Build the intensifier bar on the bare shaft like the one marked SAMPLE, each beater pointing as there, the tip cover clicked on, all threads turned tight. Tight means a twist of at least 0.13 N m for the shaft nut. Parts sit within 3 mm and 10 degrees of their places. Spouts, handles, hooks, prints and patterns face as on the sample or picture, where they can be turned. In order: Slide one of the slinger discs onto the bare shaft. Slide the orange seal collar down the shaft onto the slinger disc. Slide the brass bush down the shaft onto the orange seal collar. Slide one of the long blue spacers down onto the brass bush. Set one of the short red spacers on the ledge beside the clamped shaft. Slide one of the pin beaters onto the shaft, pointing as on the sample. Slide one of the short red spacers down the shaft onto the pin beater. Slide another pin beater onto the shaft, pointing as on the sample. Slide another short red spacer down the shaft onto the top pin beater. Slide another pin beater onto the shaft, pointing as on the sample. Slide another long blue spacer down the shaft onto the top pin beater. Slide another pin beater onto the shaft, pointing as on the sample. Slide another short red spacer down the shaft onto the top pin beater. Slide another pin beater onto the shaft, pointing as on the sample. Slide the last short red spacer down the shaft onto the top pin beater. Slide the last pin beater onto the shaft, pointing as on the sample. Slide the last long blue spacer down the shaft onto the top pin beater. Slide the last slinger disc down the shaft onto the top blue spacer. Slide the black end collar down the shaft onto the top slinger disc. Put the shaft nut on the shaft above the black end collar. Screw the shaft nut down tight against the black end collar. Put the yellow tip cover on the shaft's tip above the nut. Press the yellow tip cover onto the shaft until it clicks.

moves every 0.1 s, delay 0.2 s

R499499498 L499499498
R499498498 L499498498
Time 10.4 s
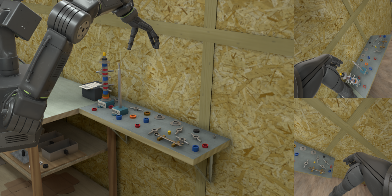C520 R494569590500600500593500537081t513490603i518589604m503590605r489590602l476588586e445536510 L417557680500600500407500463081t513510603i518411604m503410605r489410602l476412586e337546640

R499495498e500495501 L499494498e501495500
R499490499e500490501 L499489499e501490500
R499484499e501484501 L499483499e500483501
R499478498e501479501 L499478498e500479501
R500473498e501476501 L500473498e501475501
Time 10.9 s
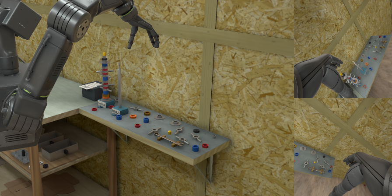C520 R494567590500600500593500537081t513490603i518589604m503590605r489590602l476588586e444533510 L417554680500600500407500463081t513510603i518411604m503410605r489410602l476412586e337543640

R500469498e500475502 L500469498e503473500
R499469499e500475502 L499469498e503473500
R499472499e500475501 L499472498e502474500
R499474499e500475501 L499474498e501475500
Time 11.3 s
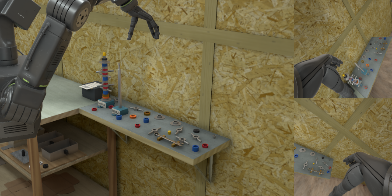C520 R494557589500600500593500537081t513490603i518589604m503590605r489590602l476588586e445524511 L417545680500600500407500463081t513510603i518411604m503410605r489410602l476412586e338533640

R499474498e500475500 L499474499e501475500
R499475498e501475500 L499475499e500475501
R499475498e501475500 L500474498e500475501
R500474498e501475501 L500474498e501475501
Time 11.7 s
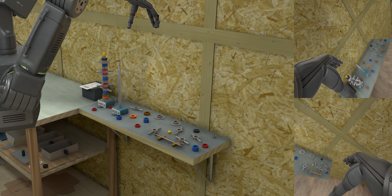C520 R494548590500600500593500537081t513490603i518589604m503590605r489590602l476588586e444515511 L417535680500600500407500463081t513510603i518411604m503410605r489410602l476412586e338524640

R500475498e500475501 L499474498e501475500
R499474498e500476501 L499474498e501475500
R499475499e500476501 L499475498e500476500
R499474499e501476501 L499474498e501475500
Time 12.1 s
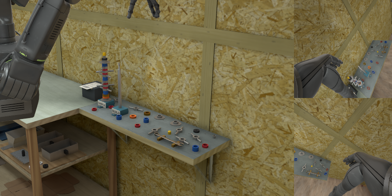C520 R494539589500600500593500537081t513490603i518589604m503590605r489590602l476588586e444506511 L417526680500600500407500463081t513510603i518411604m503410605r489410602l476412586e338515640

R499476498e501475501 L499475498e500475501
R499475498e501475500 L499475498e500475501
R499475498e500475500 L499475498e500475501
R499474498e500475501 L499473498e501475500
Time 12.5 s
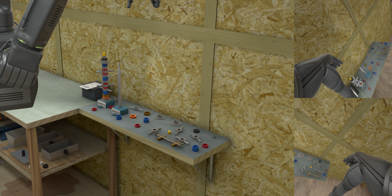C520 R494530590500600500593500537081t513490603i518589604m503590605r489590602l476588586e445497511 L417517680500600500407500463081t513510603i518411604m503410605r489410602l476412586e338506640

R499475498e500475501 L499474498e501475500
R499475498e501476501 L500475498e501475500
R499475498e501476501 L500475499e501475501
R500475498e501476501 L499474499e501475501
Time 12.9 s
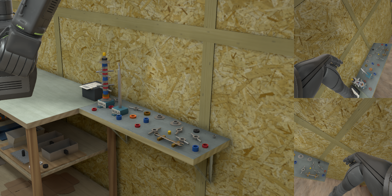C520 R494521590500600500593500537081t513490603i518589604m503590605r489590602l476588586e444488511 L417508680500600500407500463081t513510603i518411604m503410605r489410602l476412586e338497640

R500475498e500475501 L499475498e500476501
R499478498e500475500 L499478498e498476501
R499482498e500477500 L499483498e497479501
R499488498e501484500 L499488498e498485501
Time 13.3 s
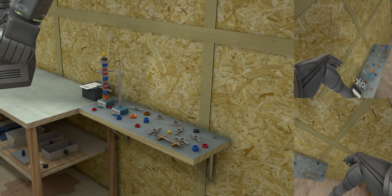C520 R494512590500600500593500537081t513490603i518589604m503590605r489590602l476588586e444479511 L417500680500600500407500463081t513510603i518411604m503410605r489410602l476412586e338489640

hold
hold
hold
R499504497501500500500 L499504497
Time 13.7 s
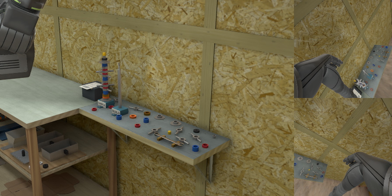C520 R494509590500600500593500537081t513490603i518589604m503590605r489590602l476588586e445475510 L417496680500600500407500463081t513510603i518411604m503410605r489410602l476412586e337485640

R497511494e506503491 L499511494500501500500e493510507
R496523490502500501500e514507482 L498524490499502499500e487518513
R495534486503499501500e520511474 L499536487498503499500
R494545483505499502500e525516468 L499549484498503499500
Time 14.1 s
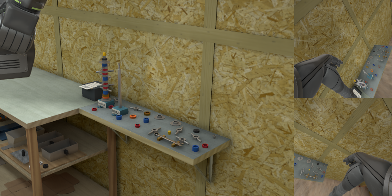C520 R494511589500600501593500537081t513490603i518589604m503590605r489590602l476588586e447476507 L417499679500600500407500463081t513510603i518411604m503410605r489410602l476412586e334488642

R494553480506499502500e524518466 L500557482497504499500
R493558478506499503500e525521467 L499561480497504499500
R492559478506499503500e524523470 L499561480497505499500
R492559479505498503500 L498562481497505499500
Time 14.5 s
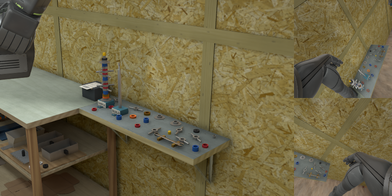C520 R492528583498600506593500538081t513490603i518589604m503590605r489590602l476588586e455482495 L417517674501600497406500467081t513510603i518411604m503410605r489410602l476412586e326497645

R492559479505498503500 L499562481497505499500
R492560479505499503500e518525478 L499562481497504499500e491516503
R492560478506499502500e521531478 L499562481497504500500e494511502
R492560478506499502500e525539477 L499562481497504500500e497508503
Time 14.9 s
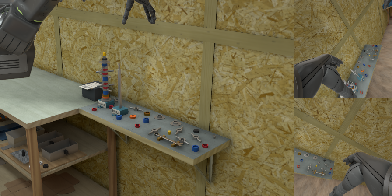C520 R490550576494599513592500540081t513490603i518589604m503590605r489590602l476588586e462490486 L417540668503600493404500473081t513510603i518411604m503410605r489410602l476412586e321505647

R492559478506499503500e525544477 L499562480497504499500e501506506
R492560479505499503500e524551477 L499562480497505499500e505504509
R493560479505499503500e521555476 L499562481497505499500
R493560479506499502500e516559474 L498562482497504500500
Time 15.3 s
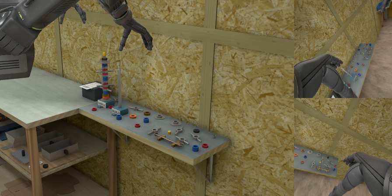C520 R487571569491598520591500541081t513490603i518589604m503590605r489590602l476588586e471506478 L417563661503599489403500478081t513510603i518411604m503410605r489410602l476412586e321507649

R493559479506499502500e511560474 L498562482497504500500
R492559479506499502500e505559475 L498562481497504500500
R492560479505499503500e500557475 L499562481497504499500
R492560479505499503500 L498562481497504499500
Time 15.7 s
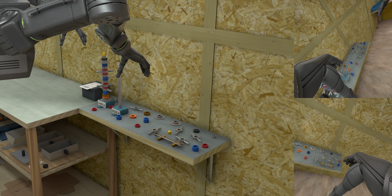C520 R485593563488596527591500542081t513490603i518589604m503590605r489590602l476588586e476527469 L417586655503599485401500483081t513510603i518411604m503410605r489410602l476412586e328508656

R492560479506499502500 L498562481497505499500
R492560479506499502500 L498562482497505500500
R492560479506499502500 L499563482498505500500
R493560479505499502500e489535488 L500563482498505500500
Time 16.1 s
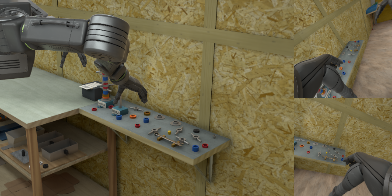C520 R482615556484593533590500543081t513490603i518589604m503590605r489590602l476588586e473545461 L417608648503598480401500488081t513510603i518411604m503410605r489410602l476412586e333524666

R493559479505499502500 L500562482498505500500
R494554481505499502500 L500557483498504500500
R494547483504499502500 L499549485498503500500
R495534487503499502500 L499536489499503500500
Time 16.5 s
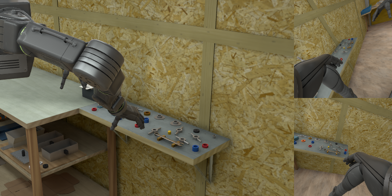C520 R480637549481590539590500544081t513490603i518589604m503590605r489590602l476588586e469558458 L417631642501597476400500494081t513510603i518411604m503410605r489410602l476412586e340543672

R496522491 L498524492
R498511495 L498512496
L499505498
hold
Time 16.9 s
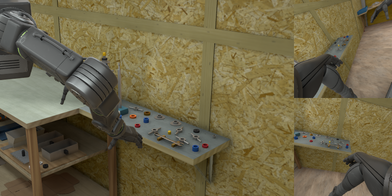C520 R478648545479588542589500545081t513490603i518589604m503590605r489590602l476588586e466564456 L416644638500597474400500497081t513510603i518411604m503410605r489410602l476412586e345550673

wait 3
L499499499
R499499499 L498498499
hold
hold
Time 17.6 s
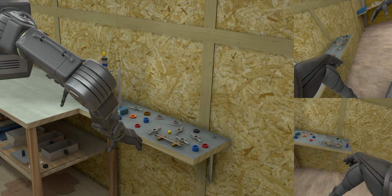C520 R478649544479588542589500545081t513490603i518589604m503590605r489590602l476588586e466565456 L417645638500597475400500497081t513510603i518411604m503410605r489410602l476412586e345550673

L499500499
hold
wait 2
B505502505
R499499499501500500500 B513505515
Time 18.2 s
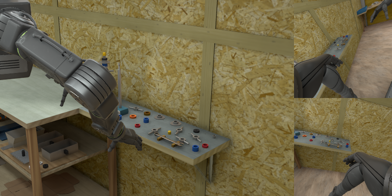C520 R478649544479588542589500545081t513490603i518589604m503590605r489590602l476588586e466565456 L416644638500597475400500497081t513510603i518411604m503410605r489410602l476412586e345550673

R500500501 B523509525
L502501503499500500500 B532513535
B540517543
B545520550
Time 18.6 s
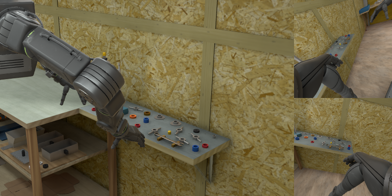C520 R483648555477588542587499550081t513490603i518589604m503590605r489590602l476588586e478565470 L416644645502597475400500491081t513510603i518411604m503410605r489410602l476412586e343550678

B550523555
B554524560
B555525562
B555525563
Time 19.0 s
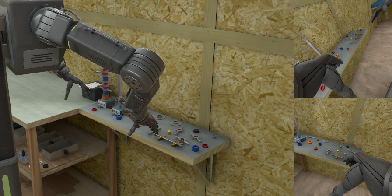C520 R496649589470588537578500563081t513490603i518589604m503590605r489590602l476588586e506565506 L416644668506597475403500476081t513510603i518411604m503410605r489410602l476412586e338550689

B555525561
B552523558
B547521553
B542518546
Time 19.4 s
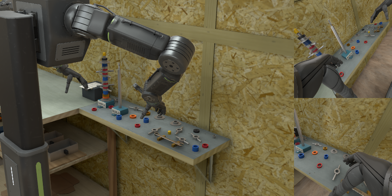C520 R503649632464588530564500577081t513490603i518589604m503590605r489590602l476588586e528565551 L409644694511597476409500458081t513510603i518411604m503410605r489410602l476412586e329550699

B535515538
B527512530
B518508520
B508503509
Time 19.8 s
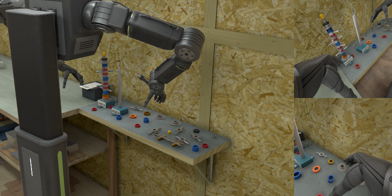C520 R503649663460588525553500585081t513490603i518589604m503590605r489590602l476588586e538565583 L402644712514597478416500446081t513510603i518411604m503410605r489410602l476412586e322550705

L500499496
hold
hold
hold
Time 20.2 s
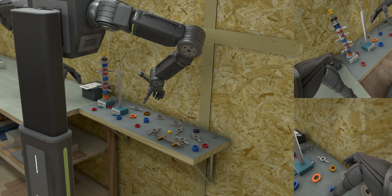C520 R502649668459588524551500586081t513490603i518589604m503590605r489590602l476588586e539565587 L400644715515597478417500444081t513510603i518411604m503410605r489410602l476412586e321550706

hold
hold
hold
hold
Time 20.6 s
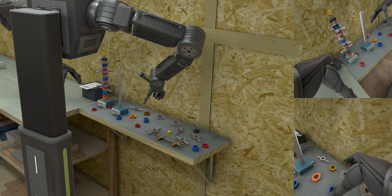C520 R502649669459588524551500586081t513490603i518589604m503590605r489590602l476588586e539565587 L400644715514597478417500444081t513510603i518411604m503410605r489410602l476412586e321550706

hold
Ri499500500m500492500r500497501
Ri497500500m500471494r500480500l501490505
Ri496500500m501454476r501451484l504464503
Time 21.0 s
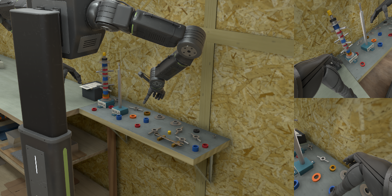C520 R502649668459588524551500586081t513490603i518589604m503589605r489590602l476588586e539565587 L400644714514597479417500444081t513510603i518411604m503410605r489410602l476412586e321550706

Ri496500500m502460464r502450462l506447484
Rm502479469r502470458l504459461
Rl502484464
Rm500498494l500500481
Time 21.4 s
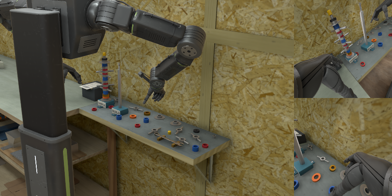C520 R502649669459588524551500586062t513490603i513588604m505540576r491536576l481539580e539565587 L400644715514597478417500444081t513510603i518411604m503410605r489410602l476412586e321550706

Rm500499495l501500496
R501500500t500503501i500496501r500500496l500500497
R503503500t500509501i500490501l500500498
R507507502t500511501i500488500
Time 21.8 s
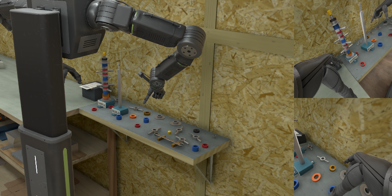C520 R502649668459588524551500586060t513490603i513587604m505536564r492533559l482532552e539565587 L400644715514597478417500444081t513510603i518411604m503410605r489410602l476412586e321550706

R513514503t500512500i500491499
R520520506t500511500i500491500
R526527508t500512500i500488500
R530531509t500512500
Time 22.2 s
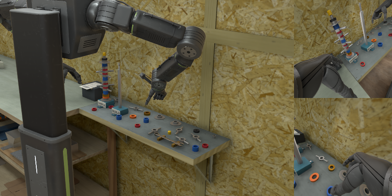C520 R505652670459588524551500586039t513503605i513573605m505536562r492533555l482533550e538567588 L400644715514597478417500444081t513510603i518411604m503410605r489410602l476412586e321550706

R526531509t500507499
R520527508500500499500t500498500i500499500
R512519507t500501500i500499500
R506512505t500508499i501491498
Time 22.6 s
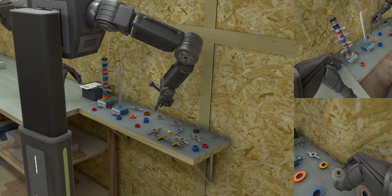C520 R514662673459588524551500586022t513515604i513563605m505536562r492533555l482533550e536572590 L400644715514597478417500444081t513510603i518411604m503410605r489410602l476412586e321550706

R502506503t502527493i503475492m500500498r500501498l500500498
Rt500501500i500501500m500501500r500501500l501500500
Rm500500501r500500501l500500501
Rm500500501l500500501
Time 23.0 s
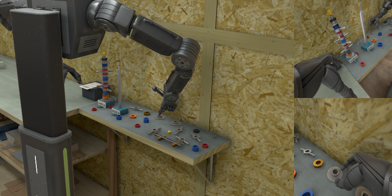C520 R518668675459588524551500586000t514529602i514547601m505536561r492534554l482533549e534577593 L400644715514597478417500444081t513510603i518411604m503410605r489410602l476412586e321550706

Ri499505501
hold
hold
hold
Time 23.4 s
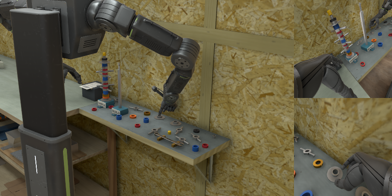C520 R517668675460588524551500586020t513517604i513562605m505536562r492534556l482533550e534577593 L400644715514597478417500444081t513510603i518411604m503410605r489410602l476412586e321550706

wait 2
Re498504496
Re495508491
Re493512488
Re492513487
Re491514487
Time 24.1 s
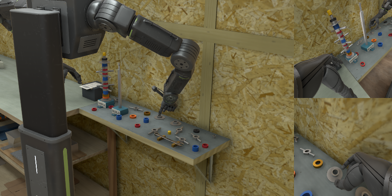C520 R518668675460588524551500586020t513517604i513562605m505536562r492534556l482533550e533579590 L400644715514597478417500444081t513510603i518411604m503410605r489410602l476412586e321550706

Re490514488
Re489514488
Re487516488
Re485518487
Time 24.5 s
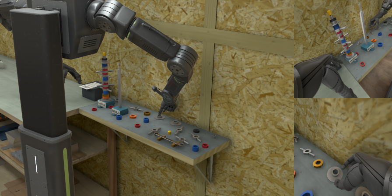C520 R517668675460588524551500586020t513517604i513562605m505536562r492534556l482533550e530584586 L400644715514597478417500444081t513510603i518411604m503410605r489410602l476412586e321550706

Re482520486
Re479522486
R500500499e474525486
Re468529487
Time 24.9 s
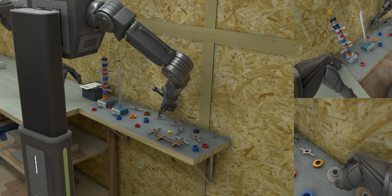C520 R517668675459588524551500586020t513517604i513562605m505536562r492534556l482533550e526589582 L400644715514597478417500444081t513510603i518411604m503410605r489410602l476412586e321550706

R500500500e462533489
R500499499e460532492
Re471522496
hold
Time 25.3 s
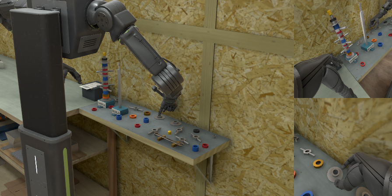C520 R517668676459588524551500586020t513517604i513562605m505536562r492534556l482533550e512601577 L400644715514597478417500444081t513510603i518411604m503410605r489410602l476412586e321550706

R501500499
hold
hold
R498501503
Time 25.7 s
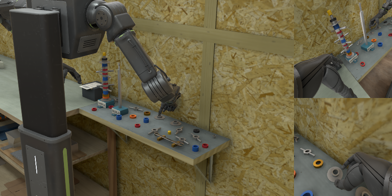C520 R517668675459588524551500586020t513517604i513562605m505536562r492534556l482533550e508604576 L400644715514597478417500444081t513510603i518411604m503410605r489410602l476412586e321550706

R496504506
R494508511
R494511513
R496513511
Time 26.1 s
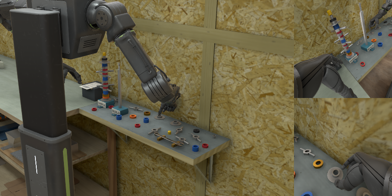C520 R517669677459588524551500586020t513517604i513562605m505536562r492534556l482533550e507605578 L400644715514597479417500444081t513510603i518411604m503410605r489410602l476412586e321550706

R498513505
R499510501
R500507499
hold
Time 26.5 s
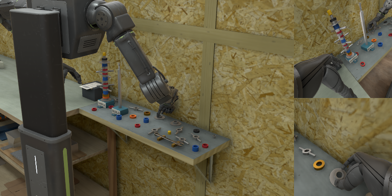C520 R515673680459588524551500586020t513517604i513562605m505536562r492534556l482533550e506607582 L400644715514597478417500444081t513510603i518411604m503410605r489410602l476412586e321550706

hold
hold
hold
R500499499500499500500t499500500
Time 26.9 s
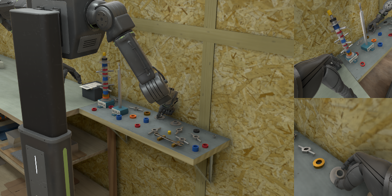C520 R515674680460588524551500586020t513517604i513562605m505536562r492534556l482533550e506607583 L400644715514597478417500444081t513510603i518411604m503410605r489410602l476412586e321550706

R500498499
R500498499500499500500t499503500i500497500
Rt500505500i500495500
R500500499500501500500
Rt500504500i500495500
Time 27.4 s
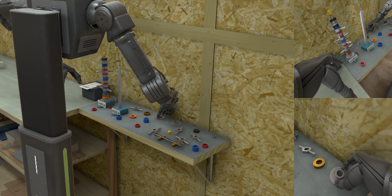C520 R515674680459588523550500587016t513519604i513559605m505536562r492534556l482533550e506607583 L400644715514597478417500444081t513510603i518411604m503410605r489410602l476412586e321550706

Rt500503500i500495500
Rt500501500i500498500
Rt501505499i501494498m500500499r500500498l500500499
Rt500508498i501492497m500500497l501500498
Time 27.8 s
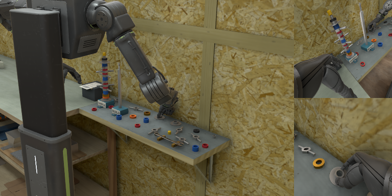C520 R515674680459588524551500586013t513521605i513557606m505536562r492534556l482533550e506607583 L400644715514597478417500444081t513510603i518411604m503410605r489410602l476412586e321550706

R499499499t500510498i501491498r500500497
R500494498m500500497l501501498
R500488497t501510498i501491498m500500497r500500498l501500498
R500477496r500500498l500500498
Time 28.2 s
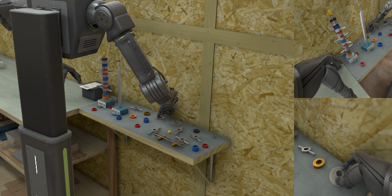C520 R515674680459588524551500586011t512523604i513556605m505536559r492534553l483533548e506607583 L400644715514597478417500444081t513510603i518411604m503410605r489410602l476412586e321550706

R497468497500499500500i501490497m500500497r500500498l500500498
R488458501500496500500t501510497i501489497r500500498l500500498
R480451506500494500500t502512497i502488497m500500498r500500498
R474447509500492500500m500500498r500500498l500501498
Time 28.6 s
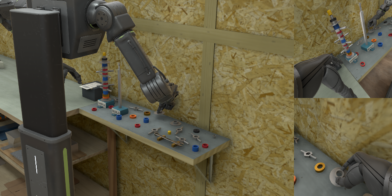C520 R514664680459588523549500587011t512523604i512555605m505536556r492533550l482533545e507605579 L400644715514597478417500444081t513510603i518411604m503410605r489410602l476412586e321550706

R473445510500492500500m500501498r500501498
R472444510501491500500t501512497
R472444510501491501500
R471444511500491501500
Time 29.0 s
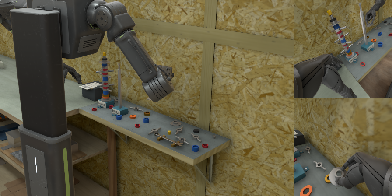C520 R505645683458589519541500591011t513523604i513555606m505537553r492534548l482534544e510604579 L400644715514597478417500444081t513510603i518411604m503410605r489410602l476412586e321550706

R471444511500491501500
R471444511500491501500r500501499l500501499
R471444510500491500500
R470446511500491500500e514491534
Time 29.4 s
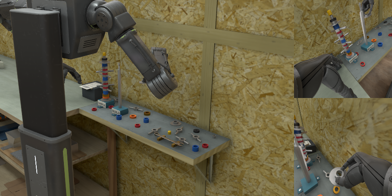C520 R494625687456588514531500595011t513523604i513555606m505537553r492535548l482534543e513602585 L400644715514597478417500444081t513510603i518411604m503410605r489410602l476412586e321550706

R467450512500490501500e522482537
R464463513500489501500e523478537
R464478512500489501500e519480534
R470491510500490500500e509488526
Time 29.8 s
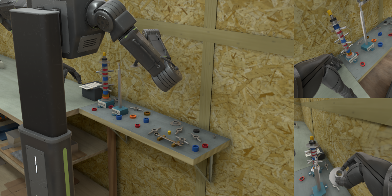C520 R483607692454589509520500598011t513523604i513555606m505537553r492535547l482535543e520597598 L400644715514597478417500444081t513510603i518411604m503410605r489410602l476412586e321550706

R479498506501493500500e502496517
R488500503
hold
hold
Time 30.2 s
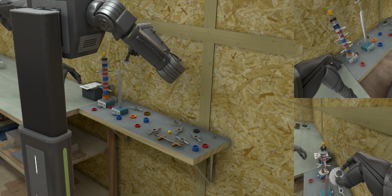C520 R474605695454589505510500599011t513523604i513555606m505537553r492535547l482535543e522595605 L400644715514597478417500444081t513510603i518411604m503410605r489410602l476412586e321550706

hold
hold
hold
hold
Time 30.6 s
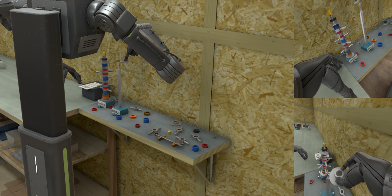C520 R473606695454588505510500599011t513523604i513555606m505537553r492535547l482535543e522595606 L400644715514597478417500444081t513510603i518411604m503410605r489410602l476412586e321550706

hold
hold
R501499498
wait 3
R496500499
R490501499
R484502500e498500508
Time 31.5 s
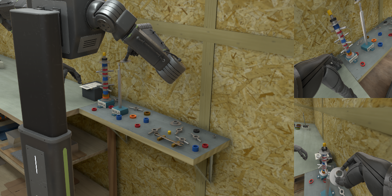C520 R473606695454588505510500599011t513523604i513555606m505537553r492535547l482535543e521595606 L400644715514597478417500444081t513510603i518411604m503410605r489410602l476412586e321550706

R482504501e501497509
R485509501e500499506
R489516500
R494522499
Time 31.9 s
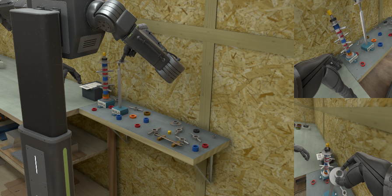C520 R468608696454589505510500599011t513523604i513555606m505537553r492535547l482535543e521595608 L400644715514597478417500444081t513510603i518411604m503410605r489410602l476412586e321550706

R498525498
R500527498
R500528499e490511490
R500535499e487513489
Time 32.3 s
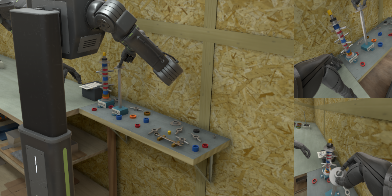C520 R466616696454588505510500599011t513523604i513555606m505537553r492535547l482535543e519598606 L400644715514597478417500444081t513510603i518411604m503410605r489410602l476412586e321550706

R500543499500500500500
R501551499
R501556498
R500558498500500500500
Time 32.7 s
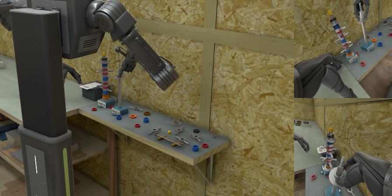C520 R466631696453588505510500600011t513523604i513555605m505537553r492535547l482535543e514602602 L400644715514597478417500444081t513510603i518411604m503410605r489410602l476412586e321550706

R500558498
R500556498
R500551499
R500541498
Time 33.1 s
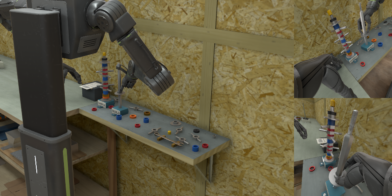C520 R466652696453588504510500600011t513523604i513555605m505537553r492535547l482535543e509606600 L400644715514597478417500444081t513510603i518411604m503410605r489410602l476412586e321550706

R500531499
R501521499
R501514499t500509498i501492498r499501500
R500507498500501500500t500503499i500497499r500501500
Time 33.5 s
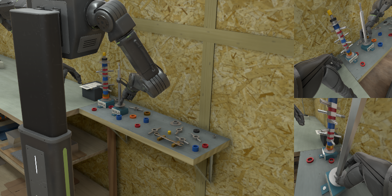C520 R466665696453588504510500600011t513523604i513555605m505537553r492535547l482535543e506608601 L400644715514597478417500444081t513510603i518411604m503410605r489410602l476412586e321550706

R500503498500502500500t500499500i500501500r500499500
Rt500499500i500501500r500499500
Rt500498500i500502500
R500499499500501500500t500497500i500502500
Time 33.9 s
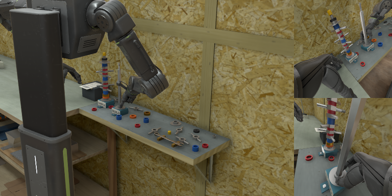C520 R466667696453588505511500599013t513522604i513556606m505537553r492535547l482535543e505609601 L400644715514597478417500444081t513510603i518411604m503410605r489410602l476412586e321550706

Rt500495500i500505500m500500501r500500501l500500501
Rt500495500i500505500m500499505r500499503
R501499499t500498500i500503500m500499506l500499503
R505498499m500499506r500499505l501498505
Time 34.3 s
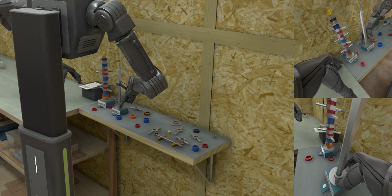C520 R466667696453588505512501599019t513517604i513561606m505537555r492534548l482535543e504609601 L400644715514597478417500444081t513510603i518411604m503410605r489410602l476412586e321550706

R510495498m500500504r500500504
R520491495m500500503r500500503l500500503
R529489490t500498500i500502500r500500503l500500501
R536492477500502500500t500495500i500505500r500500502l500500502
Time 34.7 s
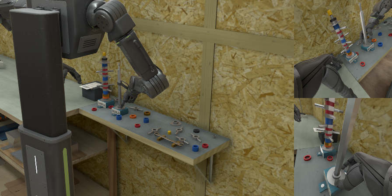C520 R469665695453588505512500599020t513517604i513562606m505536561r492534553l482533548e507608600 L400644715514597478417500444081t513510603i518411604m503410605r489410602l476412586e321550706

R537497464500504500500i500504500l500500501
R534503459500505500500l500500501
R528507463501504500500t500499500
R518510478
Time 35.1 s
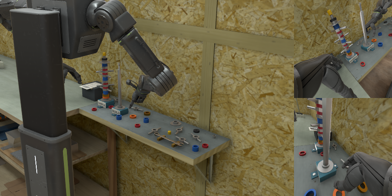C520 R482664685454588507516500599026t513512604i513566606m505536562r492534555l482533550e514602590 L400644715514597478417500444081t513510603i518411604m503410605r489410602l476412586e321550706

R509512492500501500500
hold
R500505500
hold
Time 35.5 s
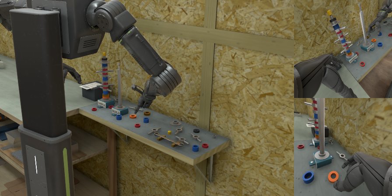C520 R487668680454588508518500598027t513512604i513566606m505536562r492534555l482533550e516600586 L400644715514597478417500444081t513510603i518411604m503410605r489410602l476412586e321550706

hold
hold
R497502500
R493506501
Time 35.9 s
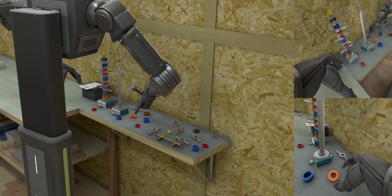C520 R487668680454588508518500598027t513512604i513566606m505536562r492534555l482533550e516601586 L400644715514597478417500444081t513510603i518411604m503410605r489410602l476412586e321550706

R488510502
R486513502
R490514501500499500500
R495512500t500503500i500497500
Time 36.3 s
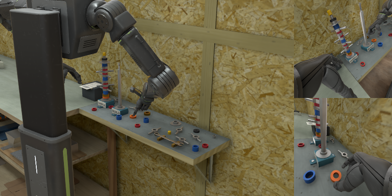C520 R483671681454588508518500598027t513512604i513566606m505536562r492534555l482533550e513603587 L400644715514597478417500444081t513510603i518411604m503410605r489410602l476412586e321550706

R499508499t500505500i500495500
R499505499500501500500t500505500i500494500
Rt500505500i500494500
Rt500504500i500494500
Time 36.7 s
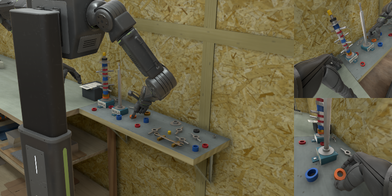C520 R482675681454588508517500598021t513516604i513562606m505536562r492534555l482533550e512604589 L400644715514597478417500444081t513510603i518411604m503410605r489410602l476412586e321550706

Rt500501500i500498500
Rt500505499i500494498m500500499r500500499l500500499
Rt501507499i501492498m500500497r500500497l500500498
Rl501500498
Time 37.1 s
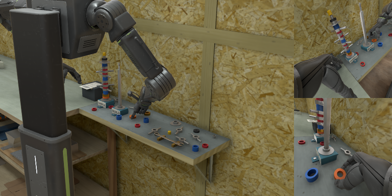C520 R482675681454588508518500598018t513517605i513559606m505536562r492534555l482533550e511604589 L400644715514597478417500444081t513510603i518411604m503410605r489410602l476412586e321550706

Rt500506499i501494499m500500497r500500498l501500498
R501497498i500495499r500500498l500500498
R502492498m500501498r500501498
R503482499l500501499
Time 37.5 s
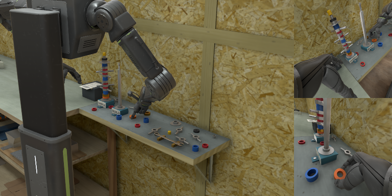C520 R482675681454588508518500598018t513517605i513559605m505536558r492534552l482533547e511604589 L400644715514597478417500444081t513510603i518411604m503410605r489410602l476412586e321550706

R503471499
R501459500
R497449502501501501500e511489491
R494442504
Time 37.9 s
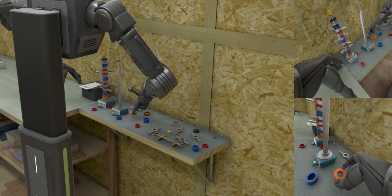C520 R483666681454588508518500598018t513517604i512559605m505537557r492535551l482534546e513602586 L400644715514597478417500444081t513510603i518411604m503410605r489410602l476412586e321550706

R492439505i501494499
R491438506500500500500t500507499i501493499
R489437507t500508499m500500499r500501499l500500499
R488437508500499500500i501492498m500500498
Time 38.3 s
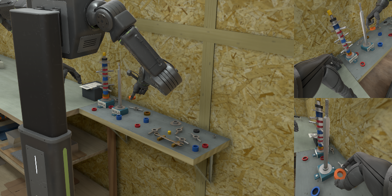C520 R480645683454588509519500598018t513517604i512559605m505537557r492535551l482534546e517599584 L400644715514597478417500444081t513510603i518411604m503410605r489410602l476412586e321550706

R487438509r499501498l500500498
R486439510
R484439511m500500499
R481447514500498500500
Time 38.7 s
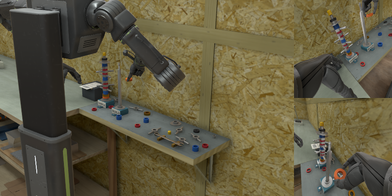C520 R476622687454588509519500598018t512517605i513558605m505537555r491536549l482534544e520597591 L400644715514597478417500444081t513510603i518411604m503410605r489410602l476412586e321550706

R476460518500495500500e502495544
R476476519500493500500e503492541
R481489516500493500500e504491530
R488498509i501494499e502494518
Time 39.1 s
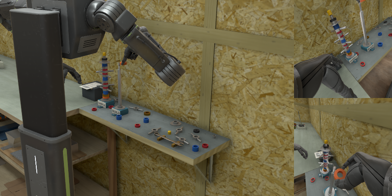C520 R468607693454589507514500599018t512517605i513558605m505537554r491536549l482534544e521595605 L400644715514597478417500444081t513510603i518411604m503410605r489410602l476412586e321550706

R494500503t501506499
Ri501496500m500500501r500499501l500500501
Rm500500502
Rt500505499r500499502l501500502
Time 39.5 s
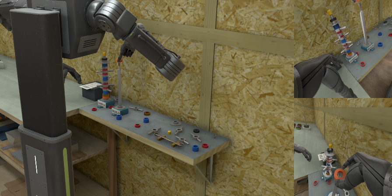C520 R465607696454588505510500599018t512517605i513559605m505537555r491535549l482534544e522594610 L400644715514597478417500444081t513510603i518411604m503410605r489410602l476412586e321550706

R501500499500499500500i500494499
hold
hold
R500499498
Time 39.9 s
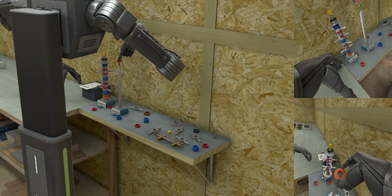C520 R465607696454588504510500600018t512518604i513559606m505537556r491534551l482534546e522593610 L400644715514597478417500444081t513510603i518411604m503410605r489410602l476412586e321550706

R500502498
R500507499
R501516499
R501523499
R501527499
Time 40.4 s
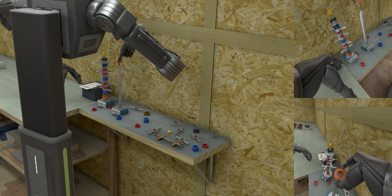C520 R465608696453588504510500600018t512517604i512559606m505537556r491535551l482534546e521594609 L400644715514597478417500444081t513510603i518411604m503410605r489410602l476412586e321550706

R500527499
R500529499
R500534499
R500543498
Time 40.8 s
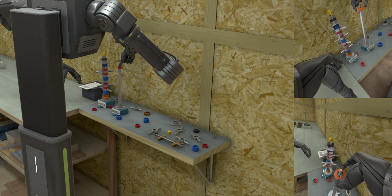C520 R465618696453588504509500600018t512517604i512559606m505537556r491535551l482534546e519597606 L400644715514597478417500444081t513510603i518411604m503410605r489410602l476412586e321550706

R501551498
R501556498
R501558498
R500557498t501507499i501494499
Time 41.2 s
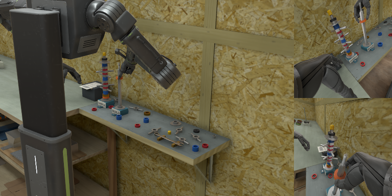C520 R465634696453588504509500600018t512517604i512559606m505537556r491535551l482534546e515601602 L400644715514597478417500444081t513510603i518411604m503410605r489410602l476412586e321550706

R500555499i501493499r500500499l500500499
R500548499t500509498i501491498m500500499r500501499
R501537499r500501498
R501526498l500500499
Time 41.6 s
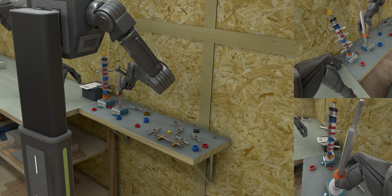C520 R465654696453588504509500600018t513517604i513559606m505537556r491535550l482534545e510605602 L400644715514597478417500444081t513510603i518411604m503410605r489410602l476412586e321550706

R501518498m500500499e497501503
R500511499501501500500t500504499i500496499e498501502
R500505499501502500500t500500501i500499500m500500501r500500501l500500501
R501501499500502500500t500499500i500501500m500500501
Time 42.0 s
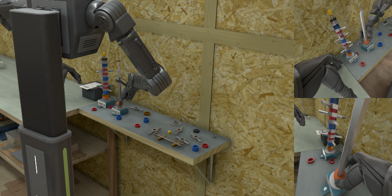C520 R465663696453588504510500600018t513518604i513558606m505537555r491535549l482534544e508607602 L400644715514597478417500444081t513510603i518411604m503410605r489410602l476412586e321550706

R501499499500502500500t500499500i500502500
Rt500498500i500502500
Rt500497500i500503500
Rt500495500i500507500m500500502r500500502l500500501
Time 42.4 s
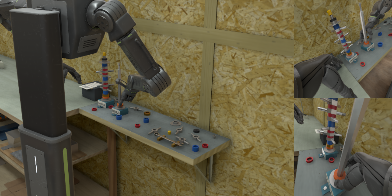C520 R465665696453588506512500599021t513516604i512560606m505537556r491535550l481534545e507607602 L400644715514597478417500444081t513510603i518411604m503410605r489410602l476412586e321550706

R500500498t500498500i500505500m500499504r500498503l501499502
R502499498m500500505r500499504l501499503
R507497498m500500504r500499503
R515493497l500499502
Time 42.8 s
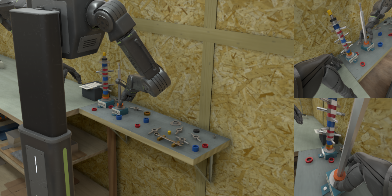C520 R465665696453588506512500599027t512512605i512566606m505536559r491534552l482533547e507607602 L400644715514597478417500444081t513510603i518411604m503410605r489410602l476412586e321550706

R527490495500502500500r500500501l500500501
R539490492500506500500m500500501r500500501l500500501
R548495487500512500500
R553501484500518500500
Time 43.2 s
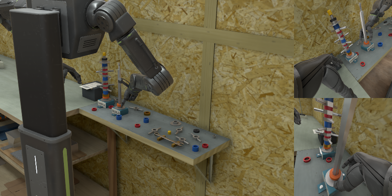C520 R472662695454588506514500599027t513512605i512566606m505537562r491534555l482533549e512604599 L400644715514597478417500444081t513510603i518411604m503410605r489410602l476412586e321550706

R554505482500521500500
R552508483500522500500
R548509485500520500500
R538511490501516500500
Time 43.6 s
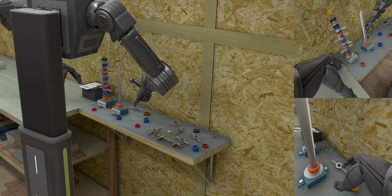C520 R491663690456588516534500594027t513512605i512566606m505537562r491534555l482533550e514602589 L400644715514597478417500444081t513510603i518411604m503410605r489410602l476412586e321550706

R524512497501510499500
R511512501
R504507502
hold
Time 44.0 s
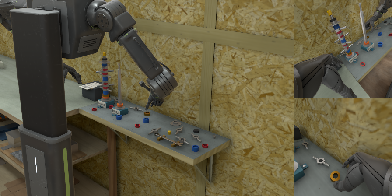C520 R503667688459588524550500586027t513512605i512566606m505537562r491534555l482533550e512604587 L400644715514597478417500444081t513510603i518411604m503410605r489410602l476412586e321550706

R500500500500500500500
hold
hold
R497502501
R493505503
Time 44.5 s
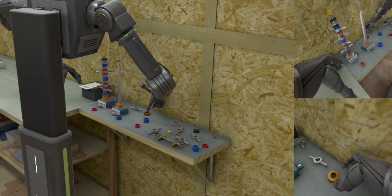C520 R504668688460588524551500586027t513512605i512566606m505537562r491534555l482533550e512604587 L400644715514597478417500444081t513510603i518411604m503410605r489410602l476412586e321550706

R490510505
R489513506
R491514505500499500500
R495512502500498500500t500503500i500496500
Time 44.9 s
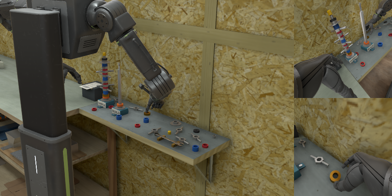C520 R501671690460588524551500586027t513512605i512566606m505537562r491534555l482533550e509606590 L400644715514597478417500444081t513510603i518411604m503410605r489410602l476412586e321550706

R499508500500499500500t500505500i500494500
R500505498500501500500t500505500i500494500
R500502498500502500500t500505500i500493500
Rt500504500i500493500
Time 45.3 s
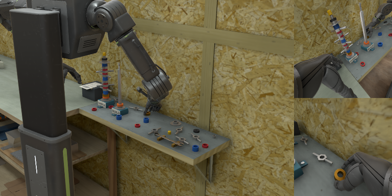C520 R500675691459588523550500587021t513516605i512562606m505537562r491534555l482533550e508607592 L400644715514597478417500444081t513510603i518411604m503410605r489410602l476412586e321550706

Rt500502500i500496499
Rt500507499i501492498m500500499r500500499l501500499
Rt501512497i502489496m500500497r500500497l501500498
Rt501513497i502488497
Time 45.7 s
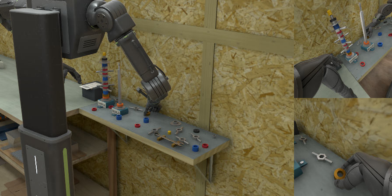C520 R500675691460588524551500586019t513517605i512559606m505537562r491534555l482533550e507607591 L400644715514597478417500444081t513510603i518411604m503410605r489410602l476412586e321550706

Rt501514497i502487497m500500497l501500498
R500499500m500500497r500500498l501500498
Rr500500498
Rm500500497r500500498l500500498
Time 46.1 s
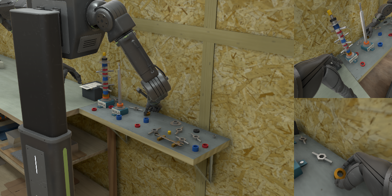C520 R500675691460588524551500586017t513518604i513558605m506537559r492534552l483533547e507608591 L400644715514597478417500444081t513510603i518411604m503410605r489410602l476412586e321550706

hold
Rm500500498r500500498l500500498
Rm500500498r500500498l500501498
hold
R500497499
R501492498m500501499r500501499l500501499
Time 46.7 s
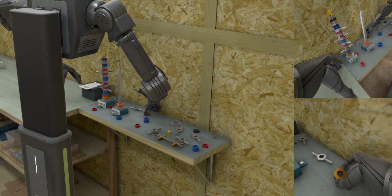C520 R500675691460588524551500586017t513518604i513558606m506537554r492533549l482534544e507608591 L400644715514597478417500444081t513510603i518411604m503410605r489410602l476412586e321550706

R501484497
R501474497500499500500
R497465498500497500500
R489456500500495500500t502513497r500501499l500501500e515488494
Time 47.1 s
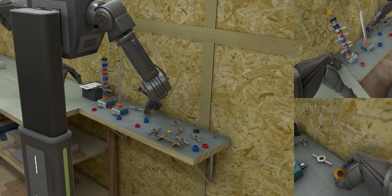C520 R500670691460588524551500586018t513518604i513558606m506538553r492534548l482535543e508607589 L400644715514597478417500444081t513510603i518411604m503410605r489410602l476412586e321550706

R482450502500493500500e516488497
R477446503500492500500e515488500
R476445503500492501500e514489503
R476445503500492501500e514489507
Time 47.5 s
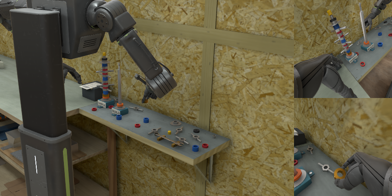C520 R495653691459589521544500590018t513518604i513558606m506538553r492535547l482535543e513603588 L400644715514597478417500444081t513510603i518411604m503410605r489410602l476412586e321550706

R476445503500491501500
R476444503500491500500
R476444503500491500500
R475444503500491500500
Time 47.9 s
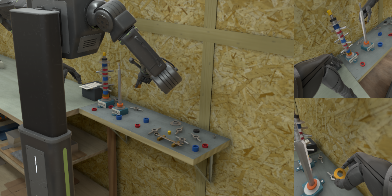C520 R486634693456588516535500594018t513518604i513558606m506538553r492535547l482535543e518599591 L400644715514597478417500444081t513510603i518411604m503410605r489410602l476412586e321550706

R475445503500491501500
R474446503500491501500
R472455504500490501500
R468469504500488500500
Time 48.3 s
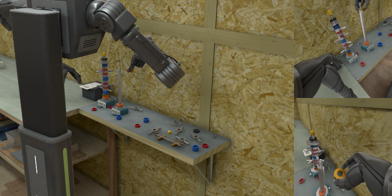C520 R477614694455588512525500597018t513518604i513558606m506538553r492535547l482535543e521596600 L400644715514597478417500444081t513510603i518411604m503410605r489410602l476412586e321550706

R470483503500489500500
R477494502501491500500
R486499501
R494500500500497501500
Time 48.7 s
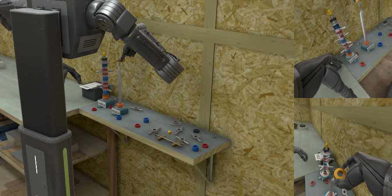C520 R467606696454589506512500599018t513518604i513558606m506538553r492535547l482535543e520595609 L400644715514597478417500444081t513510603i518411604m503410605r489410602l476412586e321550706

R498500499500499501500
hold
hold
hold
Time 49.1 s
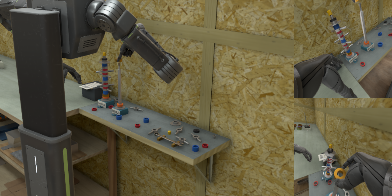C520 R465606696453588505510500600018t513518604i513558606m506538553r492535547l482535543e519596610 L400644715514597478417500444081t513510603i518411604m503410605r489410602l476412586e321550706

R501504498
R501511499
R501519499
R501526499
R501527498
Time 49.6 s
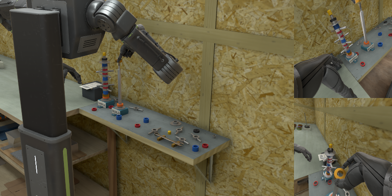C520 R465609696453588505510500600018t513518604i513558606m506538553r492535547l482535543e519597609 L400644715514597478417500444081t513510603i518411604m503410605r489410602l476412586e321550706

R501526498
R500529498
R500535498
R500544499
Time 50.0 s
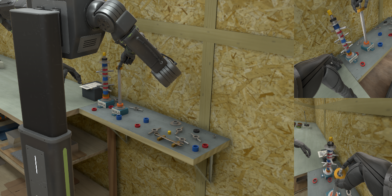C520 R465619696453588505510500600018t513518604i513558606m506538553r492535547l482535543e517600605 L400644715514597478417500444081t513510603i518411604m503410605r489410602l476412586e321550706

R500551499
R500556499
R500556499e489509495
R500554498
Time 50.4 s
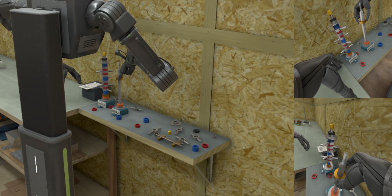C520 R465635696453588504510500600018t513518604i513558606m506538553r492535547l482535543e512603601 L400644715514597478417500444081t513510603i518411604m503410605r489410602l476412586e321550706

R500550498
R500541499
R501530499
R501520499
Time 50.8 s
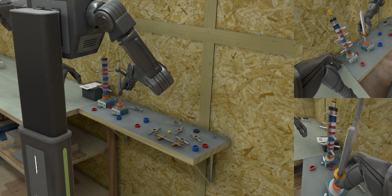C520 R465654696453588504510500600018t513518604i513558606m506538553r492535547l482535543e509606601 L400644715514597478417500444081t513510603i518411604m503410605r489410602l476412586e321550706

R500514499t501510498i501490498r500501500
R500507498500501500500t500503499i500497499
R500502498500502500500t500499500i500501500r500499500
Rt500499500i500501500r500499500
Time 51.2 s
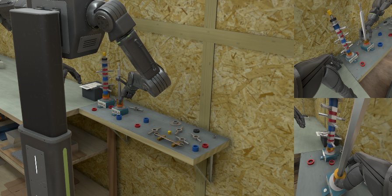C520 R465662696453588505510500600018t513517604i513558606m506538553r492536547l482535543e507607601 L400644715514597478417500444081t513510603i518411604m503410605r489410602l476412586e321550706

Rt500498500i500502500
Rt500498500i500502500
Rt500495500i500506500m500500501r500500501l500499501
Rt500497500i500506500m500499505r500498502l500500502
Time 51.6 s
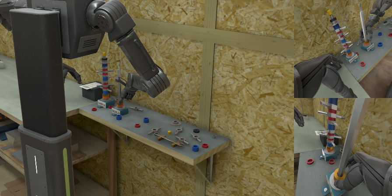C520 R465662696453588505511500599022t513515604i513561606m506538553r492535547l482535543e506608601 L400644715514597478417500444081t513510603i518411604m503410605r489410602l476412586e321550706

R501500499m500498506r500499505l500499503
R504498499m500499506r500499503l501498505
R508496498m500500504r500500502
R517492495500501500500m500501503r499501503l500500502
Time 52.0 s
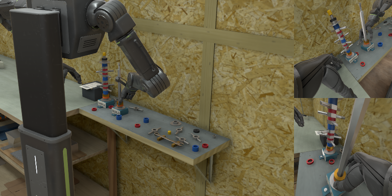C520 R465662696453588505511500599027t513512604i513567606m506536558r492533551l482534545e507608601 L400644715514597478417500444081t513510603i518411604m503410605r489410602l476412586e321550706

R524490491500502500500t500503500i500498500r500500504l500500502
R518494478500507500500i500497500r500500503
R507502465500513500500t500508499i500492499m500500499r500500501l501500500
R496508455501518500500t499500500i500499500m500500501r500500501l500500501
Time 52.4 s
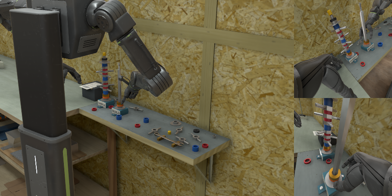C520 R471660694453588506513500599026t513513604i513566606m506537562r492534554l482533549e510605597 L400644715514597478417500444081t513510603i518411604m503410605r489410602l476412586e321550706

R491511452501519500500t500504500i500495500m500499500r499500500l500499500
R490514457500517500500t500499500i500501500m500500501l500500501
R492515466500514500500
R495515481500509500500
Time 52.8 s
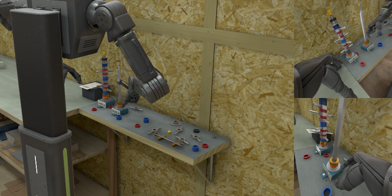C520 R471662679455588516533500594019t513517604i513561605m506536562r491533555l482533550e500609577 L400644714515597478417500444081t513510603i518411604m503410605r489410602l476412586e321550706

R498513494r501500500
R500509500
hold
hold
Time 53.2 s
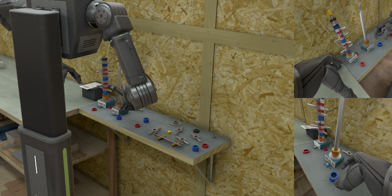C520 R469667674457588520543500590021t513516604i513562605m506537563r492534555l482533550e494610572 L400644715514597478417500444081t513510603i518411604m503410605r489410602l476412586e321550706

hold
R495501501
R491503503
R489508505
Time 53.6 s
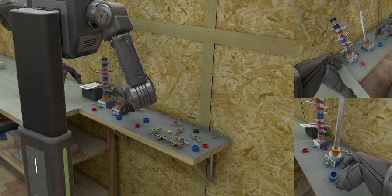C520 R469668674457588520543500590021t513516604i513562605m506537563r492534555l482533550e493611573 L400644715514597478417500444081t513510603i518411604m503410605r489410602l476412586e321550706

R489511505
R493513503500499500500
R497512500t500502500i500498500
R500509499t500504500i500496500
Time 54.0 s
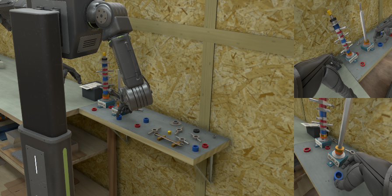C520 R465672676457588520542500591021t513516604i513562605m506537563r492534555l482533550e490613575 L400644715514597478417500444081t513510603i518411604m503410605r489410602l476412586e321550706

R500505499500501500500i500496500
Rt500504500i500496500
Ri500496500
Rt500503500i500495500
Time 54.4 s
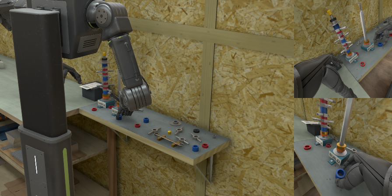C520 R465674676457588520543500590015t513520604i513558605m506537563r492534555l482533550e489613576 L400644715514597478417500444081t513510603i518411604m503410605r489410602l476412586e321550706

Rt500501500i500498499
Rt500506499i501494498m500500498r500500499l500500498
R500499498t500509498i501492498m500500497r500500497
R501494498
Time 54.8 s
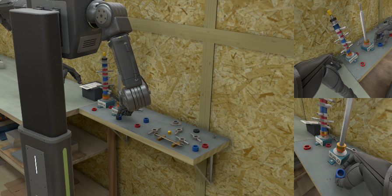C520 R465674676457588520543500590013t513521604i513556605m506537562r492534555l482533550e489613576 L400644715514597478417500444081t513510603i518411604m503410605r489410602l476412586e321550706

R502487498t501509498i501492498m500500497r500500498l501500498
R502476497500498500500t501509498i501491498r500500498
R500465495500495499500m500500497r500500498l501500498e522490495
R496452494500489499500r500500498l500500498e532486498
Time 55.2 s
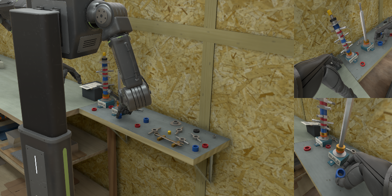C520 R465670676457588520542500591012t513522604i513556605m506537558r492534552l483533547e490613575 L400644715514597478417500444081t513510603i518411604m503410605r489410602l476412586e321550706

R492444493500484499500e538483503
R492438495500483500500m500500498r500500498l500500498e539482507
R494435498500485501500e537482512
R499434502500488502500
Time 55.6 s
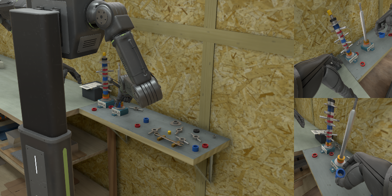C520 R463652674456589513528500596012t513522604i513555605m506537556r492533550l482533545e502607575 L400644715514597478417500444081t513510603i518411604m503410605r489410602l476412586e321550706

R502435506500489502500m500500498r499501499l500501499
R503436512500489502500
R504437519500488501500
R504439526500487500500
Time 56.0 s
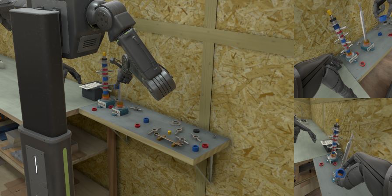C520 R463628676453588507514500599012t513522604i513555605m506537554r492534548l482534544e513602582 L400644715514597478417500444081t513510603i518411604m503410605r489410602l476412586e321550706

R504444531500485500500m500501499r500501499l500501499
R502457536500484500500e516482558
R501472537500484500500e515477553
R501486531501487500500e510481539
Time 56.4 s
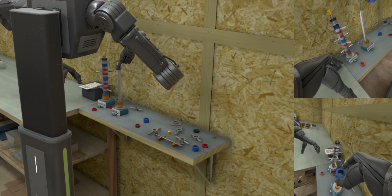C520 R465609687453588498497500600013t513522604i513555605m506538553r492535547l482535543e520596602 L400644715514597478417500444081t513510603i518411604m503410605r489410602l476412586e321550706

R501495521501492500500
R501499510501496500500
hold
hold
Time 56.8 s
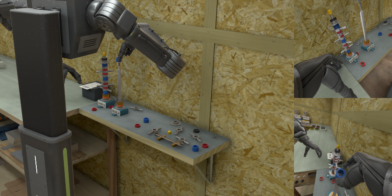C520 R465606696454588492484500599013t513522604i513555605m506538552r492535547l482535543e522591613 L400644715514597478417500444081t513510603i518411604m503410605r489410602l476412586e321550706

hold
R500500499
hold
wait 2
R501500498
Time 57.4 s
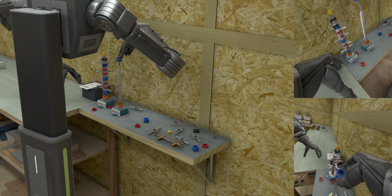C520 R465606696454588493484500599013t513522604i513555605m506538552r492535547l482535543e522592613 L400644715514597478417500444081t513510603i518411604m503410605r489410602l476412586e321550706

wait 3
R500505499
R499510499
R499519499
R500524498
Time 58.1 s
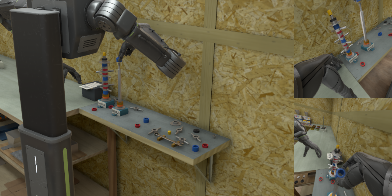C520 R465607696454588493484500599013t513522604i513555605m506538552r492535547l482535543e522592613 L400644715514597478417500444081t513510603i518411604m503410605r489410602l476412586e321550706

R500526498
R500526498
R500528499500500500500
R500533498
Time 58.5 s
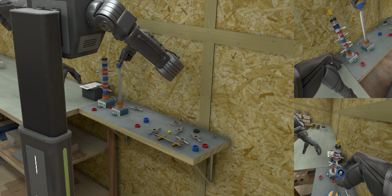C520 R465615696454588493484500599013t513522604i513555605m506538552r492535547l482535543e520595610 L400644715514597478417500444081t513510603i518411604m503410605r489410602l476412586e321550706

R500540498
R500548498
R501553499
R501555499
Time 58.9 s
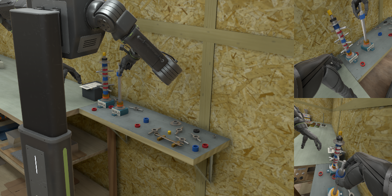C520 R465628696454588492484500599013t513522604i513555605m506538552r492535547l482535543e517599607 L400644715514597478417500444081t513510603i518411604m503410605r489410602l476412586e321550706

R500552499
R500547498t500510498r500501500
R500538498
R500528498
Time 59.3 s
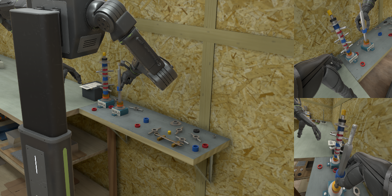C520 R465647696453588492483500599013t513522604i513555605m506538552r492535547l482535543e512603606 L400644715514597478417500444081t513510603i518411604m503410605r489410602l476412586e321550706

R500519499
R501513499t500507498i501493498
R501507499500501500500t500502500i500498500
R500502499500502500500t500499500i500501500
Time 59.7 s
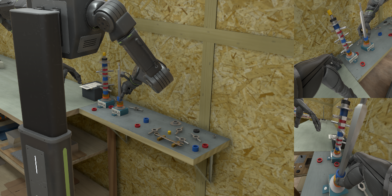C520 R465658696454588492484500599013t513522604i513556605m506538552r492536547l482535543e509605606 L400644715514597478417500444081t513510603i518411604m503410605r489410602l476412586e321550706

Rt500499500i500501500
Rt500498500i500502500
Rt500498500i500502500
Rt500496500i500505500m500500502r500499501l500499501
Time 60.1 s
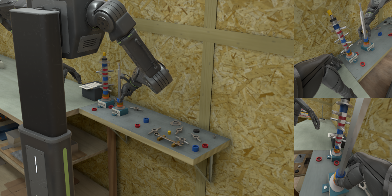C520 R465659696454588493485500599015t513520604i512557605m506538552r492536547l482535543e509605606 L400644715514597478417500444081t513510603i518411604m503410605r489410602l476412586e321550706

Rm500499505r500499504l500500502
Rr500499503l500499503
Rm499500505r500499506l501498503
R504498499m499500505r500499504l501498504
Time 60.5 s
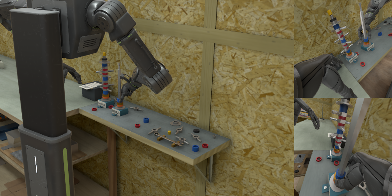C520 R465659696454588493485500599021t512517604i512562605m506537556r492535550l482535544e509605606 L400644715514597478417500444081t513510603i518411604m503410605r489410602l476412586e321550706

R510495499r500500504
R519490497500502500500m500499503r500500502l500500502
R526485492501504499500m500500501
R520485478501510498500m500500501l500500501
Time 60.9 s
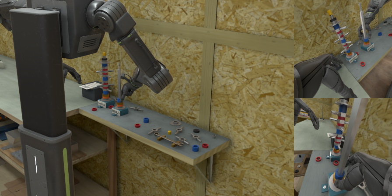C520 R467658696453588493486500599021t512516604i512563605m505537561r492534555l482533549e511604605 L400644715514597478417500444081t513510603i518411604m503410605r489410602l476412586e321550706

R508487462500516496500
R490495458500520496500
R476504464500521495500
R463515477500522495500
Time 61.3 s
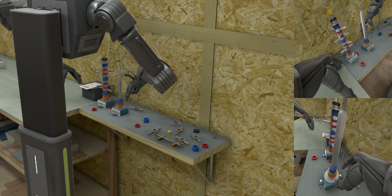C520 R473653688456590499499500600021t512516604i512563605m505536562r492534555l482533550e512604591 L400644715514597478417500444081t513510603i518411604m503410605r489410602l476412586e321550706

R454523488499522494500
R450524500499522494500
R451521510498522494500
R456511524497522493500
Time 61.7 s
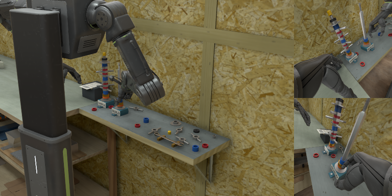C520 R460659681463592510525500597021t512516604i512563605m505536562r492534555l482533550e490614582 L400644715514597479417500444081t513510603i518411604m503410605r489410602l476412586e321550706

R462503537497522493500e425512537
R474498545497522495500e441505547
R488499548499522497500e464500552
R503503544500520500500e489498549
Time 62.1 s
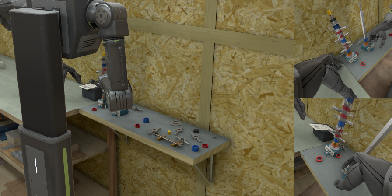C520 R445663690474595515550500586021t512516604i512563605m505536562r492534555l482533550e464620593 L400644715514597479417500444081t513510603i518411604m503410605r489410602l476412586e321550706

R514508537502517501500e508497542
R517511525502511501500e515497530
R513512514502506501500e515497519
R507508506
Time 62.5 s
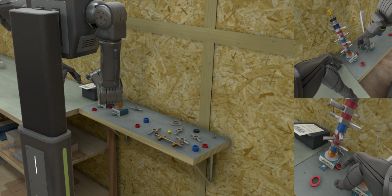C520 R447665706478595520569500572021t512516604i512563605m505536562r492534555l482533550e464619608 L400644715514597478417500444081t513510603i518411604m503410605r489410602l476412586e321550706

R503504501
hold
hold
hold
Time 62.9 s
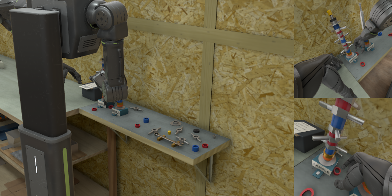C520 R449668709478595522572500570021t512516604i512563605m505536562r492534555l482533550e466618610 L400644715514597478417500444081t513510603i518411604m503410605r489410602l476412586e321550706

R501502503
R503505507e507498512
R504509512500499500500e512496519
R506513514e515494522
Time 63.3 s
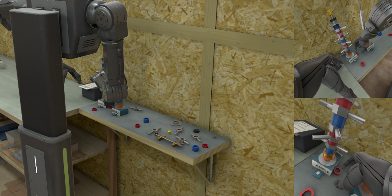C520 R449669710478595522572500570021t512516604i512563605m505536562r492534555l482533550e466618612 L400644715514597478417500444081t513510603i518411604m503410605r489410602l476412586e321550706

R504514511500498500500e512494519
R503512506t500503500i500497500e510495513
R501508501500500500500t500505500i500495500e507497508
R501504499500501500500i500495500e504498505
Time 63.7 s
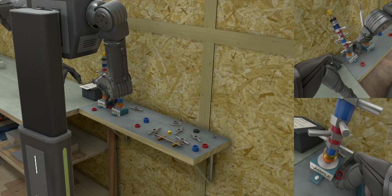C520 R451674714478595522570500571020t512516604i512562605m505536562r492534555l482533550e471616618 L400644715514597478417500444081t513510603i518411604m503410605r489410602l476412586e321550706

Rt500504500i500494500e502499503
R500500499500501500500t500504500i500494500
R500499499t500504500i500494500
Ri500496499
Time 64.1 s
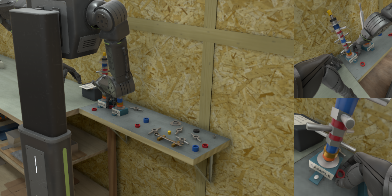C520 R451675714479595522571500570013t513521605i513557606m505536562r492534555l482533550e472616620 L400644715514597478417500444081t513510603i518411604m503410605r489410602l476412586e321550706

Rt500507498i501492497m500500498r500500498l500500498
R500499498t500506498i501494498m500500497
R500494497t501507499i501494499r500500497l501500498
R499488495m500500497l501501498
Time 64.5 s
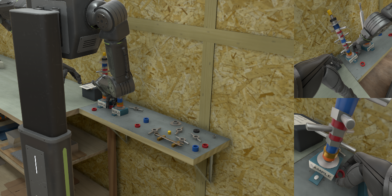C520 R451675714479595522571500570012t512521604i513555605m505537561r492534554l482533548e472616620 L400644715514597478417500444081t513510603i518411604m503410605r489410602l476412586e321550706

R496480490500501500500r500500498
R492475482500502500500t500506499r500501498l500501499
R487474469499503499500e499506477
R486476458498504498500e498506470
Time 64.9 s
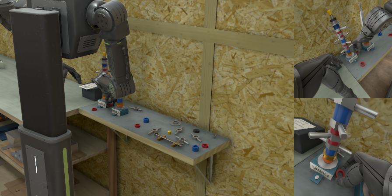C520 R450669711479595522572500569012t513522605i513556606m505537558r492534551l483534546e472617616 L400644715514597478417500444081t513510603i518411604m503410605r489410602l476412586e321550706

R495480448497503498500t500507498i501493498m500500499e506506461
R509485445498500498500t500508498i501492498e517503455
R526492448499495499500t500509498i501491498m500500499r500500499l500500499e533498453
R539499456500490500500i501491498m500501498e546492455
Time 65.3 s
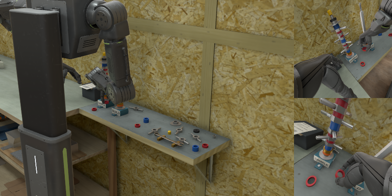C520 R448662695482596520574500567012t513522605i513555606m505537557r492535551l482534546e475619603 L400644715515597478417500444081t513510603i518411604m503410605r489410602l476412586e321550706

R550507469501486501500t501509498r499501498l500500498e555485464
R556513482501484502500e557480474
R554515491501485502500t501508498i501492498m500500499e552477484
R547514494501486502500t501507498i501493498e544478491
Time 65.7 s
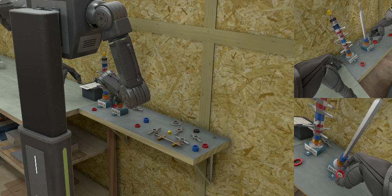C520 R463663683478596518563500577012t513522605i513555606m505538555r491535549l482534544e493614589 L400644714514597478417500444081t513510603i518411604m503410605r489410602l476412586e321550706

R535509496501490502500t500508498i501492498l500500501
R524506496501493501500t500506499i501494499m500500501r500500501
Rm500499502
R505501498r500499501l501500501
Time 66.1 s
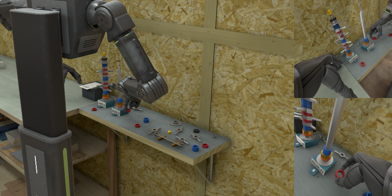C520 R477667681474595516552500585012t513522604i513556606m505537555r491535549l482534545e505608586 L400644715514597478417500444081t513510603i518411604m503410605r489410602l476412586e321550706

R501500499
hold
hold
hold
R500504499
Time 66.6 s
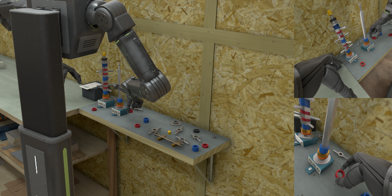C520 R478668681473595516551500586012t513522605i513556606m505536556r491535550l482534545e506607586 L400644715514597478417500444081t513510603i518411604m503410605r489410602l476412586e321550706

R500508499
R500513499
R500515499
R500515499
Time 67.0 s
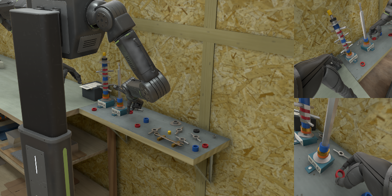C520 R478670681473595516551500586012t513522605i513556606m505536556r491535550l482534545e505608586 L400644715514597478417500444081t513510603i518411604m503410605r489410602l476412586e321550706

R500512499t500505499i500495499m500500501r500500501
R500507499500501500500t500502500i500498500m500500501r500500501
R500503499500502500500t500499500i500501500m500500499r500500499
Rt500499500i500501500m500500499r500500499
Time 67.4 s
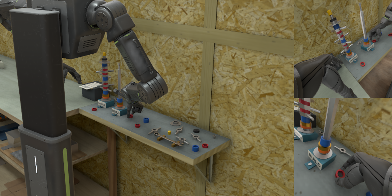C520 R478675681473595516551500586012t512521605i512556606m505536557r491535551l482534546e503609587 L400644715514597478417500444081t513510603i518411604m503410605r489410602l476412586e321550706

Rt500498500i500502500
Rt500497500i500503500
Rt500494500i500507500m500500501r500500501l500500501
Ri500508499m500500502r500499502l500499502
R500499499m500500505r500499503l500499503
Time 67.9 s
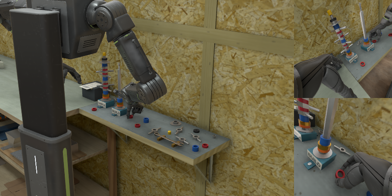C520 R478675681474595516552500585017t512519605i513559606m505536556r491535550l482534546e503610587 L400644715514597478417500444081t513510603i518411604m503410605r489410602l476412586e321550706

R500495499i500501499m500500505l500499503
R501489499i500498500r500500502
R503481496501502500500t500501500r500500502
R507475493501504501500t500500499i500500501
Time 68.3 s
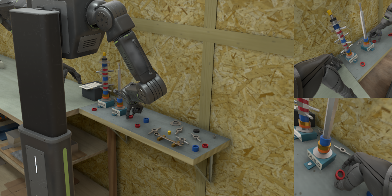C520 R478674681474595516552500585024t512514605i513565605m505536561r492534553l482533549e503609587 L400644715514597478417500444081t513510603i518411604m503410605r489410602l476412586e321550706

R518479483501509501500i500501500e511490480
R530487473502514502500m500500501r500500501l500500501e510487471
R539495464502519503500e507485463
R543498460503521503500t500500501e504484460
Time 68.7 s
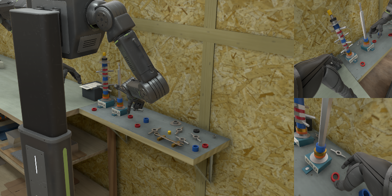C520 R482667678474595519558500581023t512514604i513564606m505536562r492534555l482533549e506606580 L400644715515597478417500444081t513510603i518411604m503410605r489410602l476412586e321550706

R544499459503522503500
R544499459503522502500
R544499459503522502500
R544499459503522502500
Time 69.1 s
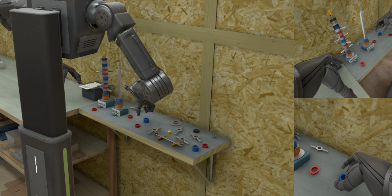C520 R498666665476593528577500564024t512514605i513565605m505536563r492534556l482532550e508600566 L400644715514597478417500444081t513510603i518411604m503410605r489410602l476412586e321550706

R544499458504522502500e500480471
R544499459504522501500e499481474
R544499459504522501500e498482477
R543499460504523500500e497484479
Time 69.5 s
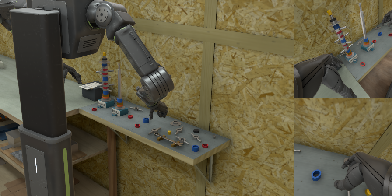C520 R514665650483591538591501541024t512514605i513565605m505536563r492534556l482532550e508593555 L400644715514597478417500444081t513510603i518411604m503410605r489410602l476412586e321550706

R540501463503521500500e496487483
R536504468503518500500e496492488
R527507479502512500500e495499495
R517510490501507500500
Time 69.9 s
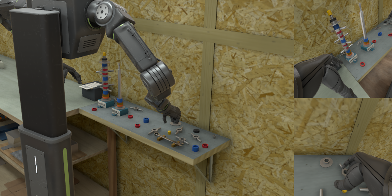C520 R529665637493589545599500516024t512514605i513565605m505536563r492534556l482532550e507588549 L400644714514597479417500444081t513510603i518411604m503410605r489410602l476412586e321550706

R508508497
R503505500
hold
hold
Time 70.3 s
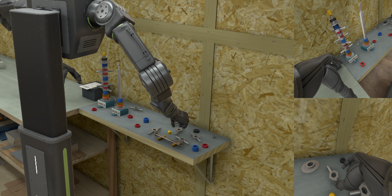C520 R535668634496588547600500507024t512514605i513565605m505536563r492534556l482532550e505589549 L400644714514597479417500444081t513510603i518411604m503410605r489410602l476412586e321550706

hold
R500502503
R500506507
R500510511500499500500
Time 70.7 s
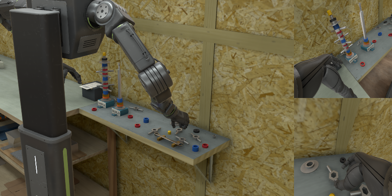C520 R535668634496588547600500507024t512514605i513565605m505536563r492534556l482532550e505589549 L400644714514597479417500444081t513510603i518411604m503410605r489410602l476412586e321550706

R500513513500498500500
R499514509
R500512504500498500500t500504500i500497500
R500508501500500500500t500506500i500495500
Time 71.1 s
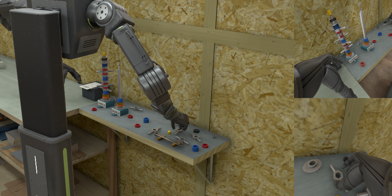C520 R535673638496588547600500509024t512514605i513565605m505536563r492534556l482532550e504594553 L400644715514597479417500444081t513510603i518411604m503410605r489410602l476412586e321550706

R500504500500501500500t500506500i500495500
R499502499t500506500i500495500
Rt500506500i500495500
Rt500501499i500499500
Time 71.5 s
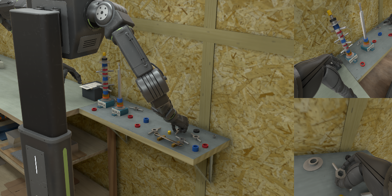C520 R536675639496588547600500508015t513520605i513560605m505536563r492534556l482532550e503596554 L400644715514597479417500444081t513510603i518411604m503410605r489410602l476412586e321550706

Rt500505498i501495499m500500499r500500499l501500499
Rt500510497i501490497m500500497r500500498l501500498
R500499499t500506499i500495499r500500497
R500495498m500500497l501500498
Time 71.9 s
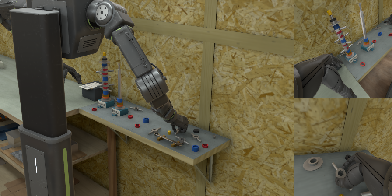C520 R535675639496588547600500508013t513521604i513558605m505536561r492534555l482533549e503596554 L400644715514597478417500444081t513510603i518411604m503410605r489410602l476412586e321550706

R500489498m500500497r500500498l500500498
R497479499500499500500i501495499r500500498
R492470502500496500500e515481491
R483464511500490499500e519478494
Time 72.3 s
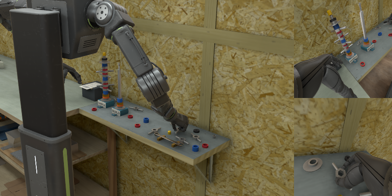C520 R535672638496588547600500508013t513522604i512559605m505536558r492533552l482533547e504594552 L400644715514597478417500444081t513510603i518411604m503410605r489410602l476412586e321550706

R473463520500485500500t501506499i501494499m500501499r500501499l500501499
R467461527500482500500t501508498i501492498m500501498
R465461530500480500500t501509498i501491498r500501498l501501498
R464460531501479500500t501510498i501490498m500500498
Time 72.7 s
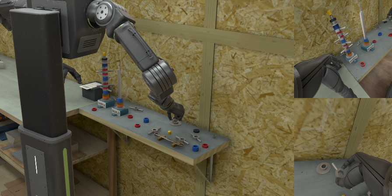C520 R527659644489589545597500523014t513522604i513558605m505537556r492534551l482533546e510587551 L400644714514597479417500444081t513510603i518411604m503410605r489410602l476412586e321550706

R464460531501479500500t501511497i501489497m500500498r500501498l500501498
R464460530501480501500r500501498
R464460530500480501500m500501498e518496519
R464459531500479501500r500501499l500501499e517499522
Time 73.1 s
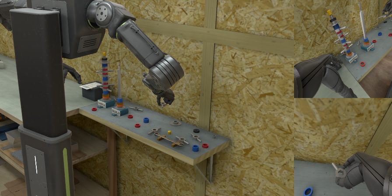C520 R514645655479588541588500547013t513522604i513558605m505537554r492535548l482534544e516584555 L400644715514597478417500444081t513510603i518411604m503410605r489410602l476412586e321550706

R463459531500479500500e515503526
R463459531501479500500e513506529
R463459531501479500500
R463459531501479501500
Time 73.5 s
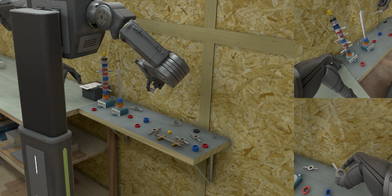C520 R501630666469589534574500567014t513522604i513558605m505538552r492536547l482535543e521585564 L400644715514597478417500444081t513510603i518411604m503410605r489410602l476412586e321550706

R463459531500479501500
R463459531500480501500
R463460532501480500500
R460466533501480500500
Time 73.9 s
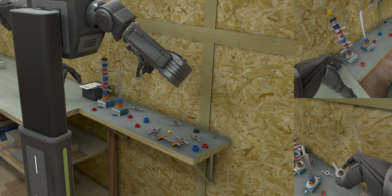C520 R487616677461588525555501583014t513522604i513558605m505538552r492536547l482535543e524589579 L400644715514597479417500444081t513510603i518411604m503410605r489410602l476412586e321550706

R459473534501481500500
R460484533500484500500e495506558
R464493529500488500500e497498550
R473499521500492500500e498496535
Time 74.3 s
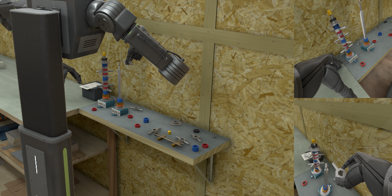C520 R473606689456588516535500594014t513522604i513558605m505538552r492536547l482535543e524593600 L400644715514597478417500444081t513510603i518411604m503410605r489410602l476412586e321550706

R482501513501495501500e497498521
hold
R497500501t500510498i501491498
Rt500506499i501494499m500500501
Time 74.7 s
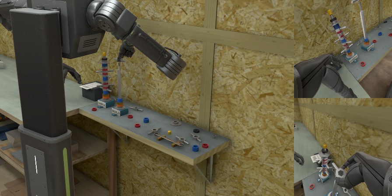C520 R465606695455588513527500596014t513522604i513558605m505538552r492536547l482535543e523592609 L400644715514597478417500444081t513510603i518411604m503410605r489410602l476412586e321550706

Rt500505499i501496499m500499502r500500501l500499501
Rr500499502
Rm500499502l501499502
R501502498500498500500
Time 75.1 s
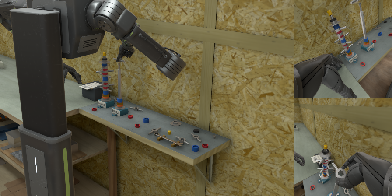C520 R465607696455588513527500596014t512521604i513559605m505537554r492536548l482535544e522593610 L400644715514597478417500444081t513510603i518411604m503410605r489410602l476412586e321550706

R501505498500497500500
R500513498500497500500
R500520499500498500500
R500522499
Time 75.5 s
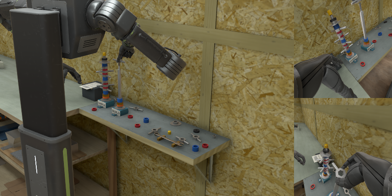C520 R465609696454588511524500597014t512522604i513559605m505537555r492535549l482534545e522593609 L400644715514597478417500444081t513510603i518411604m503410605r489410602l476412586e321550706

R500520499
R501517498
R500515498
R500515498
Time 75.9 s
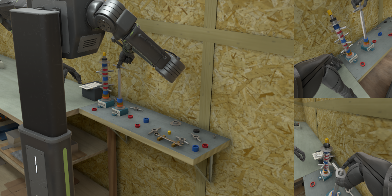C520 R465616696454588511523500597014t512522604i513559605m505537555r492535549l482534545e521595607 L400644715514597478417500444081t513510603i518411604m503410605r489410602l476412586e321550706

R500518499
R501527499
R500536499
R500546499
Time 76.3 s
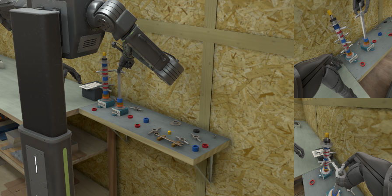C520 R465623696454588511523500597014t512521604i513558605m505537555r492535549l482534545e519597605 L400644715514597478417500444081t513510603i518411604m503410605r489410602l476412586e321550706

R500552499
R500553499
R500549498t501507499i500494499m500500501e489510496
R500540498t502508498i501493499m500501500
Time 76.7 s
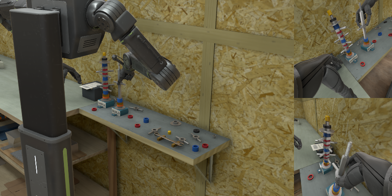C520 R465641696454588511523500597014t512521604i513558605m505537555r492535549l482534545e515602601 L400644715514597478417500444081t513510603i518411604m503410605r489410602l476412586e321550706

R501529499t502509498i501492498m500501499r500501499l500500499
R500520499t501508498i501493498m500500498
R500513499t500504499i500496499m500500499
R500507498500501500500t500501500i500499500m500500501r500499500
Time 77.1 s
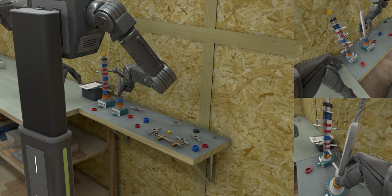C520 R465653696454588511523500597014t513521604i513558605m505538555r492536549l482534544e512604601 L400644715514597478417500444081t513510603i518411604m503410605r489410602l476412586e321550706

R500503499500502500500t500499500i500501500r500499501l500500501
R501500499t500499500i500501500
Rt500498500i500502500
Rt500498500i500503500
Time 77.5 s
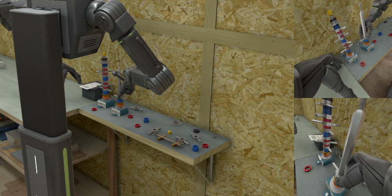C520 R465655696454588512525500597016t513520605i512559605m505538555r492535549l482534545e511605600 L400644715514597478417500444081t513510603i518411604m503410605r489410602l476412586e321550706

Rt500497500i500503500
Rt500496500m500499502r500500502l500500501
R500499498t500497500m500499504r500500503l501499502
R501495498i500501500m500500505l501499503
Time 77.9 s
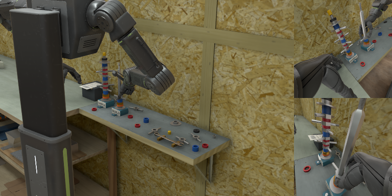C520 R465655696454588512525500597021t513517605i512562605m505537556r492535550l482534545e511605600 L400644715514597478417500444081t513510603i518411604m503410605r489410602l476412586e321550706

R504490497m500500504l500499503
R515488493m500500503r499500502l500499502
R523489486500499500500
R513490473500494500500l500500501
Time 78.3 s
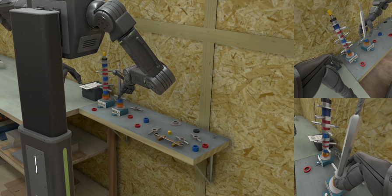C520 R467652695454588512525500597022t513515605i512563605m505537561r492535553l482533549e513604599 L400644715514597478417500444081t513510603i518411604m503410605r489410602l476412586e321550706

R493489460501490500500r500500501
R474491454500488500500
R463494457500490500500r500499501
R456502479500498499500e481516493
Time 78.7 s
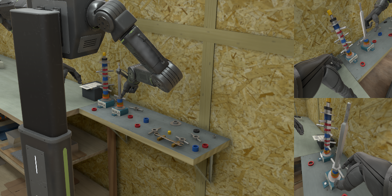C520 R467649683454588508516500599022t513515605i512563605m505537562r491535554l482533550e518599590 L400644715514597478417500444081t513510603i518411604m503410605r489410602l476412586e321550706

R453511504500506498500e461531508
R455518526500511499500e449537522
R459523536500511499500e446533529
R462526540500506500500
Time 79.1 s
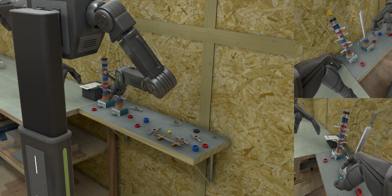C520 R451652681455589509519500598023t513515605i512563605m505537562r491534555l482533550e507607591 L400644715514597479417500444081t513510603i518411604m503410605r489410602l476412586e321550706

R465527540500500501500
R471526537501496501500
R478525531501495501500
R487520522
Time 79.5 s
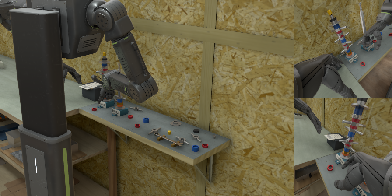C520 R438662696455589510522500598023t513515605i512563605m505537562r491534555l482533550e492614604 L400644715514597478417500444081t513510603i518411604m503410605r489410602l476412586e321550706

R494515513
R499508506500499500500
hold
hold
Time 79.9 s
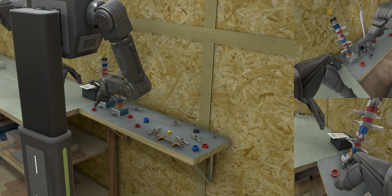C520 R434668702454588509519500598023t513515605i512563605m505537562r491534555l482533550e488614611 L400644715514597478417500444081t513510603i518411604m503410605r489410602l476412586e321550706

hold
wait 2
R497502502
R494506504
R490510508
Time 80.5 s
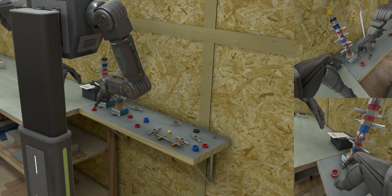C520 R434668703454588508518500598023t513515605i512563605m505537562r491534555l482533550e488614612 L400644715514597478417500444081t513510603i518411604m503410605r489410602l476412586e321550706

R488513509
R491514507500499500500
R496512503501498500500t500503500i500498500
R499508500501500500500t500505500i500496500
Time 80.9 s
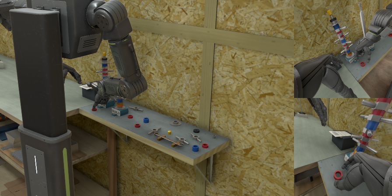C520 R431673706454588508518500598023t513515605i512563605m505537562r491534555l482533550e483615616 L400644715514597478417500444081t513510603i518411604m503410605r489410602l476412586e321550706

Rt500505500
R500501499500502500500t500505500i500496500
R500500499t500504500i500496500
Rt500504500i500496500
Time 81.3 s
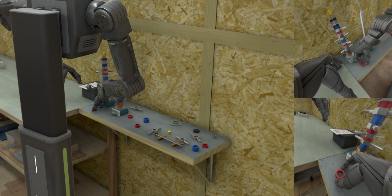C520 R430675706454588509518500598015t513520605i512560605m505537562r491534555l482533550e482615616 L400644715514597478417500444081t513510603i518411604m503410605r489410602l476412586e321550706

Rt499500500i500501500
Rt500504499i501496499m500500499
R500499499i501496499m500500497r500500498l500501498
R501494498l501500498
R502488497t500504499m500500497r500500498l501500498
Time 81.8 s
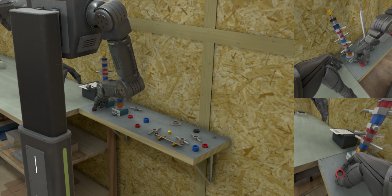C520 R430675706454588509519500598013t513522605i513558605m505537562r491534555l482533550e482615616 L400644715514597478417500444081t513510603i518411604m503410605r489410602l476412586e321550706

R505478494r500500498l500500498e514498495
R506468491500500501500
R508457486500501501500m500500499r500501498l500501499
R510449482500501502500
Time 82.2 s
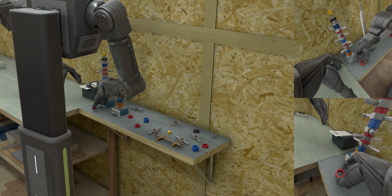C520 R431670705454588509519500598012t513523604i513558605m505537558r491534552l482533547e486615614 L400644715515597478417500444081t513510603i518411604m503410605r489410602l476412586e321550706

R511444479501502502500
R511441478t500505499i500495499m500500499e524494485
R512440480500501501500i500494499r500500499l500500499
R512439482t501506499m500500498
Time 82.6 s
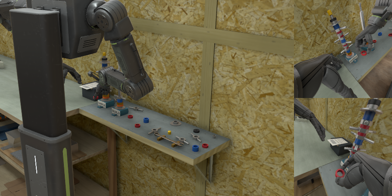C520 R435652699453587510521500598012t513523604i513558605m506537557r491535551l482534546e493613607 L400644715515597478417500444081t513510603i518411604m503410605r489410602l476412586e321550706

R512439485499499498500t501507499i501494499r500501498l500500499
R514438488499499496500i501493499
R517440493499498496500m500501499l501501499e522484522
R523442498499498497500r500500499e535472529
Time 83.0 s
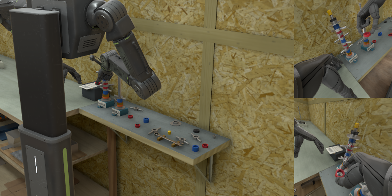C520 R439630693454588510521500598012t513523604i513557605m506537555r491535549l482534545e500610608 L400644715514597478417500444081t513510603i518411604m503410605r489410602l476412586e321550706

R533450506500498499500e549457528
R542460512500497501500e556448518
R547475511500495502500e549453501
R545486506500493503500t500505499i501495499e537465487
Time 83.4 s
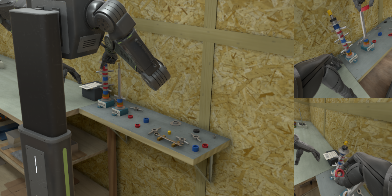C520 R448611694456590509519499598012t513523605i513557605m506538555r492535548l482535544e515598616 L400644715515597478417500444081t513510603i518411604m503410605r489410602l476412586e321550706

R535495500500493502500t500504499i501496499m500499501r500500501l500499501
R524499497500495501500m500499502
R512501497500497500500i500496499r500499502
Rl500500501
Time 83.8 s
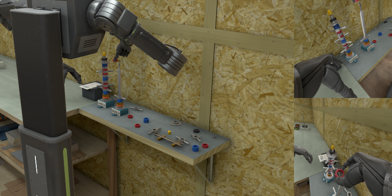C520 R463606696453588505512500599012t513523605i513557605m506537555r492535549l482534545e526588612 L400644715514597478417500444081t513510603i518411604m503410605r489410602l476412586e321550706

hold
hold
hold
R501504497
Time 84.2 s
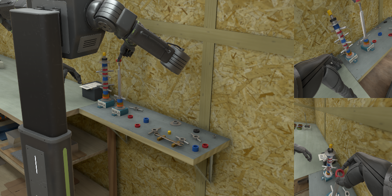C520 R465607696453588504510500600012t513523605i512557605m506537556r492534551l482534546e526587611 L400644715514597478417500444081t513510603i518411604m503410605r489410602l476412586e321550706

R502510497
R502519497
R501526498
R500528499
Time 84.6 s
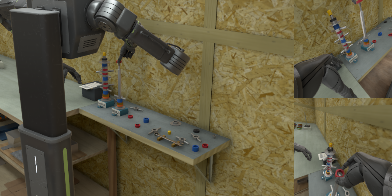C520 R465610696453588504510500600012t513523605i512558605m506537556r492534551l482534546e526588609 L400644715514597478417500444081t513510603i518411604m503410605r489410602l476412586e321550706

R500527499
R500530499
R500535498
R500544498
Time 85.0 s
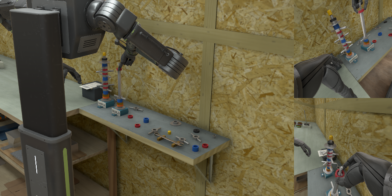C520 R465620696453588504510500600012t513522605i512557605m506537556r492534551l482534546e524592607 L400644715514597478417500444081t513510603i518411604m503410605r489410602l476412586e321550706

R500551498
R500553499
R500551498e489512497
R501541499t500506499i501494499
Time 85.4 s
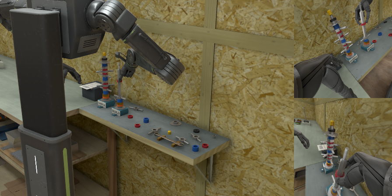C520 R465638696453588504510501600012t513522605i512557605m506537556r492534551l482534546e519597604 L400644715514597478417500444081t513510603i518411604m503410605r489410602l476412586e321550706

R501530498t500507499
R500520499t500508498i501493498m500500499r500501499l501500499
R500514498t500505499i500496499l500500499
R500508499501501500500t500501500i500499500m500501500r500500499l500501500
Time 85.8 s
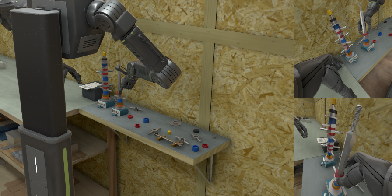C520 R465650696453588504510500600011t513523605i513557605m506537556r492535550l482534545e517600604 L400644715514597478417500444081t513510603i518411604m503410605r489410602l476412586e321550706

R501503499501502500500t500499500i500501500m500500501r500499501l500500501
R500500499500502500500t500498500i500501500
Rt500498500i500502500
Rt500497500i500502500
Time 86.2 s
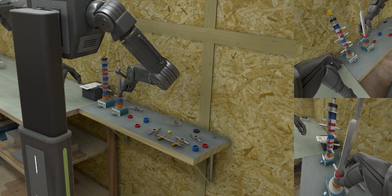C520 R465652696453588505511500599014t513521605i512558605m506537556r492534551l482534546e516601603 L400644715514597478417500444081t513510603i518411604m503410605r489410602l476412586e321550706

Rt500495500i500504500m500500501r500500501l500500501
Ri500503500m500500503r500500502
R501499498m500500504r500500503l500500501
R505497498m500500504r500499502l500500501
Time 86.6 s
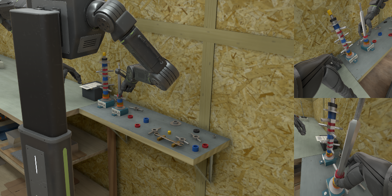C520 R465652696453588505512500599020t513517605i512562605m506537558r492534552l482534547e515601603 L400644715514597478417500444081t513510603i518411604m503410605r489410602l476412586e321550706

R511495498r500500502l501499503
R522494498500501500500r500500502
R532496498500502499500t500498500i500502500
R537512502500505497500
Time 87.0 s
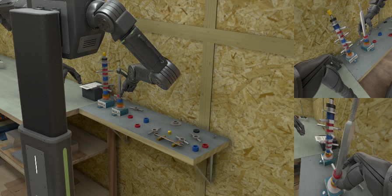C520 R469651695453588505512500599021t513516605i512563605m506536562r492534555l482533549e518599602 L400644715514597478417500444081t513510603i518411604m503410605r489410602l476412586e321550706

R536530508500508496500m500500501
R532539512500509495500
R526539512499508496500
R517530510499505497500
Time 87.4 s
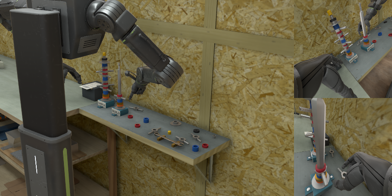C520 R482659698457590509520500598024t513514605i512565605m506536562r492534555l482533550e518599603 L400644715514597478417500444081t513510603i518411604m503410605r489410602l476412586e321550706

R509521508
R503511505
hold
hold
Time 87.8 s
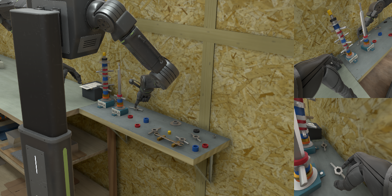C520 R486668701460591509524501597024t513514605i512565605m506537563r492534555l482533550e515601607 L400644715514597478417500444081t513510603i518411604m503410605r489410602l476412586e321550706

hold
R499502503
R498505508
R497509514
R497512516
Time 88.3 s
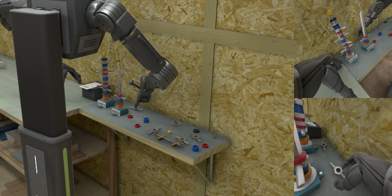C520 R486669702460591509524500597024t513514605i512565605m506537563r492534555l482533550e514601608 L400644715514597478417500444081t513510603i518411604m503410605r489410602l476412586e321550706

R498513512501499499500
R499512506501498499500t500504500i500497500
R500508501500499500500t500506500i500495500
R500504499500501500500t500506500i500495500
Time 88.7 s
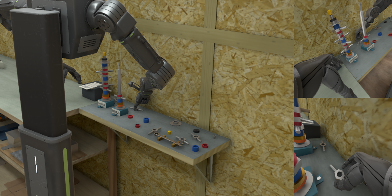C520 R485673708460591509523500597024t513514605i512565605m506537563r492534555l482533550e511602614 L400644715514597478417500444081t513510603i518411604m503410605r489410602l476412586e321550706

R500502498500502500500t500506500i500495500
Rt500505500i500495500
R500500499t500501500i500499500
Rt500506498i501495499m500500499r500500499
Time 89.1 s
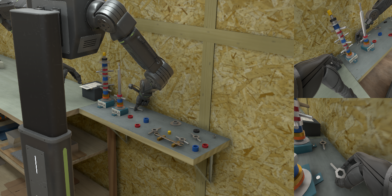C520 R485675708460591510524500597015t513521605i512560605m506537563r492534555l482533550e510603615 L400644715514597478417500444081t513510603i518411604m503410605r489410602l476412586e321550706

Rt501511497i502490498m500500497r500500497l500500498
R500499499t501512497i502488497
R501494498t500512497i501487497m500500497
R501488496m500500497r500500498l501500498
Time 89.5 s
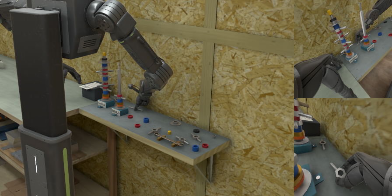C520 R485675708460591510524500597013t513522604i513558605m506537560r492534553l482533548e510603615 L400644715514597478417500444081t513510603i518411604m503410605r489410602l476412586e321550706

R501478494t501512497i501488497r500500498e511493491
R500469493500499500500m500500497r500500498l501500498
R498457494500496500500
R495448495500494500500m500500497r500500498l500500498
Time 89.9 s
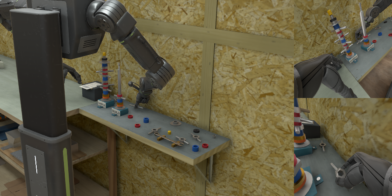C520 R485669706461591510524500597013t513522605i512558605m506537557r492534551l483533546e513601612 L400644715514597478417500444081t513510603i518411604m503410605r489410602l476412586e321550706

R493442497500493500500
R492439497500492501500
R492438497500492501500m500501499r500501498l500501499
R492438496500491501500
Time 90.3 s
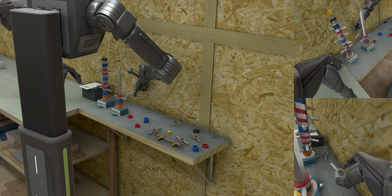C520 R483649705460592507516500599013t513522605i512558605m506537554r492534549l482533544e520595609 L400644715514597478417500444081t513510603i518411604m503410605r489410602l476412586e321550706

R492438496500491500500e519474507
R492438497500491500500e518473509
R492438497500492500500m500500499r499501499l500501499e516473511
R492439497500491501500
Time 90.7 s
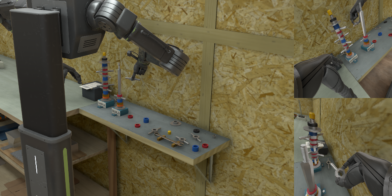C520 R480627704460592503506500600013t513522605i512558605m506538553r492534548l482534544e527586611 L400644715514597478417500444081t513510603i518411604m503410605r489410602l476412586e321550706

R489446495500487501500
R487456493500483501500
R485472492500480500500
R484487492500479500500
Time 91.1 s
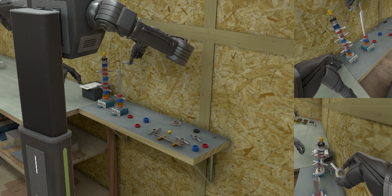C520 R477608703460591497492500600013t513522605i512558605m506538552r491535547l482535543e531578615 L400644715514597478417500444081t513510603i518411604m503410605r489410602l476412586e321550706

R484497491500479500500
R485501491500479501500
R485502491500479501500
R485502491500479500500
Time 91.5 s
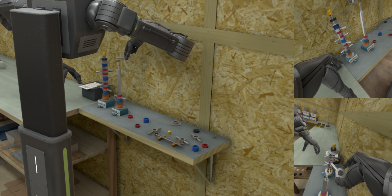C520 R471605700462592487467500594013t513522605i512558605m506538552r491535547l482535543e531576618 L400644715514597478417500444081t513510603i518411604m503410605r489410602l476412586e321550706

R486501491500481500500
R488501492500484500500
R491501494500488500500
R495501496500492500500
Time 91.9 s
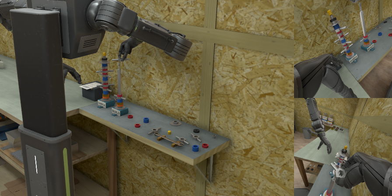C520 R466606697466591478445500584013t513522605i512558605m506538552r491535547l482535543e529577622 L400644715514597478417500444081t513510603i518411604m503410605r489410602l476412586e321550706

R497500497
hold
hold
hold
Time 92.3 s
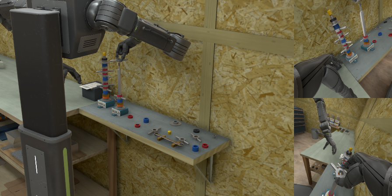C520 R465607696468591476439500580013t513522605i512558605m506538552r491535547l482535543e528577624 L400644715514597478417500444081t513510603i518411604m503410605r489410602l476412586e321550706

R501504498500499500500
R501510498
R501519498500499500500
R500523499
R500522499
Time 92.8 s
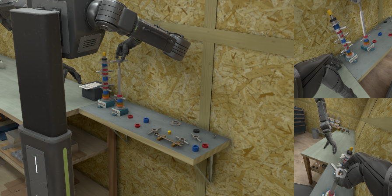C520 R465609696468591475439500579013t513522605i512558605m506538552r491535547l482535543e528578623 L400644715514597478417500444081t513510603i518411604m503410605r489410602l476412586e321550706

R500518499t499512497i502488497r500501500
R500514498
R500514498
R500518498
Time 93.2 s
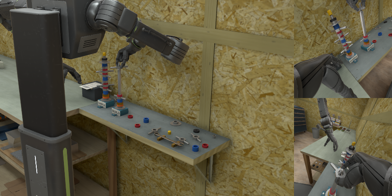C520 R465617696468591475438500579013t512522605i512558605m506538552r491536547l482535543e526582623 L400644715514597478417500444081t513510603i518411604m503410605r489410602l476412586e321550706

R501525499
R501537499t502512497
R500546499e489515499
R500551499
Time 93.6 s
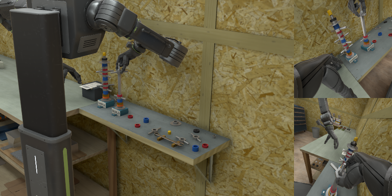C520 R465624696468591475438500579013t512522604i512558605m506538552r491536547l482535543e524585622 L400644715514597478417500444081t513510603i518411604m503410605r489410602l476412586e321550706

R500549499
R500540498
R500530498
R500520499
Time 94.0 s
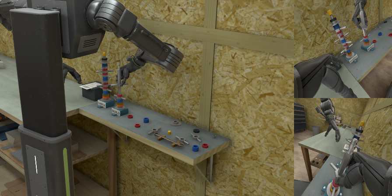C520 R465642696468591475438500579013t513522605i513558605m506538552r491536547l482535543e519591621 L400644715514597478417500444081t513510603i518411604m503410605r489410602l476412586e321550706

R500514499t500509498i501491498
R501507499500501500500t500503499i500497499
R501502498500502500500t500499500i500501500
Rt500499500i500501500
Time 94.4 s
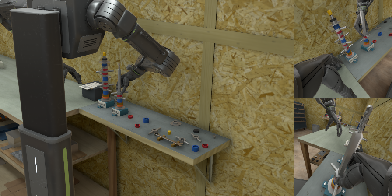C520 R465650696468591475438500579014t513522605i512558605m506538552r491536547l482535543e517593621 L400644715514597478417500444081t513510603i518411604m503410605r489410602l476412586e321550706

Rt500498500i500502500
R500500499t500498500i500502500
Rt500494500i500505500m500500502r500499501l500499501
Rt500494500m500499505
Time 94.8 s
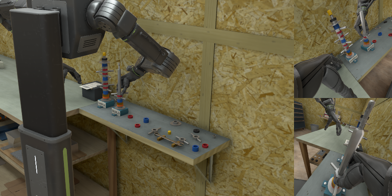C520 R465650696467591475440500580017t513519605i512560605m506538552r491536547l482535543e517594621 L400644715514597478417500444081t513510603i518411604m503410605r489410602l476412586e321550706

Rm500498506r500499505l500499504
R501496499m500499506r500499504
R502491499m499500505l501498503
R505489501500504500500r500499503l501499503
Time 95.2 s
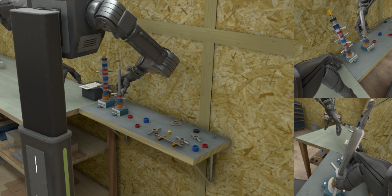C520 R465650696467591475440500580024t513514605i512565605m506536558r492535550l482534545e517593621 L400644715514597478417500444081t513510603i518411604m503410605r489410602l476412586e321550706

R510491503500509500500
R515494506501514500500
R518496507501517500500t500502500i501499500r500500502l500500501
R520496496500520500500t500504500i501497500
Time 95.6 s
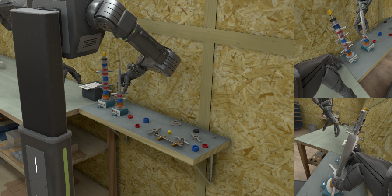C520 R467647697466591477445500584025t513513605i512565605m505536562r492533554l482533549e519592619 L400644715514597478417500444081t513510603i518411604m503410605r489410602l476412586e321550706

R520495480500520501500t500501500i500499500l500500501
R520501464499520502500t500502500i500498500e517495452
R519511455499520504500t500501500e513496446
R519527458499519505500i500499500
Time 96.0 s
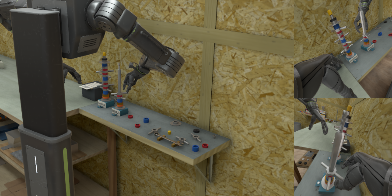C520 R474645695461591486467500594022t513516605i513564605m505536562r492533555l482533550e524591608 L400644715515597478417500444081t513510603i518411604m503410605r489410602l476412586e321550706

R519540469500519504500
R518546481500517503500
R515544489500514502500
R509535494500509501500
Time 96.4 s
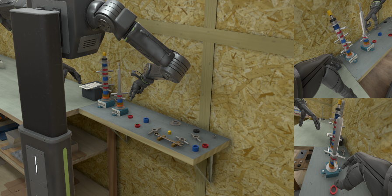C520 R481656682454589496490500600021t513516605i513563605m505536562r492533555l482533550e524593593 L400644714514597479417500444081t513510603i518411604m503410605r489410602l476412586e321550706

R503524499t500499500
R500513501
hold
R500501500
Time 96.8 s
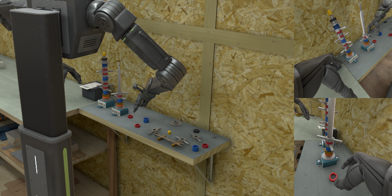C520 R484667681453588501501500600021t513516605i513563605m505536562r492533555l482533550e521596593 L400644715514597478417500444081t513510603i518411604m503410605r489410602l476412586e321550706

hold
hold
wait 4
R496502500
R492505500
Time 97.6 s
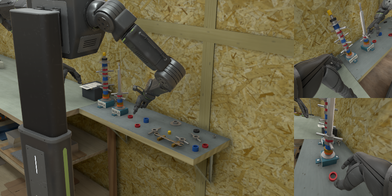C520 R484668681453588501501500600021t513516605i513563605m505536562r492533555l482533550e520597593 L400644715514597478417500444081t513510603i518411604m503410605r489410602l476412586e321550706

R488510499
R486513499
R489514499500499500500
R494512500500498500500t500503500i500498500
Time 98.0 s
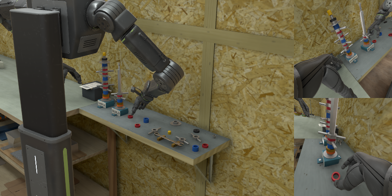C520 R480671682453588501501500600021t513516605i513563605m505536562r492533555l482533550e518599594 L400644715514597478417500444081t513510603i518411604m503410605r489410602l476412586e321550706

R499509499500500500500t500505500i500495500
Rt500505500
R500501499500502500500t500505500i500495500
R499500499t500505500i500495500
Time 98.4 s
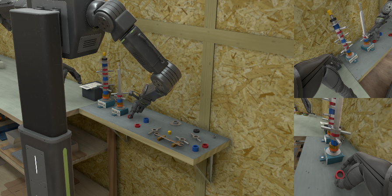C520 R479675682453588500500500600016t513520605i513559605m505536562r492533555l482533550e517600596 L400644715514597478417500444081t513510603i518411604m503410605r489410602l476412586e321550706

Rt500505500i500495500
Rt500503499i500497499
Rt500507498i501493498m500500498r500500498l500500498
R500499499m501500497l501500498
R501494499t500508498i500492498r500500497l501500498
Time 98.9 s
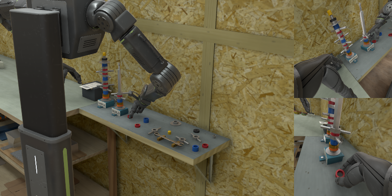C520 R478675682453588501501500600012t513522605i513557605m505536562r492533555l482533550e516601596 L400644715514597478417500444081t513510603i518411604m503410605r489410602l476412586e321550706

R503488499m500500497l501500498
R503477499i501492498r500500498
R502467500m500500497r500500498l500500498
R499455503
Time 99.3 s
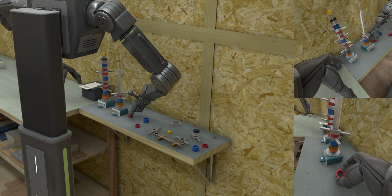C520 R479673682453588501501500600011t513523604i512556605m505536558r492533552l483533547e517600594 L400644715514597478417500444081t513510603i518411604m503410605r489410602l476412586e321550706

R495447505m500500498r500500498l500501498
R492441506
R491439507
R490437507m500501499r500501499l500501499e513486506
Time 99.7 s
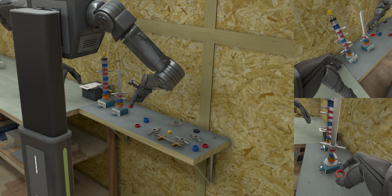C520 R478656683453588501501500600011t513523604i513556605m505536555r492533550l482533545e521596591 L400644715514597478417500444081t513510603i518411604m503410605r489410602l476412586e321550706

R491437507
R491438507
R491438507
R490438507r499501499
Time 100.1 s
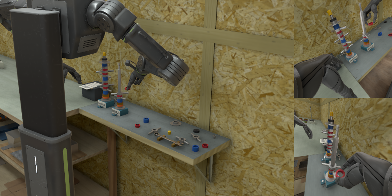C520 R475634686453588501502500600012t513523604i513556605m505537554r492534549l482534544e525591594 L400644715514597478417500444081t513510603i518411604m503410605r489410602l476412586e321550706

R489440508
R484452513
R480466518
R481483517
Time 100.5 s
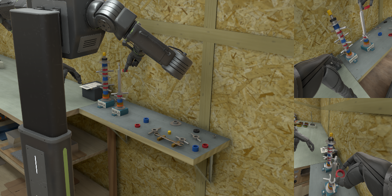C520 R471612689453588501502500600012t513523604i513556605m505537554r491535548l482535544e528588602 L400644715514597478417500444081t513510603i518411604m503410605r489410602l476412586e321550706

R486494513
R492500507
R497500502
hold
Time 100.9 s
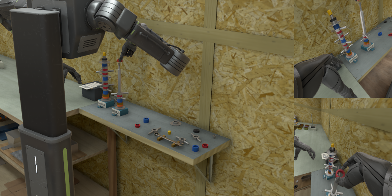C520 R465606696453588500501500600012t513523604i513556605m505537554r491535548l482535544e525589611 L400644715514597478417500444081t513510603i518411604m503410605r489410602l476412586e321550706

hold
hold
R500504499
R500510499
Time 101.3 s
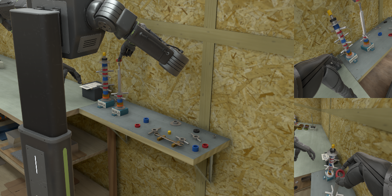C520 R465606696453588500501500600012t513523604i513556605m505537554r491535548l482535544e525589611 L400644715514597478417500444081t513510603i518411604m503410605r489410602l476412586e321550706

R501518498
R501524498
R501526498
R500525498
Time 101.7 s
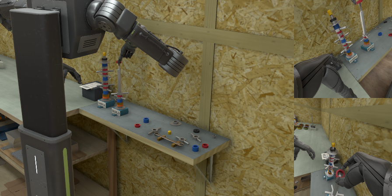C520 R465611696453588500501500600012t513523604i513556605m505537554r491535548l482535544e524591609 L400644715514597478417500444081t513510603i518411604m503410605r489410602l476412586e321550706

R500526498
R500530498
R500538499
R500545499
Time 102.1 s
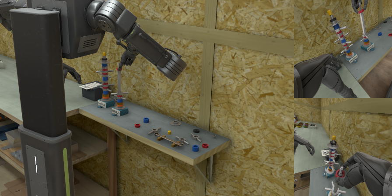C520 R465620696453588500501500600012t513523604i513556605m505537554r491535548l482535544e522594607 L400644715514597478417500444081t513510603i518411604m503410605r489410602l476412586e321550706

R500547499
R500545499e491509496
R500536499
R500526499
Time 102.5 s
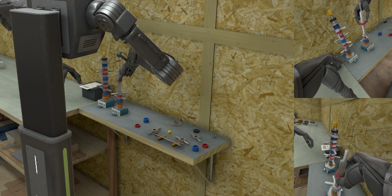C520 R465636696453588500501500600012t513522604i513556605m505537554r491535548l482535544e518598605 L400644715514597478417500444081t513510603i518411604m503410605r489410602l476412586e321550706

R500517499
R500512498t501506499i501495499
R500507498500501500500t500502500i500498500
R500503499500502500500t500499500i500501500
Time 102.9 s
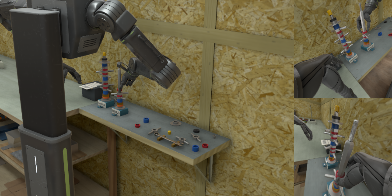C520 R465646696453588500501500600012t513522604i513556605m505537554r491535548l482535544e516600604 L400644715514597478417500444081t513510603i518411604m503410605r489410602l476412586e321550706

R500500499t500499500i500501500
Rt500498500i500502500
Rt500498500i500502500
Rt500495500i500504500m500500501r500500501l500500501
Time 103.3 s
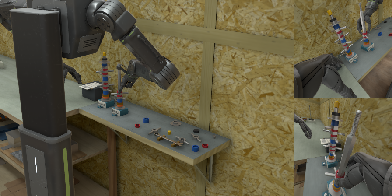C520 R465647696453588501503500600015t513520605i513557605m505537554r491535548l482535544e516600604 L400644715514597478417500444081t513510603i518411604m503410605r489410602l476412586e321550706

Rt500496500m500499504r500498502l500500502
Ri500503500m500499506r500499505l500500503
Rm500500505l501498504
Rm500500504r500500503 Li499500500m500504500r500501500
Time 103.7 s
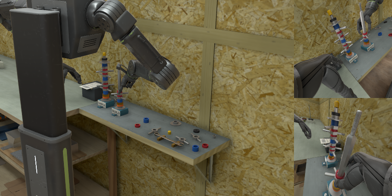C520 R465647696453588501503500600020t512516605i513562605m505536558r491533551l482534546e516600604 L400644715514597478417500444081t513510603i518411604m503410605r489410602l476412586e321550706

Rr500500502l501499502 Li498500500m500524497r500515501l500505502
Rr500500502l500500502 Li496500500m501545480r500540492l502528506
Li496500500m501544466r502552467l506550491
Lm501525463r502537454l506547466
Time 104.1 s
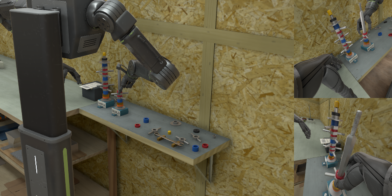C520 R465647696453588501503500600021t512516605i513563605m505536562r491533555l482533549e516600604 L400644715514597478417500444073t513510603i515411604m504438600r489430602l477423590e321550706

Lm500508478r502514468l502524462
Lm501502491l501504477
Lm501501497r500500498
R501499499m500500501 Lt500498501i500502501r500500496l500499496
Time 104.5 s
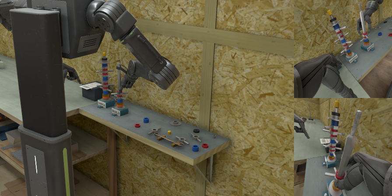C520 R465647696453588501503500600021t512516605i513563605m505536562r491534555l482533550e516600604 L400644715514597478417500444060t513511603i513412604m505463564r492467559l482468554e321550706

R505497498 L503499501501501500500t500493501i500508501m500500499
R511495498 L506499505502503501500t500488501i500512501
R523491494501501499500 L513499511503506502500t500488501i500512500
R533488488 L519499517504510503500i500511500
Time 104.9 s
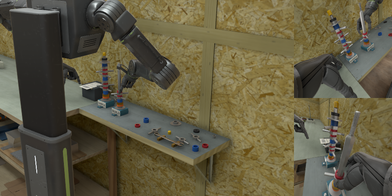C520 R466646696453588501503500600021t512516605i513563605m505536563r491534555l482533550e517600603 L401644716514597479417500445050t513505604i513421606m505464562r492467556l482467550e322550707

R538490473500503497500 L526499524506514503500t500496499i500510500
R537495458500504496500 L532498528507517503500t500497498i500504500
R535500446499506495500 L535498531508519503500t500493499i500504500
R534501442499506495500 L536498531507520503500t500498500i500501500
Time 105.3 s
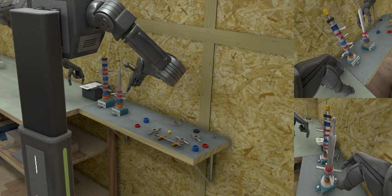C520 R479643688456590503506500600021t512516605i513563605m505536563r491534555l482533550e523594594 L409645724508598483409500458034t513495605i513433606m505464562r492467555l482467550e327554712

R534502442499506495500 L536499532507520502500t500491500i501513498m500500499r500499499l501500499
R534502443499506494500 L536500532506521501500t500499500i500501500m500499500r500499500l501500500
R534502443499506494500 L536501532505521501500t500496500m500500501
R534502443499506494500 L537501531505521500500m500500501
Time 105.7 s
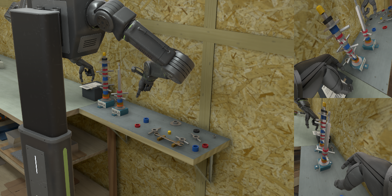C520 R492644668462592506514500599021t512516605i513563605m505536563r491534555l482533550e527583574 L421645736501600490402499482024t513488605i513440605m505463562r492466555l482467550e341557722

R534502442499506495500 L537502527504521500500
R533502443498506495500 L537504522504521499500
R531501447498506495500 L537508510504521499500
R527501453498505495500 L537513497504520498500
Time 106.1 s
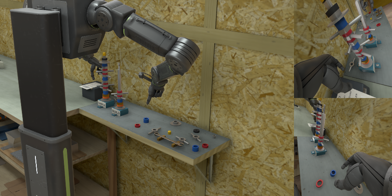C520 R504645647469595507522500598021t512516605i513563605m505536563r491534555l482533550e529566559 L435646747499600495400499508025t513487605i513435606m505463563r492466555l482467550e355563727

R520501464499503496500 L535519484504520499500
R513501475499502497500 L532522478504519499500e536518500
R506500487 L522527481504518499500e531519497
L511530490504517498500
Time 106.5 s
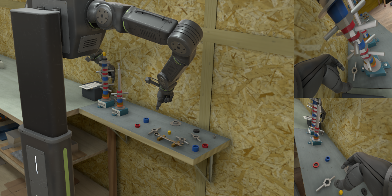C520 R513645634475596507527500596021t512516605i513563605m505536563r491534555l482533550e529553554 L448652743499600499406500533025t513487605i513435606m505463563r492466555l482467550e369570728

R499499498 L502532498503515498500
L498530504502513499500
L500524504501508499500
L503517501
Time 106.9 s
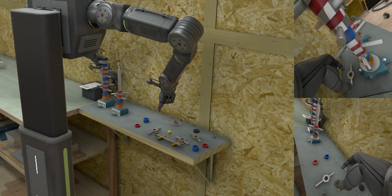C520 R514645633475597507527500596021t512516605i513563605m505536563r491534555l482533550e529552554 L451663742501600503414500551025t513487605i513435606m505463563r492466555l482467550e377578725

L503509500501501500500
L501504499
hold
hold
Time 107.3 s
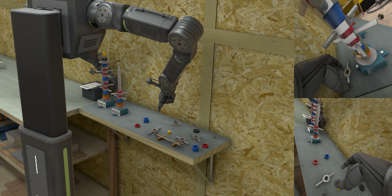C520 R514645633475597507527500596021t512516605i513563605m505536563r491534555l482533550e529552554 L452668742502600503416500554025t513487605i513435606m505463563r492466555l482467550e382582723

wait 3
L499499501
R498499498
hold
hold
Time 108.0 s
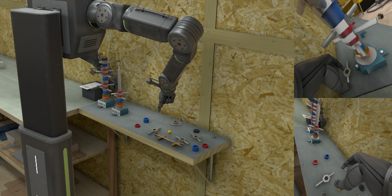C520 R514645633475597507527500596021t512516605i513563605m505536563r491534555l482533550e529552554 L452668743502600503416500554025t513487605i513435606m505463563r492466555l482467550e382582723

hold
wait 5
L503502497
L508505494
L513509491
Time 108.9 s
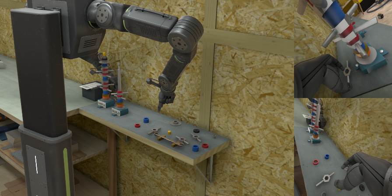C520 R514645633475597507527500596021t512516605i513563605m505536563r491534555l482533550e530552554 L452668743502600503416500554025t513487605i513435606m505463563r492466555l482467550e382582723

R499500499 L514512490
L511513492500499500500
L505513496t500496500i500503500
L501509498t500494500i500505500
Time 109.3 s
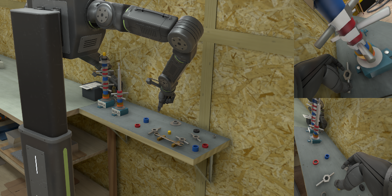C520 R514645633475597507527500596021t512516605i513563605m505536563r491534555l482533550e529552554 L456671740501600503416500554025t513487605i513435606m505463563r492466555l482467550e387585721

L499505499500501499500i500506500
L499501500t500495500i500506500
Lt500499500i500502500
Lt500494499i500506499m500500499r500500499
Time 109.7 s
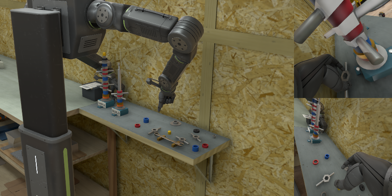C520 R514645633475597507527500596021t512516605i513563605m505536563r491534555l482533550e529552554 L457675739502600503415500553018t513482605i513440606m505463563r492466555l482467550e389587719

Lt500489497i501510497m500500497r500500497l500500498
Lt501487497i502512497
Lm500500497l500500498
L498494500t501487497i501513497m500500497r500500498l500500498
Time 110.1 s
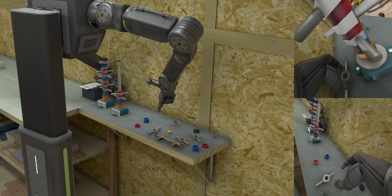C520 R514645633475597507527500596021t512516605i513563605m505536563r491534555l482533550e529552554 L457675739502600503416500554017t513481605i513441605m505463561r492466554l482467549e389587719

L496487501r500500498
L494476502m500500497r500500498l501500498e483481513
L492466503501498500500
L490458503501496500500m500500497r500500498l500500498
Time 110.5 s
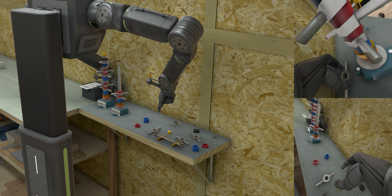C520 R514645633475597507527500596021t512516605i513563605m505536563r491534555l482533550e529552554 L457672740502600503416500554016t513481604i513441605m505463558r492466551l482467547e386584722

L487455503500493499500
L477458505498492500500
L465465509495491502500m500499498r500499498l500499499
L452474512492491504500e462479503
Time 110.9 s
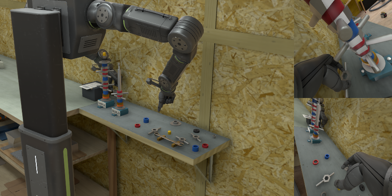C520 R514645633475597507527500596021t512516605i513563605m505536563r491534555l482533550e529552554 L453658741502600504413500549016t513481604i512441605m505463554r492466549l482467545e374574727

L444481512491490504500e460482499
L441489499493490503500e453484493
L443496483497491501500e448484487
L451502464502493499500r499499499l500499499e449484484
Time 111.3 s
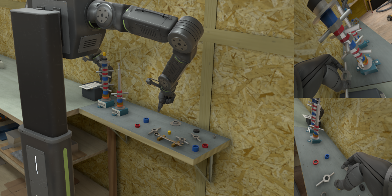C520 R514645633475597507527500596021t512516605i513563605m505536563r491534555l482533550e529552554 L436649745498600496407500538017t513481604i512441605m505462553r492465548l482466544e358566727

L460506451506494498500
L473510442506495498500
L486512439505495499500
L500514438502496499500
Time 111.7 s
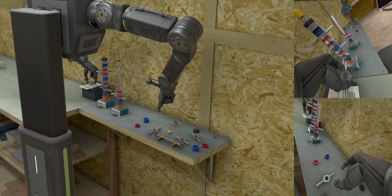C520 R513645633475597507527500596021t512516605i513563605m505536563r491534555l482533550e529552554 L419650732499600499404499529017t513481604i512441605m505462553r491465547l482465543e342561721

L511515438499497499500
L519516439497498499500
L524516441497496500500
L530515445498493500500
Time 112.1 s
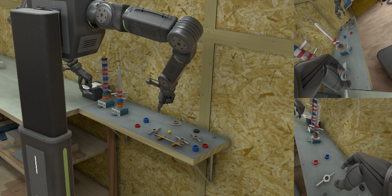C520 R513645633475597507527500596021t512516605i513563605m505536563r491534555l482533550e529552554 L420655710500600501403499525017t513481604i512441605m505462553r491464547l482465543e341566719

L536515449499490500500
L542514454500487499500
L547512459501485499500
L552511464502482499500t499488497r500499500
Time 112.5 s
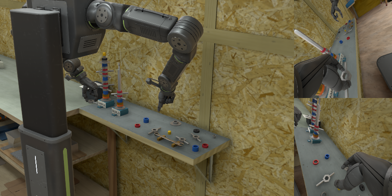C520 R513645632475597507527500596021t512516605i513563605m505536563r491534555l482533550e529552554 L431661691499600499401499517017t513481604i512441605m505462553r491464547l482465543e347584713

L554509469503480500500
L551508474504480500500e543545463
L545506479504482500500
L534504485503487500500
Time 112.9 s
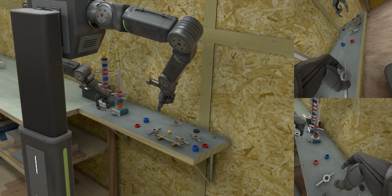C520 R513645632475597507527500596021t512516605i513563605m505536563r491534555l482533550e529552554 L450665678499600500400499495017t512481604i512441605m505462553r491464547l482465543e360603700

L522503490502492500500
L511501495501496499500
Lt502488498
hold
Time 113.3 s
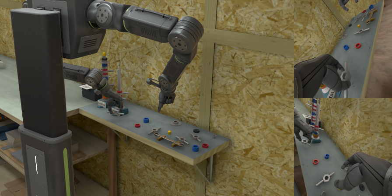C520 R514645632475597507527500596021t512516605i513563605m505536563r491534555l482533550e529552554 L461667673499600503402499479017t511481604i512441605m505462553r491464547l482465543e369610693

hold
hold
hold
hold
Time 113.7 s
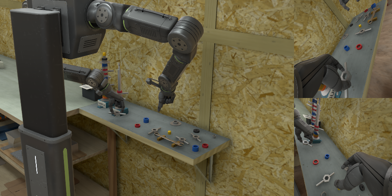C520 R514645632475597507527500596021t512516605i513563605m505536563r491534555l482533550e529552554 L462667673500600503402500479017t512481605i512441605m505462553r491464547l482465543e370610692

L499504500
L499508500
L499513499
L499515499
L499515500
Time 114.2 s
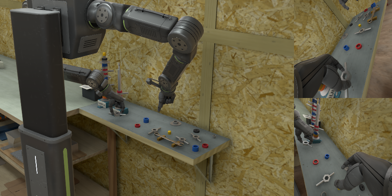C520 R514645632475597507527500596021t512516605i513563605m505536563r491534555l482533550e529552554 L462669673500600503402500479017t512481605i512441605m505462553r491464547l482465543e370611691

L499512500t500490498i501510498
L499508500500501500500t500497499i500503499
L498503500500502500500t500501500i500499500
Lt500501500i500499500
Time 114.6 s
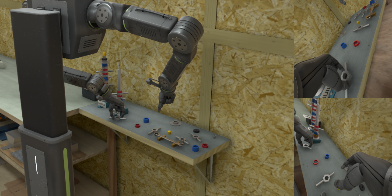C520 R514645632475597507527500596021t512516605i513563605m505536563r491534555l482533550e529552554 L462674673500600503402500479017t512481605i512441605m505462553r491464547l482465543e370612690

Lt500502500i500498500
Lt500502500i500498500
Lt500505500i500495500m500500501r500501501l500501501
Lt500503500i500496500m500501505l500500502
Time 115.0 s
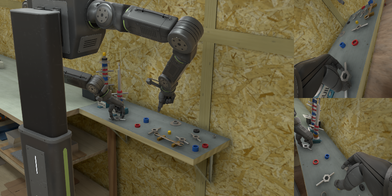C520 R514645632475597507527500596021t512516605i513563605m505536563r491534555l482533550e529552554 L462675673499600503402500480020t512483605i512439605m505462553r491464547l482465543e370611690

Li501498500m500502506r500502505l500501503
R496500502500501500500t500499500i500502500 L499496500m500501506r500501503l501502504
R492501505500502501500 L499491500m500500505r500501506l501502504
R484505510501504501500 L498483501l500500502
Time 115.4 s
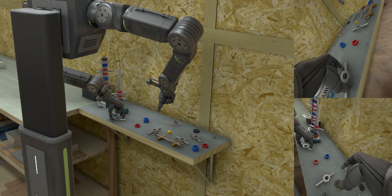C520 R514645632475597507527500596021t512516605i513563605m505536563r491534555l482533550e529553554 L462675673499600503402500480025t512486605i512435605m505464558r491466550l481466545e370611691

R475509516501507502500t500499500 L495475502500499500500l500500501
R466513523501509503500e488545502 L483473506498496500500l500500501
R458515529501512504500e482557505 L467477513496493499500r500500501
R453516533502513504500e474565508 L454482520494490499500l501500501e454479514
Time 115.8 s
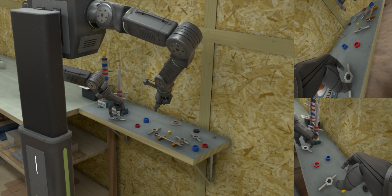C520 R508648637474596509533500594023t512515605i513564605m505536563r491534555l482533550e527563554 L461668673500600503402500480025t512486605i513435605m505464562r491466555l482467548e367610693

R451517534502514504500e466568510 L447484524493488498500e448473514
R451518534502513503500e459567513 L445484527493488498500l500500501
R451519534503513503500e453563516 L446484530493488497500
R450518534503514503500 L448483532493488497500
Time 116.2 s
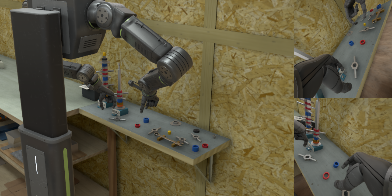C520 R491654649471594516548500588023t512514605i513564605m505536563r491534555l482533550e516586557 L446661680501600496405500468025t512486605i513435605m505464562r492466556l482467549e350601697

R451518534503514504500 L449482534493489497500m500500501
R456518531503513503500 L450482535493490497500
R462518528502511503500 L451482537494491497500
R474517521502508502500 L452483538494493497500
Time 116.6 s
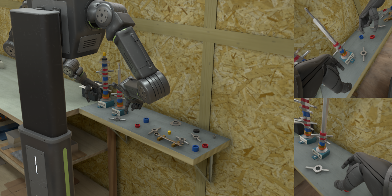C520 R474661661470592524562500579023t512514605i513565605m505536563r491534555l482533550e496606564 L428655691506599488411500455025t512486605i513435605m505464562r492466556l482467550e333584701

R488515514501504501500e482512514 L454483538495494497500
R498511506 L458484536496495497500
R501505502 L463486532497496498500
L471489525497498499500
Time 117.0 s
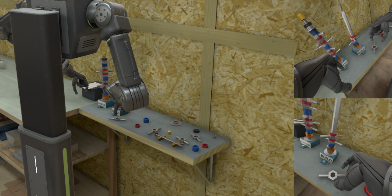C520 R465667669470591528568500573023t512514605i513565605m505536563r491534555l482533550e487612569 L410649705512598482415500447025t512486605i513435605m505464563r492466556l482467550e323562704

L480492517498499499500
L489495509499499499500
hold
hold
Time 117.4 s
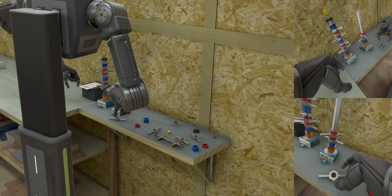C520 R466668669470591528568500573023t512514605i513565605m505536563r491534555l482533550e487612570 L401645714514597479417500444025t512486605i513435605m505464563r492466556l482467550e321552705

R501500499
hold
hold
L500499499
hold
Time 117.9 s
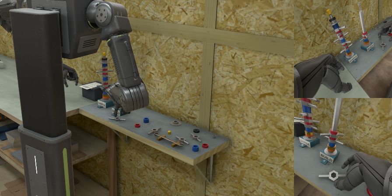C520 R466668669470591528568500573023t512514605i513565605m505536563r491534555l482533550e487612570 L400645714515597479417500444025t512486605i513435605m505464563r492466556l482467550e321552705

R501500499
hold
hold
R501500499
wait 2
R498502501500501500500
R495505504
R492510506500502500500
R491513507
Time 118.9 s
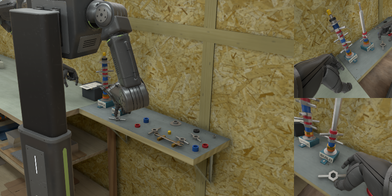C520 R466669670470591528569500573023t512514605i513565605m505536563r491534555l482533550e486613570 L400645714515597479417500444025t512486605i513435605m505464563r492466556l482467550e321551705

R493514505
R497512503500499500500t500504500i499497500
R499508500501500500500t500506500i499495500
R500505499500501500500i500495500
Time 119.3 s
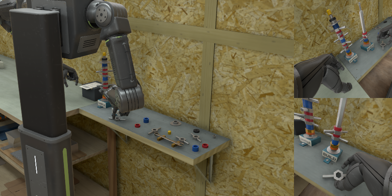C520 R463673672471591528570500572023t512515605i513564605m505536563r491534555l482533550e482614573 L400645714515597479417500444025t512486605i513435605m505464563r492466556l482467550e321551705

R500502499500502500500t500505500i500494500
Rt500505500i500494500
Rt500501500i500499500
Rt501505499i501495499m500500499l500500499
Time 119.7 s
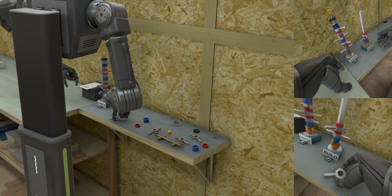C520 R463675672471591529571500571015t512520605i512559606m505536563r491534555l482533550e481615573 L400645714515597479417500444025t512486605i513435605m505464563r492466556l482467550e321551705

Rt501510497i502490497m500500498r500500498l501500498
R500499499t501512497i502488497m500500497
R501494498m500500497r500500497l501500498
R502487497t501513497i501488497m500500497l501500498
R503478497500497500500m500500497r500500498
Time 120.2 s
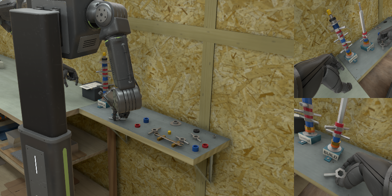C520 R463675672471591529571500571013t513521604i513557605m505536560r491533554l482533548e481615573 L400645714515597479417500444025t512486605i513435605m505464563r492466556l482467550e321551705

R504470498501493500500r500500498l500500498e524493497
R504466500501487500500m500500497r500500498l500500498
R503465503500482500500
R501466504500479500500m500500498r500501498l500501498
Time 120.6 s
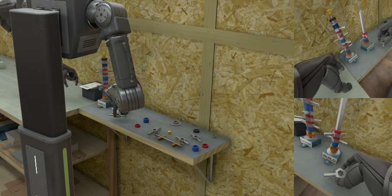C520 R464667672470591527567500574013t513522605i512557605m506536557r492533551l482533546e488613572 L400645714515597479417500444025t512486605i513435605m505464563r492466556l482467550e321551705

R501465505500478500500
R500465505500477501500t501512497m500501498r500501498
R500465505500477501500
R501465505500477501500
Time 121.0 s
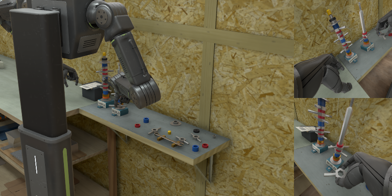C520 R464654673465592519546500589013t513522605i512557605m506536554r492534549l482534544e502608576 L400645714515597479417500444025t512486605i513435605m505464563r492466556l482467550e321551705

R501465505500477500500
R500465506500477500500
R500465506500477500500
R500465506500477501500e531473527
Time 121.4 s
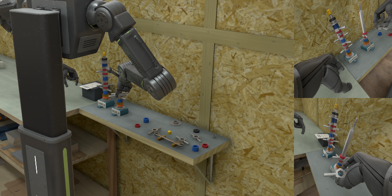C520 R464642675460592508520500598013t513522605i512557605m506537553r492534548l482534544e515600584 L400645714515597479417500444025t512486605i513435605m505464563r492466556l482467550e321551705

R500465506500477501500
R500464506500477501500
R500464506500477500500
R500464506500477500500
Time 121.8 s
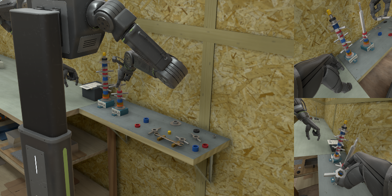C520 R464630677460591497492500600013t513522605i512557605m506537553r492534548l482534544e525591593 L400645714515597479417500444025t512486605i513435605m505464563r492466556l482467550e321551705

R500465506500477500500
R499465506500477501500
R499465507500477501500
R500468512500478500500
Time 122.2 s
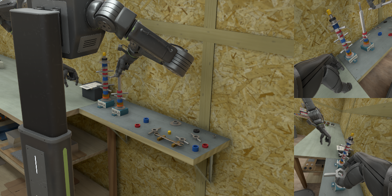C520 R464618679463592485464500593013t513522605i512557605m506537553r492534548l482534544e530584603 L400645714515597479417500444025t512486605i513435605m505464563r492466556l482467550e321551705

R501472519500478500500
R502482530500481500500
R502492537500485501500
R502499533500490500500e489495536
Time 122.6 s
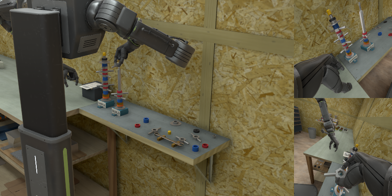C520 R464607684468591475440500580013t513522605i512557605m506537553r492534548l482534544e530579617 L400645714515597479417500444025t512486605i513435605m505464563r492466556l482467550e321551705

R502501523501494500500e493493525
R502500511
R501499503
hold
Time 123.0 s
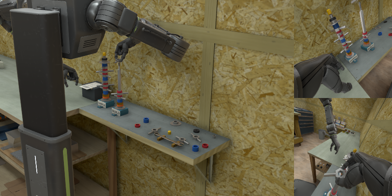C520 R465606696471591471430500572013t513522605i512557605m506537553r492534548l482534544e527577627 L400645715515597479417500444025t512486605i513435605m505464563r492466556l482467550e321551705

hold
R500500499500500500500
hold
hold
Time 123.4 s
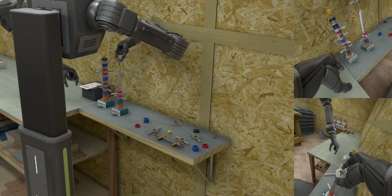C520 R465606696471591472430500572013t513522605i512557605m506537553r492534548l482534544e527577627 L400645714515597479417500444025t512486605i513435605m505464563r492466556l482467550e321551705

R500504498
R500509498
R501517498
R501522499
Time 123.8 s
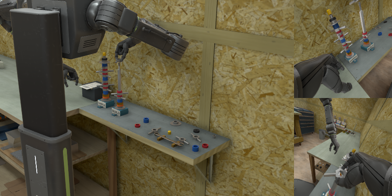C520 R465607696471591472430500571013t513522605i512557605m506537553r492534548l482534544e527578627 L400645715515597479417500444025t512486605i513435605m505464563r492466556l482467550e321551705

R500522499
R500518498
R500514498
R500512498
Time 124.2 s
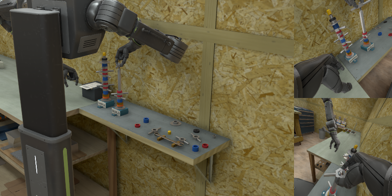C520 R465615696471591472430500571013t513522605i512557605m506537553r492534548l482534544e525581626 L400645715515597479417500444025t512486605i513435605m505464563r492466556l482467550e321551705

R500515499
R500520499
R501529499
R501538498
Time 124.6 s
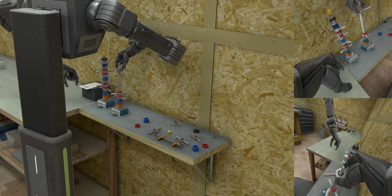C520 R465620696471591472430500571013t513522605i512557605m506537553r492534548l482534544e524584625 L400645714515597479417500444025t512486605i513435605m505464563r492466556l482467550e321551705

R501544498
R500543499
R500535499
R500526499
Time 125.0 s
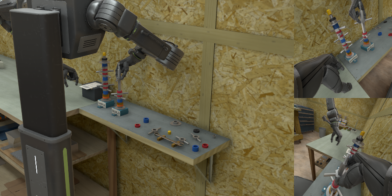C520 R465634696471591471430500571013t513522605i512557605m506537553r492534548l482534544e520589624 L400645714515597479417500444025t512486605i513435605m505464563r492466556l482467550e321551705

R500518498
R500512499t500509498i502491498r500501499l500501499
R500507499t500503499i501497499r500501500l500501500
R501502499500502500500t500499500i500501500r500499500l500500501e502498500
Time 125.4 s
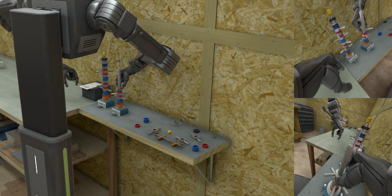C520 R465643696471591472430500571013t513522605i512557605m506537553r492534548l482534544e517592624 L400645714515597479417500444025t512486605i513435605m505464563r492466556l482467550e321551705

R501500498t500499500i499501500r500499500l500499501
Rt500498500i499502500l500499500
Rt500498500i500502500
R500499499t500495500i500505500m500500501r500500501l501500501
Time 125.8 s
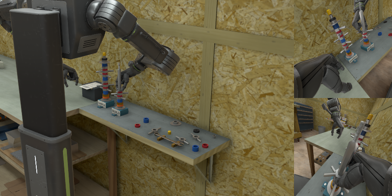C520 R465645696470591472431500573016t513520605i512559605m506537553r492534548l482534544e518592624 L400645714515597479417500444025t512486605i513435605m505464563r492466556l482467550e321551705

Ri500503500m500499505r500500503l501499502
Ri500502500m500499506r500499503l501499504
Rt500499500m500499506r500500505
R501497499m500500504l500500503
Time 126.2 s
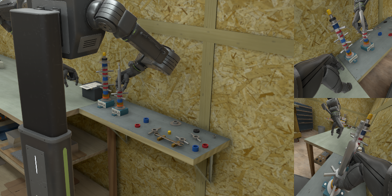C520 R465645696470591472431500573022t512515605i512563605m506537556r492534550l482533545e518592624 L400645715515597479417500444025t512486605i513435605m505464563r492466556l482467550e321551705

R501492499m500500503l500500502
R503489500500503500500r500500502
R505491501500508500500l500500501
R508494502500514500500l500500501
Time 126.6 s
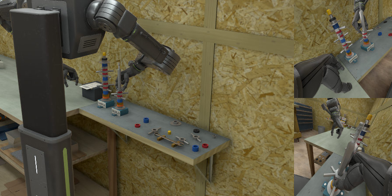C520 R465643696470591472431500573022t512515605i512564605m506536561r492534554l482533549e519591624 L400645715515597479417500444025t512486605i513435605m505464563r492466556l482467550e321551705

R510497502500518500500
R512498502501520500500
R512498502501521500500
R512498502500522500500
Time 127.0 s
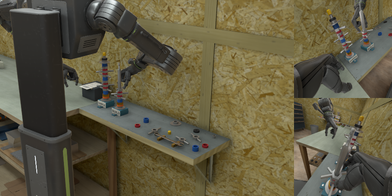C520 R468641698466591477445500583023t512515605i512564605m506536562r492534555l482533550e521591619 L400645714515597479417500444025t512486605i513435605m505464563r492466556l482467550e321551705

R512498502500522500500
R517504494500520501500
R524513480500518502500
R532522467500515502500
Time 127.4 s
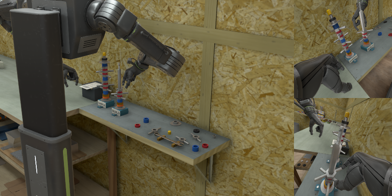C520 R472641699461591487469500595023t512515605i512564605m506536562r492534555l482533550e523591612 L400645714515597479417500444025t512486605i513435605m505464563r492466556l482467550e321551705

R536527459500513502500
R537528457500512502500e508492455
R537529456500511502500
R537529456500511502500
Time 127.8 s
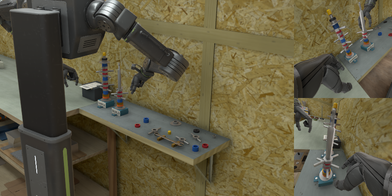C520 R483648688457590495488500599023t512515605i512564605m506536562r492534555l482533550e526591596 L400645714515597479417500444025t512486605i513435605m505464563r492466556l482467550e321551705

R537529456500511502500
R534529460500511502500
R530528466500510502500
R522524477500507501500
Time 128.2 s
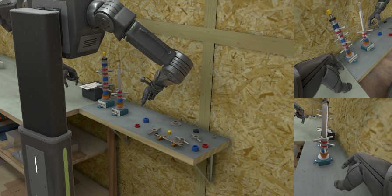C520 R496659673455589501502499600023t512515605i512564605m506536562r492534555l482533550e527587583 L400645714515597479417500444025t512486605i513435605m505464563r492466556l482467550e321551705

R511519489
R503513498
R500507501
hold
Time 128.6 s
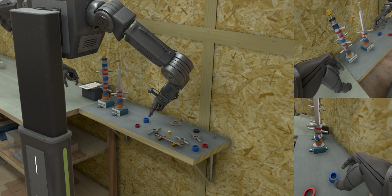C520 R503667666453588505509499600023t512515605i512564605m506536562r492534555l482533550e525589580 L400645714515597479417500444025t512486605i513435605m505464563r492466556l482467550e321551705

hold
hold
R495501500
R490503500
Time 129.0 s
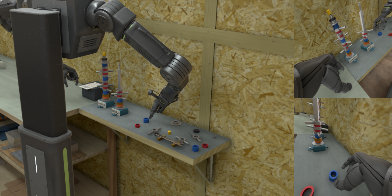C520 R503668667454588505509499600023t512515605i512564605m506536562r492534555l482533550e525589580 L400645714515597479417500444025t512486605i513435605m505464563r492466556l482467550e321551705

R487507501
R487511500500499500500
R491513500
R496512499t500503500i500497500
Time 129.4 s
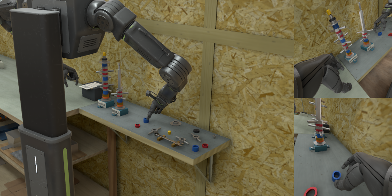C520 R500671667454588505509500600023t512515605i512564605m506536562r492534555l482533550e524591581 L400645714515597479417500444025t512486605i513435605m505464563r492466556l482467550e321551705

R499508500t500505500i500495500
R500505499500501500500t500505500i500495500
R500502499t500505500i500494500
R500501499500501500500t500504500i500494500
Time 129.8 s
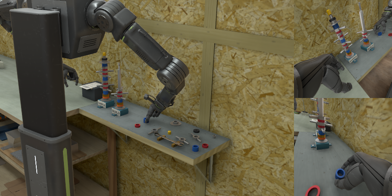C520 R499674667453588504509500600016t513519605i512559605m506536562r492534555l482533550e522593582 L400645714515597479417500444025t512486605i513435605m505464563r492466556l482467550e321551705

Rt500505500i500494500
Rt500503499i501497499
Rt500507498i501493498m500501499r500500499l500500499
R500499499t501510497i502490497m500500497r500500497l501500498
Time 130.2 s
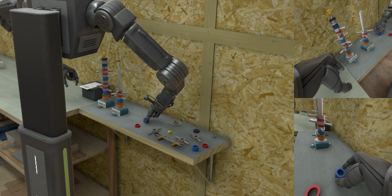C520 R499674667453588505510500600012t513521605i512556606m506536562r492534555l482533550e522593582 L400645714515597479417500444025t512486605i513435605m505464563r492466556l482467550e321551705

R501494499
R502488499t501510498m500500497r500500498l501500498
R501478501i501490497m500500497r500500498l500500498
R499468503r500500498l500500498
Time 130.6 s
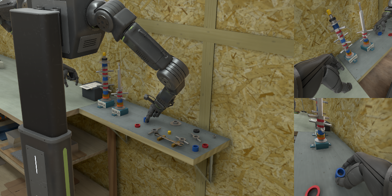C520 R499673667453588505510500600011t513522604i513556605m506536559r492534552l483533548e523592582 L400645714515597479417500444025t512486605i513435605m505464563r492466556l482467550e321551705

R491459508m500500497r500500498l500500498
R483452513
R478448517m500500498r500500498l500501498
R475446519
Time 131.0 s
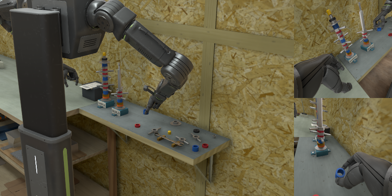C520 R497660670454589505510500600012t513522604i513555605m506537555r492533550l482533545e526587580 L400645714515597479417500444025t512486605i513435605m505464563r492466556l482467550e321551705

R475446519m500501498r499501498
R475446519e505498513
R476446519
R475446519500500501500
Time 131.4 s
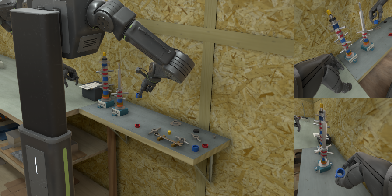C520 R488640677454589505510500600012t513522604i513555605m506537553r492534548l482534544e527586582 L400645714515597479417500444025t512486605i513435605m505464563r492466556l482467550e321551705

R475446519r500501499l500501499
R475445519
R475446519
R474449519
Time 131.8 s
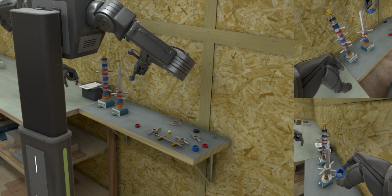C520 R479621684453588504510500600012t513522604i513555605m506537553r492535547l482535543e529587590 L400645714515597479417500444025t512486605i513435605m505464563r492466556l482467550e321551705

R472461521
R472475522
R477488518
R483497512
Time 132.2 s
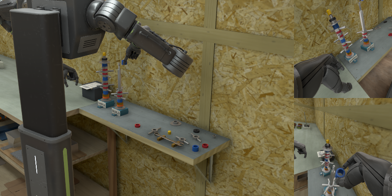C520 R469606692453588504510500600012t513522604i513555605m506537553r492535547l482535543e527588605 L400645714515597479417500444025t512486605i513435605m505464563r492466556l482467550e321551705

R491500506
hold
hold
hold
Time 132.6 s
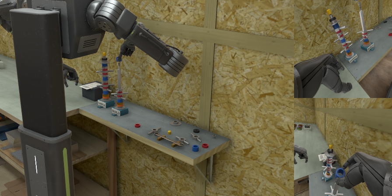C520 R465606696453588504510500600012t513522604i513555605m506537553r492535547l482535543e525590611 L400645714515597479417500444025t512486605i513435605m505464563r492466556l482467550e321551705

hold
R500505499
R501511499
R501520499
R501526498
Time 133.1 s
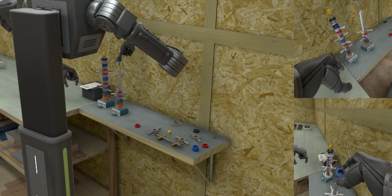C520 R465606696453588504510500600012t513522604i513555605m506537553r492535547l482535543e524590611 L400645714515597479417500444025t512486605i513435605m505464563r492466556l482467550e321551705

R500528498
R500527498
R500530499
R500535499e494508492
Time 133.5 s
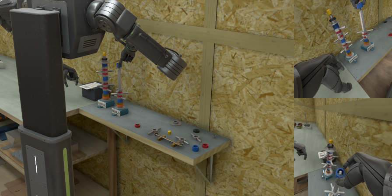C520 R465616696453588504510500600012t513522604i513555605m506537553r492535547l482535543e522594607 L400645714515597479417500444025t512486605i513435605m505464563r492466556l482467550e321551705

R500542499e493509492
R501545499
R500540498
R500530498
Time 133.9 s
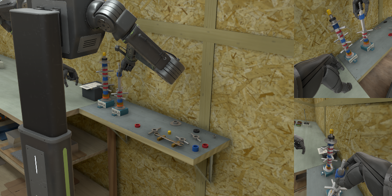C520 R465629696453588504510500600012t513522605i513555605m506537553r492535547l482535543e520597605 L400645714515597479417500444025t512486605i513435605m505464563r492466556l482467550e321551705

R500521498
R500514499t501508498i501493498r500501500
R500508499500501500500t500503500i500498500
R501503499500502500500t500499500i500501500r500499500
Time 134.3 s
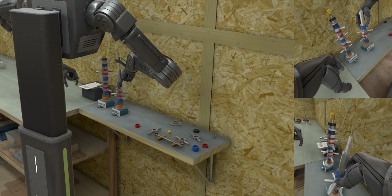C520 R465640696453588504510500600012t513522605i513555605m506537553r492535547l482535543e517599603 L400645714515597479417500444025t512486605i513435605m505464563r492466556l482467550e321551705

Rt500499500i500501500r500499500
Rt500498500i500502500
R500499499t500498500i500502500
Rt500495500i500505500m500500501r500500501l500500501
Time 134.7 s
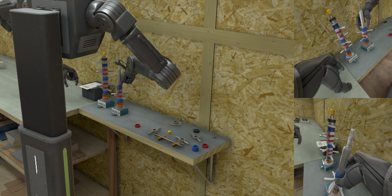C520 R465641696453588505511500599015t513520605i513557605m506537553r492535547l482535543e517600603 L400645714515597479417500444025t512486605i513435605m505464563r492466556l482467550e321551705

Rt500496500m500499505r500500503l501498502
Rt500498500m500500505r500499503l500498504
R503498498m500500505r500499505l500499503
R508496497i500501500m499500505
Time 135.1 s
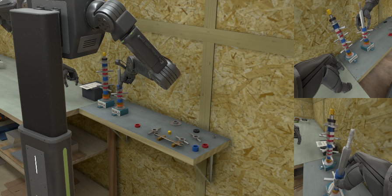C520 R465641696453588505511500599021t513516605i512562605m506537556r492534549l482533545e517600603 L400645714515597479417500444025t512486605i513435605m505464563r492466556l482467550e321551705

R518492495r500500503l501500501
R529490492l501500501
R537494481500499500500t500498500i500502500m500500501r500500502l500500501
R539503468500498500500i500502500l500500501
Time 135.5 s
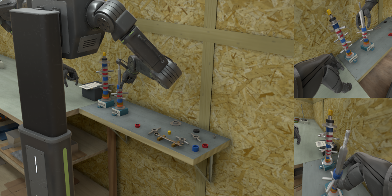C520 R469640695453588505511500599022t513516605i513563605m505537561r492534554l482533547e520597601 L400645714515597479417500444025t512486605i513435605m505464563r492466556l482467550e321551705

R540510458500497500500l500500501
R539514454500496500500l500500501
R539515453500496500500l500500502
R539515453500496500500
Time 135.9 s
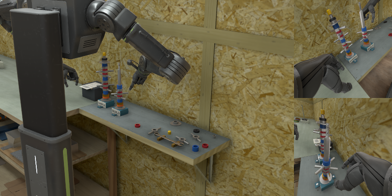C520 R483641684453588504509500600024t513514605i513565605m505537562r492534555l482533549e527588588 L400645714515597479417500444025t512486605i513435605m505464563r492466556l482467550e321551705

R539515453500496500500
R539515454500496500500
R539516454500496500500
R539516453500496500500
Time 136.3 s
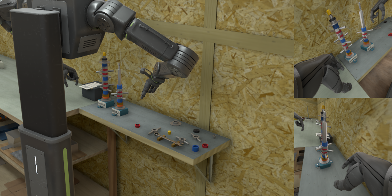C520 R497646668453588502504500600024t513514605i513565605m505537562r492534555l482533550e531577576 L400645714515597479417500444025t512486605i513435605m505464563r492466556l482467550e321551705

R539515453500496500500
R538515453500496500500
R538515454500496500500
R538515454500495500500
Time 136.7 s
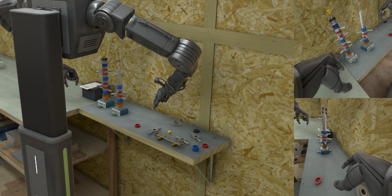C520 R511652651453588500499500600024t513514605i513565605m505537562r492534555l482533550e530572566 L400645714515597479417500444025t512486605i513435605m505464563r492466556l482467550e321551705

R538515454500495500500
R538515453500496500500e497498493
R538515453500496499500e498501497
R538515454500496499500e498505500
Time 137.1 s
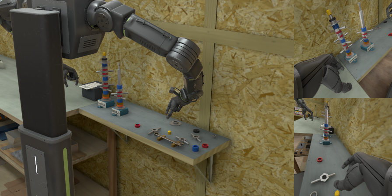C520 R525658635453588497494500600024t513514605i513565605m505537562r492534555l482533550e529571562 L400645714515597479417500444025t512486605i513435605m505464563r492466556l482467550e321551705

R534516458500496499500 L499500499
R529516464500496500500
R519516477
R508515491
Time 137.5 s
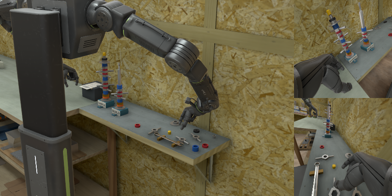C520 R539663619453588496489499599024t513514605i513565605m505537562r492534555l482533550e528574562 L400645714515597479417500444025t512486605i513435605m505464563r492466556l482467550e321551705

R501511500
hold
hold
hold
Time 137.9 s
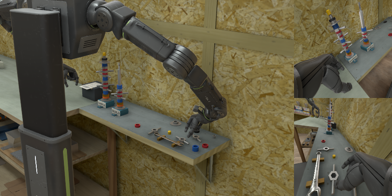C520 R542668615453588495488499599024t513514605i513565605m505537562r492534555l482533550e527579565 L400645714514597479417500444025t512486605i513435605m505464563r492466556l482467550e321551705

hold
hold
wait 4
R499500499
R496502499500499500500
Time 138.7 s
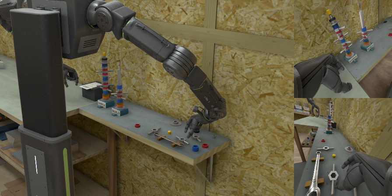C520 R542668615453588494488500599024t513514605i513565605m505537562r492534555l482533550e527578565 L400645714515597479417500444025t512486605i513435605m505464563r492466556l482467550e321551705

R492505499500497500500
R488510499500495500500
R486513498500495500500
R489514499500495500500
R494512499t500503500i500497500
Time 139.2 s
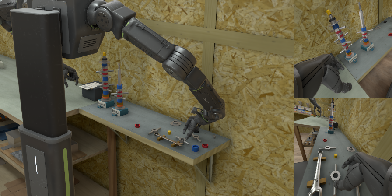C520 R539671615453588493484500599024t513514605i513565605m505537562r492534555l482533550e526581566 L400645714515597479417500444025t512486605i513435605m505464563r492466556l482467550e321551705

R498508499t500506500i500495500
R499504499500501499500i500495500
Rt500505500i500495500
Rt500501500i500499500
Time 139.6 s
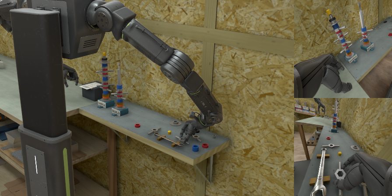C520 R538675615453588491480500598019t513517605i513562605m505537562r492534555l482533550e525583568 L400645714515597479417500444025t512486605i513435605m505464563r492466556l482467550e321551705

Rt500506499i501495499l500500499
Rt500510498i501490498m500500497r500500498l501500498
Rt500513497i501488497
Rr500500497l501500498
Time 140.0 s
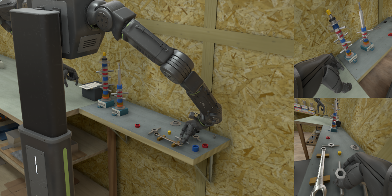C520 R538675615454588491482500598017t513519605i513560605m505537562r492534555l482533550e525583567 L400645714515597479417500444025t512486605i513435605m505464563r492466556l482467550e321552705

R500495500t500513497i501488497m500500497l500500498
R501489500r500500498l500500498
R499479504t500511497i501490498m500500497r500500498l500500498
R495470509500501500500t500507498i501494499m500500497r500500498
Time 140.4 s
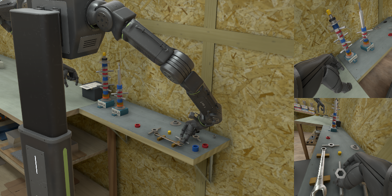C520 R538674615454588491482500598016t513519605i512559605m505537558r492533552l482533547e525582567 L400645714515597479417500444025t512486605i513435605m505464563r492466556l482467550e321552705

R484465519500501501500r500501498l500501498
R474464528t501508499i501493499m500501499e509471490
R466464534500502502500t501510498i501491498e509474494
R464464537t501511498i501490498m500501499r500501499l500501499
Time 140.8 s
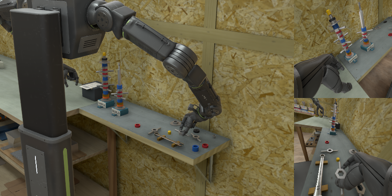C520 R535664620454588491482500598017t512519604i513560605m505537554r492534550l482534545e528573562 L400645714515597479417500444025t512486605i513435605m505464563r492466556l482467550e321551705

R463463538t501511498i502488498
R463463538t501513497i502487497r499501498l500501499
R463462538501500500500m500500499
R464463538501499500500
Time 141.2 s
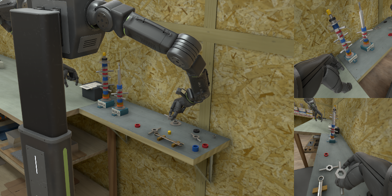C520 R522651633453588492484501599017t513520604i513559606m505538554r492535548l482535544e530566561 L400645714515597479417500444025t512486605i513435605m505464563r492466556l482467550e321551705

R465462539501498500500r500501499
R465462539501497499500
R465462539501497499500
R465463538501497499500
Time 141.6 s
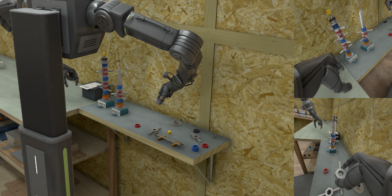C520 R509638647454588491482500598017t513520604i513559605m505538553r491536547l482535543e532565564 L400645714515597479417500444025t512486605i513435605m505464563r492466556l482467550e321551705

R465463538
R464464538500498500500
R464464539e506515538
R464465539
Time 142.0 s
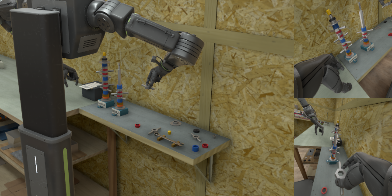C520 R497625661455589490478500598017t513520604i513559605m505538553r491536547l482535543e534570573 L400645714515597479417500444025t512486605i513435605m505464563r492466556l482467550e321551705

R464465539
R463466539501499501500
R462471540501498501500
R461478541500496501500
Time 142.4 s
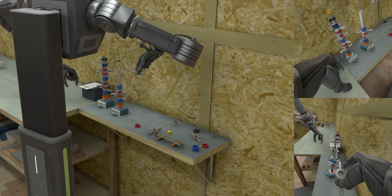C520 R484613675455589489477501597017t513520604i513559605m505538553r491536547l482535543e535575590 L400645714515597479417500444025t512486605i513435605m505464563r492466556l482467550e321551705

R463487539500494501500
R467495535501493501500
R475500526501494500500
R484501516501496500500
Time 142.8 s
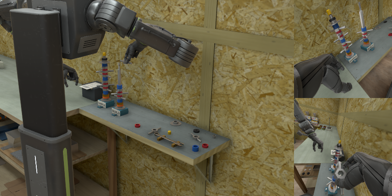C520 R471606690455588486472501596017t513520604i513559605m505538553r491536547l482535543e531580610 L400645714515597479417500444025t512486605i513435605m505464563r492466556l482467550e321551705

R492500507
R497500501t502511498i501490498
Rt502507499i501494499
R501500499500500500500t501506499i500495499m500500501r500500501l500499501
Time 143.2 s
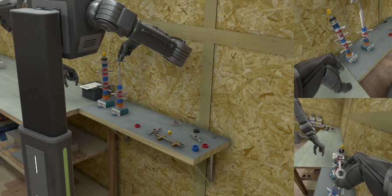C520 R465606696456588485467500594017t513520604i513559605m505538553r491536547l482535543e529581617 L400645715515597479417500444025t512486605i513435605m505464563r492466556l482467550e321551705

Rm500499502r500499502
Rm500499503r500499502l501499502
R500500498i501494499
R500503498500498500500
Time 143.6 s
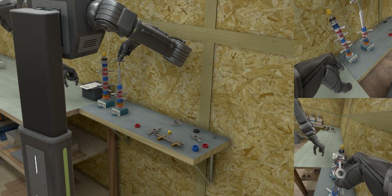C520 R465606696456588484467500594017t514519605i512560605m505537554r492535548l482534544e529581617 L400645714515597479417500444025t512486605i513435605m505464563r492466556l482467550e321551705

R500508498
R500516498500498500500
R500522498
R500522498
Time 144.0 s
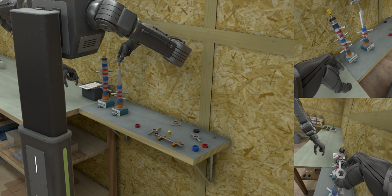C520 R465608696456588484465500594017t514519605i512560605m505537556r492535549l482534545e528582617 L400645714515597479417500444025t512486605i513435605m505464563r492466556l482467550e321551705

R500518499
R500515499
R500514499
R500517498
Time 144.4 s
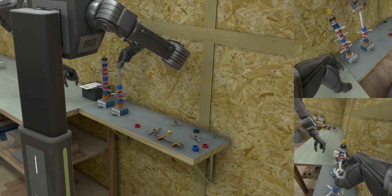C520 R465616696456588483465500594017t514519605i512560605m505537556r492535549l482534545e527585616 L400645714515597479417500444025t512486605i513435605m505464563r492466556l482467550e321551705

R500521499
R500530499e495508497
R500536499t499506499r500500501
R500534499
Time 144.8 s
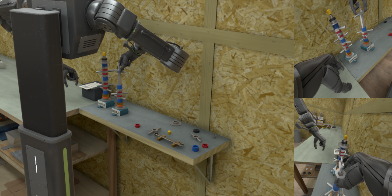C520 R465623696456588483465500594017t514519605i512560605m505537556r492535549l482534545e525588615 L400645714515597479417500444025t512486605i513435605m505464563r492466556l482467550e321551705

R500528499t499508499i501493499
R501519499t500509498i501492498r500500499l500500499
R500514498t500506499i501496499
R500507498501501500500t500502500i500499500r500501500l500501500
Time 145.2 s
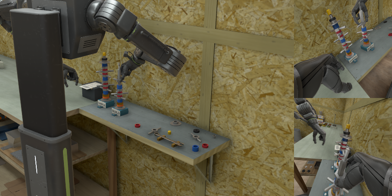C520 R465634696456588483465500594017t513518605i513559605m505537556r492535550l482534545e523591614 L400645714515597479417500444025t512486605i513435605m505464563r492466556l482467550e321551705

R500502499501502500500t500499500i500501500r500500501l500500501
R501500499t500498500i500501500
Rt500498500i500502500
Rt500498500i500503500
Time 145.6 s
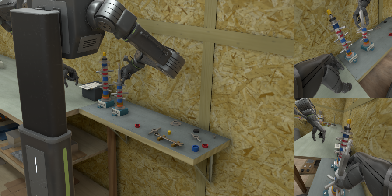C520 R465637696456588484466500594019t513517605i513561605m505537556r492535550l482534545e522592613 L400645714515597479417500444025t512486605i513435605m505464563r492466556l482467550e321551705

Rt500496500i500504500m500500501r500500501
Rt500497500m500500504r500500502l501499502
Rm500500505
Rm500500504r500500502l500499502
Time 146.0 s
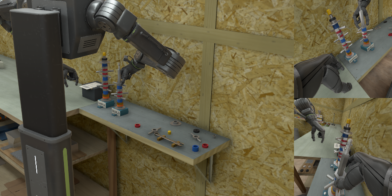C520 R465637696456588485467500594024t513514605i513564605m505537557r492535551l482534546e522592613 L400645714515597479417500444025t512486605i513435605m505464563r492466556l482467550e321551705

R500499498
Rm500500502r500500502l500500501
R500499498m500500501l500500501
Rl500500501
Rr500499501l500500501
hold
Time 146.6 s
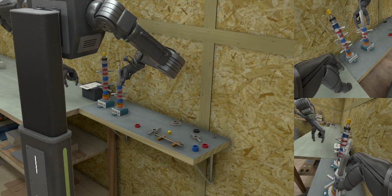C520 R465637696456588485467500594025t513513605i513565605m505537562r492534555l482533549e522592613 L400645714515597479417500444025t512486605i513435605m505464563r492466556l482467550e321551705

hold
R501495499r500500501
R504491500
R514489503
R525492503500501500500t500503500i500498500
R531504491500503500500t500506499i500495499r500500499
R530516475500505500500t500502500i500498500r500499500
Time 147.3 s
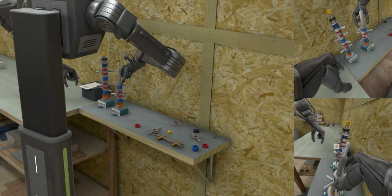C520 R468634697456588485467500594025t513513605i513565605m505537562r492534556l482533549e524590613 L400645714515597479417500444025t512486605i513435605m505464563r492466556l482467550e321551705

R526526461500506500500
R523529454500507500500
R521531451500507500500
R520531451500507500500r500501500
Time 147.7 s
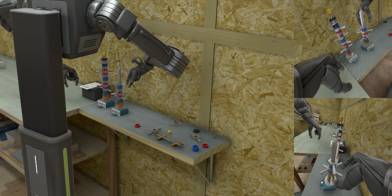C520 R478640688455588487472500596022t513516605i513563605m505537562r492533556l482533549e526590599 L400645714515597479417500444025t512486605i513435605m505464563r492466556l482467550e321551705

R520531452500508500500
R520531452500508500500
R520532452500508500500
R520531453499507500500
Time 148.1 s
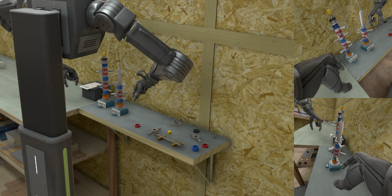C520 R485651671454588492482499598022t513515605i513563605m505537562r492534556l482533549e527587583 L400645714515597479417500444025t512486605i513435605m505464563r492466556l482467550e321551705

R517530460499506500500
R513527469500505500500
R507522483
R502516494e497504502
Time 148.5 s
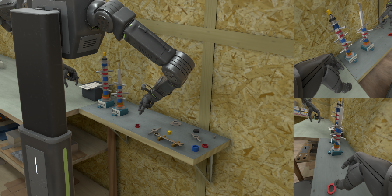C520 R492663656453588495490500600022t513515605i513563605m505537562r492534556l482533549e525585573 L400645714515597479417500444025t512486605i513435605m505464563r492466556l482467550e321551705

R499509500e499503505
hold
hold
R500500499
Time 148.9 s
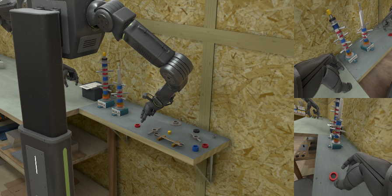C520 R493668654453588497492499600022t513515605i513563605m505537562r492534556l482533549e525587573 L400645714515597479417500444025t512486605i513435605m505464563r492466556l482467550e321552705

hold
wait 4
R499500500
hold
hold
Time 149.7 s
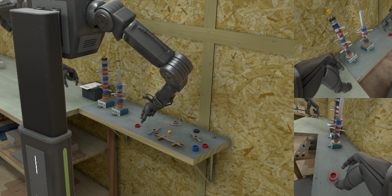C520 R493668654453588497492500600022t513515605i513563605m505537562r492534556l482533549e525587573 L400645714515597479417500444025t512486605i513435605m505464563r492466556l482467550e321551705

hold
R497502499
R493505499
R488510499
R486514499
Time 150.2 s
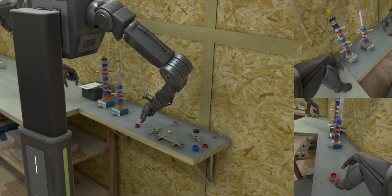C520 R492669654453588497492500600022t513515605i513563605m505537562r492534556l482533549e524587574 L400645714515597479417500444025t512486605i513435605m505464563r492466556l482467550e321551705

R489514499500499500500
R493512499t500504500i500497500
R497508499t500506500i500495500
R499504499500501500500t500506500i500495500
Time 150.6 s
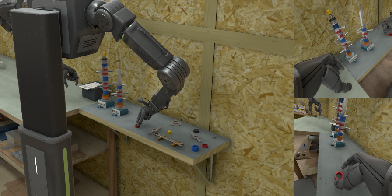C520 R488674654453588496491500600021t513516605i513562605m505537562r492534556l482533549e522591575 L400645714515597479417500444025t512486605i513435605m505464563r492466556l482467550e321551705

Rt500506500i500495500
Rt500505500i500495500
R500500499t500503500i500499500
Rt500505498i501495498r500500499
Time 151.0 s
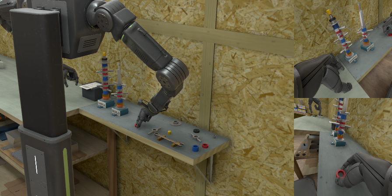C520 R488675654453588496492500600013t513522605i513558606m505537562r492534556l482533549e521592575 L400645714515597479417500444025t512486605i513435605m505464563r492466556l482467550e321551705

Rt500508497i501491497m500500497r500500497l501501498
Ri501492498
R501495499t500507498r500500498l501500498
R502488500t500505499i500496499m500500497r500500498l500500498
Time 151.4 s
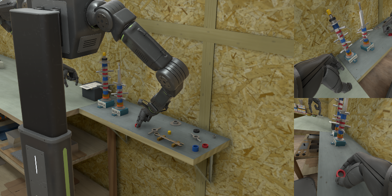C520 R488675654453588496492500600011t513523604i513556605m505537560r492534553l482534548e521592575 L400645714515597479417500444025t512486605i513435605m505464563r492466556l482467550e321551705

R502478502r500500498
R500468506i500495499
R494459513r500501499
R488452521500500500500
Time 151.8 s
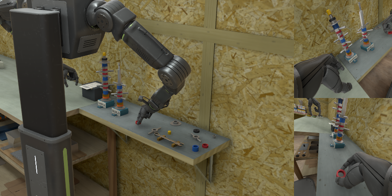C520 R489668655453588496492500600012t513523604i512557605m505537557r492534551l482534546e524588574 L400645714515597479417500444025t512486605i513435605m505464563r492466556l482467550e321551705

R484448526i501494499
R482446528t500506499i501493499
R482446529t500507499m500500499r499500499l500501499
R482446529t500508498i501492498
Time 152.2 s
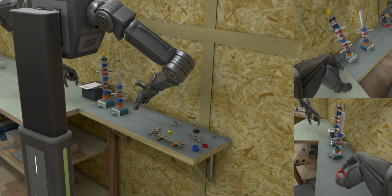C520 R484651664453588496492500600012t513523604i513557605m505537557r492535551l482534546e527584576 L400645714515597479417500444025t512486605i513435605m505464563r492466556l482467550e321551705

R482446528t501508498m500501498r500501498l500501499
R483446528l500500499
R482446528
R482446528
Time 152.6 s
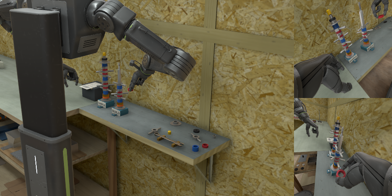C520 R478631674453588496492500600012t513523604i513556605m505538555r492536549l482535545e529585584 L400645714515597479417500444025t512486605i513435605m505464563r492466556l482467550e321551705

R482447529
R482450529
R481461531
R481474531t500507499i501494499
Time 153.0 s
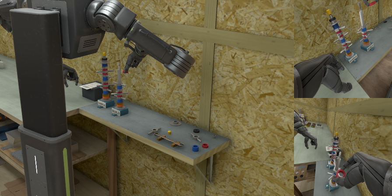C520 R471613685453588496492500600012t513523604i513556605m505538555r492536549l482534544e529586598 L400645714515597479417500444025t512486605i513435605m505464563r492466556l482467550e321551705

R484488526t500506499
R489496518t500505499i501496499m500499501r500499501
R494500509m500499502l501500501
Ri500495499r500499501
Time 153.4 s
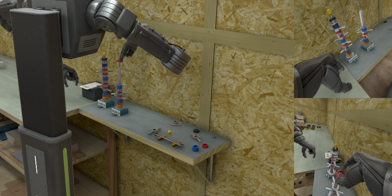C520 R465606695453588496492500600012t513523605i513557605m505537555r492535549l482534544e526587611 L400645715515597479417500444025t512486605i513435605m505464563r492466556l482467550e321551705

Rr500500501
hold
hold
hold
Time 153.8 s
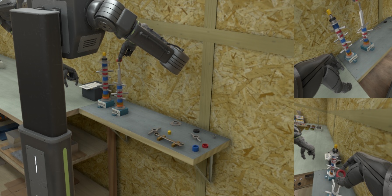C520 R465606696453588496492500600012t513523605i512557605m505537556r492535550l482534545e526588612 L400645714515597479417500444025t512486605i513435605m505464563r492466556l482467550e321551705

hold
R501499498
hold
hold
R501500498
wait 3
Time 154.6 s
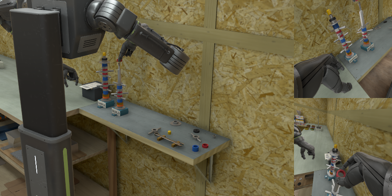C520 R465607696453588496492500600012t513523605i512557605m505537556r492535550l482534545e526588612 L400645714515597479417500444025t512486605i513435605m505464563r492466556l482467550e321551705

R499505498
R498511498
R498521498
R499527499
R500528499e496507494
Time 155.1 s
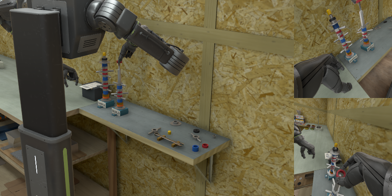C520 R465610696453588496492500600012t513523605i512557605m505537556r492535550l482534545e525589611 L400645714515597479417500444025t512486605i513435605m505464563r492466556l482467550e321551705

R500528499
R500531498
R500536498
R500535498
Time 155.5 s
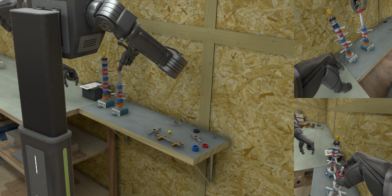C520 R464621696453588496492500600012t513523605i512557605m505537556r492535550l482534545e523592609 L400645714515597479417500444025t512486605i513435605m505464563r492466556l482467550e321551705

R500530498
R501522499
R500516499t500504499i501496499
R500508499500501500500t500501500i500499500
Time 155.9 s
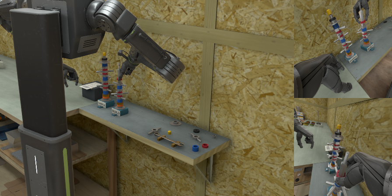C520 R464632696453588496492500600012t513523605i512557605m505537556r492535550l482534545e521595607 L400645714515597479417500444025t512486605i513435605m505464563r492466556l482467550e321551705

R500503499500502500500t500499500i500501500
Rt500499500i500501500
R500499498t500498500i500502500
R500499498501501500500t500497500i500503500
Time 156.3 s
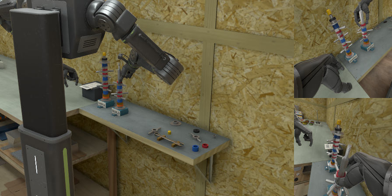C520 R465635696453588497494500600014t513521605i512558605m505537556r492535550l482534545e520596606 L400645714515597479417500444025t512486605i513435605m505464563r492466556l482467550e321551705

Rt500495500i500505500m500500501r500500501l500500501
Ri500503500m500500503r500500502
Rm500500504l500500502
R501499499m500500504
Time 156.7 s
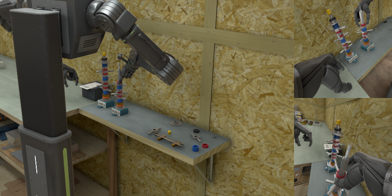C520 R464634696453588498495500600020t513517605i512563605m505537558r492535551l482534546e520597606 L400645714515597479417500444025t512486605i513435605m505464563r492466556l482467550e321551705

R505497499r499500502
R511495499l500500501
R522492498m500500501l500500501
R532491494500501500500t500498500i500501500r500500501
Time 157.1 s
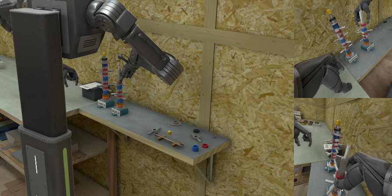C520 R466634696453588498494499600021t513516605i512563605m505536562r491535553l482534548e520596605 L400645714515597479417500444025t512486605i513435605m505464563r492466556l482467550e321551705

R539497483500505499500r500500501l500499501
R542506470500508499500i500501500
R542513461500510499500r500499501
R542516457500511499500l500500501
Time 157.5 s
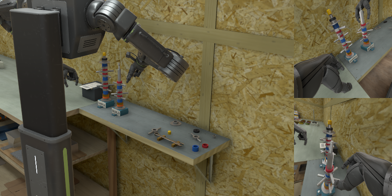C520 R477632693453588499498500600023t513515605i512564605m505536562r491535554l482534549e524592601 L400645715515597479417500444025t512486605i513435605m505464563r492466556l482467550e321551705

R542517456499511499500
R542518456499511499500l501500501
R542518457500511499500
R542517457500511499500
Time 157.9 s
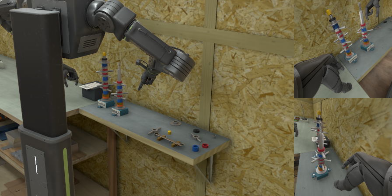C520 R494639676455589506513500599023t513514605i513564605m505536562r491534555l482533550e528584579 L400645714515597479417500444025t512486605i513435605m505464563r492466556l482467550e321551705

R542517457500511499500
R542518457499511499500
R542518457499511499500
R541518457499511499500
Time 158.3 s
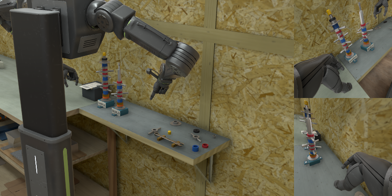C520 R509645661457589512527500596023t513514605i513564605m505536562r491534555l482533550e530574567 L400645714515597479417500444025t512486605i513435605m505464563r492466556l482467550e321551705

R540517458500511499500
R539516460500510499500
R540516460499510498500
R540517460499511498500
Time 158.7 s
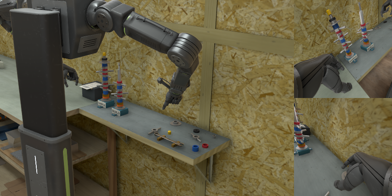C520 R524651647460590517539500592023t513514605i513564605m505536562r491534555l482533550e530565561 L400645714515597479417500444025t512486605i513435605m505464563r492466556l482467550e321551705

R541517458499511499500
R541517456500511499500
R542517456500511499500e479515480
R541517456500511499500
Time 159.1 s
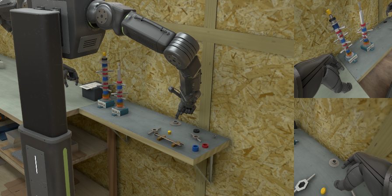C520 R539658633464591521551500586023t513514605i513564605m505536562r491534555l482533550e525567553 L400645714515597479417500444025t512486605i513435605m505464563r492466556l482467550e321551705

R538518461499511499500
R533518468499509499500
R523517481500506499500
R513515493
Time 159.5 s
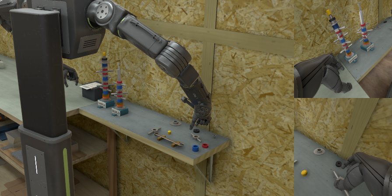C520 R553664619467591525562500579023t513514605i513564605m505536562r491534555l482533550e519574549 L400645714515597479417500444025t512486605i513435605m505464563r492466556l482467550e321551705

R505510500
hold
hold
hold
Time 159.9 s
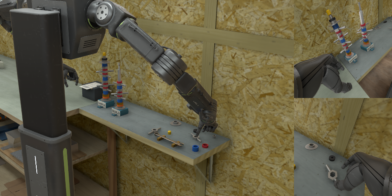C520 R557668617468591526564500577023t513514605i513564605m505536562r491534555l482533550e517579551 L400645714515597479417500444025t512486605i513435605m505464563r492466556l482467550e321551705

hold
R499500500
R498501501500501500500
R496503503
R493506506500501500500
R491510508500501500500
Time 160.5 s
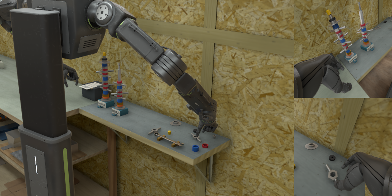C520 R556669617469591526564500577023t513514605i513564605m505536562r491534555l482533550e517579551 L400645714515597479417500444025t512486605i513435605m505464563r492466556l482467550e321551705

R490513508
R493513505
R496511503t500504500i500495500
R498507501500501500500t500505500i500494500
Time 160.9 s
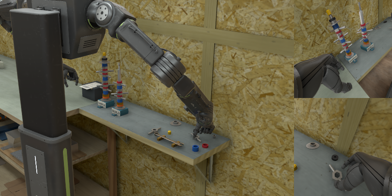C520 R554672620469591527565500576023t513514605i513564605m505536562r491534555l482533550e515583553 L400645714515597479417500444025t512486605i513435605m505464563r492466556l482467550e321551705

R499504499t500506500i500494500
Rt500505500i500494500
R500500499500501499500t500505500i500494500
Rt500502499i501497499
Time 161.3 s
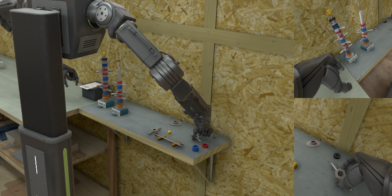C520 R553675621469591527565500576016t513519605i513558606m505536562r491534555l482533550e515585553 L400645714515597479417500444025t512486605i513435605m505464563r492466556l482467550e321551705

Rt500507498i501493498m500500499r500500499l500500499
R499500500500500500500t500512497i501490497m500500497r500500497l500500498
R499500500t500509498i501493498
Rt500506499i501495499m500500497l500500498
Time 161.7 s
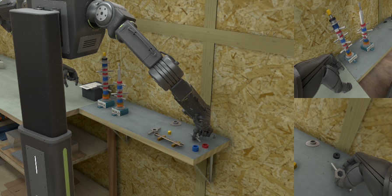C520 R553675621470591527566500575015t513519605i513556605m505537562r491534555l482533550e514584553 L400645714515597479417500444025t512486605i513435605m505464563r492466556l482467550e321552705

Rm500500497r500500498l500500498
hold
R499500500m500500498r500501498l500501498
R499500501
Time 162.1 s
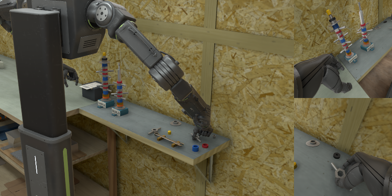C520 R553675621470591527566500575014t513520604i513557605m505537557r491534551l482534547e515584553 L400645714515597479417500444025t512486605i513435605m505464563r492466556l482467550e321551705

hold
hold
R499500500
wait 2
R500496499
R501491498
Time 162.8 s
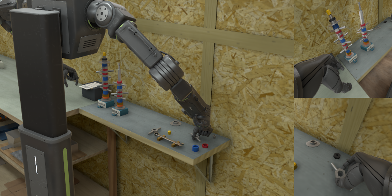C520 R553675621469591527566500575014t513520604i513557605m506537556r492535550l482534545e515584553 L400645714515597479417500444025t512486605i513435605m505464563r492466556l482467550e321551705

R498481501500498500500
R493472505500495500500
R482466515500489500500t501506499e519465496
R470464526500484500500t501507498i500493498e523464502
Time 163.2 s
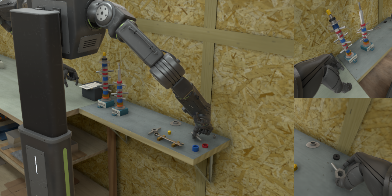C520 R553671621469591526565500576014t513520604i513557605m506537556r492535550l482534545e517579551 L400645714515597479417500444025t512486605i513435605m505464563r492466556l482467550e321551705

R462464534500480500500t501509498i500492498m500501499r500501499l501500499e524467509
R458464536500478501500t501510498i501491498m500501498r500501498e522471512
R457464537501478501500t501511498i502489497l500500498
R457464536501478501500t501512498i502488497m500500498r500501498
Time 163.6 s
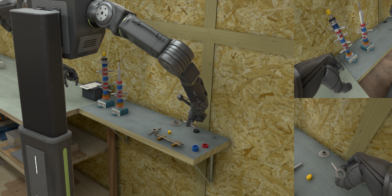C520 R542659630465592519549500587014t513520604i512557605m506537555r492535550l482534545e525567553 L400645714515597479417500444025t512486605i513435605m505464563r492466556l482467550e321551705

R457464537500478501500
R457464537500478500500l500501499
R457464538500478500500t501512497
R457464538500478500500
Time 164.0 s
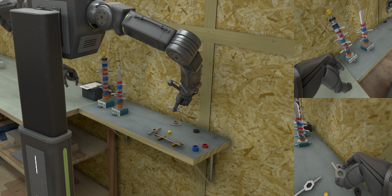C520 R527646643460591510524500597014t513521605i513556605m506537553r492536547l481535543e529563558 L400645714515597479417500444025t512486605i513435605m505464563r492466556l482467550e321551705

R456463538500477500500
R457463537501477500500
R457464537501478500500
R457464537500478501500
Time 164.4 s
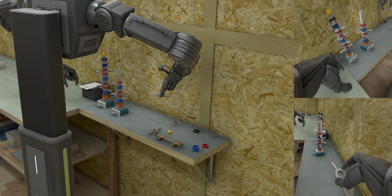C520 R511633656460591498496500600014t513521605i513557605m506537553r492536547l481535543e531570566 L400645714515597479417500444025t512486605i513435605m505464563r492466556l482467550e321551705

R456464537500478500500
R456464537500478500500
R457464537501478500500e501516563
R457465537501479501500e498510567
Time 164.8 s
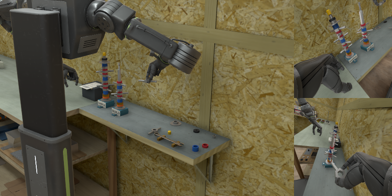C520 R496621669462591487469500595014t513521605i513557605m506537553r492536547l481535543e532580583 L400645714514597479417500444025t512486605i513435605m505464563r492466556l482467550e321551705

R455468537500479501500e498500571
R453472538500480500500e497489573
R455481537500482500500e494485569
R459491534501485500500e491484560
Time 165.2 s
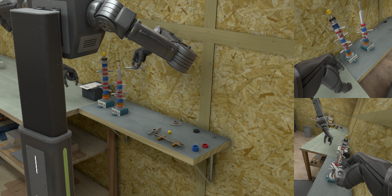C520 R480609683466591477445500584014t513521605i513557605m506537553r492536547l481535543e531581608 L400645714515597479417500444025t512486605i513435605m505464563r492466556l482467550e321551705

R468499526501490500500e490489544
R478501517501494500500
R488501509
Rt501510497i502489497
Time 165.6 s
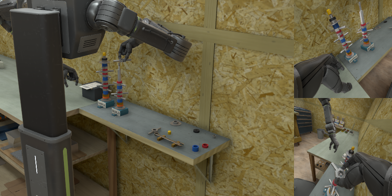C520 R467606695471591472431501573014t513521605i513557605m506537553r492536547l481535543e528576626 L400645715515597479417500444025t512486605i513435605m505464563r492466556l482467550e321551705

Rt501507498i501492498
Rt500504499i500495499m500500501r500500501l501499501
Rm500500502r500499501l501499502
Rr500499502
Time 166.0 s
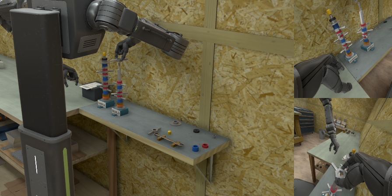C520 R465606696471591472430500572014t513520604i513556605m506537553r492536547l481535543e527577627 L400645714515597479417500444025t512486605i513435605m505464563r492466556l482467550e321551705

Rt501506499m500500502
hold
R501499497
hold
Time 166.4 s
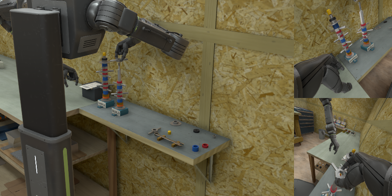C520 R465606697471591472430500572015t513520604i512557605m506537556r492535549l482534545e527577627 L400645714515597479417500444025t512486605i513435605m505464563r492466556l482467550e321551705

hold
hold
R500505499
R500511499500499500500
R500519499
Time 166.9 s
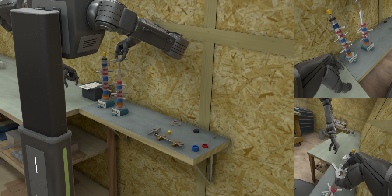C520 R465606696471591472430500572015t513520604i512557605m506537556r492535549l482534545e527577627 L400645714515597479417500444025t512486605i513435605m505464563r492466556l482467550e321551705

R500523499t499505499i501494499l500500501
R500522498
R500518498
R500515498
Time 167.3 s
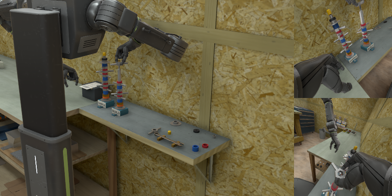C520 R465613696471591471430500571015t513520604i512557606m506537556r492535549l482534545e526580626 L400645714515597479417500444025t512486605i513435605m505464563r492466556l482467550e321551705

R500515499
R500520499
R501526498t501505499
R501527498
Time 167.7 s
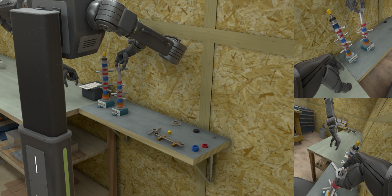C520 R465619696471591471430500571015t512520604i512557606m506537556r492535550l482534545e524583626 L400645714515597479417500444025t512486605i513435605m505464563r492466556l482467550e321551705

R501525499
R500520499t500506499i501492498
R500515498t500505499i501494498
R500508498500502500500t500502500i500498500
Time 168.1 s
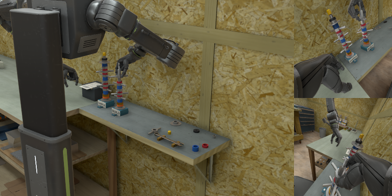C520 R465629696471591471430500571015t513520604i512557606m506537556r492535550l482534545e522587625 L400645714515597479417500444025t512486605i513435605m505464563r492466556l482467550e321551705

Rt500499500i500501500
R501500499500502500500t500499500i500502500
Rt500498500i500502500
R500499499t500497500i500503500
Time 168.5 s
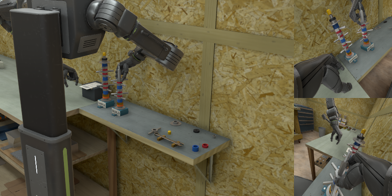C520 R465632696470591472431500572016t513519604i512558606m506537556r492535550l482534545e521587624 L400645714515597479417500444025t512486605i513435605m505464563r492466556l482467550e321551705

Rt500495500i500506500m500500501r500500501l500500501
Rt500497500i500504500m500499503
Rt500499500m500499504r500500503l500500501
R501495499m500500504l500500501
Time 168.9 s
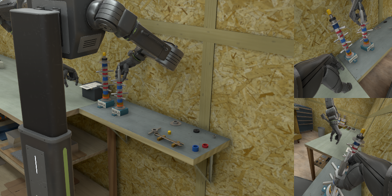C520 R465632696470591472431500573022t513515604i512563606m506537557r492535550l482534546e521587624 L400645714515597479417500444025t512486605i513435605m505464563r492466556l482467550e321551705

R502490499501501500500m500500503l500500501
R504489500501506500500r500500502l500500501
R507492501500511500500m500500501l500500501e507495493
R510496502500516500500r500499502l501499502e508496489
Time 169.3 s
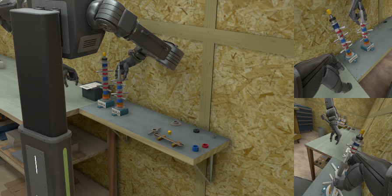C520 R465630697470591472432500573023t513515604i512564606m506536561r492535553l481534547e522587624 L400645714515597479417500444025t512486605i513435605m505464563r492466556l482467550e321551705

R512497503500520500500r500499502l501499502
R512498502500522500500r500499501l501499502
R512498502500523500500
R515498500501523501500
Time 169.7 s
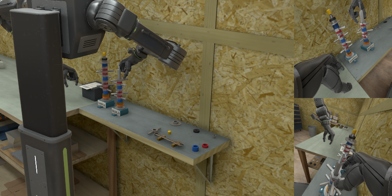C520 R468628698465591479448500586023t513515604i512564606m506537562r492534555l482533549e525586619 L400645714515597479417500444025t512486605i513435605m505464563r492466556l482467550e321551705

R519499495501522501500
R528501482500519501500
R538504468500515501500
R546506458500512502500
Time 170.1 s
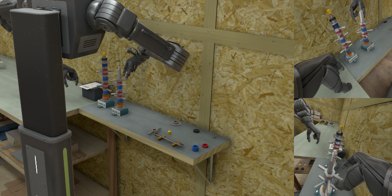C520 R474628698460591490474500597023t513515604i512564606m506537562r492534555l482533550e528586610 L400645714515597479417500444025t512486605i513435605m505464563r492466556l482467550e321551705

R548508453500510502500
R547510452499510502500
R545512452499510501500
R544514452499511501500e505472451
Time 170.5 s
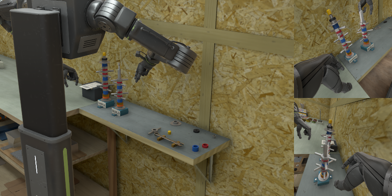C520 R490630684457590496490499599023t513515604i512564606m506537562r492534555l482533550e533580589 L400645714515597479417500444025t512486605i513435605m505464563r492466556l482467550e321551705

R542516451500511501500
R540518449500511501500
R539520449500510500500
R539521449500511500500
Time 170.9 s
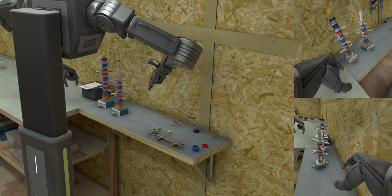C520 R506636667456590502503500600023t513515604i512564606m506537562r492534555l482533550e534570572 L400645714515597479417500444025t512486605i513435605m505464563r492466556l482467550e321551705

R539521449499511500500
R539521449499512500500
R539520449500513500500
R539520449500514500500
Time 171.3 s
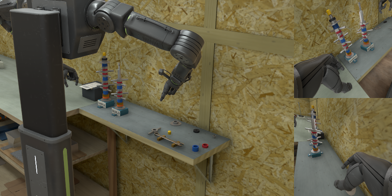C520 R520643649456589508517500599023t513515604i512564606m506537562r492534555l482533550e532562561 L400645714515597479417500444025t512486605i513435605m505464563r492466556l482467550e321551705

R540520449500514500500
R540520450500514500500e490499484
R539520450500514500500e487506483
R539520449500515501500e483513482
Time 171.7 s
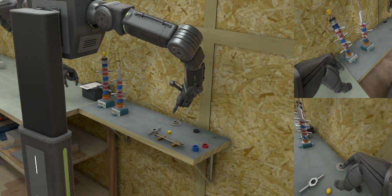C520 R534650632457589515533500594023t513515604i512564606m506537562r492534555l482533550e529559555 L400645714515597479417500444025t512486605i513435605m505464563r492466556l482467550e321551705

R538519449501515501500e480520482
R538519449501515500500e477525483
R538520449501515500500e474531486
R536520453500514500500e476536493
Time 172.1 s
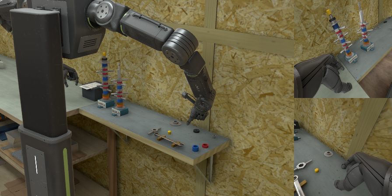C520 R549657614460589523549500587023t513515604i512564606m506537562r492534555l482533550e522565548 L400645714515597479417500444025t512486605i513435605m505464563r492466556l482467550e321552705

R531521460500513501500e479537501
R521520475500509501500e487533508
R511518491e492526511
R503512501e496517509
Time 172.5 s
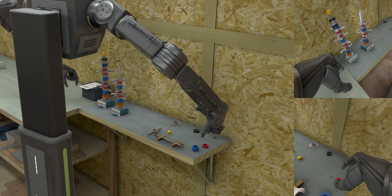C520 R562664598464588530563499577023t513515604i512564606m506537562r492534555l482533550e515577548 L400645714515597479417500444025t512486605i513435605m505464563r492466556l482467550e321551705

R500506503
hold
hold
hold
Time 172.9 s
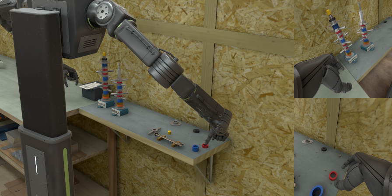C520 R564668598464588531565500576023t513515604i512564606m506537562r492534555l482533550e514581550 L400645714515597479417500444025t512486605i513435605m505464563r492466556l482467550e321551705

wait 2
R499500501
R498499502
hold
R499499500
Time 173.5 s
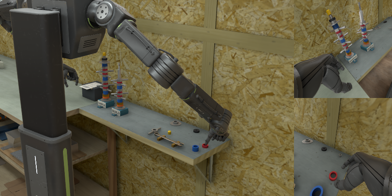C520 R564668598464588531565500576023t513515604i512564606m506537562r492534555l482533550e514582550 L400645714515597479417500444025t512486605i513435605m505464563r492466556l482467550e321551705

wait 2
R497503502
R494506505
R491510508e493511502
R490513509500499500500e492514504
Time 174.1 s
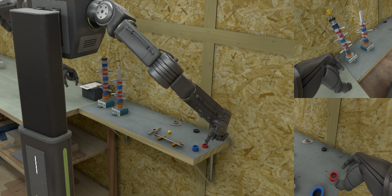C520 R563669599464588531565500576023t513515604i512564606m506537562r492534555l482533550e513582550 L400645714515597479417500444025t512486605i513435605m505464563r492466556l482467550e321551705

R492513507
R495512504500498500500t500503500i500496500
R498508501500500500500t500505500i500494500
R499505500500501500500i500494500
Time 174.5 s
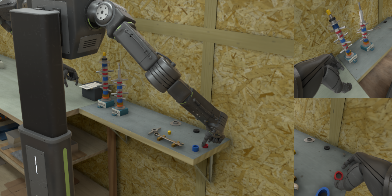C520 R560673602464588531564500577023t513515604i512564606m506537562r492534555l482533550e511587552 L400645714515597479417500444025t512486605i513435605m505464563r492466556l482467550e321551705

Rt500504500i500493500
Rt500504500i500493500
Rt500504500i501493500
Rt500501500i501495499
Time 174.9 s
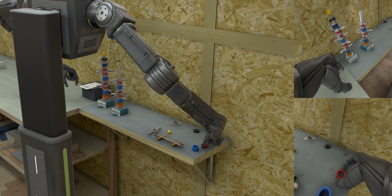C520 R560675602464588531565500576015t513519604i513558606m506537562r492534555l482533550e511588553 L400645714515597479417500444025t512486605i513435605m505464563r492466556l482467550e321551705

Rt500506498i501491497m500500499r500500499l500500499
R499500499t500508498i501490497m500500497r500500497l500500498
R500496498t500509498
R501489498m500500497l500500498
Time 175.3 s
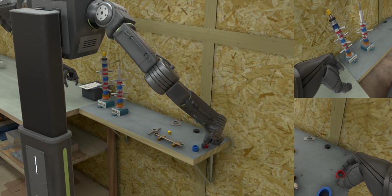C520 R560675602464588531565500576013t513520604i513555606m506537561r492534555l482533549e511588553 L400645714515597479417500444025t512486605i513435605m505464563r492466556l482467550e321552705

R498479501500499500500t500506499i500494499m500500497r500500498l500500498
R492472508500497500500
R481469519500493500500t501506499r500501498l500501499e502475482
R470470530500490500500e504474485
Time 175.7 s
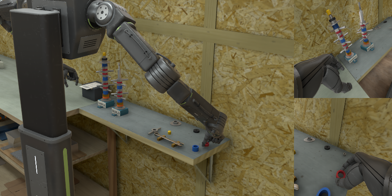C520 R560670602464588530564500577013t513520604i512555606m506537557r492534552l482533547e512582548 L400645714515597479417500444025t512486605i513435605m505464563r492466556l482467550e321551705

R463471537500488500500t501507499i501493498e508473490
R460471540501487500500l500500499e513472495
R459471540501487501500t500509499i501492498m500500499e517472501
R459471540501487501500t500510498i501491498r500501499l500500499e520472506
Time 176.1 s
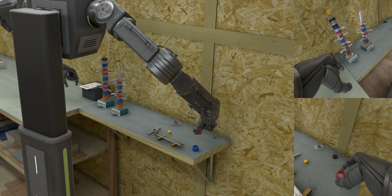C520 R550660612461589525555500584013t513520605i512554606m506537557r492535550l482534546e515572544 L400645714515597479417500444025t512486605i513435605m505464563r492466556l482467550e321551705

R459471540500486501500m500501498r500501498e523471511
R459471541501486500500t501509498l500501499e525474517
R459471541501486500500t501508498e523478519
R460471540501487501500e519485519
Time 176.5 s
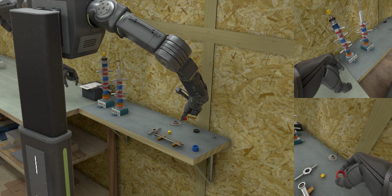C520 R535650627457589518540500592012t512521605i512555606m506537555r492535549l482534545e523562548 L400645714515597479417500444025t512486605i513435605m505464563r492466556l482467550e321552705

R461470539500487501500e512498516
R461470539500487500500
R460471540500487500500
R460471541501487500500
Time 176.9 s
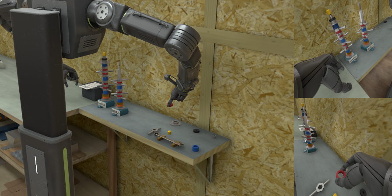C520 R520640641454588511524500597013t513521605i512554606m506538554r492536548l482535544e528559554 L400645714515597479417500444025t512486605i513435605m505464563r492466556l482467550e321552705

R460471541501487500500
R460471540500487500500
R460471540500487500500
R460471540500487500500
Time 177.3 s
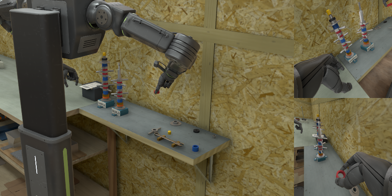C520 R506629655453588504508500600013t513521605i512554606m506538554r492536548l482535544e528572561 L400645714515597479417500444025t512486605i513435605m505464563r492466556l482467550e321551705

R459470540501487500500
R459470540501487500500t501507499i501492498e501528556
R459471539501487500500t501505499i501494498m500499501r499500501e501521561
R459471539500487500500t501506499l501499501
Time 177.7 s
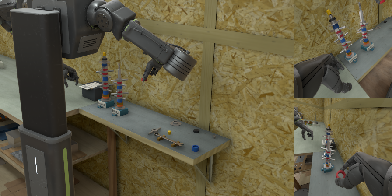C520 R492619670453588496492500600013t513521605i512554606m506538554r492536548l482535544e527585577 L400645714515597479417500444025t512486605i513435605m505464563r492466556l482467550e321551705

R459472539500486500500m500499502
R460474539500486500500i501495499r500499501e493506568
R462481537501486500500e493498563
R466490532501487500500e496491554
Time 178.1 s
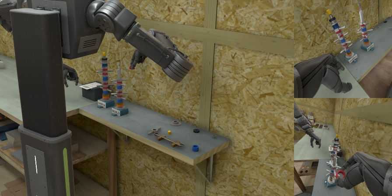C520 R477609684455588488475501597013t513520605i513554606m506537556r491535550l482534545e526590602 L400645714515597479417500444025t512486605i513435605m505464563r492466556l482467550e321551705

R475497523501489500500e496492539
R484501514501493501500i500493498l500500501e496495525
R493501506501496501500t500507498i501492498e496499512
Rt500506499i501494499
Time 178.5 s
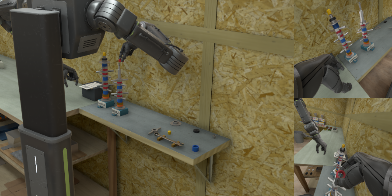C520 R466606695457589481460501592013t513521605i513555606m506536557r491535550l482534545e524587617 L400645715515597479417500444025t512486605i513435605m505464563r492466556l482467550e321551705

R500499499
hold
hold
hold
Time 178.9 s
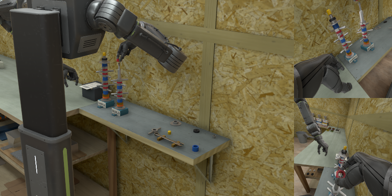C520 R465606696457588481458500591012t513521605i513555606m506536557r491535550l482534546e524588618 L400645714515597479417500444025t512486605i513435605m505464563r492466556l482467550e321551705

hold
R501500498
R502500497
hold
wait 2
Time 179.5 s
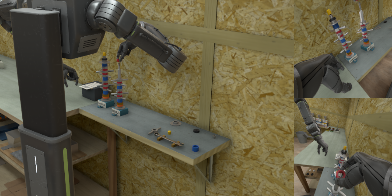C520 R465606696457588481458500591012t513521605i513555606m506536557r491535550l482534546e524588618 L400645714515597479417500444025t512486605i513435605m505464563r492466556l482467550e321551705

R499504499
R498509499
R498518499
R499524498
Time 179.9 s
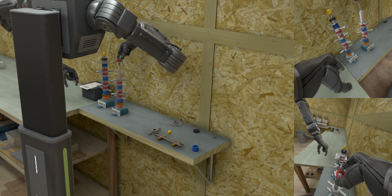C520 R465608696457588481458500591012t513521605i513555606m506536557r491535550l482534546e524588618 L400645714515597479417500444025t512486605i513435605m505464563r492466556l482467550e321551705

R500526498
R500525498
R500525499
R500526499
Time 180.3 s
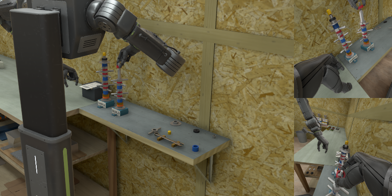C520 R464617696457588481458500591012t513521605i513555606m506536557r491535550l482534546e522591616 L400645714515597479417500444025t512486605i513435605m505464563r492466556l482467550e321551705

R500525499
R500522498
R500517498
R500512498t500504499i500495499
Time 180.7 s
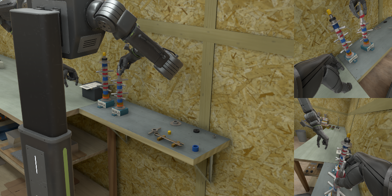C520 R464626696457588481458500591012t513521605i513555606m506536557r491535550l482534546e520594614 L400645714515597479417500444025t512486605i513435605m505464563r492466556l482467550e321551705

R501507498500502499500t500501500i500498500
Rt500499500i500501500
R500500499500502500500t500499500i500501500
Rt500498500i500502500
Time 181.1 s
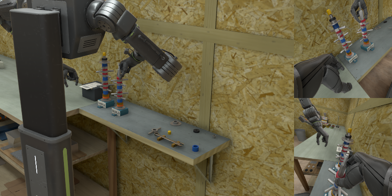C520 R464629696457588481460500591014t513520605i513556606m506536557r491535550l482534546e519595614 L400645714515597479417500444025t512486605i513435605m505464563r492466556l482467550e321551705

R500499499t500498500i500502500
Rt500495500i500507500m500500501r500500501
Ri500507499m500500502r500500502l500499502
Rt500498500i500504499m500500504r500500503
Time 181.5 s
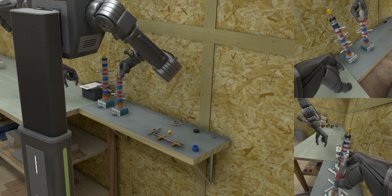C520 R464629696457588481460500592018t513517605i513559606m506536557r491535551l482534546e519595613 L400645714515597479417500444025t512486605i513435605m505464563r492466556l482467550e321551705

R502499499500501500500m499500504l501499502
R504498499500503500500t500501500r500500502
R509495500500508500500i500499500m500500502r500500502l500500501
R514493501500512500500l500500501
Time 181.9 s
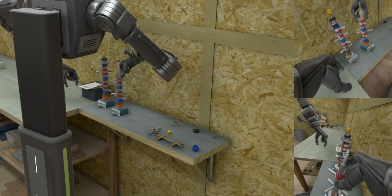C520 R465629696456588482462500592022t513515605i513563605m505536561r491534553l482533549e519595613 L400645714515597479417500444025t512486605i513435605m505464563r492466556l482467550e321551705

R521492499500516500500l500500501
R527493496501518500500t500499500i500501500r500499501
R531500483501514499500
R534511467501507498500
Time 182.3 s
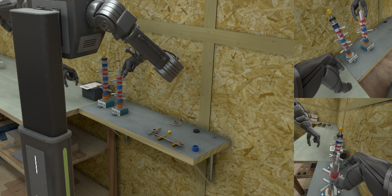C520 R471626697454588490479500598022t513516605i513563605m506536562r491534555l482533550e521595608 L400645714515597479417500444025t512486605i513435605m505464563r492466556l482467550e321551705

R535519455500501498500i500501500
R535524450500497499500
R533527450500494501500
R532531451499492502500
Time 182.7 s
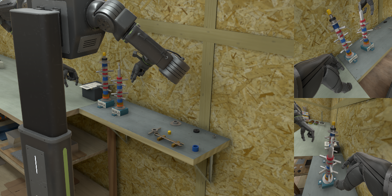C520 R484632683455589493484500599023t513515605i513564605m506536562r492533556l482533550e526591591 L400645714515597479417500444025t512486605i513435605m505464563r492466556l482467550e321551705

R531533452499491502500
R531534452499491502500
R530534452500492501500
R530535453500494500500
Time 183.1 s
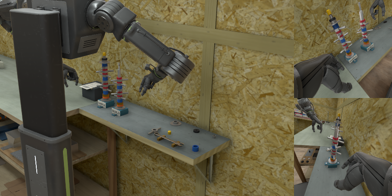C520 R495643666454588488474500597023t513515605i513564605m506536562r492533556l482533550e527586578 L400645714515597479417500444025t512486605i513435605m505464563r492466556l482467550e321551705

R530535453501496497500
R530535453501498495500
R528534457501499494500
R523532463501500494500
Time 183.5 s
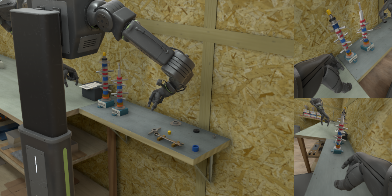C520 R506656649456589486469499595023t513515605i513564605m506536562r492533556l482533550e525584570 L400645714515597479417500444025t512486605i513435605m505464563r492466556l482467550e321551705

R515527476
R506521490
R500513499
R499506501500499499500
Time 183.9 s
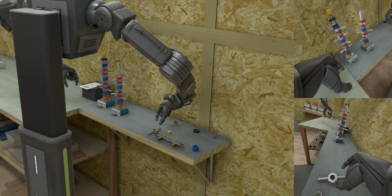C520 R513666640460591487469500595023t513515605i513564605m506536562r492533556l482533550e523585567 L400645714515597479417500444025t512486605i513435605m505464563r492466556l482467550e321551705

hold
hold
hold
hold
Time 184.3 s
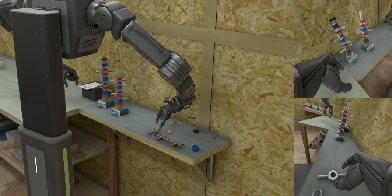C520 R513668640461591487468500595023t513515605i513564605m506536562r492533556l482533550e523586567 L400645714515597479417500444025t512486605i513435605m505464563r492466556l482467550e321551705

hold
R499500500
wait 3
R496502498
R492505497
R488510496500499500500
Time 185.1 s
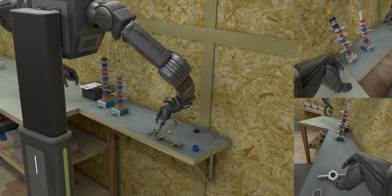C520 R512668640461591487468500595023t513515605i513564605m506536562r492533556l482533550e522586567 L400645714515597479417500444025t512486605i513435605m505464563r492466556l482467550e321551705

R487513496500498500500e497505502
R490514497500498500500
R494512498500498500500t500504500i500497500
R498508499500500500500t500506500i500495500
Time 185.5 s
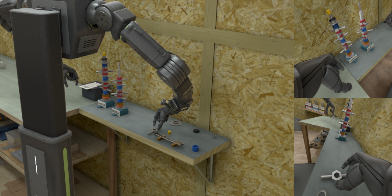C520 R508672639461591486467500594023t513515605i513564605m506536562r492533556l482533550e521588568 L400645714515597479417500444025t512486605i513435605m505464563r492466556l482467550e321551705

R499504499500501500500i500495500
Rt500505500i500495500
Rt500505500i500495500
R500500499t500501500i500498500
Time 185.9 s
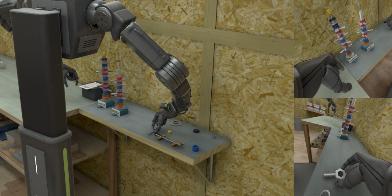C520 R508675639461591486467500594016t513520605i513560605m506536562r492533556l482533550e521589569 L400645714515597479417500444025t512486605i513435605m505464563r492466556l482467550e321551705

Rt500506498i501494498m500500499r500500499
Rt501510497i502490497m500500497r500500497l501500498
R500499499t501512497i502488497
R501494500t501512497m500500497r500500497l501500498
R501487501m500500497l501500498
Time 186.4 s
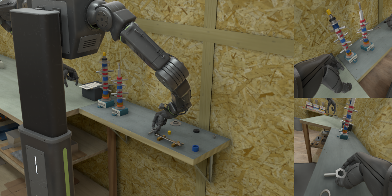C520 R508675639461591486467500594013t513522604i513558605m506536560r492533553l482533548e520590569 L400645714515597479417500444025t512486605i513435605m505464563r492466556l482467550e321551705

R500476505r500500498
R496467510500499500500m500500497r500500498l500500498
R488459519500496500500
R480454526500494500500m500500497r500500498l500500498
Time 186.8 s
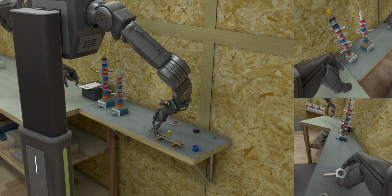C520 R508668641462591486466500594013t513522604i514558605m506536557r492533551l483533546e523586567 L400645714515597479417500444025t512486605i513435605m505464563r492466556l482467550e321551705

R475451532501493500500
R472450534501493500500
R471450534500493501500m500501499r500501499l500501499
R471450534500492501500
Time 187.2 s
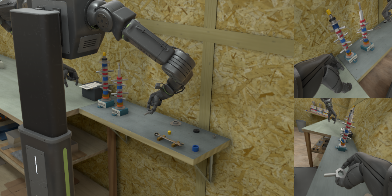C520 R500651652463592483459500591013t513522604i514558605m506536554r492533549l482533544e527582571 L400645714515597479417500444025t512486605i513435605m505464563r492466556l482467550e321551705

R472450534500492501500
R472450534500492500500
R472450534500493500500t502511497r500501499l500501499e506503540
R472450534501493500500
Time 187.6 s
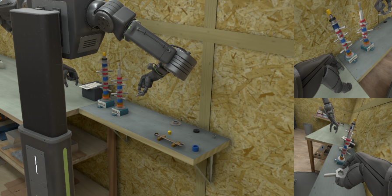C520 R490633664465591479450500587013t513522604i514558605m506537553r492534548l482534543e529584581 L400645714515597479417500444025t512486605i513435605m505464563r492466556l482467550e321551705

R472450533501493501500
R472451534500492501500e503495553
R470456537500492501500r499501499l500501500e503488559
R468462540500491500500e501481564
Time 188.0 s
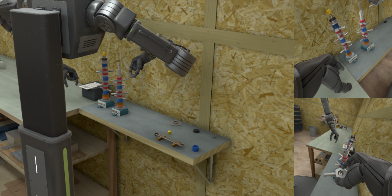C520 R480616676467591477443500582013t514522604i514558605m506537553r492535548l482535543e530584598 L400645714515597479417500444025t512486605i513435605m505464563r492466556l482467550e321551705

R468476540501490500500e496482562
R470488537501490500500e491483556
R476497529501493500500e489490542
R484500519501495500500e490496527
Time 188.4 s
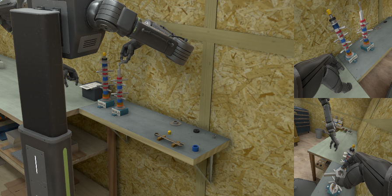C520 R469606691470591472433500574013t514522604i514558605m506537553r491536547l481535543e530578620 L400645715515597479417500444025t512486605i513435605m505464563r492466556l482467550e321551705

R492501509e494499514
hold
hold
hold
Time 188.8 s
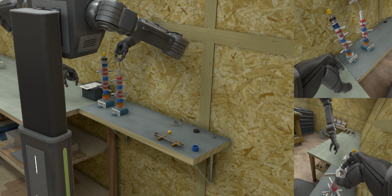C520 R465606696471591471430500571013t514522604i514558605m506537553r491536547l481535543e527576627 L400645714515597479417500444025t512486605i513435605m505464563r492466556l482467550e321551705

hold
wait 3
R501500497
hold
hold
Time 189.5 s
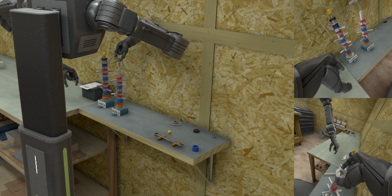C520 R465606696471591472430500571013t514522604i514558605m506537553r491536547l481535543e527577627 L400645714515597479417500444025t512486605i513435605m505464563r492466556l482467550e321551705

hold
R500503498
R501509498
R501517498
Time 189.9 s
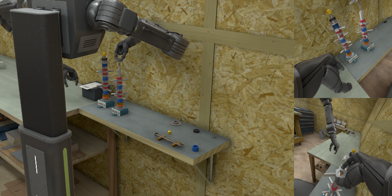C520 R465606696471591472430500571013t514522604i514558605m506537553r491536547l481535543e527577627 L400645714515597479417500444025t512486605i513435605m505464563r492466556l482467550e321551705

R501522498
R500521499
R500517499500500500500
R500514499
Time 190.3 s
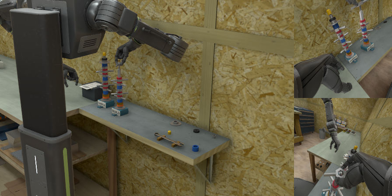C520 R465613696471591472430500571013t514522604i514558605m506537553r491536547l481535543e526580626 L400645714515597479417500444025t512486605i513435605m505464563r492466556l482467550e321551705

R500513498
R500513498
R500515498
R500517498
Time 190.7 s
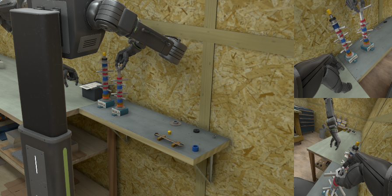C520 R465619696471591471430500571013t514522604i514558605m506537553r491536547l481535543e525582625 L400645714515597479417500444025t512486605i513435605m505464563r492466556l482467550e321551705

R500518499
R500515499
R501512498t500508498i500491498
R501506498500501500500t500503499i500497499
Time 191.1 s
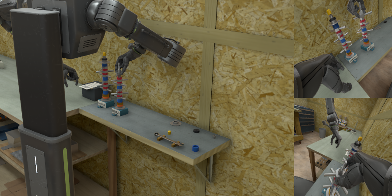C520 R465625696471591471430500571013t514522604i514558605m506537553r491536547l481535543e523585625 L400645714515597479417500444025t512486605i513435605m505464563r492466556l482467550e321551705

R501502498500502500500t500499500i500501500
Ri501501500
Rt501498500i501502500
R500499499t500497500i500502500
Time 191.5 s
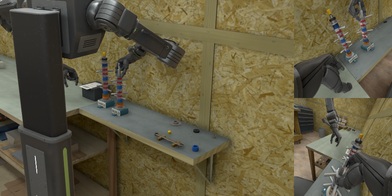C520 R465627696470591472431500572015t513521604i513560605m506537553r491536547l481535543e523585624 L400645714515597479417500444025t512486605i513435605m505464563r492466556l482467550e321551705

Rt500496500i500504500
Rt500496500i500502500m500500501r500499501l500499501
Rt500497500i500501500m500499505r500498503l501498502
R501494499501501500500t499498500i499500500m500499506r500499505l501497503
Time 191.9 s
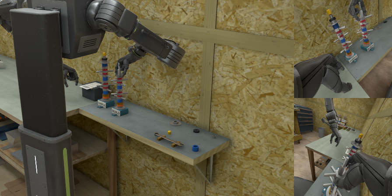C520 R465627696470591472431500572021t514517604i514563605m506537553r491535547l481535543e523585624 L400645714515597479417500444025t512486605i513435605m505464563r492466556l482467550e321551705

R502489500501502500500m500499506l501499504
R505489501500506500500m500500504r500500502
R508493501500512500500m500500503r500500502l500500502
R510496502500517500500
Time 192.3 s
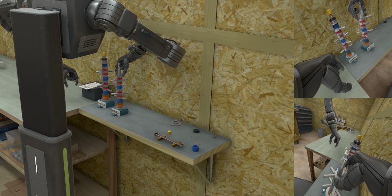C520 R466624697470591473433500574022t513515604i513563605m506536560r491534552l482533547e524584624 L400645714515597479417500444025t512486605i513435605m505464563r492466556l482467550e321551705

R511498502500521500500r500500502l500500501
R512498502500522500500l500500501
R513499502500523500500r500500502l500500501
R515499499501522501500l500500501e508498481
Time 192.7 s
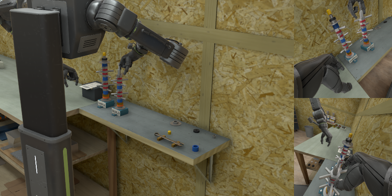C520 R469623698464591480453500588022t513515604i513563605m506536562r491534554l482533548e526584618 L400645714515597479417500444025t512486605i513435605m505464563r492466556l482467550e321551705

R518502492501521501500l501500501
R525508476500517501500
R532514461500512500500
R536517451500508500500
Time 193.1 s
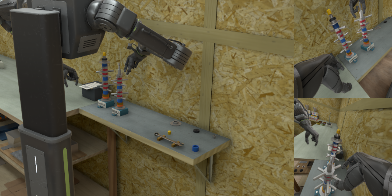C520 R475624696460591491477500597022t513515604i513563605m506536562r491534555l482533550e529584609 L400645715515597479417500444025t512486605i513435605m505464563r492466556l482467550e321551705

R537519448500507501500
R537520447499506501500
R538520448499506501500
R537519448500506501500
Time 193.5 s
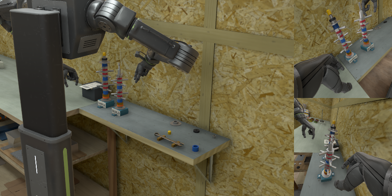C520 R489631679459591495487500599022t513515604i513563605m506536562r491534555l482533550e533579588 L400645714515597479417500444025t512486605i513435605m505464563r492466556l482467550e321551705

R537519448500507501500
R537519448500507501500
R538520448499507501500
R538520448499507501500
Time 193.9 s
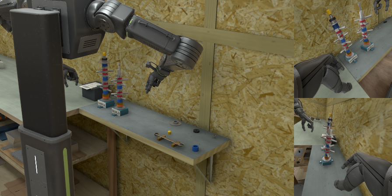C520 R502638660457590498495499600022t513515604i513563605m506536562r491534555l482533550e533570570 L400645714515597479417500444025t512486605i513435605m505464563r492466556l482467550e321551705

R537519448500506501500
R537519448500506500500
R537519448500506500500
R537519448500507501500
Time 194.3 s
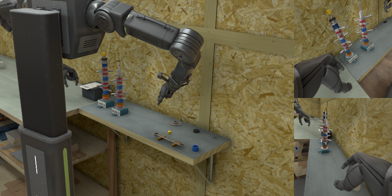C520 R516645642456590502503500600022t513515604i513563605m506536562r491534555l482533550e531561560 L400645714515597479417500444025t512486605i513435605m505464563r492466556l482467550e321551705

R537519449500507501500
R536518451500507500500
R533518453500506500500
R533518453500506500500
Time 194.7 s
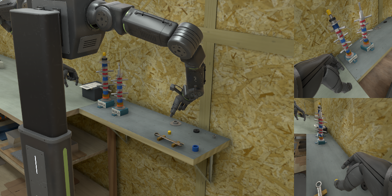C520 R529652624455589505512500599022t513515604i513563605m506536562r491534555l482533550e530557555 L400645714515597479417500444025t512486605i513435605m505464563r492466556l482467550e321552705

R534518451500506501500
R536519449500506501500e484523488
R536519448500507501500e481532489
R534519452500507500500e480537493
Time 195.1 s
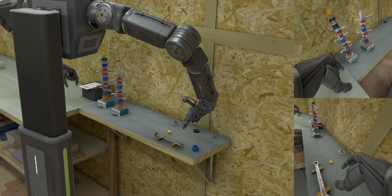C520 R542658607454589509519500598022t513515604i513563605m506536562r491534555l482533550e526561552 L400645714515597479417500444025t512486605i513435605m505464563r492466556l482467550e321551705

R530520458500506500500e482540501
R520519472499504500500e486536506
R509518489e490529509
R502513500
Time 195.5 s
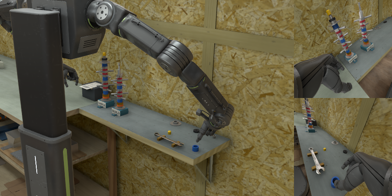C520 R553665592455588513526499596022t513515604i513563605m506536562r491534555l482533550e520575551 L400645714515597479417500444025t512486605i513435605m505464563r492466556l482467550e321552705

hold
hold
R499500500500500500500
hold
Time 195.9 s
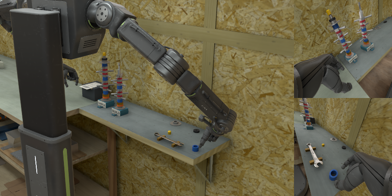C520 R554668592455588513527500596022t513515604i513563605m506536562r491534555l482533550e519579553 L400645714515597479417500444025t512486605i513435605m505464563r492466556l482467550e321551705

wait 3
R499499501
hold
R499499501
hold
hold
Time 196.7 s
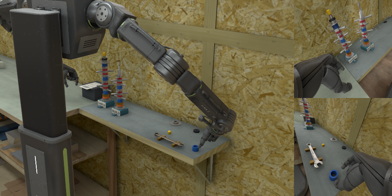C520 R554668592455588513527500596022t513515604i513563605m506536562r491534555l482533550e519579553 L400645714515597479417500444025t512486605i513435605m505464563r492466556l482467550e321551705

R494501501
R489503503
R487507504e492506496
R488511505500499500500e490513499
R492513503e491516504
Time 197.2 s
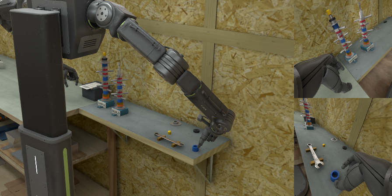C520 R552669593455588513527500596022t513515604i513563605m506536562r491534555l482533550e518579552 L400645714515597479417500444025t512486605i513435605m505464563r492466556l482467550e321551705

R495512501500498500500t500503500i500497500e494516507
R498509500500500500500t500505500i500495500
R499505500500501500500i500495500
Rt500504500i500495500
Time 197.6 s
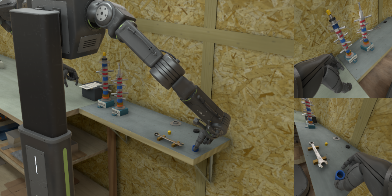C520 R549673594454588512525500597020t513516604i513562605m506536562r491534555l482533550e515585554 L400645714515597479417500444025t512486605i513435605m505464563r492466556l482467550e321551705

R499500499500501499500t500503500i500495500
Rt500503500i500495500
Rt500501500i500498500
R500500500t500505499i501494498m500500499r500500499
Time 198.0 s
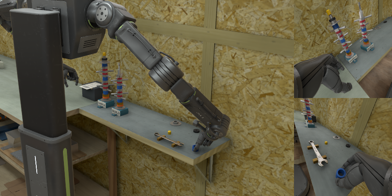C520 R549674594455588512527500596013t513520604i513556606m506536562r491534555l482533550e514585554 L400645714515597479417500444025t512486605i513435605m505464563r492466556l482467550e321551705

R500499500t501510498i502490497m500500497r500500497l500500498
R501494499i501491497
R502487500t501511498i501491498m500500497l501500498
R498478505m500500497r500500498l501500498
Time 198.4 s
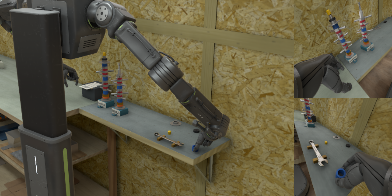C520 R549674594455588513527500596012t513521604i513555605m506536560r491534554l482533548e514585553 L400645714515597479417500444025t512486605i513435605m505464563r492466556l482467550e321552705

R491471513500499501500r500500498
R481468525500497500500i501490497m500500497r500500498l500500498e502471480
R471468536501496500500e504470484
R464468543501496500500t500509498m500500497r500500498l500500498
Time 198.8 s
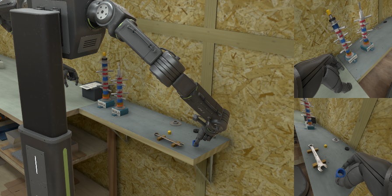C520 R548666597455588512526500596011t513522605i513555606m506536557r492534551l483533546e516576547 L400645714515597479417500444025t512486605i513435605m505464563r492466556l482467550e321552705

R461469545501495501500
R460469545501495501500
R461469545501495501500m500501499r500501498l500501499
R461469546501496501500e522470514
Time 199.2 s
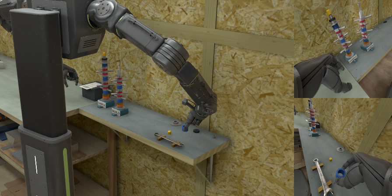C520 R536655612454589509521500598012t513522605i513555605m506536554r492534549l482533544e519565545 L400645714515597479417500444025t512486605i513435605m505464563r492466556l482467550e321552705

R461469546500496500500e522475518
R461469546500496500500e519484520
R462468545501496500500
R462468545501495500500
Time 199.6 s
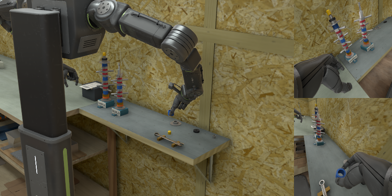C520 R521645628454588506515501599012t513522605i513555605m506537553r492535548l482534543e527556551 L400645714515597479417500444025t512486605i513435605m505464563r492466556l482467550e321552705

R462468546501495501500
R462469546501495500500
R463469546501496500500
R462469546500496500500
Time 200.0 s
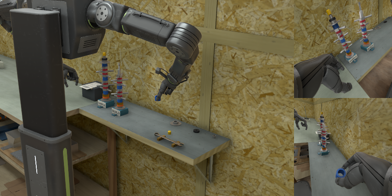C520 R508634644453588504509500600012t513522605i513555605m506537553r492535548l482534543e528562555 L400645714515597479417500444025t512486605i513435605m505464563r492466556l482467550e321551705

R462469546500497500500
R462469546500496500500
R462469546501496500500e497542552
R462469545501496500500
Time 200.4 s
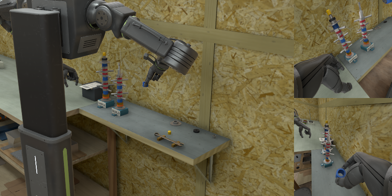C520 R494623661453588501504501600012t513522605i513555605m506537553r492535548l482534543e526580566 L400645714514597479417500444025t512486605i513435605m505464563r492466556l482467550e321551705

R461469544501496500500
R461469544501495500500
R462471545501494500500e493515571
R464478543500492500500e495504568
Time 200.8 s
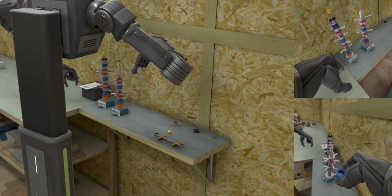C520 R480612678453588499499500600012t513522605i513555605m506537553r492535548l482534543e524592588 L400645714515597479417500444025t512486605i513435605m505464563r492466556l482467550e321551705

R467487538500491500500e498494560
R475495528500491500500e498493543
R484500518501493500500e497496527
R492501508
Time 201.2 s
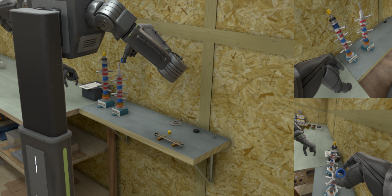C520 R468605693454588494488501599012t513522605i513555605m506537553r492535548l482534543e523592611 L400645715515597479417500444025t512486605i513435605m505464563r492466556l482467550e321551705

hold
hold
hold
hold
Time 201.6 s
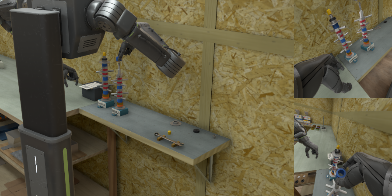C520 R464605696454588492484500599012t513522605i513555605m506537553r492535548l482534543e522592614 L400645714515597479417500444025t512486605i513435605m505464563r492466556l482467550e321551705

hold
R501500498
R502500497
hold
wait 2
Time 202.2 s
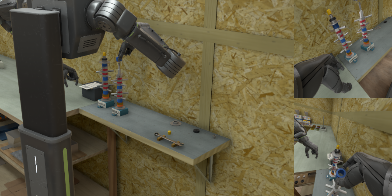C520 R465606696454588492484500599012t513522605i513555605m506537553r492535548l482534543e522592613 L400645714515597479417500444025t512486605i513435605m505464563r492466556l482467550e321551705

hold
R500504499
R499510499
R499519499
R499525499
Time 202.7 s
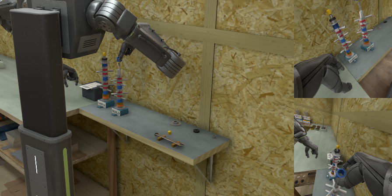C520 R465606696454588492484500599012t513522605i513555605m506537553r492535548l482534543e522592613 L400645714515597479417500444025t512486605i513435605m505464563r492466556l482467550e321551705

R500526498
R500525498
R500522498
R500520499
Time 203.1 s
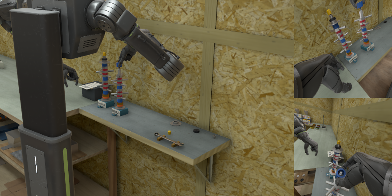C520 R465615696454588492484500599012t513522605i513555605m506537553r492535548l482534543e520595610 L400645714515597479417500444025t512486605i513435605m505464563r492466556l482467550e321551705

R500516499
R500512498t500508498i501493498r500501499l500501500
R501507498500501500500t500503500i500498500r500501500
R501502498500502500500t500499500i500501500r500499500l500499500
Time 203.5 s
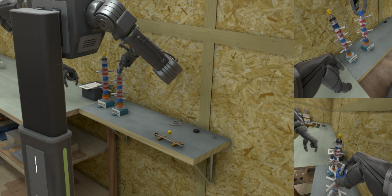C520 R465622696454588492484500599012t513522605i513555605m506537553r492535548l482534543e519597609 L400645714515597479417500444025t512486605i513435605m505464563r492466556l482467550e321551705

Rt500499500i500501500r500499500l500499500
Rt500498500i500501500
Rt500497500i500502500
Rt500495500i500506500m500500501r500500501l501500501
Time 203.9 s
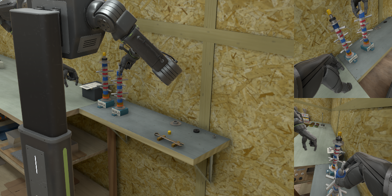C520 R465623696454588493486500599015t512520605i512557606m506537553r492534548l482534543e518597608 L400645714515597479417500444025t512486605i513435605m505464563r492466556l482467550e321551705

Rt500496500m500500505r500500503l501500503
Rt500498500m500499506r500500506
Rm500499506l500499504
R502499499m499500505
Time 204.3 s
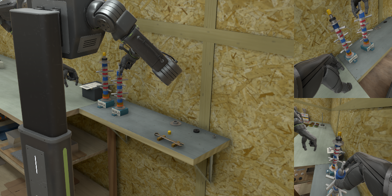C520 R465623696454588493486500599021t512516605i512562606m506537556r492534550l482534545e518597608 L400645714515597479417500444025t512486605i513435605m505464563r492466556l482467550e321551705

R507496500r500500502l500500503
R516494500
R528491500500501500500m500500501r500500501
R537498493500504500500r500500501
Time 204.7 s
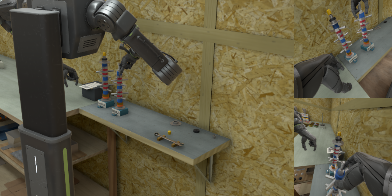C520 R466622696454588493486500599022t512515605i512563606m505536562r492534554l482533549e519596608 L400645714515597479417500444025t512486605i513435605m505464563r492466556l482467550e321551705

R543511483500509500500
R545524473500512500500
R545530468500513500500
R544531467500514500500
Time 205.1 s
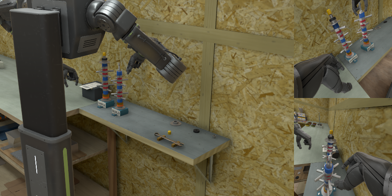C520 R479624694453588496492500600022t512516605i512563606m505536562r492534555l482533550e523593598 L400645715515597479417500444025t512486605i513435605m505464563r492466556l482467550e321551705

R544532467500514500500
R544532468500514500500
R544533468500514500500
R544533467500514499500
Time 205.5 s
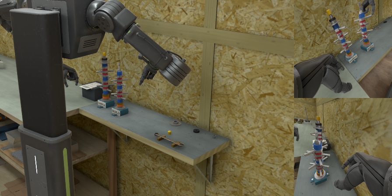C520 R495635682453588504509500600022t512515605i512563606m505536562r492534555l482533550e525590582 L400645714515597479417500444025t512486605i513435605m505464563r492466556l482467550e321551705

R544532467500514499500
R544532467500514499500
R544532468500514500500
R544532468500514500500
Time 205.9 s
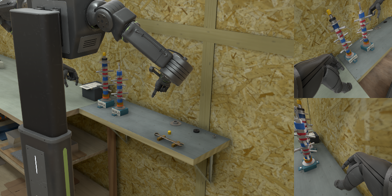C520 R511647671454588512526500596022t512516605i512563606m505536562r492534555l482533550e525586571 L400645714515597479417500444025t512486605i513435605m505464563r492466556l482467550e321551705

R544532468500514500500
R541532471500513499500
R536530476500511499500
R526526484500508499500
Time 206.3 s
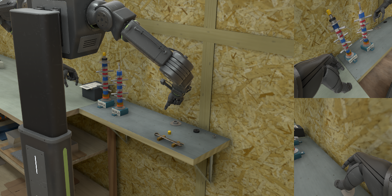C520 R527658661457588520542500591022t512516605i512563606m505536562r492534555l482533550e523584567 L400645714515597479417500444025t512486605i513435605m505464563r492466556l482467550e321551705

R515520494
R507513500
hold
R500502501
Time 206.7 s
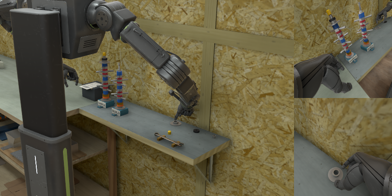C520 R536667656459588524550500586022t512516605i512563606m505536562r492534555l482533550e521589568 L400645714515597479417500444025t512486605i513435605m505464563r492466556l482467550e321551705

hold
R499500499500501500500
hold
hold
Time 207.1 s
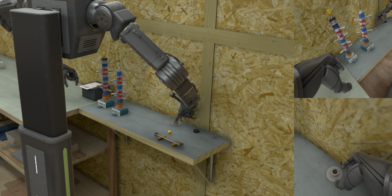C520 R536668656460588524551500586022t512516605i512563606m505536562r492534555l482533550e520589568 L400645714515597479417500444025t512486605i513435605m505464563r492466556l482467550e321551705

hold
R498501503
R496504507
R494508512500499500500
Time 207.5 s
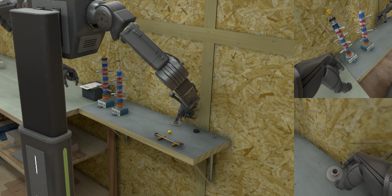C520 R536668657460588524551500586022t512516605i512563606m505536562r492534555l482533550e520589568 L400645714515597479417500444025t512486605i513435605m505464563r492466556l482467550e321551705

R493511514
R494512511500498500500
R496511505t500504500i500496500
R499508501500500500500t500506500i500494500
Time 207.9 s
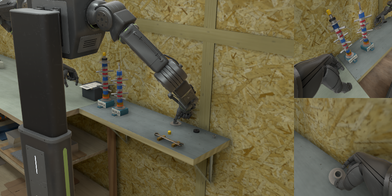C520 R534672661459588524550500587022t512516605i512563606m505536562r492534555l482533550e519593573 L400645714515597479417500444025t512486605i513435605m505464563r492466556l482467550e321551705

R500505499500502500500t500506500i500494500
Rt500506500i500493500
Rt500505500i500493500
Rt500503499i500498499
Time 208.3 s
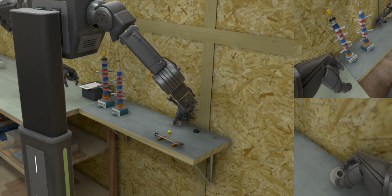C520 R534674662459588524551500586013t513521605i512558606m505536562r492534555l482533550e518595574 L400645714515597479417500444025t512486605i513435605m505464563r492466556l482467550e321551705

Rt500505498i501493498
Rt501510497i502489497m500500498r500500498l500500499
R500499499t500508498i501492498m500500497l501500498
R500495498t500506499i501494499r500500497
R500489498m500500497l500500498
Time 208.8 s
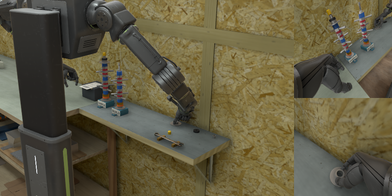C520 R534674662459588524551500586012t513522604i513556606m505536561r492534554l482533549e518595574 L400645714515597479417500444025t512486605i513435605m505464563r492466556l482467550e321551705

R498478498500499500500r500500498l500500498e513482491
R493469500500498500500m500500498r500500498
R483462506500496500500t501507498i500493498m500500498l500501499
R472459513501494501500t501508498i500492498r500501498l500501499
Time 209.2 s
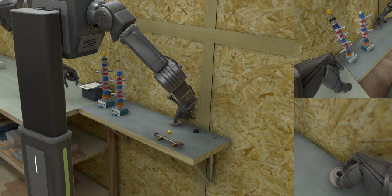C520 R534670661459588524551500586012t512522605i513556606m505537558r492534552l482533546e522590571 L400645714515597479417500444025t512486605i513435605m505464563r492466556l482467550e321551705

R464456518501493501500t501509498i501491498m500500498l500501498
R461455520501492501500t502511497i502490497m500500498r500501498
R461455521500492501500t502512497i502488497
R461455521500492501500t502513497i502487496m500501498r499501498l500501499
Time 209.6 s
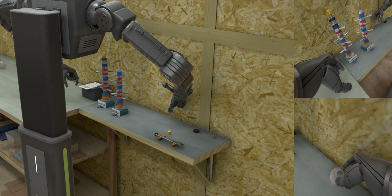C520 R524655666458588521544500590012t513522604i512556606m505537556r492535549l482534545e525584569 L400645714515597479417500444025t512486605i513435605m505464563r492466556l482467550e321551705

R461455520501491501500
R461455519501491502500l500500499
R461455519501491502500t501512497
R460455519500491501500
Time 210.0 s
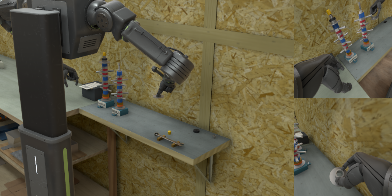C520 R510639673455588517535500594012t513522604i513555605m505538553r491536548l482535543e526585572 L400645714515597479417500444025t512486605i513435605m505464563r492466556l482467550e321551705

R459455520500492501500
R459457520500494500500
R458458520500495500500
R457459520500496499500
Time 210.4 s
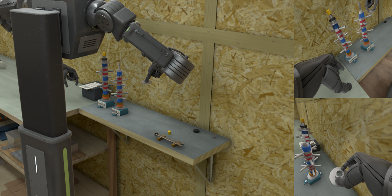C520 R496623681453587512525500597012t513522604i513555605m505538553r491536547l482535543e526588580 L400645714515597479417500444025t512486605i513435605m505464563r492466556l482467550e321551705

R455462521500496499500
R454467522500496499500
R456477521500494499500
R460487519501492500500e491504543
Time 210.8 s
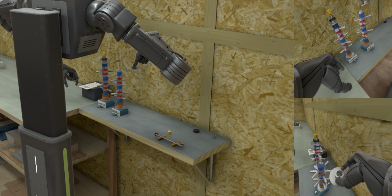C520 R482611687453588510521500598012t513522604i513555605m505538553r491536547l482535543e525592592 L400645714515597479417500444025t512486605i513435605m505464563r492466556l482467550e321551705

R469495514501492500500e496498531
R480499508501494500500e500495520
R490500503e501496510
hold
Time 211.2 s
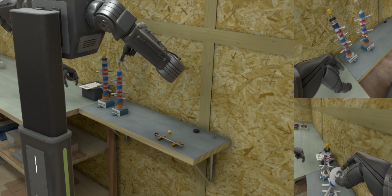C520 R467605695454588505511500599012t513522604i513555605m505538553r491536547l482535543e522593609 L400645715515597479417500444025t512486605i513435605m505464563r492466556l482467550e321551705

hold
hold
R502504499
R503509499
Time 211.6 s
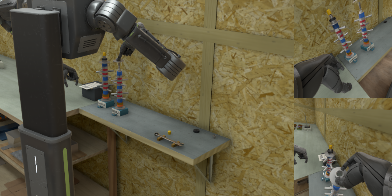C520 R465605696453588505510500600012t513522604i513555605m505538553r491536547l482535543e522593610 L400645714515597479417500444025t512486605i513435605m505464563r492466556l482467550e321551705

R502518499
R501523498
R500524499500500500500
R500521498
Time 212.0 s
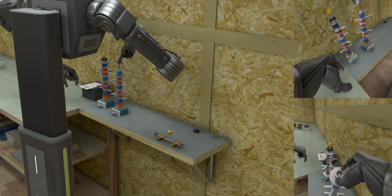C520 R466611696453588505510500600012t513522604i513555605m505538553r491536547l482535543e521595608 L400645714515597479417500444025t512486605i513435605m505464563r492466556l482467550e321551705

R500516499
R501512499t501510498i501491498
R501507498500501500500t500503499i500497499
R500502498500502500500t500499500i500501500
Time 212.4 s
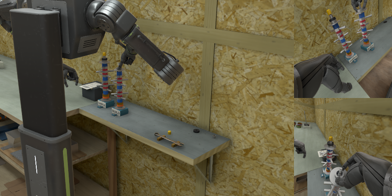C520 R466618696453588504510500600012t513522605i513555605m505538553r491536547l482535543e520597606 L400645714515597479417500444025t512486605i513435605m505464563r492466556l482467550e321551705

Rt500499500i500501500
R500499499t500498500i500502500
Rt500498500i500502500
Rt500496500i500504500m500500501r500500501l500500501
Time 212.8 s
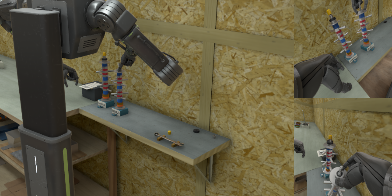C520 R466618696453588505511500599015t513520605i512558606m505538553r491536547l482535543e519597606 L400645714515597479417500444025t512486605i513435605m505464563r492466556l482467550e321551705

Rt500497500m500499505r500499504l500499503
Rm500499506r500499503
R505498498m500499506r501498503l501499504
R511495497m500500504r500498503l500500503
R522492494500501500500m500500502
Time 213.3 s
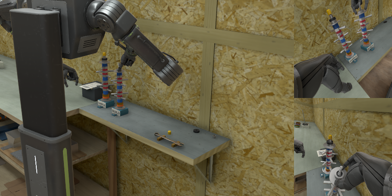C520 R466618696453588505511500599020t513517605i512561606m505536558r491535551l481534546e519597606 L400645714515597479417500444025t512486605i513435605m505464563r492466556l482467550e321551705

R533492490t500499500i500501500m500500502r500500502l500500501
R542502481500503500500t500498500i500502500
R546514472500505500500r500500501l501500501
R546523465500506500500r500501502l501499502
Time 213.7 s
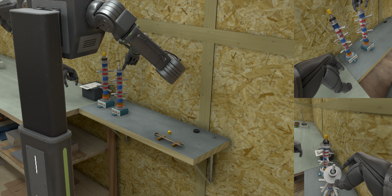C520 R474616694453588506512500599020t513516605i512562606m505536562r492533554l481534548e524592599 L400645714515597479417500444025t512486605i513435605m505464563r492466556l482467550e321551705

R546527462500507500500l500500501
R547528462500507500500l500499501
R547528463500507500500
R547528464500506500500
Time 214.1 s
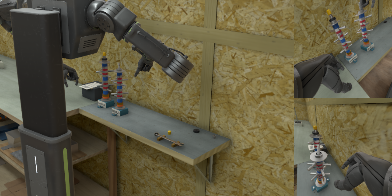C520 R491624682454588509520500598022t513515605i512564606m505536562r492534555l482533550e528586581 L400645714515597479417500444025t512486605i513435605m505464563r492466556l482467550e321551705

R546528464500507500500
R547528463500507499500
R547528463500507499500
R547528463500507499500
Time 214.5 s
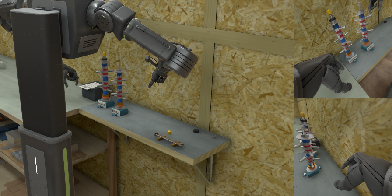C520 R508635670454588513528500596023t513515605i512564606m505536562r492534556l482533550e529576568 L400645714515597479417500444025t512486605i513435605m505464563r492466556l482467550e321551705

R546528463500507500500
R547528463500507500500
R547528463500507500500
R547528463500507499500
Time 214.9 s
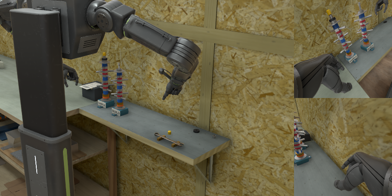C520 R525645657456588517536500593023t513515605i512564606m505536562r492534556l482533550e530570563 L400645714515597479417500444025t512486605i513435605m505464563r492466556l482467550e321551705

R546528463500507499500
R545528463500506499500
R545528464500506500500
R541527468500506500500
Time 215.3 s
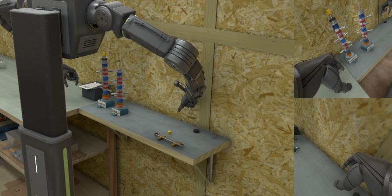C520 R542655644458588521544500590023t513515605i512564606m505536562r492534556l482533550e525575559 L400645714515597479417500444025t512486605i513435605m505464563r492466556l482467550e321551705

R535526475499505500500e492522511
R523522486499504499500e496518514
R512517497
R504510502
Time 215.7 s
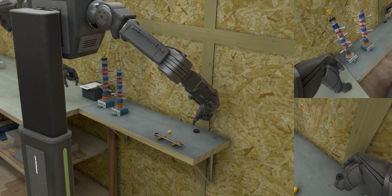C520 R557665633459588524550500587023t513515605i512564606m505536562r492534556l482533550e522583562 L400645714515597479417500444025t512486605i513435605m505464563r492466556l482467550e321551705

R500504502
R499500501500500500500
hold
hold
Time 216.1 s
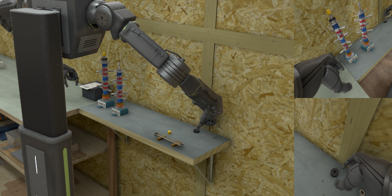C520 R559668634460588524551500586023t513515605i512564606m505536562r492534556l482533550e521585565 L400645714515597479417500444025t512486605i513435605m505464563r492466556l482467550e321551705

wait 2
R498499500
hold
R498499500
hold
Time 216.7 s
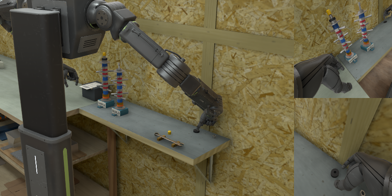C520 R558668634459588524551500586023t513515605i512564606m505536562r492534556l482533550e521585565 L400645714515597479417500444025t512486605i513435605m505464563r492466556l482467550e321551705

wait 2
R498502503
R496506507
R493510512
R492513514500499500500
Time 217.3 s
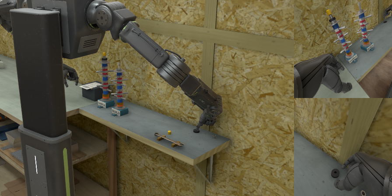C520 R558668634459588524551500586023t513515605i512564606m505536562r492534556l482533550e521586565 L400645714515597479417500444025t512486605i513435605m505464563r492466556l482467550e321551705

R494514511500498500500
R496513506t500503500i500496500
R498508502t500505500i500494500
R499504500500501500500t500505500i500494500
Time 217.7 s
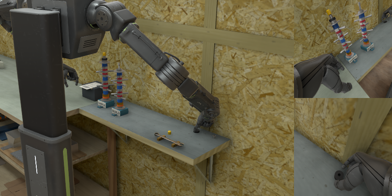C520 R556673639459588523550500587022t513515605i512563606m505536562r492534556l482533550e520591570 L400645714515597479417500444025t512486605i513435605m505464563r492466556l482467550e321551705

Rt500505500i500493500
Rt500504500i500493500
R499500499500501500500t500501499i500496499
Rt500506498i501492497m500500498r500500498l500500498
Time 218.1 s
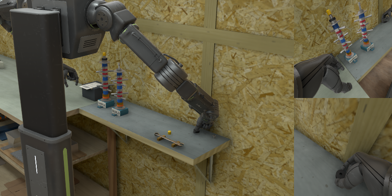C520 R556675639459588523550500586015t513520605i513558606m505536562r492534556l482533550e520591571 L400645714515597479417500444025t512486605i513435605m505464563r492466556l482467550e321551705

Rt500508498m500500497l501500498
Rt500506499i500496499r500500497l501500498
R500494498t500505499m500500497l501500498
R500488498r500500498
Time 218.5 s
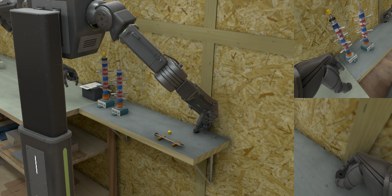C520 R556675639459588524551500586014t513520604i513555605m505536560r492534554l482533549e520591570 L400645714515597479417500444025t512486605i513435605m505464563r492466556l482467550e321551705

R496478499500499499500i501496499r500501498l500501499
R489470504
R477464513501497500500
R465463522501495501500e516467488
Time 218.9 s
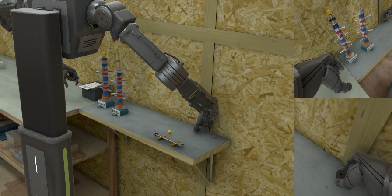C520 R555670639460589523551500586014t512520604i513556605m505536558r492534551l482533547e522586565 L400645714515597479417500444025t512486605i513435605m505464563r492466556l482467550e321551705

R456463528501494501500
R454463530500494501500t501505499i501494499m500501499l500500499
R453462530500495500500t501506499r500500499
R453462530501495500500t501507499i501493499m500501498l500501498
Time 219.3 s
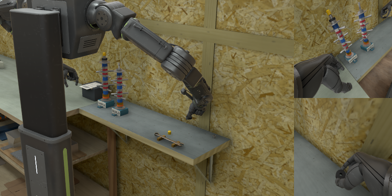C520 R543657647459588521546500589014t512520604i513556605m505536558r492535551l482534547e528574562 L400645714515597479417500444025t512486605i513435605m505464563r492466556l482467550e321552705

R453461530501494501500r500500498
R453461531501494501500i500493498
R454462531500494501500m500500499
R454463531500495500500
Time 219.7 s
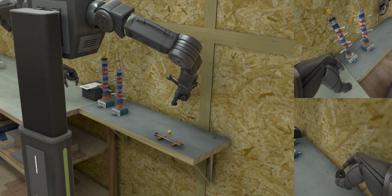C520 R526644658457588518540500592014t513520604i513556606m505537556r492535549l482534545e531568565 L400645714515597479417500444025t512486605i513435605m505464563r492466556l482467550e321551705

R454463530500495500500
R454462530501495500500
R454462530501494500500
R454463530500494501500
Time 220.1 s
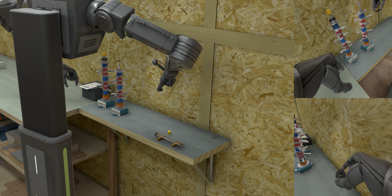C520 R510631669456589515534500594014t513520604i512556605m506537555r492535549l482534545e532572570 L400645714515597479417500444025t512486605i513435605m505464563r492466556l482467550e321551705

R455463530500494501500
R455463530500494500500
R454463530501494500500
R454465530501494500500
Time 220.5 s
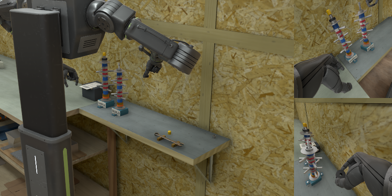C520 R493618680455588512527500596014t513520604i512556605m506537555r492535549l482534545e531581583 L400645714515597479417500444025t512486605i513435605m505464563r492466556l482467550e321551705

R456474528501492501500
R459484526500490501500
R469494519500490500500
R479499512500492500500t501505499i501496499
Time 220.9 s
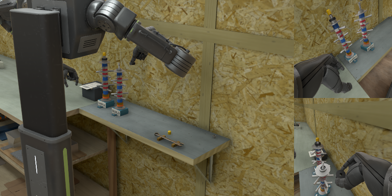C520 R477607691454588509518500598014t513520604i512556605m506537555r492535549l482534545e528587601 L400645714515597479417500444025t512486605i513435605m505464563r492466556l482467550e321551705

R490501505m500500501r500500501
R496500501t500504499l500499501
Rm500499502
hold
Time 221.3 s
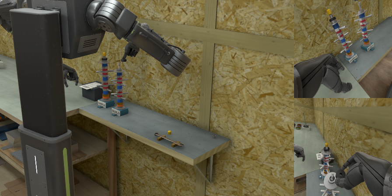C520 R470606695453588504510500600014t513520604i513557605m506537555r492535549l482534545e526588608 L400645715515597479417500444025t512486605i513435605m505464563r492466556l482467550e321551705

hold
hold
hold
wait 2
R501499498
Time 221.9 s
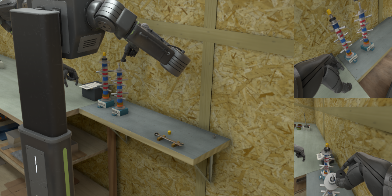C520 R470606695453588504510500600014t513520604i513556605m506536557r492535550l482533545e526588608 L400645714515597479417500444025t512486605i513435605m505464563r492466556l482467550e321551705

R502500498
hold
R501500498
R500499498
hold
R499499499
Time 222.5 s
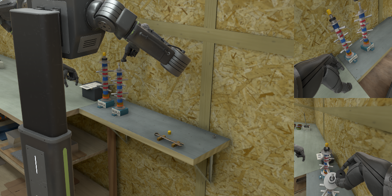C520 R470606695453588504510500600014t513520604i513556605m506536557r492535550l482533545e527588607 L400645714515597479417500444025t512486605i513435605m505464563r492466556l482467550e321551705

R495500499
R491501500
R486502500
R484503501
R488505500
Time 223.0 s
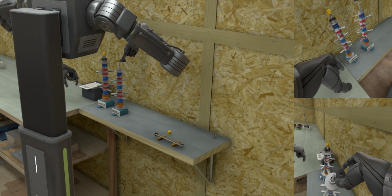C520 R468607696453588504510500600014t513520604i513556605m506536557r492535550l482533545e525589609 L400645714515597479417500444025t512486605i513435605m505464563r492466556l482467550e321551705

R494506499
R499509499
R500511498
R500513498
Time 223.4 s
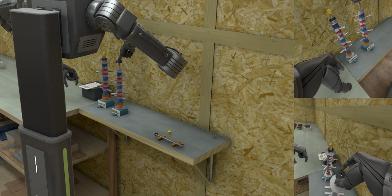C520 R465609696453588504510500600014t513520604i513556605m506536557r492535550l482533545e523591610 L400645714515597479417500444025t512486605i513435605m505464563r492466556l482467550e321551705

R500514498
R500514499
R500512499t501504500i500497500r500500501
R500507499500501500500t500501500i500499500r500500501
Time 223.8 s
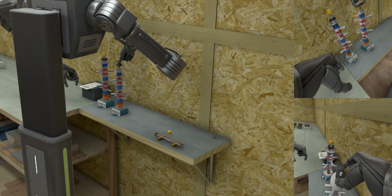C520 R464613696453588504510500600014t513520604i513556605m506536557r492535550l482533545e522593608 L400645714515597479417500444025t512486605i513435605m505464563r492466556l482467550e321551705

R501502498500502500500t500499500i500501500r500500499
R501500498t500498500r500500499
Rt500498500i500502500
R500500499501501500500t500497500i500502500
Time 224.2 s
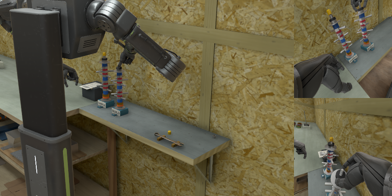C520 R465616696453588505511500599016t513519604i513558606m506536557r492535550l482533546e522594608 L400645714515597479417500444025t512486605i513435605m505464563r492466556l482467550e321551705

Rt500497500i500505500m500500501r500500501l500500501
Rm500500503r500500502
Rm500500504l500500501
R501499498r500500502l500500501
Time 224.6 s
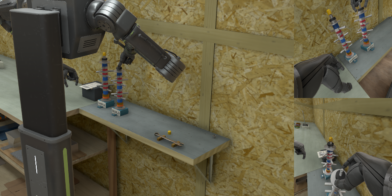C520 R465616696453588506512500599021t513516604i513561606m506536558r492535550l482533546e522594607 L400645714515597479417500444025t512486605i513435605m505464563r492466556l482467550e321551705

R505497498m500500502l500500501e506494500
R511494497r500500502l500500501e509491497
R523492494500500499500m500500501r500499503l501499503
R534492489500501499500t500503500i500497500
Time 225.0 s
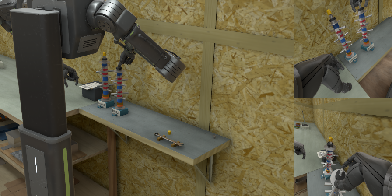C520 R465616696453588506512500599022t513515604i513563606m506536561r492535553l482533547e523593607 L400645714515597479417500444025t512486605i513435605m505464563r492466556l482467550e321551705

R542501479499502497500t500505500i500494500
R545512470499503495500
R546520464499504494500t500504500i500496500
R547523462499505494500t500504499i500495499
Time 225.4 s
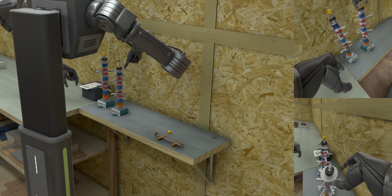C520 R478615691455589506514500599017t513519604i513559606m506536562r492534555l482532550e529587597 L400645715515597479417500444025t512486605i513435605m505464563r492466556l482467550e321551705

R547524462499505494500t500501500i500499500
R546524462499505493500t500501500
R546524462498505493500
R546524462498505493500
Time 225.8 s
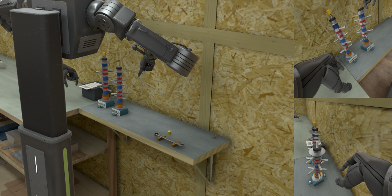C520 R495623678463592508519500598012t513522604i513556605m506536562r492534555l482532550e532579579 L400645714515597479417500444025t512486605i513435605m505464563r492466556l482467550e321551705

R546524462498505493500
R546524462498505493500
R546524462498505493500
R546524462498505494500
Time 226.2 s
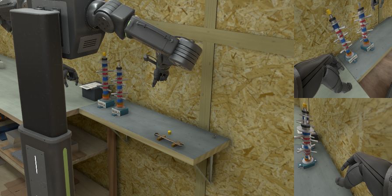C520 R512632665471595508525500597012t513522604i513556606m506536562r492534555l482532550e532569567 L400645714515597479417500444025t512486605i513435605m505464563r492466556l482467550e321551705

R546524463498504494500
R546524463498504494500
R546524463498505493500
R546524462497505493500
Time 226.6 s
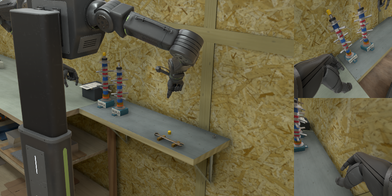C520 R529641652479597507531500595012t513522604i513556606m506536562r492534555l482532550e532562561 L400645714515597479417500444025t512486605i513435605m505464563r492466556l482467550e321551705

R545524462497505493500
R546524462497505493500
R546524463497505493500
R547524464497505493500
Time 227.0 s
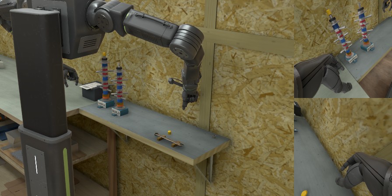C520 R546650639487599505536500593012t513522604i513556606m506536562r492534555l482532550e531559559 L400645714515597479417500444025t512486605i513435605m505464563r492466556l482467550e321551705

R546523465497505494500
R544522465497505494500
R541522469498504494500
R537522472498503495500
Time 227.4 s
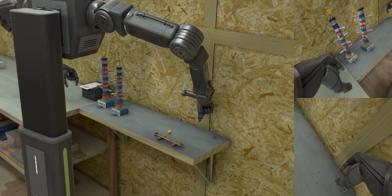C520 R562659626494600502542500591012t513522604i513556606m506536562r492534555l482532550e531561560 L400645714515597479417500444025t512486605i513435605m505464563r492466556l482467550e321551705

R527520481
R517516492499502498500
R507510499
hold
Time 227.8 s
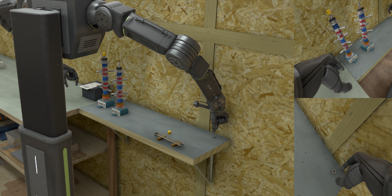C520 R575666618499600500545500589012t513522604i513556606m506536562r492534555l482532550e528572560 L400645714515597479417500444025t512486605i513435605m505464563r492466556l482467550e321551705

R500501500
hold
hold
hold
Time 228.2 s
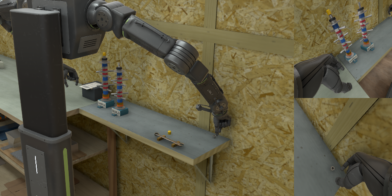C520 R576668618500600500546500589012t513522604i513556606m506536562r492534555l482532550e527573561 L400645714515597479417500444025t512486605i513435605m505464563r492466556l482467550e321551705

hold
R498499500
R498499501
R498499501
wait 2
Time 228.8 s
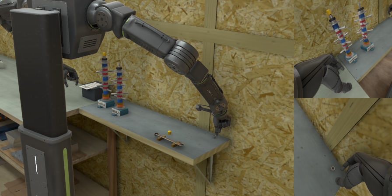C520 R576668618500600500546500589012t513522604i513556606m506536562r492534555l482532550e527573561 L400645714515597479417500444025t512486605i513435605m505464563r492466556l482467550e321551705

hold
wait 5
R497502503
R495505507
R492509512500499500500
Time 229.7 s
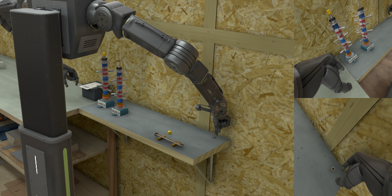C520 R575668619500600500546500589012t513522604i513556606m506536562r492534555l482532550e527573561 L400645714515597479417500444025t512486605i513435605m505464563r492466556l482467550e321551705

R491512513500498500500
R494513510
R496512505500498500500t500502500i500497500
R498508501500500500500t500504500i500494500e498507505
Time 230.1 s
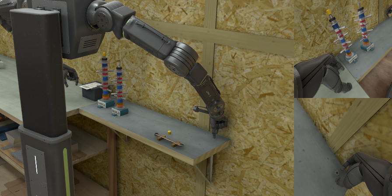C520 R573672623500600500545500589012t513522604i513556606m506536562r492534555l482532550e527577564 L400645714515597479417500444025t512486605i513435605m505464563r492466556l482467550e321551705

R498505500500501500500i500494500e500502504
Rt500504500i501494500e501500502
Rt500504500i501494500
Ri501494500
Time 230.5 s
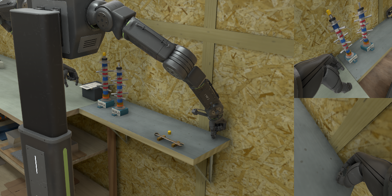C520 R573675623500600500545500589005t513526604i513550606m506536562r492534555l482532550e527578566 L400645714515597479417500444025t512486605i513435605m505464563r492466556l482467550e321551705

Rt500502499i500496498
Rt500507498i501492497m500500499r500500499l500501499
R500500499t501512496i502489495m500500497r500500497l500500498
hold
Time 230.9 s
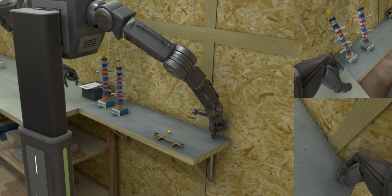C520 R573675623500600500545500589003t513526604i513547606m506536562r492534555l482533550e527578566 L400645714515597479417500444025t512486605i513435605m505464563r492466556l482467550e321551705

R500496499t501513496i502488495m500500497r500500497l501500498
R500491498i502488496m500500497l501500498
R498483499501499500500r500500498
R492474503501497500500m500500497r500500498l500500498
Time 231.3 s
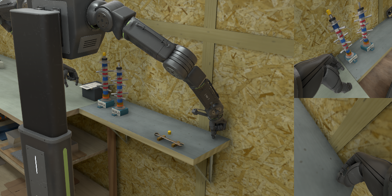C520 R573674623500600500545501589002t512527604i514547605m506537558r492534552l483533547e527577565 L400645714515597479417500444025t512486605i513435605m505464563r492466556l482467550e321551705

R482468511500493500500
R468467522500488500500t502512496m500500498r499500498l500500498
R458468529500484500500e511469500
R452469533500482501500t503511497m500501498r500501498l500501499e507477500
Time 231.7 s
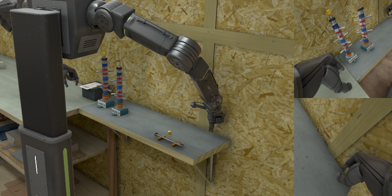C520 R568664627500600500538500592002t512528604i514547606m506537555r492533550l483533545e531567563 L400645714515597479417500444025t512486605i513435605m505464563r492466556l482467550e321551705

R450468535500482501500
R449469536500482501500
R450468536500482500500
R450468536501481500500t502512496r499501499l500501499
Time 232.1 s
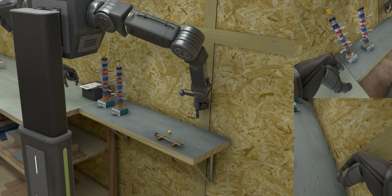C520 R551653639500600499517501598002t513528604i514547606m506538553r492534548l482534544e533560562 L400645714515597479417500444025t512486605i513435605m505464563r492466556l482467550e321551705

R450468536501481500500
R451469536501481501500
R451469535500482501500
R451469535500482501500
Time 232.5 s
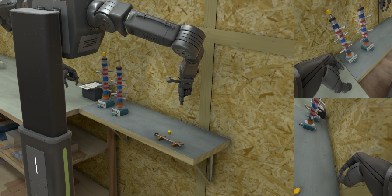C520 R534642652500600500495500600002t513528604i514547606m506538553r491535547l482535543e534561565 L400645714515597479417500444025t512486605i513435605m505464563r492466556l482467550e321551705

R452469534500482500500
R452469534500482500500
R452469534500482500500e507513535
R452469535501482500500
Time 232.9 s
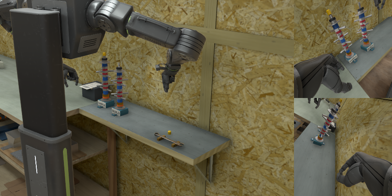C520 R516631664500600500473501596002t513528604i514547606m506538553r491535547l482535543e535565572 L400645714515597479417500444025t512486605i513435605m505464563r492466556l482467550e321551705

R452469535501481500500
R452469534500482501500
R452469534500482501500
R452469534500482501500
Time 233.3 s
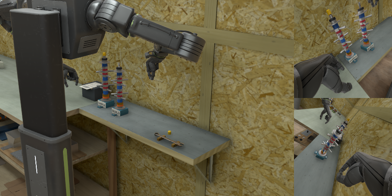C520 R499620677500600500451500587002t513528604i514547606m506538553r491535547l482535543e537570588 L400645714515597479417500444025t512486605i513435605m505464563r492466556l482467550e321551705

R453469534500482500500
R452470534501482500500
R454475532501482500500
R457484530501482500500
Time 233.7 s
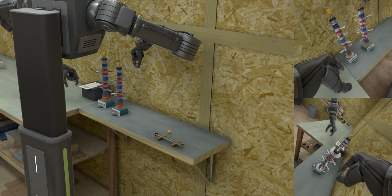C520 R482610690500600499433501574002t513528604i514547606m506538553r491535547l482535543e535573610 L400645714515597479417500444025t512486605i513435605m505464563r492466556l482467550e321551705

R465492524500485500500
R475498516500489500500t503512496r500501500
R485501508
R494501503501497501500
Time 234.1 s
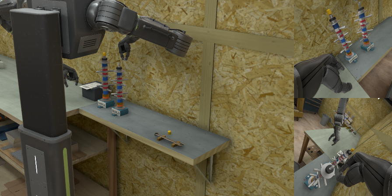C520 R469606699501600499420501560002t514528604i514547606m506538553r491535547l482535543e529573627 L400645715515597479417500444025t512486605i513435605m505464563r492466556l482467550e321551705

hold
hold
hold
hold
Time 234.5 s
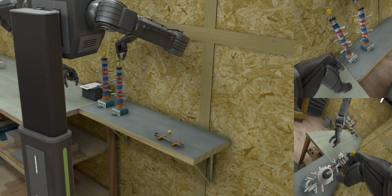C520 R467606701500600500418500558002t515528604i514548606m506538553r491536547l482535543e528574628 L400645714515597479417500444025t512486605i513435605m505464563r492466556l482467550e321551705

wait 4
R501499497
R502499497
Rt500511497
hold
hold
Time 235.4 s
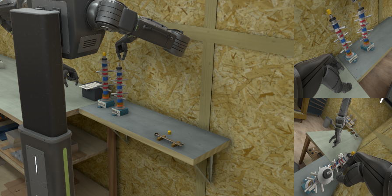C520 R468606700500600500419500558002t515528604i514548606m506538553r491536547l482535543e528574628 L400645714515597479417500444025t512486605i513435605m505464563r492466556l482467550e321551705

R497501495
R494501491
R492502488
R491503487
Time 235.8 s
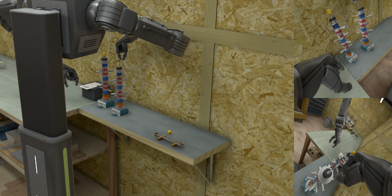C520 R467606700500600500418500558002t514528604i514547606m506538553r491536547l482535543e528574627 L400645714515597479417500444025t512486605i513435605m505464563r492466556l482467550e321551705

R493505490
R496506494
R499507497
R500509498e500500499
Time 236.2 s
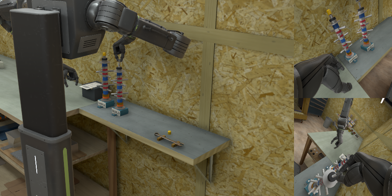C520 R464608696500600500419500558002t514528604i514547606m506538553r491536547l482535543e528576626 L400645714515597479417500444025t512486605i513435605m505464563r492466556l482467550e321551705

R501510498
R501509498
R501506498
hold
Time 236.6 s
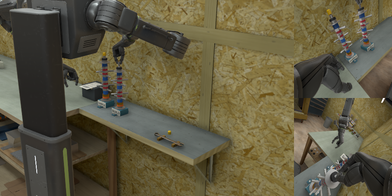C520 R464611696500600500418500558002t514528604i514548606m506538553r491536547l482535543e528576625 L400645715515597479417500444025t512486605i513435605m505464563r492466556l482467550e321551705

hold
hold
R501500499500508500500t502513496i502485494
R501500499500515500500t502516494i502482492
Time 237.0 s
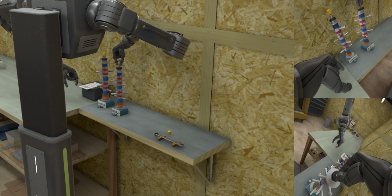C520 R464612696500600500419500558002t514528604i514548606m506538553r491536547l482535543e528576625 L400645714515597479417500444025t512486605i513435605m505464563r492466556l482467550e321551705

R501499498500520500500t502517494
R500499498500520500500t502513495i500484493
Rt501504499i497494498
R500499498501504500500t501499500i497501500
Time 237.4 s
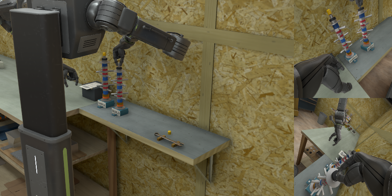C520 R464612696500600500430500571001t513529604i519547606m506538553r491536547l482535543e528578623 L400645715515597479417500444025t512486605i513435605m505464563r492466556l482467550e321551705

R500499498501498500500t502498500i499502500
R501499499500498500500t501498500i499502500
R501499498500504500500t500498500i499502500
R501499498500510500500t500501500i499498500
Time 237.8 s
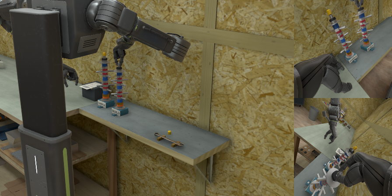C520 R464612696500600500434500576005t514526604i516550606m506538553r491536547l482535543e528578623 L400645714515597479417500444025t512486605i513435605m505464563r492466556l482467550e321551705

Rt500503500
R500500498500502500500i500497499
R501500498500497500500
R501500498500499500500t500502500
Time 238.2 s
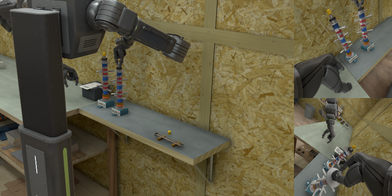C520 R464612696500600500441500581005t514527604i515551607m506538553r491536547l482535543e528579622 L400645714515597479417500444025t512486605i513435605m505464563r492466556l482467550e321551705

R501500498500519499500i501497499
R500500498500542499500t501503500i501496499e495505505
R500499498500552500500e495498514
R499498499501551501500i500495499e497484525
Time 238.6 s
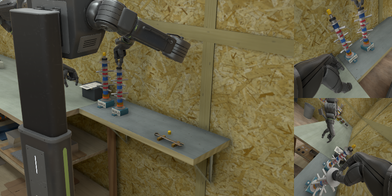C520 R465613696500600499450501587004t514528605i515551606m506538553r491536547l482535543e527580623 L400645715515597479417500444025t512486605i513435605m505464563r492466556l482467550e321551705

R498498499501547501500t500502499e502446544
R498499499501545501500t500502499i500494499e496402564
R501500499500546500500i500495499e480384571
R505500498499549499500e452382569
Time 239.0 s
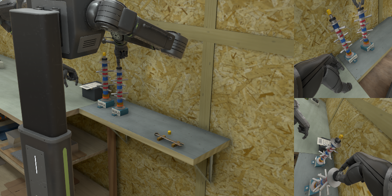C520 R463612696499600500509500600001t514530605i516549606m506538553r491536547l482535543e527564637 L400645714515597479417500444025t512486605i513435605m505464563r492466556l482467550e321551705

R506499498499556499500t499500500i499498499e430398560
R507498498500563499500t499499500i499499499e420421547
R506498497500567499500e424448534
R504498496500563499500i499499499e437470523
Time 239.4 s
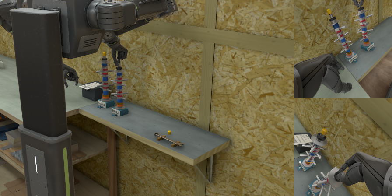C520 R463613696499600500565501576000t514530604i516547606m506538553r491536547l482535543e507527659 L400645715515597479417500444025t512486605i513435605m505464563r492466556l482467550e321551705

R501498496500543500500e460486513
R500499497500521500500
hold
Rt499504499i501498500
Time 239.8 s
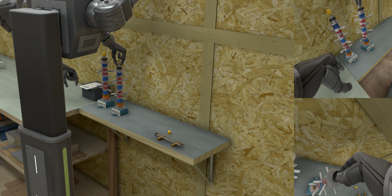C520 R465612696500600501598500519004t514527605i514549605m506538553r491536547l482535543e491519664 L400645714515597479417500444025t512486605i513435605m505464563r492466556l482467550e321552705

Rt499505499
hold
Rt499505499i501498500
R500499498500499500500t499499499i500505499m500500501r500500501l500500501
R500500498500497500500t498496499i499509499m500499504l500500502
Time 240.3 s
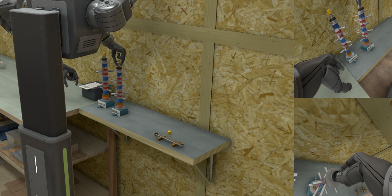C520 R464612696500600500599500516004t514527605i515549606m506538553r491536547l482535543e490519665 L400645714515597479417500444025t512486605i513435605m505464563r492466556l482467550e321551705

R501500498500483500500t498495499i498510498m500500505r500498505l500499502e512504497
R501500498500462500500t499495500i498505500m500500505r500499503l501498504e529510491
R500500498500446500500m500500505e543512484
R500499498500439500500i499499501r500499503l500500503
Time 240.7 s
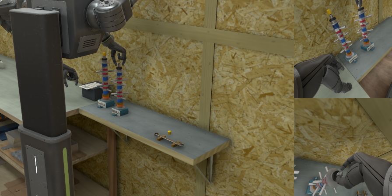C520 R465613696500600500593500536013t512523604i514559605m506537558r492534551l482533546e495520663 L400645715515597479417500444025t512486605i513435605m505464563r492466556l482467550e321551705

R500499498500436501500l500500502e543499473
R499499498500435501500m500500501r500499503e552509465
R499499498500435501500l500500501e557518458
R500499498501436500500l500500501
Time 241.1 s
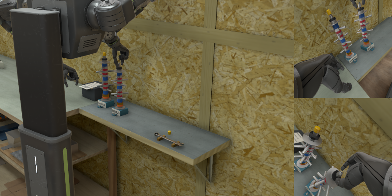C520 R464613696500600499542501591014t512521604i513558606m506537562r492533554l482533549e511522655 L400645714515597479417500444025t512486605i513435605m505464563r492466556l482467550e321551705

R501499498502436501500
R501499499501436501500i500498499e503472485
R501498499501448501500t500504501i500494500
R501497499501468501500t500504500
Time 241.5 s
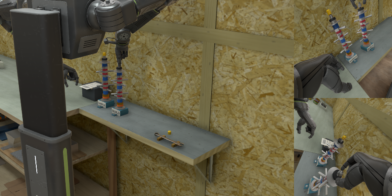C520 R464613696501600499465501594014t512521604i513557605m506537562r492533555l482533550e522521644 L400645714515597479417500444025t512486605i513435605m505464563r492466556l482467550e321551705

R500498499500484501500t500505500i500495500
R501499498500492500500t500505500i500496500
R501500498500510500500t501504499i501495499
R500500498500535500500t501509497i502490496m500500498r500501499l501500499e515525496
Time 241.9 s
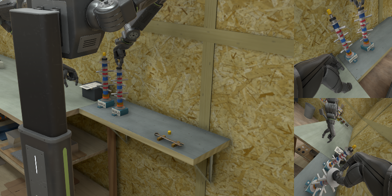C520 R464612696500600500438500579006t512526605i513552606m506537562r492533555l482533550e519515644 L400645715515597479417500444025t512486605i513435605m505464563r492466556l482467550e321551705

R501500498500555501500t500501500i500498499m499500501r500501501l501500500
R501499498500565500500i500497499e503536512
R501499498501568500500t501507498i501491497m500500499r500500499l500500499e487530525
R500499498501568500500t502514495i503483494m500500497r500500497l500500498e472522534
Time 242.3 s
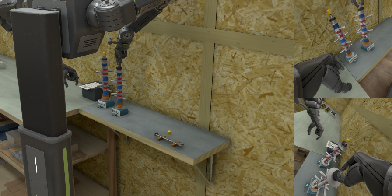C520 R465613696500600499488501599003t512528604i513551605m505537562r492534555l483533550e523525644 L400645714515597479417500444025t512486605i513435605m505464563r492466556l482467550e321551705

R499499498501568499500t502516494i503482493e457504540
R500499498500568499500m500500497r500500498l501500498e439483542
R500498498500568499500r500500498l501500498e431468537
R500498498500568498500i503484494m500500497r500500498e431469529
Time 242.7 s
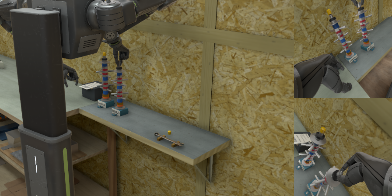C520 R465613696499600499565501576001t512529604i513549605m505537559r492534552l482533548e510528657 L400645715515597479417500444025t512486605i513435605m505464563r492466556l482467550e321551705

R500498498501554498500t503515495i503486495r500500498l500500498e449480518
R500498499501532499500t502513495i502487495m500500497r500500498l500500498
Rt503511496i501489496r500500498
Rt503508498i500492497m500500498r500501498l500501498
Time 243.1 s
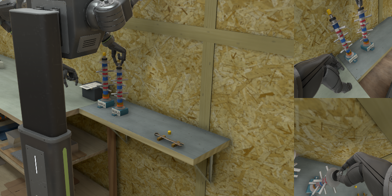C520 R464613696500600500598500519001t511529604i514549605m505537556r492534550l483533545e491520664 L400645714515597479417500444025t512486605i513435605m505464563r492466556l482467550e321552705

Rt504506498i501494498m500501498l500501499
Rt503506498i501496498
R500499499500499500500t501503499i500498499m500500501
R500499499500497500500t499500500i500499500m500499501r500499501l500499501
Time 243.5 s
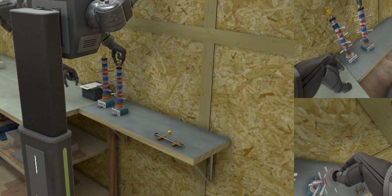C520 R465613696500600500599500516003t512528604i514549605m505538553r492535548l482534544e491520665 L400645714515597479417500444025t512486605i513435605m505464563r492466556l482467550e321551705

R501500499500483500500t499499500i500501500e510502497
R501500498500462500500t500499500i500501500e527509491
R500500498500446500500t500498500i500502500e542511484
R500499498500439500500t500497500i499503500
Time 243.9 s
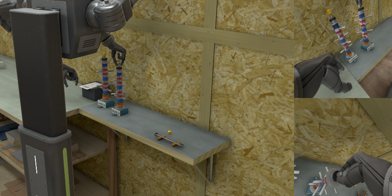C520 R464613696500600500593500536005t511526604i513550605m505537554r492534549l482533544e495520663 L400645715515597479417500444025t512486605i513435605m505464563r492466556l482467550e321551705

R500499497501436500500t500494500i499506500m500500502r500500502l500500501e543499473
R499499497500436500500t501496500r500499502l500500503e553510465
R499499497500436500500t501498500i500504500m500500506r500501504e558518458
R501499498501436501500t501500500r500501503l501499502
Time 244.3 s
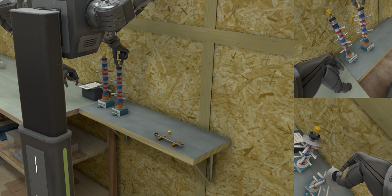C520 R464613696500600499542501591013t512521604i513555605m505537556r492533551l482533546e511522655 L400645714515597479417500444025t512486605i513435605m505464563r492466556l482467550e321551705

R502500498501435501500m500501503r500501503l500500501e526489469
R501499498501435501500t500501500m500500503r500500503l500500503
R500498498501448501500t500505500i500496500
R500498499501468501500
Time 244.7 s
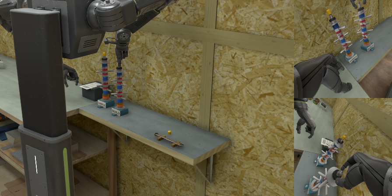C520 R465613696501600499465501594014t512521604i513557605m505537561r492534555l482533549e522521644 L400645714515597479417500444025t512486605i513435605m505464563r492466556l482467550e321551705

R500499499500484501500t500504500i500495500
R501500499500492500500t500504500i500495500
R501499498500510500500t500501500i500498500e503505499
R500500498500535500500t501507498i501493498m500500499r500500498l500500499
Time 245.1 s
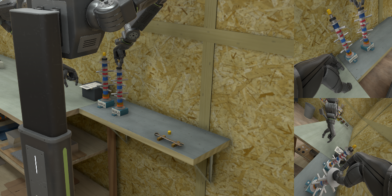C520 R464613696500600500438500579005t513526604i513552605m505537563r492534556l482533550e519515644 L400645715515597479417500444025t512486605i513435605m505464563r492466556l482467550e321551705

R500500498500555500500t501513496i502487495m500500497l501500498e514536501
R501499498500564500500t502516494i503484493r500500497e501535513
R501499499501567500500m500500497l501500498e486529525
R500499499501568500500t501515495i503484494m500500497r499500498l501500498e474523533
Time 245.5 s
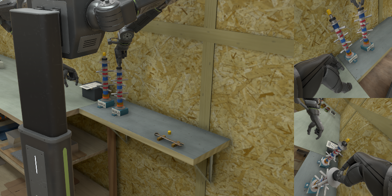C520 R464613696500600499488501599001t513530604i513550605m505537560r492534554l483533549e522525645 L400645714515597479417500444025t512486605i513435605m505464563r492466556l482467550e321551705

R500499498501568500500r499500498l500500498e458505539
R500498498500568499500t502516494m500500497r500500498l500500498e441482541
R500499498500568499500r500500498l500500498e430468537
R501498499500568498500e431470529
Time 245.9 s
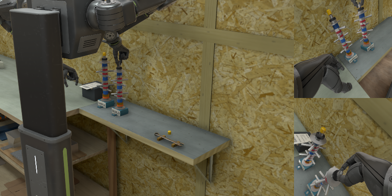C520 R464613696498600499566502576001t512529604i515549605m505537557r492534551l482533546e510528657 L400645714515597479417500444025t512486605i513435605m505464563r492466556l482467550e321551705

R500498499501554498500m500500498r500500498l500501498e449480518
R501498499501531499500
hold
R501499498500503500500t504513495i501488495m500501498r500501499l500501499
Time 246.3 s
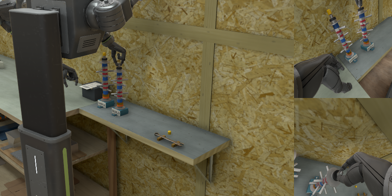C520 R464613696500600500598500519001t512530604i515549605m505537554r492534549l482533544e491520665 L400645714515597479417500444025t512486605i513435605m505464563r492466556l482467550e321551705

Rt504512496i500490496
R500499499t503514495i500490496
R500499499500499500500t501507498i500495498m500500501
R501499499500497500500t499500500i501500500r500499500l500499500
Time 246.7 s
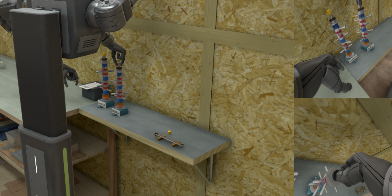C520 R464613696500600500599500516002t514529604i514549605m505538552r492535548l482534543e491520665 L400645714515597479417500444025t512486605i513435605m505464563r492466556l482467550e321551705

R501499498500483500500t499499500i501500500m500499501e510503497
R501499498500463500500t499498500i501501500e527509491
R501500498500446500500t499498500i500502500e541511484
R500500498501438500500t499497500i500503500
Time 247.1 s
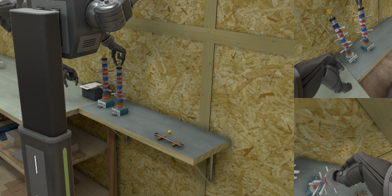C520 R464613696500600499593500536005t513527604i515550605m506537554r492534548l482533543e495521663 L400645715515597479417500444025t512486605i513435605m505464563r492466556l482467550e321551705

R500499498501436500500t500496500i499505500m500500503r500500502l501500501e541498474
R499499497500436501500t500496500i499505500m500500505r500501504l501499504e552509465
R499499498500436500500i498504500m500499506r500500504e558518458
R501499498501436500500m500500505r500499503
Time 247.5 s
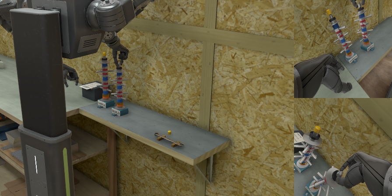C520 R464613696500600499542501591011t512522604i514555605m506537556r492534550l482533545e511522655 L400645714515597479417500444025t512486605i513435605m505464563r492466556l482467550e321551705

R501499498501435501500r500499502l500500501e525490470
R501499498501436501500t500501500m500501502r500500503l500500503
R500499498500448501500t500506500i500496500
R501498499500468501500t500505500
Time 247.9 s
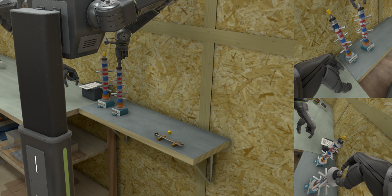C520 R464613695501600500465501594013t512521604i513557605m506537561r492533554l482532548e522521644 L400645714515597479417500444025t512486605i513435605m505464563r492466556l482467550e321551705

R501499499500484501500t500505500i500496500
R501499499500492501500t500504500i500496500
R501500499500510500500i500496500e504506499
R500500499500535500500t501504499i501496499e514524496
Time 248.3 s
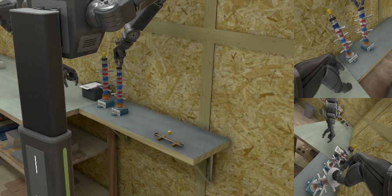C520 R464613696500600500438500579005t512527604i513553605m506537562r492533555l482532550e519515644 L400645715515597479417500444025t512486605i513435605m505464563r492466556l482467550e321551705

R500500498500555500500t501509497i502490497m500500498r500501498l500501498e513536501
R500499498501564500500t502515494i502486494m500500497r500500497l501500498
R500498498501567500500t502516494i502485494l501500498e488531524
R500499498501568500500m500500497r500500498l501500498e474523533
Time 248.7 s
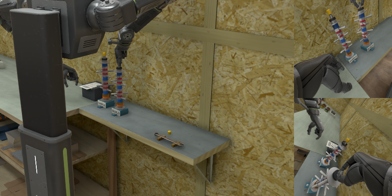C520 R464613696500600499488501599001t512530604i513551605m506537560r492534554l482533548e522525645 L400645714515597479417500444025t512486605i513435605m505464563r492466556l482467550e321551705

R500499499500568499500i503485494r500500498l500500498e457503540
R500498499500568499500m500500497r499500498l500500498e441481541
R500498499500568499500t502516494r499500498l500500498e430468537
R501498499501568498500e431470529
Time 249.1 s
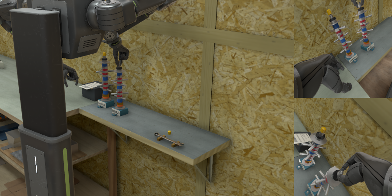C520 R464613696499600499565502576001t512530604i514550605m506537557r492533551l483533546e510528657 L400645714515597479417500444025t512486605i513435605m505464563r492466556l482467550e321551705

R501498499501554498500t503516494m500500498r500501498l500501498e448480518
R501498499501532499500
hold
Rt504516494m500501498r500501499l500501499
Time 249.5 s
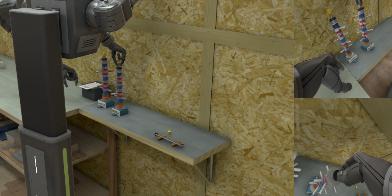C520 R464613696500600500598500519001t512530604i515549605m506537555r492534549l482534544e491520665 L400645714515597479417500444025t512486605i513435605m505464563r492466556l482467550e321552705

hold
Ri501488495
R500499499500499499500t501508497i500494498
R501499499500497499500t499500500i501500500m500499501l500499500
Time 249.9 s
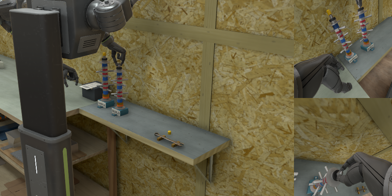C520 R464613696500600500599500516002t512529604i515549604m506538553r492535548l482535543e491520665 L400645714515597479417500444025t512486605i513435605m505464563r492466556l482467550e321551705

R501499498500483500500t500499500i501501500e510502497
R501499498500462500500t500499500i500502500e530508490
R500500498500446500500t500499500i500502500e543512484
R500499498500438500500t500497500i500503500
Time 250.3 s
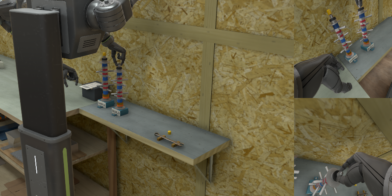C520 R464613696500600500593500536005t512527604i515551605m506537554r492535548l482534543e494520664 L400645715515597479417500444025t512486605i513435605m505464563r492466556l482467550e321551705

R500499498500436501500t500494500i499504501m500500504r500500502l501500501e543498473
R499499498500436501500t500494500i498504501m500500505r500499505l501499504e552509465
R499499498500436500500t500497500i498503500m500500505e555518460
R500499498501435500500t501499500i499502500m500500505
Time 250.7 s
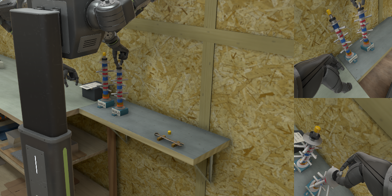C520 R464613696500600499543501590012t512522604i514555605m506537557r492534550l482533545e511522655 L400645714515597479417500444025t512486605i513435605m505464563r492466556l482467550e321551705

R501500498501435501500m500500502r500500502l500500501e525490470
R501499498501435501500t501502500m499500503r500500503l500500503
R500498498501448501500t500506500i500495500
R500498499501468501500
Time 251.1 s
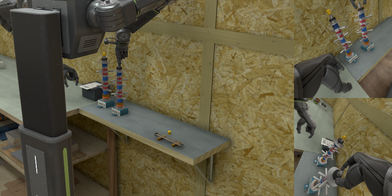C520 R464613696501600499465501594013t513521604i513557605m506537561r492534554l482533548e521521644 L400645714515597479417500444025t512486605i513435605m505464563r492466556l482467550e321551705

R501499499500484501500t500505500i500494500
R501499498500492501500t500501500i500498500
R501499498500510501500t500506498i501493498m500500499r500500499e504505499
R500500498500535500500t501511496i502487495m500500497r500500497l500500498
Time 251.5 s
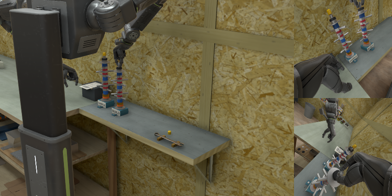C520 R464613696500600500438500579005t513527605i513552606m505537563r492534555l482533550e519515644 L400645715515597479417500444025t512486605i513435605m505464563r492466556l482467550e321551705

R500500498500555500500t502516494i503482493l501500498e514535501
R501499498500564500500m500500497l501500498
R501499498501567500500m500500497r500500498l501500498e487531524
R500499498500568500500r500500498e474523533
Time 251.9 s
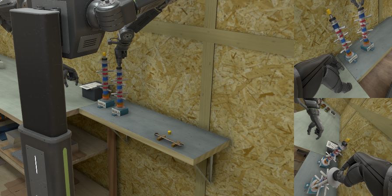C520 R464613696500600499488501599001t513530603i513550605m505537560r492534553l483533548e522525645 L400645714515597479417500444025t512486605i513435605m505464563r492466556l482467550e321551705

R500499498500568499500m500500497r500500498l500500498e457503540
R500499498500568499500i503485494r500500498l500500498e439481542
R500499498500568498500e429469538
R500498498501568498500t500515495m500500498r500500498l500501498e431470529
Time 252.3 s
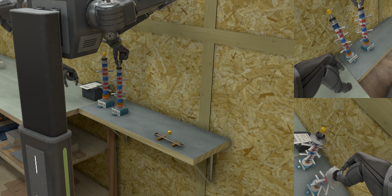C520 R464613696499600499565502576001t514529604i514549605m505537556r492534550l483533545e509528657 L400645715515597479417500444025t512486605i513435605m505464563r492466556l482467550e321551705

R500498498501554498500e449481518
R501498499501531499500m500500498r500501498
R501499498500512500500
Rt503512495i501488495m500501498l500501499
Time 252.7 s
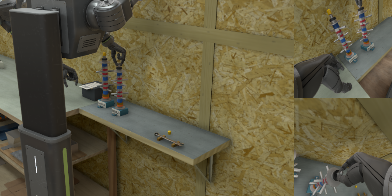C520 R464613696500600500598500519001t512529604i515549605m505537554r492534548l482534544e491520665 L400645715515597479417500444025t512486605i513435605m505464563r492466556l482467550e321552705

Rt503508498i499494498r499501499
Rt503510497i500492497
R500499499500499500500t500505499i500496499
R500499499500497500500t498500500i501500500m500499501r501499501l500499501
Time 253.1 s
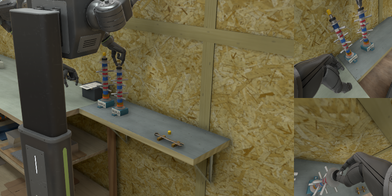C520 R464613696500600500599500516003t513528604i514549605m505538552r492535547l482535543e491520665 L400645714515597479417500444025t512486605i513435605m505464563r492466556l482467550e321551705

R501499499500483500500t499499500i501500500e510503497
R501500498500462500500t499499500i501501500e527509491
R501500498500446500500t499498500i500502500e541511484
R500500498501439500500t499497500i500503500
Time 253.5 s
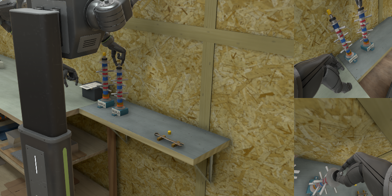C520 R464613696500600499593500536005t512527604i515550605m505537553r492534548l482534544e495521664 L400645714515597479417500444025t512486605i513435605m505464563r492466556l482467550e321551705

R500499498501436500500t500495500i499505500m500500504r499500503l500500501e542498474
R499499497500435500500i499505500m500499506r499499503l500499504e553509465
R499499497500435500500i499504500m500499506r500499503e556518459
R500499498501436501500i499502500m500500505r500500504
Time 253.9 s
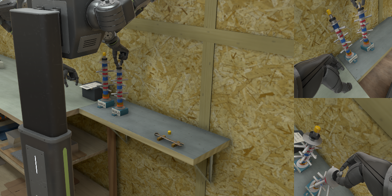C520 R464613696500600499542501591011t512522604i514555605m505537557r492534550l482533545e510522655 L400645714515597479417500444025t512486605i513435605m505464563r492466556l482467550e321551705

R501499498501436501500i499501500m500500502l501500501
R501499498501436501500t501502500m500500502r500500503l501500503e504473484
R500498498501448501500t500506500i499496500r500500502
R501498499500467501500t500505500
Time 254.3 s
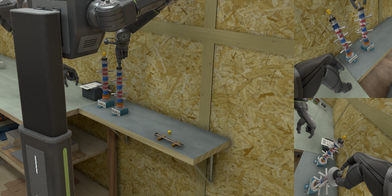C520 R464613695501600500465501594013t512522604i513558605m505536561r492533554l482533548e522521644 L400645714515597479417500444025t512486605i513435605m505464563r492466556l482467550e321551705

R501499499500484500500t500505500i500495500
R501499499500492500500i500495500
R501500498500510500500t501504499i501496499
R500500499500535501500t501509497i502490497m500501498r500500498l500500498
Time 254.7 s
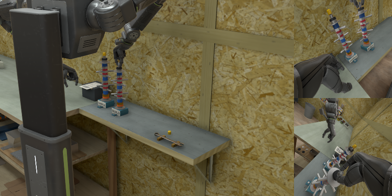C520 R464613696500600500438500579004t513528605i513553606m505536562r492533555l482533550e518515644 L400645715515597479417500444025t512486605i513435605m505464563r492466556l482467550e321551705

R500500498500555501500t501515495i502485495m500500497e515537500
R501499498500564500500t502515495i502486495r500500497l501500498
R500499498501567500500t503516494i503484494m500500497l501500498e486529525
R500499499501568499500t502515494r500500498e473523534
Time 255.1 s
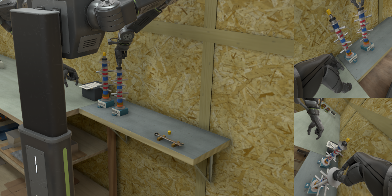C520 R464613696500600499488501599000t513530604i513550605m505536560r492533553l482533548e522525645 L400645714515597479417500444025t512486605i513435605m505464563r492466556l482467550e321551705

R500499499500568499500t501516494i502484493m500500497r500500498l500500498e456504540
R500499499500568499500t502516494r500500498l500500498e441482541
R500499498500568499500i502485494m500500497r500500498e432467536
R501498498501567498500e433470528
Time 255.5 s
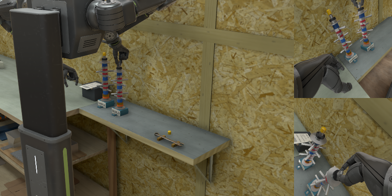C520 R464613696499600499566502575001t513530604i513549605m505537556r492533551l483533546e509528657 L400645714515597479417500444025t512486605i513435605m505464563r492466556l482467550e321551705

R501498498501553498500m500500498r500501498l500501498e449481518
R501498498501531499500
Rt502516494i501486495m500501499
hold
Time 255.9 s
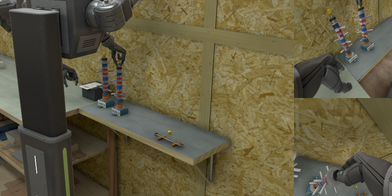C520 R464613696500600500598500519001t513530604i514549605m505537554r492534549l482534544e491520665 L400645715515597479417500444025t512486605i513435605m505464563r492466556l482467550e321551705

Rt502515494i502487495m500501499r499501499l500501499
Rt501513495i502490496
R501499499500498500500t501506498i501495498
R501499499500496500500t499500500i499500500m500500501r501499501l500499501
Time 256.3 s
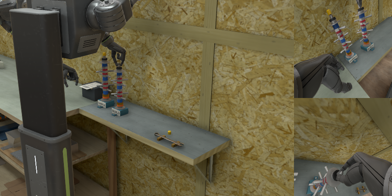C520 R464613696500600500599500516002t513529604i513549605m505538553r492535548l482535543e491520665 L400645714515597479417500444025t512486605i513435605m505464563r492466556l482467550e321551705

R501499498500483500500t500499500i500501500e510503497
R501500498499463500500t500499500i500502500e528508491
R500500498500446500500t500499500i500502500e542511484
R500500498500438500500t500497500i500503500
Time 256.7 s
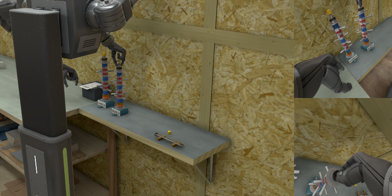C520 R464613696500600500594500535005t513527605i513551605m505538554r493534549l482534544e495521664 L400645714515597479417500444025t512486605i513435605m505464563r492466556l482467550e321551705

R500499498501436501500t499494500i499505500m500500502r499500503l500500501e542498473
R499499498500435501500i499505500m500498504l500501503e552509465
R499499498500435500500m500499503r500499503l500499504e558518458
R500499498501436500500t500499500m500500502r500500502l500499502
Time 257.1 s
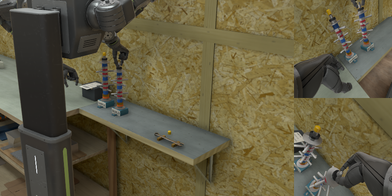C520 R464613696500600499543501591012t513522605i513556605m505537556r492534551l482534545e510522655 L400645714515597479417500444025t512486605i513435605m505464563r492466556l482467550e321551705

R501499498501436501500m500500502r500500502l500500501e525490470
R501499498501435501500t500502500m500500505r500501503l501500503
R500498498501448501500t500506500i500496500
R500498499501467501500
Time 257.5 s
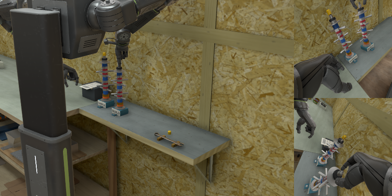C520 R464613695501600499465501594013t513521605i512557605m505536559r492534554l482533548e521521644 L400645714515597479417500444025t512486605i513435605m505464563r492466556l482467550e321551705

R500499499500484501500t500505500i501495500
R501499498500492501500t500504500i501495500
R501499498500510500500t500503499i500497499e503505499
R500500498500535500500t501509497i501492497m500500499r500500499l500500499e513523497
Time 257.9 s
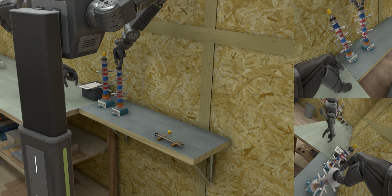C520 R464613696500600500439500579004t513527605i513552605m505537562r492534555l483533550e519516644 L400645715515597479417500444025t512486605i513435605m505464563r492466556l482467550e321551705

R500500498500555500500t501514495i502486495m500500497r500500497l500500498
R501499498501564500500t502512496i502488496e501536513
R501499499501567500500t502513496i502487496m500500497l501500498
R500499499501568500500t502514495i503485494m500500497r499500498l501500498e474523533
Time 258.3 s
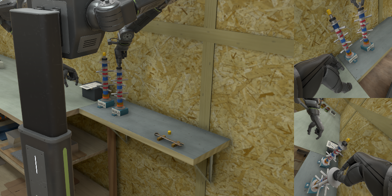C520 R464613696500600499488501599001t513530604i513551605m505537560r492534553l482533548e522525645 L400645714515597479417500444025t512486605i513435605m505464563r492466556l482467550e321551705

R500499498500568500500t501515494i503485494r499500498e457504539
R500499498500567499500t501516494m500500497r500500498l500500498e440481541
R500499498500567498500r500500498l500500498e430469537
R501499499500567498500e431471529
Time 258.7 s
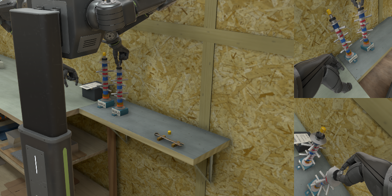C520 R464613696498600499566502575001t513530604i515549605m506537556r492534551l483533546e509528657 L400645714515597479417500444025t512486605i513435605m505464563r492466556l482467550e321551705

R500498499501554499500m500500498r500501498l500500498e449480518
R501498498501531499500
R501499498500512500500
Rt504516494m500501499r500501499l500501499
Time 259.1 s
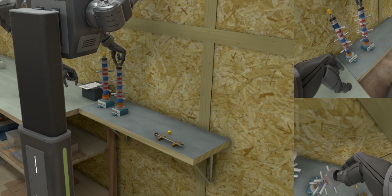C520 R464613696500600500598500519000t512530604i515549605m506537554r492535549l482533544e491520665 L400645715515597479417500444025t512486605i513435605m505464563r492466556l482467550e321551705

hold
Ri501487495
R501499499500498500500t501508498i500494498
R501499499500496500500t499500500i499500500m500499500l500499500
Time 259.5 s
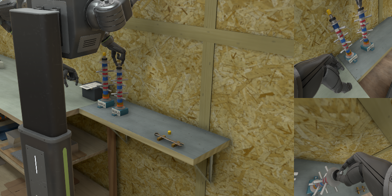C520 R464613695500600500599500516001t513530604i516549605m506538553r492535548l482534543e490520665 L400645714515597479417500444025t512486605i513435605m505464563r492466556l482467550e321551705

R501499499500483500500t500499500i500501500e512502496
R501500498500463500500t499499500i500501500e530508490
R501500498500446500500t500499500i501502500e541511484
R500500498501438500500t500497500i501503500
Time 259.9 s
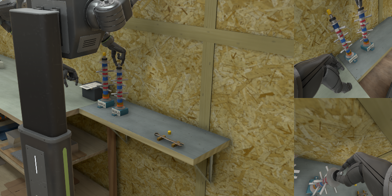C520 R464613696500600499594500535004t513527605i515551605m506537553r492536548l482533543e495521664 L400645714515597479417500444025t512486605i513435605m505464563r492466556l482467550e321552705

R500499498501436500500t500494499i499505500m500500504r500499503l501500501e542498474
R499499497500436501500t500494499i498504500m500499506l500500503e553509465
R499499497500435501500t500496500i498503500m500500507r500498504l500500504e557518458
R500499498501435500500t500499500i498502500m500500505r500499505
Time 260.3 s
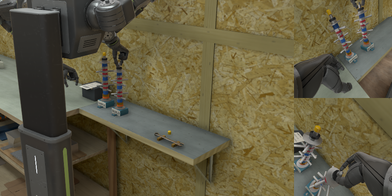C520 R464613696500600499543501590011t512522604i515555605m506536557r492535550l482533544e510522655 L400645714515597479417500444025t512486605i513435605m505464563r492466556l482467550e321551705

R501499498501435500500l501500504
R501499499501436501500t500501500i499501500m500500502r500500503e503473485
R500499499501448501500t500504500i500497500
R500498499500467501500l500500501
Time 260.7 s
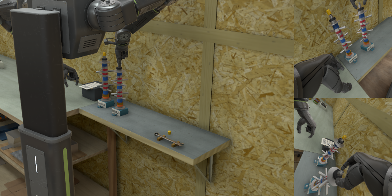C520 R464613695501600499465501594013t512521604i513557605m506536562r492533555l482533549e521521644 L400645714515597479417500444025t512486605i513435605m505464563r492466556l482467550e321551705

R500498498500484501500t500504500i500496500
R501499498500492501500t500503500i500496500
R501500498500510500500t500503500i500496500
R500500499500535500500t500503500i500496500e515525496
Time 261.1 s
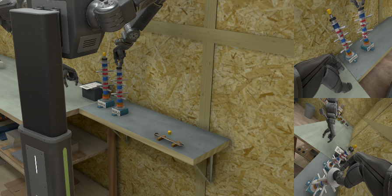C520 R464613696500600500438500579007t513525604i513553605m506536562r492533555l482533550e519515644 L400645715515597479417500444025t512486605i513435605m505464563r492466556l482467550e321551705

R500500498500555500500t500499500i500499500e514536501
R501499498500564500500t501504499i501495498m500500499r500500499l500500499
R501499498501567500500t501511497i502488496m500500497r500500498l500500498e487531524
R500499498501568500500t502515495i503484494r500500497e473524533
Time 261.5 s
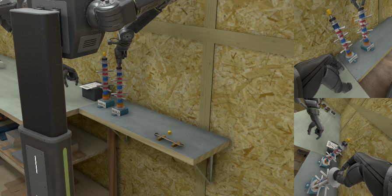C520 R464613696500600499488501599004t513527604i513552605m506536562r492533555l482533550e522525645 L400645714515597479417500444025t512486605i513435605m505464563r492466556l482467550e321551705

R499499498501568499500m500500497l501500498e456504540
R500499498500568499500t502514495i502485494m500500497r500500498l501501498e440482541
R500499498500568499500i502485494r500500498e431469537
R500498498500568498500m500500497r500500498l500500498e432471529
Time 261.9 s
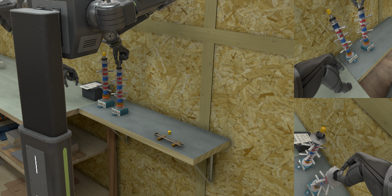C520 R464613696499600499566501576001t512530604i514549605m506536558r492533552l483533547e509528657 L400645714515597479417500444025t512486605i513435605m505464563r492466556l482467550e321551705

R500498498501554498500t503515494r500500498l500500498e449481518
R500498498501531499500
Rm500500498r500500498l500500498
R501499498500503500500
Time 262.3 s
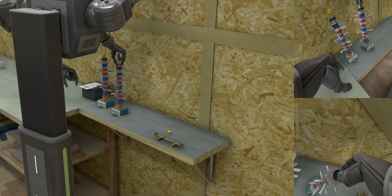C520 R464613696500600500598500519000t512530603i514549605m506536555r492533550l482533545e491520665 L400645715515597479417500444025t512486605i513435605m505464563r492466556l482467550e321552705

hold
R500499499t503515495i502487495m500501499l500501499
R500499499500498500500t501507498i500493498
R500499499500496500500t500499500i499500500m500500501l500500501
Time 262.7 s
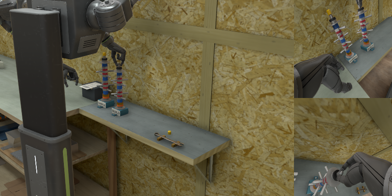C520 R464613695500600500599500516001t513529604i515549605m506537554r492533548l482534543e490520665 L400645714515597479417500444025t512486605i513435605m505464563r492466556l482467550e321551705

R501499499500483500500i500501500m500499501l500499501e511502497
R501500498500463500500t500498500i500501500e528508491
R501500498500446500500t500498500i500502500e541510484
R500500498500439500500t500497500i500503500
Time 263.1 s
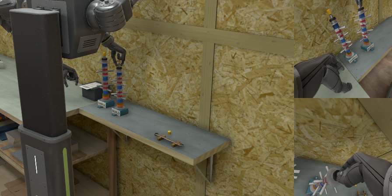C520 R464613696500600500593500536004t512527604i514551605m506537554r492533548l482533544e494521664 L400645715515597479417500444025t512486605i513435605m505464563r492466556l482467550e321551705

R500499498500436500500t500496500i500503500e542498474
R499499497500436501500r500500501e553510465
R499499497500435501500i499503500m500500504r500500502l500500501e558518458
R500499498501435501500m500500505r500501504l500501503
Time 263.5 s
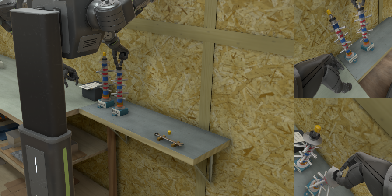C520 R464613696500600499543501590010t512523604i514554605m506536554r492533549l482533544e510522655 L400645714515597479417500444025t512486605i513435605m505464563r492466556l482467550e321551705

R501499498502435501500t500499500i499502500m500500505r500500503l500500503
R501499498501436501500m499500505r499500505l500499505e503472485
R501498498501448501500t501504500i500496500
R501498499500468500500
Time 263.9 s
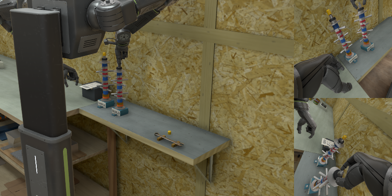C520 R464614695500600500465501594012t512522604i513557605m506536560r492533553l482533548e522521644 L400645714515597479417500444025t512486605i513435605m505464563r492466556l482467550e321551705

R500499499500484500500i500495500
R501499499500492500500t500503501i500496500
R501499498500510501500
R500500498500535501500t500499500i500499500e517525494
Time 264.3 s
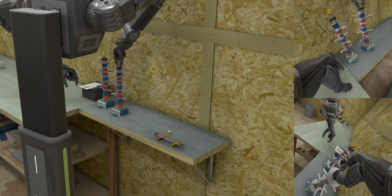C520 R464613696501600500438500579005t513526604i513552605m505536562r491533556l482532550e518515645 L400645715515597479417500444025t512486605i513435605m505464563r492466556l482467550e321551705

R500500498500555500500t500503498i501494498m500500499r500500499l501500499
R501499498500564500500t500502500i500498500m500501500r500501500l501500500e500536513
R501499498501567500500t500506499i501493498l500500499
R501499498501568499500t501512497i502486495m500500498r500500498l500500498e474523533
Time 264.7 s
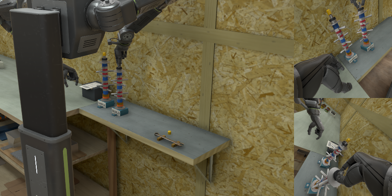C520 R464613696500600499488501599004t513528604i513551606m505536562r491534555l482532550e522525645 L400645714515597479417500444025t512486605i513435605m505464563r492466556l482467550e321551705

R500500498500568499500t501517494i503481492l501500498e456505540
R500499498500568499500t501514495i502484494m500500497r500500498l501501498e439481542
R500499498501568499500m500500497r500500498l501501498e430469537
R501498498501568498500i503486495r500500498e432471529
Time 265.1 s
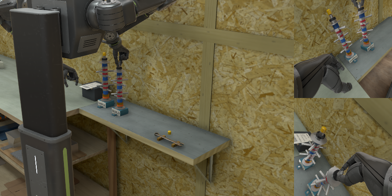C520 R464613696499600499565502576001t513529604i513549605m505537560r491534553l483533548e509528657 L400645715515597479417500444025t512486605i513435605m505464563r492466556l482467550e321551705

R500498498501554498500t501512495i502487495m500500497r500500498l500500498e449481518
R500498498500531499500t501511496i502489496r500500498l500500498
Rt501510497i501490497m500500497r500500498
Rt501509498i502490497r500500498l500500498
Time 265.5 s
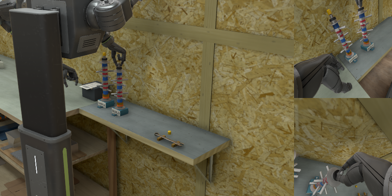C520 R464613696500600500598500518001t513529604i513550605m505537557r492534551l482533545e491520665 L400645715515597479417500444025t512486605i513435605m505464563r492466556l482467550e321552705

Rt500506498i501494498m500500498r500501498l500501499
Rt500504499i500497499r500501499
R500499498500499500500t500502499i500498499m500501500
R501500498500497500500t499500500i500499500m500500501r500499501l500499501
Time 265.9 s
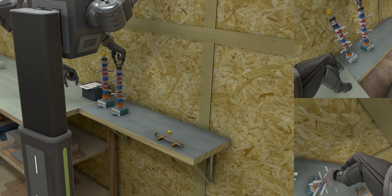C520 R464613696500600500599500516003t513528604i514550606m505537554r492534549l482534544e491520665 L400645714515597479417500444025t512486605i513435605m505464563r492466556l482467550e321551705

R501500498500483500500t500499500i500500499e511503497
R501500498500462500500t500498500i500501500e527508491
R500500498500446500500t500498500i500502500e541510484
R500499498501438500500t500497500i500503500
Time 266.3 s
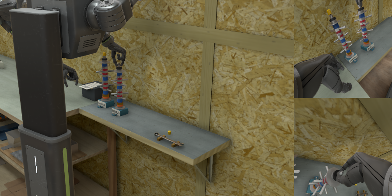C520 R464613696500600499593500536005t513527605i513551605m505537555r492533550l482533545e495521664 L400645715515597479417500444025t512486605i513435605m505464563r492466556l482467550e321551705

R500499498501436500500t500495500i499506500m500499502r500500502l500500501e542498474
R499499498500436500500m500499504e552509466
R499499498500436501500m500500504r500501504l500500501e558518458
R501499498501436501500m500500504l500500501
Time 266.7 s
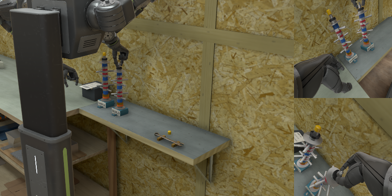C520 R464613696500600499542501591012t513522604i513556605m505536557r492533551l482533545e510522655 L400645714515597479417500444025t512486605i513435605m505464563r492466556l482467550e321551705

R502499498501435501500m500501503r500501503l500500501
R501499498501435500500t500501500i500499500m500500503r500500502l501500504e503472485
R500498499501448501500t500505500i500494500
R500498499500468501500m500500501
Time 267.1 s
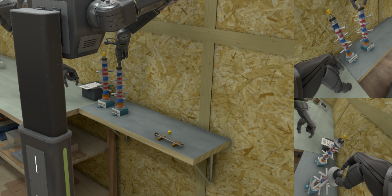C520 R464614695501600499465501594013t513521604i513557605m505536561r492534555l482533547e521521644 L400645714515597479417500444025t512486605i513435605m505464563r492466556l482467550e321551705

R500499499500484501500t500505500i501494500l500500501
R501499498500492500500t500504500
R501500498500510500500t500504499i501494498
R501500498500535500500t501510497i502488496m500500498r500500498l500500498e514524496
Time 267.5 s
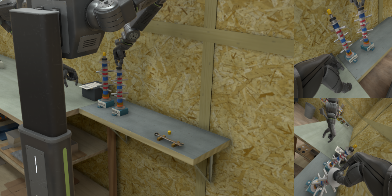C520 R464613696500600500438500579004t513527604i513552606m505536562r492534555l482533550e519515644 L400645715515597479417500444025t512486605i513435605m505464563r492466556l482467550e321551705

R500500498500555500500t501512496i502485495m500500497
R501499498501565500500t501514495i502484494r500500497l501500498e501536513
R501499498501568500500t502515494i502483493m500500497l501500498
R501499498501568500500t502513495r500500498e475523532
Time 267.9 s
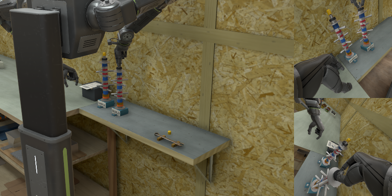C520 R464613696500600499488501599001t513530604i513550605m505536560r492534553l482533548e522525645 L400645714515597479417500444025t512486605i513435605m505464563r492466556l482467550e321551705

R501499498500568500500i503484493m500500497r500500498l500500498e458504538
R501499498500568499500r500500498l500500498e440481541
R500498498500568498500e431469537
R500498498501567498500t500515494m500500498r500500498l500500498e432471529
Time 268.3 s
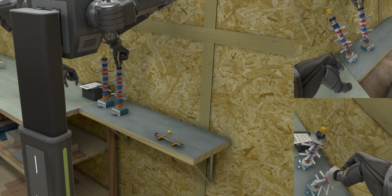C520 R464614696498600499566502575001t514529604i513549605m505537557r492534551l482533546e509528657 L400645715515597479417500444025t512486605i513435605m505464563r492466556l482467550e321551705

R500498498501553499500e449482518
R500498497501530499500
R500498497500512500500m500500498r500501499l500501499
Rt500512496i502487495
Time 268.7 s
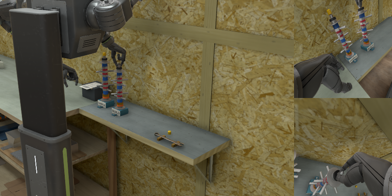C520 R464613696500600500598500519001t514529604i513549605m505537555r492534549l482533544e491520665 L400645715515597479417500444025t512486605i513435605m505464563r492466556l482467550e321552705

Rt500511496i502489496m500501498r499501499
Rt500512496i502488496
R500499498500498500500t500506498i501494498
R501499498500496500500t500499500i500499500m500499501r501500500
R501499498500482500500i500501500e513503496
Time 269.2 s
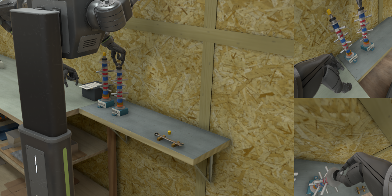C520 R464613696500600500599500516002t514529604i513549605m505538553r491535548l482534543e490520665 L400645715515597479417500444025t512486605i513435605m505464563r492466556l482467550e321551705

R501499498500462500500t500498500e531509490
R501500498500446500500t500498500i500502500e542512484
R500500498500439500500t500497500i500503500
R500500498500436501500t499496500i499505500m500499502r499500502l500499502e541498474
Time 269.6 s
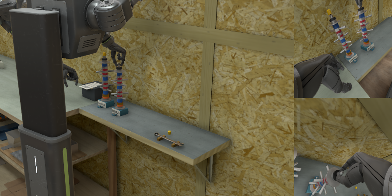C520 R464613696500600499590500544005t514527604i513551605m505537554r492535548l482534543e499522662 L400645714515597479417500444025t512486605i513435605m505464563r492466556l482467550e321551705

R499499498500435501500t499496500i499505500m500500506r499499505l500499504e552509465
R499499498501435501500m500500505l500499504e556517459
R500499498501436501500
R501499498501436500500m500500502r500500502
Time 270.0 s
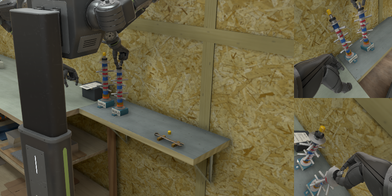C520 R464613696500600499533501594011t513522604i513556605m506536558r492534551l482533546e516524651 L400645714515597479417500444025t512486605i513435605m505464563r492466556l482467550e321551705

R501499498501435500500i500499500m500500504r500500503l500500503
R500499498501448501500t500504501i501495500
R500498498500467501500
R501499498500484501500t500504500i500495500
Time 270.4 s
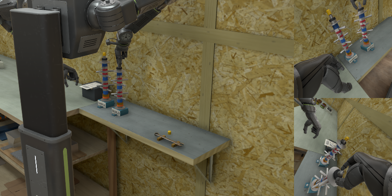C520 R464614695501600500457501590012t513521604i513557605m506536561r492534555l482533549e521519644 L400645714515597479417500444025t512486605i513435605m505464563r492466556l482467550e321551705

R501499499500492501500t500503500
R501499499500510501500t500506498i500494498m500500499r500500499l501500499e504506498
R500500499500535500500t501512496i502488496m500500498r500500498l501500498e514522496
R500500498500555500500t501516494i503483493m500500497r500500497e513534501
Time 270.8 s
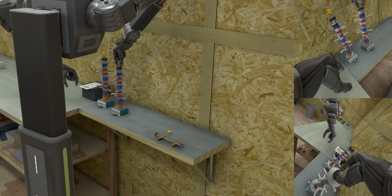C520 R464613696500600500439500579005t513526605i513552606m506536563r492534556l482533550e519516644 L400645714515597479417500444025t512486605i513435605m505464563r492466556l482467550e321551705

R501499498501564500500m500500497l501500498
R501499498501567500500t502514495m500500497r500500498l501500498e487531524
R501499498501568500500m500500497r500500498e473523533
R500499498500568499500r500500498l500500498e456504540
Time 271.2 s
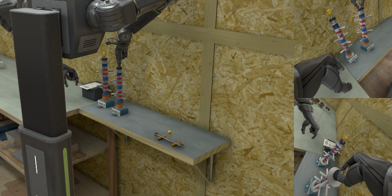C520 R464614696500600499498501600001t513530603i513549605m506536559r492534553l483533548e521528647 L400645714515597479417500444025t512486605i513435605m505464563r492466556l482467550e321551705

R500499498500568499500m500500497r500500498l500500498e441482541
R501499498500567499500e432469536
R501498498500567498500m500500497r500500498l500501498e433470528
R500498498500553499500e449482518
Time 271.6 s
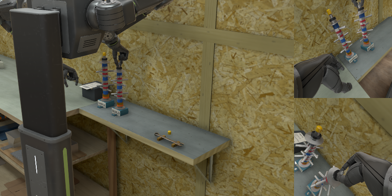C520 R464614696499600499573501568001t513529604i513549605m506536556r492534550l482533545e503525661 L400645715515597479417500444025t512486605i513435605m505464563r492466556l482467550e321551705

R500498498501531499500
Rt501515494m500501499r500501499l500501499
hold
hold
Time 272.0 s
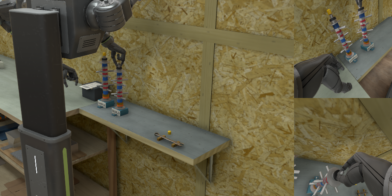C520 R464614696500600500599500517001t513529604i513549604m506537554r492534549l482534544e490520665 L400645715515597479417500444025t512486605i513435605m505464563r492466556l482467550e321551705

Ri502487495r500501499
R501499498500498500500t501507498i501493498
R501499498499492500500t500499500i500499500r500499500
R501499498499474500500i500501500r500499501e519505494
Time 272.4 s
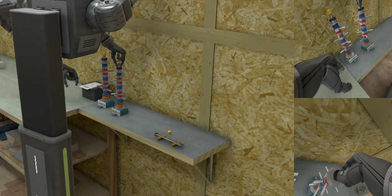C520 R464614696500600500599500516002t513529604i513549605m506537553r492535548l482535543e490520665 L400645715515597479417500444025t512486605i513435605m505464563r492466556l482467550e321551705

R501499498500455500500t500498500i500501500e538511487
R501500498501442501500t500498500i500502500e544509481
R500500498501438501500t500497500i500503500
R499500498500436500500t499497500e544501472
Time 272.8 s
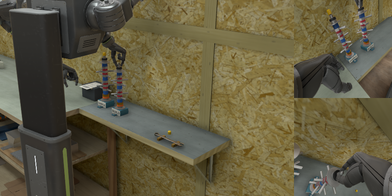C520 R464613696500600499587500550005t513526604i513551605m506537553r492534548l482535543e500522661 L400645714515597479417500444025t512486605i513435605m505464563r492466556l482467550e321551705

R498499497500435500500i500502500e556515462
R499499498500435500500t500498500i500503500m500499504r500500502l500499503e554516459
R501499498501436501500m500499506r500501504
R501499498501436501500t500498500i500503500m500499506r500500504l500499505e516481476
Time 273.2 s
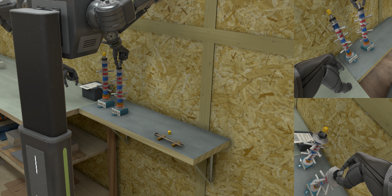C520 R464614696500600499526501597010t513523604i513554605m506537553r492534548l482535543e517525650 L400645714515597479417500444025t512486605i513435605m505464563r492466556l482467550e321551705

R501499498501438501500t500502500i500499500m499500506r500499505l500499505
R500498499501455501500t500504500i500497500
R500498499500475501500
R501499499500488501500i500496500
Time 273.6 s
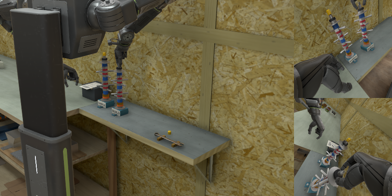C520 R464614695501600500452501587010t513523604i513556605m505536561r492534554l482533549e520518644 L400645714515597479417500444025t512486605i513435605m505464563r492466556l482467550e321551705

R501499498500497500500t500502500
R501499498500520500500t500502500i500497500e510514496
R500500498500544500500t499502500i499501500e515529497
R500500498500560500500t500501500i500497499
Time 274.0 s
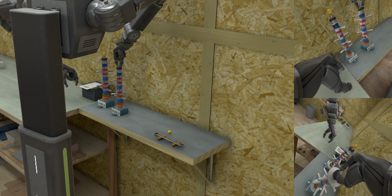C520 R464613696500600500440500580005t513527604i513552605m505536562r492533555l482533550e520517644 L400645714515597479417500444025t512486605i513435605m505464563r492466556l482467550e321551705

R501499499501566500500t500507498i501491497m500500498r500501498l501500498e495534518
R501499499501567500500t502513495i503484494m500500497r500500497
R500499498501567500500t502514495i503484494e468517535
R499499498500568499500t502514495m500500497r500500498l501500498e450496541
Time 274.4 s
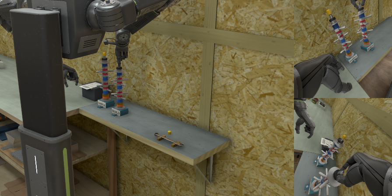C520 R465614696500600499507501600002t513529604i513550605m505536561r492534554l482533549e520529648 L400645714515597479417500444025t512486605i513435605m505464563r492466556l482467550e321551705

R499499498500568499500r500500498e434474541
R499498498500568498500m500500497r500500498l500500498e430467534
R500498498501564498500t504514495r499500498l500500498e436475525
R500498498501545498500m500500497r499500498l500500498e458485514
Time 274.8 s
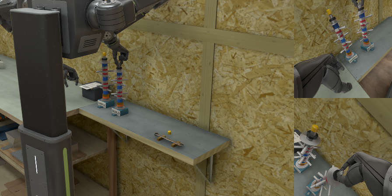C520 R464614696499600499572502570001t511529603i515549604m505536558r492534552l483533547e507527659 L400645715515597479417500444025t512486605i513435605m505464563r492466556l482467550e321551705

hold
R500499499500507500500m500500498r500501498l500501498
Rt504509497i500491497m500501498
Rt504505499i499496499
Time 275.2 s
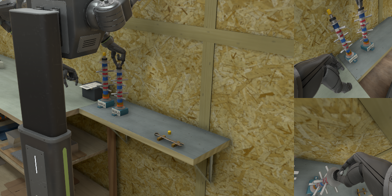C520 R464614695500600500599500517001t512529603i515549604m505537555r492533549l482533545e490520665 L400645714515597479417500444025t512486605i513435605m505464563r492466556l482467550e321551705

Rt503504499i500497499
R500499499500498500500t500502499i501498499m500499501
R501499498500493500500t498500500i501499500
R501500498500475500500t499499500i501500500e519505494
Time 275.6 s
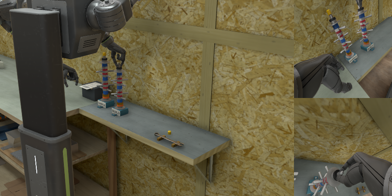C520 R464614696500600500599500517003t513529604i514550605m505537553r492534548l482534544e490520665 L400645714515597479417500444025t512486605i513435605m505464563r492466556l482467550e321551705

R501500498500455500500t499498500i500501500e538511487
R501500498500442500500t499498500i500502500e546509481
R500499498501437501500t499497500i500503500
R499499498500436501500e545501471
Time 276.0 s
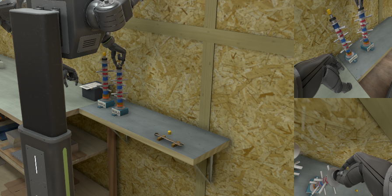C520 R464614696500600499586500550005t512526604i514551605m505536554r492534548l482534544e500522661 L400645714515597479417500444025t512486605i513435605m505464563r492466556l482467550e321551705

R498499497500436500500t501497500i500502500m500500502r500500502l500500501e554514463
R499499498501436500500i499503500m500500505r500499503l500499504e553515459
R501500498501436501500t501498500m500500505
R502500498501435501500i499502500m500500503r500500505e516481476
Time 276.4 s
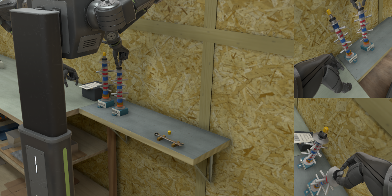C520 R464614696500600499526501597010t512523604i514554605m505536555r492534549l482534544e517525650 L400645714515597479417500444025t512486605i513435605m505464563r492466556l482467550e321551705

R501499498501439501500t500502500i499498500m500500504r500500505l500500503
R500498498501456501500t500504500i499496500
R500498499500475501500i500496500
R501499499500488500500t500503500i500495500
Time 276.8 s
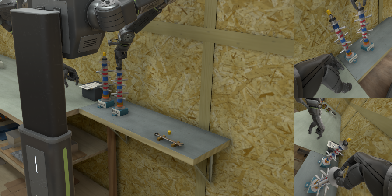C520 R464614695500600500452500588010t512523604i513556605m505536561r492533555l482533549e520518644 L400645714515597479417500444025t512486605i513435605m505464563r492466556l482467550e321551705

R501499499500497500500t500503500
R501499499500520500500i500497500
R500500499500544500500t501500500e515529497
R501500498500560500500t501505498i501492497m500500499r500501499
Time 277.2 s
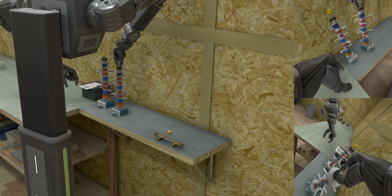C520 R464614696500600500440500580004t512527604i513552606m505536562r492533556l482533550e520517644 L400645714515597479417500444025t512486605i513435605m505464563r492466556l482467550e321551705

R501499498500566500500t501511496i502486495m500500497r500500497l501500498e496534517
R501499498501568500500t501515495i503483493e482527528
R500499498501568500500m500500497r500500497e467516536
R500499497501568499500t501514495i503484493m500500497l501500498e452496540
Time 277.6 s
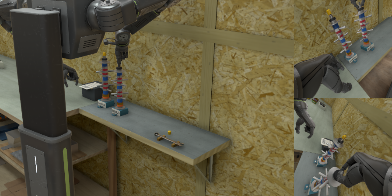C520 R464614696500600499507501600001t513529603i513549605m505536560r492534554l482533548e520529648 L400645714515597479417500444025t512486605i513435605m505464563r492466556l482467550e321551705

R500499497500568499500r500500498e435477540
R500498498500568498500m500500497r500500498l500500498e430468534
R500498498500564498500r500500498l500500498e436475525
R500498498501544499500e458486514
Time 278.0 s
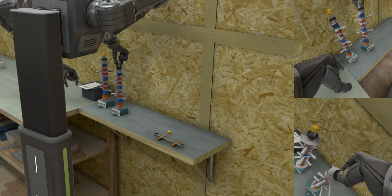C520 R464614696499600499579501562001t513529603i514548605m505536557r492533551l483533546e501524662 L400645715515597479417500444025t512486605i513435605m505464563r492466556l482467550e321551705

R500498498501522500500t502515495m500500498r500501498l500501498
R500498498500507500500
Rt502512496i502487495m500501498
R500499498t501507498i501493498r499501499l500501499
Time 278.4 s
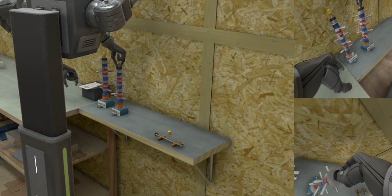C520 R464614696500600500599500517001t513529604i514549605m505537555r492534549l482534544e490520665 L400645715515597479417500444025t512486605i513435605m505464563r492466556l482467550e321551705

Rt501504499i501496499
R500499498500498500500t500501500i500498500r501500500
R501499498500493500500t500499500i500499500m500499501r501499501l500499501e504502499
R501500498500475500500i500500499e519505494
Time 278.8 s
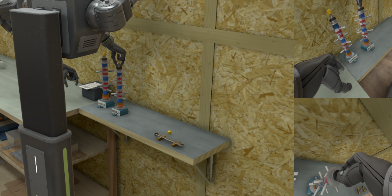C520 R464614696500600500599500516003t513528604i514550605m505538553r491535548l482535543e490520665 L400645714515597479417500444025t512486605i513435605m505464563r492466556l482467550e321551705

R501500498500455500500t500498500i500501499e535511488
R500499498501442500500t500498500i500502500e542508482
R500499498501437500500t500496500i500505500m500500501r500500501l500500501
R499499498500436501500t500496500i500505500m500500504r499500503e545501471
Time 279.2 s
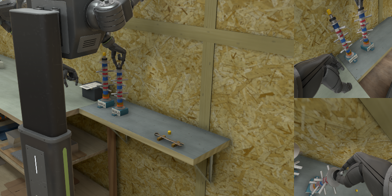C520 R464614696500600499587500550005t513526604i513551605m505537554r492534549l482534544e500522661 L400645714515597479417500444025t512486605i513435605m505464563r492466556l482467550e321551705

R499499498500435501500m500500503r499499503l501499504e555515462
R500499498500436501500i499502500r500499503e554515458
R501500498501436500500i499501500m500500502r500500502l500500502
R501500498501435500500r500500502l500500502e516482476
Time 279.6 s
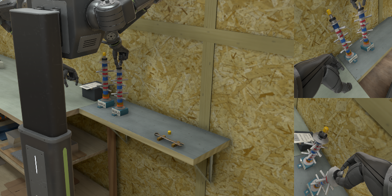C520 R464614696500600499526501597012t513522604i513556605m505536557r492533552l482533547e517525650 L400645714515597479417500444025t512486605i513435605m505464563r492466556l482467550e321551705

R500499498501438501500t500502500i500499500m500500505r500501503l500500502
R500498499501456501500t500504500i500496500l500500502
R501498499500475501500
R501498499500488501500t499503500i500496500
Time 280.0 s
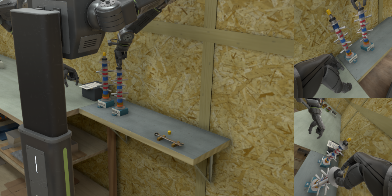C520 R464614695501600500451501587011t513523604i513556605m505536561r492534555l482533549e520518644 L400645714515597479417500444025t512486605i513435605m505464563r492466556l482467550e321551705

R501499498500497501500t500503500i501496500
R501500499500520500500e509513497
R500500499500544500500t500501500i500498500e514529498
R500499498500560500500t501505499i501493498m500500498r500500499l500500499e508536506
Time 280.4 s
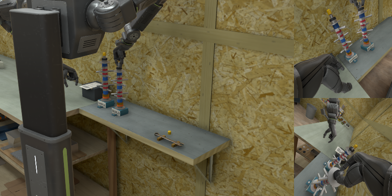C520 R464614696500600500440500580005t513527604i513552605m505536563r492534556l482533550e520517644 L400645714515597479417500444025t512486605i513435605m505464563r492466556l482467550e321551705

R501499498501566500500t501512496i502487495m500500497r500500497l501500498e496534517
R501499498501568500500t502515494i503484493
R500499498501568500500t501513495m500500497r500500498l501500498e468518535
R500499498500568499500t502515495i502485494r500500498l500500498e450495541
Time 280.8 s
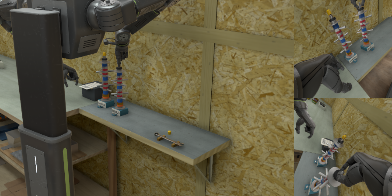C520 R464614696500600499507501600001t513530604i514550605m506536560r492534554l482533549e520529648 L400645714515597479417500444025t512486605i513435605m505464563r492466556l482467550e321551705

R500499498500567499500m500500497r500500498l500500498e434475541
R500498498500567498500t504515495r500500498l500500498e430468534
R500498498500564498500m500500497r500500498e438473524
R500498498501545499500r499500498l500500498
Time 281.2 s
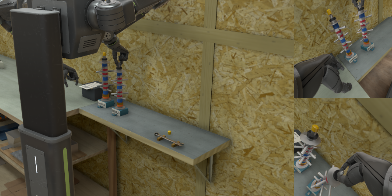C520 R464614696499600499579501562000t511530604i515549604m506537557r492534551l482533546e501524662 L400645715515597479417500444025t512486605i513435605m505464563r492466556l482467550e321551705

Re480494506
R501499498500507500500t505515494m500501498r500501498l500501499
Rt504510497i500490497l500501499
Rt504506499i499495499
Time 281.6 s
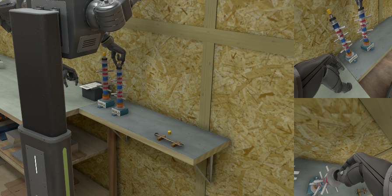C520 R464614696500600500599500517000t511530604i515549605m506537555r491534549l482533544e490520665 L400645715515597479417500444025t512486605i513435605m505464563r492466556l482467550e321551705

R500499498500499500500t503505499i500496499
R501499498500497500500t500502499i501498499
R501500498500493500500t498500499i501500499m500500501e504502499
R501500499500475500500t499499499i501500499e517506495
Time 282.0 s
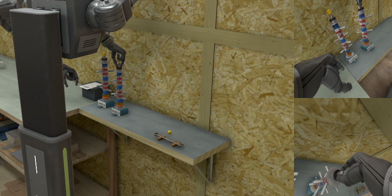C520 R464614696500600500599500516003t513529604i513550605m506538553r492535548l482534543e490520665 L400645714515597479417500444025t512486605i513435605m505464563r492466556l482467550e321551705

R500500499500455500500t499499500i500501500e536512488
R500499498500442500500t499498500i500502500e543508482
R500499498501437500500t499496500i500505500m500499501r500500501l500500501
R500499497501436501500t500495500i499505500m500499504e544501471
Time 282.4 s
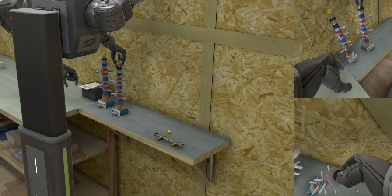C520 R464614696500600499587500550006t512526604i514551605m506538554r492535548l482534543e500523662 L400645715515597479417500444025t512486605i513435605m505464563r492466556l482467550e321551705

R499499497500436501500m500500505r500499505l500499504e555514462
R499499498500436500500i499502501m500500505r500499504l500499503e553515459
R501500498501435500500m500500504
R501500498501435501500m500500502r500500502l500500501e516482476
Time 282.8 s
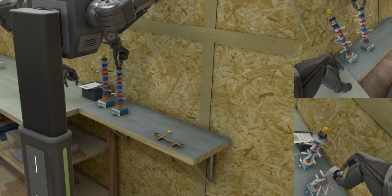C520 R464614696500600499526501597013t512521604i513556605m506537558r492534551l482533546e517525650 L400645714515597479417500444025t512486605i513435605m505464563r492466556l482467550e321551705

R500499498501438501500t501502501i500497500m500500502r500500503l501500503
R500498498501456501500t501504501i500494500
R501498499500475501500t500505500i500494500
R501498499500488501500t500506500i500495500
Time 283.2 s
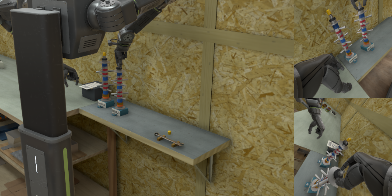C520 R464614696501600500452500587012t512522605i513556606m506536562r492534555l482533549e520518644 L400645714515597479417500444025t512486605i513435605m505464563r492466556l482467550e321551705

R501499498500497500500t500504499i500496499
R501499498500519500500t501508498i502491497m500500499r500500499l500500499
R500500499500544500500t500502500i500498499m499500500r499500500l500500501e514529498
R500500498500560500500i500497499
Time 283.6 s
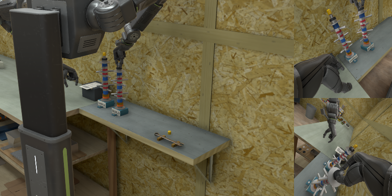C520 R464614696500600500440500580003t513528604i513551606m506536562r492534555l483533550e520517644 L400645715515597479417500444025t512486605i513435605m505464563r492466556l482467550e321551705

R501499498501566500500t501507498i501491498m500500499r500500499l500500499e496534517
R501499498501568500500t502514495i502485495m500500497r500500497l500500498e481530528
R500499498501568500500t502514495i503484494e466517536
R500499498500568500500t501510497i502489496m500500497r500500498l501500498e451496540
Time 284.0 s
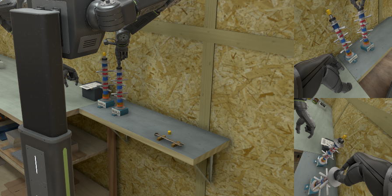C520 R464614696500600499506501600002t513529604i513550606m505537561r492534555l482533549e520529648 L400645714515597479417500444025t512486605i513435605m505464563r492466556l482467550e321551705

R500499498500568499500t501507497i501492497m500500497r500500498e436476540
R500499498500568498500t501505498i500495498r500500498l501500498e431468534
R500499498500565498500t501504499i500497499m500500497r500500498l500500498e437475525
R500498497501546499500t501507498i500495498r500501498e458486514
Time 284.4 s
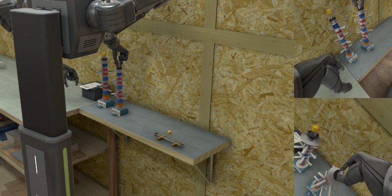C520 R464614696499600499578502562002t513528604i514549605m505537557r492534552l483533547e501524662 L400645715515597479417500444025t512486605i513435605m505464563r492466556l482467550e321551705

Rt502513496i502489496l500501499
Rt503515494i503485494m500501499r500501499l500501499
Rt502515494i503484494m500501498r500501498l500501498
hold
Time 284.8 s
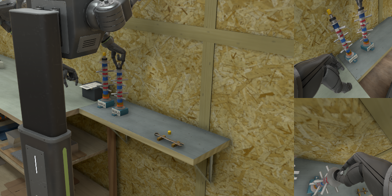C520 R464614696500600500599500517001t513529604i514549605m505537555r492534550l482534545e491520665 L400645715515597479417500444025t512486605i513435605m505464563r492466556l482467550e321552705

Rt501512496i501489496
R500499499500498500500t500504499i500496499m500500501r500500501l500500501
R500499499500493500500t500499500i500501500e504501499
R501499498500475500500t500499500i500501500e517506495
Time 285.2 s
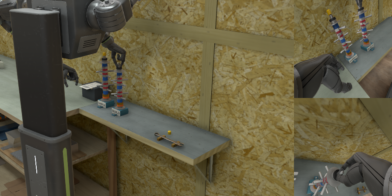C520 R464614696500600500599500517002t513529604i515549605m505538553r492535548l482534544e490520665 L400645714515597479417500444025t512486605i513435605m505464563r492466556l482467550e321551705

R500499498500455500500t500498500i500502500e536511488
R500499498500442500500t500498500e542509482
R500499498500437500500t500495500i500505500m500500501r500499501l500500501
R500500498500436500500t500495500i499505499m500501503r500500502l501499502e545501471
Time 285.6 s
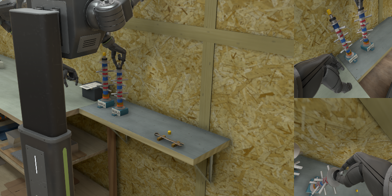C520 R464614696500600499586500550006t513527604i514551606m505538554r492535549l482534545e500523661 L400645714515597479417500444025t512486605i513435605m505464563r492466556l482467550e321551705

R499500497500436501500i499504500m500499506r500500502l500499503e556514462
R499499498501436501500i499502500m500499506r500500502l500499503e553515459
R501499498501436501500i499501500l500499503
R501499498501435500500r500500502e516482476
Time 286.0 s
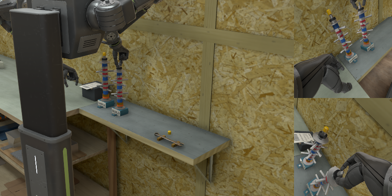C520 R464614696500600499526501597013t513522604i514557605m505537559r492535551l482533547e517525650 L400645714515597479417500444025t512486605i513435605m505464563r492466556l482467550e321551705

R501499498501439501500t499503500i499498500m500500501r500499504
R500498498501456501500t500504500i500496500
R501498499500475501500t500504500i500496500
R501499499500488501500t500503500i500495500
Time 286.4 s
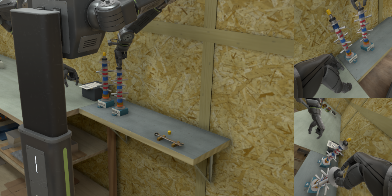C520 R464614695501600500452500588011t513523604i513556605m505537562r492534555l482532550e520518644 L400645714515597479417500444025t512486605i513435605m505464563r492466556l482467550e321551705

R501500499500497500500t500503500i500496500
R500500499500519500500t500503500e507511498
R500500499500543500500t500501500i501497499r500500499
R500499498500560500500t500506498i501492497m500500498r500500498l500501499e509536505
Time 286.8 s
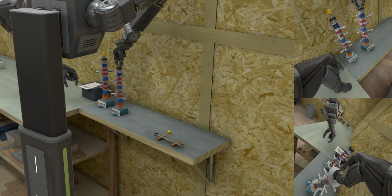C520 R464614696500600500440500580005t513527604i513552606m505537562r492533556l482532550e520517644 L400645714515597479417500444025t512486605i513435605m505464563r492466556l482467550e321551705

R501499498500567500500t501513495i502486494m500500497r500500497l501500498e496534517
R501499498501568500500t502515494i503484493l501500498e481529528
R500499498501568500500t502515495i503484494m500500497r500500497l501500498e468517535
R499499498501568499500l500500498e450496541
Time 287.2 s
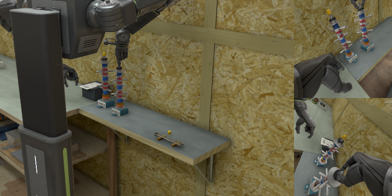C520 R464614696500600499507501600002t513529603i513549604m505537560r492533553l482533548e520529649 L400645714515597479417500444025t512486605i513435605m505464563r492466556l482467550e321551705

R499499497500568499500i501486495m500500497r500500498l500500498e436476540
R500499497500568498500r500500498l500500498e430469534
R500498498500564498500e438474524
R500498498501545499500t504515494m500500498r500501498l500501498e459485514
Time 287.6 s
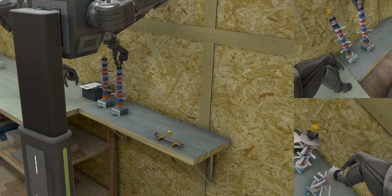C520 R464614696499600499579501562001t511529604i513549605m505537557r492533551l482533546e501524662 L400645715515597479417500444025t512486605i513435605m505464563r492466556l482467550e321551705

hold
R501499498500507500500
Rt504512496i502488495m500500498r499501499l500501499
Rt503507498i501494498
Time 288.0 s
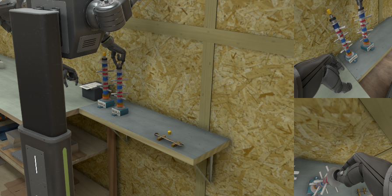C520 R464614696500600500599500517001t512529603i513549605m505537555r492534549l482534544e490520665 L400645714515597479417500444025t512486605i513435605m505464563r492466556l482467550e321551705

Rt502504499i500497499
R500499498500498500500t500502500i500499500m500500501r501500500
R500499498500493500500t499500500i500499500r501499501l500499501e503501499
R500499498500474500500t500499500i500501500e518505494
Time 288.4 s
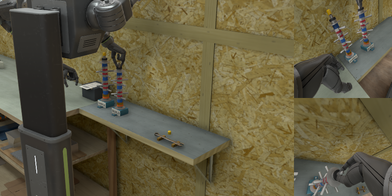C520 R464614696500600500599500516003t513528604i513549605m505537553r491535548l482535543e490520665 L400645714515597479417500444025t512486605i513435605m505464563r492466556l482467550e321551705

R500500499500455500500t500498499e535511488
R501500498500442500500t500498499i500502499e542508482
R501499498501438501500t500496500i500505500m500500501r500500501
R499499498500436501500t500496501i500506500m500498503r499500503l500500501e545501471
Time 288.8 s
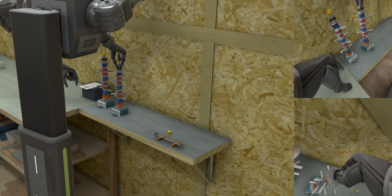C520 R464614696500600499586500550006t512526604i513551605m505537554r492534549l482534544e500523662 L400645714515597479417500444025t512486605i513435605m505464563r492466556l482467550e321551705

R498499497500436501500m500498504l501499504e556515462
R499499498501436500500m500500506r500499503e552515460
R502500498501436500500r500500502l500500502
R502500498501435500500m500501503r500500502l500500501
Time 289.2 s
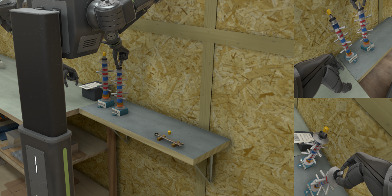C520 R464614696500600499526501597012t512522604i513557605m506535558r492534552l482533546e517525650 L400645714515597479417500444025t512486605i513435605m505464563r492466556l482467550e321551705

R501499498501439501500t500504500i499499500m500501502r500501503l500500503e498470489
R500498499500456501500t500506500i499496500
R501498499500475501500i500496500
R501498499500488501500t500504500i500496500
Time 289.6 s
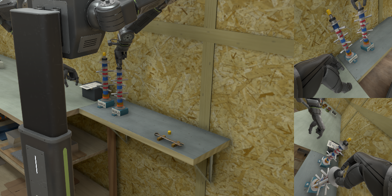C520 R464614695501600500452500587011t512524605i513557605m506537562r492534555l482533549e520517644 L400645714515597479417500444025t512486605i513435605m505464563r492466556l482467550e321551705

R501499498500497501500i500496500
R501500499500520500500i500499500
R500500499500544500500t501506498i501494498m500500499r500500499l500500499
R500500498500560500500t501513496i502488496m500500497r500500497l500500498e510537505
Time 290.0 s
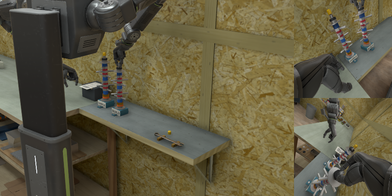C520 R464614696500600500440500580004t512528605i513552605m506537562r492534556l482533550e519517644 L400645714515597479417500444025t512486605i513435605m505464563r492466556l482467550e321551705

R501499498500566500500t502518493i503484494l501500498
R500499499500568500500i503484494m500500497r500500498l501500498e482527528
R500499498500568500500m500500497r500500498l501500498e468517535
R500499498501568499500t503516494r500500498l500500498e449496541
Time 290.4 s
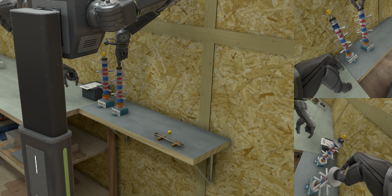C520 R464614696499600499507501600000t512531604i514550605m506537560r492534553l482533548e520529648 L400645714515597479417500444025t512486605i513435605m505464563r492466556l482467550e321551705

R500499498501568498500m500500497r500500498l500500498e436476540
R501498499500568498500r500500498l500500498e430469534
R501498499500565498500e438473524
R501498498501545499500m500500498r500500498l500501498
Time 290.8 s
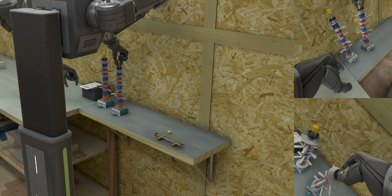C520 R464614696499600499578501562000t512530604i515550605m506537556r492534551l482533546e501524662 L400645714515597479417500444025t512486605i513435605m505464563r492466556l482467550e321551705

R501498498501523499500e480494506
hold
Rt504517493m500501498r499501499l500501499
hold
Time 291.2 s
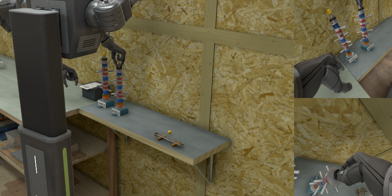C520 R464614696500600500599500517001t512530604i515549605m506537554r492534549l482534544e491521665 L400645715515597479417500444025t512486605i513435605m505464563r492466556l482467550e321552705

Rt503513495i501490496m500500499
R501499499500498500500t501504499i500496499m500499501r501500500
R501499499500493500500t500499500i500501500r501499501l500499501
R501499498500475500500t500499500i500501500e519504494
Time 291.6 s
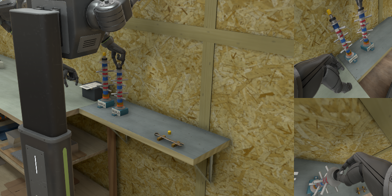C520 R464614696500600500599500517002t512529604i515549605m506538552r491535548l482535543e490521665 L400645714515597479417500444025t512486605i513435605m505464563r492466556l482467550e321551705

R500499498500455500500t500499500i500502500e536513488
R500499498500442500500t500498500i500502500e543509482
R500499498501437500500t500494500i500505500m500500502r500500501
R500500498500436501500t500494500i499505500m500500505r500500502l501499503e545500471
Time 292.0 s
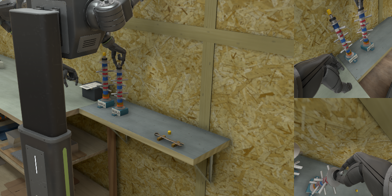C520 R464614696500600499587500550005t512527605i515552605m506537553r492534549l482534544e500523661 L400645714515597479417500444025t512486605i513435605m505464563r492466556l482467550e321551705

R499500497500436501500m500499506r499501504e556515462
R499499498500436501500i498502501m500500505r499500503l500500502e553515459
R501499498501435500500m500500504r500500503l500500501
R501499498501435500500i499500500r500499502l500500501e516482476
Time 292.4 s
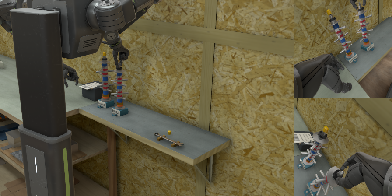C520 R464614696500600499526501597013t512521605i514557605m506536559r492534552l482533547e517525650 L400645714515597479417500444025t512486605i513435605m505464563r492466556l482467550e321551705

R500499498501438501500t501504500i500496500r500500503l500500503
R500498499501456501500t500506500i500494500
R500498499500475501500i500494500
R501499499500488501500t500505500i500495500
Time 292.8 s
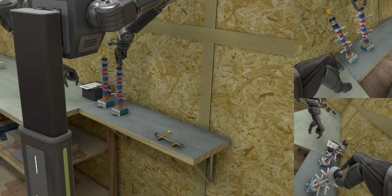C520 R464614695501600500451501587011t513523605i513555606m506537562r492534555l482533549e520518644 L400645714515597479417500444025t512486605i513435605m505464563r492466556l482467550e321551705

R501499498500497501500t501503499i501495499
R501500498500520500500t501508497i502490496m500500499r500500498l500500499e508513497
R500500498500544500500t500501500i500498499m499500500r500500499l501500500e513528498
R500499498500560500500i500497499
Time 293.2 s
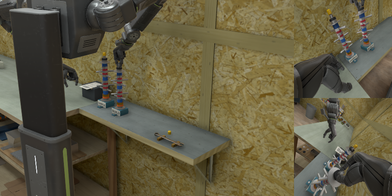C520 R464614696500600500440500580003t513528604i513551606m506537562r492534556l482533550e520517644 L400645715515597479417500444025t512486605i513435605m505464563r492466556l482467550e321551705

R501499498501566500500t501507498i501490497l500500499e495534518
R502499498501567500500t502514495i503483494m500500497r500500498l500500498
R500499498501568500500t502516494i504481493e467517536
R500499498500568500500t502514494i503483493r500500498l501500498e451496540
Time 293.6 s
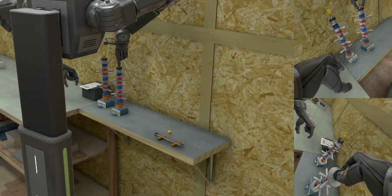C520 R464614696500600499507501600002t513529604i513550605m505537562r492534555l482533549e520529648 L400645714515597479417500444025t512486605i513435605m505464563r492466556l482467550e321551705

R499499498500567499500t503513495i498485494m500500497r500500498l501500498e436475540
R499499498500567498500t506511497i495488495r500500498e430468534
R500498498500564498500t508510497i498489495m500500497r500500498l500500498e436474525
R500498497501545499500t508509497i500491496r500500498
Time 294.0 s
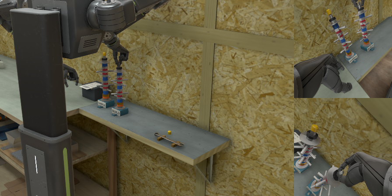C520 R464614696499600499579501562000t509530603i515548605m505537558r492534552l483533547e500524662 L400645715515597479417500444025t512486605i513435605m505464563r492466556l482467550e321551705

Rt508507498i500494497m500500498r500500498l500500498e480495506
R500499497500507500500t507505499i500495498m500500498r500501498l500501499
Rt507509497i501491497m500501498
Rt506514495i502487496l500501499
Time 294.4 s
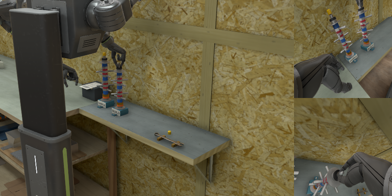C520 R465614695500600500599500516001t511529604i513549605m505537555r492534549l482533544e490520665 L400645714515597479417500444025t512486605i513435605m505464563r492466556l482467550e321552705

Rt504512496i502489496
R500499501500497500500t501503499i500496499m500499500
R500499501500492500500t500498500i500501499m500499501l500499501
R500500501500477501500t501498500i500501499e517504495
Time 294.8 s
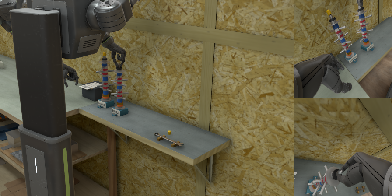C520 R464614695500600500599500516001t512530604i513548605m505538553r492534548l482534544e490520665 L400645714515597479417500444025t512486605i513435605m505464563r492466556l482467550e321551705

R500500501500461501500t501498500i500502499e532510490
R500500499500450501500t501497500i500502500e543512484
R500499498501446500500t501494500i500505500m500500501r500500501l500500501
R500499497501445500500i499506501m500499503r500499504l500500503e536498478
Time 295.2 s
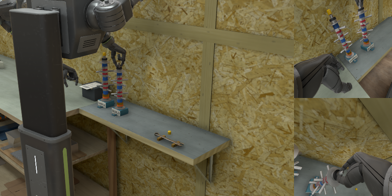C520 R464614696500600499589500546005t512527604i513551604m505537554r492534548l482533544e499523662 L400645715515597479417500444025t512486605i513435605m505464563r492466556l482467550e321551705

R499499497500445500500t500496501m500500506r500499503e544506472
R499499498500445501500m500500505l501500503e551518465
R500500498500445501500i500501500m500500504r500500502l501499502
R502500499501445501500m500500502l500499502
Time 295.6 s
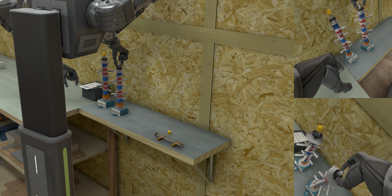C520 R464614695500600499541501591014t512521604i512557605m505536559r492534552l482533547e514525653 L400645714515597479417500444025t512486605i513435605m505464563r492466556l482467550e321551705

R501499498501448500500m500500502
R500498498501463500500m500501501r500500502l500500501
hold
hold
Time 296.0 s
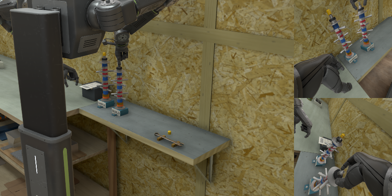C520 R464614695501600500478500597014t512520605i513558605m505536562r492533553l482532549e522523644 L400645714515597479417500444025t512486605i513435605m505464563r492466556l482467550e321551705

R501500499500499501500
hold
hold
hold
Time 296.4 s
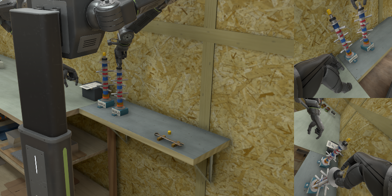C520 R464614696500600500468500595015t512520605i513558605m505537562r492533555l482532550e522522644 L400645714515597479417500444025t512486605i513435605m505464563r492466556l482467550e321551705

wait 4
R499499499
hold
hold
hold
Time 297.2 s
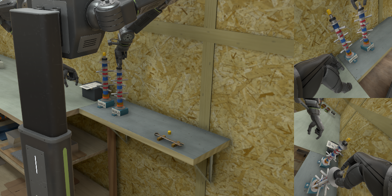C520 R464614696500600500468500595015t512520605i513558605m505537562r492533555l482532550e522522644 L400645714515597479417500444025t512486605i513435605m505464563r492466556l482467550e321551705

hold
R501500498500498500500
R501500498500497500500t500504500i500497500
R501500498500497500500t500506500i500495500
Rt500506500i500495500
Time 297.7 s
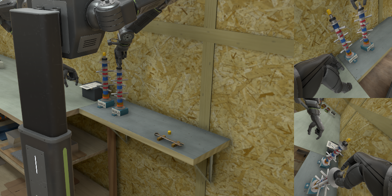C520 R464614696500600500467500594015t512520605i513558605m505537562r492533555l482532550e522522644 L400645714515597479417500444025t512486605i513435605m505464563r492466556l482467550e321551705

R500499499t500505500i500495500
Rt500505500i500495500
Rt500505500i501495500
Rt500505500i500497500
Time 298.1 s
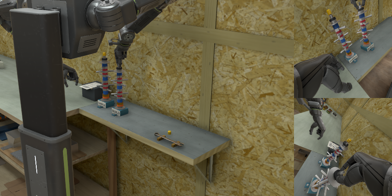C520 R464614696500600500465500594005t513527605i513552606m505537562r492533555l482532550e522522644 L400645714515597479417500444025t512486605i513435605m505464563r492466556l482467550e321551705

Rt501504498i501495498
R500500498t501509497i502491497m500500498r499501499l500501499
Rt501512495i502487495m500500497r500500497l501500498
Rl501500498
Rt501512496m500500497r500500498l501500498
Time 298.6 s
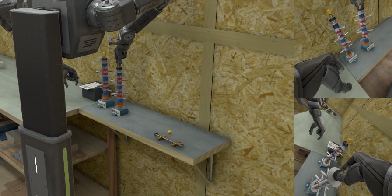C520 R464614696500600500465500594001t513530605i513550605m505537560r492534554l482533549e522522644 L400645714515597479417500444025t512486605i513435605m505464563r492466556l482467550e321551705

Rr500500498l500500498
Rm500500497r500500498l500500498
hold
Rm500500498r500500498l500500498
Rt501515494i503484494m500500498l500501498
R500499498500501500500t503525488i505475487r499501499l500501499
R500499498500502500500t504532482i507468481m500500498r499501499l500501499
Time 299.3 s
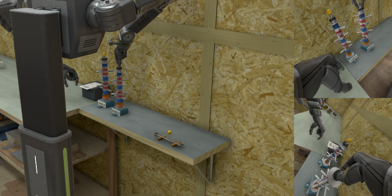C520 R464614696500600500465500594001t513530604i513550605m505537555r492533549l482533544e522522644 L400645714515597479417500444025t512486605i513435605m505464563r492466556l482467550e321551705

R500499498500503500500t504532482l500501499
R500499498500504500500i507468481r500501499
R500499499501506500500m500501499r500501499l500501499
R500499499501508500500
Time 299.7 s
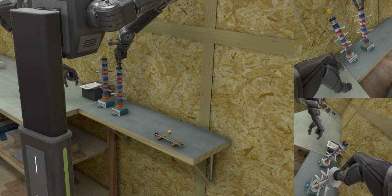C520 R464614696500600500468500595000t513531604i513549605m505537553r491534548l482534543e522522644 L400645714515597479417500444025t512486605i513435605m505464563r492466556l482467550e321551705

R500499499500509500500
R500499499500510500500
R500499499500510500500
R500499499500510500500
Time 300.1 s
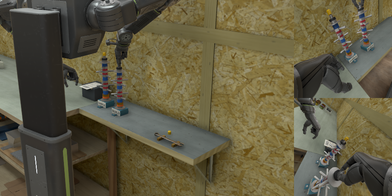C520 R464614696500600500479500598000t512531604i513549605m505538553r491535548l482535543e523524644 L400645714515597479417500444025t512486605i513435605m505464563r492466556l482467550e321551705

R500499499500509500500
R500499499500509500500e497501504
R500499499500509500500t508532482r500501499
R500499499500509500500
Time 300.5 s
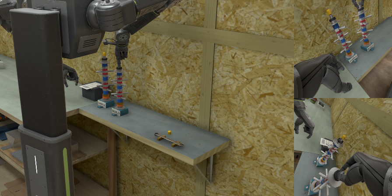C520 R464614696500600500490500600000t510531604i514549605m505538553r491535548l482535543e522526645 L400645714515597479417500444025t512486605i513435605m505464563r492466556l482467550e321551705

R500499499500509500500
R501499499500509499500
R501499499500510499500
R501499499500510500500
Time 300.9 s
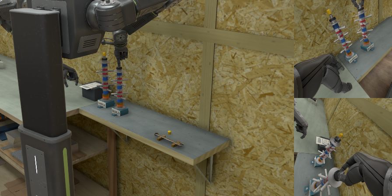C520 R464614696500600500502500600000t509531604i514548605m505538553r492536547l482535543e521527647 L400645714515597479417500444025t512486605i513435605m505464563r492466556l482467550e321551705

R501499499501510500500t511533482
R501499499501509500500
R501499499500509500500e494501506
R501499498500509500500
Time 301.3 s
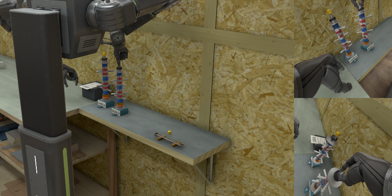C520 R464614696500600500514500599000t508531604i514548605m505538553r492536547l482535543e520529648 L400645714515597479417500444025t512486605i513435605m505464563r492466556l482467550e321551705

R501499498500510500500t513533481i506471482
R501499498500510500500
R501499498500510500500
R501499498500509500500t515533481i506471483
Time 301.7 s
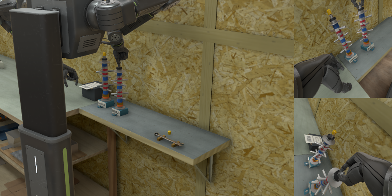C520 R464614696500600500525500597000t507531604i514547605m505538553r492536547l482535543e519530650 L400645715515597479417500444025t512486605i513435605m505464563r492466556l482467550e321551705

R501499498500509500500
R501499498500509500500
R501499498500510500500t517533481
R501499498500510500500e494500506
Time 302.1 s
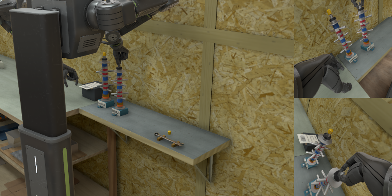C520 R464614696500600500536500593000t506531603i514547605m505538553r492536547l482535543e517531652 L400645714515597479417500444025t512486605i513435605m505464563r492466556l482467550e321551705

R501499498500510499500
R501499498500509499500t519534480i506472483
R501499498500507500500
hold
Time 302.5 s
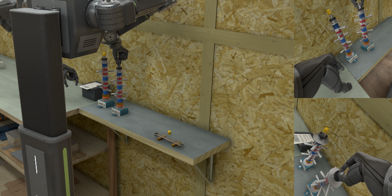C520 R464614696500600500547500588000t506531604i514547605m505538553r492536547l482535543e515532654 L400645715515597479417500444025t512486605i513435605m505464563r492466556l482467550e321551705

R501499498500501500500
hold
hold
R501499498500504500500e495497503
R501499498500507500500e493494505
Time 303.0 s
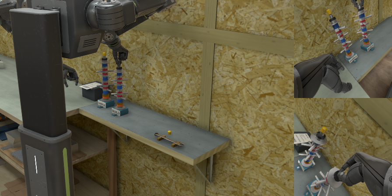C520 R464614696500600500549500587000t507531604i514547605m505538553r492536547l482535543e515532654 L400645714515597479417500444025t512486605i513435605m505464563r492466556l482467550e321551705

R501499498500509500500e489493507
R501499498500509500500
R501499498500507500500e492495505
hold
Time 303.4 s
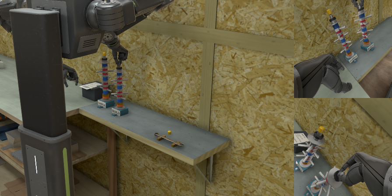C520 R464614696500600500557500582000t506531604i514547605m505538553r492536547l482535543e512530656 L400645715515597479417500444025t512486605i513435605m505464563r492466556l482467550e321551705

hold
hold
R501499497500503500500e497497502
R501499497500505500500e493495504
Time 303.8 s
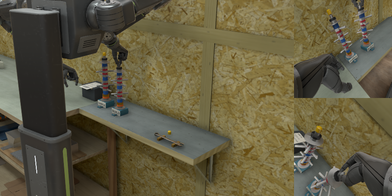C520 R464614696500600500559500581000t506531604i514547605m505538553r492536547l482535543e511530657 L400645714515597479417500444025t512486605i513435605m505464563r492466556l482467550e321551705

R501499498500507500500e489493506
R501499498500507500500
R501499497500505500500e492495504
hold
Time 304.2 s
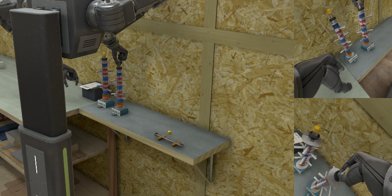C520 R464614696500600500564500576000t506531603i514547605m505538553r492536547l482535543e508528658 L400645715515597479417500444025t512486605i513435605m505464563r492466556l482467550e321551705

hold
hold
R501499497500494500500t516527487i503479489
R501499496500487500500t507510497i501492497
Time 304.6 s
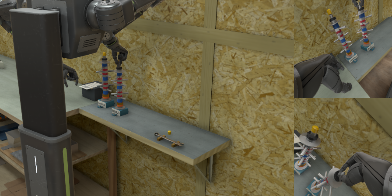C520 R464614696500600500566500575000t506531603i515547605m505538553r492536547l482535543e507527658 L400645715515597479417500444025t512486605i513435605m505464563r492466556l482467550e321551705

R502499496500481500500t500499500i500501500
R502499497499480500500t500498500i499501500
R501499497500485500500t500498500i499501500
R500499497500492500500t500498500i500501500
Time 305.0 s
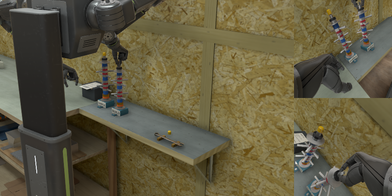C520 R464614696500600500551500586002t506529604i515550605m505538553r492536547l482535543e510525656 L400645714515597479417500444025t512486605i513435605m505464563r492466556l482467550e321551705

Rt501494500i500504499m500499501r500499501l500500501
Rt504492500i499508499m500499504
Rt505493501i498509500m500500505r500499505l500498504
Rt504496501i498505501m500500505r500499504l501497504
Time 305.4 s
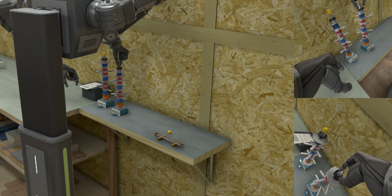C520 R464614696500600500545500590010t507524604i514555605m506537554r492535548l481535543e511525655 L400645714515597479417500444025t512486605i513435605m505464563r492466556l482467550e321551705

Rt503499500i499500500m500500505l501499504
Rt502500500i500498500m500499504r500500502l501500503
R500500499500498500500m500500502
R500500499500494500500m500500501r500500502
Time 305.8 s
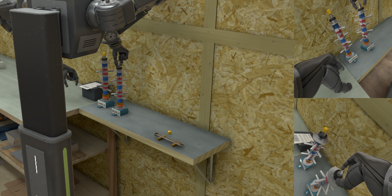C520 R464614696500600500545500590015t512521604i513559605m506537561r492534552l482533548e511525655 L400645714515597479417500444025t512486605i513435605m505464563r492466556l482467550e321551705

R500500498500480500500m500500501l500500501e520509486
R501499498500465500500r500500502e533513474
R501499498500455500500
R502499498501454500500
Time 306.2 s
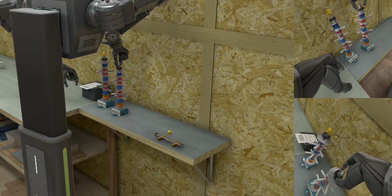C520 R464614696500600499525501597015t512520604i513559605m506537562r492534554l482533550e517527651 L400645715515597479417500444025t512486605i513435605m505464563r492466556l482467550e321551705

R501499498501467501500
hold
hold
R499499499500499500500
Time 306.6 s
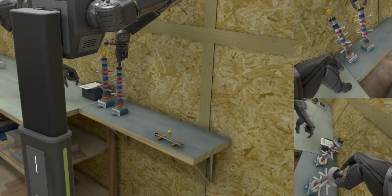C520 R464614696500600500482500598015t512520604i513558605m506537562r492534555l482533550e523526644 L400645714515597479417500444025t512486605i513435605m505464563r492466556l482467550e321551705

hold
hold
hold
Rt500502500i500497500
Rt500504500i500495500
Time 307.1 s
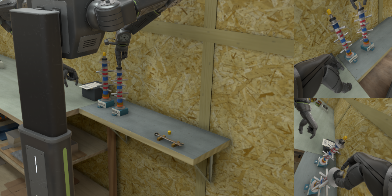C520 R464614696500600500481500598015t512520604i513558605m506537562r492534555l482533550e523525644 L400645714515597479417500444025t512486605i513435605m505464563r492466556l482467550e321551705

Rt500504500i500495500
Rt500504500i500495500
Rt500504500i500495500
Rt500504500i500494500
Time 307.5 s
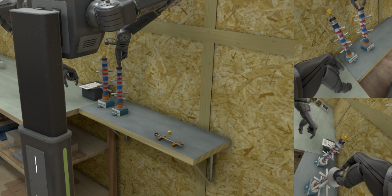C520 R464614696500600500482500598008t512525604i513553606m506537562r492534555l482533550e523525644 L400645714515597479417500444025t512486605i513435605m505464563r492466556l482467550e321551705

Rt500504500i500497500
Rt500504500i500499499
Rt500501500i501495499
Rt501504498i502490497m500500499
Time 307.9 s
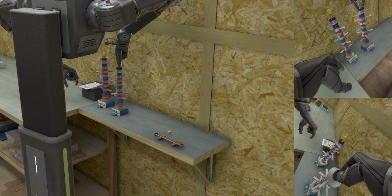C520 R464614696500600500482500598003t513528605i513551606m506537562r492534555l482533550e523525644 L400645714515597479417500444025t512486605i513435605m505464563r492466556l482467550e321551705

Rt501509497i502486496m500500497r500500498l500500498
R500500498t501511497i502485495
Rt501510497m500500497r500500498l501500498
Rm500500497r500500498l501501498
Rt501510496r500500498
Rm500500497r500500498l500500498
hold
Rm500500498r500500498l500500498
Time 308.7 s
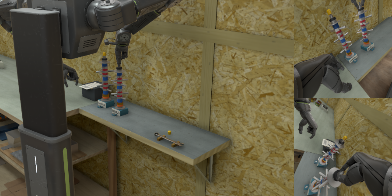C520 R464614696500600500482500598001t513529604i513549606m506537556r492534551l482534546e523525644 L400645715515597479417500444025t512486605i513435605m505464563r492466556l482467550e321551705

Rt501513495i503483493m500500498r500500498
Rt502523490i505473486r500501498
R500500498500501500500t504531484i508466479l500501499e498497502
R500500498500503500500m500501499
R500499497500505500500r499501499l500501499
R500499498500507500500
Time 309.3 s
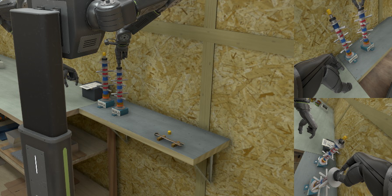C520 R464614696500600500483500599000t513530604i513548606m506537554r492535548l482534544e522525644 L400645715515597479417500444025t512486605i513435605m505464563r492466556l482467550e321551705

R500500498500509500500r500501499
R500500498500510500500
R500500498500510500500
R500499498500510500500
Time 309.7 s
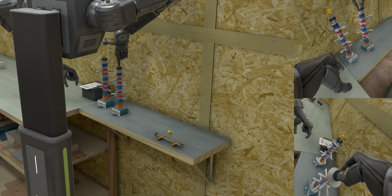C520 R464614696500600500493500600001t512530604i513548606m506538553r492536547l482535543e522527645 L400645714515597479417500444025t512486605i513435605m505464563r492466556l482467550e321551705

R500499498500510500500
R500500498500510500500
R500500498500510500500
R501500498500510500500e495501506
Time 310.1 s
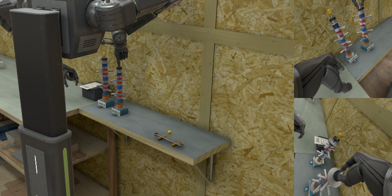C520 R464614696500600500505500600000t511530604i513548606m506538553r492536547l482535543e521528647 L400645715515597479417500444025t512486605i513435605m505464563r492466556l482467550e321551705

R501499498500510500500t508531483
R501499498500510500500
R501499498500510500500
R501500498500510500500
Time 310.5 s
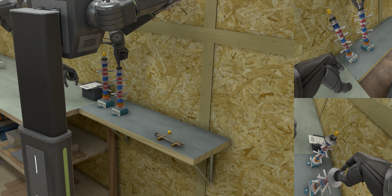C520 R464614696500600500518500598000t509530603i514548606m506538553r492536547l482535543e520529649 L400645715515597479417500444025t512486605i513435605m505464563r492466556l482467550e321551705

R501500498500510500500
R501499498500510500500
R501499498500510499500t511531483i507468480
R501499498500510499500
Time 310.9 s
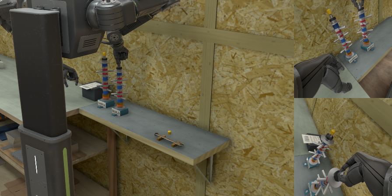C520 R464614696499600500530500596000t508530603i514547605m506538553r492536547l482535543e518531650 L400645715515597479417500444025t512486605i513435605m505464563r492466556l482467550e321551705

R501499498500510500500
R501500498500510500500e494501506
R501499498500510500500t513531482
R501499498500510500500e491498507
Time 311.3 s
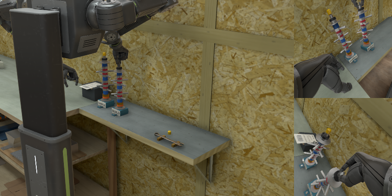C520 R464614696500600500541500591000t507530603i514547605m506538553r492536547l482535543e517532652 L400645715515597479417500444025t512486605i513435605m505464563r492466556l482467550e321551705

R501499498500509500500
R501499498500507500500t515531483i506469481e493496505
R501499497
Rt516532482
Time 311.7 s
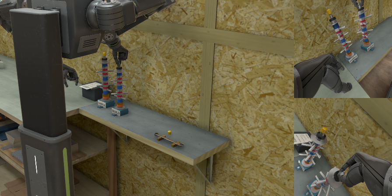C520 R464614696500600500551500586000t507530603i515547605m506538553r492536547l482535543e514531654 L400645715515597479417500444025t512486605i513435605m505464563r492466556l482467550e321551705

hold
hold
R501499497500502500500t517532482i506470481e497497502
R501499497500505500500e494494504
R501499498500507500500t518532481e490492506
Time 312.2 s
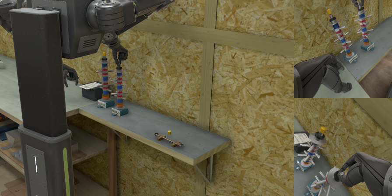C520 R464614696500600500552500585000t507530603i515547605m506538553r492536547l482535543e513531655 L400645715515597479417500444025t512486605i513435605m505464563r492466556l482467550e321551705

R501499498500507499500
Re494495504
hold
R501499497500501500500
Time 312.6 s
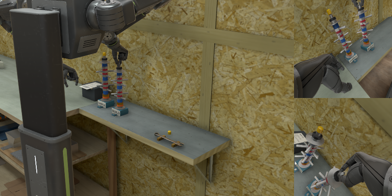C520 R464614696500600500558500581000t507530603i515546605m506538553r492536547l482535543e511529657 L400645715515597479417500444025t512486605i513435605m505464563r492466556l482467550e321551705

hold
hold
R501499497500503500500e494496503
R501499497500505500500e492493504
R501499497500507500500e490492505
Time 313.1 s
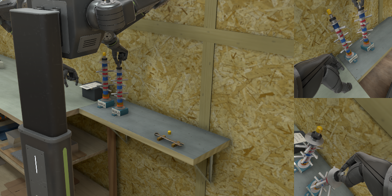C520 R464614696500600500559500581000t507530603i515546605m506538553r492536547l482535543e510528657 L400645715515597479417500444025t512486605i513435605m505464563r492466556l482467550e321551705

R501499497500507500500e490493505
hold
R501499497499503500500
hold
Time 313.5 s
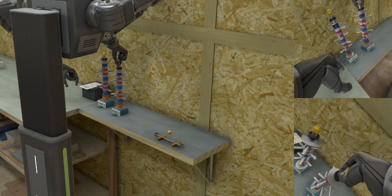C520 R464614696500600501565500576000t506531603i515546605m506538553r492536547l482535543e507526658 L400645715515597479417500444025t512486605i513435605m505464563r492466556l482467550e321551705

hold
hold
R501499496500494500500t512518494i502484493
R501499496500487500500t500501500i500499500
R502499496500481500500t500499500i500501500
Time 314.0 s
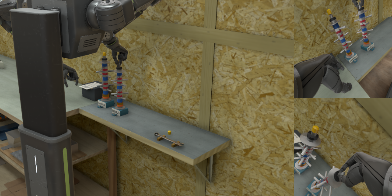C520 R464614696500600500565500576000t506530603i515546605m506538553r492536547l482535543e507525658 L400645715515597479417500444025t512486605i513435605m505464563r492466556l482467550e321551705

R502499495500480500500t501499500i501501500e509492491
R502500496500485500500t501498499i500501499
Rt500497500i500500499
Rt502492501i499506499m500499503r500500501l500499501
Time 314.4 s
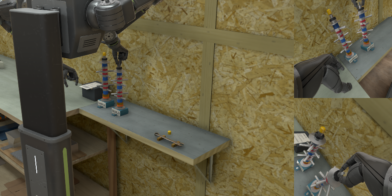C520 R464614696500600500547500588003t506529603i515551606m506538553r492536547l482535543e510523656 L400645714515597479417500444025t512486605i513435605m505464563r492466556l482467550e321551705

R500499499t505493501i499507499m500500505r500497503l501498503
Rt505495501i498507499m500500505r500498505l500499504
Rt504498501i499503500m499500505r500499503l500499503
Ri499500501m499499504r500500502
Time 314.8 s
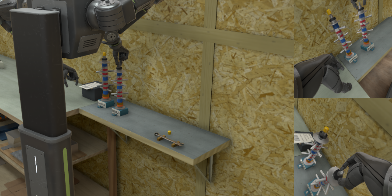C520 R464614696500600500544500590013t509522604i514557605m506538557r492534550l482533545e510523655 L400645714515597479417500444025t512486605i513435605m505464563r492466556l482467550e321551705

Rm500499503r500500502l500500501
R500500499500498500500t501500500l500500501
R500500499500494500500m500500501r500500502l500500501e510507495
R500499498500480500500r500500502l500500501e525516484
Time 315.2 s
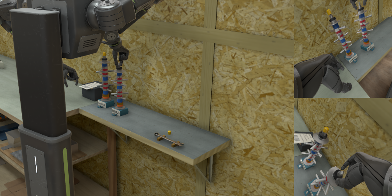C520 R464614696500600500544500590015t512521605i513559606m505536561r492534553l482533548e510523655 L400645714515597479417500444025t512486605i513435605m505464563r492466556l482467550e321551705

R501499498500466500500l501500501
R501499498501456500500l501500501
R501499498501455500500l500500501
R500499498501468500500l500500501
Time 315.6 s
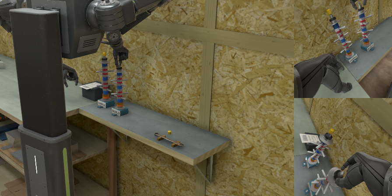C520 R464614696500600499517501598014t512521604i512559606m505536562r492534555l482533549e519526649 L400645714515597479417500444025t512486605i513435605m505464563r492466556l482467550e321551705

hold
R500500498500495501500
hold
hold
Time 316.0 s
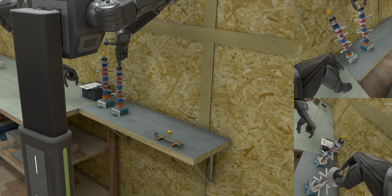C520 R464614696501600500482500598014t512521604i512559606m505536562r492534555l482533550e522524645 L400645714515597479417500444025t512486605i513435605m505464563r492466556l482467550e321551705

R501499499500500500500
R500499499
hold
hold
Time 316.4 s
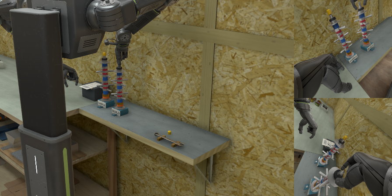C520 R464614696500600500482500598014t512521604i512559606m505536562r492534555l482533550e522524645 L400645714515597479417500444025t512486605i513435605m505464563r492466556l482467550e321551705

R500499498500499500500
Rt500503500i500495500
Rt500505500i500493500
Rt500505500i500493500
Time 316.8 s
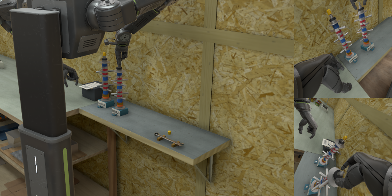C520 R464614696500600500481500598014t512521604i512558606m505536562r492534555l482533550e522523645 L400645714515597479417500444025t512486605i513435605m505464563r492466556l482467550e321551705

R500500499t500504500i501492499
Rt500504500i501492500
Rt500504500i500498499
Rt500505500
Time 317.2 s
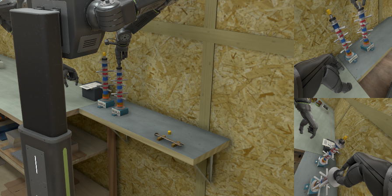C520 R464614696500600500481500598005t513526604i513551606m505536562r492534555l482533550e522523645 L400645714515597479417500444025t512486605i513435605m505464563r492466556l482467550e321551705

Rt500502499i501492498
Rt501506498i502487497m500500499r500500499l500500499
Rt501509497i503482495m500500497r500500497l500500498
Rt501511496i503482494l501500498
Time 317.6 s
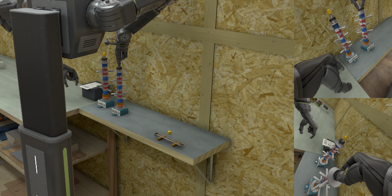C520 R464614696500600500481500598002t513529605i513550607m505537562r492534555l482533550e522524645 L400645714515597479417500444025t512486605i513435605m505464563r492466556l482467550e321551705

Rm500500497l501500498
Rm500500497r500500498l501500498
Rr500500498l500500498
Rm500500497r500500498l500500498
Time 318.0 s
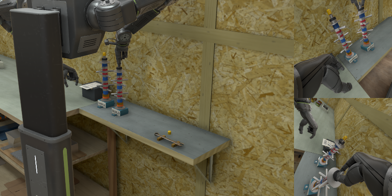C520 R464614696500600500481500598001t513529604i513549607m505537558r492534552l483533547e522524645 L400645715515597479417500444025t512486605i513435605m505464563r492466556l482467550e321551705

hold
Rt501514495i504480492m500500498r500500498l500501498
R500500497500501500500t502524489i506470485m500501498r500501498
R500500497500502500500t504532483i508464477
R500499497500503500500i508463477l500501499
R500499497500505500500m500500499r499501499
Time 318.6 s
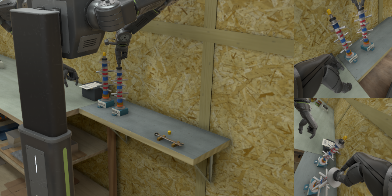C520 R464614696500600500482500598001t513530604i513548606m505538554r492534548l482534544e522524645 L400645715515597479417500444025t512486605i513435605m505464563r492466556l482467550e321551705

R500499497500507500500
R500499497500508500500
R500499497500509500500
R500499497500510500500
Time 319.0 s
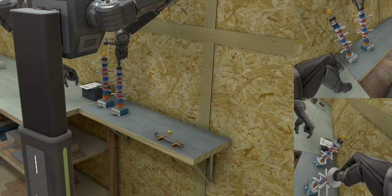C520 R464614696500600500490500599001t513530604i513548606m505538553r491535548l482535543e522525645 L400645715515597479417500444025t512486605i513435605m505464563r492466556l482467550e321551705

R500500498500510500500
R500500498500510500500e495501506
R500499498500510500500
R500499498500510500500
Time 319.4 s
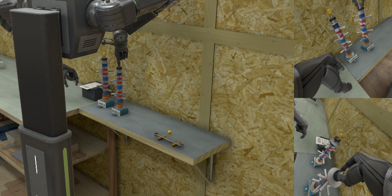C520 R464614696500600500501500600000t511530604i514548606m505538553r491535548l482535543e521527647 L400645715515597479417500444025t512486605i513435605m505464563r492466556l482467550e321551705

R500499498500510500500
R500499498500510500500
R500499498500510500500
R501499498500510500500t509531483r500501499
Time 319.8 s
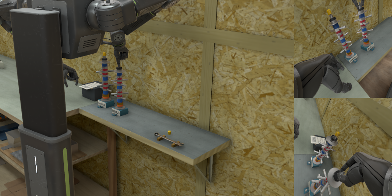C520 R464614696500600500514500599000t510530604i514547606m505538553r491535548l482535543e519528649 L400645715515597479417500444025t512486605i513435605m505464563r492466556l482467550e321551705

R501499498500510500500
R501499498500510500500e496507505
R500499498500510500500
R500499498500510500500t511532483i507465478
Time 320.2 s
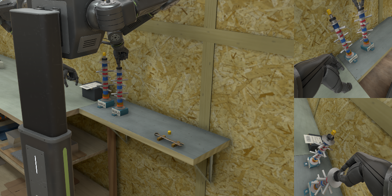C520 R464614696500600500526500597000t509530604i514547606m505538553r491536547l482535543e518529650 L400645715515597479417500444025t512486605i513435605m505464563r492466556l482467550e321551705

R501499498500510500500
R501499498500510500500
R501499497500510500500
R501499497499510499500t513532482
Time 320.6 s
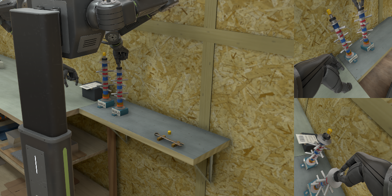C520 R464614696500600501538500593000t508530604i514546606m505538553r491536547l482535543e517531652 L400645715515597479417500444025t512486605i513435605m505464563r492466556l482467550e321551705

R501499497499510500500e493500506
R501499497500510500500
Rt516532482e493497505
hold
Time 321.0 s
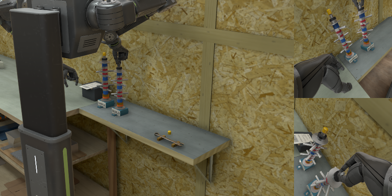C520 R464614696500600500549500587000t507530603i515546606m505538553r491536547l482535543e515532654 L400645715515597479417500444025t512486605i513435605m505464563r492466556l482467550e321551705

hold
hold
R500499497499503500500t518532482i507467479e495497503
R500499497499505500500e492494505
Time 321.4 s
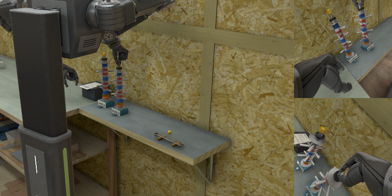C520 R464614696500600501551500586000t507530603i515546606m505538553r491536547l482535543e514531654 L400645715515597479417500444025t512486605i513435605m505464563r492466556l482467550e321551705

R501499497500507500500e490492506
R501499497500507500500t519533481
Re493495504
hold
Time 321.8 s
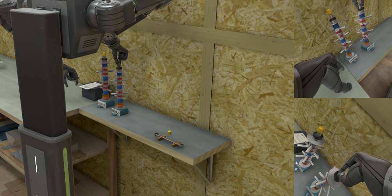C520 R464614696500600500557500582000t507530603i515546606m505538553r491536547l482535543e511529656 L400645715515597479417500444025t512486605i513435605m505464563r492466556l482467550e321551705

hold
hold
R501499497500503500500e494497503
R501499497500506500500e493495504
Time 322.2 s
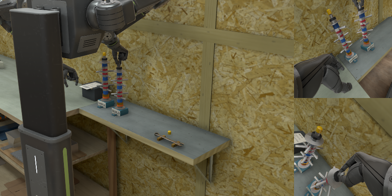C520 R464614696500600500558500581000t507530603i515546606m505538553r491536547l482535543e511528657 L400645715515597479417500444025t512486605i513435605m505464563r492466556l482467550e321551705

R501499497500507500500e490493505
R501499497499507500500
Re491494504
hold
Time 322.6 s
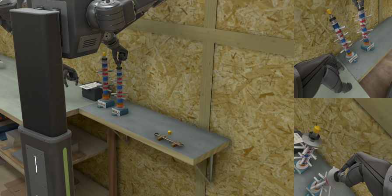C520 R464614696500600500564500577000t506530603i515546606m505538553r491536547l482535543e508527658 L400645715515597479417500444025t512486605i513435605m505464563r492466556l482467550e321551705

hold
R501499496500501499500
hold
hold
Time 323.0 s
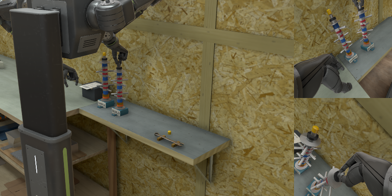C520 R464614696500600500565500576000t506530603i515545606m505538553r491536547l482535543e507525658 L400645715515597479417500444025t512486605i513435605m505464563r492466556l482467550e321551705

Rt515526488i504474486
Rt507509498i501491497
Rt500499500i500501500
Rt500498500
Rt501498500i500501499
Rt501498500i499501499
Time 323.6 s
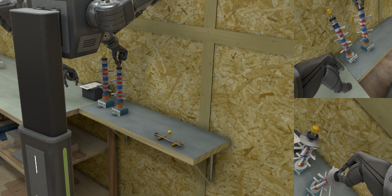C520 R464614696500600500565500576001t505529603i515548607m505538553r491536547l482535543e506525659 L400645715515597479417500444025t512486605i513435605m505464563r492466556l482467550e321551705

Rt502495500i499505499m500500501r500499501l500500501
Rt504491501i498510499m500499505l500499503
Rt505494501i498509499m500500505r500499505l500499502
Rt504497501i498504500m500500505r500499504l501499504
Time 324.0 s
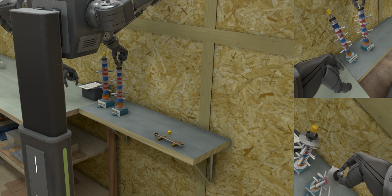C520 R464614696500600500566500575008t507525603i514553606m505538554r492535548l482535544e506525659 L400645714515597479417500444025t512486605i513435605m505464563r492466556l482467550e321551705

Rt503500500m500500505
R500500499t502500500i500499500m500500502r500500502l500499503
Rm500500502l500499502
Ri500499500r500500502
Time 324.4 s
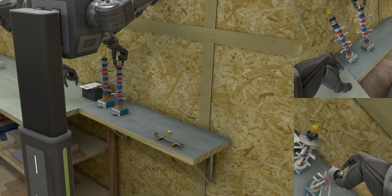C520 R464614696500600500566500576015t512521604i512559606m505537561r492534552l482533548e506525659 L400645714515597479417500444025t512486605i513435605m505464563r492466556l482467550e321551705

hold
Rm500500501r500500502l500500501
R500498499
R500494499
R501488498e499487497
R505483494500498501500e504481491
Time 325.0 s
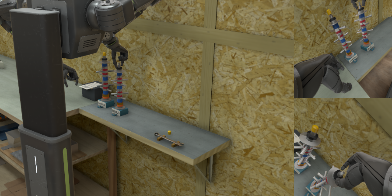C520 R464613696500600500566500575015t512520604i512559606m505537562r492534555l482532550e506525659 L400645714515597479417500444025t512486605i513435605m505464563r492466556l482467550e321551705

R510484489500495500500e509480487
R520499479500489500500
R530517470500484500500
R537530464500480500500e540512470
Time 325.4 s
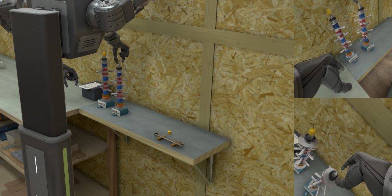C520 R467609693500600500561500579015t512520604i512559606m505537562r492534555l482532550e510519654 L400645714515597479417500444025t512486605i513435605m505464563r492466556l482467550e321551705

R539535460500478500500e544522463
R539536459500478500500e552533449
R539536459500478500500e555541433
R539536459500479500500e550544420
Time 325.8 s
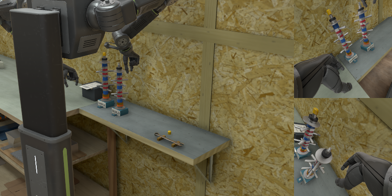C520 R481621680500600500538500592015t512520604i512559606m505537562r492534555l482532550e526526641 L400645715515597479417500444025t512486605i513435605m505464563r492466556l482467550e321551705

R539536459500479500500e539540414
R539536460500478500500e527535413
R540536460500478500500e515529414
R540537460500478500500e506524423
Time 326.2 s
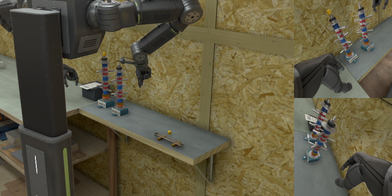C520 R495634666500600500512500599015t512520604i512559606m505537562r492534555l482532550e541541612 L400645714515597479417500444025t512486605i513435605m505464563r492466556l482467550e321551705

R540536460501479500500e499519436
R539536460501478500500e496514451
R539536460500478500500
R539536460500478500500
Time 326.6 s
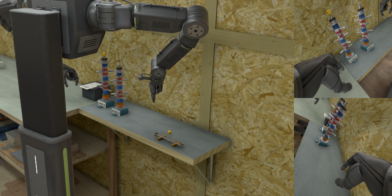C520 R509647652500600501485499599015t512520604i512559606m505537562r492534555l482532550e542549587 L400645714515597479417500444025t512486605i513435605m505464563r492466556l482467550e321551705

R538536461499479500500
R535534465499481500500
R529531472500484500500
R519525484500489500500
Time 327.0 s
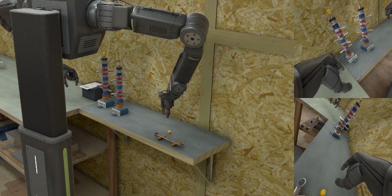C520 R523660639500600500460500592015t512520604i512559606m505537562r492534555l482532550e540555578 L400645714515597479417500444025t512486605i513435605m505464563r492466556l482467550e321551705

R509519496
R502510502
R499504502
hold
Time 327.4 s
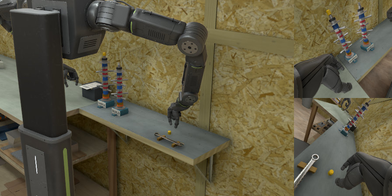C520 R528668635500600500451500587015t512520604i512559606m505537562r492534555l482532550e538561578 L400645714515597479417500444025t512486605i513435605m505464563r492466556l482467550e321551705

hold
hold
hold
hold
hold
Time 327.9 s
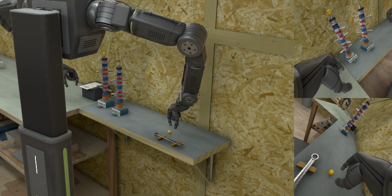C520 R528668636500600500451500587015t512520604i512559606m505537562r492534555l482532550e538561578 L400645714515597479417500444025t512486605i513435605m505464563r492466556l482467550e321551705

R499499501
hold
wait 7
R496502497
R492505495
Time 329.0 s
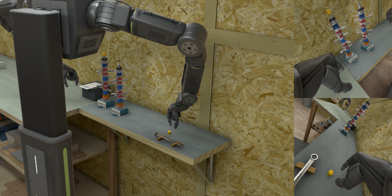C520 R528668636500600500451500587015t512520604i512559606m505537562r492534555l482532550e538561579 L400645714515597479417500444025t512486605i513435605m505464563r492466556l482467550e321551705

R489510493500499500500
R488513494
R491514495500498500500
R496512498t500502500i500496500
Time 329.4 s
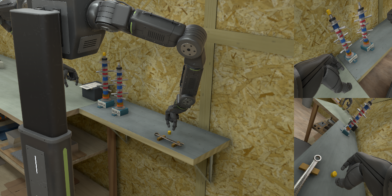C520 R525671634500600500450500587015t512520604i512559606m505537562r492534555l482532550e538564578 L400645714515597479417500444025t512486605i513435605m505464563r492466556l482467550e321551705

R499508499501500500500t500504500i500494500
R500505499500502500500t500504500i500494500
Rt500504500i501494500
Rt500504500i501494500
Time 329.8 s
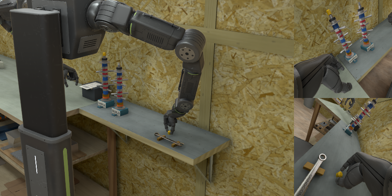C520 R524675634500600500450500587009t513524604i513553606m505537562r492534555l482532550e537567578 L400645714515597479417500444025t512486605i513435605m505464563r492466556l482467550e321551705

R499499500t500504500i501494500
Rt500501500i500496499
Rt501506498i501493497m500500499r500500499l501501499
R500499499t501508498i501492497m500500497r500500497l501500498
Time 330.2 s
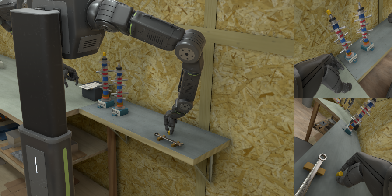C520 R524675634500600500451500587006t512525605i513549606m505537562r492534555l482532550e537567579 L400645714515597479417500444025t512486605i513435605m505464563r492466556l482467550e321551705

R501494500t501510497i501492497l501500498
R501488501m500500497r500500498l500500498
R499478505501499500500t501509498m500500497r500500498l500500498
R494469512501498500500r500500498l500500498
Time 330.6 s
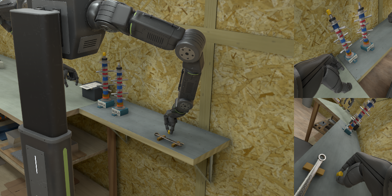C520 R524673634500600500451500587004t513526604i513549605m505537559r492534553l482533548e537565578 L400645714515597479417500444025t512486605i513435605m505464563r492466556l482467550e321551705

R484463522500497500500
R475462529500495500500m500500497r500500498l501501498
R475467528500495500500
R479473524500496500500
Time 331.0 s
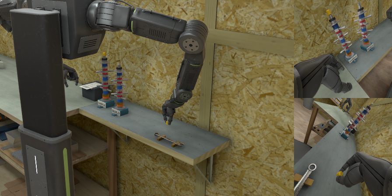C520 R519661641500600500448500585005t513526605i513549605m505537556r492534550l482533546e540556582 L400645714515597479417500444025t512486605i513435605m505464563r492466556l482467550e321552705

R482477520500497500500
R482477519499497500500r500501499l500501499
R480475521499496500500e502489514
R477473523499496500500e502490513
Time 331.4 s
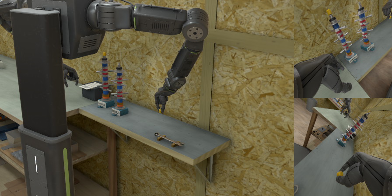C520 R512652649500600500444500583005t513526605i513549605m506537555r492534549l483534544e542548591 L400645714515597479417500444025t512486605i513435605m505464563r492466556l482467550e321551705

R475469527500496500500e501495505
R471459535500495499500e500499504
R468458538500495499500e500506505
R466459537500495499500e499511512
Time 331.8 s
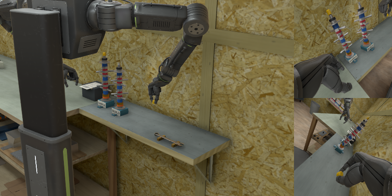C520 R504642659499600500439500579005t513526605i513549605m506537555r492535549l482535544e543546594 L400645714515597479417500444025t512486605i513435605m505464563r492466556l482467550e321551705

R466459537501495500500e499509518
R466459537501494500500e498505527
R466459538501494501500
R466459538501494501500e496498537
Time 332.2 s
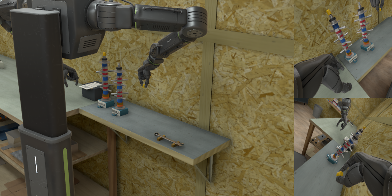C520 R492627672500600499434501575005t513526605i513549605m506537555r492535549l482535544e542549600 L400645714515597479417500444025t512486605i513435605m505464563r492466556l482467550e321551705

R466459537500494501500e493508537
R465459537500493500500e491515537
R466463536501493500500e487515541
R467473536501491500500e485508544
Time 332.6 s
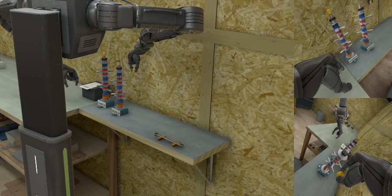C520 R480613687500600499428501569005t513526605i513549605m506537555r492535549l482535544e540550614 L400645714515597479417500444025t512486605i513435605m505464563r492466556l482467550e321551705

R470485532501490501500e484505541
R478494524501491501500
R486499515501493500500
hold
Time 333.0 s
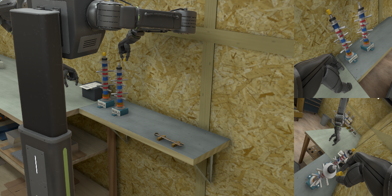C520 R469606699500600499421500561005t513526605i513549605m506537555r492535549l482535544e535553628 L400645715515597479417500444025t512486605i513435605m505464563r492466556l482467550e321551705

R498500501
hold
hold
hold
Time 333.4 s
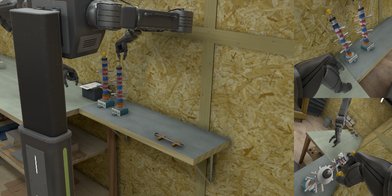C520 R467606701500600500419500558005t513526605i513549605m506537555r492535549l482535544e533553631 L400645714515597479417500444025t512486605i513435605m505464563r492466556l482467550e321551705

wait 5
R501500497
hold
hold
hold
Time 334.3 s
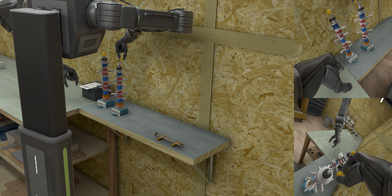C520 R467606700500600500419500558005t513526605i513549605m506537555r492535549l482535544e533553631 L400645714515597479417500444025t512486605i513435605m505464563r492466556l482467550e321551705

R498500495
R494501491
R491502487
R490503486
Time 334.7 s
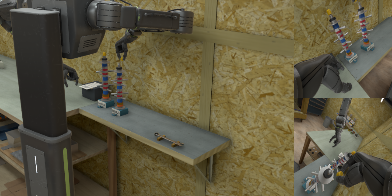C520 R467606699500600500419500558005t513526605i513549605m506537555r492535549l482535544e533553630 L400645714515597479417500444025t512486605i513435605m505464563r492466556l482467550e321551705

R493505490
R497506494
R499507497
R500506498t500507498i501494499
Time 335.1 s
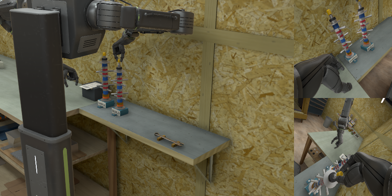C520 R464608696500600500419500558005t513526605i513549605m506537555r492535549l482535544e534554630 L400645714515597479417500444025t512486605i513435605m505464563r492466556l482467550e321551705

R500504498500501500500t500502500i500498500
R500501498500502500500t500499500i500500499
Rt500498500i500500499
R501499499500501500500t501498500i500501500
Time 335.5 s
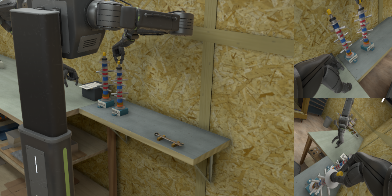C520 R464610696500600500419500559006t512525605i513550606m505537554r492535549l482535544e534555630 L400645715515597479417500444025t512486605i513435605m505464563r492466556l482467550e321551705

Rt501497500i500502500
Rt500495500i499507500m500500501r500500501l500500501
R500500498t500497500m500500502r500499504
Ri500505500m500498504l501498503
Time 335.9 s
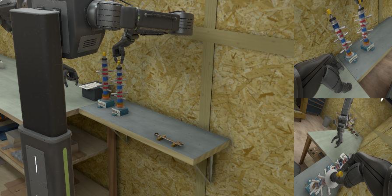C520 R464610696500600500420500560011t513522605i513553606m506537555r492535549l482535544e534555630 L400645714515597479417500444025t512486605i513435605m505464563r492466556l482467550e321551705

R500499498m500498504r500500503
R500496499m500499503r500500503l500499503
R500492499t500504500i500496500m500501504r500500503l499500503
R501489498t500506500i500494500
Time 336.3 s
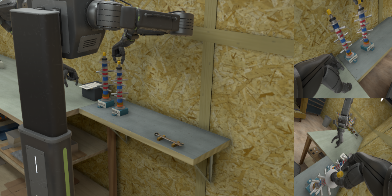C520 R464609696500600500420500560014t513520605i513558606m506535559r492534553l483533547e534555629 L400645714515597479417500444025t512486605i513435605m505464563r492466556l482467550e321551705

R501489497t500506500i500494500l500500502
R501492497t500505500i501493500
Rt500505500i501493500
Rt500505500i501493500
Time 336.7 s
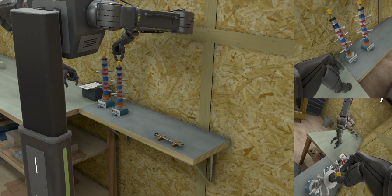C520 R464606696500600500420500560005t513527605i513551606m506536562r492534555l482533550e534553629 L400645714515597479417500444025t512486605i513435605m505464563r492466556l482467550e321551705

Rt500505500i501493499
Rt500505500
Rt500505499
Ri500497499
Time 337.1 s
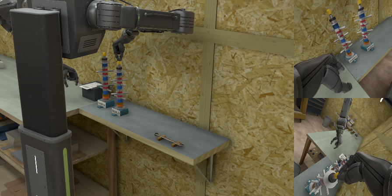C520 R464606696500600500420500560000t513532605i514543605m506536562r492534555l482533550e534553629 L400645714515597479417500444025t512486605i513435605m505464563r492466556l482467550e321551705

Rt500508497i501491497m500500499r500500499l500500499
R500500499t500504498i500494498m500500497r500500497l500500498
R500501499i501495498
R500503499m500500497r500500498l501500498
R501504498t501505499r500500498l501501498
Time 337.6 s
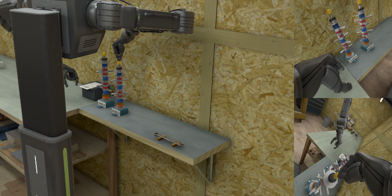C520 R464606696500600500420500560000t512533604i514542605m506536560r492534553l482533549e534553629 L400645714515597479417500444025t512486605i513435605m505464563r492466556l482467550e321551705

R501505498
R501507498t501504499m500500499l500501499
R501509498
R501510498t501506498i501495499
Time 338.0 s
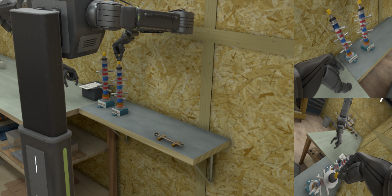C520 R464606696500600500420500560000t512533605i514542605m506536558r492534551l483534547e534554629 L400645714515597479417500444025t512486605i513435605m505464563r492466556l482467550e321551705

R502511498t501513496i502489496r499501499l500500499
R503511498t502516494i503486494m500500498r499501498l500500498
Ri502486494
Rt501511497i500492497r500501498
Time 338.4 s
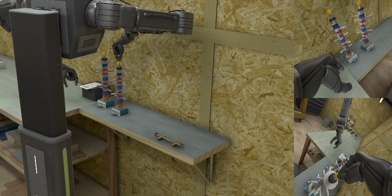C520 R464607696500600501420499560000t513533605i516540605m506536557r492535551l482534546e534554629 L400645714515597479417500444025t512486605i513435605m505464563r492466556l482467550e321552705

Rt502510497i501494497m500501499r500500499
Rt502507498i501497499m500501501r500500501l500500501
Rt502514496i502491496m500500502r500499503l500499502
Rt503518494i503486494m499500500r500500501l501500500
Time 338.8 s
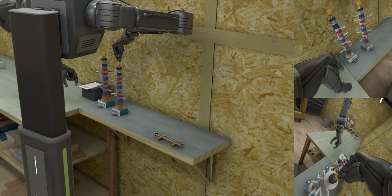C520 R464607696500600501420499560000t511533605i514541605m506537555r491535549l482534544e534555629 L400645714515597479417500444025t512486605i513435605m505464563r492466556l482467550e321552705

R503508498t502517494i502487494m500500498r500501498l500501499
R503504498r500500498l500500499
R503499499t503510496i502493497m500499500r500499500
R502496499t502497499i499504500m500499504r500499504l501499502
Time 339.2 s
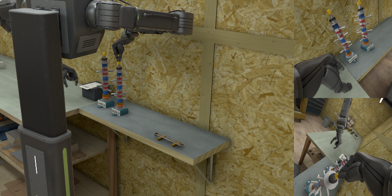C520 R464607696500600501420499560000t511535605i514541605m505537555r492535549l482534545e534554629 L400645714515597479417500444025t512486605i513435605m505464563r492466556l482467550e321552705

R502495499t502488500i499513500m500500505l501498503
R500496498t501487500i498514500m500500505l500499505
Rm500500502r500500502l500501503
Rm500500502r500500502l500501502
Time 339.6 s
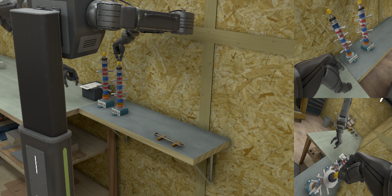C520 R465606696500600500420500560002t513529604i514549605m505536559r492534552l482532547e534554629 L400645715515597479417500444025t512486605i513435605m505464563r492466556l482467550e321551705

Rm500500502
Rr500500502
R501504499r500500501e500498501
R501507498500499500500
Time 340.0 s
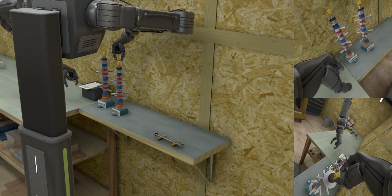C520 R464606696500600500420500560012t513522604i513557605m505536562r492534555l482533550e534554629 L400645714515597479417500444025t512486605i513435605m505464563r492466556l482467550e321551705

R500509498
R500510498500498500500t500502500i500498500
R500508498500500500500t500505500i500495500
R500505499
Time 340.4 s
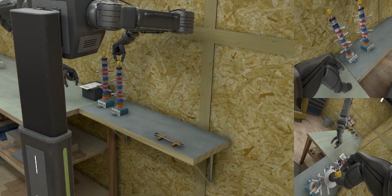C520 R464608696500600500419500559012t513522604i513557605m505536562r492534555l482533550e534554629 L400645714515597479417500444025t512486605i513435605m505464563r492466556l482467550e321551705

R500502499500502500500t500504500i500495500
Rt500504500i500495500
Rt500504500i500499500
Rt500501500i500497499
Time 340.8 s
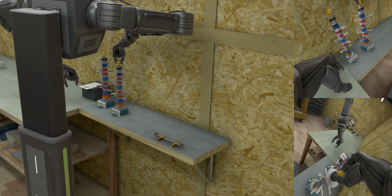C520 R464610696500600500420500560005t513527604i513553606m505536562r492534555l482533550e534555629 L400645714515597479417500444025t512486605i513435605m505464563r492466556l482467550e321551705

Rt500505498i501492497m500500499r500500499l500500499
Rt501509497i502488496m500500497r500500497l500500498
Rt501511497i502487496l501500498
R501498498t501511497m500500497r500500498l501500498
Rm500500497r500500498l501500498
R501498498r500500498
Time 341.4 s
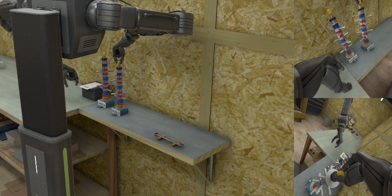C520 R464610696500600499420500560003t513528604i513551605m506536560r492534553l482533548e534555629 L400645715515597479417500444025t512486605i513435605m505464563r492466556l482467550e321551705

R500497498m500500497r500500498l500500498
hold
Rm500500497r500500498l500500498
hold
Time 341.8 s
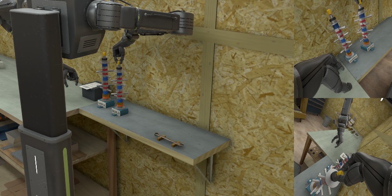C520 R464610696500600499420500560003t513529604i513551606m506537556r492534550l482533546e534555629 L400645715515597479417500444025t512486605i513435605m505464563r492466556l482467550e321551705

hold
Rt501506498i501493498
R501499498t500501500i500499500m500500501r500500501l500500501
R501500498501499500500t500499500i500501500
R500499498501498500500t500498500i500501500
R500494499500499500500t500498500i500501500
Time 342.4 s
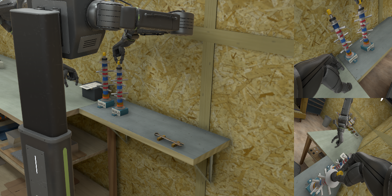C520 R464610696500600500420500560004t512528605i513553606m506537555r492534549l482533545e534555629 L400645715515597479417500444025t512486605i513435605m505464563r492466556l482467550e321551705

R500487499500501500500t500497500i500502500
R500476499t500493500i500507499m500500502r500500502l500500501
R500467498t500499500i500501499m500501503l500500503e501503497
R500459498t501495500i500504500m500500504e497523497
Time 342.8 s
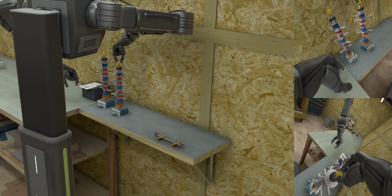C520 R464607696500600500420500560008t512525605i513555606m506537555r492534550l482533545e534553629 L400645714515597479417500444025t512486605i513435605m505464563r492466556l482467550e321551705

R500458498t501491500i500508500m500500505r500500502l500500503e491540500
R501465498t500485500i500514500m500499503e487540504
R501476499t500484500i500515500m499500503r500500502e488531505
R501487499r500500502e492518504
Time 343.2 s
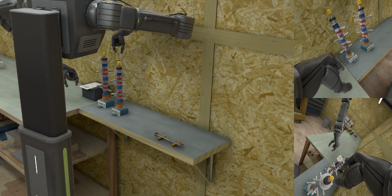C520 R464593696500600500420500560020t513517605i513563606m506537561r492533553l482533549e532563629 L400645714515597479417500444025t512486605i513435605m505464563r492466556l482467550e321551705

Re496508502
hold
hold
hold
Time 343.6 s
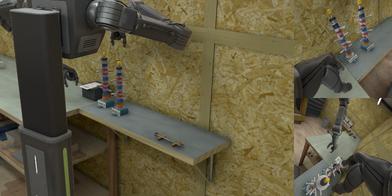C520 R464588696500600500420500560040t513504605i513575606m505537563r492533555l482533549e530567630 L400645715515597479417500444025t512486605i513435605m505464563r492466556l482467550e321551705

hold
hold
hold
hold
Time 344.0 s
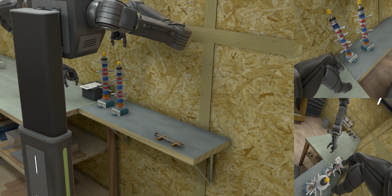C520 R464588696500600500420500560041t513503605i513575606m505537563r492533555l482533549e530567630 L400645714515597479417500444025t512486605i513435605m505464563r492466556l482467550e321551705

hold
hold
hold
hold
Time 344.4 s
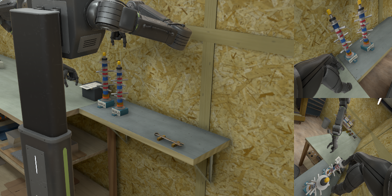C520 R464588696500600500420500560041t513503605i513575606m505537563r492533555l482533549e530567630 L400645714515597479417500444025t512486605i513435605m505464563r492466556l482467550e321551705

done
